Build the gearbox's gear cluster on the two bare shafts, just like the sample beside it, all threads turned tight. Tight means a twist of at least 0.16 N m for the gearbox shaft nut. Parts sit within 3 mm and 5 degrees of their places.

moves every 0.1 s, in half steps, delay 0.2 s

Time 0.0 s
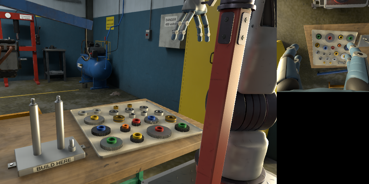C515 R550497453500600499417500445126t518426647i518574647m482574647r482426647e565431359

hold
R498500501t500504500i500496500m500496500r500504500
R497500502t500507500i500493500m500493500r500507500
R490502510500506500500t500510500i500491500m500491500r500509500
R479502519500512500500t500510500i500490500m500490500r500510500
R462504536500520500500t500508500i500490500m500490500r500510500
R447504550500528500500t500506500i500490500m500490500r500510500
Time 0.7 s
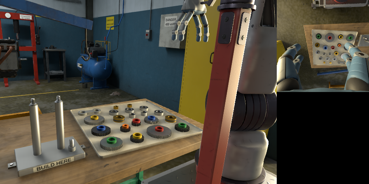C515 R549497454500600499415500447113t518436647i518565647m482565647r482435647e565431361

R438508562500534500500t500505500i500489500m500489500r500511500
R433506565501538502500t500506500i500489500m500489500r500511500
R429506566501538502500t500507500i500489500m500489500r500511500
R429506566501538502500t500507500i500490500m500490500r500510500
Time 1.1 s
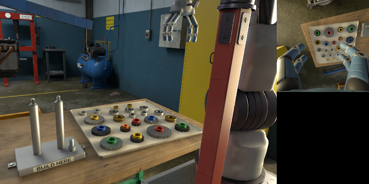C515 R537498465500600499406500466091t518444647i518552647m482552647r482448647e561431375

R431508566500538500500t500508500i500496500m500496500r500504500
R431508566501538502500t500508500i500496500m500496500r500504500
R430508565501538502500t500498500i500498500m500498500r500502500
R430506565501538502500t500510499i500478496m500478496r500522496
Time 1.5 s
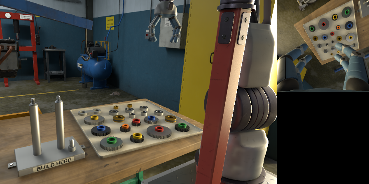C515 R522500478501600499400500494072t518454647i518542647m482542647r482458647e554434392

R431508566500538500500t500501500i500499500m500499500r500501500
R431508566500536500500t500503499i500504500m500504500r500496500
R432510563501536502500t500502500i500508501m500508501r500492501
R431512559501538502500t500502500i500504500m500504500r500496500
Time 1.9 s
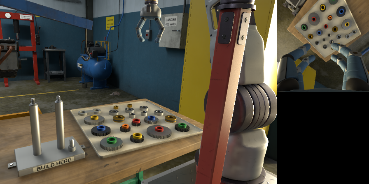C515 R507501492501600499402501521058t518459647i518533646m482533646r482467646e545441408

R435524550501538502500i500502500m500502500r500498500
R440542536501538502500
R445556518501538502500
R447570507500538500500
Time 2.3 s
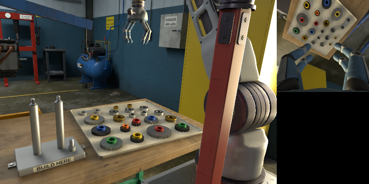C515 R493505503500600499412500547062t518461647i518539647m482539647r482461647e536449420

R450580501500536500500
R451582499500536500500
R452580497501536502500
R453578498501536502500
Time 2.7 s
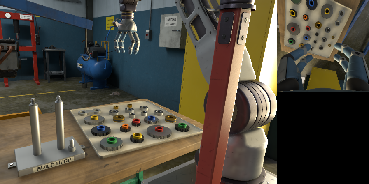C515 R482520505500600499428501569063t518461647i518539647m482539647r482461647e530454424

R460566498500532500500
R470550499500524500500
R482530498501514502500
R492514498501506502500
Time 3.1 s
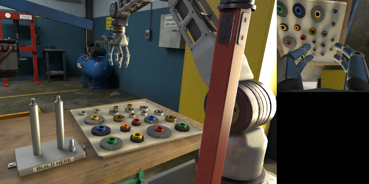C515 R473536504500600499447501585063t518461647i518539647m482539647r482461647e525458426

hold
R500500500
hold
hold
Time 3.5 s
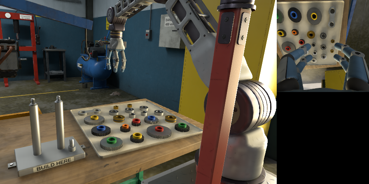C515 R471539504500600500451500587063t518461647i518539647m482539647r482461647e524458427

R500500500
R498506501e498508501
R498516501e497516502
R499530503e498524504
R500538500e498530504
R498548501e497536502
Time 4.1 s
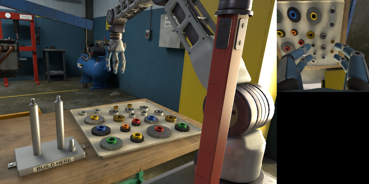C515 R471542504500600500451500587063t518461647i518539647m482539647r482461647e524461427

R500554500e497538502
R500552500e498538504
R502548499e498538501
R500546500e498538501
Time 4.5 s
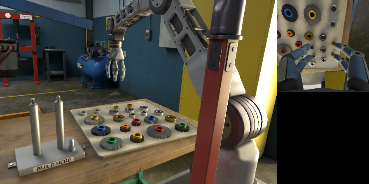C515 R471553504500600500451500587063t518461647i518539647m482539647r482461647e523469428

R500542500e498538501
R500542500e498538501
R500542500e498538501
R500542500e498538501
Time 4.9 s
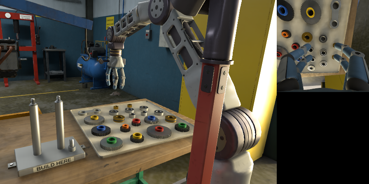C515 R471562504500600500451500587063t518461647i518539647m482539647r482461647e523477428

R502540499e500538500
R501542497e500540500
R501544497e500542500
R500544500e500544500
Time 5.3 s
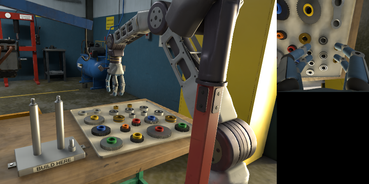C515 R471571504500600500451500587063t518461647i518539647m482539647r482461647e523485428

R500546500e498544501
R500544500e500544500
R502542499e500544500
R502540499e500544500
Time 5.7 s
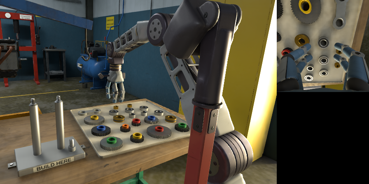C515 R471581504500600500451500587063t518461647i518539647m482539647r482461647e523494428

R500536500e500544500
R500526500e499538498
R500514500e500524500
hold
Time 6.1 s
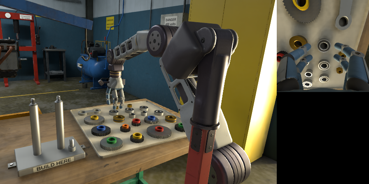C515 R471588504500600500451500587063t518461647i518539647m482539647r482461647e524503427

hold
hold
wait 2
R498502501t500504500i500497500m500497500r500503500
R498506501t500505500i500495500m500495500r500505500
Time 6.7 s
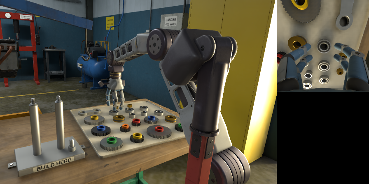C515 R471588504500600500451500587063t518461647i518539647m482539647r482461647e524504427

R497514502t500505500i500495500m500495500r500505500
R494522502t500505500i500495500m500495500r500505500
R494528502t500505500i500495500m500495500r500505500
R497528502t500505500i500495500m500495500r500505500
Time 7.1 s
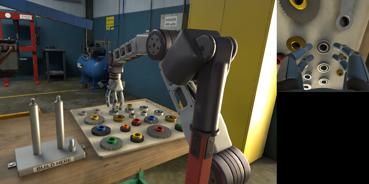C515 R471591504500600500451500587052t518466647i518534647m482534647r482466647e523505428

R498526501t500505500i500495500m500495500r500505500
R498524501t500505500i500495500m500495500r500505500
R500518500t500505500i500495500m500495500r500505500
R500510500t500505500i500495500m500495500r500501500
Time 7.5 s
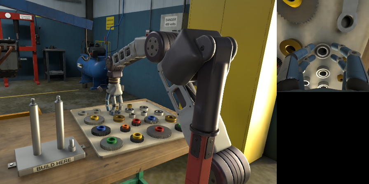C515 R470596504500600500451500587040t518473647i518529647m482529647r482471647e522506429

Rt500500499i500495500m500501500r500499500
Rt500506498i500492498m500492498r500508498
Rt500516495i500480493m500478493r500523493
Rt500520493i500476490m500473490r500528490
Ri500476490
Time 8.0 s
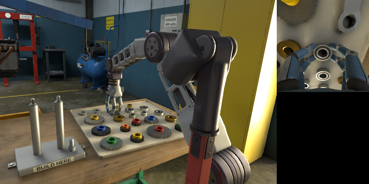C515 R470598504500600500451500587032t519476646i518524646m482526646r482474646e522506430

Ri500475490m500474490
Ri500474490m500473490r500526490
Rt499518493m500472489r500527489
R500496500i500473489r500528489
R499484498t499519493m500471489
R497470492500502500500i500472488m500470488r500529488
R490456475t499520492i500471488
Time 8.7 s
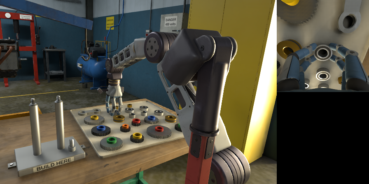C515 R470597504500600500451500587030t519478646i518524646m482525646r482475646e522506429

R484448455500504500500m500469487r500530487
R475442432500508500500t499522491i500469486m500467486r500532486
R470444417499510498500t499523490i500467484m500466484r500534484
R467442409499510498500i500467485
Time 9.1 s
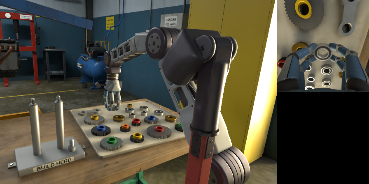C515 R467587495500600500454500589030t519478646i518523646m482525646r482476646e523501422

R467446406500510500500
R467444406500510500500
R466444407498508501500
R466446407498508501500
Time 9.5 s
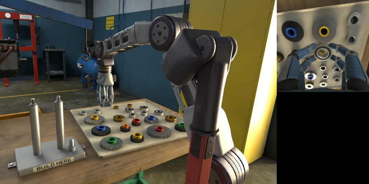C515 R460575476500600500460500592029t519478646i518523646m482525646r482476646e525494409

R467446406498510501500
R467446406500510500500
R466446407499510498500
R465446406497510499500
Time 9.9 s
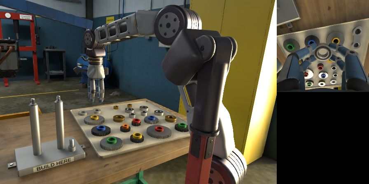C515 R453563456500600500467500594029t519478646i518523646m482525646r482476646e528489398

R466446407498510501500
R467444406500510500500
R466446407500510500500
R465448406498510501500
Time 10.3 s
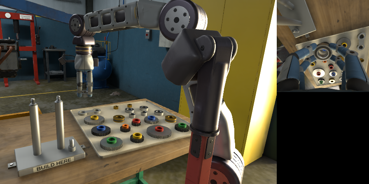C515 R446552436501600500474500596029t519478646i518523646m482525646r482476646e529487390

R466450407498508501500
R468464410497508499500
R470478417500508500500
R476498436500506500500
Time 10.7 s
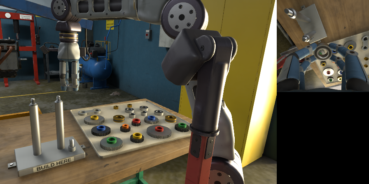C515 R439542416500600500480500598029t519478646i518523646m482525646r482476646e528486384

R485512460498504501500i501467485m501466485r501534485
R492518481i501467485m501466485r501534485
R497516492i501467485m501466485r501534485
Ri501467485m501466485r501534485
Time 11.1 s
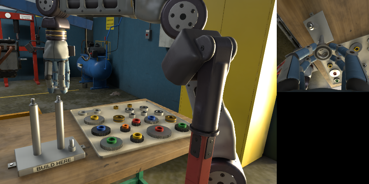C515 R436543406500600500483500599029t519478646i518523646m482525646r482476646e527486381

R500504500i501467485m501466485r501534485
Ri501467485m501466485r501534485
Ri501467485m501466485r501534485
Ri502467485m501466485r502534485
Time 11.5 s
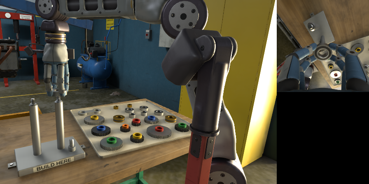C515 R436545406500600499483501599029t519478646i518523646m482524646r482476646e527486381

Ri502467485m502466485r502534485
Rt498527488i501461480m501460480r501540480
R500500500t498538478i501449465m501448464r501552465
R500504500t499539477i501448463m501447462r501553463
R500516500i501448463m501446462r501553463
R499526498t498538477i501448463m501446462r501553463
R499540498i501448463m501447462r501553463
R500550500i501448462m501447462r501553462
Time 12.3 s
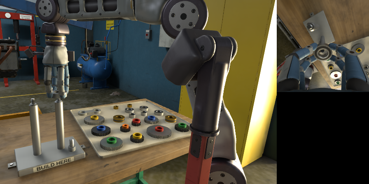C515 R436548406500600499483501599027t520480645i518523645m482524646r482477646e527486381

R500556500i501448463m501447463r501553463
R498560501i501448463m501447463r501553463
R498566501i502448463m502447463r502552463
R498562501t498537478i502448463m502447463r502552463
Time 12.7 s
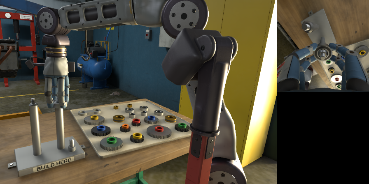C515 R436557406500600500483500599027t520480645i518523645m482524645r482477645e527486381

R498548501i502448463m502447462r502552463
R498532501i502448463m502447462r502552463
Ri502448463m502447463r502552464
Ri502448463m502447463r502552464
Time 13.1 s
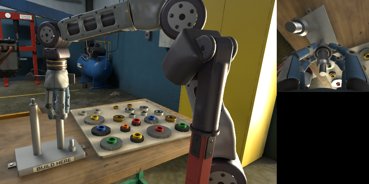C515 R436565406500600500483500599027t520480645i518523645m482524645r482477645e526487382

R498510501i502448463m502447463r502552464
Ri502448463m502447463r502552464
Rt498529486i502457476m502456476r502543476
R498506501t499510497i501483495m501483495r501517495
R498504501t500499500i500500501m500500501r500500501
R498504501
R498504501i500500499m500500499r500501500
R498500501t500500499i500500499m500500499r500501499
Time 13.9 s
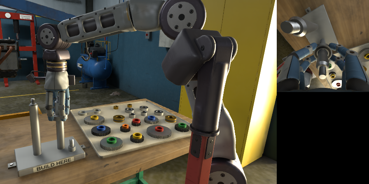C515 R436565406500600500483500599031t521477645i518525646m482526647r482474646e526487382

R500494500t500498500i500502499m500501499r500499499
R500482500t499494500i500506500m500504500r500496499
R500472500t498492501i500507500m500505500r500495500
R500476500t498494501r500495500
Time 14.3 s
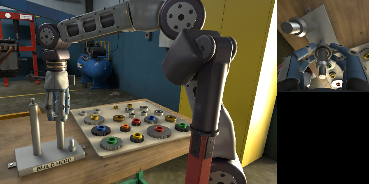C515 R436564406500600499483501599037t521474645i518527646m482529646r482471646e526487382

R500486500i500502501m500502501r500498501
R500494500i500500501m500500501r500500501
hold
hold
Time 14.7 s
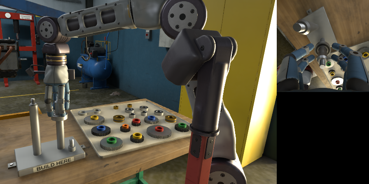C515 R436560406500600500483500599048t519468646i518532646m482532647r482467646e527486381

hold
R500500500501500502500t500503501i500497500m500496500r500503500
R500498500499500506500t500506501i500495500m500495500r500505500
R500496500497500517500t500505500i500495500m500495500r500505500
R500496500495500528500t500506500i500495500m500495500r500505500
R500494500495500535500i500495500m500495500r500505500
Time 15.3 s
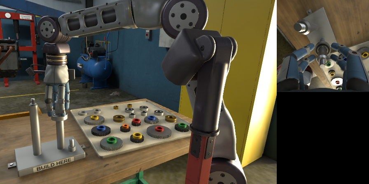C515 R435560406497600499483501599040t519473647i518528647m482528647r482471647e530486381

R500496500495500539500t500511497i500485496m500485496r500515496
R503496501494500541500t500501500i500499500m500499500r500501500
R503496501494500541500i500501501m500502501r500499501
R501496502494500541500i500505502
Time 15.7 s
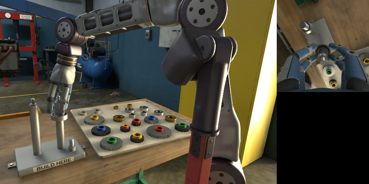C515 R435559406472596495483500599021t519481645i518518645m482518645r482482645e543482378

R502496499494500541500
R502498499493500539500
R502498499493500539500
R503500501494500541500
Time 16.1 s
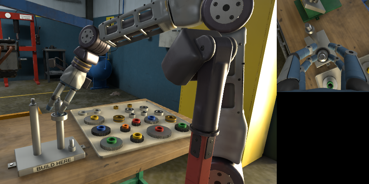C515 R434558406445583490483500599029t519478647i518522647m482522647r482478647e554481375

R503502501494500538500
R503512501495500532500
R500524500497500524500
R500542500497500514500
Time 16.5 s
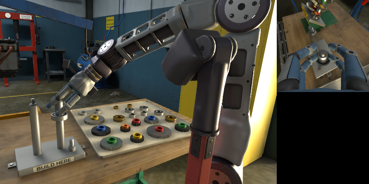C515 R434558406425565487483501599029t519478647i518522647m482522647r482478647e559481373

R498562501m500501500
R497574499
R497576499r500501500
R497576499m500502501
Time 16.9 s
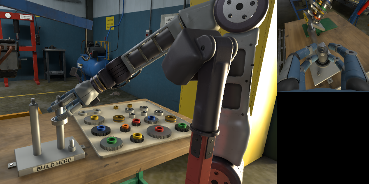C515 R434565406419557486484501599029t519478647i518522647m482521646r482477647e555481375

R497574499
R499572498502500499500m500503502
R499566498
R497550499m500504502r500502500
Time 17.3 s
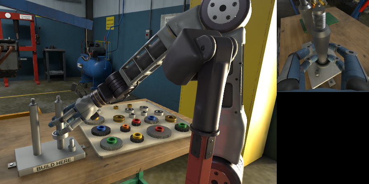C515 R434578406419557486484501599029t519478647i518522647m482521646r482476646e548482379

R497532499
hold
Rm500505502r500503500
hold
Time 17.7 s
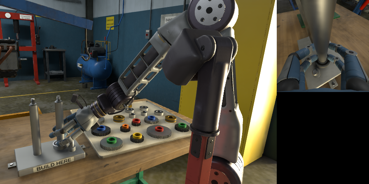C515 R434585406419557487484500599029t519478647i518522647m482521646r482476646e544482381

Rm500506502
hold
R497514499m500507502r500503500
R497518499r500504500
R497520499
R497518499m500507502
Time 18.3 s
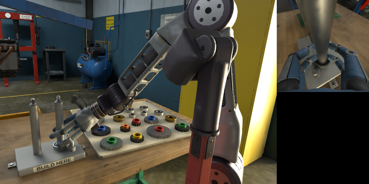C515 R435586406419557487484500599029t519478647i518522647m482521646r482477647e544482382

R497522499
R496526501
R498502501m500507502
R497500499m500507502r500503501
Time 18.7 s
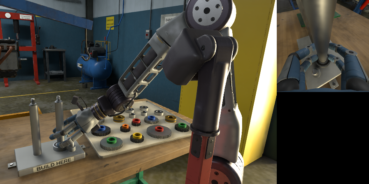C515 R435586406419557487484501599029t519478647i518522647m482522646r482477646e543482382

hold
Rm500498499r500501500
R497502499m500495499
Rm500495499r500499500
Rt500498500i500502500m500499499r500497500
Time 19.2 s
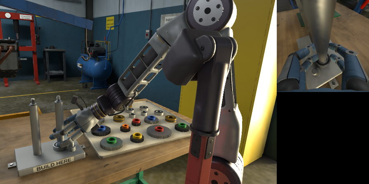C515 R435586406419558487484501599029t519478647i518522647m482527648r482479647e544482381

Rt500494500i500506500m500504499r500492500
R504498499t500491500i500509500m500508500r500487501
R523492501500498500500t500490500i500511500m500510500r500482501
R545484506t500490500i500511500m500511500r500479500
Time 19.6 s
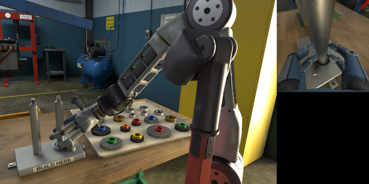C515 R435586406419558487484500599036t519474647i518526647m482526647r482477646e544482381

R568476511t500489500i500511500m500511500r500487500
R583472519t500489500i500511500m500512500r500492500
R586476533t500491500i500510500m500510500r500495500
R582484549
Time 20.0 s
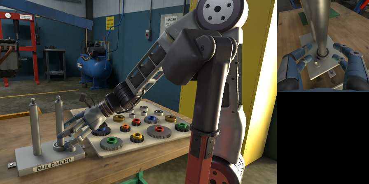C515 R446582408419557486483500599063t519460647i518539647m482539647r482456647e555481376

R575494567
R569500579
R564504587501500497500
R562504591
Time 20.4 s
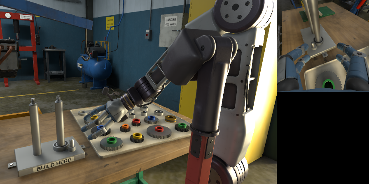C515 R462579420419557486483501599078t519453647i518547647m482547647r482453647e559481374

R562506591
R562508591
R564506590
R564506590
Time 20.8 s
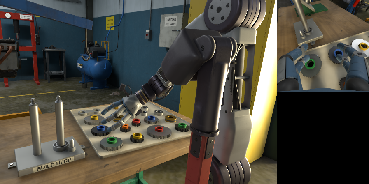C515 R475580439419558486483501599078t519453647i518547647m482547647r482453647e555481384

R564506590501502497500
R560506588
R557508584
R551512574
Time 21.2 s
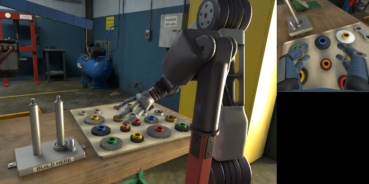C515 R489581458420558486484501599078t519453647i518547647m482547647r482453647e555484397

R539518553
R525522534
R511522517
R503516508
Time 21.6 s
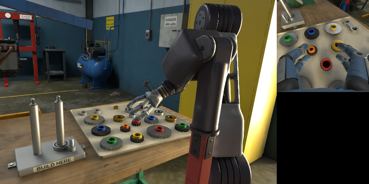C515 R498584471420558486484501599078t519453647i518547647m482547647r482453647e557487408

R500508500
R500504500
hold
hold
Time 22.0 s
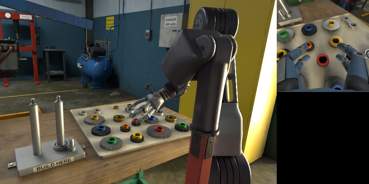C515 R499587473420558487484501599078t519453647i518547647m482547647r482453647e557488410

hold
R500502500t500502500i500498500m500498500r500502500
R500506500t500506500i500495500m500494500r500506500
R500514500t500509500i500491500m500491500r500509500
R500520500t500511500i500489500m500489500r500511500
R500524500t500511500i500489500m500489500r500511500
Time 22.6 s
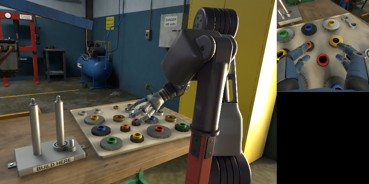C515 R499588473420558487484501599071t519457647i518544647m482543647r482456647e557488411

R500524500t500511500i500489500m500489500r500512500
R500518500t500511500i500489500m500489500r500512500
R500508500t500511500i500488500m500488500r500512500
R500502500t500511500i500488500m500488500r500512500
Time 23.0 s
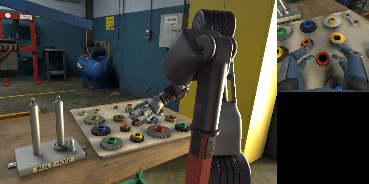C515 R499593473420558487484501599044t519471647i518531647m482530647r482470647e556489414

Rt500506500i500489500m500500499r500499500
Rt500506500i500494500r500499499
Rt500505498i500494498m500490497r500511497
Rt500518491i500475487m500468488r500533487
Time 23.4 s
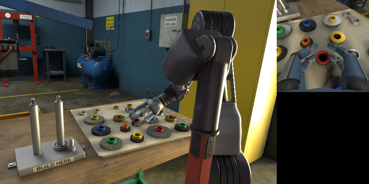C515 R499593473420558487484501599018t519483647i518517647m482527647r482473648e556489414

Rt500531481i500457470m500449471r500551470
Rt500535473i500454457m500440452r500560451
Rt500496500i500492496
Rt500473505i500520506r500559452
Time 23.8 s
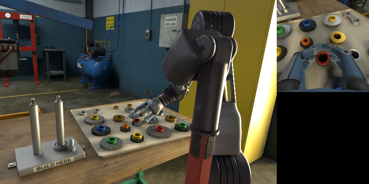C515 R499594473420558487484501599000t519494642i518504641m482523646r482476647e556489414

hold
Ri500521505
Rt500494500i500518502
hold
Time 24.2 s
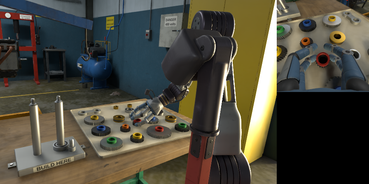C515 R499594473420558487484501599032t519470647i518519646m482523646r482476646e556489414

hold
hold
hold
hold
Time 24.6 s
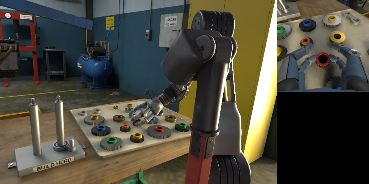C515 R499594473420558487484501599049t519467647i518533647m482523646r482476646e556489414

hold
R500496500
R499484498
R495472493
R482458481
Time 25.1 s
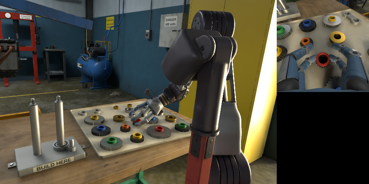C515 R499592473420558487484501599049t519467647i518533647m482523646r482476646e556489413

R467448467
R452442451
R439444440
R432446432
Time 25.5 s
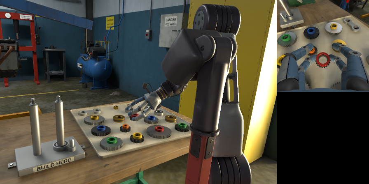C515 R493582466420559487484501599049t519467647i518533647m482523646r482476646e555485402

R431446431
R431446431
R430446429
R430446429
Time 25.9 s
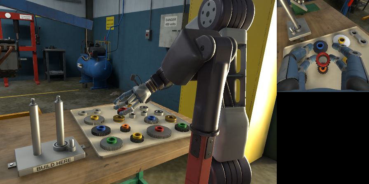C515 R478571452420559487484501599049t519467647i518533647m482523646r482476646e556482385

R431446431
R431444431
R431444431
R433446430
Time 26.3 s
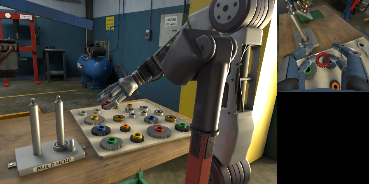C515 R464560437420559487484501599049t519467647i518533647m482523646r482476646e560481373

R433446430
R431444431
R432446432
R433448434
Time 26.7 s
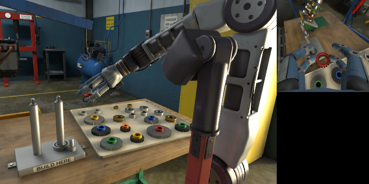C515 R449548422420559487484500599049t519467647i518533647m482523646r482476646e565481368

R438454438
R451470449
R465488463
R480506482
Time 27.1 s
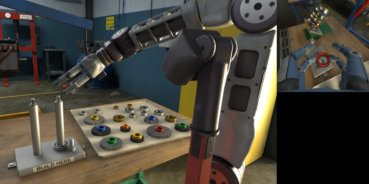C515 R436540409421559487484500599049t519467647i518533647m482523646r482476646e566481369

R493520493
R499522498
R500516500
R500510500
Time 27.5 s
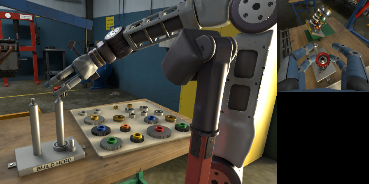C515 R434542406420559487484500599049t519467647i518533647m482523646r482476646e564481370

hold
R500502500
hold
hold
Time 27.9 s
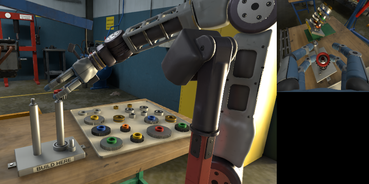C515 R434544406420559487484500599049t519467647i518533647m482523646r482476646e564481370

hold
R497500499
R494502499
R492504498
R494506499
R499508498
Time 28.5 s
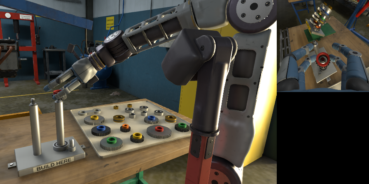C515 R433544406420559487484500599049t519467647i518533647m482523646r482476646e563481371

R502510499
R500510500
R498508501
R500508500
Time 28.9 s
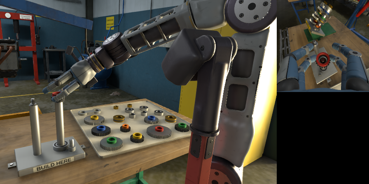C515 R433546406420559487484500599049t519467647i518533647m482523646r482476646e563481371

R500510500
R500510500
R500510500
R500510500
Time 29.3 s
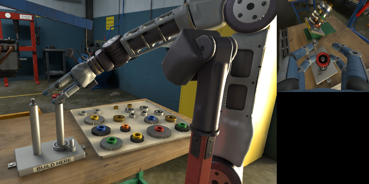C515 R432548406420559487484500599049t519467647i518533647m482523646r482476646e562481371

hold
hold
hold
R500502500
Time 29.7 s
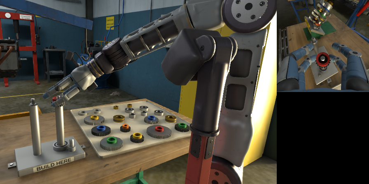C515 R432550406420559487484500599049t519467647i518533647m482523646r482476646e561481371

R500508500
R500526500
R501546502
R501560502
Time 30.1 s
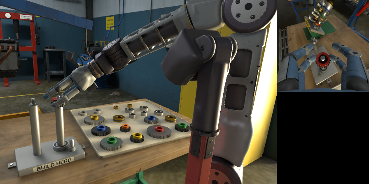C515 R432551406420559487484500599049t519467647i518533647m482523646r482476646e561481372

R500566500
R498570501
R500568500
R500568500
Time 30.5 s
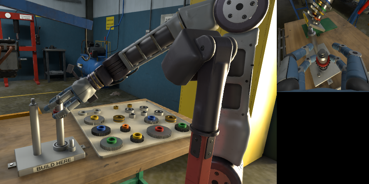C515 R432564406420559487484501599049t519467647i518533647m482523646r482476646e555481375

R500568500
R500564500
R501556502
R501540502
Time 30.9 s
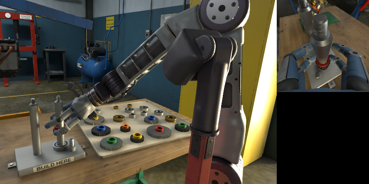C515 R432578406420559487484500599049t519467647i518533647m482523646r482476646e547482379

R500526500
R500512500
hold
hold
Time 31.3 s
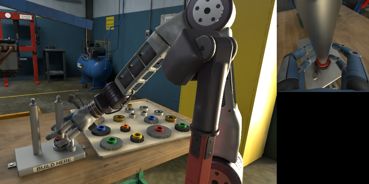C515 R432586406420559487484500599049t519467647i518533647m482523645r482476646e543483382

Rm500451469r500550469
Rm500480494r500520494
R503500501m500499500r500500501
R506498501t500499500i500501500m500501500
R519492504501500497500t500498500i500502500r500501500
R537484508501502494500t500498500r500501499
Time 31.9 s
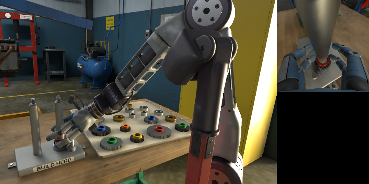C515 R433586406420559487484500599050t519467647i518533647m482525646r482473647e543482381

R558476521502502492500t500496500i500504500m500501499r500500498
R571474534500502490500t500493500i500507500m500508500r500494499
R577482552502504489500t500491500i500509500m500515501r500485500
R582496567503504486500t500490500i500510500m500517501r500491498
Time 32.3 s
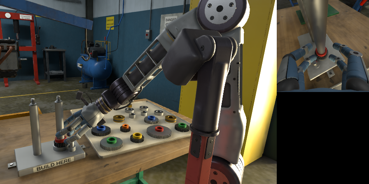C515 R443581410423563488485501599059t519462647i518537647m482527646r482462648e553481377

R575500577501504487500t500490500i500511499m500516500r500488499
R572504581501504487500i500507500r500492500
R572506584503504486500t500497500i500503500
R571506582503504486500t500501500
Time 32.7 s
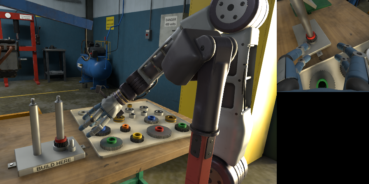C515 R460581425428569491489501599082t519450647i518549647m482546647r482452646e557481375

R571506582503504486500i500499500
R571506582501504487500m500501500
R567506580501504487500
R561510572501504487500
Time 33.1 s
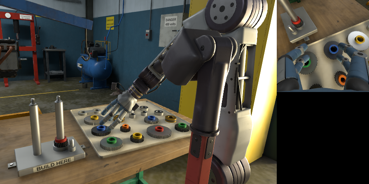C515 R475582443434575494491501600082t519451647i518549647m482548646r482451646e556481379

R547516555500502490500
R531522539501502494500
R516522520
R506518508
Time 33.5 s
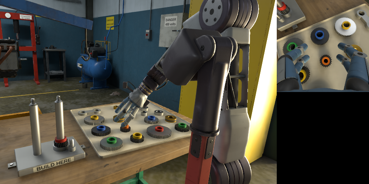C515 R485585455439579495493501600082t519451647i518549647m482548646r482451646e554482386

R500510500
R500504500
hold
R500502500
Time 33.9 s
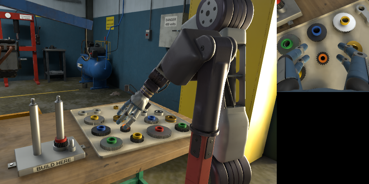C515 R486588456439579496493501600082t519451647i518549647m482548646r482451646e554482388

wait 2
Rt500501500i500499500m500498500r500502500
R500504500t500505500i500495500m500494500r500506500
R500514500t500508500i500492500m500491500r500509500
R500522500t500510500i500490500m500489500r500511500
R500524500499500498500t500509500i500489500m500489500r500511500
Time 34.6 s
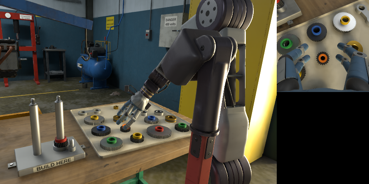C515 R486589456439580496493500600073t519456647i518545647m482543646r482456646e553482389

R501522502t500509500i500489500m500489500r500511500
R501516502t500510500i500488500m500489500r500511500
R500510500t500511500i500488500m500488500r500512500
Rt500511500i500488500m500488500r500512500
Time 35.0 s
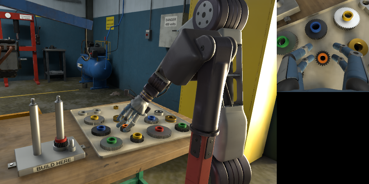C515 R486594456440580495493501600047t519468647i518532647m482530647r482469647e552483392

Rt500511500i500488500m500501500r500499500
R500500500i500494500m500501499
Rt500505500i500494500
Rt500504499i500493498m500491498r500509498
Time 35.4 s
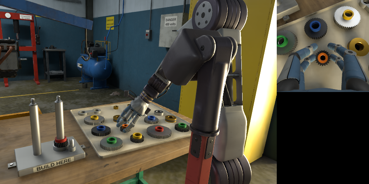C515 R486594456440580495493501600021t519482647i518518647m482528647r482471647e552483392

Rt500517492i500473487m500470489r500531489
Rt500526485i500462475m500452474r500548474
Rt500482502i500511501
Rt500475504i500521505
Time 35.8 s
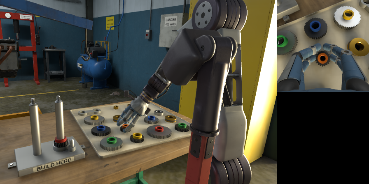C515 R486594456440580495493501600000t519492643i518503641m482525646r482474646e552483392

hold
Ri500521504
hold
hold
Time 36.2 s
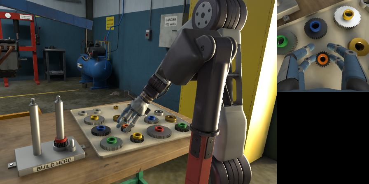C515 R486594456440580495493501600040t519468646i518524646m482525646r482474646e552483392

hold
hold
hold
R500498500
R500494500
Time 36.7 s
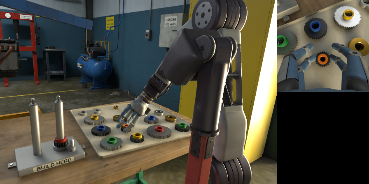C515 R486594456440580495493501600049t519468647i518532647m482525646r482474646e552483392

R498484497
R494474492
R481464476500504500500
R467460459500508500500
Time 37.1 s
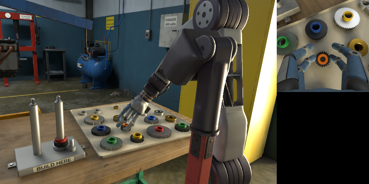C515 R485591455440580495493501600049t519468647i518532647m482525646r482474646e553482390

R448464438500512500500
R437470425500514500500
R431472416500516500500
R433474415501516502500
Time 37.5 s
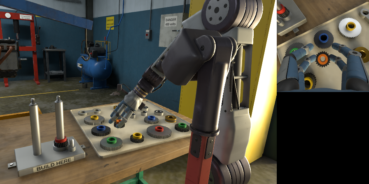C515 R475584444440580500501501600049t519468647i518532647m482525646r482474646e557481378

R430474415499516503500
R430474415498516501500
R432474418498516501500
R434476421498516501500
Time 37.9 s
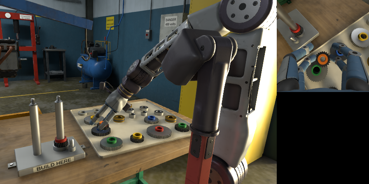C515 R461579426441580508513500599049t519468647i518532647m482525646r482474646e563481370

R437478425498516501500
R440482427498514501500
R452492441498512501500
R467502462
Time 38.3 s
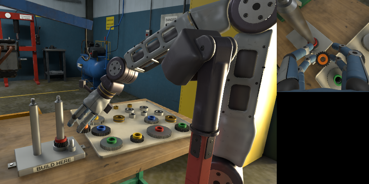C515 R448575410442580514524500597049t519468647i518532647m482525646r482474646e563481371

R484512480499504498500
R494514492
R499510498
hold
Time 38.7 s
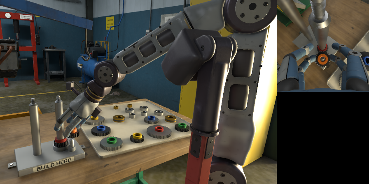C515 R443576404443580516527500596049t519468647i518532647m482525646r482474646e560481372

R501502502
hold
hold
hold
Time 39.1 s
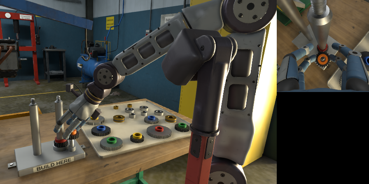C515 R443577404443580516527500596049t519468647i518532647m482525646r482474646e560481372

R500500500
R500504500
R500508500
R500512500
R500512500
R500512500
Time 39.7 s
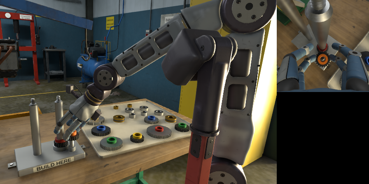C515 R443579404443580516527500596049t519468647i518532647m482525646r482474646e559481373

R500510500
R500510500
R500512500
R502512499
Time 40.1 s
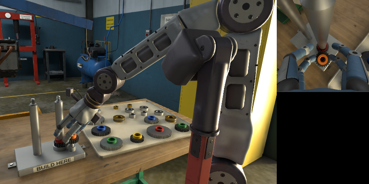C515 R443581404443580516527500596049t519468647i518532647m482524646r482474646e557481373

R502512499
R502512499500500500500
R503512501
R503512501
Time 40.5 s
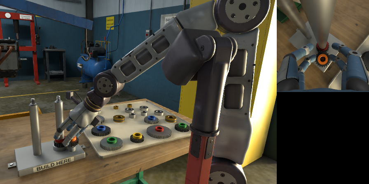C515 R443584404442580516528500596049t519468647i518532647m482524646r482474646e556481373

R502512499
R502512499
hold
R500498500
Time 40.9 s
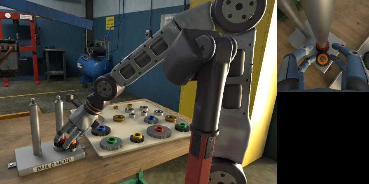C515 R443586404442580516528500596049t519468647i518532647m482524646r482474646e554481374

hold
R502500499
hold
hold
hold
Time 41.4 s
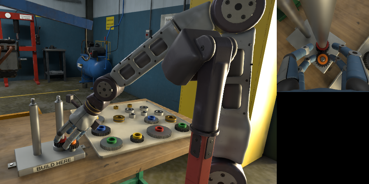C515 R443586404442580516528500596049t519468647i518532647m482524646r482474646e554481374

R503500501m500458478r500542478
R504500499m500479493r500521493
Rm500500501r500501500
R508498497t500499500i500501500r500500501
R523490494m500500499r500501500
R539482493t500498500i500502500m500500499r500501499
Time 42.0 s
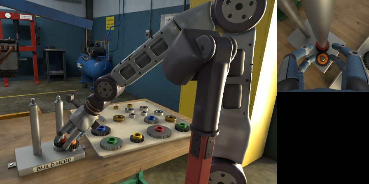C515 R443586404442580516528500596049t519468647i518532647m482526647r482472647e555481374

R556474503t500497500i500503500m500501499r500500499
R563476522t500494500i500506500m500507500r500494500
R561484550t500491500i500508500m500514500r500488500
R552494576t500490500i500510499m500516500r500486500
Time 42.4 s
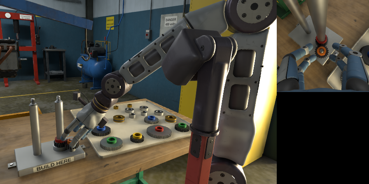C515 R452582404442580516528500596054t519465646i518535647m482527646r482472646e567481370

R545500595t500494500i500506499
R544502603t500498500i500503500m500506500r500494500
R543504606t500501500
R543504606
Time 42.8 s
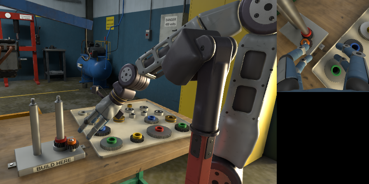C515 R463581421442580516528501596073t519455647i518544646m482542646r482458646e567481367

R543504606503500501500
R542506604502500503500
R544504603505500507500
R545504602505500511500
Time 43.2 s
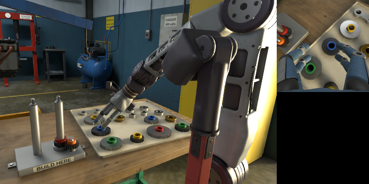C515 R472581443441579516527501596072t519456647i518544647m482543646r482456646e560481373

R547502604505502514500
R545504605506502515500
R547504604506500515500
R545504602506500515500
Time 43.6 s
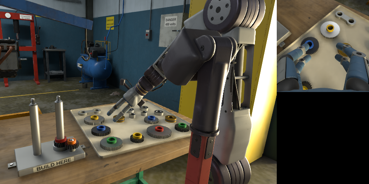C515 R481582466435574518528502596072t519456647i518544647m482543646r482456646e555482385

R543506599506500515500
R540508591506502515500
R532514572506502513500
R522520550
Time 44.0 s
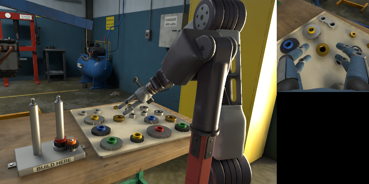C515 R490583487426565520527501596072t519456647i518544647m482543646r482456646e554485402

R511522527502500503500
R505518511
R501512502
hold
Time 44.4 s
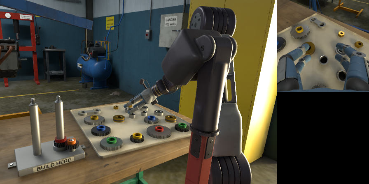C515 R494586496423560521527501596072t519456647i518544647m482543646r482456646e554488411

hold
R500500500
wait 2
R500502500t500504500i500497500m500496500r500504500
R500504500t500507500i500493500m500493500r500507500
R500512500t500510500i500490500m500490500r500510500
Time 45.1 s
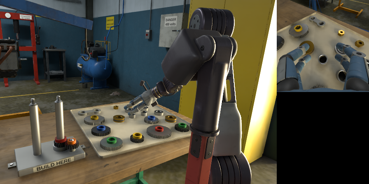C515 R494588496423560522528500596072t519456647i518544647m482543646r482456646e554488411

R497518499t500510500i500489500m500489500r500511500
R498524501t500511500i500489500m500488500r500511500
R500522500t500511500i500488500m500488500r500512500
R500516500t500511500i500488500m500488500r500512500
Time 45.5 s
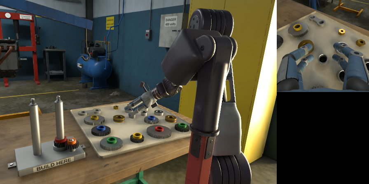C515 R494590496423560522527500596049t519468647i518533647m482532646r482467647e554489413

R500506500t500511500i500488500m500489500r500512500
Rt500501500i500498500m500499500r500501500
R500502500t500509496i500485494m500483494r500517494
Rt500523487i500466480m500462479r500538479
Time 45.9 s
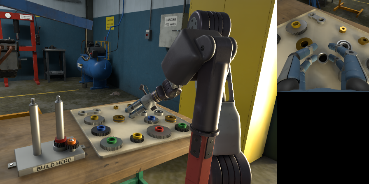C515 R494593496423560522528500596022t519482647i518519647m482523647r482477648e553490414

Rt500536476i500452462m500447459r500554459
Rt500528479i500463467m500445454r500555454
Rt500521485i500472478m500449463r500551463
Rt499512493i500482490m500455471r500546470
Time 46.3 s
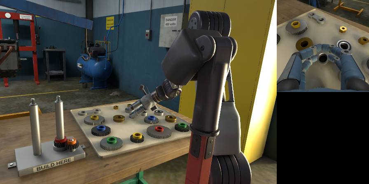C515 R494593496423560522528500596000t519493640i518502638m482520645r482479646e553490415

Rt499477507i500521509r500546471
Rt500478506i500523508
Ri500523507
Ri500515502
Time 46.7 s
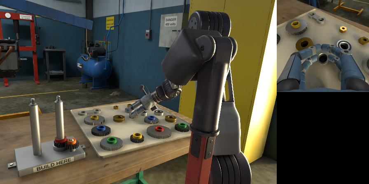C515 R494593496423560522528500596021t518477646i518514644m482520645r482479646e553490415

hold
hold
hold
hold
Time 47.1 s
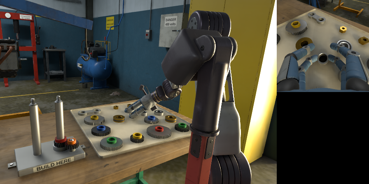C515 R494593496423560522528500596042t519471646i518529646m482520645r482479646e553490415

hold
R500498500
R500496500
R498484497
R494472492
R485460479500496500500
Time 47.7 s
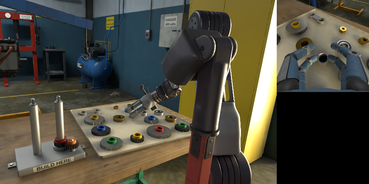C515 R493592496423560522528501596042t519471646i518529646m482520645r482479646e553489414

R474452462500490500500
R459448441500486500500
R449450426500482500500
R444452417498480501500
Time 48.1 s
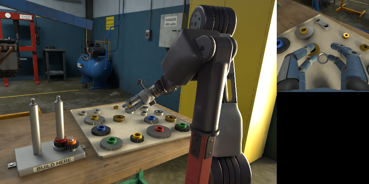C515 R488582488422560517522500598042t519471646i518529646m482520645r482479646e553486404

R444452417498480501500
R443452416500480500500
R443452416500480500500
R443452416498480501500
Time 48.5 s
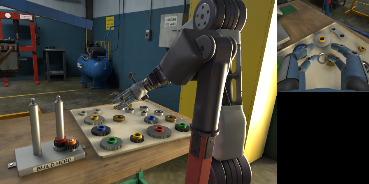C515 R476572470421560506508501600042t519471646i518529646m482520645r482479646e553483391

R444452417498480501500
R444452417500480500500
R443452416500480500500
R443452416500480500500
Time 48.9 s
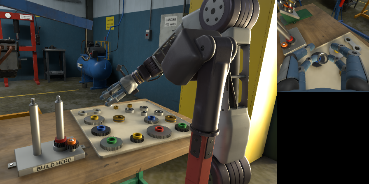C515 R465562452421561495494501600042t519471646i518529646m482520645r482479646e555481381

R442450419499482503500
R442452419499480503500
R444452417498480501500
R444452417500480500500
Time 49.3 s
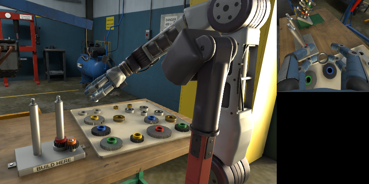C515 R452552434422560484480501598042t519471646i518529646m482520645r482479646e558481375

R443452416500480500500
R445456419500482500500
R448460424498482501500
R459472441498486501500
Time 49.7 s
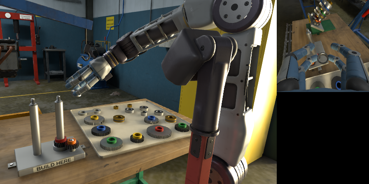C515 R441542416425561474467500594042t519471646i518529646m482520645r482479646e558481374

R469490458498490501500
R484508477
R493522490500496500500
R499522498
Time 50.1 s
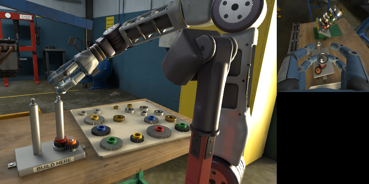C515 R434540406427560468460501592042t519471646i518529646m482520645r482479646e557481374

R500518500
R501510502
hold
hold
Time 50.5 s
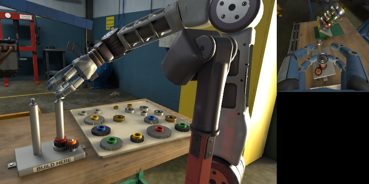C515 R434543406428560467459501591042t519471646i518529646m482520645r482479646e556481375

hold
R499502498
R498504497
R498506497
R499508498
R500510500
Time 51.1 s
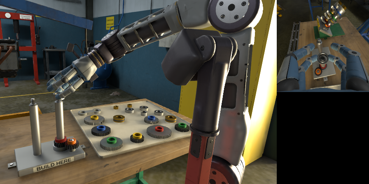C515 R434544406428560467459501591042t519471646i518529646m482520645r482479646e555481375

R500510500
R500510500
R500510500
R500510500
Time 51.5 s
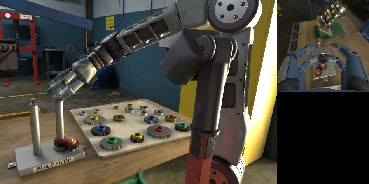C515 R434546405428560467459501591042t519471646i518529646m482520645r482479646e555481376

R500510500
R500510500
R500510500
R500508500
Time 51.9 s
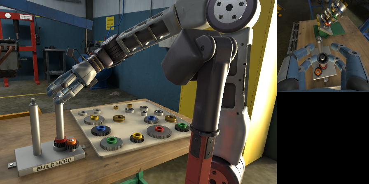C515 R434548405428560467459501591042t519471646i518529646m482520645r482479646e554481376

hold
hold
hold
R500504500
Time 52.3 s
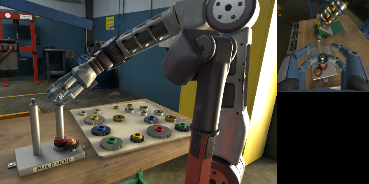C515 R434550405428560467459501591042t519471646i518529646m482520645r482479646e554481376

R500510500
R500528500
R500546500
R501562502
R499568503
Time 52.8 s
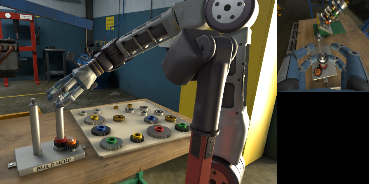C515 R434554405428560467459501591042t519471646i518529646m482520645r482479646e553481377

R498570501
R500570500
R501566502
R499560503
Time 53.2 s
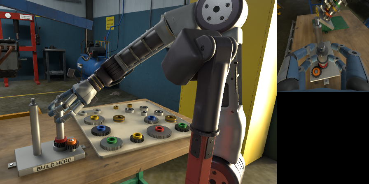C515 R434568405428560467459501591042t519471646i518529646m482520645r482479646e547482381

R498544501
R500526500
R501512502
R499506503
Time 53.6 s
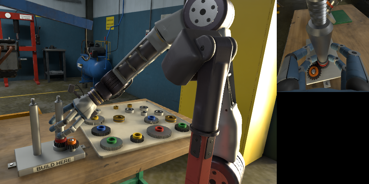C515 R434579405428560467459501591042t519471646i518529646m482520645r482479646e542483384

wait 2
Rm500464481r500537481
R501504502m500486496r500514496
Rm500500501r500501500
R504502502500498500500t500499500i500501500r500501500
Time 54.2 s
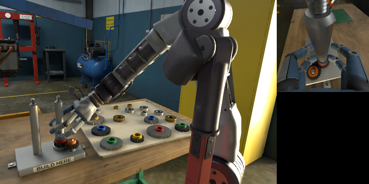C515 R434579405428560467459501591042t519471646i518529646m482520645r482478646e542483384

R514496507502492496500t500498500i500502500m500500499r500501500
R527484515504486495500t500498500m500500499r500501500
R541476525506478491500t500496500i500504500m500502499r500499499
R551476536507470486500t500493500i500507500m500509500r500492499
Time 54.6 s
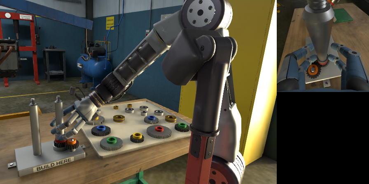C515 R436579407430562465456501590045t519470646i518530646m482522646r482476647e543483385

R549482551510466483500t500491500i500510500m500516501r500485500
R543492563511466485500t500493500m500515501r500486500
R537500572511466485500i500504500
R534506578513466487500t499500500i500501500r500496500
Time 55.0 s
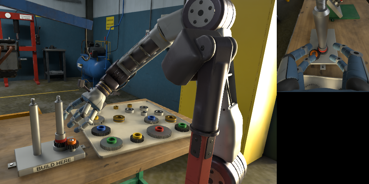C515 R446575415444570455438500578061t519461646i518538647m482532646r482466646e542484389

R531508581514464485500t500501500i500499500m500502500
R531508581515464487500
R530508579515466490500
R531508578515466490500
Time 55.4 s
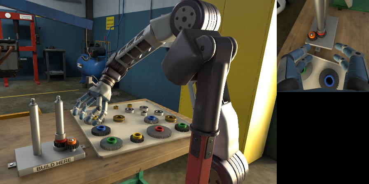C515 R454576431463579451420501560064t518460646i518540646m482539646r482460646e535488400

R531508578518466490500
R531508578519466492500
R534508578517466493500
R534510578517466493500
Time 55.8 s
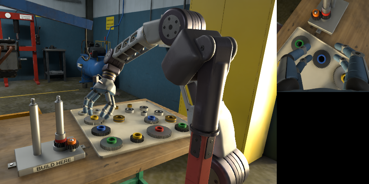C515 R461578448481586453408500539064t519460646i518540646m482539646r482460646e530492410

R534510578518466495500
R536508577519466496500
R537508579521466498500
R535510580519466499500
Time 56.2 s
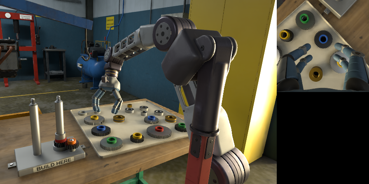C515 R468580465495592461401500514063t519460646i518540647m482539646r482460646e527497417

R535510580519466499500
R537510579520466501500
R537508579518466502500
R538510581518466502500
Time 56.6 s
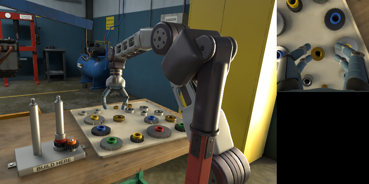C515 R476582482503597474401500489063t519460646i518540647m482539646r482460646e527500423

R538510581519466504500
R538508581519466506500
R537510579517466508500
R535514573516468506500
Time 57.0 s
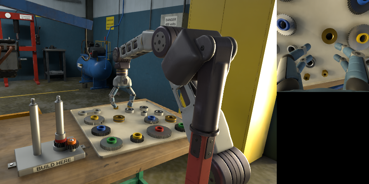C515 R484584500504599488406500465063t519460646i518540647m482539646r482460646e529502428

R528518559513476505500
R520522540508484504500
R509522520504492502500
R503520508
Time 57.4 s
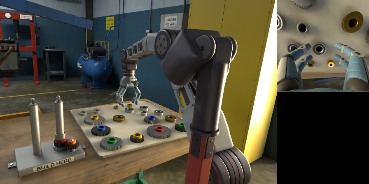C515 R490587514501600498416500446063t519460646i518540647m482539646r482460646e531505433

R501512502
R500506500501500502500
hold
R500500500
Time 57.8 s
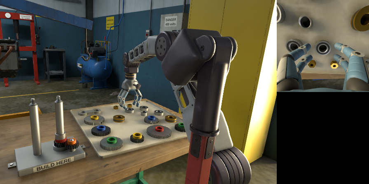C515 R491591516500600499417500445063t519460646i518540647m482539646r482460646e531505434

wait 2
R500502500t500503500i500497500m500497500r500503500
R500504500t500505500i500495500m500495500r500505500
R500514500t500505500i500495500
R499522498t500505500i500495500m500495500r500505500
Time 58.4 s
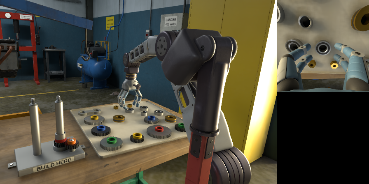C515 R491591516500600499417499444061t519462646i518538647m482538646r482462646e531505433

R499526498t500505500i500495500m500495500r500505500
R500524500t500505500i500495500m500495500r500505500
R500518500t500505500i500495500m500495500r500505500
R500510500t500505500i500495500m500495500r500505500
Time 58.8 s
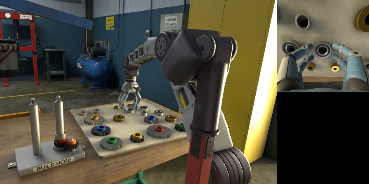C515 R491596516500600499417499444048t519468646i518532647m482532646r482468646e531506434

Rt500505500i500495500m500495500r500505500
Rt500502500i500495500m500495500r500505500
Rt500499500i500495500m500501500r500504500
Rt500504499i500494499m500494499r500505499
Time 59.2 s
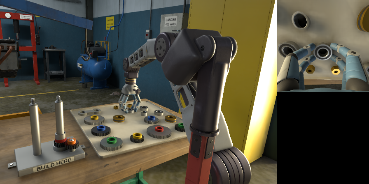C515 R491597516500600499417499444038t519473647i518527647m482527647r482473646e531506435

Rt500515496i500481494m500480494r500519494
Rt500524491i500469487m500468487r500531487
Rt500526490i500466484m500465484r500535484
R500498500t499524490
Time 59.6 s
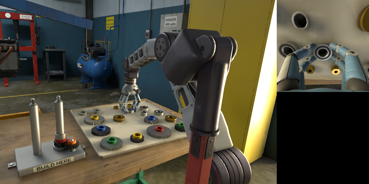C515 R491597516500600499417499444033t519475646i518524646m482525646r482475646e531506435

R500494500
R499484498500498500500
R495472493500496500500
R488462479500490500500
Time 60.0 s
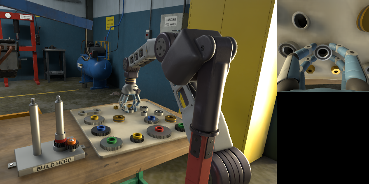C515 R491596516500600499417499444030t520477646i518523646m482524646r482476646e531506434

R477454463500482500500
R465452442500474500500
R456454428500468500500
R453456421500464500500
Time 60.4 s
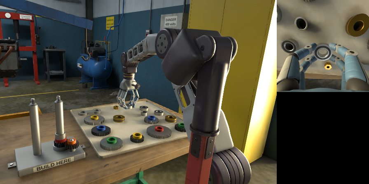C515 R486588508500600499425499434030t520477646i518523646m482524646r482476646e531501428

R452458419499462498500
R451460417499462498500
R449460418500462500500
R451458417498462501500
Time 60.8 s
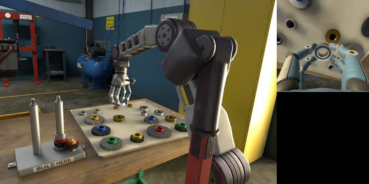C515 R476579491501600500445500417030t520477646i518523646m482524646r482476646e530495416

R451458417498462501500
R451458417500462500500
R450458420500462500500
R450458420498462501500
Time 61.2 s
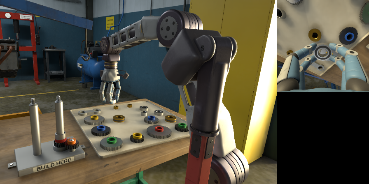C515 R466570474500600500470500405030t520477646i518523646m482524646r482476646e530491405

R449460418498462501500
R451458417500462500500
R452458419500462500500
R452458419498462501500
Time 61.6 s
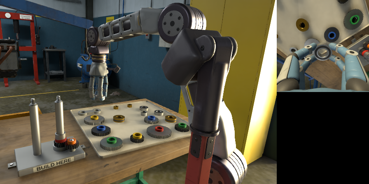C515 R456561456500600500498500400030t520477646i518523646m482524646r482476646e530488397

R451460417498462501500t498522491i501467485m501466485r501533485
R449460418500462500500i501467485m501466485r501533485
R449460418500462500500i501467485m501466485r501533485
R450458420499462498500i501467484m501466484r501533484
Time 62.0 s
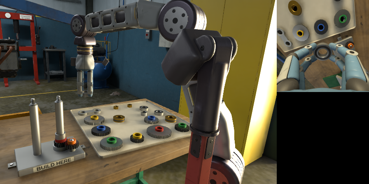C515 R446553439500600500526500403030t519477646i518523646m482524646r482476646e528488391

R452458419497462499500i501467484m501466484r501533484
R451462417498462501500i501467485m501466485r501533485
R451464417498462501500i501467485m501466485r501533485
R448472417500462500500i501467485m501466485r501533485
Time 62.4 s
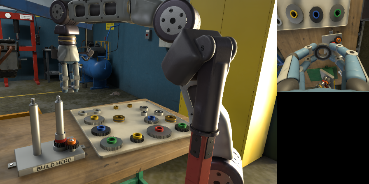C515 R435544422501600500551499414030t519477646i518523646m482524646r482476646e523488387

R448482417500462500500i501467485m501466485r501533485
R450492420500464500500i502467485m502466485r502533485
R456502428498468501500i502467485m502466485r502533485
R468510447498478501500i502467485m502466485r502533485
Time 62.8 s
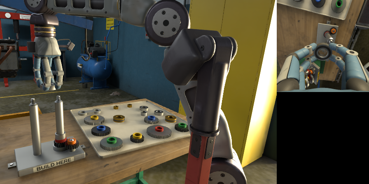C515 R425540404501600500573499432030t519477646i518523646m482524646r482476646e516491383

R480516467498486501500i502467485m502466485r502533485
R490518485i502467485m502466485r502533485
R497514495500498500500i502467485m502466485r502533485
R500508500i502467485m502466485r502533485
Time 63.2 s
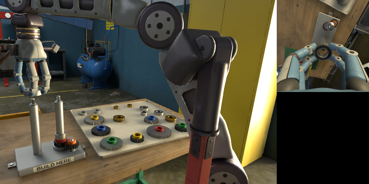C515 R420543396501600499581499441030t519477646i518523646m482524646r482476646e513492380

R500504500i502467485m502466485r502533485
Ri502467485m502466485r502533485
Ri502467485m502466485r502533485
Ri502467485m502466485r502533485
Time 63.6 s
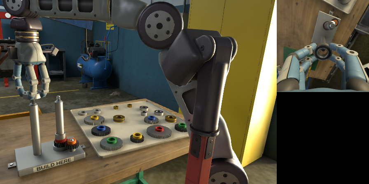C515 R420544396501600500581499441030t519477646i518523646m482524646r482476646e513492380

Ri502467485m502466485r502533485
Rt498527488i502461480m502460480r502539480
R500500500t498537479i501449465m501448465r501551465
R500504500t498539477i501448462m501447462r501552462
R502516499i501448462m501447462r501552462
R502528499i501448462m501447462r501552462
R502540499i502448462m502447463r502552463
R502550499i502448462m502447463r502552463
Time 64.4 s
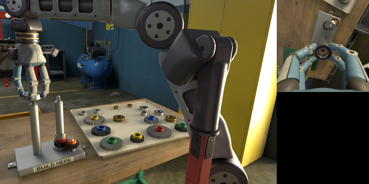C515 R420547396501600500581499441029t519478645i518523646m482524646r482477645e514492380

R502556499i502448462m502447463r502552463
R500562500i502448463m502447463r502552463
R500572500
R500568500
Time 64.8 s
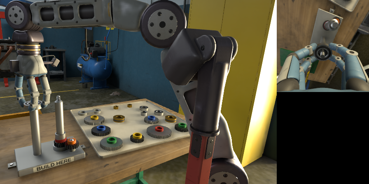C515 R420555395500600500581500441028t520478645i518523645m482524645r482477645e514491380

R500552500
R500536500
R500524500
hold
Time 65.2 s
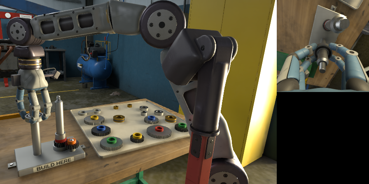C515 R420564395500600500581500441028t520478645i518523645m482524645r482477645e514492380

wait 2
R500510500t499521491i500469486m500468486r500531486
R501506502t500501500i500499500m500499500r500501500
Rt500499500i500500501m500500501r500500501
Ri500499500
R500504500t499500500i500499500m500499500r500501500
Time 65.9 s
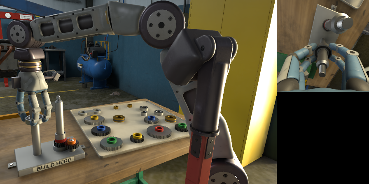C515 R421565395500600500581500441033t520476646i518525646m482526646r482475646e514492380

R500496500i500500499m500499499r500501499
R498486501t499496500i500504499m500503499r500497499
R500476500t499493500i500506500m500504499r500496499
R500478500t499493501i500507501m500504500r500495500
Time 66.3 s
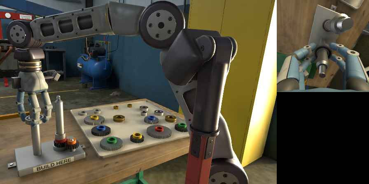C515 R421564395501600500581499441036t519474646i518527646m482528646r482473646e514492380

R500488500t499497501i500504501r500497501
R500496500i500501501m500501501
R500498500i500499500
hold
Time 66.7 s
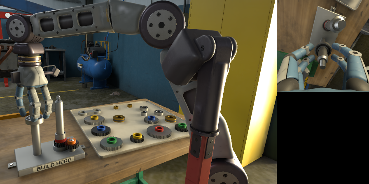C515 R421561395501600500581499441048t518468647i518532647m482532646r482468646e514492380

hold
R500500500502500499500t500502500i500498500m500498500r500502500
R500498500505500497500t500505500i500495500m500495500r500505500
R500496500515500490500t500505500i500495500m500495500r500505500
R500496500523500484500t500505500i500495500m500494500r500505500
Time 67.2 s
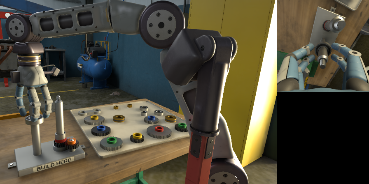C515 R421561395502600501581499441043t518471647i518530647m482530647r482470647e513492380

R500496500529500478500t500505500i500495500m500494500r500505500
R500496500530500477500t500505499i500492498m500492498r500507498
R499498498532500476500t500518493i500474490m500474490r500526490
R499496498532500476500t500501500i500499500m500498500r500501500
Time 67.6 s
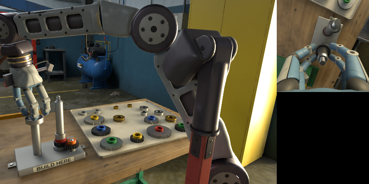C515 R421560396515597520581500441029t518477646i518523646m482522646r482477646e506495377

R497498499534500475500t500495502i500507503m500507503r500494503
R500498500534500475500m500511504r500490504
R499500498532500476500r500495502
R499500498532500476500m500504500
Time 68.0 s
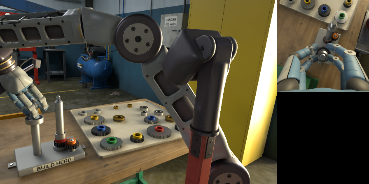C515 R421558396531585542581500441026t518479646i518521646m482521647r482479646e497502372

R499502498532500476500m500501500
R499504498532500476500r500499500
R499514498527500479500m500499500
R500526500520500484500
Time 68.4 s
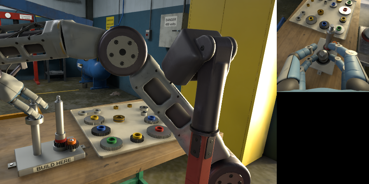C515 R421558397544567560581500441028t518478647i518522647m482524647r482477647e488509367

R499548503510500490500m500499500
R499568503m500499500
R499578503
R501580504r500500501
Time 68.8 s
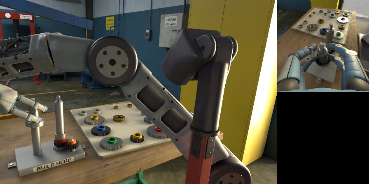C515 R421563396548557566581501441029t518478647i518522647m482523646r482477646e484513365

R501580504
R501580504m500498501
R502578503r500500501
R502570503
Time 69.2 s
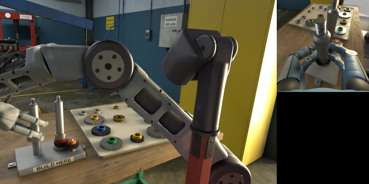C515 R421576396548557566581500441029t518478647i518522647m482524646r482477646e482515365

R501554504
R501536504r500501501
R502524503m500497500
R502520503
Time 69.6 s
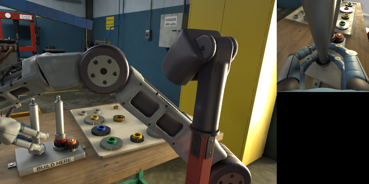C515 R421584396548557566581500441029t518478647i518522647m482524647r482477646e480517364

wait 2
R501520504m500496500r500501501
R501522504
R502526503
R502526503
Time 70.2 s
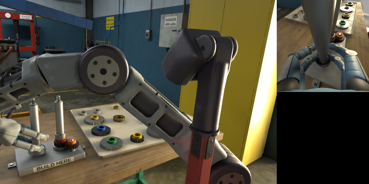C515 R421585396548557566581500441029t518478647i518522647m482524647r482477647e480517364

R502528503
R501526504
R501528504m500496500
R501532504
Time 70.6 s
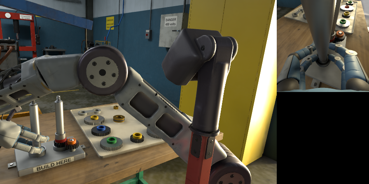C515 R421586396548557566581500441029t518478647i518522647m482523647r482477647e480518364

R498502501500500500500m500495500
R499502503
R502502503
Rm500500499
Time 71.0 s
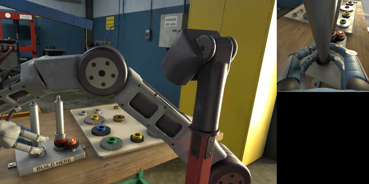C515 R421586396548557567581500441029t518478647i518522647m482520647r482478647e480518364

Rm500501500
Rr500500499
R501502502t500499500i500501500m500502500r500498499
R502500503497500499500t500495500i500505500m500506500r500494499
R502492503t500492500i500508500m500511500r500491500
R504472502493500505500t500490500i500510500m500515500r500490500
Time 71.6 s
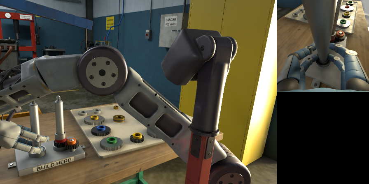C515 R421586396548557567581500441030t518477647i518523647m482521646r482477646e480518364

R503448501490500510500t500490500i500511500m500512500r500489500
R502418503485500513500t500489500i500512500m500511500r500489500
R502398503480500514500t500489500i500512500m500510500r500488500
R503384505479500515500t500489500i500512500m500511500r500488500
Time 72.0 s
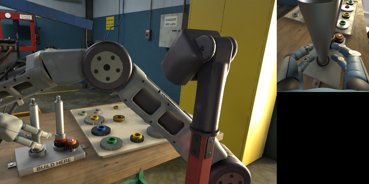C515 R422579397546563563581500441054t518465647i518534647m482536646r482465646e485512366

R505384507478500517500t500489500i500511500m500511500r500488500
R507386507478500517500t500489500i500511500m500511500r500489500
R510392508477502516500t500489500i500511500m500511500r500489500
R522418514477506516500t500489500i500512500m500511500r500489500
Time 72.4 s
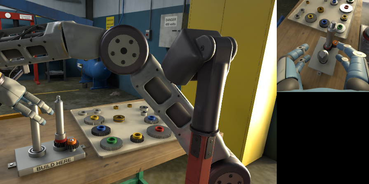C515 R422555398538577552581500441082t518450647i518549647m482549647r482451647e494503370

R537448523480512516500t500490500i500512500m500511500r500489500
R560484534481520518500t500490500i500511499m500511500r500489500
R575516543481526518500t500492500i500508499m500509500r500492500
R586532548481530518500r500495500
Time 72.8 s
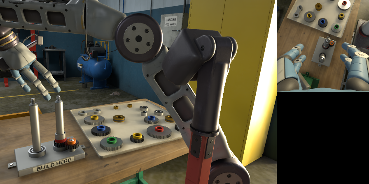C515 R427540401530588536577500436111t518436647i518564647m482563647r482437647e505496376

R589540548484532518500
R590540547485532520500
R590542547485530520500
R590542547486530522500
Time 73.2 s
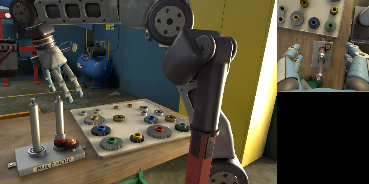C515 R445547411524595518561500421123t518430647i518569646m482570647r482430647e526487380

R592542546489532522500
R592540546490532521500
R591542545492532520500
R592542546494532516500
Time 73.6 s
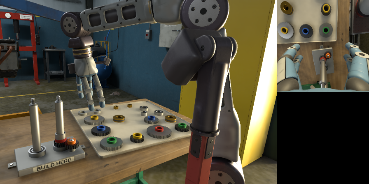C515 R464556420511599504542500409123t518430647i518569646m482570647r482430647e546482379

R593542548498532511500
R593544548501532504500
R595544547501534502500
R595544547500534500500
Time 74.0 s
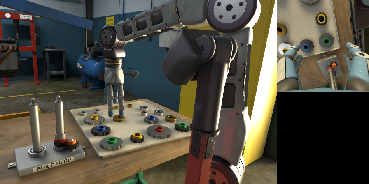C515 R483565430500600499519499402123t518430647i518569646m482570647r482430647e558481374

R593542548502534499500
R593542548501534497500
R593542548501534497500
R590544547502534499500
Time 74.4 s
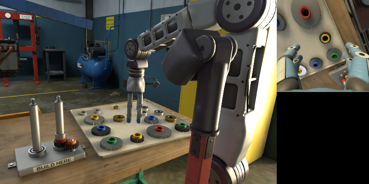C515 R503575441499600499494499400123t518430647i518569646m482570647r482430647e561481371

R586544545502532499500
R569542538502526499500
R550540527501518497500
R526532514501510497500
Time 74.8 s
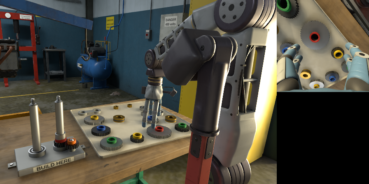C515 R522584450499600499470499405123t518430647i518569646m482570647r482430647e560481374

R511524505
R501514502
hold
R498502501
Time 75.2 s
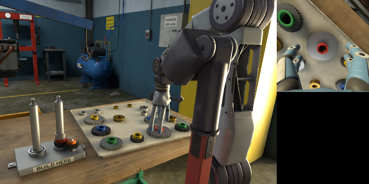C515 R527590453500600499464499407123t518430647i518569646m482570647r482430647e558481377

hold
hold
hold
R500502500t501504500i500496500m500497500r500503500
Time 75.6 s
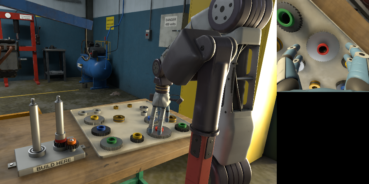C515 R527591453500600499464500407123t518430647i518569646m482570647r482430647e558481377

R500506500t501505500i500495500m500496500r500505500
R500514500t500504500i500495500m500496500
R500520500t500503500i500495500m500496500r500504500
R500526500i500495500m500496500r500504500
R500524500t500502500i500495500m500496500r500504500
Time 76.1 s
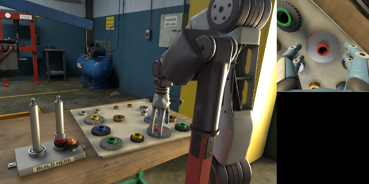C515 R527593453500600499464499407112t518435647i518563647m482565647r482435647e558481378

R500518500t500503500i500495500m500496500r500504500
Ri500495500m500496500r500504500
R500504500t500503500i500495500m500496500r500504500
Rt500503500i500499500m500496500r500504500
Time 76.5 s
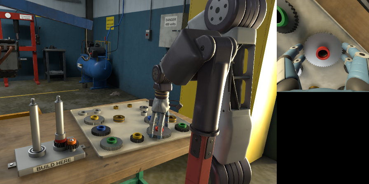C515 R527597453500600499464499407102t518439647i518557646m482560647r482440647e557481380

Rt500504500m500496500r500504500
Rm500496500r500505500
Rt500505500i500489501m500492501r500509501
Rt500521500i500466498m500469499r500531499
Rt500535497i500446490m500448491r500551491
Rt500540495i500441485m500442486r500558486
Rm500443487
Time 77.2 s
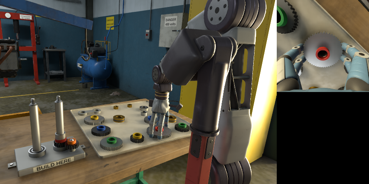C515 R527597453500600499464499407093t519445647i518554647m482554647r482446647e557481381

R501498502r500558486
R500494500
R497482499
R491466494500498500500
R474446486501490502500
R454430476500484500500
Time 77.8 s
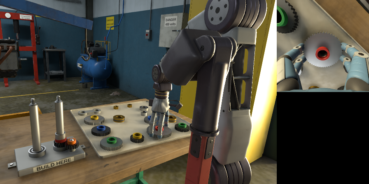C515 R526595453500600499465499406093t520445647i518554647m482554647r482446647e557481379

R433426466500478500500
R419432459500472500500
R411436454500470500500
R410436453500470500500
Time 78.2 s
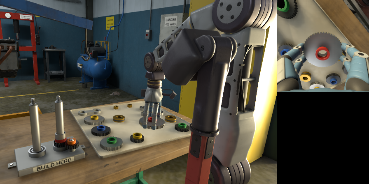C515 R513581446501600500480500402093t520445647i518554647m482554647r482446647e560481372

R410434453498470501500
R411434454498470501500
R411436454499470503500
R410436453499468503500
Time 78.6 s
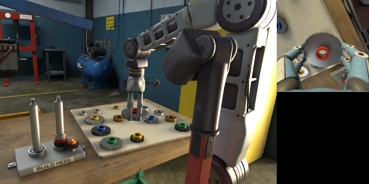C515 R494569436501600500502500400093t520445647i518554647m482554647r482446647e560481372

R410436453498468501500
R411436454500470500500
R411434454500470500500
R410434453498470501500
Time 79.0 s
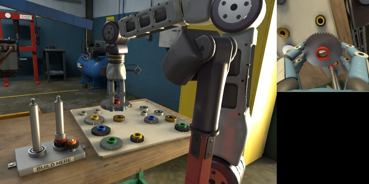C515 R475556426501600500524500403093t520445647i518554647m482554647r482446647e555481375

R410436453498470501500
R410440453498470501500
R410448453498470501500
R406458451498470501500
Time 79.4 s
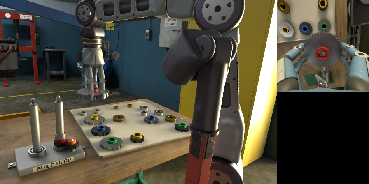C515 R456544415501600500545499411093t520445647i518553647m482554647r482446647e544482379

R402472448501470502500i501442485m501444487r501558486
R399486448501470502500i501442485m501444487r501558486
R403494450500470500500t498539495i501442485m501444487r501558486
R410498453498474501500i501442485m501444487r501558486
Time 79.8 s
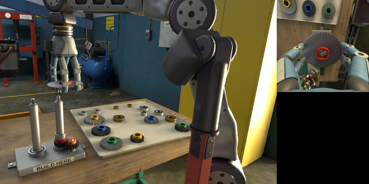C515 R436539404501600500564500423093t520445647i518554647m482554647r482446647e527486381

R432506464498480501500i501442485m502444487r502558486
R455512477498486501500i502442485m502444487r502557486
R478512489i502442485m502444487r502557486
R492510496501498502500i502443485m502444487r502558486
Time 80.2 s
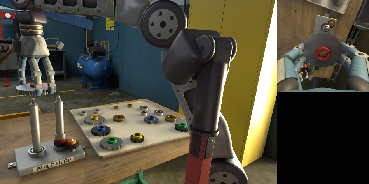C515 R421541396501600499575499434093t519445647i518553647m482554647r482446647e513492381

R500504500i502443485m502444487r502558486
Ri502443485m502444487r502557486
R502494499i502443485m502444487r502557486
Ri502443485m502444487r502557486
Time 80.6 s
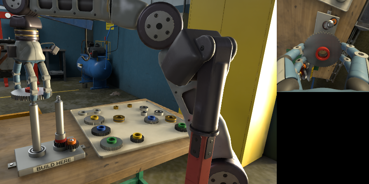C515 R420543396500600500576500435093t519445647i518553647m482554647r482446647e513492380

Ri502443485m502444487r502557486
Ri502443485m502444487r502557486
Ri502443485m502444487r502557486
R500496500i502443485m502444487r502557486
R502500499i502443485m502444487r502557486
R503508498i502443485m502444487r502557486
R502518496i502443485m502444487r502557486
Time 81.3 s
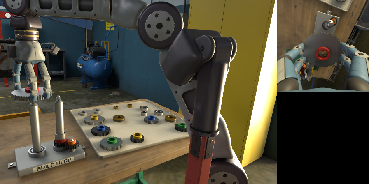C515 R420544396500600500576500434093t519445647i518553647m482554647r482446647e513492380

R501532497i502443485m502444487r502557486
R501544497i502443485m502444487r502557486
R502550499i502443485m502444487r502557486
R502548499i502443485m502444487r502557486
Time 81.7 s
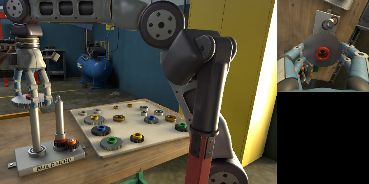C515 R420551395500600500576500434093t519445647i518553647m482554647r482446647e514492380

R502532499i502443485m502444487r502557486
R500512500i502443485m502444487r502558486
R500500500t499540495i502443485m502444487r502558486
Ri502443485m502444487r502557486
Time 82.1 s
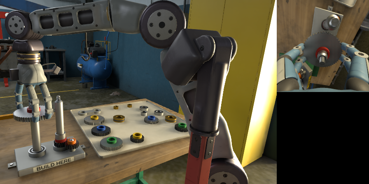C515 R420560395500600500576500434093t519445647i518553647m482554647r482446647e514492380

Ri502443485m502444487r502557486
Ri502443485m502444487r502558486
Ri502443485m502444487r502558486
Ri502443485m502444487r502558486
Rt500489499i500502501m500463496r500538496
Rt500487499i500511500m500464497r500537497
Rt500486498i500512499
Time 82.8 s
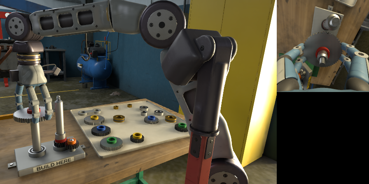C515 R420560395500600500576500434093t519445647i518554647m482554647r482446647e514492380

Rt500493498i500513497r500537496
Rt500503500i500502499
Rt500506502i500496501m500472499r500527499
hold
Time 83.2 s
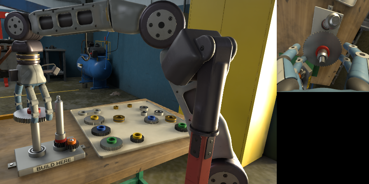C515 R420560395500600500576500435119t519431645i518567646m482553647r482446647e514492380

hold
hold
hold
R503498501502500499500
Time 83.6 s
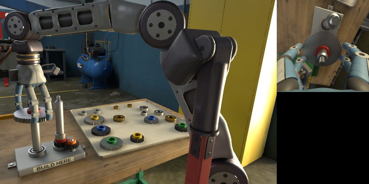C515 R420560395501600500576500435109t519437647i518562647m482553648r482446647e514492380

R503500501503500498500
R500510500510500490500
R500518500519500485500
R499526498524500479500
R498528497527502476500
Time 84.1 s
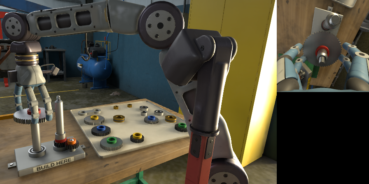C515 R420561394505600505576499435109t519437647i518562647m482552648r482445647e510493379

R496534498529502475500
R496534498529500475500
R498534497528500474500
R498534497528500474500
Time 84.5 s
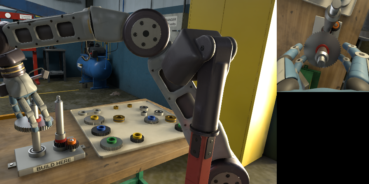C515 R420567394521595524575500434109t519437647i518562647m482552648r482446647e500499375

R498536497529500475500
R498536497531500474500
R498536497529500475500
R499540498526500478500
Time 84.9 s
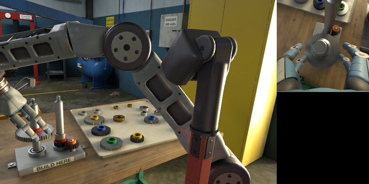C515 R419574393536583542576500435109t519437647i518562647m482552648r482446647e489508370

R500542500519500482500
R501544502513500487500
R502534503
R503522505
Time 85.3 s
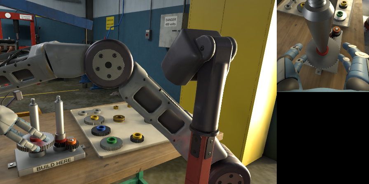C515 R418582392547570554576500435109t519437647i518562647m482552648r482446647e481516366

R503510505
R503506505
hold
hold
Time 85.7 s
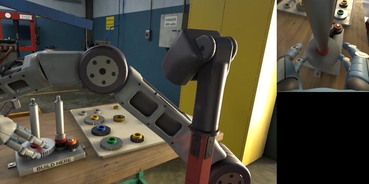C515 R419586392548569555576499435109t519437647i518562647m482552648r482446647e480517366

R503508505t500501500i500499500m500486501r500514501
Rt500499500i500499500m500500501r500500501
R503506505t500499500i500501500m500501500r500499500
R505500507t500498500i500502500
R503482505499500503500i500503500m500499500r500500499
R502460503495500506500t500498500m500499500r500500501
R504430502490500510500t500496500i500505500m500503501r500496501
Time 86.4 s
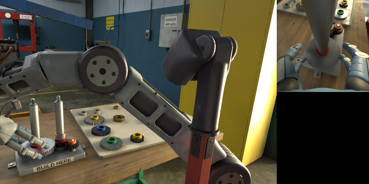C515 R419586393548569555576499435111t519436647i518562647m482555648r482443647e481516366

R504412502485500513500i500506500m500510500r500491500
R505398504483500514500t499499499i500504499m500510499r500492499
R503394505483500514500i500501500m500507499
R503392505484500516500t499501500i500499500m500504499
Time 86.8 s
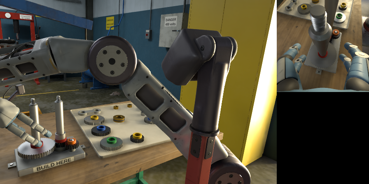C515 R419571393542577548576500435121t519431647i518569647m482561648r482437648e488509369

R505396507482502517500t500501500i500498500r500498500
R508408512481502515500
R515426521483504514500
R527460540484508516500
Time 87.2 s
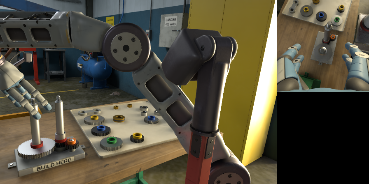C515 R420549394533587538575500434118t518433647i518567647m482566647r482433647e494503373

R541492557484510516500
R552522573482514517500
R555538581482516517500
R557544584485516517500
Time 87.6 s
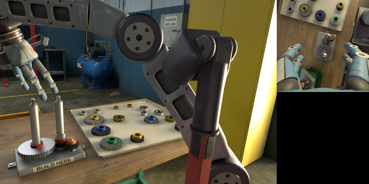C515 R426542403525594525572500430117t519433647i518567647m482566647r482433647e506496379

R557546584485516517500
R559546586486516519500
R559546586486516519500
R559544583488516518500
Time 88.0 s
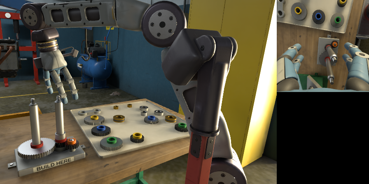C515 R438552421515598511562499422117t519433647i518567647m482566647r482433647e521489386

R557546584490516517500
R556544583493516512500
R556544583497516507500
R556544583499516503500
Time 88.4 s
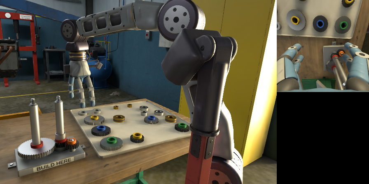C515 R449562439503600501553499415117t519433647i518567647m482566647r482433647e530487391

R556544583501516502500
R555542581500516500500
R554542579500516500500
R555544581502516499500
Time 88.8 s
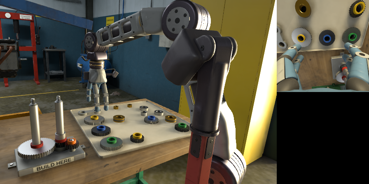C515 R461571456500600499542499409117t519433647i518567647m482566647r482433647e532488397

R555544581502516499500
R552544576502516499500
R546542568500514500500
R535540551500510500500
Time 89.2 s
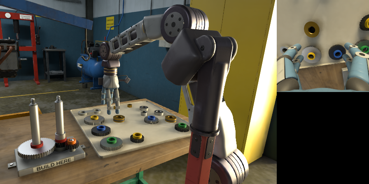C515 R472580473500600499531499405117t519433647i518567647m482566647r482433647e532490406

R522536536502508499500
R511528519
R505520507
R501512502
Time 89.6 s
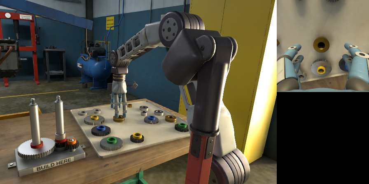C515 R479588483500600499524499403117t519433647i518567647m482566647r482433647e532493412

R500506500
hold
hold
hold
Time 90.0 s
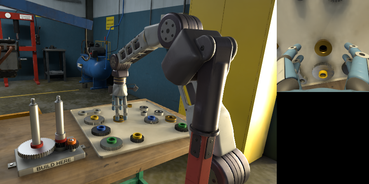C515 R479591484500600500524500403117t519433647i518567647m482566647r482433647e531493412

Rt500504500i500497500m500497500r500503500
R500502500t500507500i500493500m500494500r500506500
Rt500510500i500490500m500491500r500509500
Rt500509500i500490500m500490500r500510500
Rt500507500i500489500m500489500r500511500
Rt500505500i500489500m500489500r500511500
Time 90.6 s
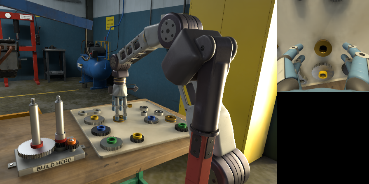C515 R479591484500600500524500403100t519442647i518558647m482559647r482441647e531493412

Rt500505500i500489500m500489500r500511500
R500504500t500506500i500489500m500489500r500511500
R500512500t500507500i500489500m500489500r500511500
R500522500t500508500i500488500m500489500r500511500
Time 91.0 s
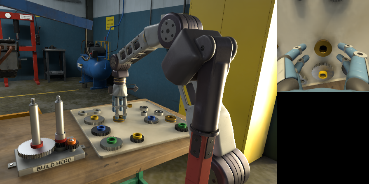C515 R479591484500600500524500403079t519450647i518545647m482545647r482454647e531493412

R500528500t500508500i500488500m500489500r500512500
R500526500t500508500i500495500m500495500r500510500
R500518500t500509500i500495500m500495500r500505500
R500508500t500510500m500495500r500504500
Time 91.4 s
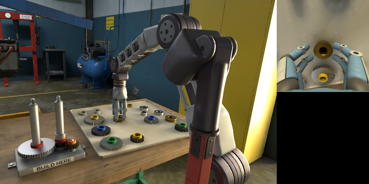C515 R479596484501600500524499403056t519460647i518531647m482533647r482468647e530494414

R500504500t500501500i500496499m500496499r500504499
Rt500506498i500485496m500485496r500516496
Rt500515496i500473491m500473491r500529490
Rt500522493i500465485m500465485r500537484
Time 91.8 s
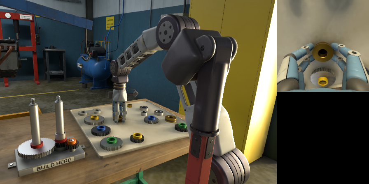C515 R479597484500600500524500403046t519467647i518529646m482529647r482471647e530494414

Ri500467486m500467486r500538484
Rm500468486
Rr500538484
R500498500
R500494500
R499482498
R494468492500498500500
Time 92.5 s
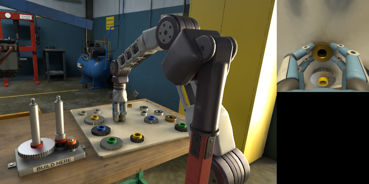C515 R479597484500600500524500403039t519471645i518526646m482526646r482472646e530494414

R484452477500496500500
R472440459500492500500
R459436441500490500500
R450438427498488501500
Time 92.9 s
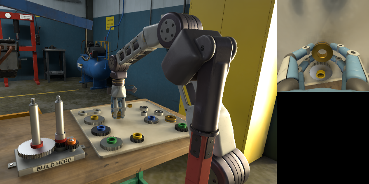C515 R476588479500600500527500404039t519471645i518526646m482526646r482472646e531492409

R445440419498486501500
R444440417500484500500
R444438417500486500500
R445440419500486500500
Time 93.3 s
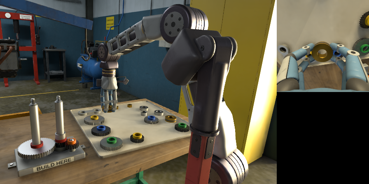C515 R465576463500600500537500407039t519471645i518526646m482526646r482472646e532488399

R445440419498486501500
R445440419498486501500
R444438417498486501500
R444440417499484498500
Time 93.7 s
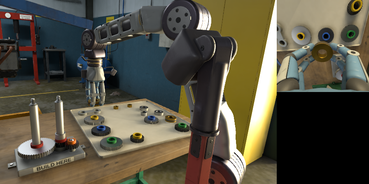C515 R454563445500600500546500411039t519471645i518526646m482526646r482472646e531487392

R445442419499484498500
R445442419498486501500
R444440417498486501500
R444442417500486500500
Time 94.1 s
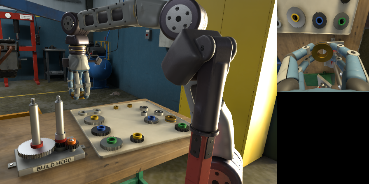C515 R442551428501600500555499417039t519471645i518526646m482526646r482472646e528487388

R443452416500486500500
R441464414498486501500
R441480414498486501500
R446494421500488500500
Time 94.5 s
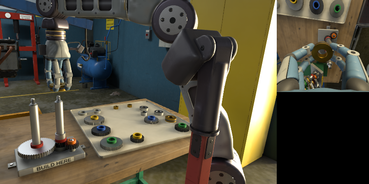C515 R430541410501600500564499423039t519471645i518526646m482526646r482472646e520489384

R458508439500490500500
R473516460498494501500
R488516482
R495514493
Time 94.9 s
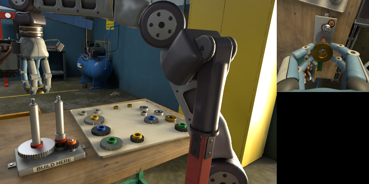C515 R421542396501600500569499428039t519471645i518526646m482526646r482472646e514492380

R499508498
R500504500
hold
hold
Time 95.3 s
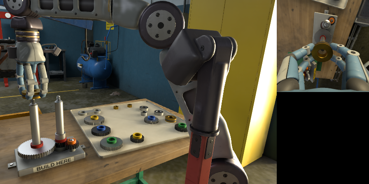C515 R420544395501600500569499428039t519471645i518526646m482526646r482472646e514492380

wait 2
R500502500
R499512498
R501524497
R501538497
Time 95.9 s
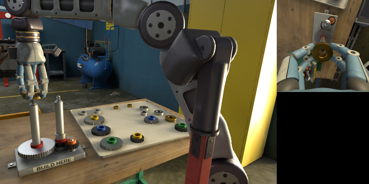C515 R420545396500600500569499428039t519471645i518526646m482526646r482472646e514492380

R499548498
R500552500
R500548500
R500532500
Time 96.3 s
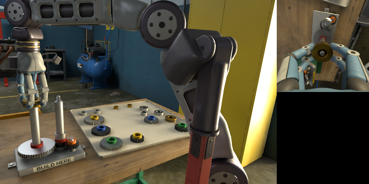C515 R420554395501600499569499428039t519471645i518526646m482526646r482472646e514492380

R500516500
hold
R500500500
hold
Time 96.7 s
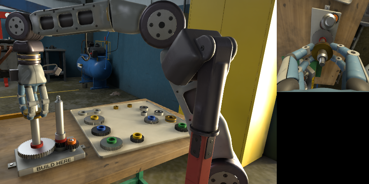C515 R420560395500600500569499428039t519471645i518526646m482526646r482472646e514492380

hold
Rt500489500i500508500m500480493r500524492
Rt500484499i500509500
Rt500482499i500509500
Rt500494500i500506500
Rt500505501i500499500
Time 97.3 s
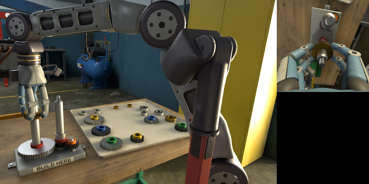C515 R420560395500600499569499428057t519459645i518532646m482526646r482472646e514492380

Rt500509501i500497500m500483495r500519495
hold
hold
hold
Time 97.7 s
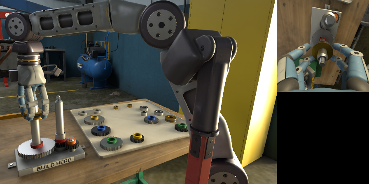C515 R420560395500600499569499428055t519462646i518533646m482526646r482472646e514492380

R503500501502500499500
R503502501504500495500
R500512500511500488500
R500522500518500480500
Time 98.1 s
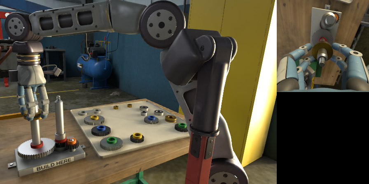C515 R420560395502600501569499428053t519463646i518532646m482525646r482472647e513492380

R499528498524500474500
R496530498527500472500
R495532496527500472500
R498532497527500472500
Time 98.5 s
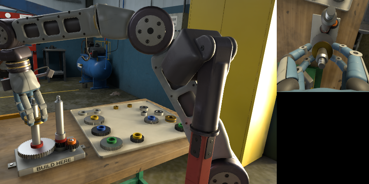C515 R420565394517597516570499428053t519463646i518532646m482525646r482472647e504497377

R498534497527500472500
R498536497529500471500
R495536496529500471500
R497536495526500470500
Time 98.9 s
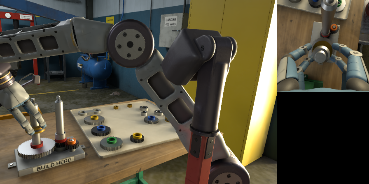C515 R419572394535587534570500428053t519463646i518532646m482525646r482473647e492505373

R499536498524502474500
R499536498520500479500
R501530502513500487500
R502522503
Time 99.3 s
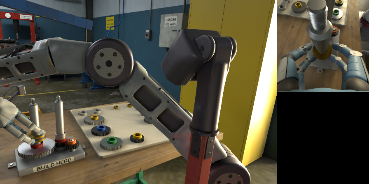C515 R419579393549573547570500428053t519463646i518532646m482525646r482473647e482515369

R504512502
R504508502
hold
hold
hold
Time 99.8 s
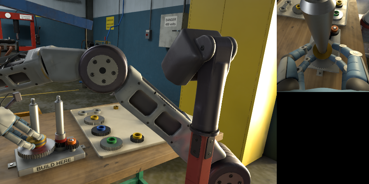C515 R419581393550571549570500428053t519463646i518532646m482524646r482473646e480517368

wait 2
Rt500501500i500499500m500488497r500514497
R505504504m500496499r500505499
Rt500499500i500501500m500501500r500499500
R503498505
R505480507497502502500t500498500i500502500m500501500
R506456505491504508500t500498500i500502500r500499500
R505426504487504516500t500496500i500504500m500501500r500498500
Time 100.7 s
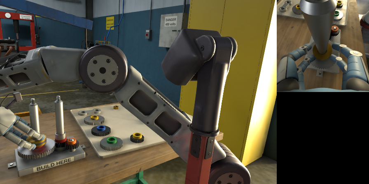C515 R419580393550572548570499428054t519462646i518533646m482527646r482471647e481516369

R505406504482504520500t500493500i500507500m500508500r500493500
R506394505480506524500t500490501i500510501m500516501r500486500
R506392505478506525500t500489501i500512501m500519501r500484500
R507394507478506525500t499489501i500512501m500517501r500485500
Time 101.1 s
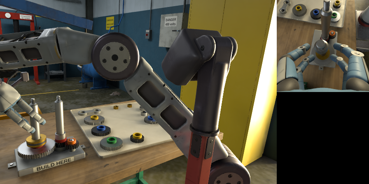C515 R420562394541583537567500426068t519455646i518539646m482534646r482464647e489508372

R510402515478506525500t499489500i500512500m500514500r500487500
R516422535480506524500t500489500i500512500m500512500r500488500
R524444556480504524500t500489500i500512500m500512500r500488500
R532470580481506525500i500509500m500510500r500491500
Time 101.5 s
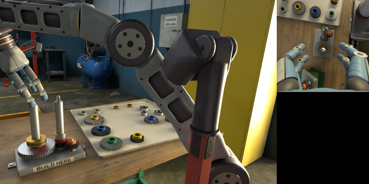C515 R421542397526594521564500423098t518440647i518555647m482554647r482446647e498501377

R538488595479506526500m500506499
R539504604481506525500t500501499
R539514604484506523500
R538528598490506517500t500502500
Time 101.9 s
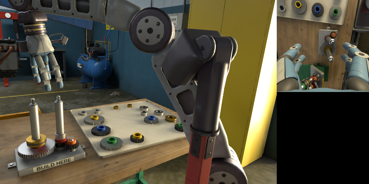C515 R428539416509599506561499420113t518434647i518563647m482563647r482437647e512493386

R535544590494504509500t500502500
R530560583498504504500
R529568582499506503500
R528572580500506500500
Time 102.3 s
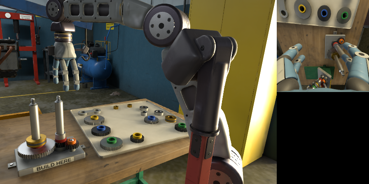C515 R435547435501600499558499418111t518436646i518563647m482564646r482437647e519491393

R530574579502506499500
R530574579502506499500
R530572579501506502500
R528574580500506500500
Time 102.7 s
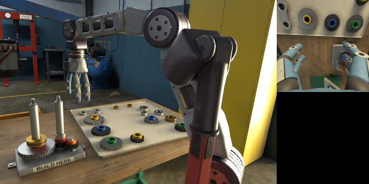C515 R441563452501600499554499416110t518437646i518563647m482564646r482437647e519493400

R530572579502506499500
R527570576502506499500
R526568570
R520562554500504500500
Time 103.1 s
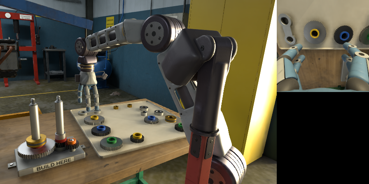C515 R447578469501600499550499414110t518437646i518563647m482564646r482437647e518497409

R513552537
R506538520
R503526508
R500512500
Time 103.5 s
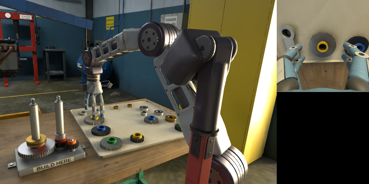C515 R450589477501600499549499413110t518437646i518563647m482564646r482437647e516500415

hold
hold
hold
R500502500t500503500i500498499m500496500r500502499
R500506500t500505500i500497499m500494500r500504499
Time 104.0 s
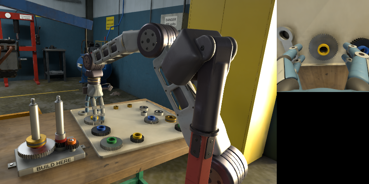C515 R450591478501600499549499413110t518437646i518563647m482564646r482437647e516501415

R502514499i500496499m500494500
R502522499t500503500i500495500m500494500r500505500
R502528499t500502500i500494500m500494500r500506500
R500528500t500502500i500494500m500494500r500506500
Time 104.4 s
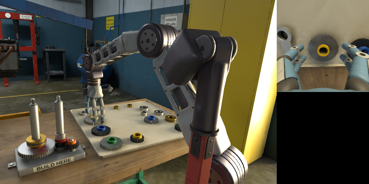C515 R450594477501600499549499413101t518442646i518558646m482557646r482442646e515501416

R500518500t500503500i500494500m500494500r500506500
R500508500t500503500i500494500m500494500r500506500
R500502500t500504500i500494500m500499500r500506500
R500502500t500504500i500499500r500501500
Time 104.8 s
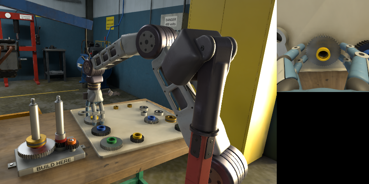C515 R450598477501600499549499413090t518445646i518551646m482551646r482449646e515502416

Rt500504500
Rt500504500
Rt500504500
Rt500506501i500489501m500489501r500511501
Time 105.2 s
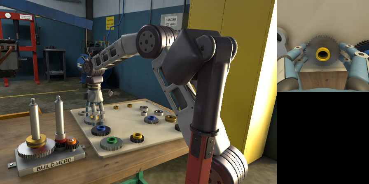C515 R450598477501600499549499413085t518450646i518551646m482552646r482449646e515502416

Rt500521498i500467496m500466496r500533496
Rt500535494i500448487m500448487r500552487
Rt500540491i500444482m500443482r500557482
R500500500t500539491
R500496500
R499484498
R497466492
R490442478
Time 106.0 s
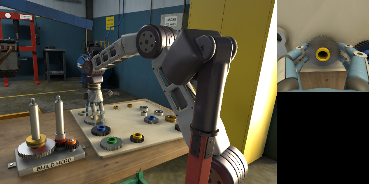C515 R450598477501600499549499413079t520453646i518548646m482548646r482451646e515502416

R484422462501498502500
R478414443501496502500
R474414430500494500500
R471416423499494498500
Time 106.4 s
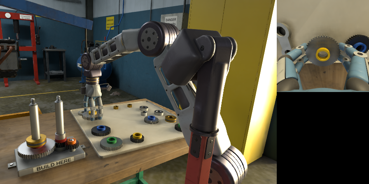C515 R448586472500600499549499413079t520453646i518548646m482548646r482451646e517497410

R471414423500494500500
R471414423500494500500
R471416423500494500500
R470416421
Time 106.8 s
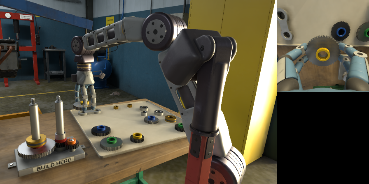C515 R442569455501600500553500415079t520453646i518548646m482549646r482451646e519493400

R470416421498496501500
R470418421498494501500
R470422421498494501500
R469434415500494500500
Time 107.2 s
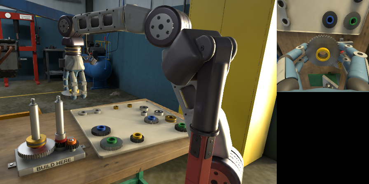C515 R436552439500600500556500417079t520453646i518548646m482549646r482451646e520491393

R465450410499494498500
R462468402499494498500t498537492i501444482m501444482r501556482
R460484399498494501500i501444482m501444482r501557482
R463494399i501445482m501444482r501557482
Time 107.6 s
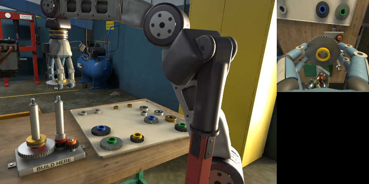C515 R429540420501600500560499420079t520453646i518548646m482548646r482451646e516491387

R467500409500496500500i501445482m501444482r501556482
R474508430500496500500i501445482m501444482r501556482
R481514455i502445482m502444482r502556482
R493514478i502445482m502444482r502556482
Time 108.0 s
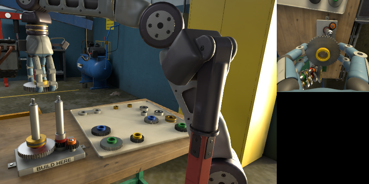C515 R422540400501600500563500422079t519453646i518548646m482549646r482452646e513492381

R498510494i502445482m502444482r502556482
R500504500i502445482m502444482r502556482
R500500500i502445482m502444482r502556482
Ri502445482m502444482r502556482
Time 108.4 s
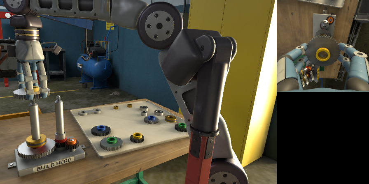C515 R420543396501600500563500422079t519453646i518548646m482549646r482452646e513492380

Ri502445482m502444482r502556482
Ri502445482m502444482r502556482
Ri502445482m502444482r502556482
Ri502445482m502444482r502556482
R502498499i502445482m502444482r502556482
R502502499i502445482m502444482r502556482
R502510499i502445482m502444482r502556482
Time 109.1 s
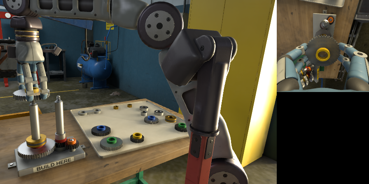C515 R420544396501600500563499422079t519453646i518548646m482549646r482452646e513492380

R502520499i502445482m502444482r502556482
R502534499i502445482m502444482r502556482
R502544499i502445482m502444482r502556482
R502550499i502445482m502444482r502556482
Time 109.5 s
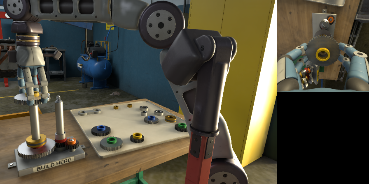C515 R421549396501600500563499422079t519453646i518548646m482549646r482452646e514492380

R502546499i502445482m502444482r502556482
R500530500i502445482m502444482r502556482
R500514500i502445482m502444482r502556482
Ri502445482m502444482r502556482
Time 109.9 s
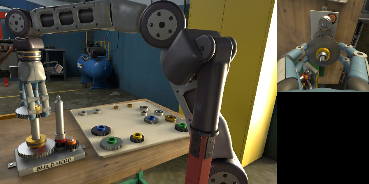C515 R421559396501600500563499422079t519453646i518548646m482549646r482452646e514492380

Ri503445482m503444482r503556482
Ri503445482m503444482r503556482
Ri503445482m503444482r503556482
Rt499512500i502469496
Rt500486499i500510500m500464494r500536494
Rt500481498i500513500
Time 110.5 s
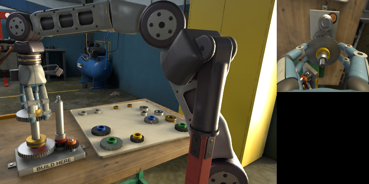C515 R421560396501600500563499422079t519453646i518548646m482549646r482452646e514492380

Rt500479496i500515499r500537494
Rt500498499i500506499
Rt500509501i500496500
hold
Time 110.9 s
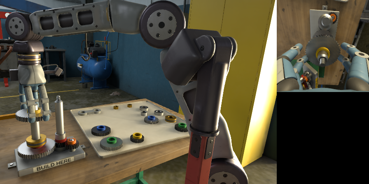C515 R421560395501600500563499422112t519433644i518561646m482549646r482451646e514492380

hold
hold
hold
R503498501502500499500
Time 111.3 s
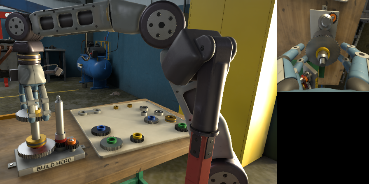C515 R421560395501600500563499422096t519443645i518556647m482549646r482451646e514492380

R501502502502500496500
R500510500508500487500
R499518498515500480500
R496524498521500474500
R495526496524500471500
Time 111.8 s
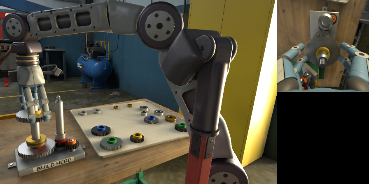C515 R420561395507600504563499422096t519443645i518556647m482549646r482451646e509494379

R495528496525500469500
R495528496525500469500
R495530496525500469500
R495530496524500471500
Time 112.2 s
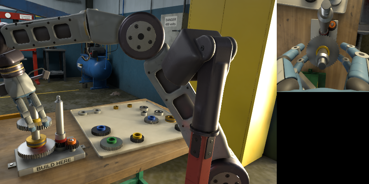C515 R420567395527594521563499422096t519443645i518556647m482549646r482451647e496502376

R495530496522500473500
R496528498519500475500
R499522498513500484500
R500516500506500491500
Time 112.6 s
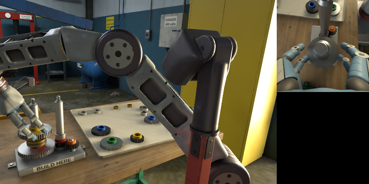C515 R419574394545582536563500422096t519443645i518556647m482549646r482451647e485512372

R501508502
hold
hold
R504506502t500502500i500498500m500472497r500528497
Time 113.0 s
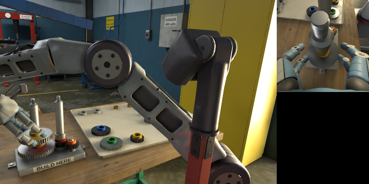C515 R419576394549578539563500422096t519443645i518556647m482549646r482451646e483514371

R504504502t500501500i500499500m500490500r500510500
Rt500499500i500501500m500501500r500500501
R504498502500502500500t500498500i500502500r500500501
R508482504498508504500t500497500i500502500r500500501
R516462509494514509500i500502500m500501500r500501500
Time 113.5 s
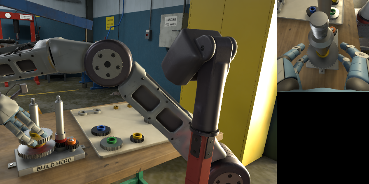C515 R419576394549578539563500422095t519444645i518555647m482550646r482449647e483514371

R534448518490522514500t500496500i500504500m500502500r500499499
R554442529488528518500t500495500i500506500m500508500r500493499
R572442538489532520500t499497501m500509500r500491500
R581446541490534521500t499500501i500501500r500493500
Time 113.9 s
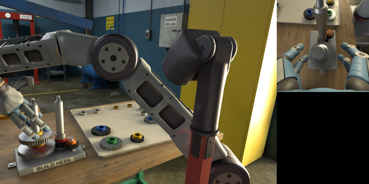C515 R424568397548583530553500415103t519440646i518559647m482552646r482448647e492506376

R587452542490534521500t499502501
R587460542491532523500
R583484540493532522500
R579510538496534522500
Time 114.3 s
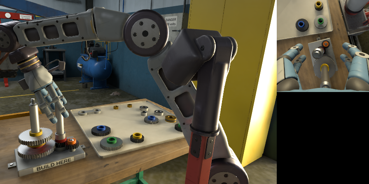C515 R441558405539591512531500405106t518439647i518561647m482560646r482440647e513492382

R575542536497534521500
R574562534499532523500
R571574534499532523500
R570574532501532523500
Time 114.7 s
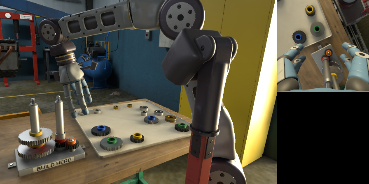C515 R457562413525597501507500400106t518439647i518561647m482560646r482440647e533485382

R566576530503532522500
R564574526505530521500
R552568523504524517500
R537558516503516512500
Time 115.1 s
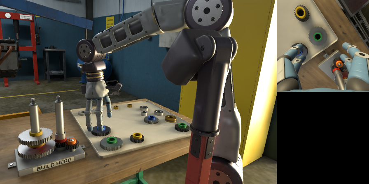C515 R471578420509600498483499401106t518439647i518561647m482560646r482440647e546482380

R520544508502510506500
R508528504502504503500
R501514502
R500506500
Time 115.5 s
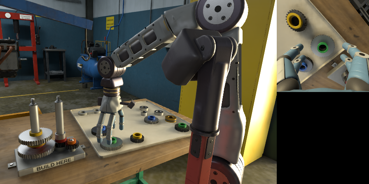C515 R478589423501600499472499404106t518439647i518561647m482560646r482440647e549482379

hold
hold
hold
Rt500504500i500497500m500496500r500504500
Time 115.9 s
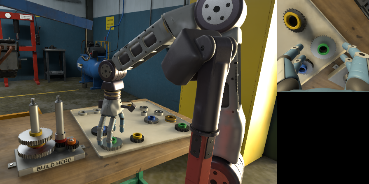C515 R478591423501600500473500404104t518440647i518560647m482559646r482441647e549482379

R500502500t500506500i500495500m500494500r500505500
Rr500505500
R500504500i500495500m500494500r500505500
R499512498t500501500i500495500m500494500r500505500
R499522498t500502500i500495500m500494500r500505500
R499526498t500503500i500495500m500494500r500505500
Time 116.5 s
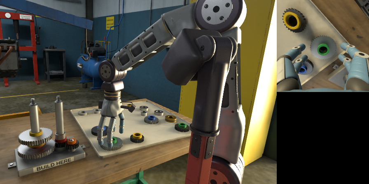C515 R478592423501600500473500404093t518445647i518554647m482552646r482447646e548482380

R500526500t500504500i500495500m500494500r500505500
R500518500t500504500i500495500m500494500r500505500
R500510500t500504500i500495500m500495500r500505500
Rt500504500i500495500m500499500r500505500
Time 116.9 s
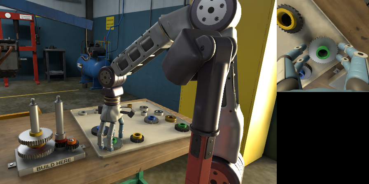C515 R478597423501600500473500404083t518449647i518548647m482545646r482453646e546482381

Rt500504500i500495500r500505500
Rt500504500i500495500r500501500
Rt500504500i500495500
Rt500499500i500499500
Rt500513499i500479498m500479498r500521498
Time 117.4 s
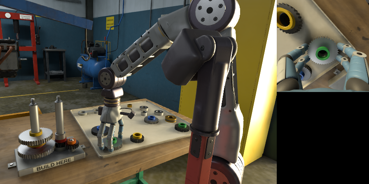C515 R478597423501600500472500404074t518454647i518545646m482544646r482456646e545482381

Rt500528495i500459490m500459490r500541490
Rt500539489i500445479m500447479r500554479
Rm500449480
R500498500
R500494500i500447480r500551480
R500482500
R496466498500498500500
R486442493500492500500
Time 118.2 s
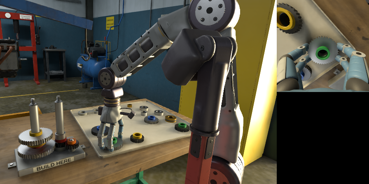C515 R478597423501600499472500404069t519457646i518543646m482540646r482460646e546482381

R475420488500484500500
R462406483500478500500
R454402478500474500500
R448400477500470500500
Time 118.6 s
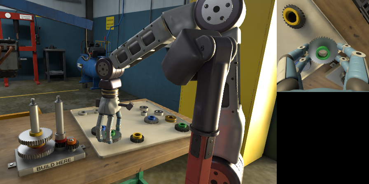C515 R474584421501600500480500402069t519457646i518543646m482540646r482460646e549481378

R448400477500470500500
R447400476500470500500
R447400476498470501500
R445402477498468501500
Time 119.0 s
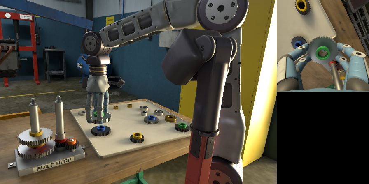C515 R463564416501600500501500400069t519457646i518543646m482540646r482460646e548482378

R441410475500468500500
R434426470500470500500
R425446464500470500500
R412468460500470500500
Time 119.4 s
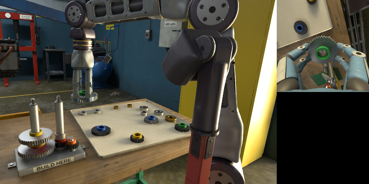C515 R451544410501600500524500403069t519458646i518543646m482540646r482460646e539483379

R405486456500470500500
R406498458498472501500i501446479m501449480r501551480
R412502460498474501500
R436510471500480500500
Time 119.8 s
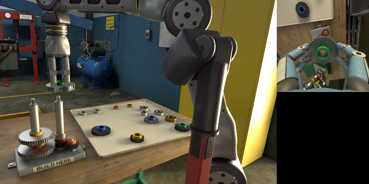C515 R433539401501600500545500411069t519458646i518543646m482540646r482460646e522488381

R459516482500488500500
R483514492
R493512497
R499504498
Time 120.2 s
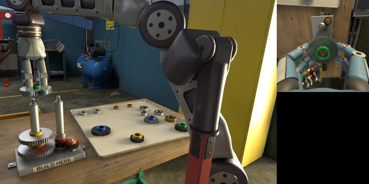C515 R421542396501600500556499417069t519457646i518543646m482540646r482460646e513492380

R500500500
hold
hold
hold
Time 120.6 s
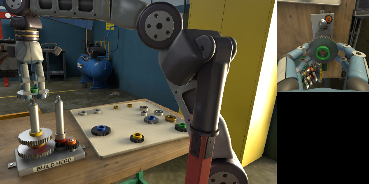C515 R420544396501600500556499417069t519457646i518543646m482540646r482460646e513492380

R500498500
R499502498
R499512496i501446479m501449480r501551480
R499522496i501446479m501449480r501551480
R498534497i501446479m501449480r501551480
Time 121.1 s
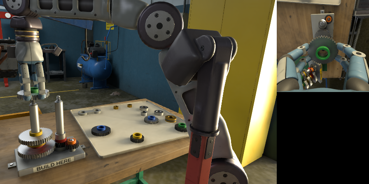C515 R420544396501600500556499417069t519457646i518543646m482540646r482460646e513492380

R499546498i501446479m501449480r501551480
R499552498i501446479m501449480r501551480
R500548500i501446479m501449480r501551480
R500532500i501446479m501449480r502551480
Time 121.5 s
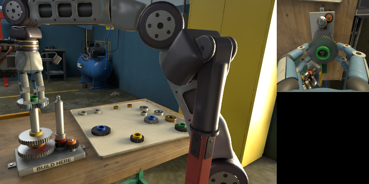C515 R420553395501600500556499417069t519457646i518543646m482540646r482460646e513492380

R500514500i502446479m502450480r502551480
R500502500i502446479m502450480r502551480
Ri502446479m502449480r502551480
Ri502446479m502449480r502551480
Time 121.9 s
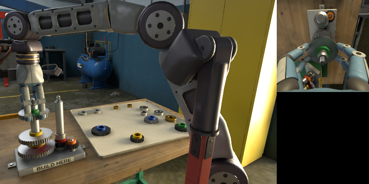C515 R420560395501600500556499417069t519457646i518543646m482540646r482460646e513492380

Ri502446479m502449480r502551480
Rt499513499i501469494
Rt500486500i500514500m500467492r500533492
Rt500481499i500519499
Rt500478497i500520498m500468492
R504498502t500498499i500506499
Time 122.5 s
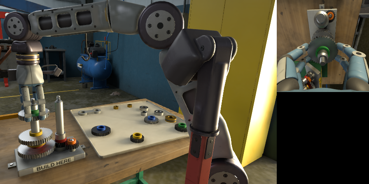C515 R419560395501600500556499417080t519451647i518547647m482538646r482460646e513492380

Rt500509501i500493500
hold
hold
hold
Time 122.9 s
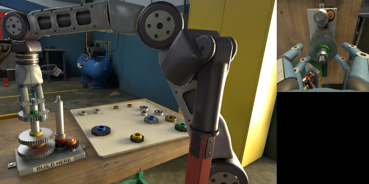C515 R419560394501600500556499417094t519445646i518555646m482538646r482461646e513492380

hold
R505500504502500499500
R504504502504500495500
R501512502509500484500
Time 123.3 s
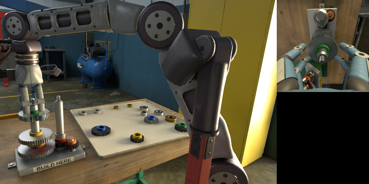C515 R419560394501600500556499417088t519448646i518552646m482538646r482461646e513492380

R500520500516500474500
R500530500520500469500
R499532498522500468500
R497534499521500466500
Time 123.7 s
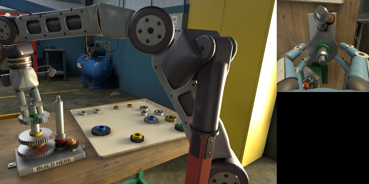C515 R419563394515598510556500417088t519448646i518552646m482538646r482461646e504497378

R500534500520500469500
R501528502514500478500
R504520502508500487500
R505514504
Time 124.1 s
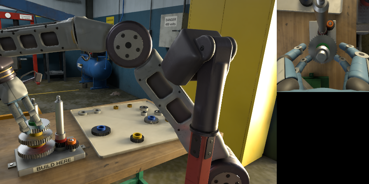C515 R418569394533592522556500417088t519448646i518552646m482537646r482462646e493505376

hold
hold
hold
hold
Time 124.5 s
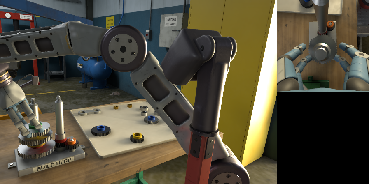C515 R418571394534591523556500417088t519448646i518552646m482537646r482462646e492506375

R506502505t500502500i500498500m500477495r500524495
Rt500501500i500499500m500492499r500508499
R506500505t500499500i500501500m500500501r500500501
R508496504501502497500t500498500i500502500m500501500r500499500
R513484508500504500500t500497500i500503500
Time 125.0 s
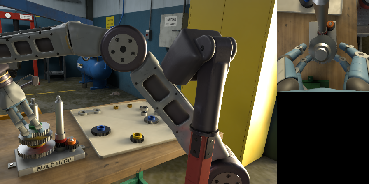C515 R418571394535591523556500417087t519449646i518551646m482539646r482460646e492506375

R519470514498506501500r500501500
R535460527498508504500t500496500i500504500m500499500r500501500
R554462540496512505500t500494500i500506500m500506500r500494500
R573466554497514507500t499496500m500511500r500489500
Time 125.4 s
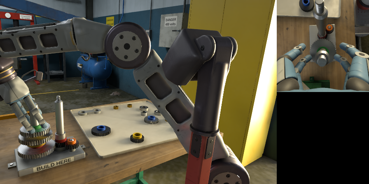C515 R422566397534592521553499415093t519445646i518554646m482540646r482459647e496503377

R583474565497512507500t499499500i500502500m500513500r500488500
R589478567497512507500t499502500i500499500
R589480567496514505500t500503500i500498500
R589480567496514505500t500503500i500497500
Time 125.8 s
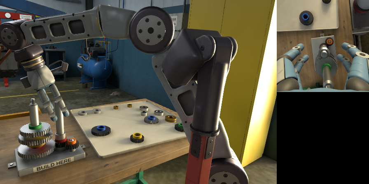C515 R439560410531594516545500411100t518442647i518558646m482553647r482447647e513492382

R589480567497512507500i500497500
R589480567498512508500
R588480566497512507500
R588480566497512507500
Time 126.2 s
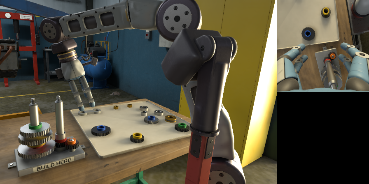C515 R457555424527596510536500407094t518445646i518555646m482554646r482446647e529486384

R588480566497514507500
R588486566500514507500
R588494566500512507500
R587508564500512507500
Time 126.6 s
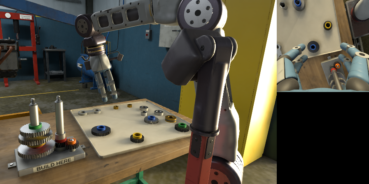C515 R476552438523597505527499404094t518445646i518555646m482554646r482446647e542483384

R584524563499512506500
R582538563499512506500
R582544563500514507500
R583546562500514507500
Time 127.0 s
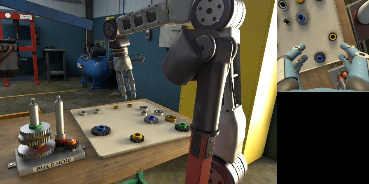C515 R494556452518598502518499402094t518445646i518555646m482554646r482446647e549482383

R583546562500512507500
R582546560500512507500
R582546560500512507500
R582546560500512507500
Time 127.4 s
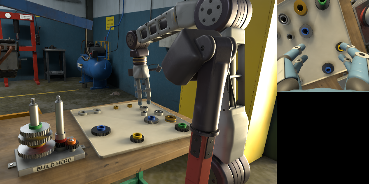C515 R511566465512599500509499400094t518445646i518555646m482554646r482446647e552482386

R582546560502514506500
R583546562502514506500
R582544563502512506500
R578546558500512507500
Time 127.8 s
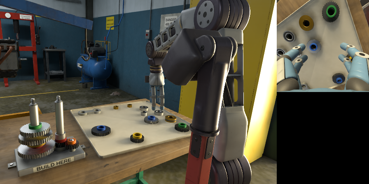C515 R528576478506600499499499400094t518445646i518555646m482554646r482446647e553483393

R572544552502512506500
R557544541502508506500
R539540529502506503500
R520532515
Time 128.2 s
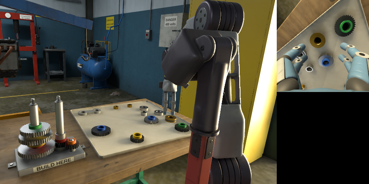C515 R543585489500600499491499400094t518445646i518555646m482554646r482446647e556485403

R507522507
R501512502
hold
hold
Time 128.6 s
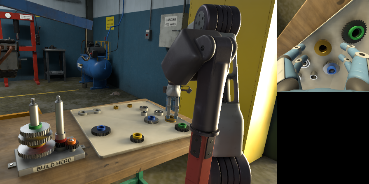C515 R546590491500600499490499401094t518445646i518555646m482554646r482446647e556486406

hold
R500502500t500503500i500495500m500496500r500503500
R500506500t500507500i500492500m500493500r500507500
R501516502t500509500i500489500m500490500r500510500
R501524502t500510500i500489500m500489500r500511500
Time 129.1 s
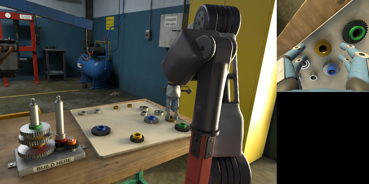C515 R545591491500600499490499401087t518448646i518551646m482551646r482448647e556486406

R500530500t500507500i500489500m500488500r500511500
R500526500t500505500i500489500m500488500r500511500
R500518500t500505500i500489500m500488500r500512500
R500510500t500507500i500490500m500490500r500511500
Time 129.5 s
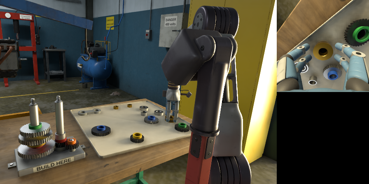C515 R546596491500600499490499401063t518458646i518538646m482537646r482462647e556487409

Rt500509500i500495500m500495500r500505500
Rt500510500i500500501m500501500r500505500
Rt500501499i500496499m500495499r500505499
Rt500506498i500484496m500483496r500517496
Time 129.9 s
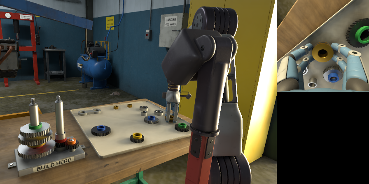C515 R546597491500600499490499401046t518468647i518531646m482531646r482469647e556488409

Rt500515495i500471490m500470490r500529490
Rt500521493i500466486m500466486r500536485
Rr500537485
Rm500469487r500536486
R499498498i500469487
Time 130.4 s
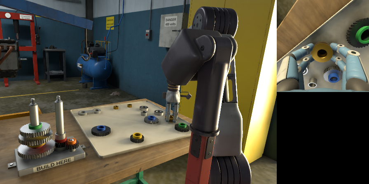C515 R546598491500600500490500401039t519471645i518526645m482525645r482470646e556488409

R498486497
R491472494r500537485
R477458484500496500500
R460450469500492500500
R440450454500490500500
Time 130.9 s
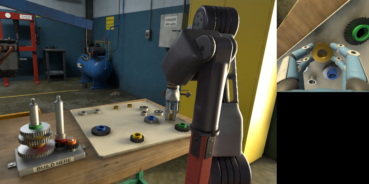C515 R543593490500600499491499400039t519471645i518526645m482525645r482471646e556486406

R423454444500488500500
R416456437498486501500
R416456437498486501500
R414458435500486500500
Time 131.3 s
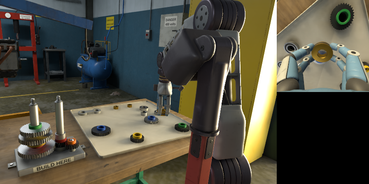C515 R529583478500600499499499400039t519471645i518526645m482525645r482471646e554483394

R413458436500486500500
R413458436498486501500
R416458437498486501500
R416458437498486501500
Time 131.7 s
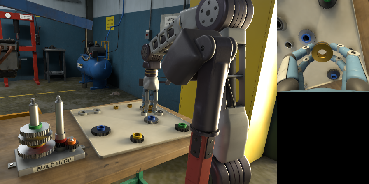C515 R511575464501600499510499400039t519471645i518526645m482525645r482471646e553482385

R414458438499488503500
R413458436499488503500
R413458436498486501500
R413458436500486500500
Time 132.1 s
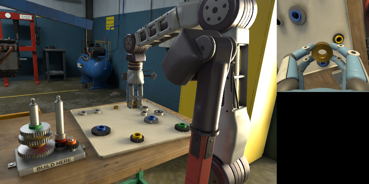C515 R493566451500600500519500402039t519471645i518526645m482525645r482471646e553481381

R414458438500486500500
R416458437498486501500
R414460438498486501500
R413458436498486501500
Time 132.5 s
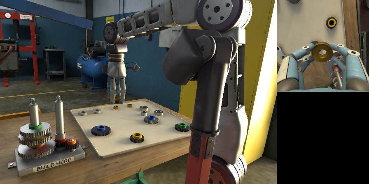C515 R475557437501600500529499404039t519471645i518526645m482525645r482471646e550482380

R413458436498486501500
R416458437498486501500
R416460437498486501500
R414460435498486501500
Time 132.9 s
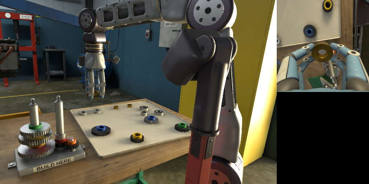C515 R457549423501600500539499408039t519471645i518526645m482525645r482471646e542483381

R413462436500486500500
R413468436500486500500
R413476436498486501500
R416486437499488503500
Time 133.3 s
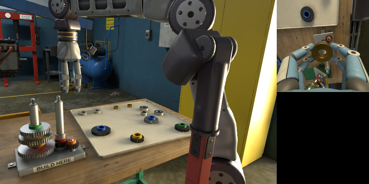C515 R438541409502600500548499412039t519471645i518526645m482525645r482471646e528486382

R422498442499490503500
R442510457500492500500
R463516474500494500500
R484516487
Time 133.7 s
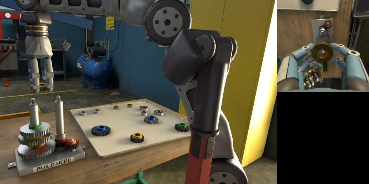C515 R423541397501600500555499416039t519471645i518526645m482525645r482471646e515491381

R494514495498498501500
R499508498
hold
hold
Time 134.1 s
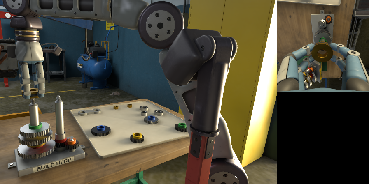C515 R420544395501600499556499417039t519471645i518526645m482525645r482471646e513492380

R501498502
hold
hold
R500500500
R500502500
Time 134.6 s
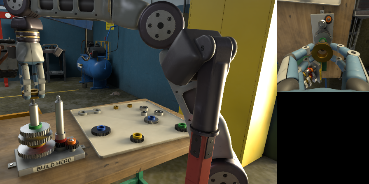C515 R421544396501600499556499417039t519471645i518526645m482525645r482471646e513492380

R501512497
R501522497
R502536499
R502546499
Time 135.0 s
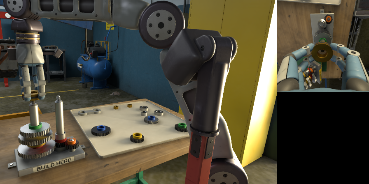C515 R421547395501600499556499417039t519471645i518526645m482525645r482471646e514492380

R502554499
R501558502t499518494i501469487m501469487r501536485
R501556502
R503550501
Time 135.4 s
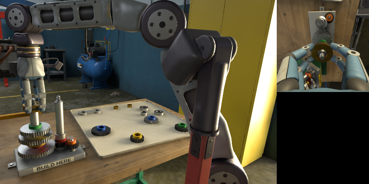C515 R421558395501600499556499417039t519471645i518526645m482525645r482471646e514491380

R502536499
R500524500
R501512502
R501504502
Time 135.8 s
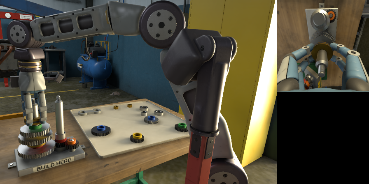C515 R421566395501600499556499417039t519471645i518526645m482525645r482471646e514492380

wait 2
R503500501t500509498i501483495m501484495r501519495
R503498501t500501500i500499500m500499500r500501500
R501496502t500499500i500501500m500501500r500499500
R501492502500502500500
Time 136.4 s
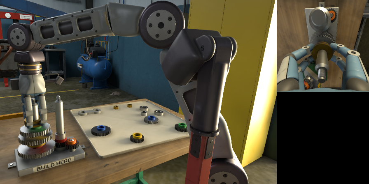C515 R421567395501600499556499417040t519470645i518526646m482526646r482470646e514492380

R506482505500504500500t500500499i500500499
R515472511500506500500t500499500i500501500m500499500r500500499
R535474530500508500500t500495500i500505500m500503500r500497500
R554486548500510500500t500491501i500511501m500510500r500492500
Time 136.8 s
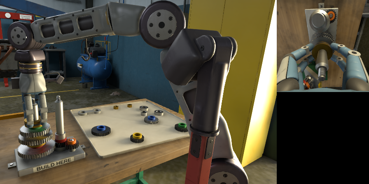C515 R422564396500600499555499416042t519469645i518528645m482530646r482467646e515491380

R570502564500512500500t500488501i500514501m500514500r500489500
R577514571502512499500t500487501i500514500m500514500r500489500
R582520575502512499500t500489501i500512500m500512500r500490500
R585522575500512500500t500494500
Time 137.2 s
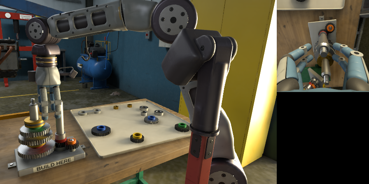C515 R433563407500600499548499412065t519458646i518540647m482540646r482459646e526487382

R585522575500512500500t500498500
R585522575502512499500
R585522575502512499500
R584522573501512497500
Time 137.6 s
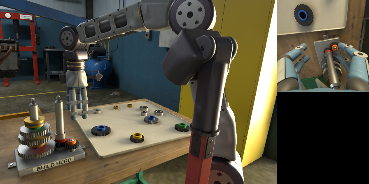C515 R451567423500600499540499408083t519450646i518549646m482549646r482451646e537484384

R582522575501512497500
R583522576502512499500
R585522575500512500500
R584522573500512500500
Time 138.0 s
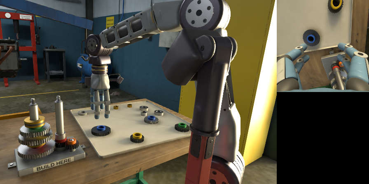C515 R469572439501600499532499405083t519450646i518549646m482549646r482451646e543483385

R584522573502512499500
R585522575502512499500
R585524575502512499500
R583522576502512499500
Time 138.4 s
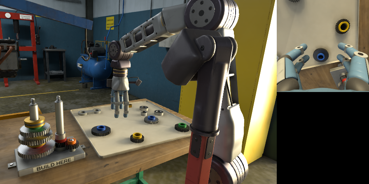C515 R486576455500600499523499403083t519450646i518549646m482549646r482451646e547483389

R582522575502512499500
R582522575502512499500
R581522573502510499500
R577524566501510497500
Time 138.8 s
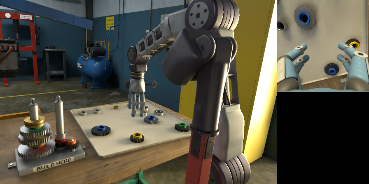C515 R504581471500600499515499401083t519450646i518549646m482549646r482451646e548484395

R560528553502508499500
R541530539502506499500
R522526521
R508520509500502500500
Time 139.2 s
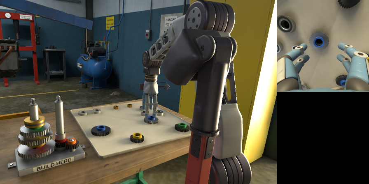C515 R518587484500600499508499400083t519450646i518549646m482549646r482451646e549486403

R503512501
hold
R499502498
hold
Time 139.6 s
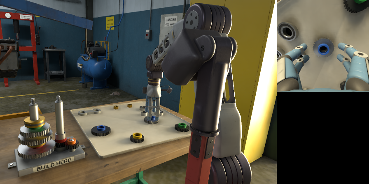C515 R520591486500600499507499400083t519450646i518549646m482549646r482451646e549487405

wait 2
Rt500505500i500496500m500496500r500504500
R500504500t500507500i500495500m500495500r500506500
R497514499i500495500m500494500
R497524499t500502500i500495500m500495500r500505500
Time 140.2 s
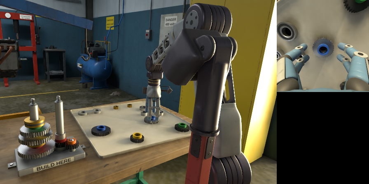C515 R520591485500600499507499400078t519453646i518547646m482548646r482453646e549487405

R499526498t500502500i500495500m500495500r500505500
R500524500t500504500i500495500m500495500r500505500
R500518500t500505500i500495500m500495500r500505500
R500510500t500505500i500495500m500495500r500505500
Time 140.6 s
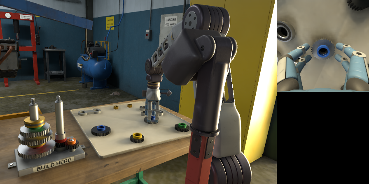C515 R520595485500600499507499400068t519457646i518541646m482541646r482459646e548487407

Rt500505500i500495500m500495500r500505500
Rt500505500i500500501m500495500r500505500
Rt500505500i500501500m500499500r500500501
Rt500505499i500491499m500492499r500508499
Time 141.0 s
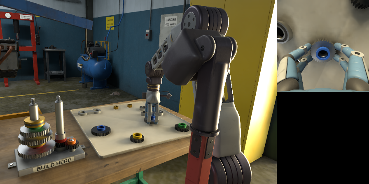C515 R520597485500600499507499400058t519463646i518537647m482536646r482464646e548488408

Rt500514497i500475494m500477495r500522495
Rt500523493i500463488m500464488r500535488
Rt499525492i500462487m500463487r500537487
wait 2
R500498500
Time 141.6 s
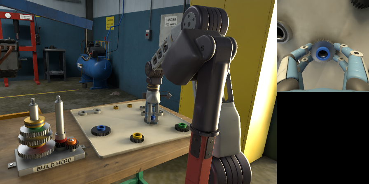C515 R520597485500600499507499400053t519466646i518535646m482534646r482467646e548488408

R500494500
R496482498
R493468493500498500500
R476456480500496500500
R459446465500494500500
R441442448500492500500
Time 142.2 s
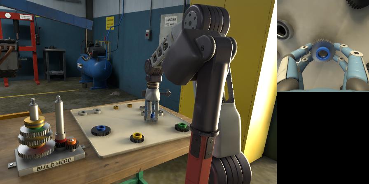C515 R518592483500600499508499400053t519466646i518535646m482534646r482467646e548486404

R431446438500490500500
R424450431500488500500
R421450430500488500500
R421450430500488500500
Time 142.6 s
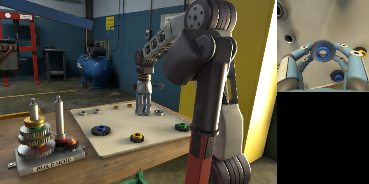C515 R504581471500600500515500401053t519466646i518535646m482534646r482467646e548484394

R421450430498488501500
R421450430498488501500
R419450432498488501500
R421450430498488501500
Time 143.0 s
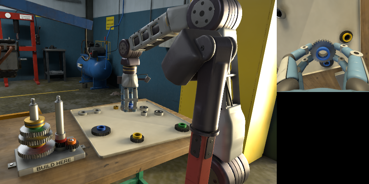C515 R487571456501600500524500403053t519466646i518535646m482534646r482467646e547483387

R421450430498488501500
R421450430500488500500
R419452432500488500500
R419450432498488501500
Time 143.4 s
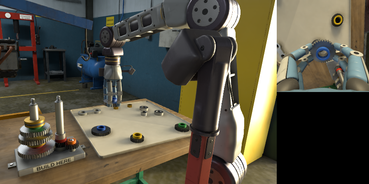C515 R471561441501600500532500405053t519466646i518535646m482534646r482467646e545482384

R419450432498488501500
R421450430498488501500
R421452430498488501500
R421452430498488501500
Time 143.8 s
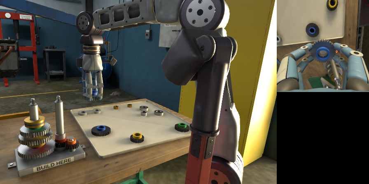C515 R454551426501600500541499409053t519466646i518535646m482534646r482467646e538484383

R418454430500488500500
R418460430500488500500
R419470427498488501500
R421482430498488501500
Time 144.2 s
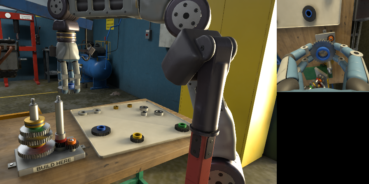C515 R437541411501600500549499413052t519466646i518535646m482534646r482467646e527487383

R427494436498490501500
R443508452498492501500
R463516467
R482516484500498500500
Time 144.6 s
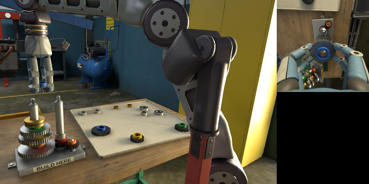C515 R422540398501600499555499416052t519466646i518535646m482534646r482467646e514492381

R494512495
R500508500
hold
hold
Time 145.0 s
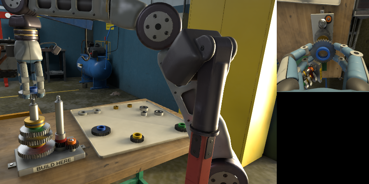C515 R420544395501600500556499417052t519466646i518535646m482534646r482467646e512492380

hold
R500500500
R500504500
R502512499
R503522498
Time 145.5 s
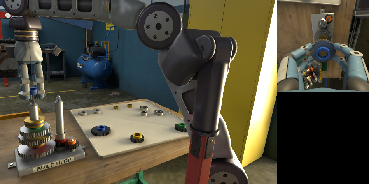C515 R420544395501600499556499417052t519466646i518535646m482534646r482467646e512492380

R502536499
R500550500
R500556500
R500554500
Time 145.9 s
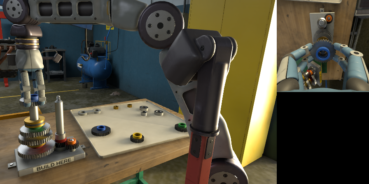C515 R420552395501600499556499417052t519466646i518535646m482534646r482467646e513492380

R500542500
R500528500
R500512500
hold
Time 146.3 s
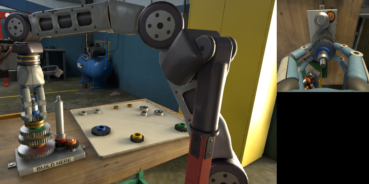C515 R420562395501600499556499417052t519466646i518535646m482534646r482467646e513492380

hold
R500500500t500512498i500481496m500481496r500519496
Rt500501500i500499500m500499500r500501500
R500498500t500499500i500501500m500501500r500499500
R500494500
R502476499500502500500t500500499
R503454501500504500500t500499500i500500499m500500499r500499500
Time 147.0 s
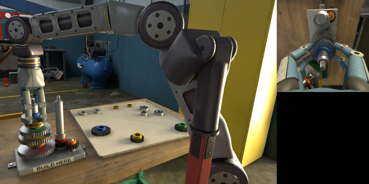C515 R420562395501600499556499417057t519464646i518537646m482536646r482464646e513492380

R503430505500508500500t500496500i500504500m500504500r500496500
R507420514500510500500t499494500i500506500m500507500r500493500
R523430533500512500500t499495500
R539452553500512500500
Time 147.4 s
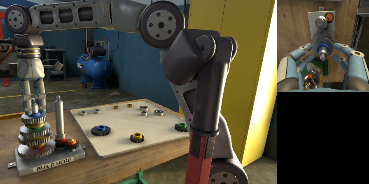C515 R421551396501600500552499415061t519462646i518539646m482538646r482462646e514492381

R552474573500512500500
R560488585500512500500t500499501m500501501
R565502591500512500500
R565506591502512499500
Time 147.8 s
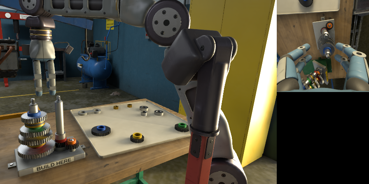C515 R429542408500600499545499411068t518458646i518542646m482542646r482458646e521489384

R564516590502512499500i500500501
R563526588502512499500
R563532588500512500500
R561534586500512500500
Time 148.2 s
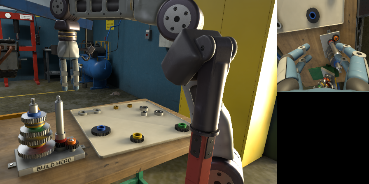C515 R442544428500600499537499407069t518457647i518543647m482543647r482458646e529487388

R561536586502512499500
R561538586502512499500
R561538589502512499500
R561536589502512499500
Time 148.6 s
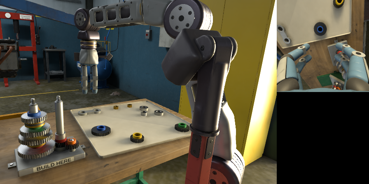C515 R455551446500600499528499404069t518457647i518543647m482543647r482458646e533486392

R561536586502512499500
R561536586500512500500
R561536586500512500500
R561538586502512499500
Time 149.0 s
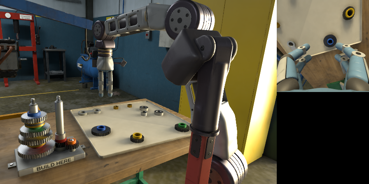C515 R468559465500600499520499402069t518457647i518543647m482543647r482458646e535487399

R561538586502512499500
R561536586502512499500
R561536589502512499500
R561536589500512500500
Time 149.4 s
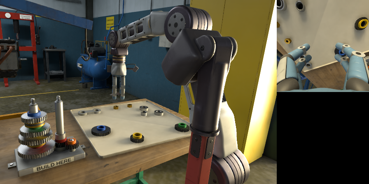C515 R481567484500600499511499401069t518457647i518543647m482543647r482458646e536490409

R561538586500512500500
R561536586502512499500
R561536586502512499500
R561538586502512499500
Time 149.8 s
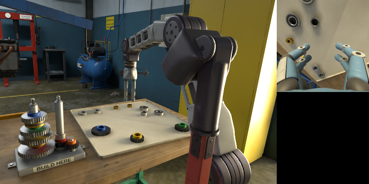C515 R494575502500600498502498400069t518457647i518543647m482543647r482458646e537496421

R559538583503512501500
R553536578501510502500
R542536561500508500500
R529536543502506499500
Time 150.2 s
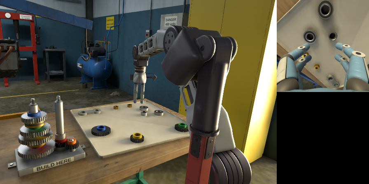C515 R506583520500600499493499400069t518457647i518543647m482543647r482458646e539504435

R516530523502504499500
R506522508
R500512500
hold
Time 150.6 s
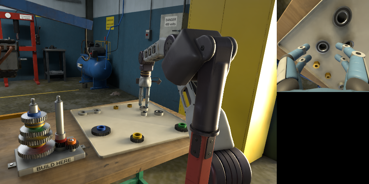C515 R512590528500600499490499401069t518457647i518543647m482543647r482458646e540508440

R500502500
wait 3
Rt500503500i500497500m500497500r500504501
R500502500t500505500i500495500m500495500r500505501
Rr500505500
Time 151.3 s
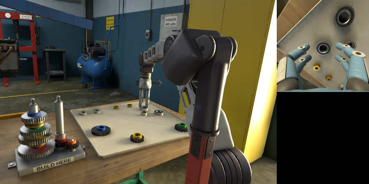C515 R512591528500600499490499401068t518458647i518542647m482542647r482458647e540508440

R500504500t500505500i500495500m500495500r500505500
R500512500t500505500i500495500m500495500r500505500
R499522498t500505500i500495500m500495500r500505500
R499526498t500505500i500495500m500495500r500505500
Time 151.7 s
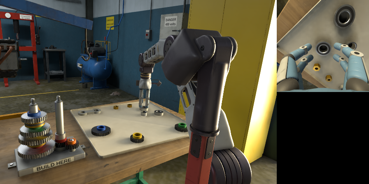C515 R512592528500600499490499401056t518464647i518536647m482536647r482465647e539508440

R500524500t500506500i500495500m500495500r500506500
R500518500t500506500i500494500m500494500r500506500
R500510500t500506500i500494500m500494500r500506500
Rt500506500i500494500m500494500r500506500
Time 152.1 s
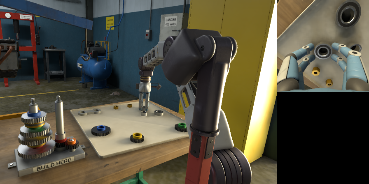C515 R512597528500600499490499401043t518471647i518530647m482530647r482471647e539509441

Rt500506500i500499500m500494500r500506500
Rt500505498i500493498m500493498r500507498
Rt500514495i500478493m500479493r500520493
Rt500522490i500465485m500467485r500532485
Rt500522491m500467486r500532486
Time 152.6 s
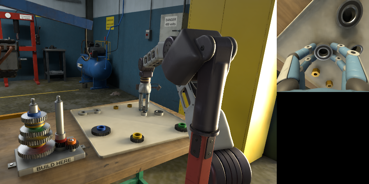C515 R512598528500600499490499401035t518476647i518527647m482526647r482476647e539509441

Rt499517494i500473490m500476491r500525491
R500496500r500524491
R500494500
R498482497
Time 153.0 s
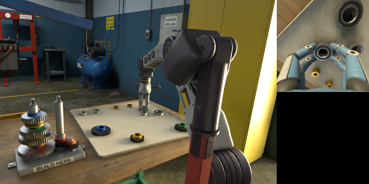C515 R512598528500600499490499401033t519477646i518526646m482524646r482477646e539509441

R493472490500498500500
R482460474500496500500
R470454455500494500500t499518493i500472489m500475490r500526490
R453450435500490500500t499521491i500469487m500471488r500529487
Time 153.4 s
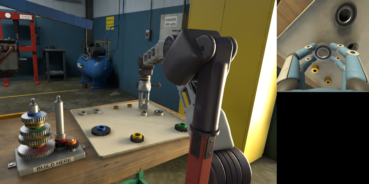C515 R510592526500600499491499400033t519477646i518526646m482524646r482477646e539507438

R443456420500488500500t499523490i500465485m500468486r500533485
R437460412500486500500t499524490i500464484m500467485r500534484
R437460412500486500500
R437460412498486501500
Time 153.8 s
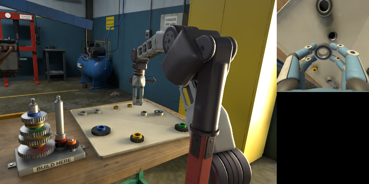C515 R499583510500600500499500400032t519478646i518526646m482524646r482477646e537498425

R437458412498486501500
R437458412498486501500
R436460410500486500500
R436460410500486500500
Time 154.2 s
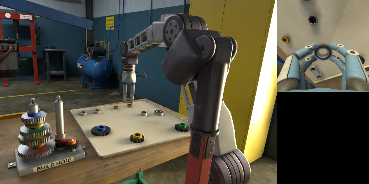C515 R486574491500600500510500400032t520478646i518526646m482524646r482477646e535492412

R437460412498486501500
R437460412497488499500
R437460412497488499500
R436458410500486500500
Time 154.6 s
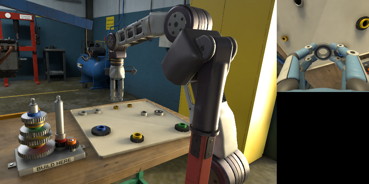C515 R473566472501600500519500402032t520478646i518526646m482524646r482477646e535488402

R437458412500486500500
R437460412498486501500
R437460412498486501500
R436460410498486501500i501464484m501467485r501533485
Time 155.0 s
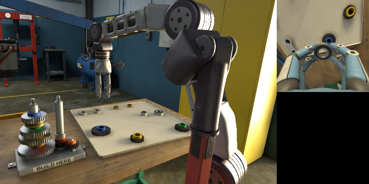C515 R460557453501600500529500404032t520478646i518526646m482524646r482477646e533486394

R436460410498486501500i501464484m501467485r501533485
R437460412498486501500i501464484m501467485r501533485
R437460412500486500500i501464484m501467485r501533485
R437462412500486500500i501464484m501467485r501533485
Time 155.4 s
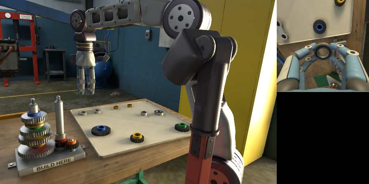C515 R447549434500600500539500408032t520478646i518526646m482524646r482477646e530486389

R437462412498486501500i502464484m502467485r502533485
R435468411498486501500i502464484m502467485r502533485
R434476410498488501500i502464484m502467485r502533485
R437488412500488500500i502464484m502467485r502533485
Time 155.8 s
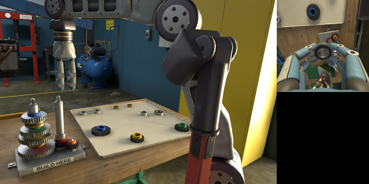C515 R433541415501600500548500412032t520478646i518526646m482524646r482477646e523488385

R443498420500488500500i502464484m502467485r502533485
R457510440498490501500i502464484m502467485r502533485
R473516460498494501500i502464484m502467485r502533485
R486516480i502464484m502467485r502533485
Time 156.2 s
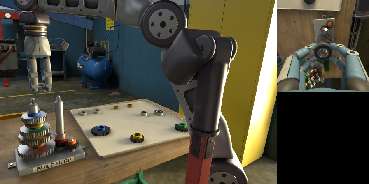C515 R422541398501600500555500417032t520478646i518526646m482524646r482477646e514492381

R494514492i502464484m502467485r502533485
R499510498t498524490i502464484m502467485r502533485
Ri502464484m502467485r502533485
Ri502464484m502467485r502533485
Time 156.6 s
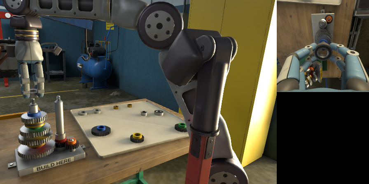C515 R420544396501600500556500417032t519478646i518526646m482524646r482477646e513492380

Ri502464484m502467485r502533485
Ri502464484m502467485r502533485
Ri502464484m502467485r502533485
Rt498528487i502458479m502461480r502539480
R500500500t499538477i502446463m502449465r502551464
R500504500t499540476i502445461m502447463r502553462
R500512500i502445461m502447463r502553462
R502518499i502446462m502447463r502553462
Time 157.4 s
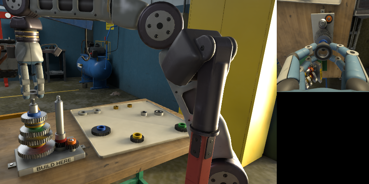C515 R420544396500600500556499417030t520479645i518525646m482523646r482478646e513492380

R502524499i502446462m502447463r502553462
R500528500i502446462m502447463r502553462
R498530501t497538477i502446462m502447463r502553462
R500530500i502446462m502447463r502553462
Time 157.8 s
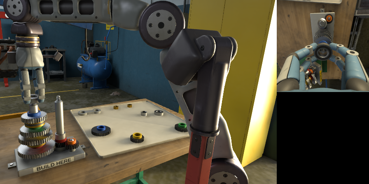C515 R420549395500600500556500417030t520479645i518525646m482523646r482478646e514492380

R502530499i502446462m502447463r502553462
R500532500i502446462m502447463r502553462
R500528500i502446462m502447463r502553462
R500526500t499539476m500447462
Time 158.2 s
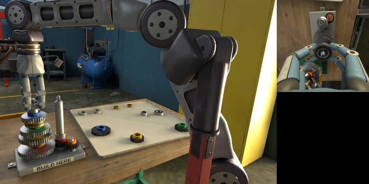C515 R420553395500600500556500417029t519479645i518524645m482523645r482478645e514491380

hold
hold
hold
hold
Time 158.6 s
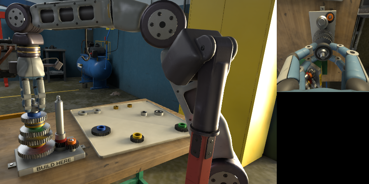C515 R420554395500600500556500417029t521479645i518524645m482523645r482478645e514491380

R501520502
R501524502
R501526502
R501528502
R501528502
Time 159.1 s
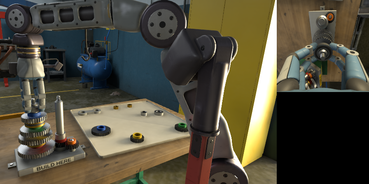C515 R420555395500600500556500417029t521480645i518524645m482523645r482478645e514491380

R501528502
R501528502
R501530502
R501532502
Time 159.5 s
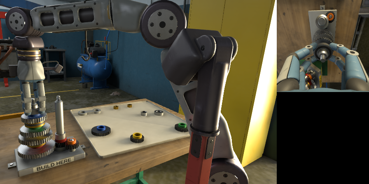C515 R420557395499600500556500417029t521480645i518524645m482522645r482478645e514491380

R498500501500500500500t497538477i500447463m500448464
R498500501499500498500
R501502502500500500500
R501502502
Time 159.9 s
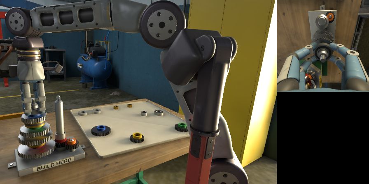C515 R420557395500600499556500417028t521480645i518524645m482522645r482478645e514492380

hold
hold
R501502502501500497500t498530485i500456476m500457476r500543475
R501500502t499511496i500483495m500483495r500517495
Rt500499500i500499500m500500501r500501500
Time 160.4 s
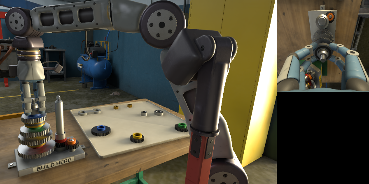C515 R420557395500600499556499417028t521480645i518524645m482522645r482478645e514492380

Ri500499500r500501500
Rt499500500i500500499m500500499r500501500
R501500502502502499500t499500500m500499499r500501500
R501488502503508498500t500498499i500501499m500501499r500499499
R506474501504516495500t499492500i500506500m500505500r500493500
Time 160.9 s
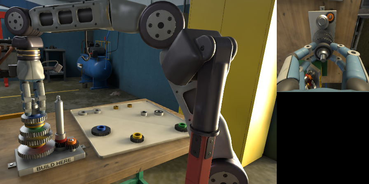C515 R420557396501600500556499417034t521477645i518527646m482526646r482475646e513492380

R516464506504524492500t498486501i500511501m500510500r500488500
R528464512505530489500t498486502i500513501m500514501r500485500
R542470520505534487500t498488501i500512501m500513501r500487500
R555478523504534485500t499490500i500511500m500511500r500489500
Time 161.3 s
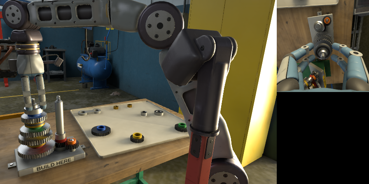C515 R423550397506600503542500409057t520464646i518537646m482536646r482464646e513492380

R561484526504534485500t499489500i500511500m500510500r500490500
R564486529504536485500t500489500i500511500m500510500r500490500
R564488529501536484500i500507500
R564488529501536484500i500503500m500504500
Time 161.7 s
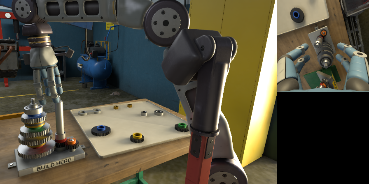C515 R436546403517598503517500401085t518450647i518551647m482549647r482450647e518490381

R566486530501534484500
R566486530499534484500
R564490529497536485500
R562494530497536485500
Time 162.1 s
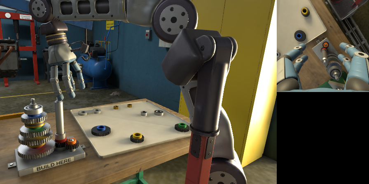C515 R450543409528596497492500400091t519447646i518553647m482553647r482447646e524488383

R561504529496534483500
R558518528496534483500
R554532526495536486500
R551542526495536486500
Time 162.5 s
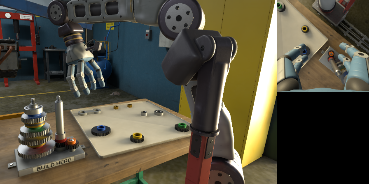C515 R463544415537592486466500406091t519446646i518553647m482553647r482447646e528487386

R549548525493534486500
R549552525491534487500
R549552525492536488500
R550550524492536488500
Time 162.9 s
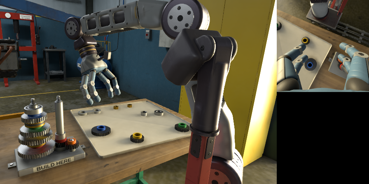C515 R474554420540587472443500418091t519446646i518553647m482553647r482447646e530487390

R550550524490534490500
R551552526489534491500
R551552526489536491500
R551550526489536491500
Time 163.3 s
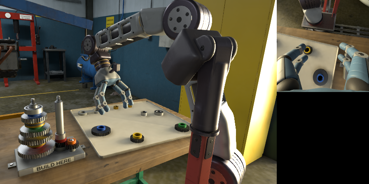C515 R484564424537582456424500435091t519446646i518553647m482553647r482447646e532487395

R550550524487534492500
R550552524488534493500
R550550524488534493500
R546548522489530495500
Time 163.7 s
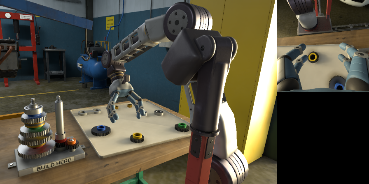C515 R495575429528575440410500457091t519446646i518553647m482553647r482447646e534488402

R536548517491524497500
R525542512493516497500
R513532505497508499500
R506524501
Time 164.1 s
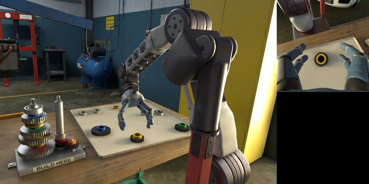C515 R502584433518569430403500475091t519446646i518553647m482553647r482447646e536490409

R500512500500500500500
R500506500
hold
R500500500
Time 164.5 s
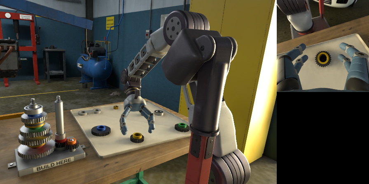C515 R503588433518569430403500476091t519446646i518553647m482553647r482447646e535491411

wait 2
R500502500t500505500i500499500m500499500r500502500
R500504500t500508500i500495500m500495500r500506500
R500512500t500511500i500492500m500492500r500509500
R500518500t500509500i500489500m500489500r500511500
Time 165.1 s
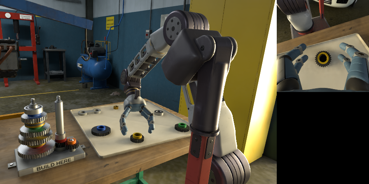C515 R503588433518569430403500476085t519451646i518552647m482551647r482449646e535491411

R500522500i500489500m500489500r500511500
R500522500t500504500i500489500m500489500r500511500
R500516500t500504500i500489500m500489500r500511500
R500508500t500506500i500488500m500488500r500512500
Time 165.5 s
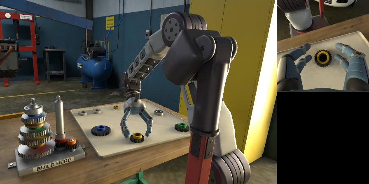C515 R503592433518569430403500476063t519460646i518539647m482539647r482462646e534492413

Rt500509500i500488500m500488500r500512500
Rt500510500i500488500m500500499r500499500
Rt500511500i500493500m500501499
Rt500511500i500495500
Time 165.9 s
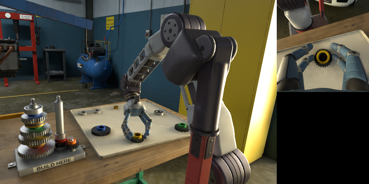C515 R503593433518569430403500476039t519470647i518525647m482533647r482468647e534493413

Rt500503499i500493498m500491499r500509498
Rt500514494i500473488m500469491r500531490
Rt500523488i500461477m500451476r500549476
Rt500481502i500512502
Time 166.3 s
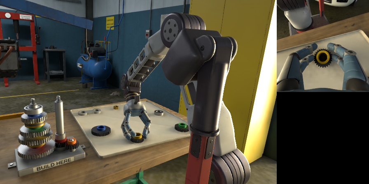C515 R503593433518569430403500476015t519481645i518512644m482531646r482469646e534493413

Ri500524509
Ri500524509
Ri500522504
Ri500517501
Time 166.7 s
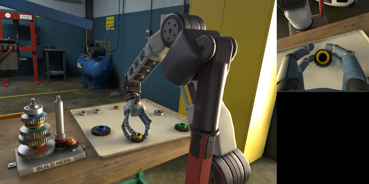C515 R503593433518569430403500476040t519464647i518520646m482530646r482469646e534493413

hold
hold
hold
hold
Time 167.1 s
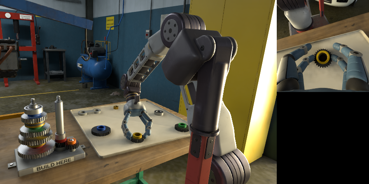C515 R503593433518569430403500476059t519462647i518537647m482530646r482469646e534493413

hold
R498496501
R497484499
R493472497500504500500
R483456492500510500500
R467444486500516500500
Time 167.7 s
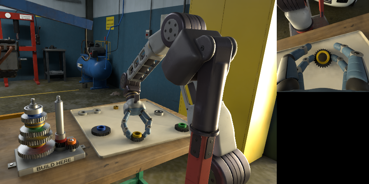C515 R502591433517569430403500477059t519462647i518537647m482530646r482469646e534492412

R449438479500524500500
R436436474500532500500
R428436469500538500500
R425436469500538500500
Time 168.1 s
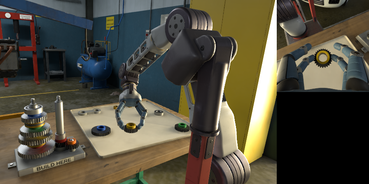C515 R492578428506569428400501493059t519462647i518537647m482530646r482469646e537489406

R424436470498538501500
R424436470499538503500
R425436469499538503500
R425436469500540500500
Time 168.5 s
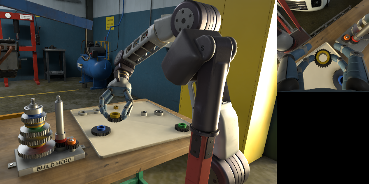C515 R476565422486569429402501520059t519462647i518537647m482530646r482469646e540486397

R425436469500540500500
R424436467498538501500
R424436470499538503500
R424436470501540502500
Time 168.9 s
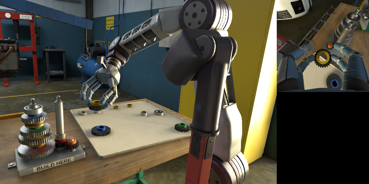C515 R460552415468569436411501546059t519462647i518537647m482530646r482469646e544483389

R425436469501540502500
R426440470500538500500
R434454475498536501500
R444472478499534503500
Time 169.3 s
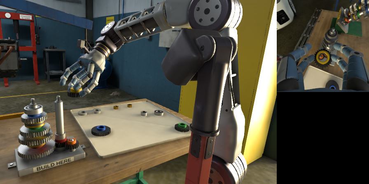C515 R443539409451570447427501569059t519462647i518537647m482530646r482469646e547482383

R463500484501528502500
R480520492500520500500
R492530498500510500500
R497530499
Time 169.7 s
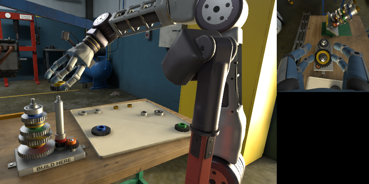C515 R434538405442570458443501582059t519462647i518537647m482530646r482469646e550481379

R500526500
R501516502
R501508502
hold
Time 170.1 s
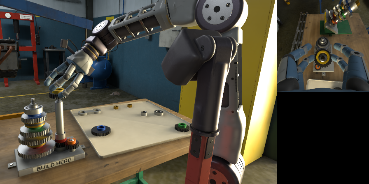C515 R434543405441569459444501583059t519462647i518537647m482530646r482469646e549482379

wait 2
R500502500
R499506498
R499510498
R499510498
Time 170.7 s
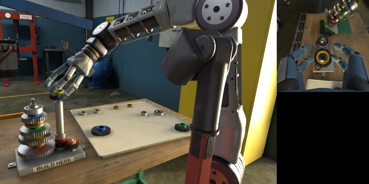C515 R434544405441569459444501583059t519462647i518537647m482530646r482469646e549482380

R500508500
R500508500
R501510502
R502510499
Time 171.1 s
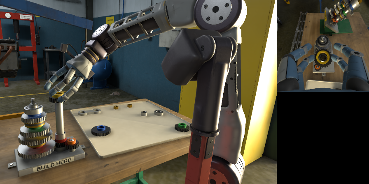C515 R434546405441569459444501583059t519462647i518537647m482530646r482469646e549482380

R502510499
R500508500
R500508500
R500508500
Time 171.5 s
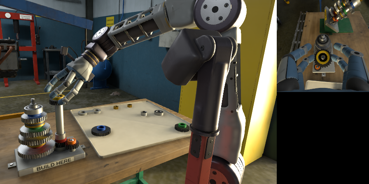C515 R434548405441569459444501583059t519462647i518537647m482530646r482469646e548482380

R500508500
hold
hold
hold
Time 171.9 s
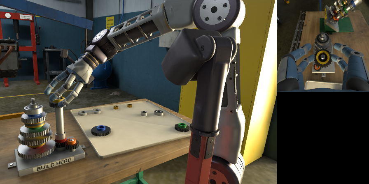C515 R434550405441570459444501583059t519462647i518537647m482530646r482469646e548482380

R500504500
R500512500
R500532500
R500550500
R501566502
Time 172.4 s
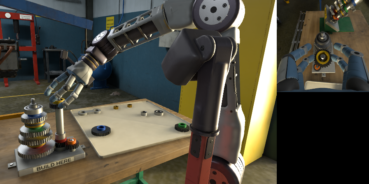C515 R434552405441569459444501583059t519462647i518537647m482530646r482469646e547482381

R501570502
R500572500
R500566500
R500550500
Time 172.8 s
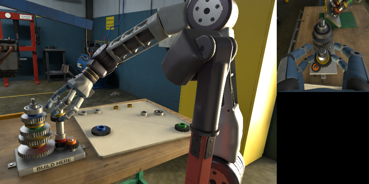C515 R434566405441569459444501583059t519462647i518537647m482530646r482469646e543483384

R501532502
R500514500
R500504500
R500504500
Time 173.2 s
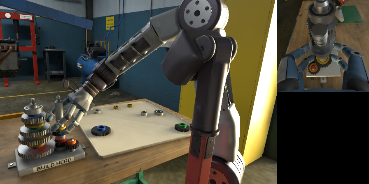C515 R434575405441569459444501583059t519462647i518537647m482530646r482469646e540484386

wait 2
Rm500474492r500526492
R501504502m500499500r500501500
Rt500499500i500501500m500500501r500500501
R505502504m500501500r500501500
R521490513t500498500i500502500r500501500
R541480525502502499500t500498500i500502500m500500499r500500499
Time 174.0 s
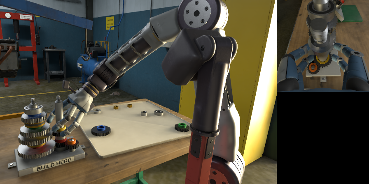C515 R434576405441570459444501583060t519462647i518538647m482532647r482467647e540484386

R565476538503502498500t500495500i500506500m500504500r500496500
R582480546502500496500t500492500i500508500m500512500r500488500
R594490549502498496500t500490500i500510500m500515500r500485500
R601502552502500496500t500489500i500511500m500515500r500485500
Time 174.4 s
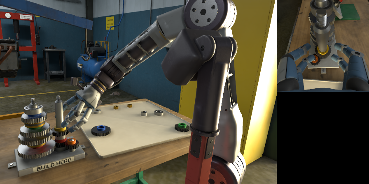C515 R444572411441571460444501583068t519458647i518541647m482534646r482465646e547482383

R604510550502500496500t500489500i500511500m500514500r500487500
R604512550503500493500t500489500i500512500m500513500r500488500
R604514550t500493500i500508500
R605514552504500495500t500498500i500503500r500495500
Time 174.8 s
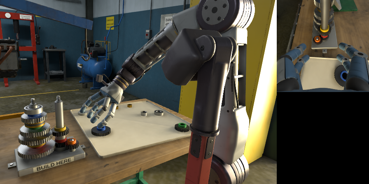C515 R465572422443572461444501583095t519444647i518555647m482553647r482447647e554481381

R607514550504500495500t500501500
R606514549503500493500
R604514550
R605514552502498496500
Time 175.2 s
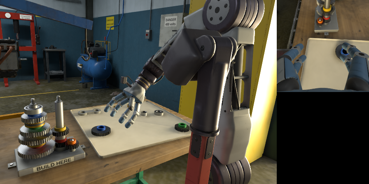C515 R488575433445574463445500583104t519440647i518560647m482559646r482441647e557481381

R605514552504498495500
R605514552503500493500
R607514550503500493500
R607514550
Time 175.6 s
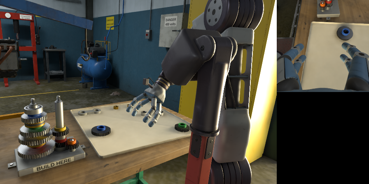C515 R510578444446576464444500583103t519440647i518560647m482559646r482441647e558482386

R605514552504498495500
R605516552503500493500
R603516548503500493500
R598516547
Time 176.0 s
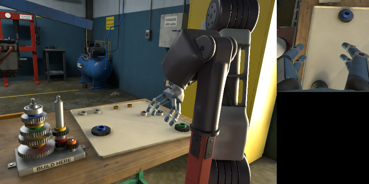C515 R532580455448578465444500583103t519440647i518560647m482559646r482441647e562483395

R578520539502498496500
R556526529
R530526516501500497500
R514522507
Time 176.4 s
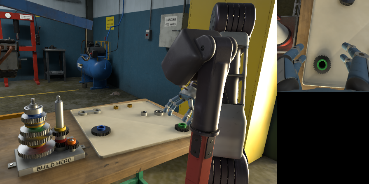C515 R550584463450580466444500583103t519440647i518560647m482559646r482441647e567486405

R503514501
R500506500
hold
hold
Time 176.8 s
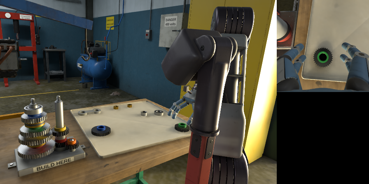C515 R553588465451580466444501583103t519440647i518560647m482559646r482441647e568487407

R500502500t500502500m500498501r500501500
R500506500t500506500i500496500m500494501r500504500
R500514500t500509500i500493500m500491500r500508500
R499522498t500510500i500490500m500489500r500510500
R499526498t500507500i500489500m500490500r500511500
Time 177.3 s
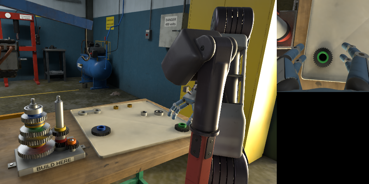C515 R553589465451580466444501583097t519445647i518558647m482556647r482443647e568487408

R500524500t500505500i500489500m500490500r500511500
R500516500t500504500i500489500m500489500r500511500
R500510500t500505500i500489500m500489500r500512500
Rt500507500i500489500m500488500r500512500
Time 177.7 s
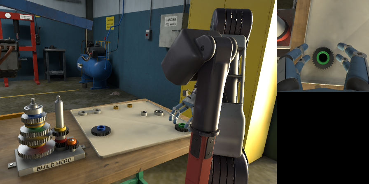C515 R553594465451580466444501583075t519454647i518545647m482543647r482456647e568488410

Rt500508500i500489500m500488500r500508500
Rt500509500i500489500m500500499r500499500
Rt500510499i500494499m500501499
Rt500510500i500495500
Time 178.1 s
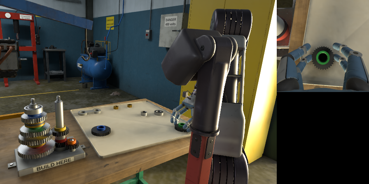C515 R553594465451580467444501583053t519462647i518532647m482538647r482461647e568488410

R500502500t500504499i500493498m500492499r500507499
Rt500509498i500479493m500471494r500528494
Rt500484500i500519500
Ri500523503
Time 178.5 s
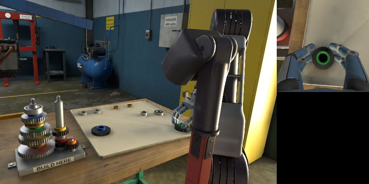C515 R553594465451580466444501583034t519472646i518523646m482538646r482462646e568488410

Ri500524503m500474494
Ri500511500
hold
hold
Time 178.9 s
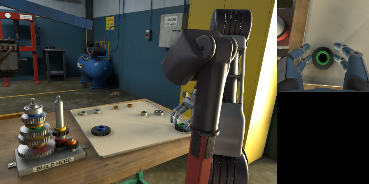C515 R553594465451580466444501583068t519457646i518540647m482537646r482463646e568488410

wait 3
R500500500
R500498500
R496486498
R491472497
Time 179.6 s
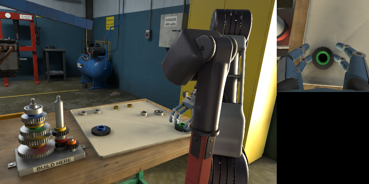C515 R553594465451580466444501583071t519456646i518544647m482537646r482463646e568488410

R475460488
R457452479
R434450467
R417454460
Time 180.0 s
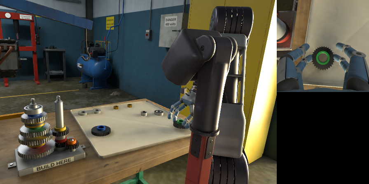C515 R548587462451580466444501583071t519456646i518544647m482537646r482463647e566486404

R409456455
R408456454
R406458455
R405458453
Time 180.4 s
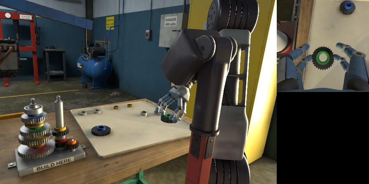C515 R529578453451581466444501583071t519456646i518544647m482537646r482463647e560482390

R405458453
R405458453
R406458455
R406456455
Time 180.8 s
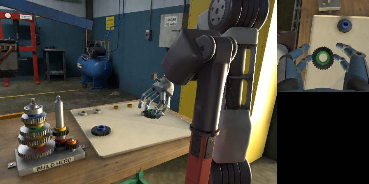C515 R509570443452581466444501583072t519456646i518544647m482537646r482463647e559481379

R405456453
R404458454
R405458456
R405458456
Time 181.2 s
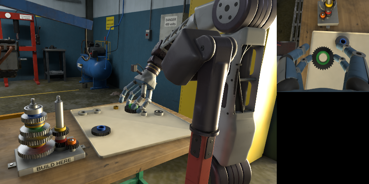C515 R489561433452581466444501583072t519456646i518544647m482537646r482463647e560481373

R405456456501500502500
R405456456
R405456456
R405456456
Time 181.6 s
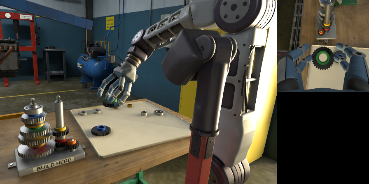C515 R470553423452581467444501583072t519456646i518544647m482537646r482463647e560481373

R404458454
R405458456
R407460457
R412464460
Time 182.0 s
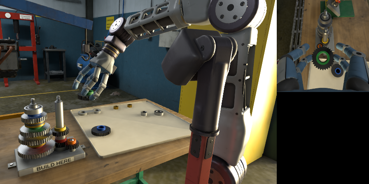C515 R450544413452581467444501583072t519456646i518544647m482537646r482463647e555481376

R430478468
R450492476
R472508488
R489518495
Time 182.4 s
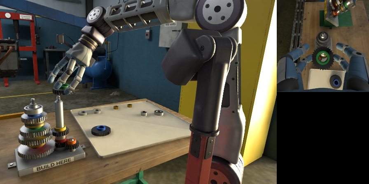C515 R435540405452581467444501583072t519456646i518544647m482537646r482463647e548482379

R498522501
R500516500
R501508502
hold
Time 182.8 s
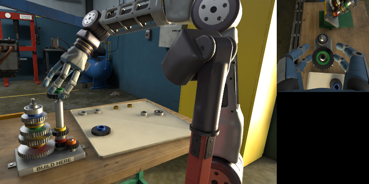C515 R433544405452581467444501583072t519456646i518544647m482537646r482463647e546482380

R500500500
hold
hold
hold
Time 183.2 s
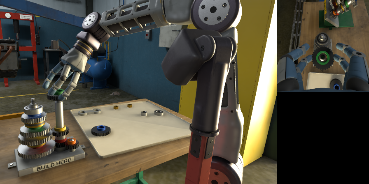C515 R433544405452581467444501583072t519456646i518544647m482537646r482463647e546482380

hold
R502500499
R501504497
R499508498
R500508500
R501508502
R500508500
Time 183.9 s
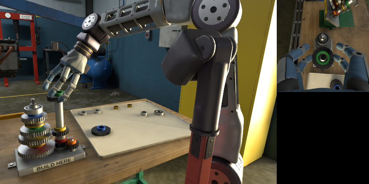C515 R433546404452581467444501583072t519456646i518544647m482537646r482463647e546482380

R500508500
R502508499
R503508501
R500508500
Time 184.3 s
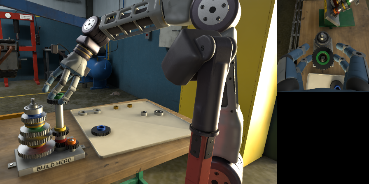C515 R433548404452581467444501583072t519456646i518544647m482537646r482463647e546482380

R500508500
R500506500
hold
hold
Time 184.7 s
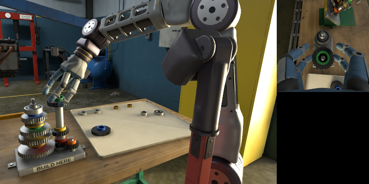C515 R433550404452581467444501583072t519456646i518544647m482537646r482463647e546482380

hold
R500504500
R500512500
R500534500
R500556500
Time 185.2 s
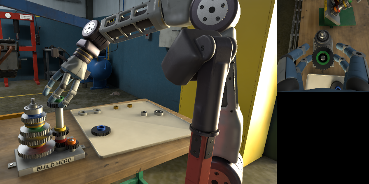C515 R433551404452581467444501583072t519456646i518544647m482537646r482463647e546482380

R498570501
R498570501
R500556500
R500536500
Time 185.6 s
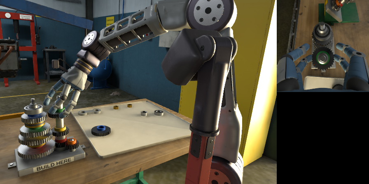C515 R433563404452581467444501583072t519456646i518544647m482537646r482463647e542483382

R500518500
hold
R500500500
hold
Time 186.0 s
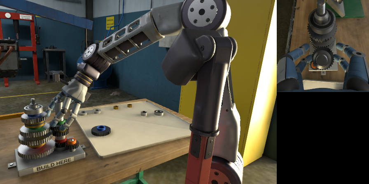C515 R433570404452581467444501583072t519456646i518544647m482537646r482463647e541483383

hold
R500502500m500487498r500514498
R501500502m500499500r500501500
Rt500499500i500501500m500501500r500499500
R505498504
R518490512t500498500i500502500m500501500r500499500
R534482525t500498500i500502500
R553478542t500496500i500504500m500503500r500497500
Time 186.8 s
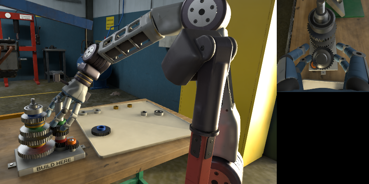C515 R434570405452581467444501583073t519456646i518544647m482539646r482460647e542483383

R566482557t500498500i500503500m500506500r500495500
R570494574t499500500i500501500m500507500r500494500
R567506585t500501500i500499500
R565514589
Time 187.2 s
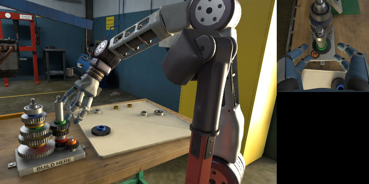C515 R445566415451581467444501583079t519452646i518548647m482543647r482457647e548482382

R565518589
R564520590
R565520591
R565520591
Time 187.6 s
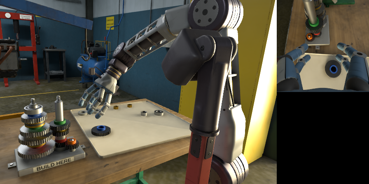C515 R459568434451581466444501583078t519453646i518547647m482546646r482454647e547483389

R565520591
R564520590
R564518590
R564520590
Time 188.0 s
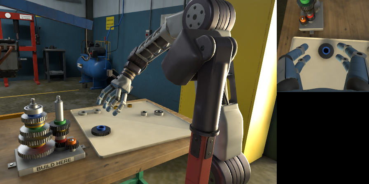C515 R473573453451580466444501583078t519453646i518547647m482546646r482454647e546485399

R565520591
R565520591
R564518590
R564518590
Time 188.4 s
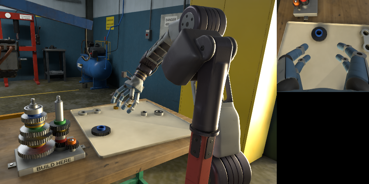C515 R486577473451580466444501583078t519453646i518547647m482546646r482454647e547490413

R564520590
R561522586
R557522580
R546524563
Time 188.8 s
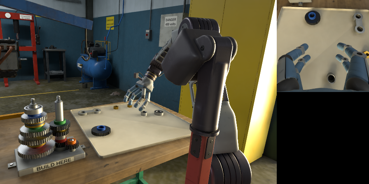C515 R500581492451580466444501583078t519453646i518547647m482546646r482454647e550497428

R530528545
R516526523
R506520508
R501512502
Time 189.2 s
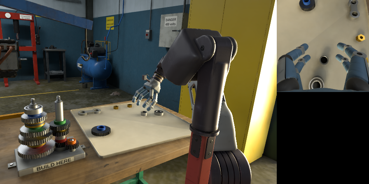C515 R508586504451580466444501583078t519453646i518547647m482546646r482454647e552503437

hold
hold
hold
R500502500t500504500i500497500m500496500r500503500
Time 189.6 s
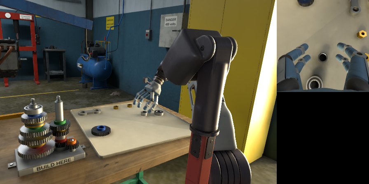C515 R508588504451581466444501583078t519453646i518547647m482546646r482454647e552504437

R500506500t500508500i500494500m500493500r500507500
R500514500t500510500i500491500m500490500r500510500
R502520499t500511500i500489500m500489500r500511500
R503526501t500511500i500488500m500489500r500511500
R501526502t500511500i500488500m500488500r500511500
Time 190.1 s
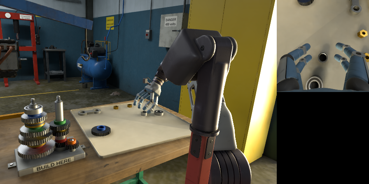C515 R508590504451581466444501583062t519462646i518540647m482538647r482462647e552504438

R500518500t500511500i500488500m500488500r500512500
R500508500t500511500i500488500m500488500r500512500
R500502500t500511500i500489500m500488500r500512500
Rt500505500i500494500m500501500r500501500
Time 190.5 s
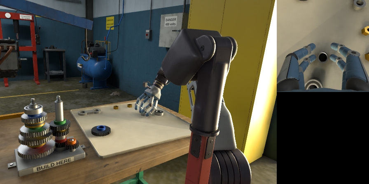C515 R509595504451581466444501583033t519477647i518526647m482524647r482475647e551505439

Rt500504500i500494499m500501499
Rt500509496i500484494m500481493r500519493
Rt500524487i500465480m500459479r500541479
Rt500535476i500454462m500444459r500556459
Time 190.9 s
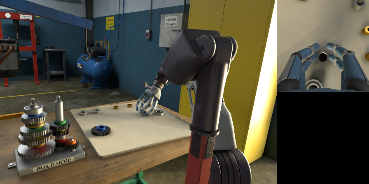C515 R509595504451581466444501583015t519485646i518516646m482523647r482476647e551505439

Rt500530477i500461464m500444454r500558454
Rt500493501i500498500
Rt500476505i500521507
Ri500521506
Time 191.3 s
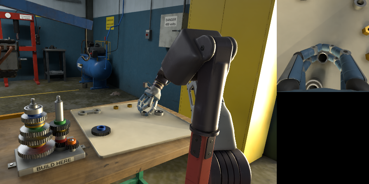C515 R509595504451581466444501583000t519494642i518503640m482519646r482478646e551505439

Ri500520505
Ri500513501
hold
hold
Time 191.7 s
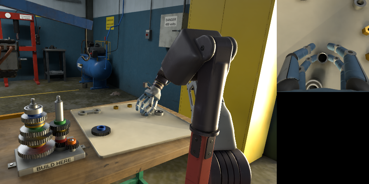C515 R509595504451581466444501583036t519471647i518523647m482519646r482478646e551505439

hold
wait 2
R500498500
R500496500
R498484497
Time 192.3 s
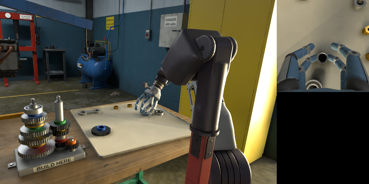C515 R509595504451581466444501583043t519470647i518529647m482519646r482478646e551505439

R494472492
R481460476
R467454459
R451450439
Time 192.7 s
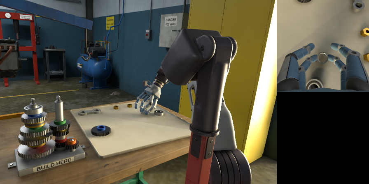C515 R508591503451581467444500583043t519470647i518529647m482519646r482478646e551503436

R442454426
R436456417
R435456416
R434456414
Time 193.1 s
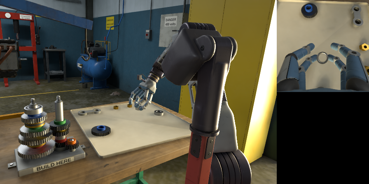C515 R497581490451581467444501583043t519470647i518529647m482519646r482478646e548494422

R435456416
R435456416
R434456417
R434456417
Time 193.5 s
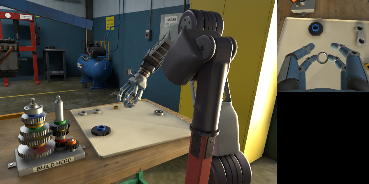C515 R484572472452581467444501583043t519470647i518529647m482519646r482478646e546488407

R435456416
R435456416
R435456416
R435456416
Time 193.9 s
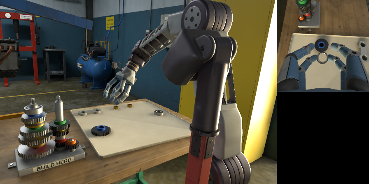C515 R470562454452581467444501583043t519470647i518529647m482519646r482478646e547484394

R435456416
R435456419
R435456416
R435456416
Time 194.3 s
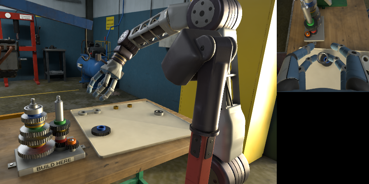C515 R456553436452581467444501583043t519470647i518529647m482519646r482478646e548482386

R434456417
R438458419
R441464424
R450476437
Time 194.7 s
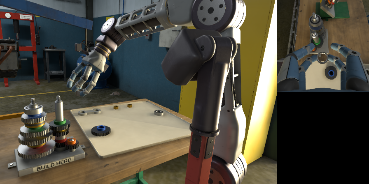C515 R443544418452581467444501583043t519470647i518529647m482519646r482478646e548482381

R463492453
R480508475
R492520491
R498522497
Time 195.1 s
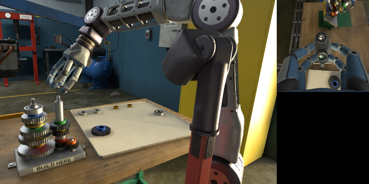C515 R433540406452581467444501583043t519470647i518529647m482519646r482478646e546482380

R499518498
R500510500
hold
hold
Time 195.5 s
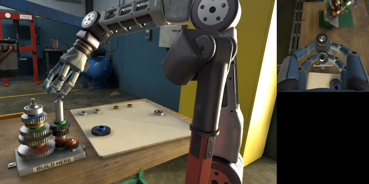C515 R433544405452581467444501583043t519470647i518529647m482519646r482478646e546482380

hold
R503500501
R506502501
R506504501
R503508501
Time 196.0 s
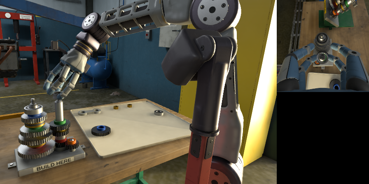C515 R433545405452581467444501583043t519470647i518529647m482519646r482478646e546482380

R502508499
R499508498
R499508498
R500510500
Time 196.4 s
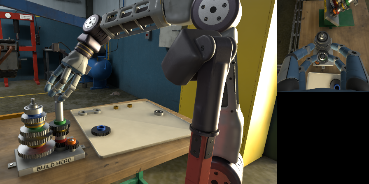C515 R434546405452581467444501583043t519470647i518529647m482519646r482478646e546482380

R500510500
R500510500
R500510500
R501510502
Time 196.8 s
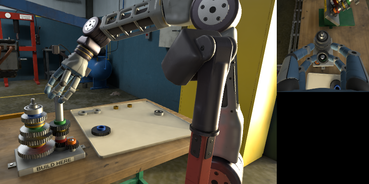C515 R434548405452581467444501583043t519470647i518529647m482519646r482478646e546482380

R500498500
hold
hold
hold
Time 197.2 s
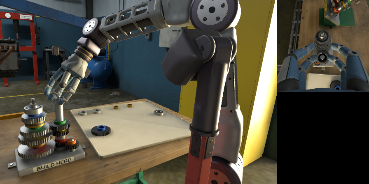C515 R433548405452581467444501583043t519470647i518529647m482519646r482478647e546482380

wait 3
R503496501
R503490501
R503484501
R501482502
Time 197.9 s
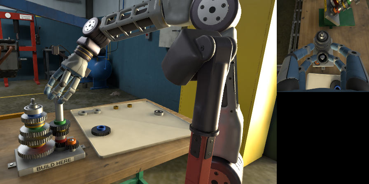C515 R434548405452581467444501583043t519470647i518529647m482519645r482478646e546482380

R500484500
R500490500
R500494500
hold
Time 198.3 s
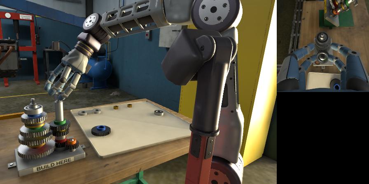C515 R434545405452581467444501583043t519470647i518529647m482519645r482478646e547482380

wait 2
R497502499
R494502499
R493504497
R497506499
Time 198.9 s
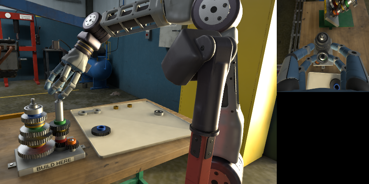C515 R433545405452581467444501583043t519470647i518529647m482519645r482478646e546482380

R500508500
R500510500
R500510500
R500510500
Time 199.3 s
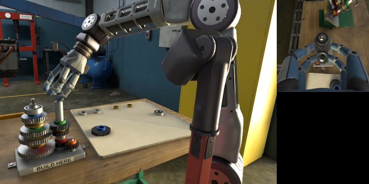C515 R433546405452581467444501583043t519470647i518529647m482519645r482478646e546482380

R500508500
R500508500
R500510500
R500512500
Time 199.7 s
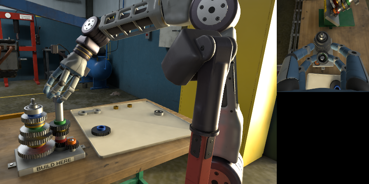C515 R433548405452581467444501583043t519470647i518529647m482519645r482478646e546482380

R498508501
hold
hold
hold
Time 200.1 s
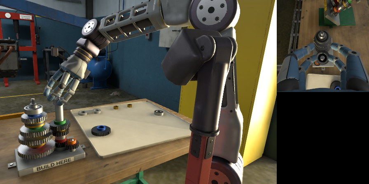C515 R433550405452581467444501583043t519470647i518529647m482519645r482477646e545482380

R500502500
R500510500
R500526500
R500542500
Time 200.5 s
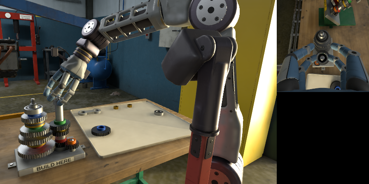C515 R433550405452581467444501583043t519470647i518529647m482519645r482478646e545482380

R498552501
R500552500
R500538500
R500522500
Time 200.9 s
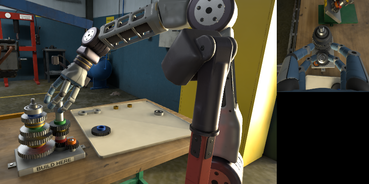C515 R433559405452581467444501583043t519470647i518529647m482519645r482477646e543482382

R500510500
hold
R498502501
hold
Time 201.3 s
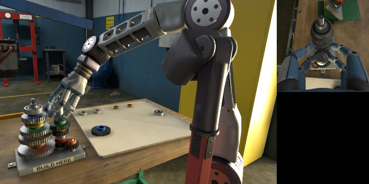C515 R433564405452581467444501583043t519470647i518529647m482519645r482478646e543483382

hold
hold
R500500500m500466483r500536483
R500498500m500499500r500501500
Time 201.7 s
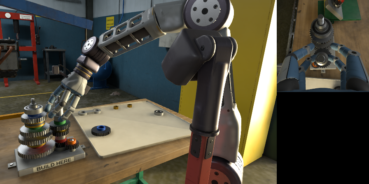C515 R433564405452581467444501583043t519470647i518529647m482519645r482477646e542483382

R501498502t500499500i500501500m500499500r500500501
R504496502502500499500m500500499r500501500
R514492510504500495500t500498500i500502500m500500499r500501499
R528486520506500491500t500498500i500502500r500501499
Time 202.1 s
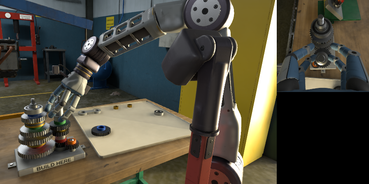C515 R433564405452581467444501583044t519470647i518530647m482521646r482474648e543483382

R544486536510500483500t500495500i500505500m500504500r500497499
R553492549514500478500t500493500i500508500m500512501r500489500
R552512562515500475500t500491500i500511500m500517501r500486500
R547532569516500474500t500490500i500512500m500517501r500485500
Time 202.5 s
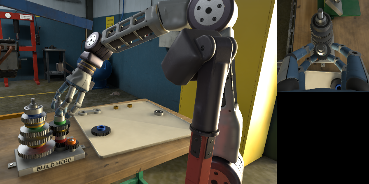C515 R440561411459587472444501583051t519466647i518533647m482523646r482474647e545482381

R545548576518500473500t500489500i500512500m500515501r500487500
R543556577518500473500t500489500i500511500m500514500r500488500
R541560578518500473500t500489500i500511500m500513500r500488500
R540560577518500473500t500492499i500509499m500510499r500490499
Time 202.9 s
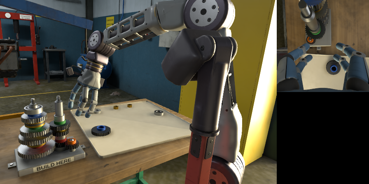C515 R451568426476595483444501583078t519453647i518547647m482543647r482456647e541483386

R539558575517500476500t500496499i500505499
R535558568514500478500t499500500i500501500
R527552550512500482500i500498500m500501500r500499500
R518546534509500489500t500501500
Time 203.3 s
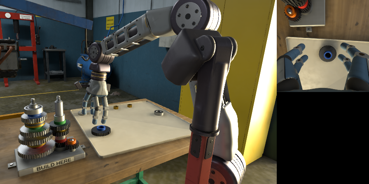C515 R460581442493600494444501583097t519444646i518557646m482554646r482445646e534486393

R510532518505500494500i500499500
R505522507
R500512500
hold
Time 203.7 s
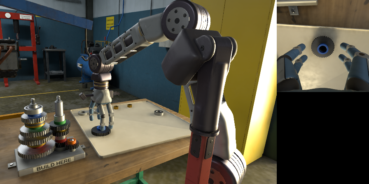C515 R463590449501600499444501583094t519445647i518555646m482555646r482445646e531488396

hold
hold
R500502500t500503500i500496500m500496500r500504500
R499506498t500505500i500494500m500495500r500505500
R499514498i500494500m500495500r500505500
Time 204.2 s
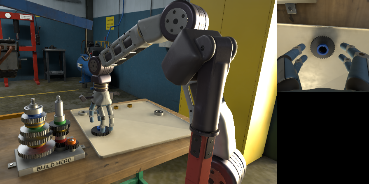C515 R463591449501600499444501583093t519446646i518554646m482554646r482445647e531488396

R499522498t500503500i500494500m500495500r500505500
R500528500i500494500m500495500r500505500
R500526500t500502500i500494500m500495500r500505500
R500518500t500503500i500494500m500495500r500505500
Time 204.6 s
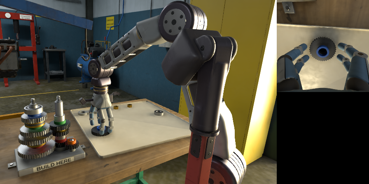C515 R463595448501600499444501583080t519450646i518547646m482548646r482452646e529488397

R500510500t500504500i500495500m500495500r500505500
R500504500t500504500i500495500m500495500r500505500
Rt500504500i500495500m500495500r500505500
Rt500504500i500495500m500495500r500505500
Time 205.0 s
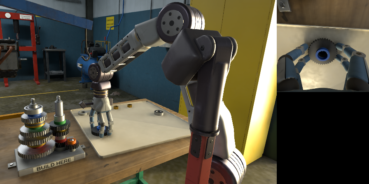C515 R463597448501600499444501583071t519454646i518541646m482543646r482456646e528489397

Rt500505500i500500501m500499500r500501500
Rt500505500
Rt500509499i500486498m500486499r500514499
Rt500518497i500471494m500471494r500529495
Rt500527494i500460487m500460488r500540489
Ri500462488
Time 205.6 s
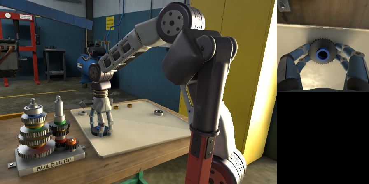C515 R463597448500600500444501583064t519459646i518539646m482541646r482458646e529489397

Rm500462489
R500498500
R499486498
R497472495
R491448487
R484428477
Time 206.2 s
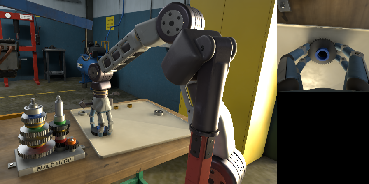C515 R463596448501600499444501583062t519460646i518538646m482539646r482459646e529488397

R475414464
R467412452
R464410444
R464412444
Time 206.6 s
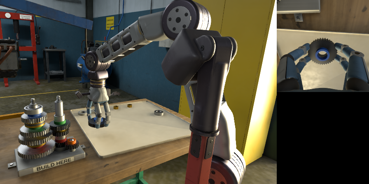C515 R459582442501600499444501583062t519460646i518538646m482539646r482459646e533486391

R464410444
R463412445
R462410444
R462412444
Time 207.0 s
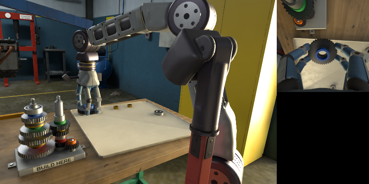C515 R451563430501600500444501583062t519460646i518538646m482539646r482459646e534485386

R462416441
R461426442
R459446441
R461470442
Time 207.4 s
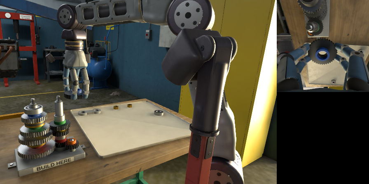C515 R443546418501600500444501583062t519460646i518538646m482539646r482459646e531485383

R471492454
R482508471
R491514487
R497512495
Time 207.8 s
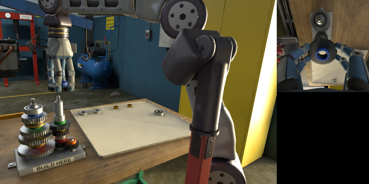C515 R436541408501600500444501583062t519460646i518538646m482539646r482459646e527487382

R499506498
R500502500
hold
hold
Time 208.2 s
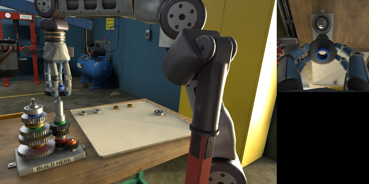C515 R435544406501600500444501583062t519460646i518538646m482539646r482459646e527487382

hold
R500498500
R500502500
R499512498
R499522498
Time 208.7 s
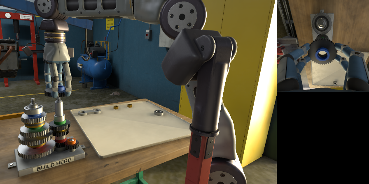C515 R435544406501600500444501583062t519460646i518538646m482539646r482459646e527487382

R499536498
R502548499i501463489m501463489r501538490
R500556500
R500554500t499526494i501463489m501463489r501538490
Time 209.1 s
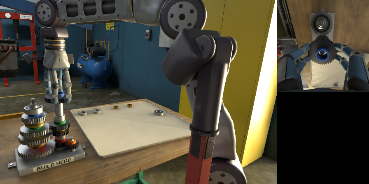C515 R435552406501600499444501583062t519460646i518538646m482539646r482459646e527487381

R500542500i501463489m501463489r501538490
R500526500i501463489m501463489r501538490
R500512500i501463489m501463489r501538490
R500504500i501463489m501463489r501538490
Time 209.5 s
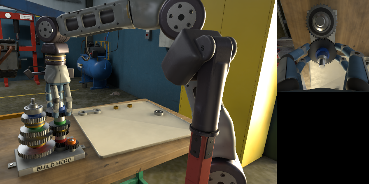C515 R435562406501600499444501583062t519460646i518537646m482539646r482459646e526487382

Ri501463489m501463489r501538490
Ri501463489m501463489r501538490
Ri501463489m501463489r501538490
Ri501463489m501463489r501538490
R500502500t499520496i501472493m501471493r501530494
Rt500507499i500490499m500490499r500510499
R503500501t500499500i500500501m500500501r500500501
Ri500501500m500501500r500499500
R504496502
R514482510t500499500m500500499r500500499
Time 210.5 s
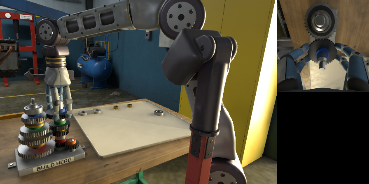C515 R436562406501600500444501583066t519458646i518540647m482541647r482457647e526487382

R528466520t500498500i500502500m500502500r500498500
R544456533t500494500i500507500m500507500r500494500
R555456545t499495500
R567474559t499497500i500505500r500497500
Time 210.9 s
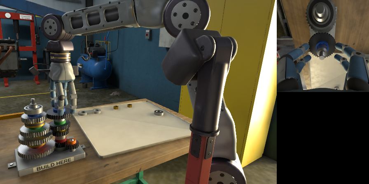C515 R441556410501600499444501583073t519454646i518543647m482543646r482455646e531485382

R570498571
R572516577
R571526580
R572530581t500501500
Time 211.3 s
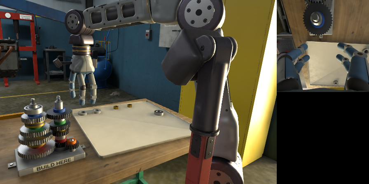C515 R455554424500600499444501583080t518451646i518548647m482548646r482452646e540483383

R574530583
R575528582
R574530580
R572530581
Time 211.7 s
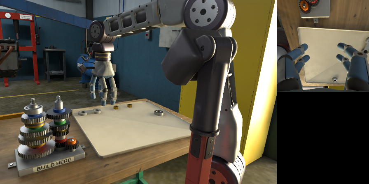C515 R470561442500600499444501583079t518452646i518548647m482548646r482452646e544483385

R574530583
R574530583
R572530581
R572530581
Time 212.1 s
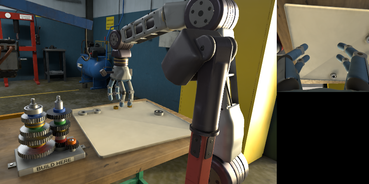C515 R486567459500600499444501583079t518452646i518548647m482548646r482452646e546483389

R572528581
R572530581
R572530581
R574530583
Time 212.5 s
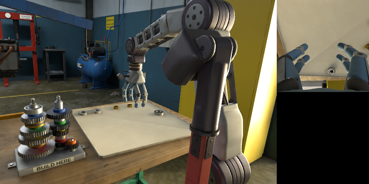C515 R501573477500600499444501583079t518452646i518548647m482548646r482452646e546485398

R574528583
R572530581
R572530581
R570530578
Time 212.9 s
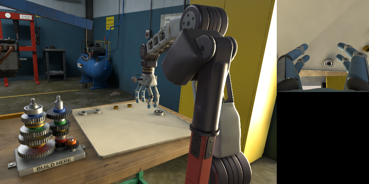C515 R516580494500600499444501583079t518452646i518548647m482548646r482452646e547488410

R566530571
R551532557
R535532541
R519528521
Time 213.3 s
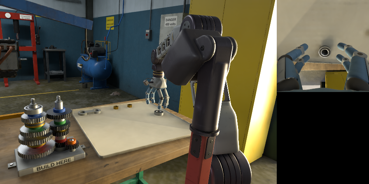C515 R530586509500600499444501583079t518452646i518548647m482548646r482452646e550494422

R507522507
R501514502
hold
hold
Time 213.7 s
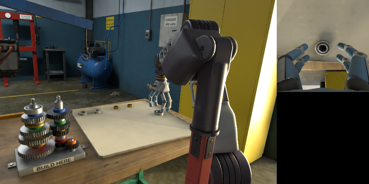C515 R532591512500600499444501583079t518452646i518548647m482548646r482452646e550495425

hold
R500502500t500503500i500496500m500496500r500504500
R500506500t500506500i500493500m500492500r500508500
R500514500t500509500i500490500m500489500r500510500
R498522501t500511500i500489500m500489500r500511500
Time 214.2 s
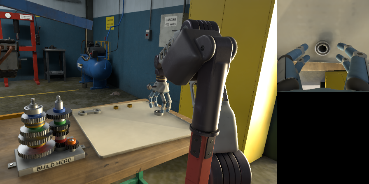C515 R532592512500600499444501583073t518455646i518545647m482544646r482455646e550496425

R498528501t500511500i500489500m500489500r500511500
R500526500t500511500i500488500m500489500r500512500
R500518500t500511500i500489500m500490500r500511500
R500510500t500506499i500491499m500491499r500509499
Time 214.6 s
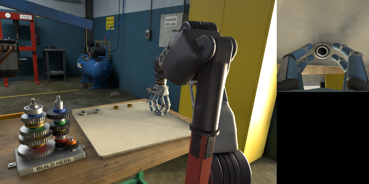C515 R532597512500600499444501583046t518469647i518532647m482531646r482468646e550497427

Rt500513496i500481494m500481494r500519494
Rt500521492i500470487m500469487r500530488
Rt500523491i500469486m500466485r500531486
Ri500470487m500468486
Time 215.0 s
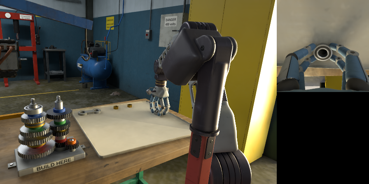C515 R532598512500600499444501583033t519475646i518524645m482525645r482476645e549497427

Rt499521492
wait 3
R499496498
R498486497
R493474493
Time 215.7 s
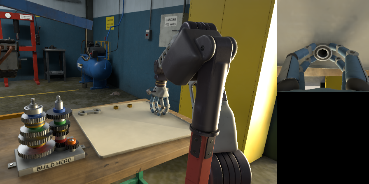C515 R532598512500600499444501583031t519476645i518523645m482525645r482476645e549497427

R481462479
R465454463
R448452446
R438456434
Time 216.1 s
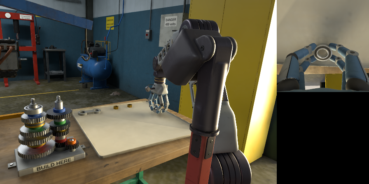C515 R528591508500600499444501583031t519476645i518523645m482525645r482476645e549494422

R431460424
R427460421
R427462421
R428462423
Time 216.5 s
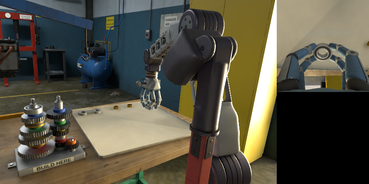C515 R514582493500600500444501583031t519476645i518523645m482525645r482476645e546488409

R428462423
R427460421
R427460421
R428462423
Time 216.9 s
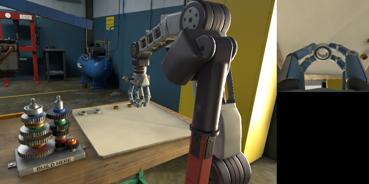C515 R499574476501600500444501583031t519476645i518523645m482525645r482476645e545485397

R428462423i501471488m501468486r501531487
R428460423
R428460423
R428462423
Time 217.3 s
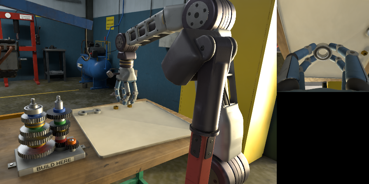C515 R484566459501600500444501583031t519476645i518523645m482525645r482476645e545483390

R427462421
R427462421
R428460423i501472488m501468486r501531487
R428462423i501472488m501468486r501531487
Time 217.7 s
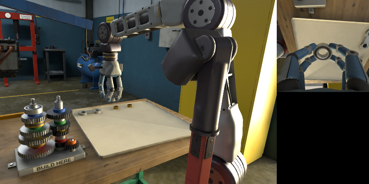C515 R469557443501600500444501583031t519476645i518523645m482525645r482476645e543483385

R427462421i501472488m501468486r501531487
R427462421i501472488m501468486r501531487
R428460423i501472488m501468486r501531487
R429462425i501472488m501468486r501531487
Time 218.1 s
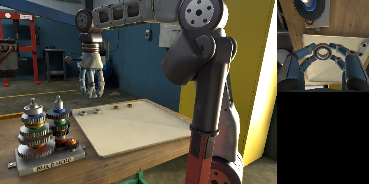C515 R453549426501600500444501583031t519476645i518523645m482525645r482476645e538484383

R432466428i502472488m501468486r502531486
R439474435i502472489m502468486r502531487
R455488451i502472489m502468486r502531487
R471502469i502472489m502468486r502531487
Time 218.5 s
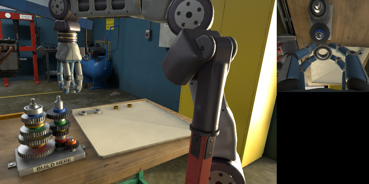C515 R439542411501600500444501583031t519476645i518523645m482525645r482476645e529486382

R485510486i502471488m502468486r502531487
R495514496i502471488m502468486r502531487
Ri502472488m502468486r502531487
Ri502472488m502468486r502531486
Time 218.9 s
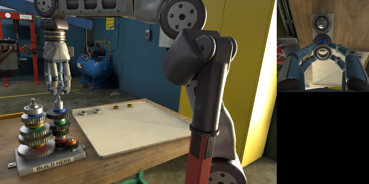C515 R435544406501600500444501583031t519476645i518523645m482525645r482476645e527487382

R500500500i502472488m502468486r502531486
Ri502472488m502468486r502531486
Ri502472488m502468486r502531487
Ri502472489m502468486r502531487
Rt498525489i502465484m502462481r502537482
R500500500t499536480i502452469m502450466r502549467
R500504500t499537478i502451467m502448464r502551465
R500510500i502451467m502448464r502551465
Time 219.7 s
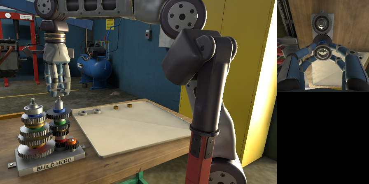C515 R435544406501600500444501583030t519476645i518523645m482524645r482476645e527487381

R501518497t498535480i502451467m502448464r502551465
R501526497i502451467m502448464r502551465
R499528498i502451467m502448464r502551466
R500530500i502451467m502448464r502551466
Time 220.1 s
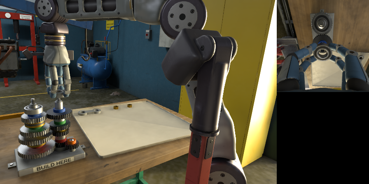C515 R436547406501600500444501583028t520478644i518522645m482524645r482476645e527486381

R500530500i502451467m502448464r502551465
R500528500i502451467m502448464r502551466
R500530500t497534481i502451468m502449465r502551466
R500528500i502451468m502449465r502550466
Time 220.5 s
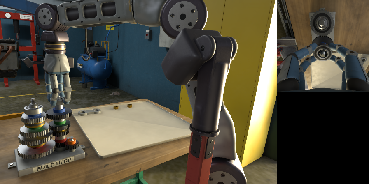C515 R436553406501600500444501583028t520479644i518522645m482524645r482477645e527486381

R500524500i502451468m502449465r502550466
Ri502451468m502449465r502550466
Ri502451468m502449465r502550466
Ri502451468m502449465r502550466
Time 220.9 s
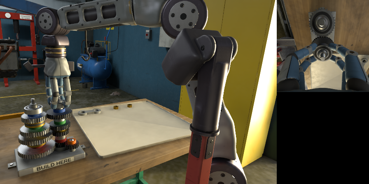C515 R436555406500600500444500583028t520478644i518522645m482524645r482477644e527486381

Ri502451468m502449465r502550466
Ri502451468m502449465r502550466
R498518501i503451468m502449465r502550466
R498522501i503451468m502449465r503550466
R500524500i503451468m503449465r503550466
R500524500i503451468m503449465r503550466
R500524500i503451468m503449465r503550466
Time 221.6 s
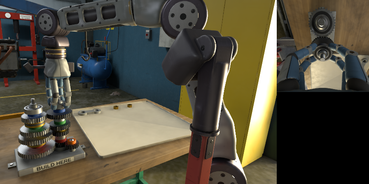C515 R436556406500600500444500583028t520478644i518522645m482524645r482477644e527486381

R500524500i503451468m503449465r503550466
R500528500t499535480i500451466m500449466r500550467
R500530500
R498500501500500500500
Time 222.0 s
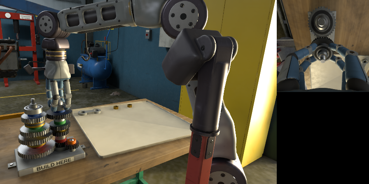C515 R436557406500600500444500583028t520478644i518522645m482524644r482477644e527486381

hold
hold
hold
hold
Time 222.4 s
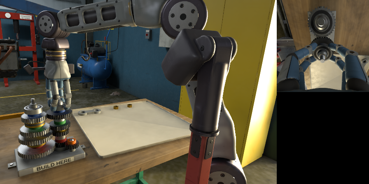C515 R436557406500600500444500583026t521479644i518522644m482523644r482476645e527486381

hold
R500502500499500498500t498522490i500467484m500466484r500535484
R500500500t500504499i500493499m500493499r500507499
Rt500499500i500500501m500500501r500500501
hold
R502502499t499500499i500500499m500500499r500501499
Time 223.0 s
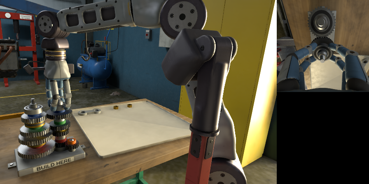C515 R435557406501600500444501583029t522478644i518523645m482525645r482475645e527487381

R504498502i500500499r500501499
R514484510t500497500i500502499m500502499r500498499
R525468519500502500500t499491501i500509500m500507500r500493500
R538456535t497489502i500510501m500508501r500492501
R539458551500502500500t497491502i500507501
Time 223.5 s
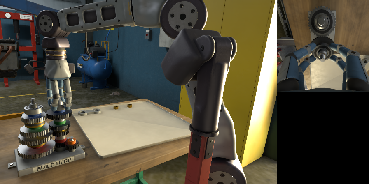C515 R437555407501600500444501583041t522472645i518529645m482527645r482472645e529486381

R528480570500502500500t498497501i500503501m500503501
R513508586500502500500i500500501
R502532595500502500500t500502500
R496542600502504499500i500499500
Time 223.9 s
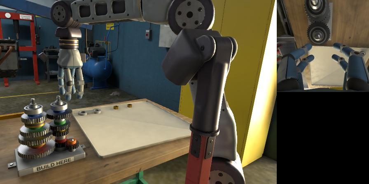C515 R444549419500600499445501584056t518463646i518536646m482534646r482466646e531486385

R493546604
R493548604500502500500
R493546604501502502500
R492546602
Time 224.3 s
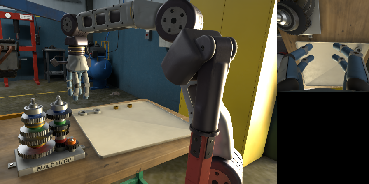C515 R443558440501600499447501585054t519465646i518535647m482535646r482465646e523490395

R492546602502502499500
R492548605500504500500
R493548604
R493548604
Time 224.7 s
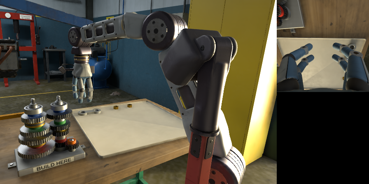C515 R441567462501600499448501586054t519465646i518535647m482535646r482465646e515498408

R492546602503502501500
R492546602
R494546598
R495548593500502500500
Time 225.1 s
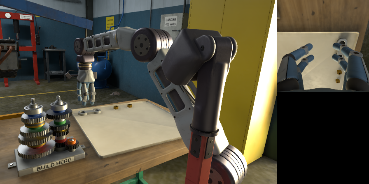C515 R439577484500600499450501587054t519465646i518535647m482535646r482465646e508509422

R495544571
R495542549
R496532527503502501500
R498524511
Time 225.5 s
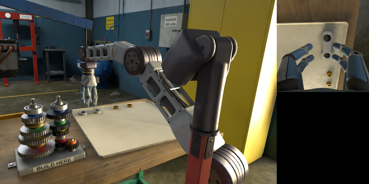C515 R438587501500600499451501587054t519465646i518535647m482535646r482465646e503522434

R500510500
R500506500
hold
hold
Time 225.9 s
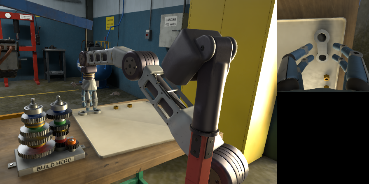C515 R438591504500600500452500587054t519465646i518535647m482535646r482465646e502523435

hold
R500502500t500503500i500497500m500497500r500503500
R502506499t500505500i500495500m500496500r500504500
R502514499i500495500m500496500r500504500
R501520497t500505500i500495500m500496500r500504500
R501526497t500505500i500495500m500496500r500504500
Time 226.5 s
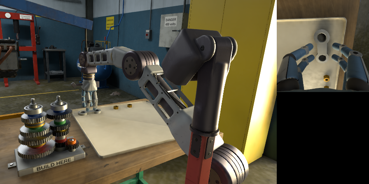C515 R438592503500600500452500587047t519469646i518532647m482532646r482468646e503523435

R500526500t500505500i500495500m500496500r500504500
R500518500t500505500i500495500m500496500r500504500
R500508500t500504500i500495500m500496500r500504500
R500502500t500505500i500495500m500496500r500504500
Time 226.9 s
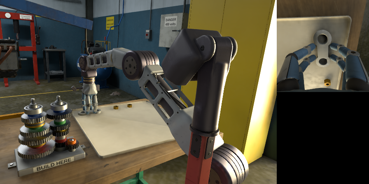C515 R438597503500600500452500588035t519474646i518526647m482528646r482472646e502523435

Rt500499500i500500499m500496500r500504500
Ri500501500m500496500r500501500
Rt500506499i500492498m500494499r500506499
Rt500515495i500479493m500482494r500519494
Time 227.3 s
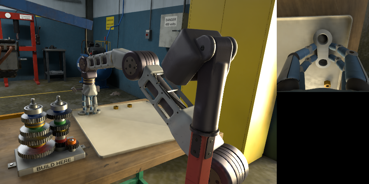C515 R438598503500600500452500588032t519476647i518524646m482524646r482476646e502523435

Rt500523491i500469487m500471487r500530487
Rt500523490i500468485m500469486r500530486
R500498500m500470486
R500496500
R501484497
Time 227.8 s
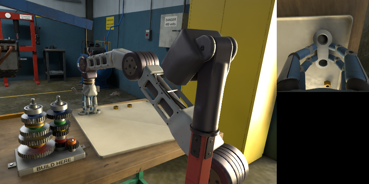C515 R438598503500600500452500588026t518479646i518521646m482521646r482479645e502523435

R499470491
R496456473500498500500
R495448453
R493440430
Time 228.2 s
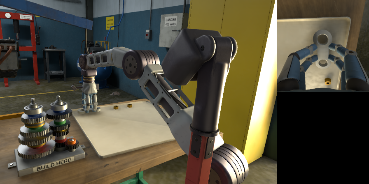C515 R438593501500600500451501587026t518479646i518521646m482521646r482479645e503521433

R490442415500498500500
R491442405
R488444401500498500500
R488444401500498500500
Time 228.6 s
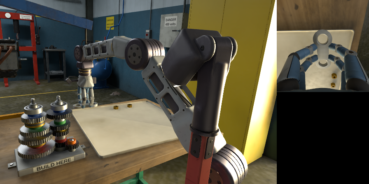C515 R436581484500600500450500587026t518479646i518521646m482521646r482479645e507509421

R488446401497496499500
R491444402
R491444402
R490444400500498500500
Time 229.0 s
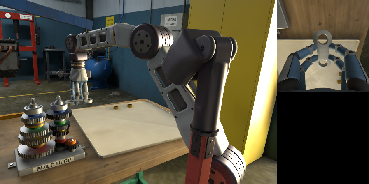C515 R434569463500600500448501586026t518479646i518521646m482521646r482479645e511500408

R488446401
R488444401500498500500
R490444403
R488444401497496499500
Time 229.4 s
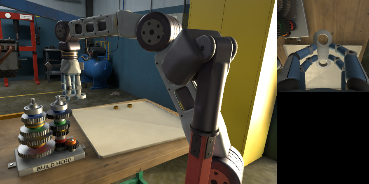C515 R432557442500600500447500585026t518479646i518521646m482521646r482479645e515494397

R488446401
R490448400500498500500
R490452403500498500500
R489464406
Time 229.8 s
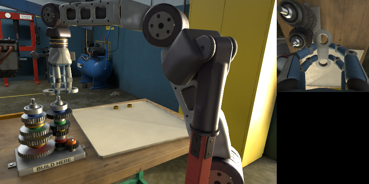C515 R430546421501600500446500584026t518479646i518521646m482521646r482479645e518491388

R489480413
R493498432500498500500
R497510456
R498516479
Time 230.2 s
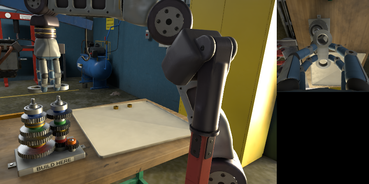C515 R428541403501600500445500583026t518479646i518521646m482521646r482479645e520489382

R498514494
R500510500
hold
R500500500498500501500
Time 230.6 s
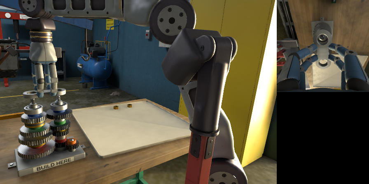C515 R428544401501600500444500583026t518479646i518521646m482521646r482479645e520489381

hold
hold
R501502502
R501504502
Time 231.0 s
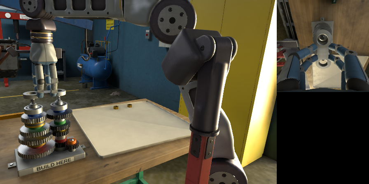C515 R428544401500600500444501583026t518479646i518521646m482521646r482479645e521489381

R501510502
R501518502
R501528502500498500500
R501534502
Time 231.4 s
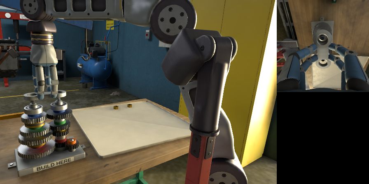C515 R428547401500600499444501583026t518479646i518521646m482521646r482479645e521489381

R503530501
R502520499r499528488
R501514502
hold
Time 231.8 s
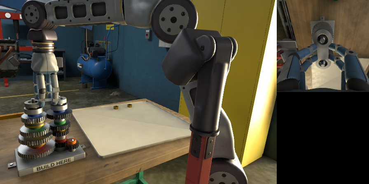C515 R428553401500600499444501583026t518479646i518521646m482521646r482479645e521488381

hold
Rt500511496i500483494m500485495r500515495
Rt500501500i500499500m500499500r500501500
R501500502t500499500i500501500m500501500r500499500
R502498503502498499500
R503484508502490499500t500500499
R506468515500482500500t500500499i500501500m500501500r500500499
R512458535500474500500t500496500i500505500m500504500r500498500
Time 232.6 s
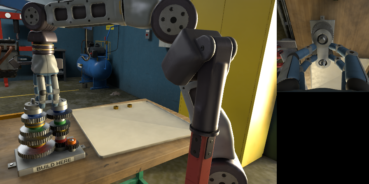C515 R428552401500600500441500581031t518477646i518523646m482523646r482475646e521489381

R518458555500468500500t500494500i500506500m500506500r500497499
R525470572500462500500t500494501r500496501
R530486583500460500500i500503501m500503501
R532506590500460500500
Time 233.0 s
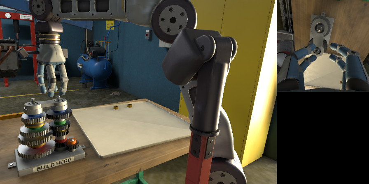C515 R432544412500600499425500566041t518472646i518528646m482528646r482471646e522488384

R531520592502462499500i500501500
R531530592502462499500
R532534590502460499500
R531536588500460500500
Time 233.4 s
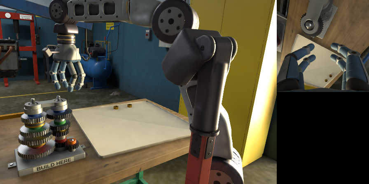C515 R438547431500600499409500542043t518470647i518530646m482530647r482470647e524489390

R531538588500460500500
R532536590502460499500
R532536590502460499500
R530538591502462499500
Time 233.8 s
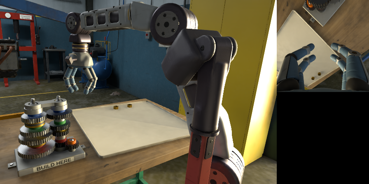C515 R445555450500600499401500514043t518470647i518530646m482529647r482470647e523490397

R530536591501462502500
R530536591500460500500
R532536590502460499500
R531538588502460499500
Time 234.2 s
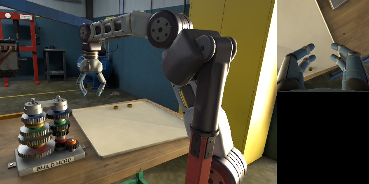C515 R451562469500600499401500486043t518470647i518530646m482529647r482470647e522494407

R531536588501462502500
R530538591500462500500
R532538590502460499500
R532538590502460499500
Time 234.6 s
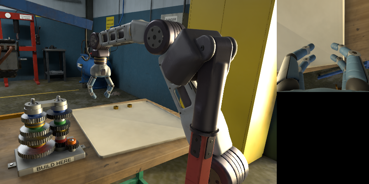C515 R457570488500600499409500459043t518470647i518530646m482529647r482470647e520500418

R532536590501460502500
R530536591501462502500
R529536589502462499500
R530538586502462499500
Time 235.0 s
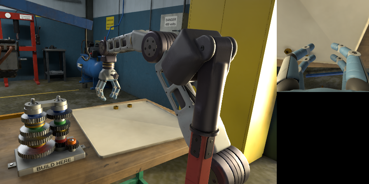C515 R464578507500600499425499434043t518470647i518530646m482529647r482470647e519508431

R528538580500464500500
R521536563501472502500
R515538543502480499500
R509528523502490499500
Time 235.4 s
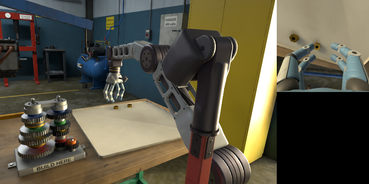C515 R469586524500600499443499418043t518470647i518530646m482529647r482470647e519520443

R502524511500496500500
R501512502
hold
hold
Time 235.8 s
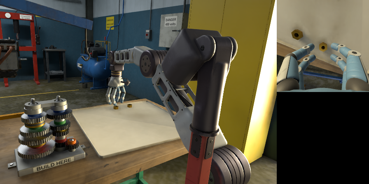C515 R471591527500600499448499415043t518470647i518530646m482529647r482470647e518523446

hold
Rt500502500i500499500m500498500r500502500
R500502500t500505500i500495500m500494500r500505500
Rt500505500
Rt500505500i500496500m500494500r500505500
Rt500505500i500496500m500494500r500505500
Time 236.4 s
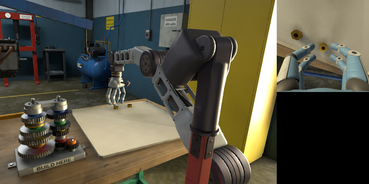C515 R471592527500600499447499415038t518474647i518527646m482526647r482473647e518522445

Rt500505500i500496500m500494500r500505500
Rt500505500i500496500m500494500r500505500
R499504498500498500500t500505500i500496500m500494500r500505500
R499514498t500505500i500496500m500494500r500505500
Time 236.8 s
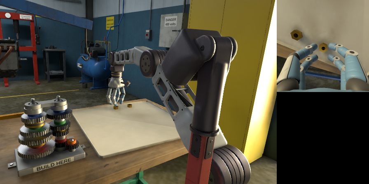C515 R471592527500600499447499415026t518480647i518522646m482519647r482479647e518522445

R501522497500496500500t500505500i500496500m500494500r500505500
R502526499t500505500i500496500m500494500r500505500
R500524500t500505500i500496500m500494499r500505500
R500520500t500505500i500496500m500494499r500505500
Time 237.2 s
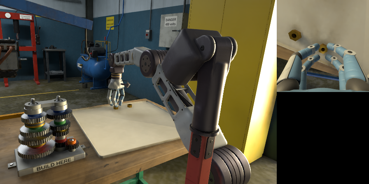C515 R471595526500600499449499414015t518486647i518518646m482512647r482485647e518522445

R500510500t500505500i500496500m500495500r500505500
Rt500505500i500496500m500496500r500505500
Rt500505500i500496500r500505500
Ri500495500r500505500
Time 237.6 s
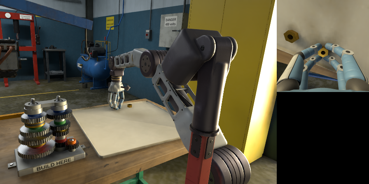C515 R471598526500600499449499414005t518492647i518513646m482507647r482491647e518522446

Rt500503498i500496499m500495498r500504498
Rt500507496i500490496m500488495r500510495
Rt500511494i500485492m500482491r500516491
Ri500485493m500482491
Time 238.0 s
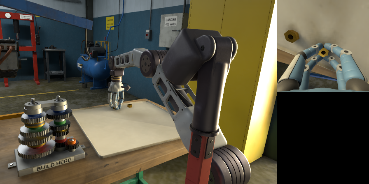C515 R471598526500600499449499414001t519494647i518511647m482507647r482493647e518522446

Rt499510495i500486493m500485492
R499496498500498500500
R498486497
R497474492500496500500
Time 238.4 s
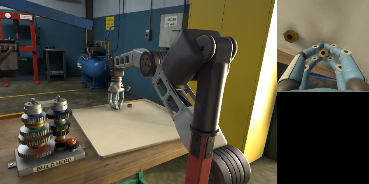C515 R471598526500600499449499414000t520496645i518509645m482502646r482495646e518522446

R493462476500492500500
R488454457500484500500
R479452434500476500500
R474454416500468500500
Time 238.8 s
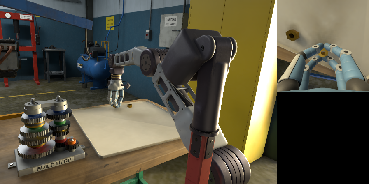C515 R470592523500600499454499411000t520497645i518509645m482502646r482495646e519518441

R471454404500464500500
R472456403500464500500
R471458404500464500500
R470458402500464500500
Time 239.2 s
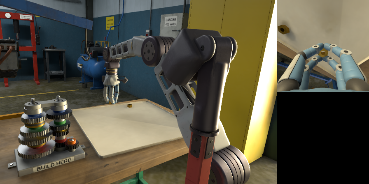C515 R464582505500600500475500403000t520497645i518509645m482502646r482495646e520505427

R470458402497464499500
R470456402497464499500
R470458402500462500500
R470458402500462500500
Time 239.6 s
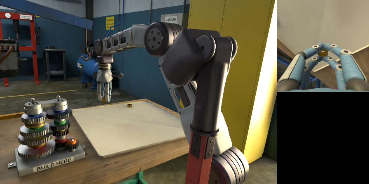C515 R458573484500600499502499400000t520497645i518509645m482502646r482495646e522497413

R471458404498464501500
R471458404497464499500
R471456401500464500500
R470458402500464500500
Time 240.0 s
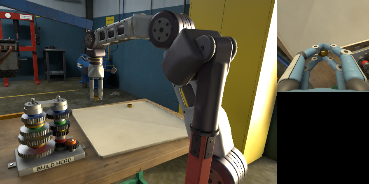C515 R452565464500600500528500404000t520497645i518509645m482502646r482495646e525491401

R471456401500464500500
R470458402497464499500
R470458402497462499500
R469458405498462501500
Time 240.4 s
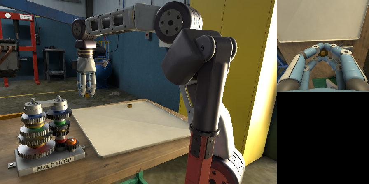C515 R446555443500600500553500415000t520497645i518509645m482502645r482495646e527488392

R471458404500464500500
R471458404500464500500
R472464410498466501500
R478472421498470501500
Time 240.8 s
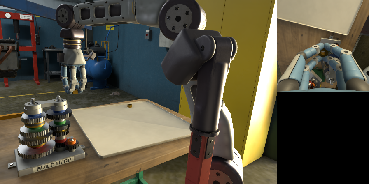C515 R440547422501600500574500432000t520497645i518509645m482502645r482495646e528487385

R483488444499480498500
R488502465499488498500
R493512483498494501500
R498512494
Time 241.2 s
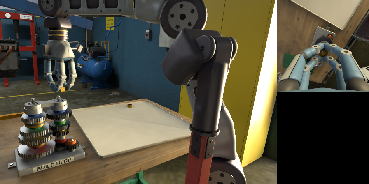C515 R436542407501600500585499447000t520497645i518509645m482502645r482495646e527487382

R500510500
hold
hold
hold
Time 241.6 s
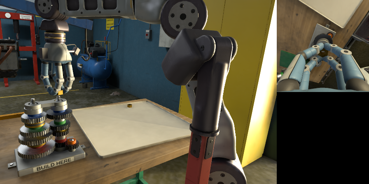C515 R435544406500600499586500449000t520497645i518509645m482502645r482495646e527486381

R500502500
R501504502
R501506502
R501508502
R500508500
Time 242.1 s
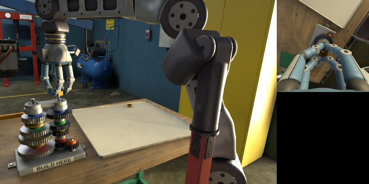C515 R436545406500600499586500449000t520497645i518509645m482502645r482495646e527486381

R500506500
R500508500
R500500500
hold
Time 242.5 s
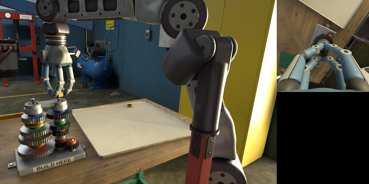C515 R436546406500600499586500449000t520497645i518509645m482502645r482495645e527486381

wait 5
R500502500
hold
R500504500
hold
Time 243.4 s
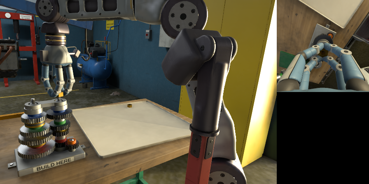C515 R436546406500600499586500449000t520497645i518509645m482502645r482495645e527486381

R500502500
R500500500
R498500501
hold
R501498502
R503498501
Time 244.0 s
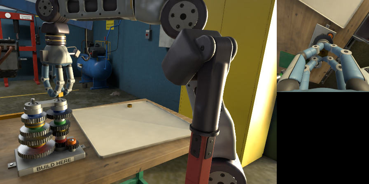C515 R435546406500600499586499449000t520497645i518509645m482502645r482495645e527486382

R503500501
R500502500
R500504500
hold
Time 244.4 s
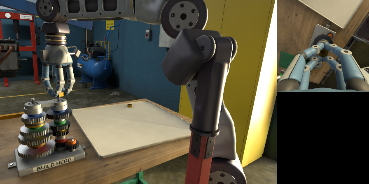C515 R436546407500600499586500449000t520497645i518509645m482502645r482495645e527486381

R500504500
hold
R501502497
R499500496
hold
R499498498
R499498498
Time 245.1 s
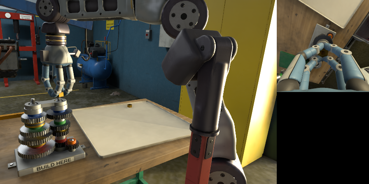C515 R436546406500600499586500449000t520497645i518509645m482502645r482495645e528486381

R497500499
R498504501
R500504500
R500504500
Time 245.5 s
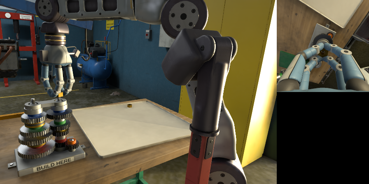C515 R435546406500600499586500449000t520497645i518509645m482502645r482495645e527486381

R500504500
R500504500
R500504500
R500504500
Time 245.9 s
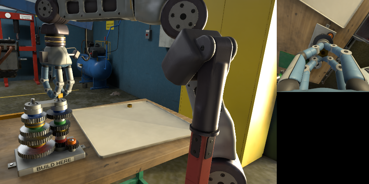C515 R435547406500600499586499449000t520497645i518509645m482502645r482495645e527486381

R500504500
R500504500
R498504501
R500504500
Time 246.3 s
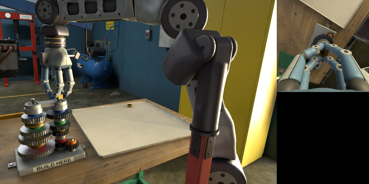C515 R435548406500600499586499449000t520497645i518509645m482502645r482495645e527486381

R500506500502500499500
hold
hold
R500506500499500498500
hold
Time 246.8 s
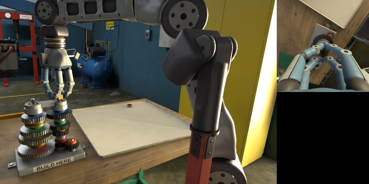C515 R435548406500600500586500449000t520497645i518509645m482502645r482495645e527486381

R500504500
R500500500
hold
hold
hold
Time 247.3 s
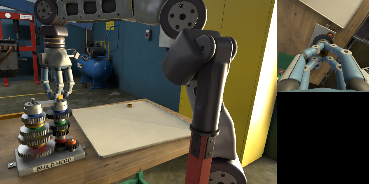C515 R435548406501600500586499449000t520497645i518509645m482502645r482495645e527487381

hold
R500500500500522500500
R500500500500548500500
R500500500500576500500
R500500500500596500500
R500500500500606500500
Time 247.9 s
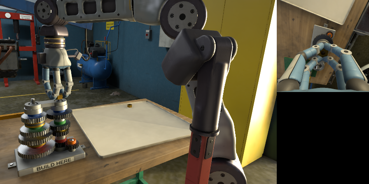C515 R435548406501600500566499425000t520497645i518509645m482502645r482495645e527487381

R500500500500610500500
R500500500500610500500
R501500497500610500500
R501500497500610500500
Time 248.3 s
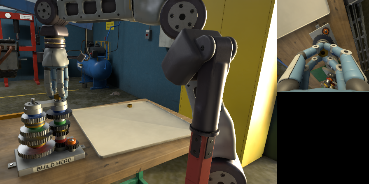C515 R435548406501600499494499400000t520497645i518509645m482502645r482495645e527487381

R501500497500610500500
R501500497500608500500
R501500497500608500500
R499500498500610500500
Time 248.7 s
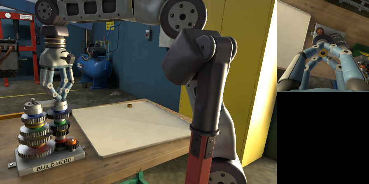C515 R436548406501600500425500434000t520497645i518508645m482502645r482495645e527486381

R499500498500610500500
R498500497500610500500
R498500497500610500500
R498500497500608500500
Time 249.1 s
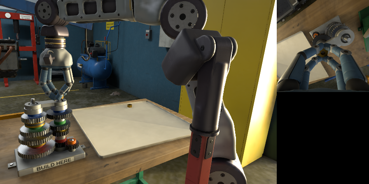C515 R436548406501600500400501508000t520497645i518508645m482502645r482495645e527486381

R498500497501608502500
R498500497501610502500
R496500498500610500500
R496500498500610500500
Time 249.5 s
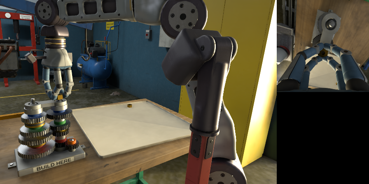C515 R436548406501600500435501576000t520497645i518508645m482502645r482495645e527486381

R496500498501608502500
R496500498501608502500
R496500498501610502500
R497500499500610500500
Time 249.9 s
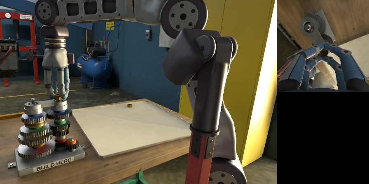C515 R436548406501600500509500600000t520497645i518508645m482502645r482495645e527486381

R496500501500610500500
R496500501501610502500
R497500499501608502500
R497500499501608502500
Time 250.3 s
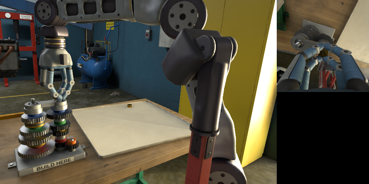C515 R436548406501600500577499563000t520497645i518509645m482502645r482495645e527486381

R498500501500602500500
R498500501500566500500
R498500501500526500500
hold
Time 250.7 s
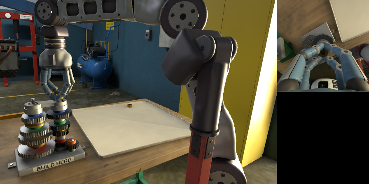C515 R436548406501600499600499502000t520497645i518509645m482502645r482495645e527486381

hold
R498500501500496500500i500487494m500487493
R498500501500494500500t499502498i500493497m500494496r500507496
R498500501500490500500t499492501i500502500m500507500r500495500
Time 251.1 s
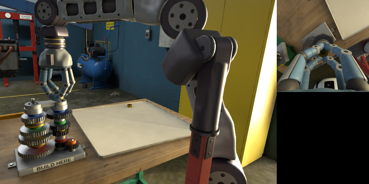C515 R436548406501600499600499500000t520497645i518509645m482502645r482495645e527486381

R500500500500484500500t499485501i500509501m500516501r500487501
R500500500500464500500t499484502i500510502m500517502r500486502
R500502500500440500500t499489501i500509501m500515501r500489501
R500502500500414500500t499497501i500504501m500506501r500496501
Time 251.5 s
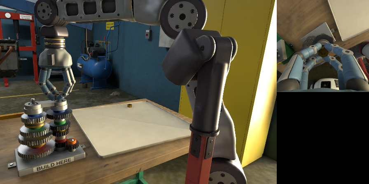C515 R436548406501600499599499514016t519484646i518516646m482515646r482485646e527486381

R500500500500396500500i500501500m500501500r500499500
R500500500500388500500t500501500i500499500m500498500
R500500500500386500500
R500500500500384500500
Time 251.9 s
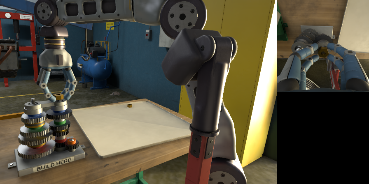C515 R435548406501600500567499575023t518481647i518520647m482520647r482481647e527486381

R500500500500384500500
R500500500500384500500
R500500500500386500500
R500500500499386498500
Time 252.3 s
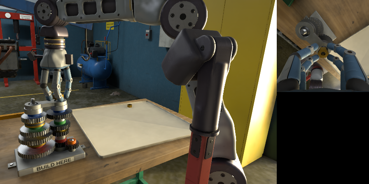C515 R435548406501600500489500599022t518481647i518519647m482519647r482481647e527486381

R500500500499386498500
R500500500500384500500
R500500500498384501500
R500500500499386498500
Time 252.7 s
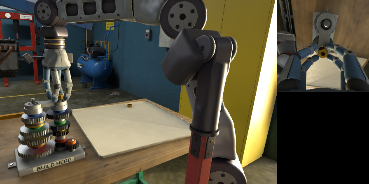C515 R435548406501600500419501559022t518481647i518519647m482519647r482481647e527486381

R498502501499386498500
R500500500500386500500
R500500500500384500500
R500500500500384500500
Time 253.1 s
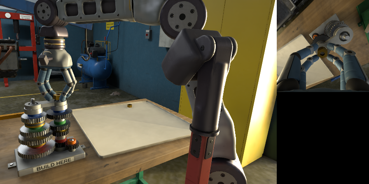C515 R435549406501600500402501480022t518481647i518519647m482519647r482481647e527487381

R500502500500386500500
R500500500500386500500
R500500500500386500500
R500500500499384498500
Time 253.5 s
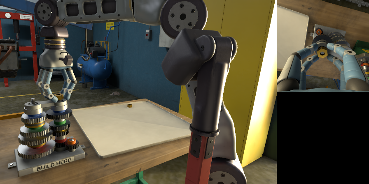C515 R435549406501600500449500414022t518481647i518519647m482519647r482481647e527486381

R500500500500384500500
R500500500500386500500
R500500500500386500500
R500500500500384500500
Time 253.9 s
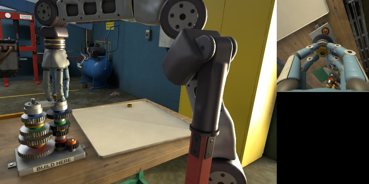C515 R435549406501600500529500404022t518481647i518519647m482519647r482481647e527486381

R500500500500392500500
R500500500500432500500
R500500500500474500500
R500500500
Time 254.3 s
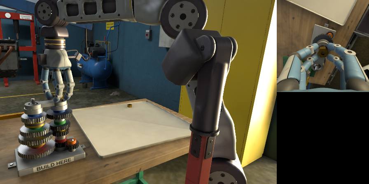C515 R435549406501600500584499446022t518481647i518519647m482519647r482481647e527486381

hold
Rt500502500i500498500m500498500r500502500
R500500500500504500500t500505500i500495500m500495500r500505500
R500500500500508500500t500505500i500495500
R500500500500516500500t500505500i500495500m500495500r500505500
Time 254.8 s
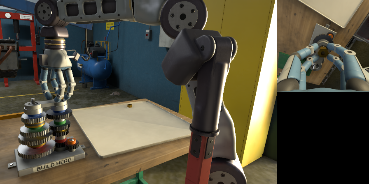C515 R435549406501600500585499448020t518482647i518518647m482518647r482482647e527486381

R500500500500526500500t500505500i500494500m500495500r500505500
R500500500500546500500t500505500i500499500m500495500r500505500
R500500500500568500500t500500499m500495500r500505500
R500500500500590500500t500500499i500501499m500501500r500505500
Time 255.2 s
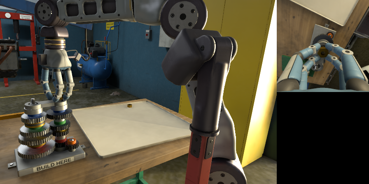C515 R435549406501600500576499435010t518487647i518513647m482513647r482488647e527486381

R499500498500604500500m500502500r500505500
R500500500500612500500t500503500i500496499m500496499r500503499
R500502500500614500500t500507498i500489497m500489496r500508496
R500502500500612500500t500511496i500484494m500483493r500512493
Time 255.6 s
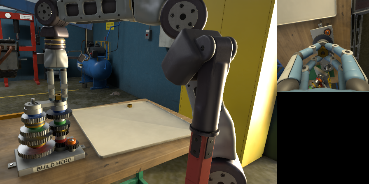C515 R435549406501600500520500402010t519487647i518514646m482512647r482493647e527486381

R500500500500612500500t500511495i500485493m500484492r500514492
R500500500500614500500t500511495i500488495m500484493r500515492
R500498500500614500500i500490496
R500498500500614500500r500513494
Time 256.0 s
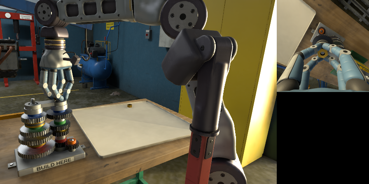C515 R436549406501600500442500419000t519492646i518506644m482507645r482496645e527486381

R499498498500612500500
R501498497500612500500
R501498497500614500500
R501498497501614502500
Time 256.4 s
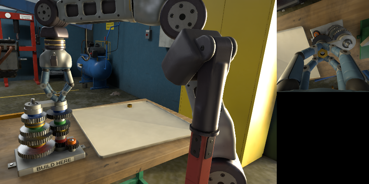C515 R435549406501600500401501487000t519492646i518506645m482505645r482496645e527487381

R499500498501614502500
R499500498500612500500
R498498497500612500500
R498498497500614500500t499509496r500512494
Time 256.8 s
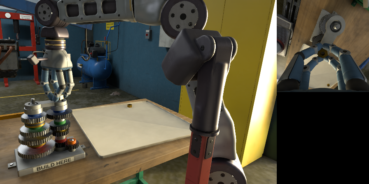C515 R436549406501600500423501564000t519492646i518506645m482505646r482497645e527486381

R498500497501614502500
R498500497501614502500
R496498498500612500500
R496498498500612500500
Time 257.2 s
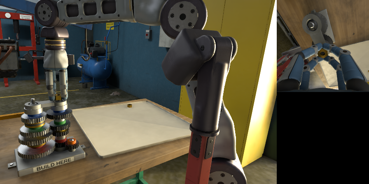C515 R436549406501600500494500600000t519493645i518506645m482506646r482497645e527486381

R497500499501614502500
R497500499501614502500i501489495m501485492r501511494
R497498499501614502500
R497498499500612500500
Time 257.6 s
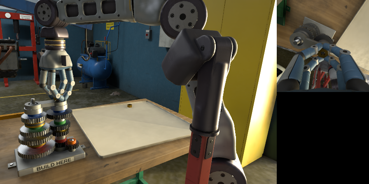C515 R436549406501600500569499572000t519493645i518507645m482506646r482497645e527486381

R497498499500606500500
R497498499501568502500
R497498499501526502500
hold
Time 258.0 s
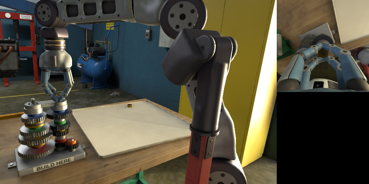C515 R436549406502600500600498504000t519493645i518507645m482506646r482497645e527486381

hold
R500500500500500500500
hold
hold
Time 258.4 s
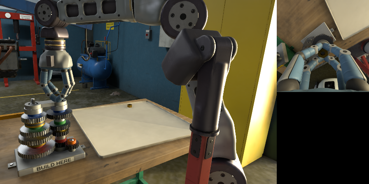C515 R436549406501600500600499499000t519493645i518506645m482505646r482497645e527486381

hold
R497500499500496500500t499507497i501491496m501487494r501510496
R497498499500494500500t499503498i500496498m500494497r500504498
R498498501500490500500t500499500i500499500m500501500r500499500
R498498501500484500500i500499500m500502500r500498500
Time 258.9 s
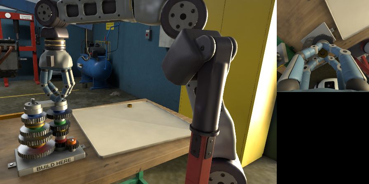C515 R436549406501600500600499500000t519493645i518507645m482506646r482497645e527486381

R498500501500464500500t500499500i500500499m500502500r500498500
R498500501500440500500t500499500i500500499m500502499r500498499
R500500500500414500500t500497500i500500499m500503500r500497499
R500500500498396501500t500493500i500504499m500508500r500493500
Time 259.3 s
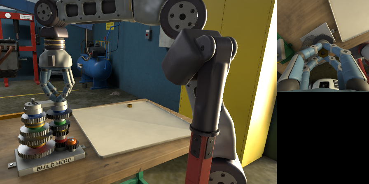C515 R436549406501600500598499520003t519492645i518510646m482508646r482493646e527487381

R500500500498388501500t499491501i500509500m500513501r500488501
R500500500500386500500t499492501i500509500m500512501r500487501
R500500500500386500500t499496501i500506501m500509501r500493501
R500500500500384500500i500501500m500501500r500499500
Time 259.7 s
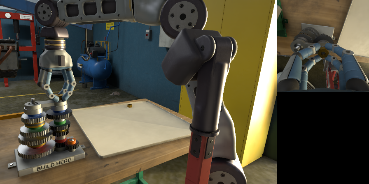C515 R435549406501600500559500581017t519483646i518517646m482518646r482484646e527486381

R500500500500384500500i500499500m500497500r500502500
R500500500500386500500i500499500
R500500500500386500500
R500500500499386498500
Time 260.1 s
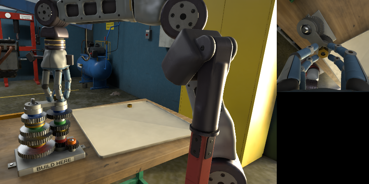C515 R435549406501600500479500598023t518481647i518520646m482520647r482481646e527486381

R500498500499384498500
R500500500500384500500
R500500500500386500500
R500500500500386500500
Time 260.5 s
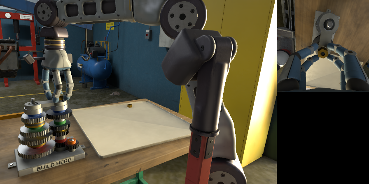C515 R435549406501600500414501550023t518481647i518519646m482519647r482481646e527486381

R500500500500384500500
R500500500500384500500
R500500500499386498500
R500500500499386498500
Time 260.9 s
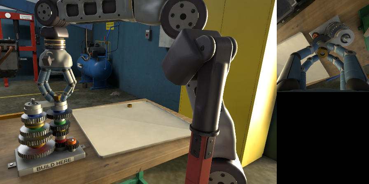C515 R436549406501600500405501470023t518481647i518519646m482519647r482481646e527486381

R500500500500386500500
R500500500500386500500
R500498500500384500500
R500500500500384500500
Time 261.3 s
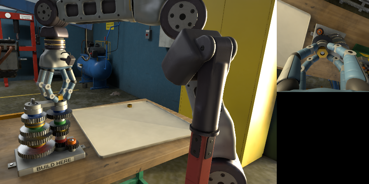C515 R436549406501600500458500409023t518481647i518519646m482519647r482481646e527486381

R500500500500386500500
R500500500500386500500
R500500500500384500500
R500500500500392500500
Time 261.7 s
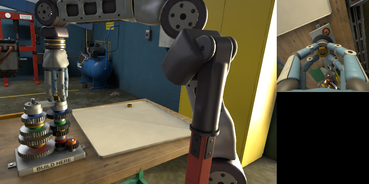C515 R436549406501600500538500408023t518481647i518519646m482519647r482481646e527486381

R500500500500432500500
R500500500500474500500
hold
hold
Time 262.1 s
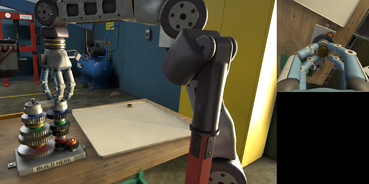C515 R436549406501600500585499447023t518481647i518519646m482519647r482481646e527486381

R500500500500504500500t500502500i500499500m500498500r500501500
R500500500500508500500t500505500i500496500m500495500r500504500
R500500500500516500500t500505500
R500500500500526500500t500505500i500496500m500495500r500504500
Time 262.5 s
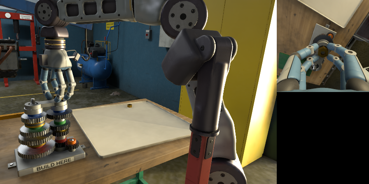C515 R436549406501600500584499446021t518482647i518519646m482518647r482482646e527486381

R500500500500546500500t500505500i500496500m500495500r500504500
R500500500500568500500t500505500i500496500m500495500r500504500
R500500500500590500500t500505500i500496500m500495500r500504500
R500500500500604500500t500500499i500496501m500495500r500504501
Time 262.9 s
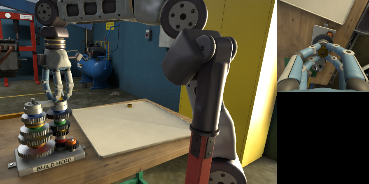C515 R436549406501600500567499426009t518489647i518514646m482512647r482487646e527486381

R499500498500612500500t500500499i500496500m500500499r500504500
R499500498500614500500i500495500m500500499r500505500
R500500500500612500500i500494500r500506500
R500500500500612500500i500494500
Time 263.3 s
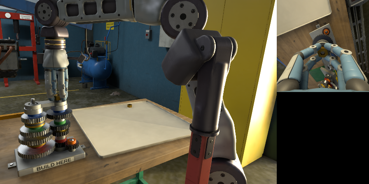C515 R436549406501600500499500400006t518488647i518510647m482510647r482490647e527486381

R498500501500614500500t500505498i500494497m500493498r500506497
R500502500500614500500t500510496i500488493m500487494r500512493
R500502500500612500500t500513494i500484490m500483492r500516490
R500500500500612500500i500487493r500514492
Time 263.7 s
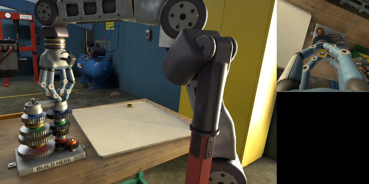C515 R435549406501600500426501433003t519489647i518507647m482509646r482493647e527486381

R499498498500614500500m500485493r500514493
R499498498501614502500i500489495
R499498498501612502500
R499498498500612500500
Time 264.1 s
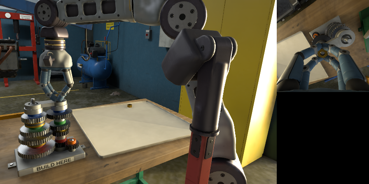C515 R435549406501600500400501508000t519491646i518504645m482507645r482495646e527486381

R499498498500614500500
R499498498500614500500
R499498498501612502500
R499498498501612502500
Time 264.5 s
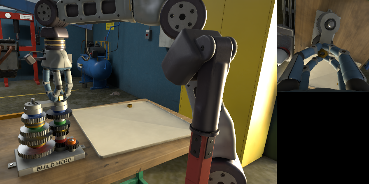C515 R436549406501600500438501578000t519492646i518505645m482507645r482495646e527487381

R499498498500614500500
R499498498500614500500
R499498498501612502500
R499498498501612502500
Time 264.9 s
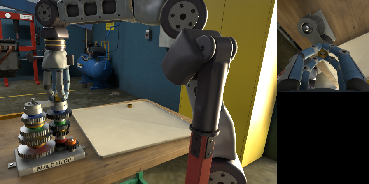C515 R436549406501600500515500599000t519492645i518505645m482507645r482495646e527486381

R497498499500614500500
R497498499500614500500
R497498499501612502500
R497498499501606502500
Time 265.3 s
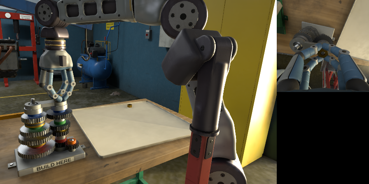C515 R436549406501600500582499557000t519492645i518505645m482508645r482495646e527486381

R497498499500568500500
R497498499500526500500
hold
hold
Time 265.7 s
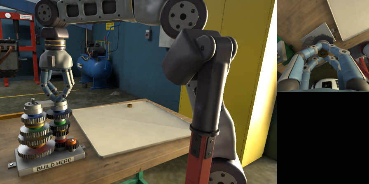C515 R436549406501600500600499500000t519492645i518505645m482508646r482495645e527486381

R500500500500500500500
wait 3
R497498499500496500500t499508497i501491496m501487494r501512494
R497498499500494500500t500503499i500496499m500494498r500505498
R497498499500490500500t500499500i500499500m500500501r500499500
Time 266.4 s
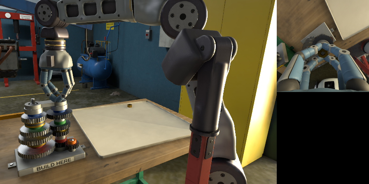C515 R436549406501600500600499499000t519492645i518505645m482507645r482495646e527486381

R499498498500484500500i500500499m500501500
R499500498500464500500i500500499
R500500500500440500500t500499500i500500499m500501499r500499500
R500500500498414501500t500497500i500500499m500502499r500498499
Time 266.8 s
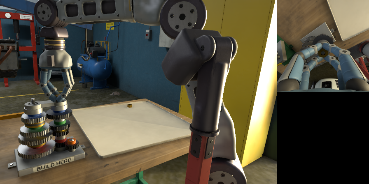C515 R436549406501600500600499509001t519491646i518508646m482509646r482493646e527487381

R500500500498396501500t500493500i500505499m500507500r500493499
R500500500500388500500t500491501i500509500m500511501r500488500
R500500500500386500500i500510500m500511501r500487500
R500500500500386500500r500494501
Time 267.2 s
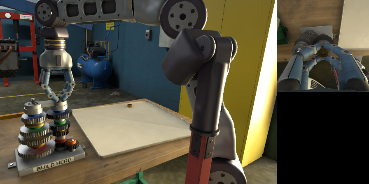C515 R436549406501600499574500567011t519486646i518513646m482513646r482488645e527486381

R500500500500384500500t499499500i500502500m500501500
R500500500500384500500m500498500r500502500
R500500500500386500500i500498500
R500500500500386500500r500501500
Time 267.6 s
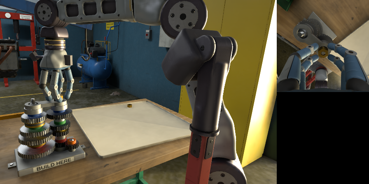C515 R436549406501600500500500600023t519481646i518520646m482521646r482480646e527486381

R500500500499384498500
R500500500499384498500
R500500500500386500500
R500498500500386500500
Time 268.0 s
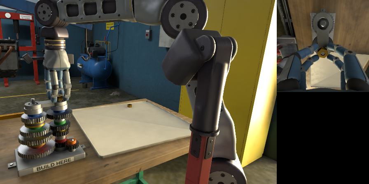C515 R436549406501600500426501567022t518481646i518519646m482519646r482481646e527486381

R500498500500386500500
R498500501500384500500
R500500500500384500500
R500500500499386498500
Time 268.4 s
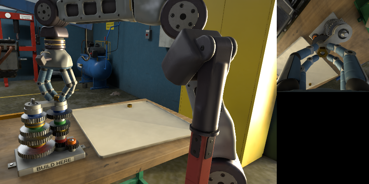C515 R436549406501600500400501491022t518481646i518519646m482519646r482481646e527486381

R500500500499386498500
R500500500500386500500
R500500500500384500500
R500500500500384500500
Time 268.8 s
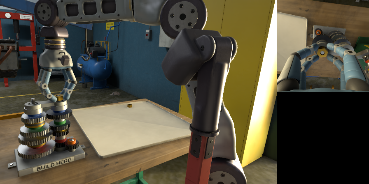C515 R435549406501600500440500420022t518481646i518519646m482519646r482481646e527486381

R500500500500386500500
R500500500500386500500
R500500500500384500500
R500500500500384500500
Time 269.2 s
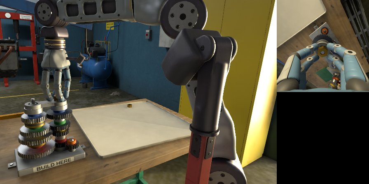C515 R436549406501600500519500402022t518481646i518519646m482519646r482481646e527486381

R500500500500394500500
R500500500500432500500
hold
R500500500500496500500
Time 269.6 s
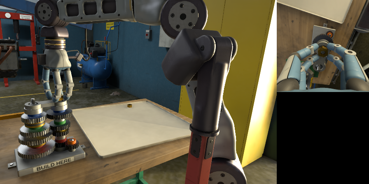C515 R435549406501600500582499443022t518481646i518519646m482519646r482481646e527486381

hold
R500500500t500501500m500499500r500501500
R500500500500504500500t500504500i500496500m500496500r500504500
R500500500500508500500t500504500m500496500r500504500
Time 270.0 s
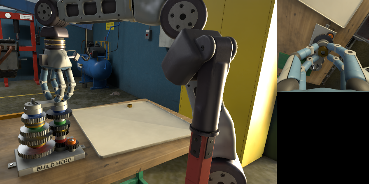C515 R435549406501600500585499448021t518481646i518519646m482519646r482481646e527486381

R500500500500516500500t500504500m500496500r500504500
R500500500500526500500t500504500i500496500m500496500r500504500
R500500500500546500500t500504500m500496500r500504500
R500500500500568500500t500504500i500496500m500495500r500504500
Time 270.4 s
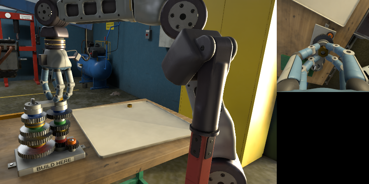C515 R435549406501600500579499438012t518487646i518515646m482514646r482486646e527486381

R500500500500590500500t500504500i500496500m500495500r500505500
R500500500500604500500t500499500i500496500m500495500r500505500
R499500498500610500500t500499500i500496500m500501500r500505500
R499500498500612500500i500495500m500501500r500505500
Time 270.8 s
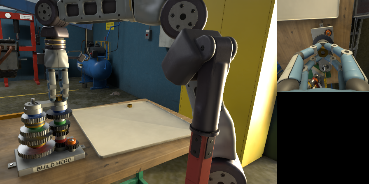C515 R436549406501600500529499404006t518489647i518511647m482510647r482491647e527486381

R500500500500614500500i500495500
R500500500500614500500t500502499i500499499m500498499r500502499
R500502500500614500500t500506498i500493497m500492497r500508496
R500502500500612500500t500510496i500487494m500486494r500514493
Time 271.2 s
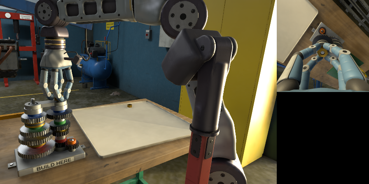C515 R436549406501600500450500413005t518488647i518509647m482511647r482493647e527486381

R500500500500612500500t500512495i500483492m500483492r500517491
R499500498500614500500i500487493
R499500498500614500500t500511495i500488494m500484493r500516492
R499498498500612500500
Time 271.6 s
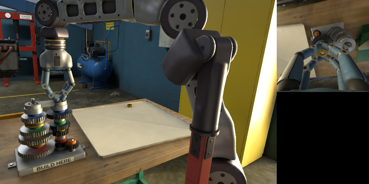C515 R436549406501600500403501477000t518491646i518504645m482508646r482495646e527486381

R499498498500612500500
R499498498500614500500
R499498498501614502500
R499498498501612502500
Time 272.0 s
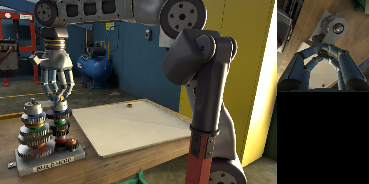C515 R436549406501600500417501556000t519491646i518504645m482508646r482495646e527487381

R499498498500612500500
R499498498500614500500
R499500498501614502500
R499500498501612502500
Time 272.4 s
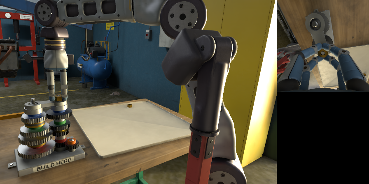C515 R436549406502600500484501599000t519492646i518504645m482508646r482495646e527487381

R499498498500612500500
R497498499500614500500
R497500499501614502500
R499498498501614502500
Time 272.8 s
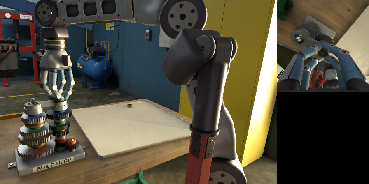C515 R436549406502600500561499579000t519492646i518505645m482508646r482496646e527487381

R499498498501612502500
R497498499500604500500
R497498499500568500500
Rt499509496m501483492r501514493
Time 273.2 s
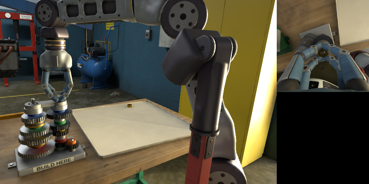C515 R436549406501600500599499512000t519492646i518505645m482508646r482496646e527486381

hold
hold
R500500500500500500500
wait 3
R499500498500498500500t500506497i500493497m500490495r500509496
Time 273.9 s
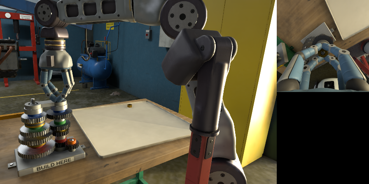C515 R436549406501600500600499500000t519492646i518505645m482508646r482496646e527486381

R497498499501494502500t500501499i500499499m500498499r500502499
R497498499501490502500t500499500i500501500m500501500r500499500
R499500498500484500500
R500500500500464500500t500499501m500501500r500499500
R500500500500440500500t500498500i500500499r500499499
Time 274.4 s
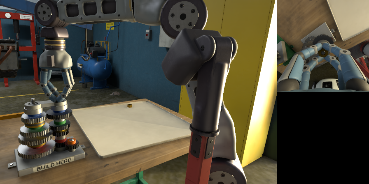C515 R435549406501600500600499507000t519491646i518507646m482510647r482494646e527486381

R500500500500416500500t500495500i500502499m500504500r500496500
R500500500499396498500t500492500i500508499m500508500r500489499
R500500500500388500500t500492501i500511500m500511500r500486500
R500500500500386500500i500510500m500510500r500490500
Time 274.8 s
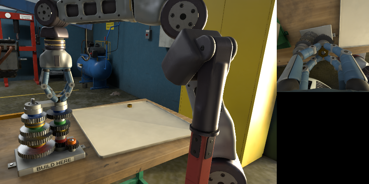C515 R436549406501600500580499560011t519486646i518512646m482513646r482489646e527486381

R500500500500384500500i500505501m500504500r500497501
R500500500499384498500i500500501m500499500
R500500500500386500500
R500500500500386500500r500501500
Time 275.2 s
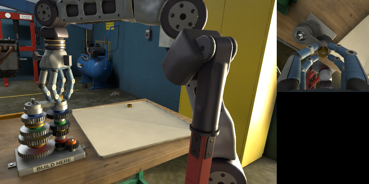C515 R436549406501600500510500600024t519481647i518521647m482521646r482480647e527486381

R500498500500384500500
R500500500499384498500
R500500500499386498500
R500500500500386500500
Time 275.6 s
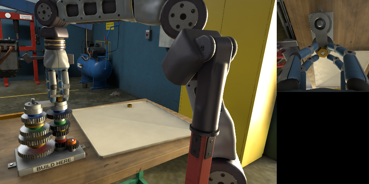C515 R436549406501600500433501574023t519481647i518519647m482519646r482481647e527486381

R500498500500386500500
R500500500500384500500
R500500500499384498500
R500500500499386498500
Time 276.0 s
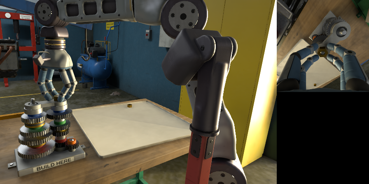C515 R435549406501600500400501500023t519481647i518519647m482519646r482481647e527486381

R500500500500386500500
R500500500500386500500
R500500500500384500500
R500500500499384498500
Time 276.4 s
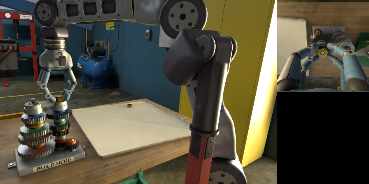C515 R436549406501600500432501426023t519481647i518519647m482519646r482481647e527486381

R500500500500386500500
R500500500500386500500
R500500500500386500500
R500500500500384500500
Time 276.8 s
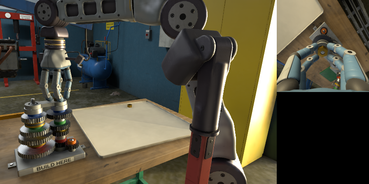C515 R436549406501600500509500400023t519481647i518519647m482519646r482481647e527486381

R500500500500384500500
R500498500500392500500
R500500500500432500500
R500500500500474500500
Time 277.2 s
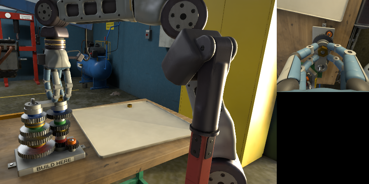C515 R435549406501600500579499439023t519481647i518519647m482519646r482481647e527486381

hold
hold
R500500500500504500500t499503500i500498500m500499500r500502500
R500500500500508500500t499506500i500494500m500495500r500506500
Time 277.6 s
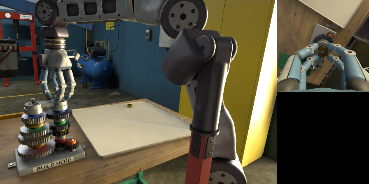C515 R436549406501600500585499448023t519481647i518519647m482519646r482481647e527486381

R500500500500516500500t500506500
R500500500500526500500t500506500i500494500m500495500r500506500
R500500500500548500500t500506500i500494500m500495500r500506500
R500500500500568500500t500506500i500494500m500495500r500506500
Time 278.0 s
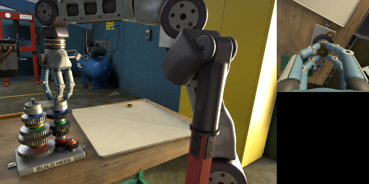C515 R436549406501600500579499439010t518487647i518514647m482515646r482486647e527486381

R500500500500588500500t500501499i500494499m500495500r500506499
R499500498500604500500t500500499i500494499m500495500r500506499
R499502498500612500500t500504499i500498499m500499499r500502499
R499500498500612500500t500509497i500493497m500493497r500507497
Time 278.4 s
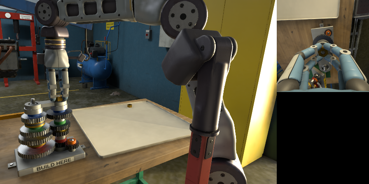C515 R436549406501600500530500405003t518489647i518508647m482510647r482492647e527486381

R500500500500612500500t500513495i500487494m500488494r500512494
R500500500500612500500t500514494i500484492m500485493r500515493
R499500498500612500500r500514493
R499500498500612500500r500514493
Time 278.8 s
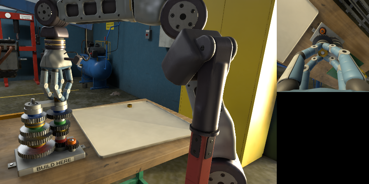C515 R436549406501600500451500413000t519493647i518506646m482508646r482494646e527486381

R499498498500612500500i500486493
R499498498501612502500
R499500498501614502500
R499498498500614500500
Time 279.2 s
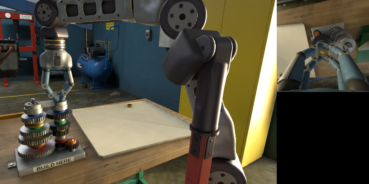C515 R436549406501600500403501476000t519493647i518506646m482506645r482495645e527486381

R499498498500612500500
R499500498501608502500
R499498498501590502500
R499498498500568500500
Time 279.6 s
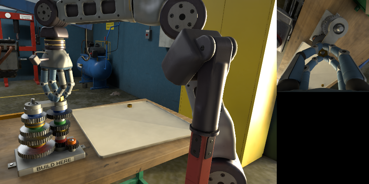C515 R436549406501600500415501553000t519493646i518506646m482506645r482495645e527486381

R499498498500556500500
R499498498500554500500
R499498498501556502500
R497500499501556502500
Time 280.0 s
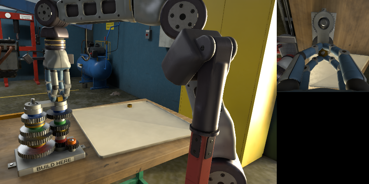C515 R436549406501600500447501585000t519494646i518506646m482507645r482496645e527486381

R497500499500554500500
R497498499500554500500
R497498499500554500500t499512494i501486493m501487494r501512494
R499500498500554500500
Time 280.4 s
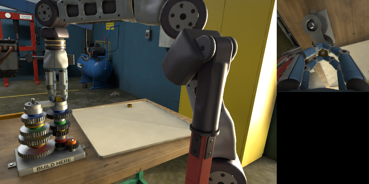C515 R436549406501600500485501599000t519493646i518506646m482507645r482496645e527486381

R497500499500556500500
R497500499500554500500i501486493m501486493r501510495
R497500499501540502500
R497498499501526502500i501488494m501484492r501508496
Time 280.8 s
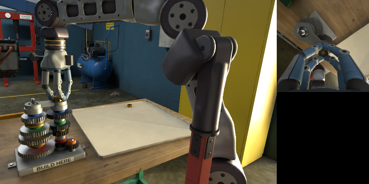C515 R436549406501600499524500597000t519493647i518505645m482509646r482498645e527486381

R497498499500520500500i501488494m501484492r501506497
R498498501500520500500t498513494i501489495m501483492r501505497
R500500500500496500500t499512494i500487493r500510494
hold
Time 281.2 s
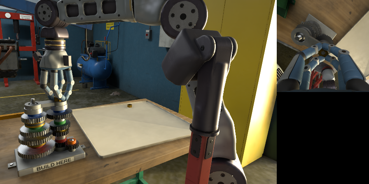C515 R436549406501600500540500592000t519492647i518504645m482510646r482499644e527486381

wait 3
Rt499509496i500490495m500488495r500508496
R500498500t500503499i500496499m500496499r500503499
Rt500499500i500501500m500501500r500499500
hold
Rt500499499r500499499
Ri500502500m500501500
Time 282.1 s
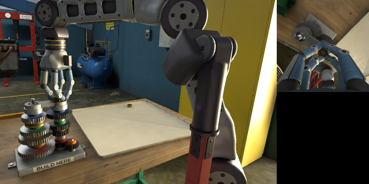C515 R436549406501600500535500594000t520490647i518505645m482511646r482497645e527486381

R500498500t500498500i500504500m500502500r500496500
R500494500500498500500t499493500i500510501m500507500r500489501
R502482506500492500500t499490500i500516501m500512500r500482502
R506470515500486500500t499489500i500520500m500512500r500477501
R516468538500476500500i500514500m500507500r500481500
R526472560500468500500i500505500m500502500r500494500
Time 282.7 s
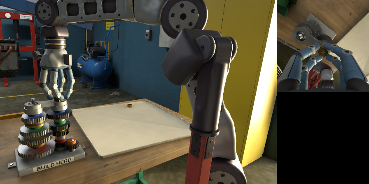C515 R436547407501600500531500595019t519482647i518517646m482520646r482485646e527486382

R535482580500464500500i500499501m500499500r500502501
R540492594500464500500i500497501
R542498600500462500500
R543500602500462500500r500502500
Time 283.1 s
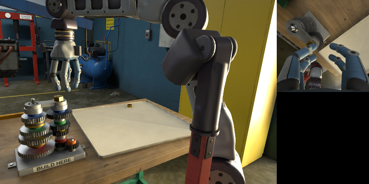C515 R442542420500600499508501600032t519477647i518525646m482524646r482475646e530486386

R544502600502462499500
R544506600502462499500
R543512599502462499500
R540522598500462500500
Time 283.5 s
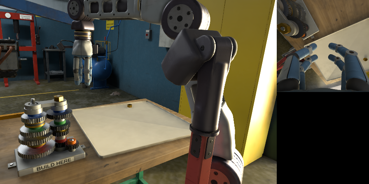C515 R450542442500600499481501598030t519477647i518523647m482523646r482477647e530487392

R541532596500462500500
R540542594502462499500
R540546591503460501500
R538548591503460501500
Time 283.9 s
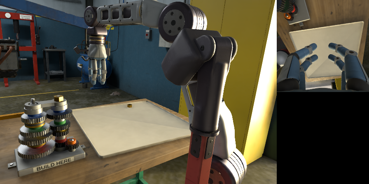C515 R459547462500600499455501589030t519477647i518523647m482523646r482477647e530489401

R539546592500462500500
R539548592500462500500
R539548592502462499500
R539548589502462499500
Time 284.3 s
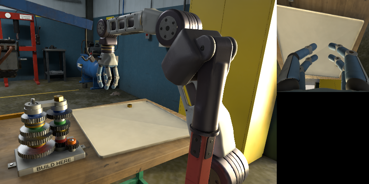C515 R467557482500600499432501573030t519477647i518523647m482523646r482477647e528494412

R539550592502462499500
R539548592500462500500
R539548592500462500500
R540548591503462501500
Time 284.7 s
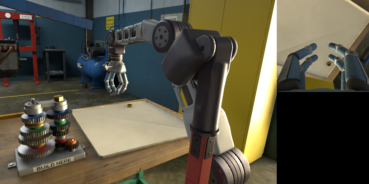C515 R475567501500600499414501551030t519477647i518523647m482523646r482477647e527501425

R540548591503462501500
R538548591500462500500
R535548587500464500500
R535546580502466499500
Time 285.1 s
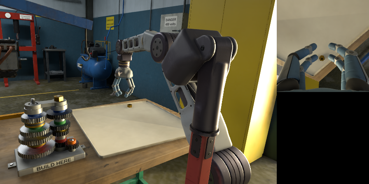C515 R483578521500600499403500526030t519477647i518523647m482523646r482477647e527511439

R527544561502474499500
R517542542500484500500
R509530523501492502500
R504522509
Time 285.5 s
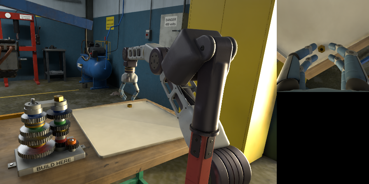C515 R490587536500600499400500504030t519477647i518523647m482523646r482477647e527523450

R500512500502498499500
hold
hold
hold
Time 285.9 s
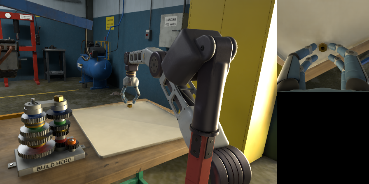C515 R490592538500600499400500501030t519477647i518523647m482523646r482477647e528524451

R500502500t500504500i500496500m500497500r500504500
R500506500t500505500i500495500m500495500r500505500
R501514497t500505500i500494500r500505500
R501522497t500505500i500494500m500495500r500505500
R499524498t500505500i500494500m500495500r500505500
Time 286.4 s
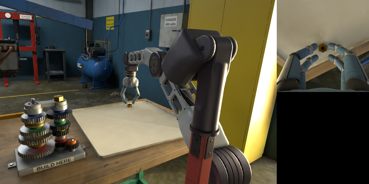C515 R490592538500600499400500501023t519481647i518520647m482520646r482481647e528523451

R499524498t500505500i500494500m500495500r500505500
R499518498t500505500i500494500m500495500r500505500
R500508500t500505500i500494500m500495500r500505500
Rt500505500i500494500m500495500r500505500
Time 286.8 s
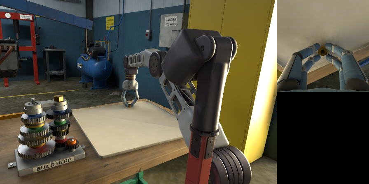C515 R490597537500600499400500501010t519487647i518513647m482514646r482486647e527523451

Rt500505500i500494500m500495500r500506500
Rt500505500m500495500r500506500
Rt500502499i500496498m500497499r500504498
R500504500t500506496i500489494m500491495r500509495
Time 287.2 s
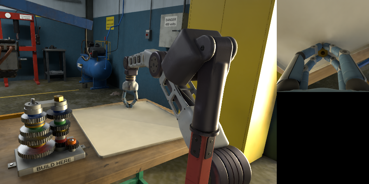C515 R490598537500600499400500501000t519492647i518507647m482510647r482491647e527523451

Rt500510494i500483491m500485492r500515492
Rt500511494i500483491m500485492r500515492
R500498500i500485493
R500494500t499509496i500486493m500487494
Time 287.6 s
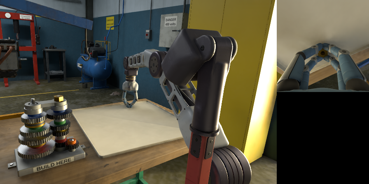C515 R490598537500600499400500501000t519494645i518504646m482507645r482493646e527524451

R499484498500498500500
R495474493500496500500
R489462481500490500500
R482456464500480500500
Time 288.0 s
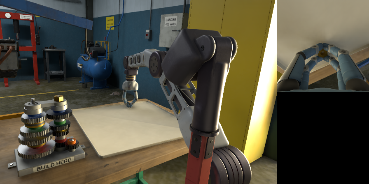C515 R490596537500600499400500500000t519495645i518504645m482506645r482494645e527523450

R474456448500472500500
R468462435500466500500
R463464428500462500500
R465464427500460500500
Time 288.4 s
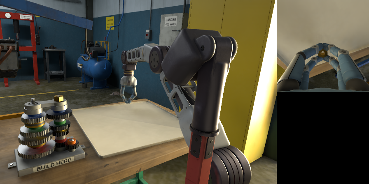C515 R486588528500600500401500485000t519495645i518504645m482506645r482494645e527514442

R463464428498460501500
R462464427498460501500
R462464427500462500500
R462464427500462500500
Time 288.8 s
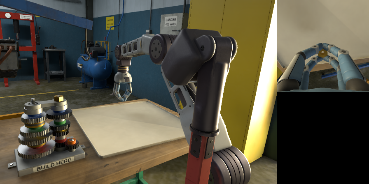C515 R478580513500600500410500457000t519495645i518504645m482506645r482494645e526505430

R463466428499460498500
R463466428499460498500
R462466427498460501500
R462464427498462501500
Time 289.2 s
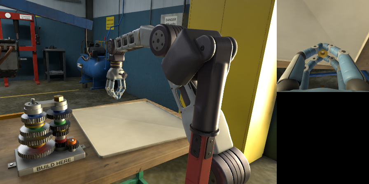C515 R471573498501600500426500433000t519495645i518504645m482506645r482494645e526498420

R463466428500462500500
R463464428500460500500
R464464425500460500500
R462466427498460501500
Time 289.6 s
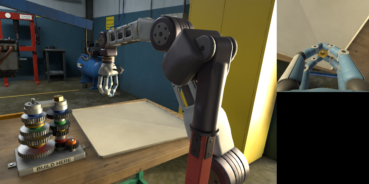C515 R463565482500600500448500415000t519495645i518504645m482506645r482494645e526494410

R463466428498462501500
R463466428499462498500
R464464425500460500500
R463466428500460500500
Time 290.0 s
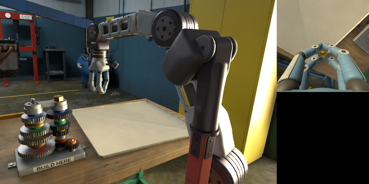C515 R455558467500600500474500403000t519495645i518504645m482506645r482494645e526491402

R463464428500462500500
R462466427497462499500t498509496i501486493m501487494r501514493
R464464425498460501500i501486493m501487494r501514493
R463466428500460500500i501486493m501487494r501514493
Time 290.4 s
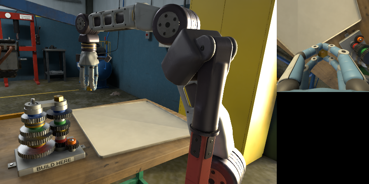C515 R447551451501600500503500400000t519495645i518504645m482506645r482494645e525490396

R463464428500460500500i501486494m501487494r501514494
R463466428498462501500i501487494m501487494r501514494
R462466427498462501500i501486493m501487494r501514493
R462466427500460500500i501486493m501487494r501514493
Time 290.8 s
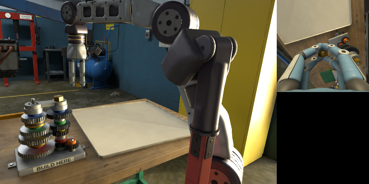C515 R440543436501600500532500405000t519495646i518504646m482507645r482494646e523489391

R462466427500460500500i501486493m501487494r501514493
R463466428500462500500i501486493m501487494r501514493
R463468428499462498500i501486493m501487494r501514493
R463472428497460499500i502486493m502487494r502514493
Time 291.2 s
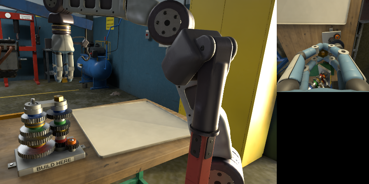C515 R432536420500600500557500418000t519495646i518504646m482507645r482494646e519490387

R465486432498460501500i502486493m502487494r502514493
R469504437498462501500i502486493m502487494r502514493
R471528443500464500500i502486493m502487494r502514493
R475544452500466500500i502486493m502487494r502514493
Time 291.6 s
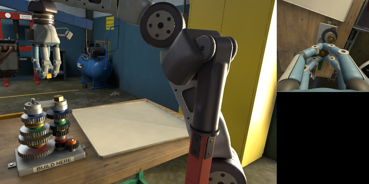C515 R425532405501600500578499438000t519495646i518504646m482507645r482494646e514492383

R482548466500474500500i502486493m502487494r502514493
R488542479498484501500i502486493m502487494r502514493
R495532489498492501500i502486493m502487494r502514493
R499520496i502486493m502487494r502514493
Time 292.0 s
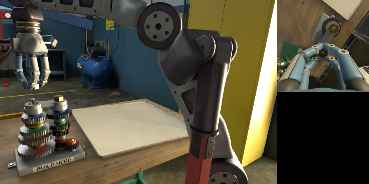C515 R420540396501600500590499456000t519495646i518504646m482507645r482494646e512492380

R500510500i502486493m502487494r502514493
Ri502486493m502487494r502514493
Ri502486493m502487494r502514493
Ri502486493m502487494r502514493
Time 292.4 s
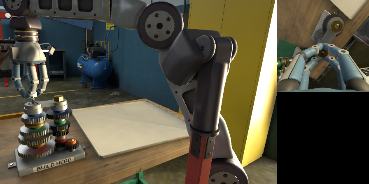C515 R420544395501600499591499458000t519495646i518504646m482507645r482494646e513492380

Ri502486493m502487494r502514493
R500500500i502486493m502487494r502514493
Ri502486493m502487494r502514493
R501502502i502486493m502487494r502514493
R503506505t498509495i502486493m502487494r502514493
R502508503i502486493m502487494r502514493
R501508502i502486493m502487494r502514493
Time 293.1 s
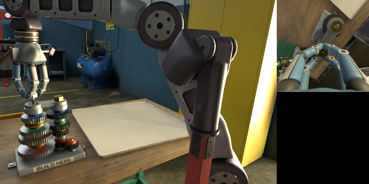C515 R420545395501600499591499458000t519495646i518504646m482507645r482494646e513492380

R500508500i502486493m502487494r502514494
R500506500i502486493m502487494r502514494
R500508500i502486493m502487494r502514494
R500508500i502486493m502487494r502514493
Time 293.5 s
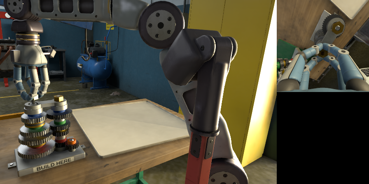C515 R420546396501600499591499458000t519495645i518504646m482507645r482494646e514492380

R500508500i502486493m502487494r502514493
R500508500i502487493m502487494r502514493
R500506500i502487493m502486494r502514493
R500500500i502487493m502486494r502514493
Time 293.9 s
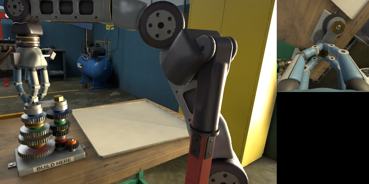C515 R420548395500600499591499458000t519495645i518504646m482507645r482494646e514492380

Ri502487493m502486494r502514493
Ri502487493m502486493r502514493
Ri502487493m502486493r502514493
Ri502487493m502486493r502514493
Ri502487493m502486493r502514493
Ri502487493m502486493r502514493
R501500502500514500500i502487493m502486493r502514493
R501500502502536499500i502487493m502486493r502514493
R501500502502564499500i502487493m502486493r502514493
R501500502500590500500i502487493m502486493r502514493
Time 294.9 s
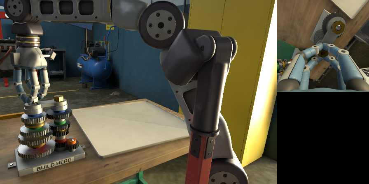C515 R420548395500600499588499452000t519495645i518504646m482507646r482494646e514492380

R501500502500604500500i502487493m502486493r502514493
R501500502500610500500i502487493m502486493r502514493
R501500502500610500500i502487493m502486493r502513493
R501500502500610500500i502487493m502486493r502513493
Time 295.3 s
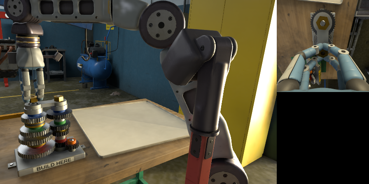C515 R420548395500600499541499409000t519495645i518504646m482507646r482494646e514492380

R501500502500610500500i502487493m502486493r502513493
R501500502500612500500i502487493m502485493r502513493
R499500503499612498500i502487493m502485493r502513493
R499500503499610498500i502487493m502485493r502513494
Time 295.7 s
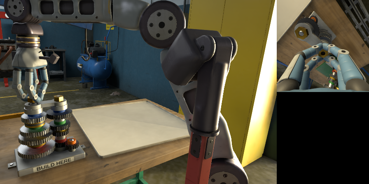C515 R420548395500600500464500407000t519496645i518504646m482507646r482495645e514491380

R499500503500610500500i502487493m502485493r502513494
R499500503500610500500i502486493m502485493r502513494
R499500503500612500500t498508496i502487493m502485493r502513494
R499500503500612500500i502487493m502485493r502513493
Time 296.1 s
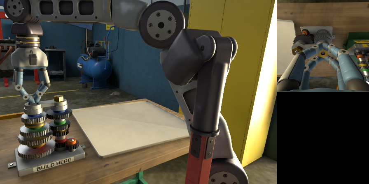C515 R420548395500600499408500460000t519495645i518504646m482507646r482495646e514492380

R501500504500610500500i502487493m502485493r502513493
R502500503500610500500i502487494m502486493r502513494
R502500503500610500500i502487494m502486493r502513494
R502500503500612500500i502487494m502486493r502513494
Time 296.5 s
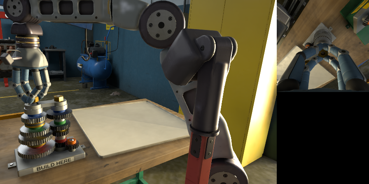C515 R420548395500600500407500538000t519495645i518504645m482507646r482494646e514492380

R502500503500612500500i502487493m502486493r502513493
R502500503500610500500i502487493m502486493r502513493
R502500503500610500500i502487493m502486493r502513493
R502500503500610500500i502488494m502486493r502514493
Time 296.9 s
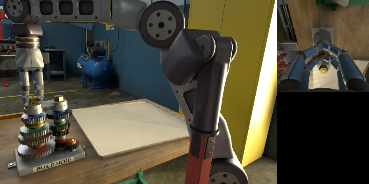C515 R420548395500600500462500593000t519495645i518504646m482507645r482494646e514492380

R501500502500610500500i502488494m502486493r502514493
R503500501500612500500i502488494m502486493r502514493
R503500501500612500500i502488494m502486493r502514493
R501500502500610500500i502488494m502486493r502514493
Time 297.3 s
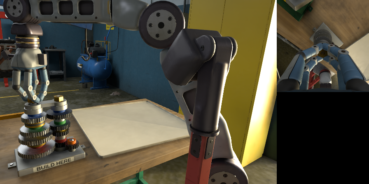C515 R420548395500600500539500592000t519495645i518503645m482506645r482494646e514492380

R501500502500610500500i502488494m502486493r502514493
R501500502500610500500i502488494m502486493r502514493
R501500502500584500500i502488494m502486493r502514493
R501500502500542500500i502488494m502486493r502514493
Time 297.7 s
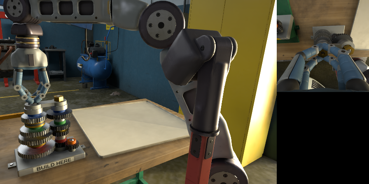C515 R420548395500600500593500536000t519495645i518503645m482506645r482494646e514492380

Ri502488494m502486493r502514493
Ri502488494m502486493r502514493
Ri502489495m502487494r502513494
R501500502500498500500t499504498i501495497m501494497r501507497
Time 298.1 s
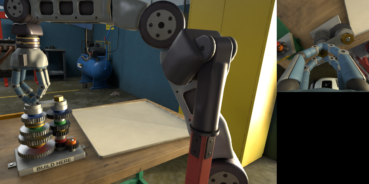C515 R420548395500600500600500509000t519495645i518503645m482507645r482494646e514492380

R501500502500496500500t500499500i500499500m500499500r500501500
R501500502500492500500i500501500m500501500r500499500
R501500502500488500500t500499500
R500500500500474500500i500501500m500501500r500500499
R500502500500450500500t500498500i500502500m500502500r500499500
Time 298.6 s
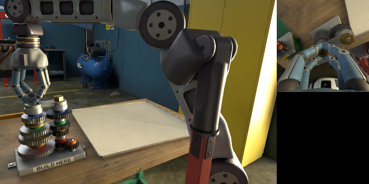C515 R420548395500600500599500513000t519493646i518505646m482508646r482492646e514492380

R500502500500424500500t499494500i500506500m500506500r500496500
R500502500500402500500t499488500i500512499m500512500r500491499
R500500500500390500500t499487500i500514499m500514500r500490499
R500500500500386500500t500489501i500510500m500511501r500492500
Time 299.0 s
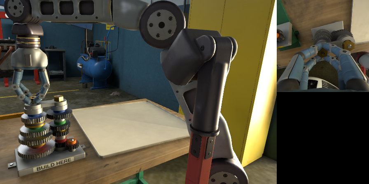C515 R420548396500600499585500552005t519489646i518510646m482511645r482487647e514492380

R500500500500386500500t500497501i500503501m500502501r500498501
R500500500500384500500t500502501m500497501
R500500500501384502500
R500500500501386502500
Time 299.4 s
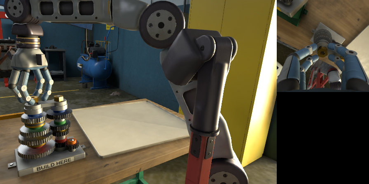C515 R420548396501600499520501598026t518478647i518520646m482522646r482479646e514492380

R500500500500386500500t500501500
R500500500500384500500
R500500500500384500500
R500500500500386500500
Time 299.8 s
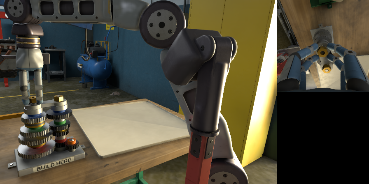C515 R420548396500600499440501580023t518481647i518519646m482519647r482481647e514492380

R498502501500386500500
R500500500500386500500
R500500500500384500500
R500500500500384500500
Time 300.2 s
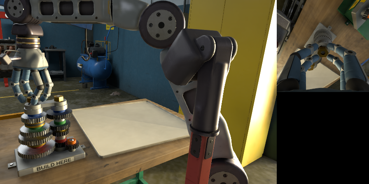C515 R420548396500600499400500510023t518481647i518519646m482519647r482481647e514492380

R500500500500386500500
R500500500501386502500
R500500500501386502500
R500500500502384499500
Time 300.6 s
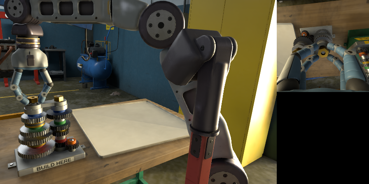C515 R420548396501600499426500433023t518481647i518519646m482519647r482481647e514492380

R500500500502384499500
R500502500500386500500
R500500500500386500500
R500500500500386500500
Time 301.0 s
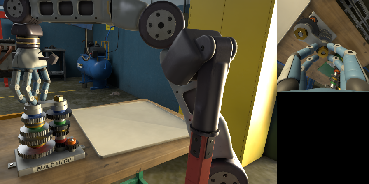C515 R420548396501600500500500400023t518481647i518519646m482519647r482481647e514492380

R500500500500384500500
R500500500500386500500
R500500500500414500500
R500500500500458500500
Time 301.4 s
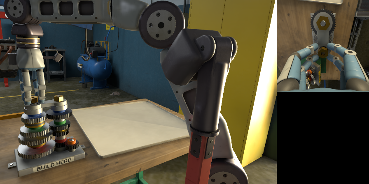C515 R420549396501600499574499433023t518481647i518519646m482519647r482481647e514492380

hold
hold
Rt500501500
R500500500500504500500t500504500i500497500m500496500r500504500
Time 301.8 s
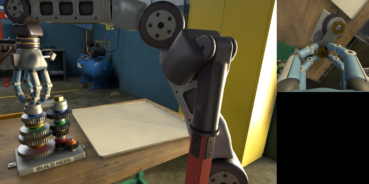C515 R420549396501600499590499456023t518481647i518519646m482519647r482481647e514492380

R500500500500508500500t500505500i500496500m500495500r500505500
R500500500500516500500t500505500i500496500m500495500r500505500
R500500500500526500500t500505500i500496500m500495500r500505500
R500500500500546500500t500505500i500496500m500499500r500505500
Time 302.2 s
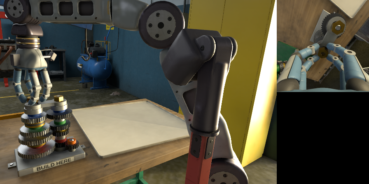C515 R420549396501600499588499453016t518485647i518517646m482516647r482484647e514492380

R500500500500568500500t500505500i500496500r500505500
R500500500500590500500t500505500i500496500r500505500
R500500500500604500500t500505500i500496500r500501500
R500500500500612500500t500501500i500495500r500499500
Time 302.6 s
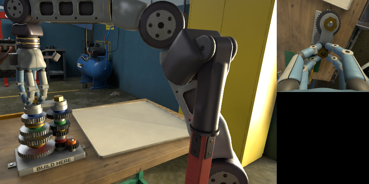C515 R420549396501600499563499423005t518491647i518512646m482514647r482490647e514492380

R502500499500614500500i500495500
R502502499500614500500i500495500
R500502500500612500500t500505498i500496498m500495498r500505498
R500500500500612500500t500510496i500491495m500489496r500511496
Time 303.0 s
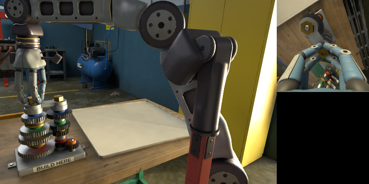C515 R420549396500600500488500401000t518492648i518508647m482514647r482490647e514492380

R500500500500614500500t500514494i500486492m500483493r500516493
R498500501500614500500t500513494i500484492
R498500501498614501500i500484492
R498498501498614501500t499512494r500510495
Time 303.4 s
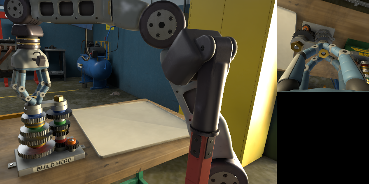C515 R421549396501600500419501441000t519495647i518507646m482510646r482496645e514492380

R498498501500612500500t499512494m500489495
R499498503500612500500
R499498503500614500500
R499498503500614500500
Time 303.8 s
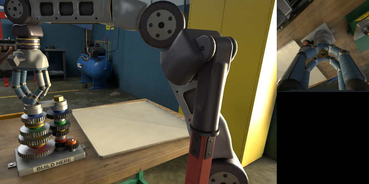C515 R420549395501600499402501518000t519495646i518506646m482508645r482496645e514492380

R499498503500614500500
R499498503500614500500
R499498503500614500500
R501498504502614499500
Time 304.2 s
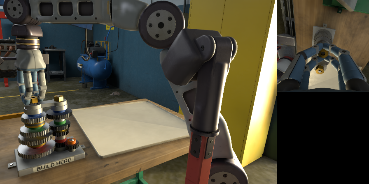C515 R420549395501600499447501585000t519495646i518505646m482508645r482496645e514492380

R502498503502612499500
R502498503501612502500
R502498503501614502500i501487493m501490495
R502498503500614500500
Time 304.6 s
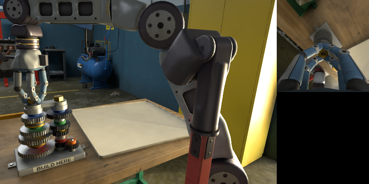C515 R420549395501600499525500597000t519495646i518505645m482508645r482496645e514492380

R501498502499614498500i501486493m501490496
R501498502500614500500
R502498503500606500500
R502498503500568500500
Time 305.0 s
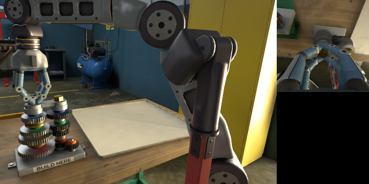C515 R420549395500600499588500547000t519495646i518505645m482508645r482496645e514492380

hold
R501498502502504499500
hold
Rt498513494i501487494m501490495r501511495
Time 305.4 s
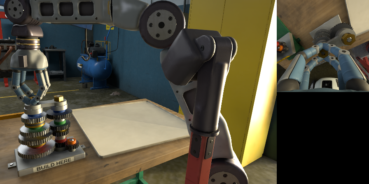C515 R420549395500600499600500509000t519495646i518505645m482508645r482495645e514492380

Rt499510495i501490495m501492496r501508496
R502498503500498500500t500503499i500497499m500497499r500503499
R502498503500494500500t500499500i500500499m500501500r500499500
R502498503500490500500i500500499
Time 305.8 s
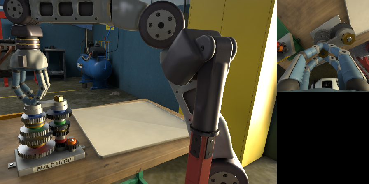C515 R420549395500600500600500509000t519495646i518505646m482508645r482495645e514492380

R501500502500484500500t500499500i500500499m500501500
R501500502500464500500i500501500m500501500r500500499
R501500502500440500500t500497499i500503500m500503500r500498499
R501500502500414500500t499491499i500507500m500508500r500494500
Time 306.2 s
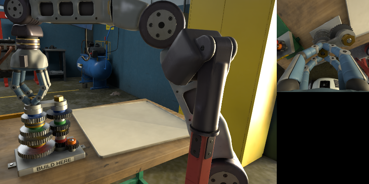C515 R420549395500600499598500517000t520493647i518507645m482509646r482493645e514492380

R501500502500394500500t499487499i500512500m500514500r500489500
R500500500500386500500t499491500i500511500m500515500r500488500
R500498500500386500500i500506501m500507501
R500498500500384500500i500501501m500500501r500498501
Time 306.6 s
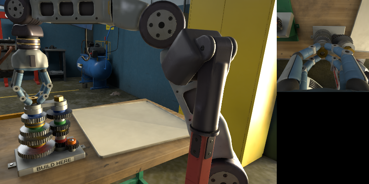C515 R421549396501600499568500574017t519483646i518516646m482519646r482483646e514492380

R500500500501384502500m500496501r500503501
R500502500501386502500m500495500
R500500500500386500500
R500500500500384500500
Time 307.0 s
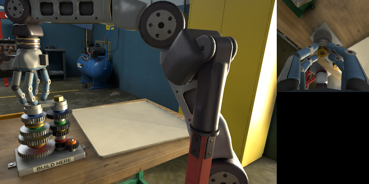C515 R420549396500600500491500600023t519481646i518519647m482522647r482479647e514491380

R500500500500384500500
R500498500500386500500
R500500500500386500500
R500500500500386500500
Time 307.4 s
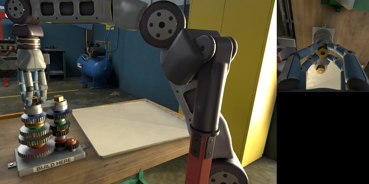C515 R420549396500600499420501560022t519481646i518519647m482519646r482481647e514492380

R500500500500384500500
R500500500500384500500
R500500500500386500500
R500500500501386502500
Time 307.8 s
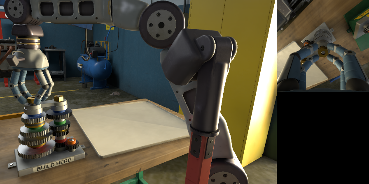C515 R420549396501600499402500481022t519481646i518519647m482519646r482481647e514492380

R500500500501386502500
R500498500502384499500
R500500500502384499500
R500500500500386500500
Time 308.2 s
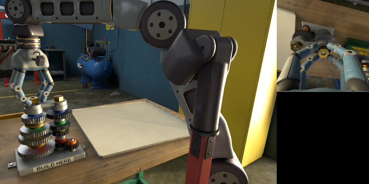C515 R421549396500600499448500415022t519481646i518519647m482519646r482481647e514492380

R500500500500386500500
R500500500500386500500
R500500500500384500500
R500500500500384500500
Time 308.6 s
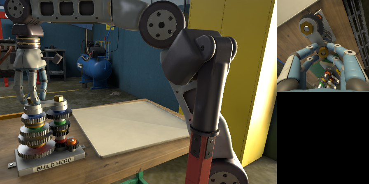C515 R420549396501600500528500404022t519481646i518519647m482519646r482481647e514492380

R500500500500392500500
R500500500500432500500
R500500500500474500500
hold
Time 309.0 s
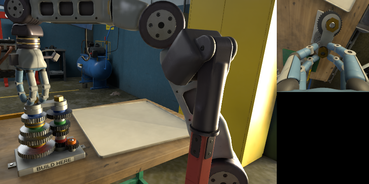C515 R420549396501600499587499452022t519481646i518519647m482519646r482481647e514492380

hold
R500500500500504500500t500501500i500498500m500499500r500502500
R500500500500508500500t500504500i500495500m500495500r500505500
R500500500500516500500i500495500
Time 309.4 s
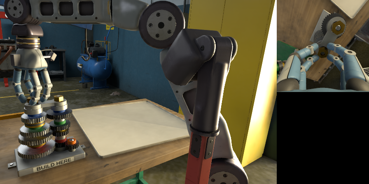C515 R420549396501600499590499456022t519481646i518519647m482519646r482481647e514492380

R500500500500526500500t500504500i500495500m500495500r500505500
R500500500500548500500t500504500i500495500m500495500r500505500
R500500500500568500500t500504500i500495500m500499500r500505500
R500500500500590500500t500504500i500495500m500501500r500505500
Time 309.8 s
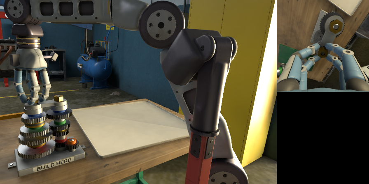C515 R420549396501600499582499443012t519485646i518513647m482515647r482486647e514492380

R500500500500604500500t500504501i500495500r500500499
R500500500500610500500t500504501i500495500r500499500
R500500500500612500500t500505500i500495500
R500500500500614500500t500503498i500495497m500495498r500505498
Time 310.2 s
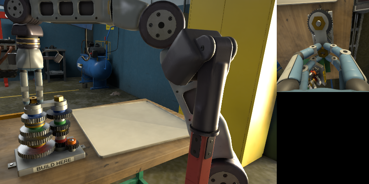C515 R420549395500600499528499404002t519490647i518508647m482515647r482490646e514492380

R500500500500614500500t500506496i500489494m500488496r500511496
R500500500500614500500t500510494i500484491m500483493r500516493
R500500500500612500500
R501498502500612500500t500510495i500484492r500511495
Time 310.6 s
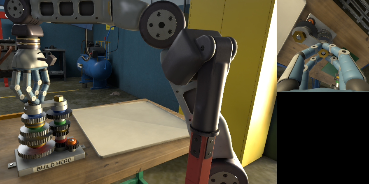C515 R420549395500600500449500414000t519492646i518506646m482511646r482494645e514492380

R501498502500614500500i500485493m500488495
R501498502498614501500
R499498503498612501500
R499498503500612500500
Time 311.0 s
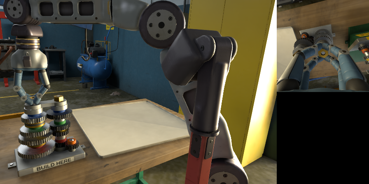C515 R420549395501600500402501478000t519493646i518505646m482509645r482496644e514492380

R499498503500614500500
R501498502500614500500
R501498502500614500500
R501498502500614500500
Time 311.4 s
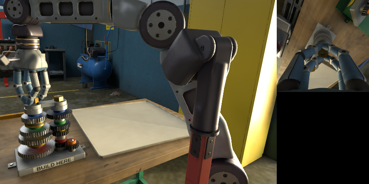C515 R420549395500600500417501556000t519493646i518505646m482509645r482496645e514492380

R501498502500614500500
R501498502500612500500
R501498502500612500500
R501498502500614500500
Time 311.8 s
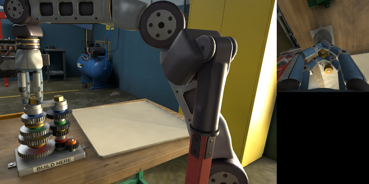C515 R420549395501600500485500599000t519493646i518505646m482509645r482496645e514492380

R501498502500614500500
R501498502500612500500
R501498502500612500500
R501498502500614500500
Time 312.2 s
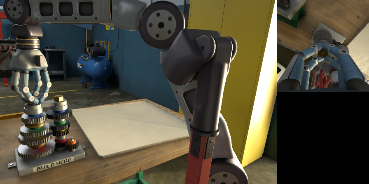C515 R420549395501600500562500579000t519492646i518505646m482509645r482496645e514492380

R501498502500606500500
R501498502500568500500
R501498502500526500500r501511495
Ri501485493m501488495r501511495
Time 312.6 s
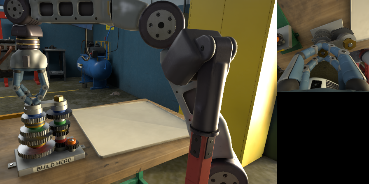C515 R420549395501600499599500514000t519492646i518505646m482509645r482496645e514492380

R501498502500500500500i501485493r501511495
Rt499508497i501489495m501491496r501508496
R501498502500498500500t500503499i500496498m500497499r500503499
R501498502500494500500t500500499i500501500m500501500r500499500
R501498502500490500500t500500499
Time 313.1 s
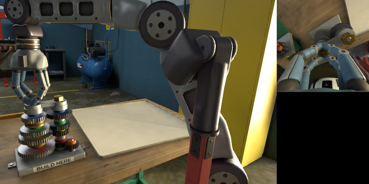C515 R420549395500600499600500509000t519492646i518505646m482509645r482495645e514492380

R501500502500484500500t500499500i500501500m500501500
R501500502500464500500t500499500m500501500r500500499
R501500502500440500500t500497500i500503500m500503500r500498500
R499500503500414500500t500493500i500510499m500508500r500492500
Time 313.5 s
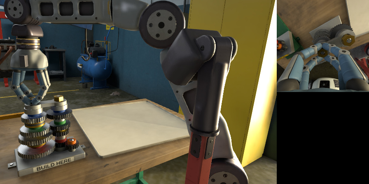C515 R420549395500600499598500518000t519491646i518507647m482510646r482493645e514492380

R498500501500396500500t499492501i500514499m500509501r500489500
R500500500501386502500i500510500r500490500
R502500499501384502500i500505501
R502498499500386500500i500500501m500501501r500499501
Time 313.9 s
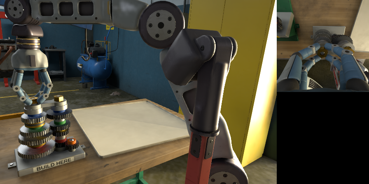C515 R420549396501600499567500574018t519483647i518517646m482517646r482483646e514492380

R500500500500386500500
R500500500500386500500t500499500r500502500
R500500500500384500500m500499500
R498500501500384500500r500501500
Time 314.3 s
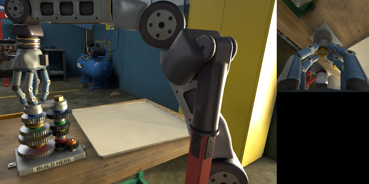C515 R421549396500600499491501600021t518482647i518519647m482520647r482480647e514492380

R500500500500386500500
R500500500500386500500
R500500500500384500500
R500500500500384500500
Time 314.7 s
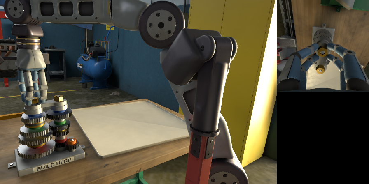C515 R420549396501600499420501560022t518481647i518519647m482519647r482481647e514492380

R500500500500386500500
R500498500500386500500
R500500500500386500500
R500500500501384502500
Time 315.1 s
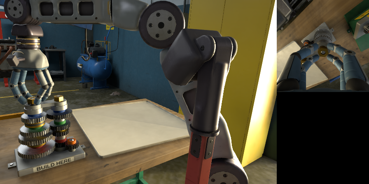C515 R420549396501600499402501481022t518481647i518519647m482519647r482481647e514492380

R500500500500384500500
R500498500500386500500
R500500500500386500500
R500500500500386500500
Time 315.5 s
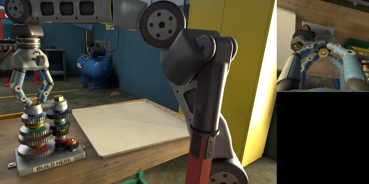C515 R420549396501600499448500414022t518481647i518519647m482519647r482481647e514492380

R500500500500384500500
R500500500500384500500
R500500500501386502500
R500500500501386502500
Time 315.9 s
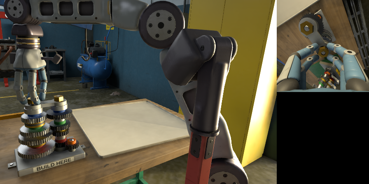C515 R420549396501600499529499404022t518481647i518519647m482519647r482481647e514492380

R500500500500392500500
R500500500500430500500
hold
hold
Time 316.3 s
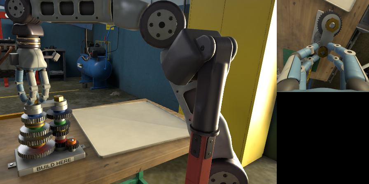C515 R420549396501600499588499452022t518481647i518519647m482519647r482481647e514492380

hold
R500500500500504500500t500503500i500498500m500497500r500502500
R500500500500508500500t500506500i500494500m500494500r500505500
R500500500500516500500t500506500m500494500r500505500
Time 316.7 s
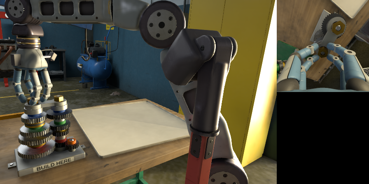C515 R420549396500600499590500456022t518481647i518519647m482519647r482481647e514492380

R500500500500526500500t500506500i500494500m500494500r500505500
R500500500500546500500t500506500i500494500m500499499r500505500
R500500500500568500500t500506500i500494500r500505500
R500500500500590500500t500506500i500494500r500505500
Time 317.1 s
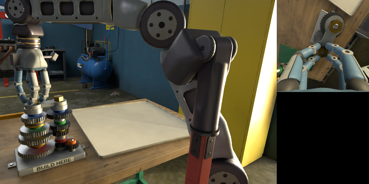C515 R420549396500600499582500443008t518489647i518512647m482513647r482487647e514492380

R500500500499604498500t500501499i500498499m500498499r500501499
R500500500499612498500t500505497i500493496m500492497r500506497
R500500500500614500500t500509495i500488493m500487495r500512494
R500500500500612500500t500512494i500484492m500484493r500515493
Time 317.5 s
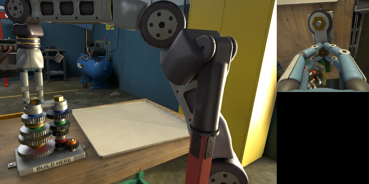C515 R420549396501600499529499404000t519493647i518508647m482513646r482491646e514492380

R500500500500612500500r500512494
R500498500500614500500m500487495r500510496
R500498500500614500500
R500498500500612500500i500487494
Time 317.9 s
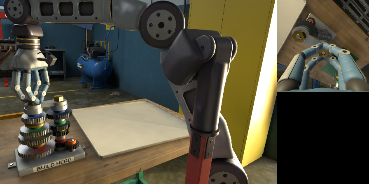C515 R420549396501600500450500414000t519495646i518505645m482509645r482495644e514492380

R499498503500612500500
R499498503500614500500
R499498503500614500500
R499498503500614500500
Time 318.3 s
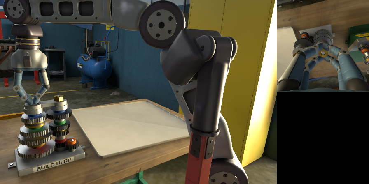C515 R420549395501600500403501478000t519495646i518505645m482509645r482495645e514492380

R499498503500614500500
R499498503500614500500
R501498502500612500500
R502498503501612502500
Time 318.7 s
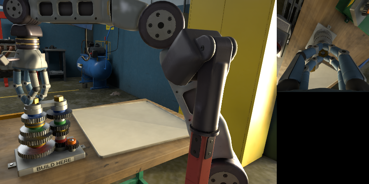C515 R420549395501600500417501556000t520495646i518504645m482508645r482495645e513492380

R502498503501614502500
R502498503500614500500
R501498502498614501500
R501498502500614500500
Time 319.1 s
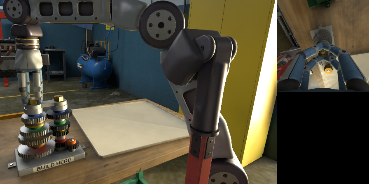C515 R420549395501600500485500599000t520495646i518504645m482507645r482495645e514492380

R501498502500614500500
R501498502500612500500
R501498502500612500500
R501498502500614500500
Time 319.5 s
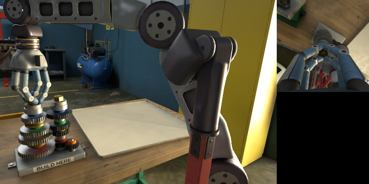C515 R420549395501600499562500578000t520495646i518504645m482507645r482495645e514492380

R501498502500606500500
R501498502500568500500
Rt498510496i501488494m501489495r501511495
hold
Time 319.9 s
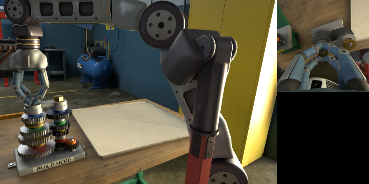C515 R420549395501600499599500514000t520495646i518504645m482507645r482495645e514492380

hold
Rt499507496i501491496m501492496r501508496
R501498502500496500500t500502499i500497499m500497499r500503499
R501498502500490500500t500499500i500501500m500501500r500499500
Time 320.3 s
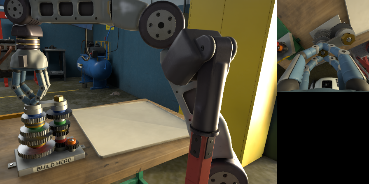C515 R420549395500600499600500509000t519495646i518504645m482507645r482494645e514492380

R501498502500482500500
R501500502500462500500t500499500m500501500
R501500502500440500500t500499500i500501500m500501500r500500499
R501500502502418499500t500497500i500502499m500503500r500499499
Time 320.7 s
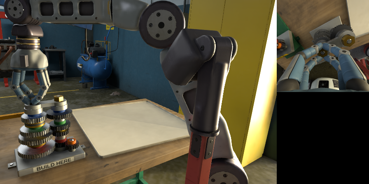C515 R420549395500600499597500523000t520493646i518507646m482509645r482491646e514492380

R500500500502400499500t499491499i500508499m500508500r500495499
R500500500500392500500t499488500i500513500m500514501r500490500
R500500500498390501500t499491500i500513500m500514500r500490500
R500500500500390500500i500506501m500506501
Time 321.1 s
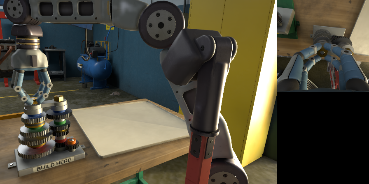C515 R420549396501600500561500579013t519485646i518514645m482516646r482485646e514492380

R500500500500390500500i500501501m500499501r500499501
R500500500500390500500m500496501r500502501
R500500500500392500500
R500500500500392500500i500499500
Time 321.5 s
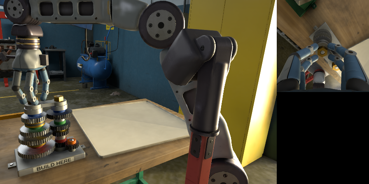C515 R420549396501600500486501599023t518481646i518520647m482521647r482479647e514492380

R500500500500390500500
R500500500500390500500
R500500500500390500500
R500500500500390500500
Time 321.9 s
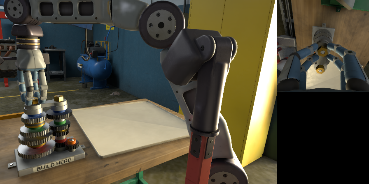C515 R420549396501600500420501560023t518481646i518519647m482519647r482481647e514492380

R500498500500390500500
R500498500500392500500
R500500500500392500500
R500500500500390500500
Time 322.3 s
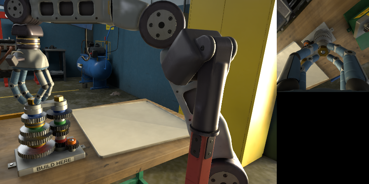C515 R420549396500600500401500485023t518481646i518519647m482519647r482481647e514492380

R500500500500390500500
R500500500500390500500
R500500500500390500500
R500500500500390500500
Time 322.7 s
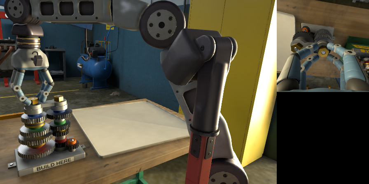C515 R420549396500600499442500419023t518481646i518519647m482519647r482481647e514492380

R500500500500398500500
R500500500500436500500
R500500500500476500500
hold
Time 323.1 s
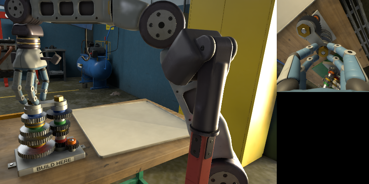C515 R420549396500600499505499400023t518481646i518519647m482519647r482481647e514492380

hold
R500500500500504500500i500498500m500498500r500502500
R500500500500508500500t500504501i500495500m500494500r500505500
R500500500500516500500i500495500r500505500
R500500500500526500500t500504500i500495500m500494500r500506500
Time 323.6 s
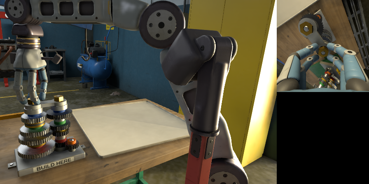C515 R420549396500600499505499400021t518481646i518518647m482518647r482482647e514492380

R500500500500546500500t500506500i500495500m500494500r500506500
R500500500500568500500t500506500i500495500m500494500r500506500
R500500500500588500500t500505500i500495500m500498500r500506500
R500500500500602500500t500506500i500495500r500506500
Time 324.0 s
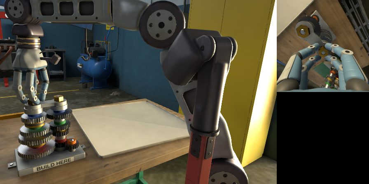C515 R420549396500600499479499402009t519487647i518512647m482512647r482489647e514492380

R500500500500610500500t500506500i500495500
R500500500500612500500t500503499i500496498m500492497r500505498
R500502500500612500500t500506496i500489495m500486494r500510495
R498502501500612500500t500510494i500483491m500481491r500515492
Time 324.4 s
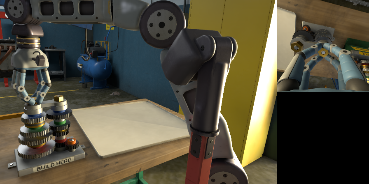C515 R421549396500600500418500442001t519492648i518509648m482512648r482493648e514492380

R498500501500612500500t500511494i500483491m500482491r500514492
R501498502500612500500i500484492m500483492r500514493
R501498502500612500500m500486494
R501498502500612500500r500512494
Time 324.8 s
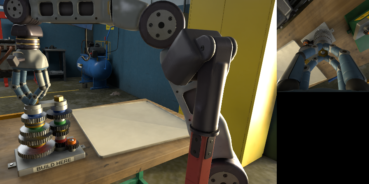C515 R420549395501600500402501519000t520493646i518506646m482506646r482497645e514492380

R501498502500612500500
R500498500500612500500
R500498500500612500500
R501498502500608500500
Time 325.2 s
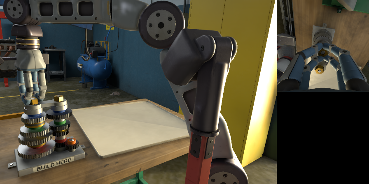C515 R420549396501600500446501584000t520493646i518506646m482506646r482497645e514492380

R501498502500590500500
R501498502501568502500
R500498500501556502500
R500498500500554500500t498511494m501488494r501512494
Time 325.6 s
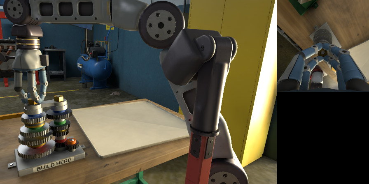C515 R420549395501600499514500599000t520493646i518506646m482505646r482497645e514492380

R498498501500556500500
R499498503500556500500t498510496i501487494m501491496r501509496
R499498503500554500500t499511495i501486493m501489495r501511495
R499498503500554500500t499512494m501488494r501512494
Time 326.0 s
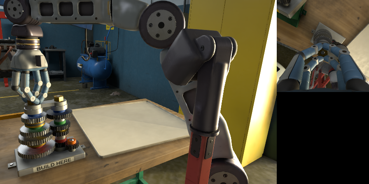C515 R420549395501600500552500586000t519493646i518506646m482506646r482497645e514492380

R499498503500556500500i501486493m501488494r501511494
R499498503500556500500i501486493m501487494r501510495
R499498503501556502500
R499498503501552502500i501488494m501485493r501508496
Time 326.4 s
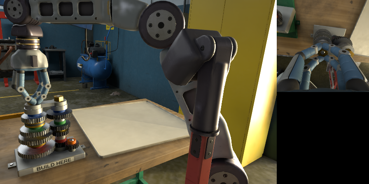C515 R420549395501600499581500559000t519491646i518504645m482507646r482498645e514492380

R499498503500540500500i500488494m500483492r500511494
R499498503500528500500
R500500500500492500500t499513494i500489494
Rm500482491
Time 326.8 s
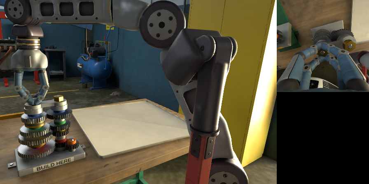C515 R420549395501600499595500531000t519491647i518502645m482508647r482501644e514492380

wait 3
Rt499511495i500489494m500484492r500510494
R500498500t499504497i500498497m500493496r500500498
Rt499493499i500511500m500507499r500487501
Rt499487500i500518502m500514500r500479502
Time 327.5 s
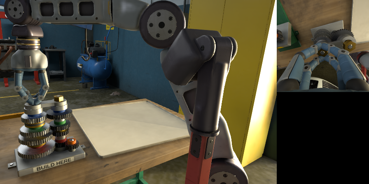C515 R421549395501600499593500536000t520491646i518503645m482507646r482499644e514492380

Rt499487501i500520503m500515501r500478503
Rt499492501i500517502r500481502
R500500500t499498501i500507501m500504501r500492501
R500496500i500501500r500499500
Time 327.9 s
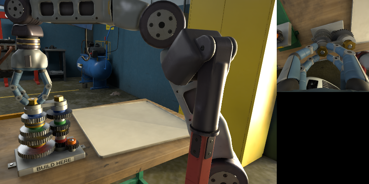C515 R421549395500600499593500536028t519478647i518522647m482522646r482477647e514492380

R500480500t500501500i500498500r500503500
R500462500m500499500
R500440500i500498500r500502500
R500422500
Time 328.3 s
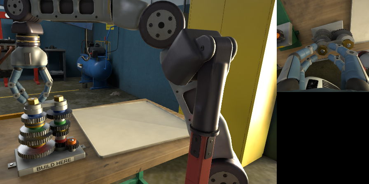C515 R420545395500600499593500536029t518478647i518523647m482523647r482477647e514492380

R500414500
R500416500
R500432500
R500450500
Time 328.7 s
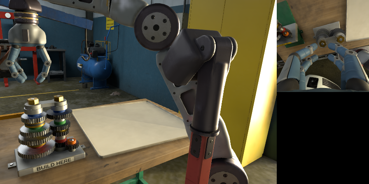C515 R420528395500600499593500536028t518478647i518522647m482522647r482478647e509494381

R500472500
R500488500
R500496500
hold
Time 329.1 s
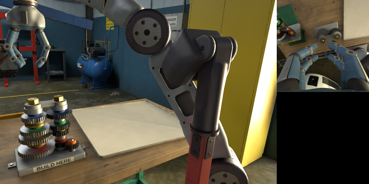C515 R420520395500600499593500536028t518478647i518522647m482522647r482478647e506496382

hold
hold
hold
hold
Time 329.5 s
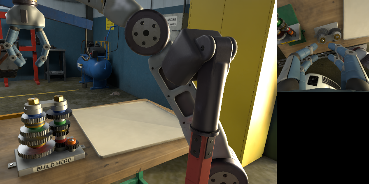C515 R420520395501600499593500536028t518478647i518522647m482522647r482478647e506496382

hold
hold
hold
hold
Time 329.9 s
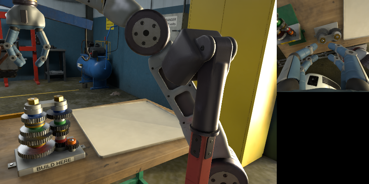C515 R420520395501600499593500536028t518478647i518522647m482522647r482478647e506496382

done
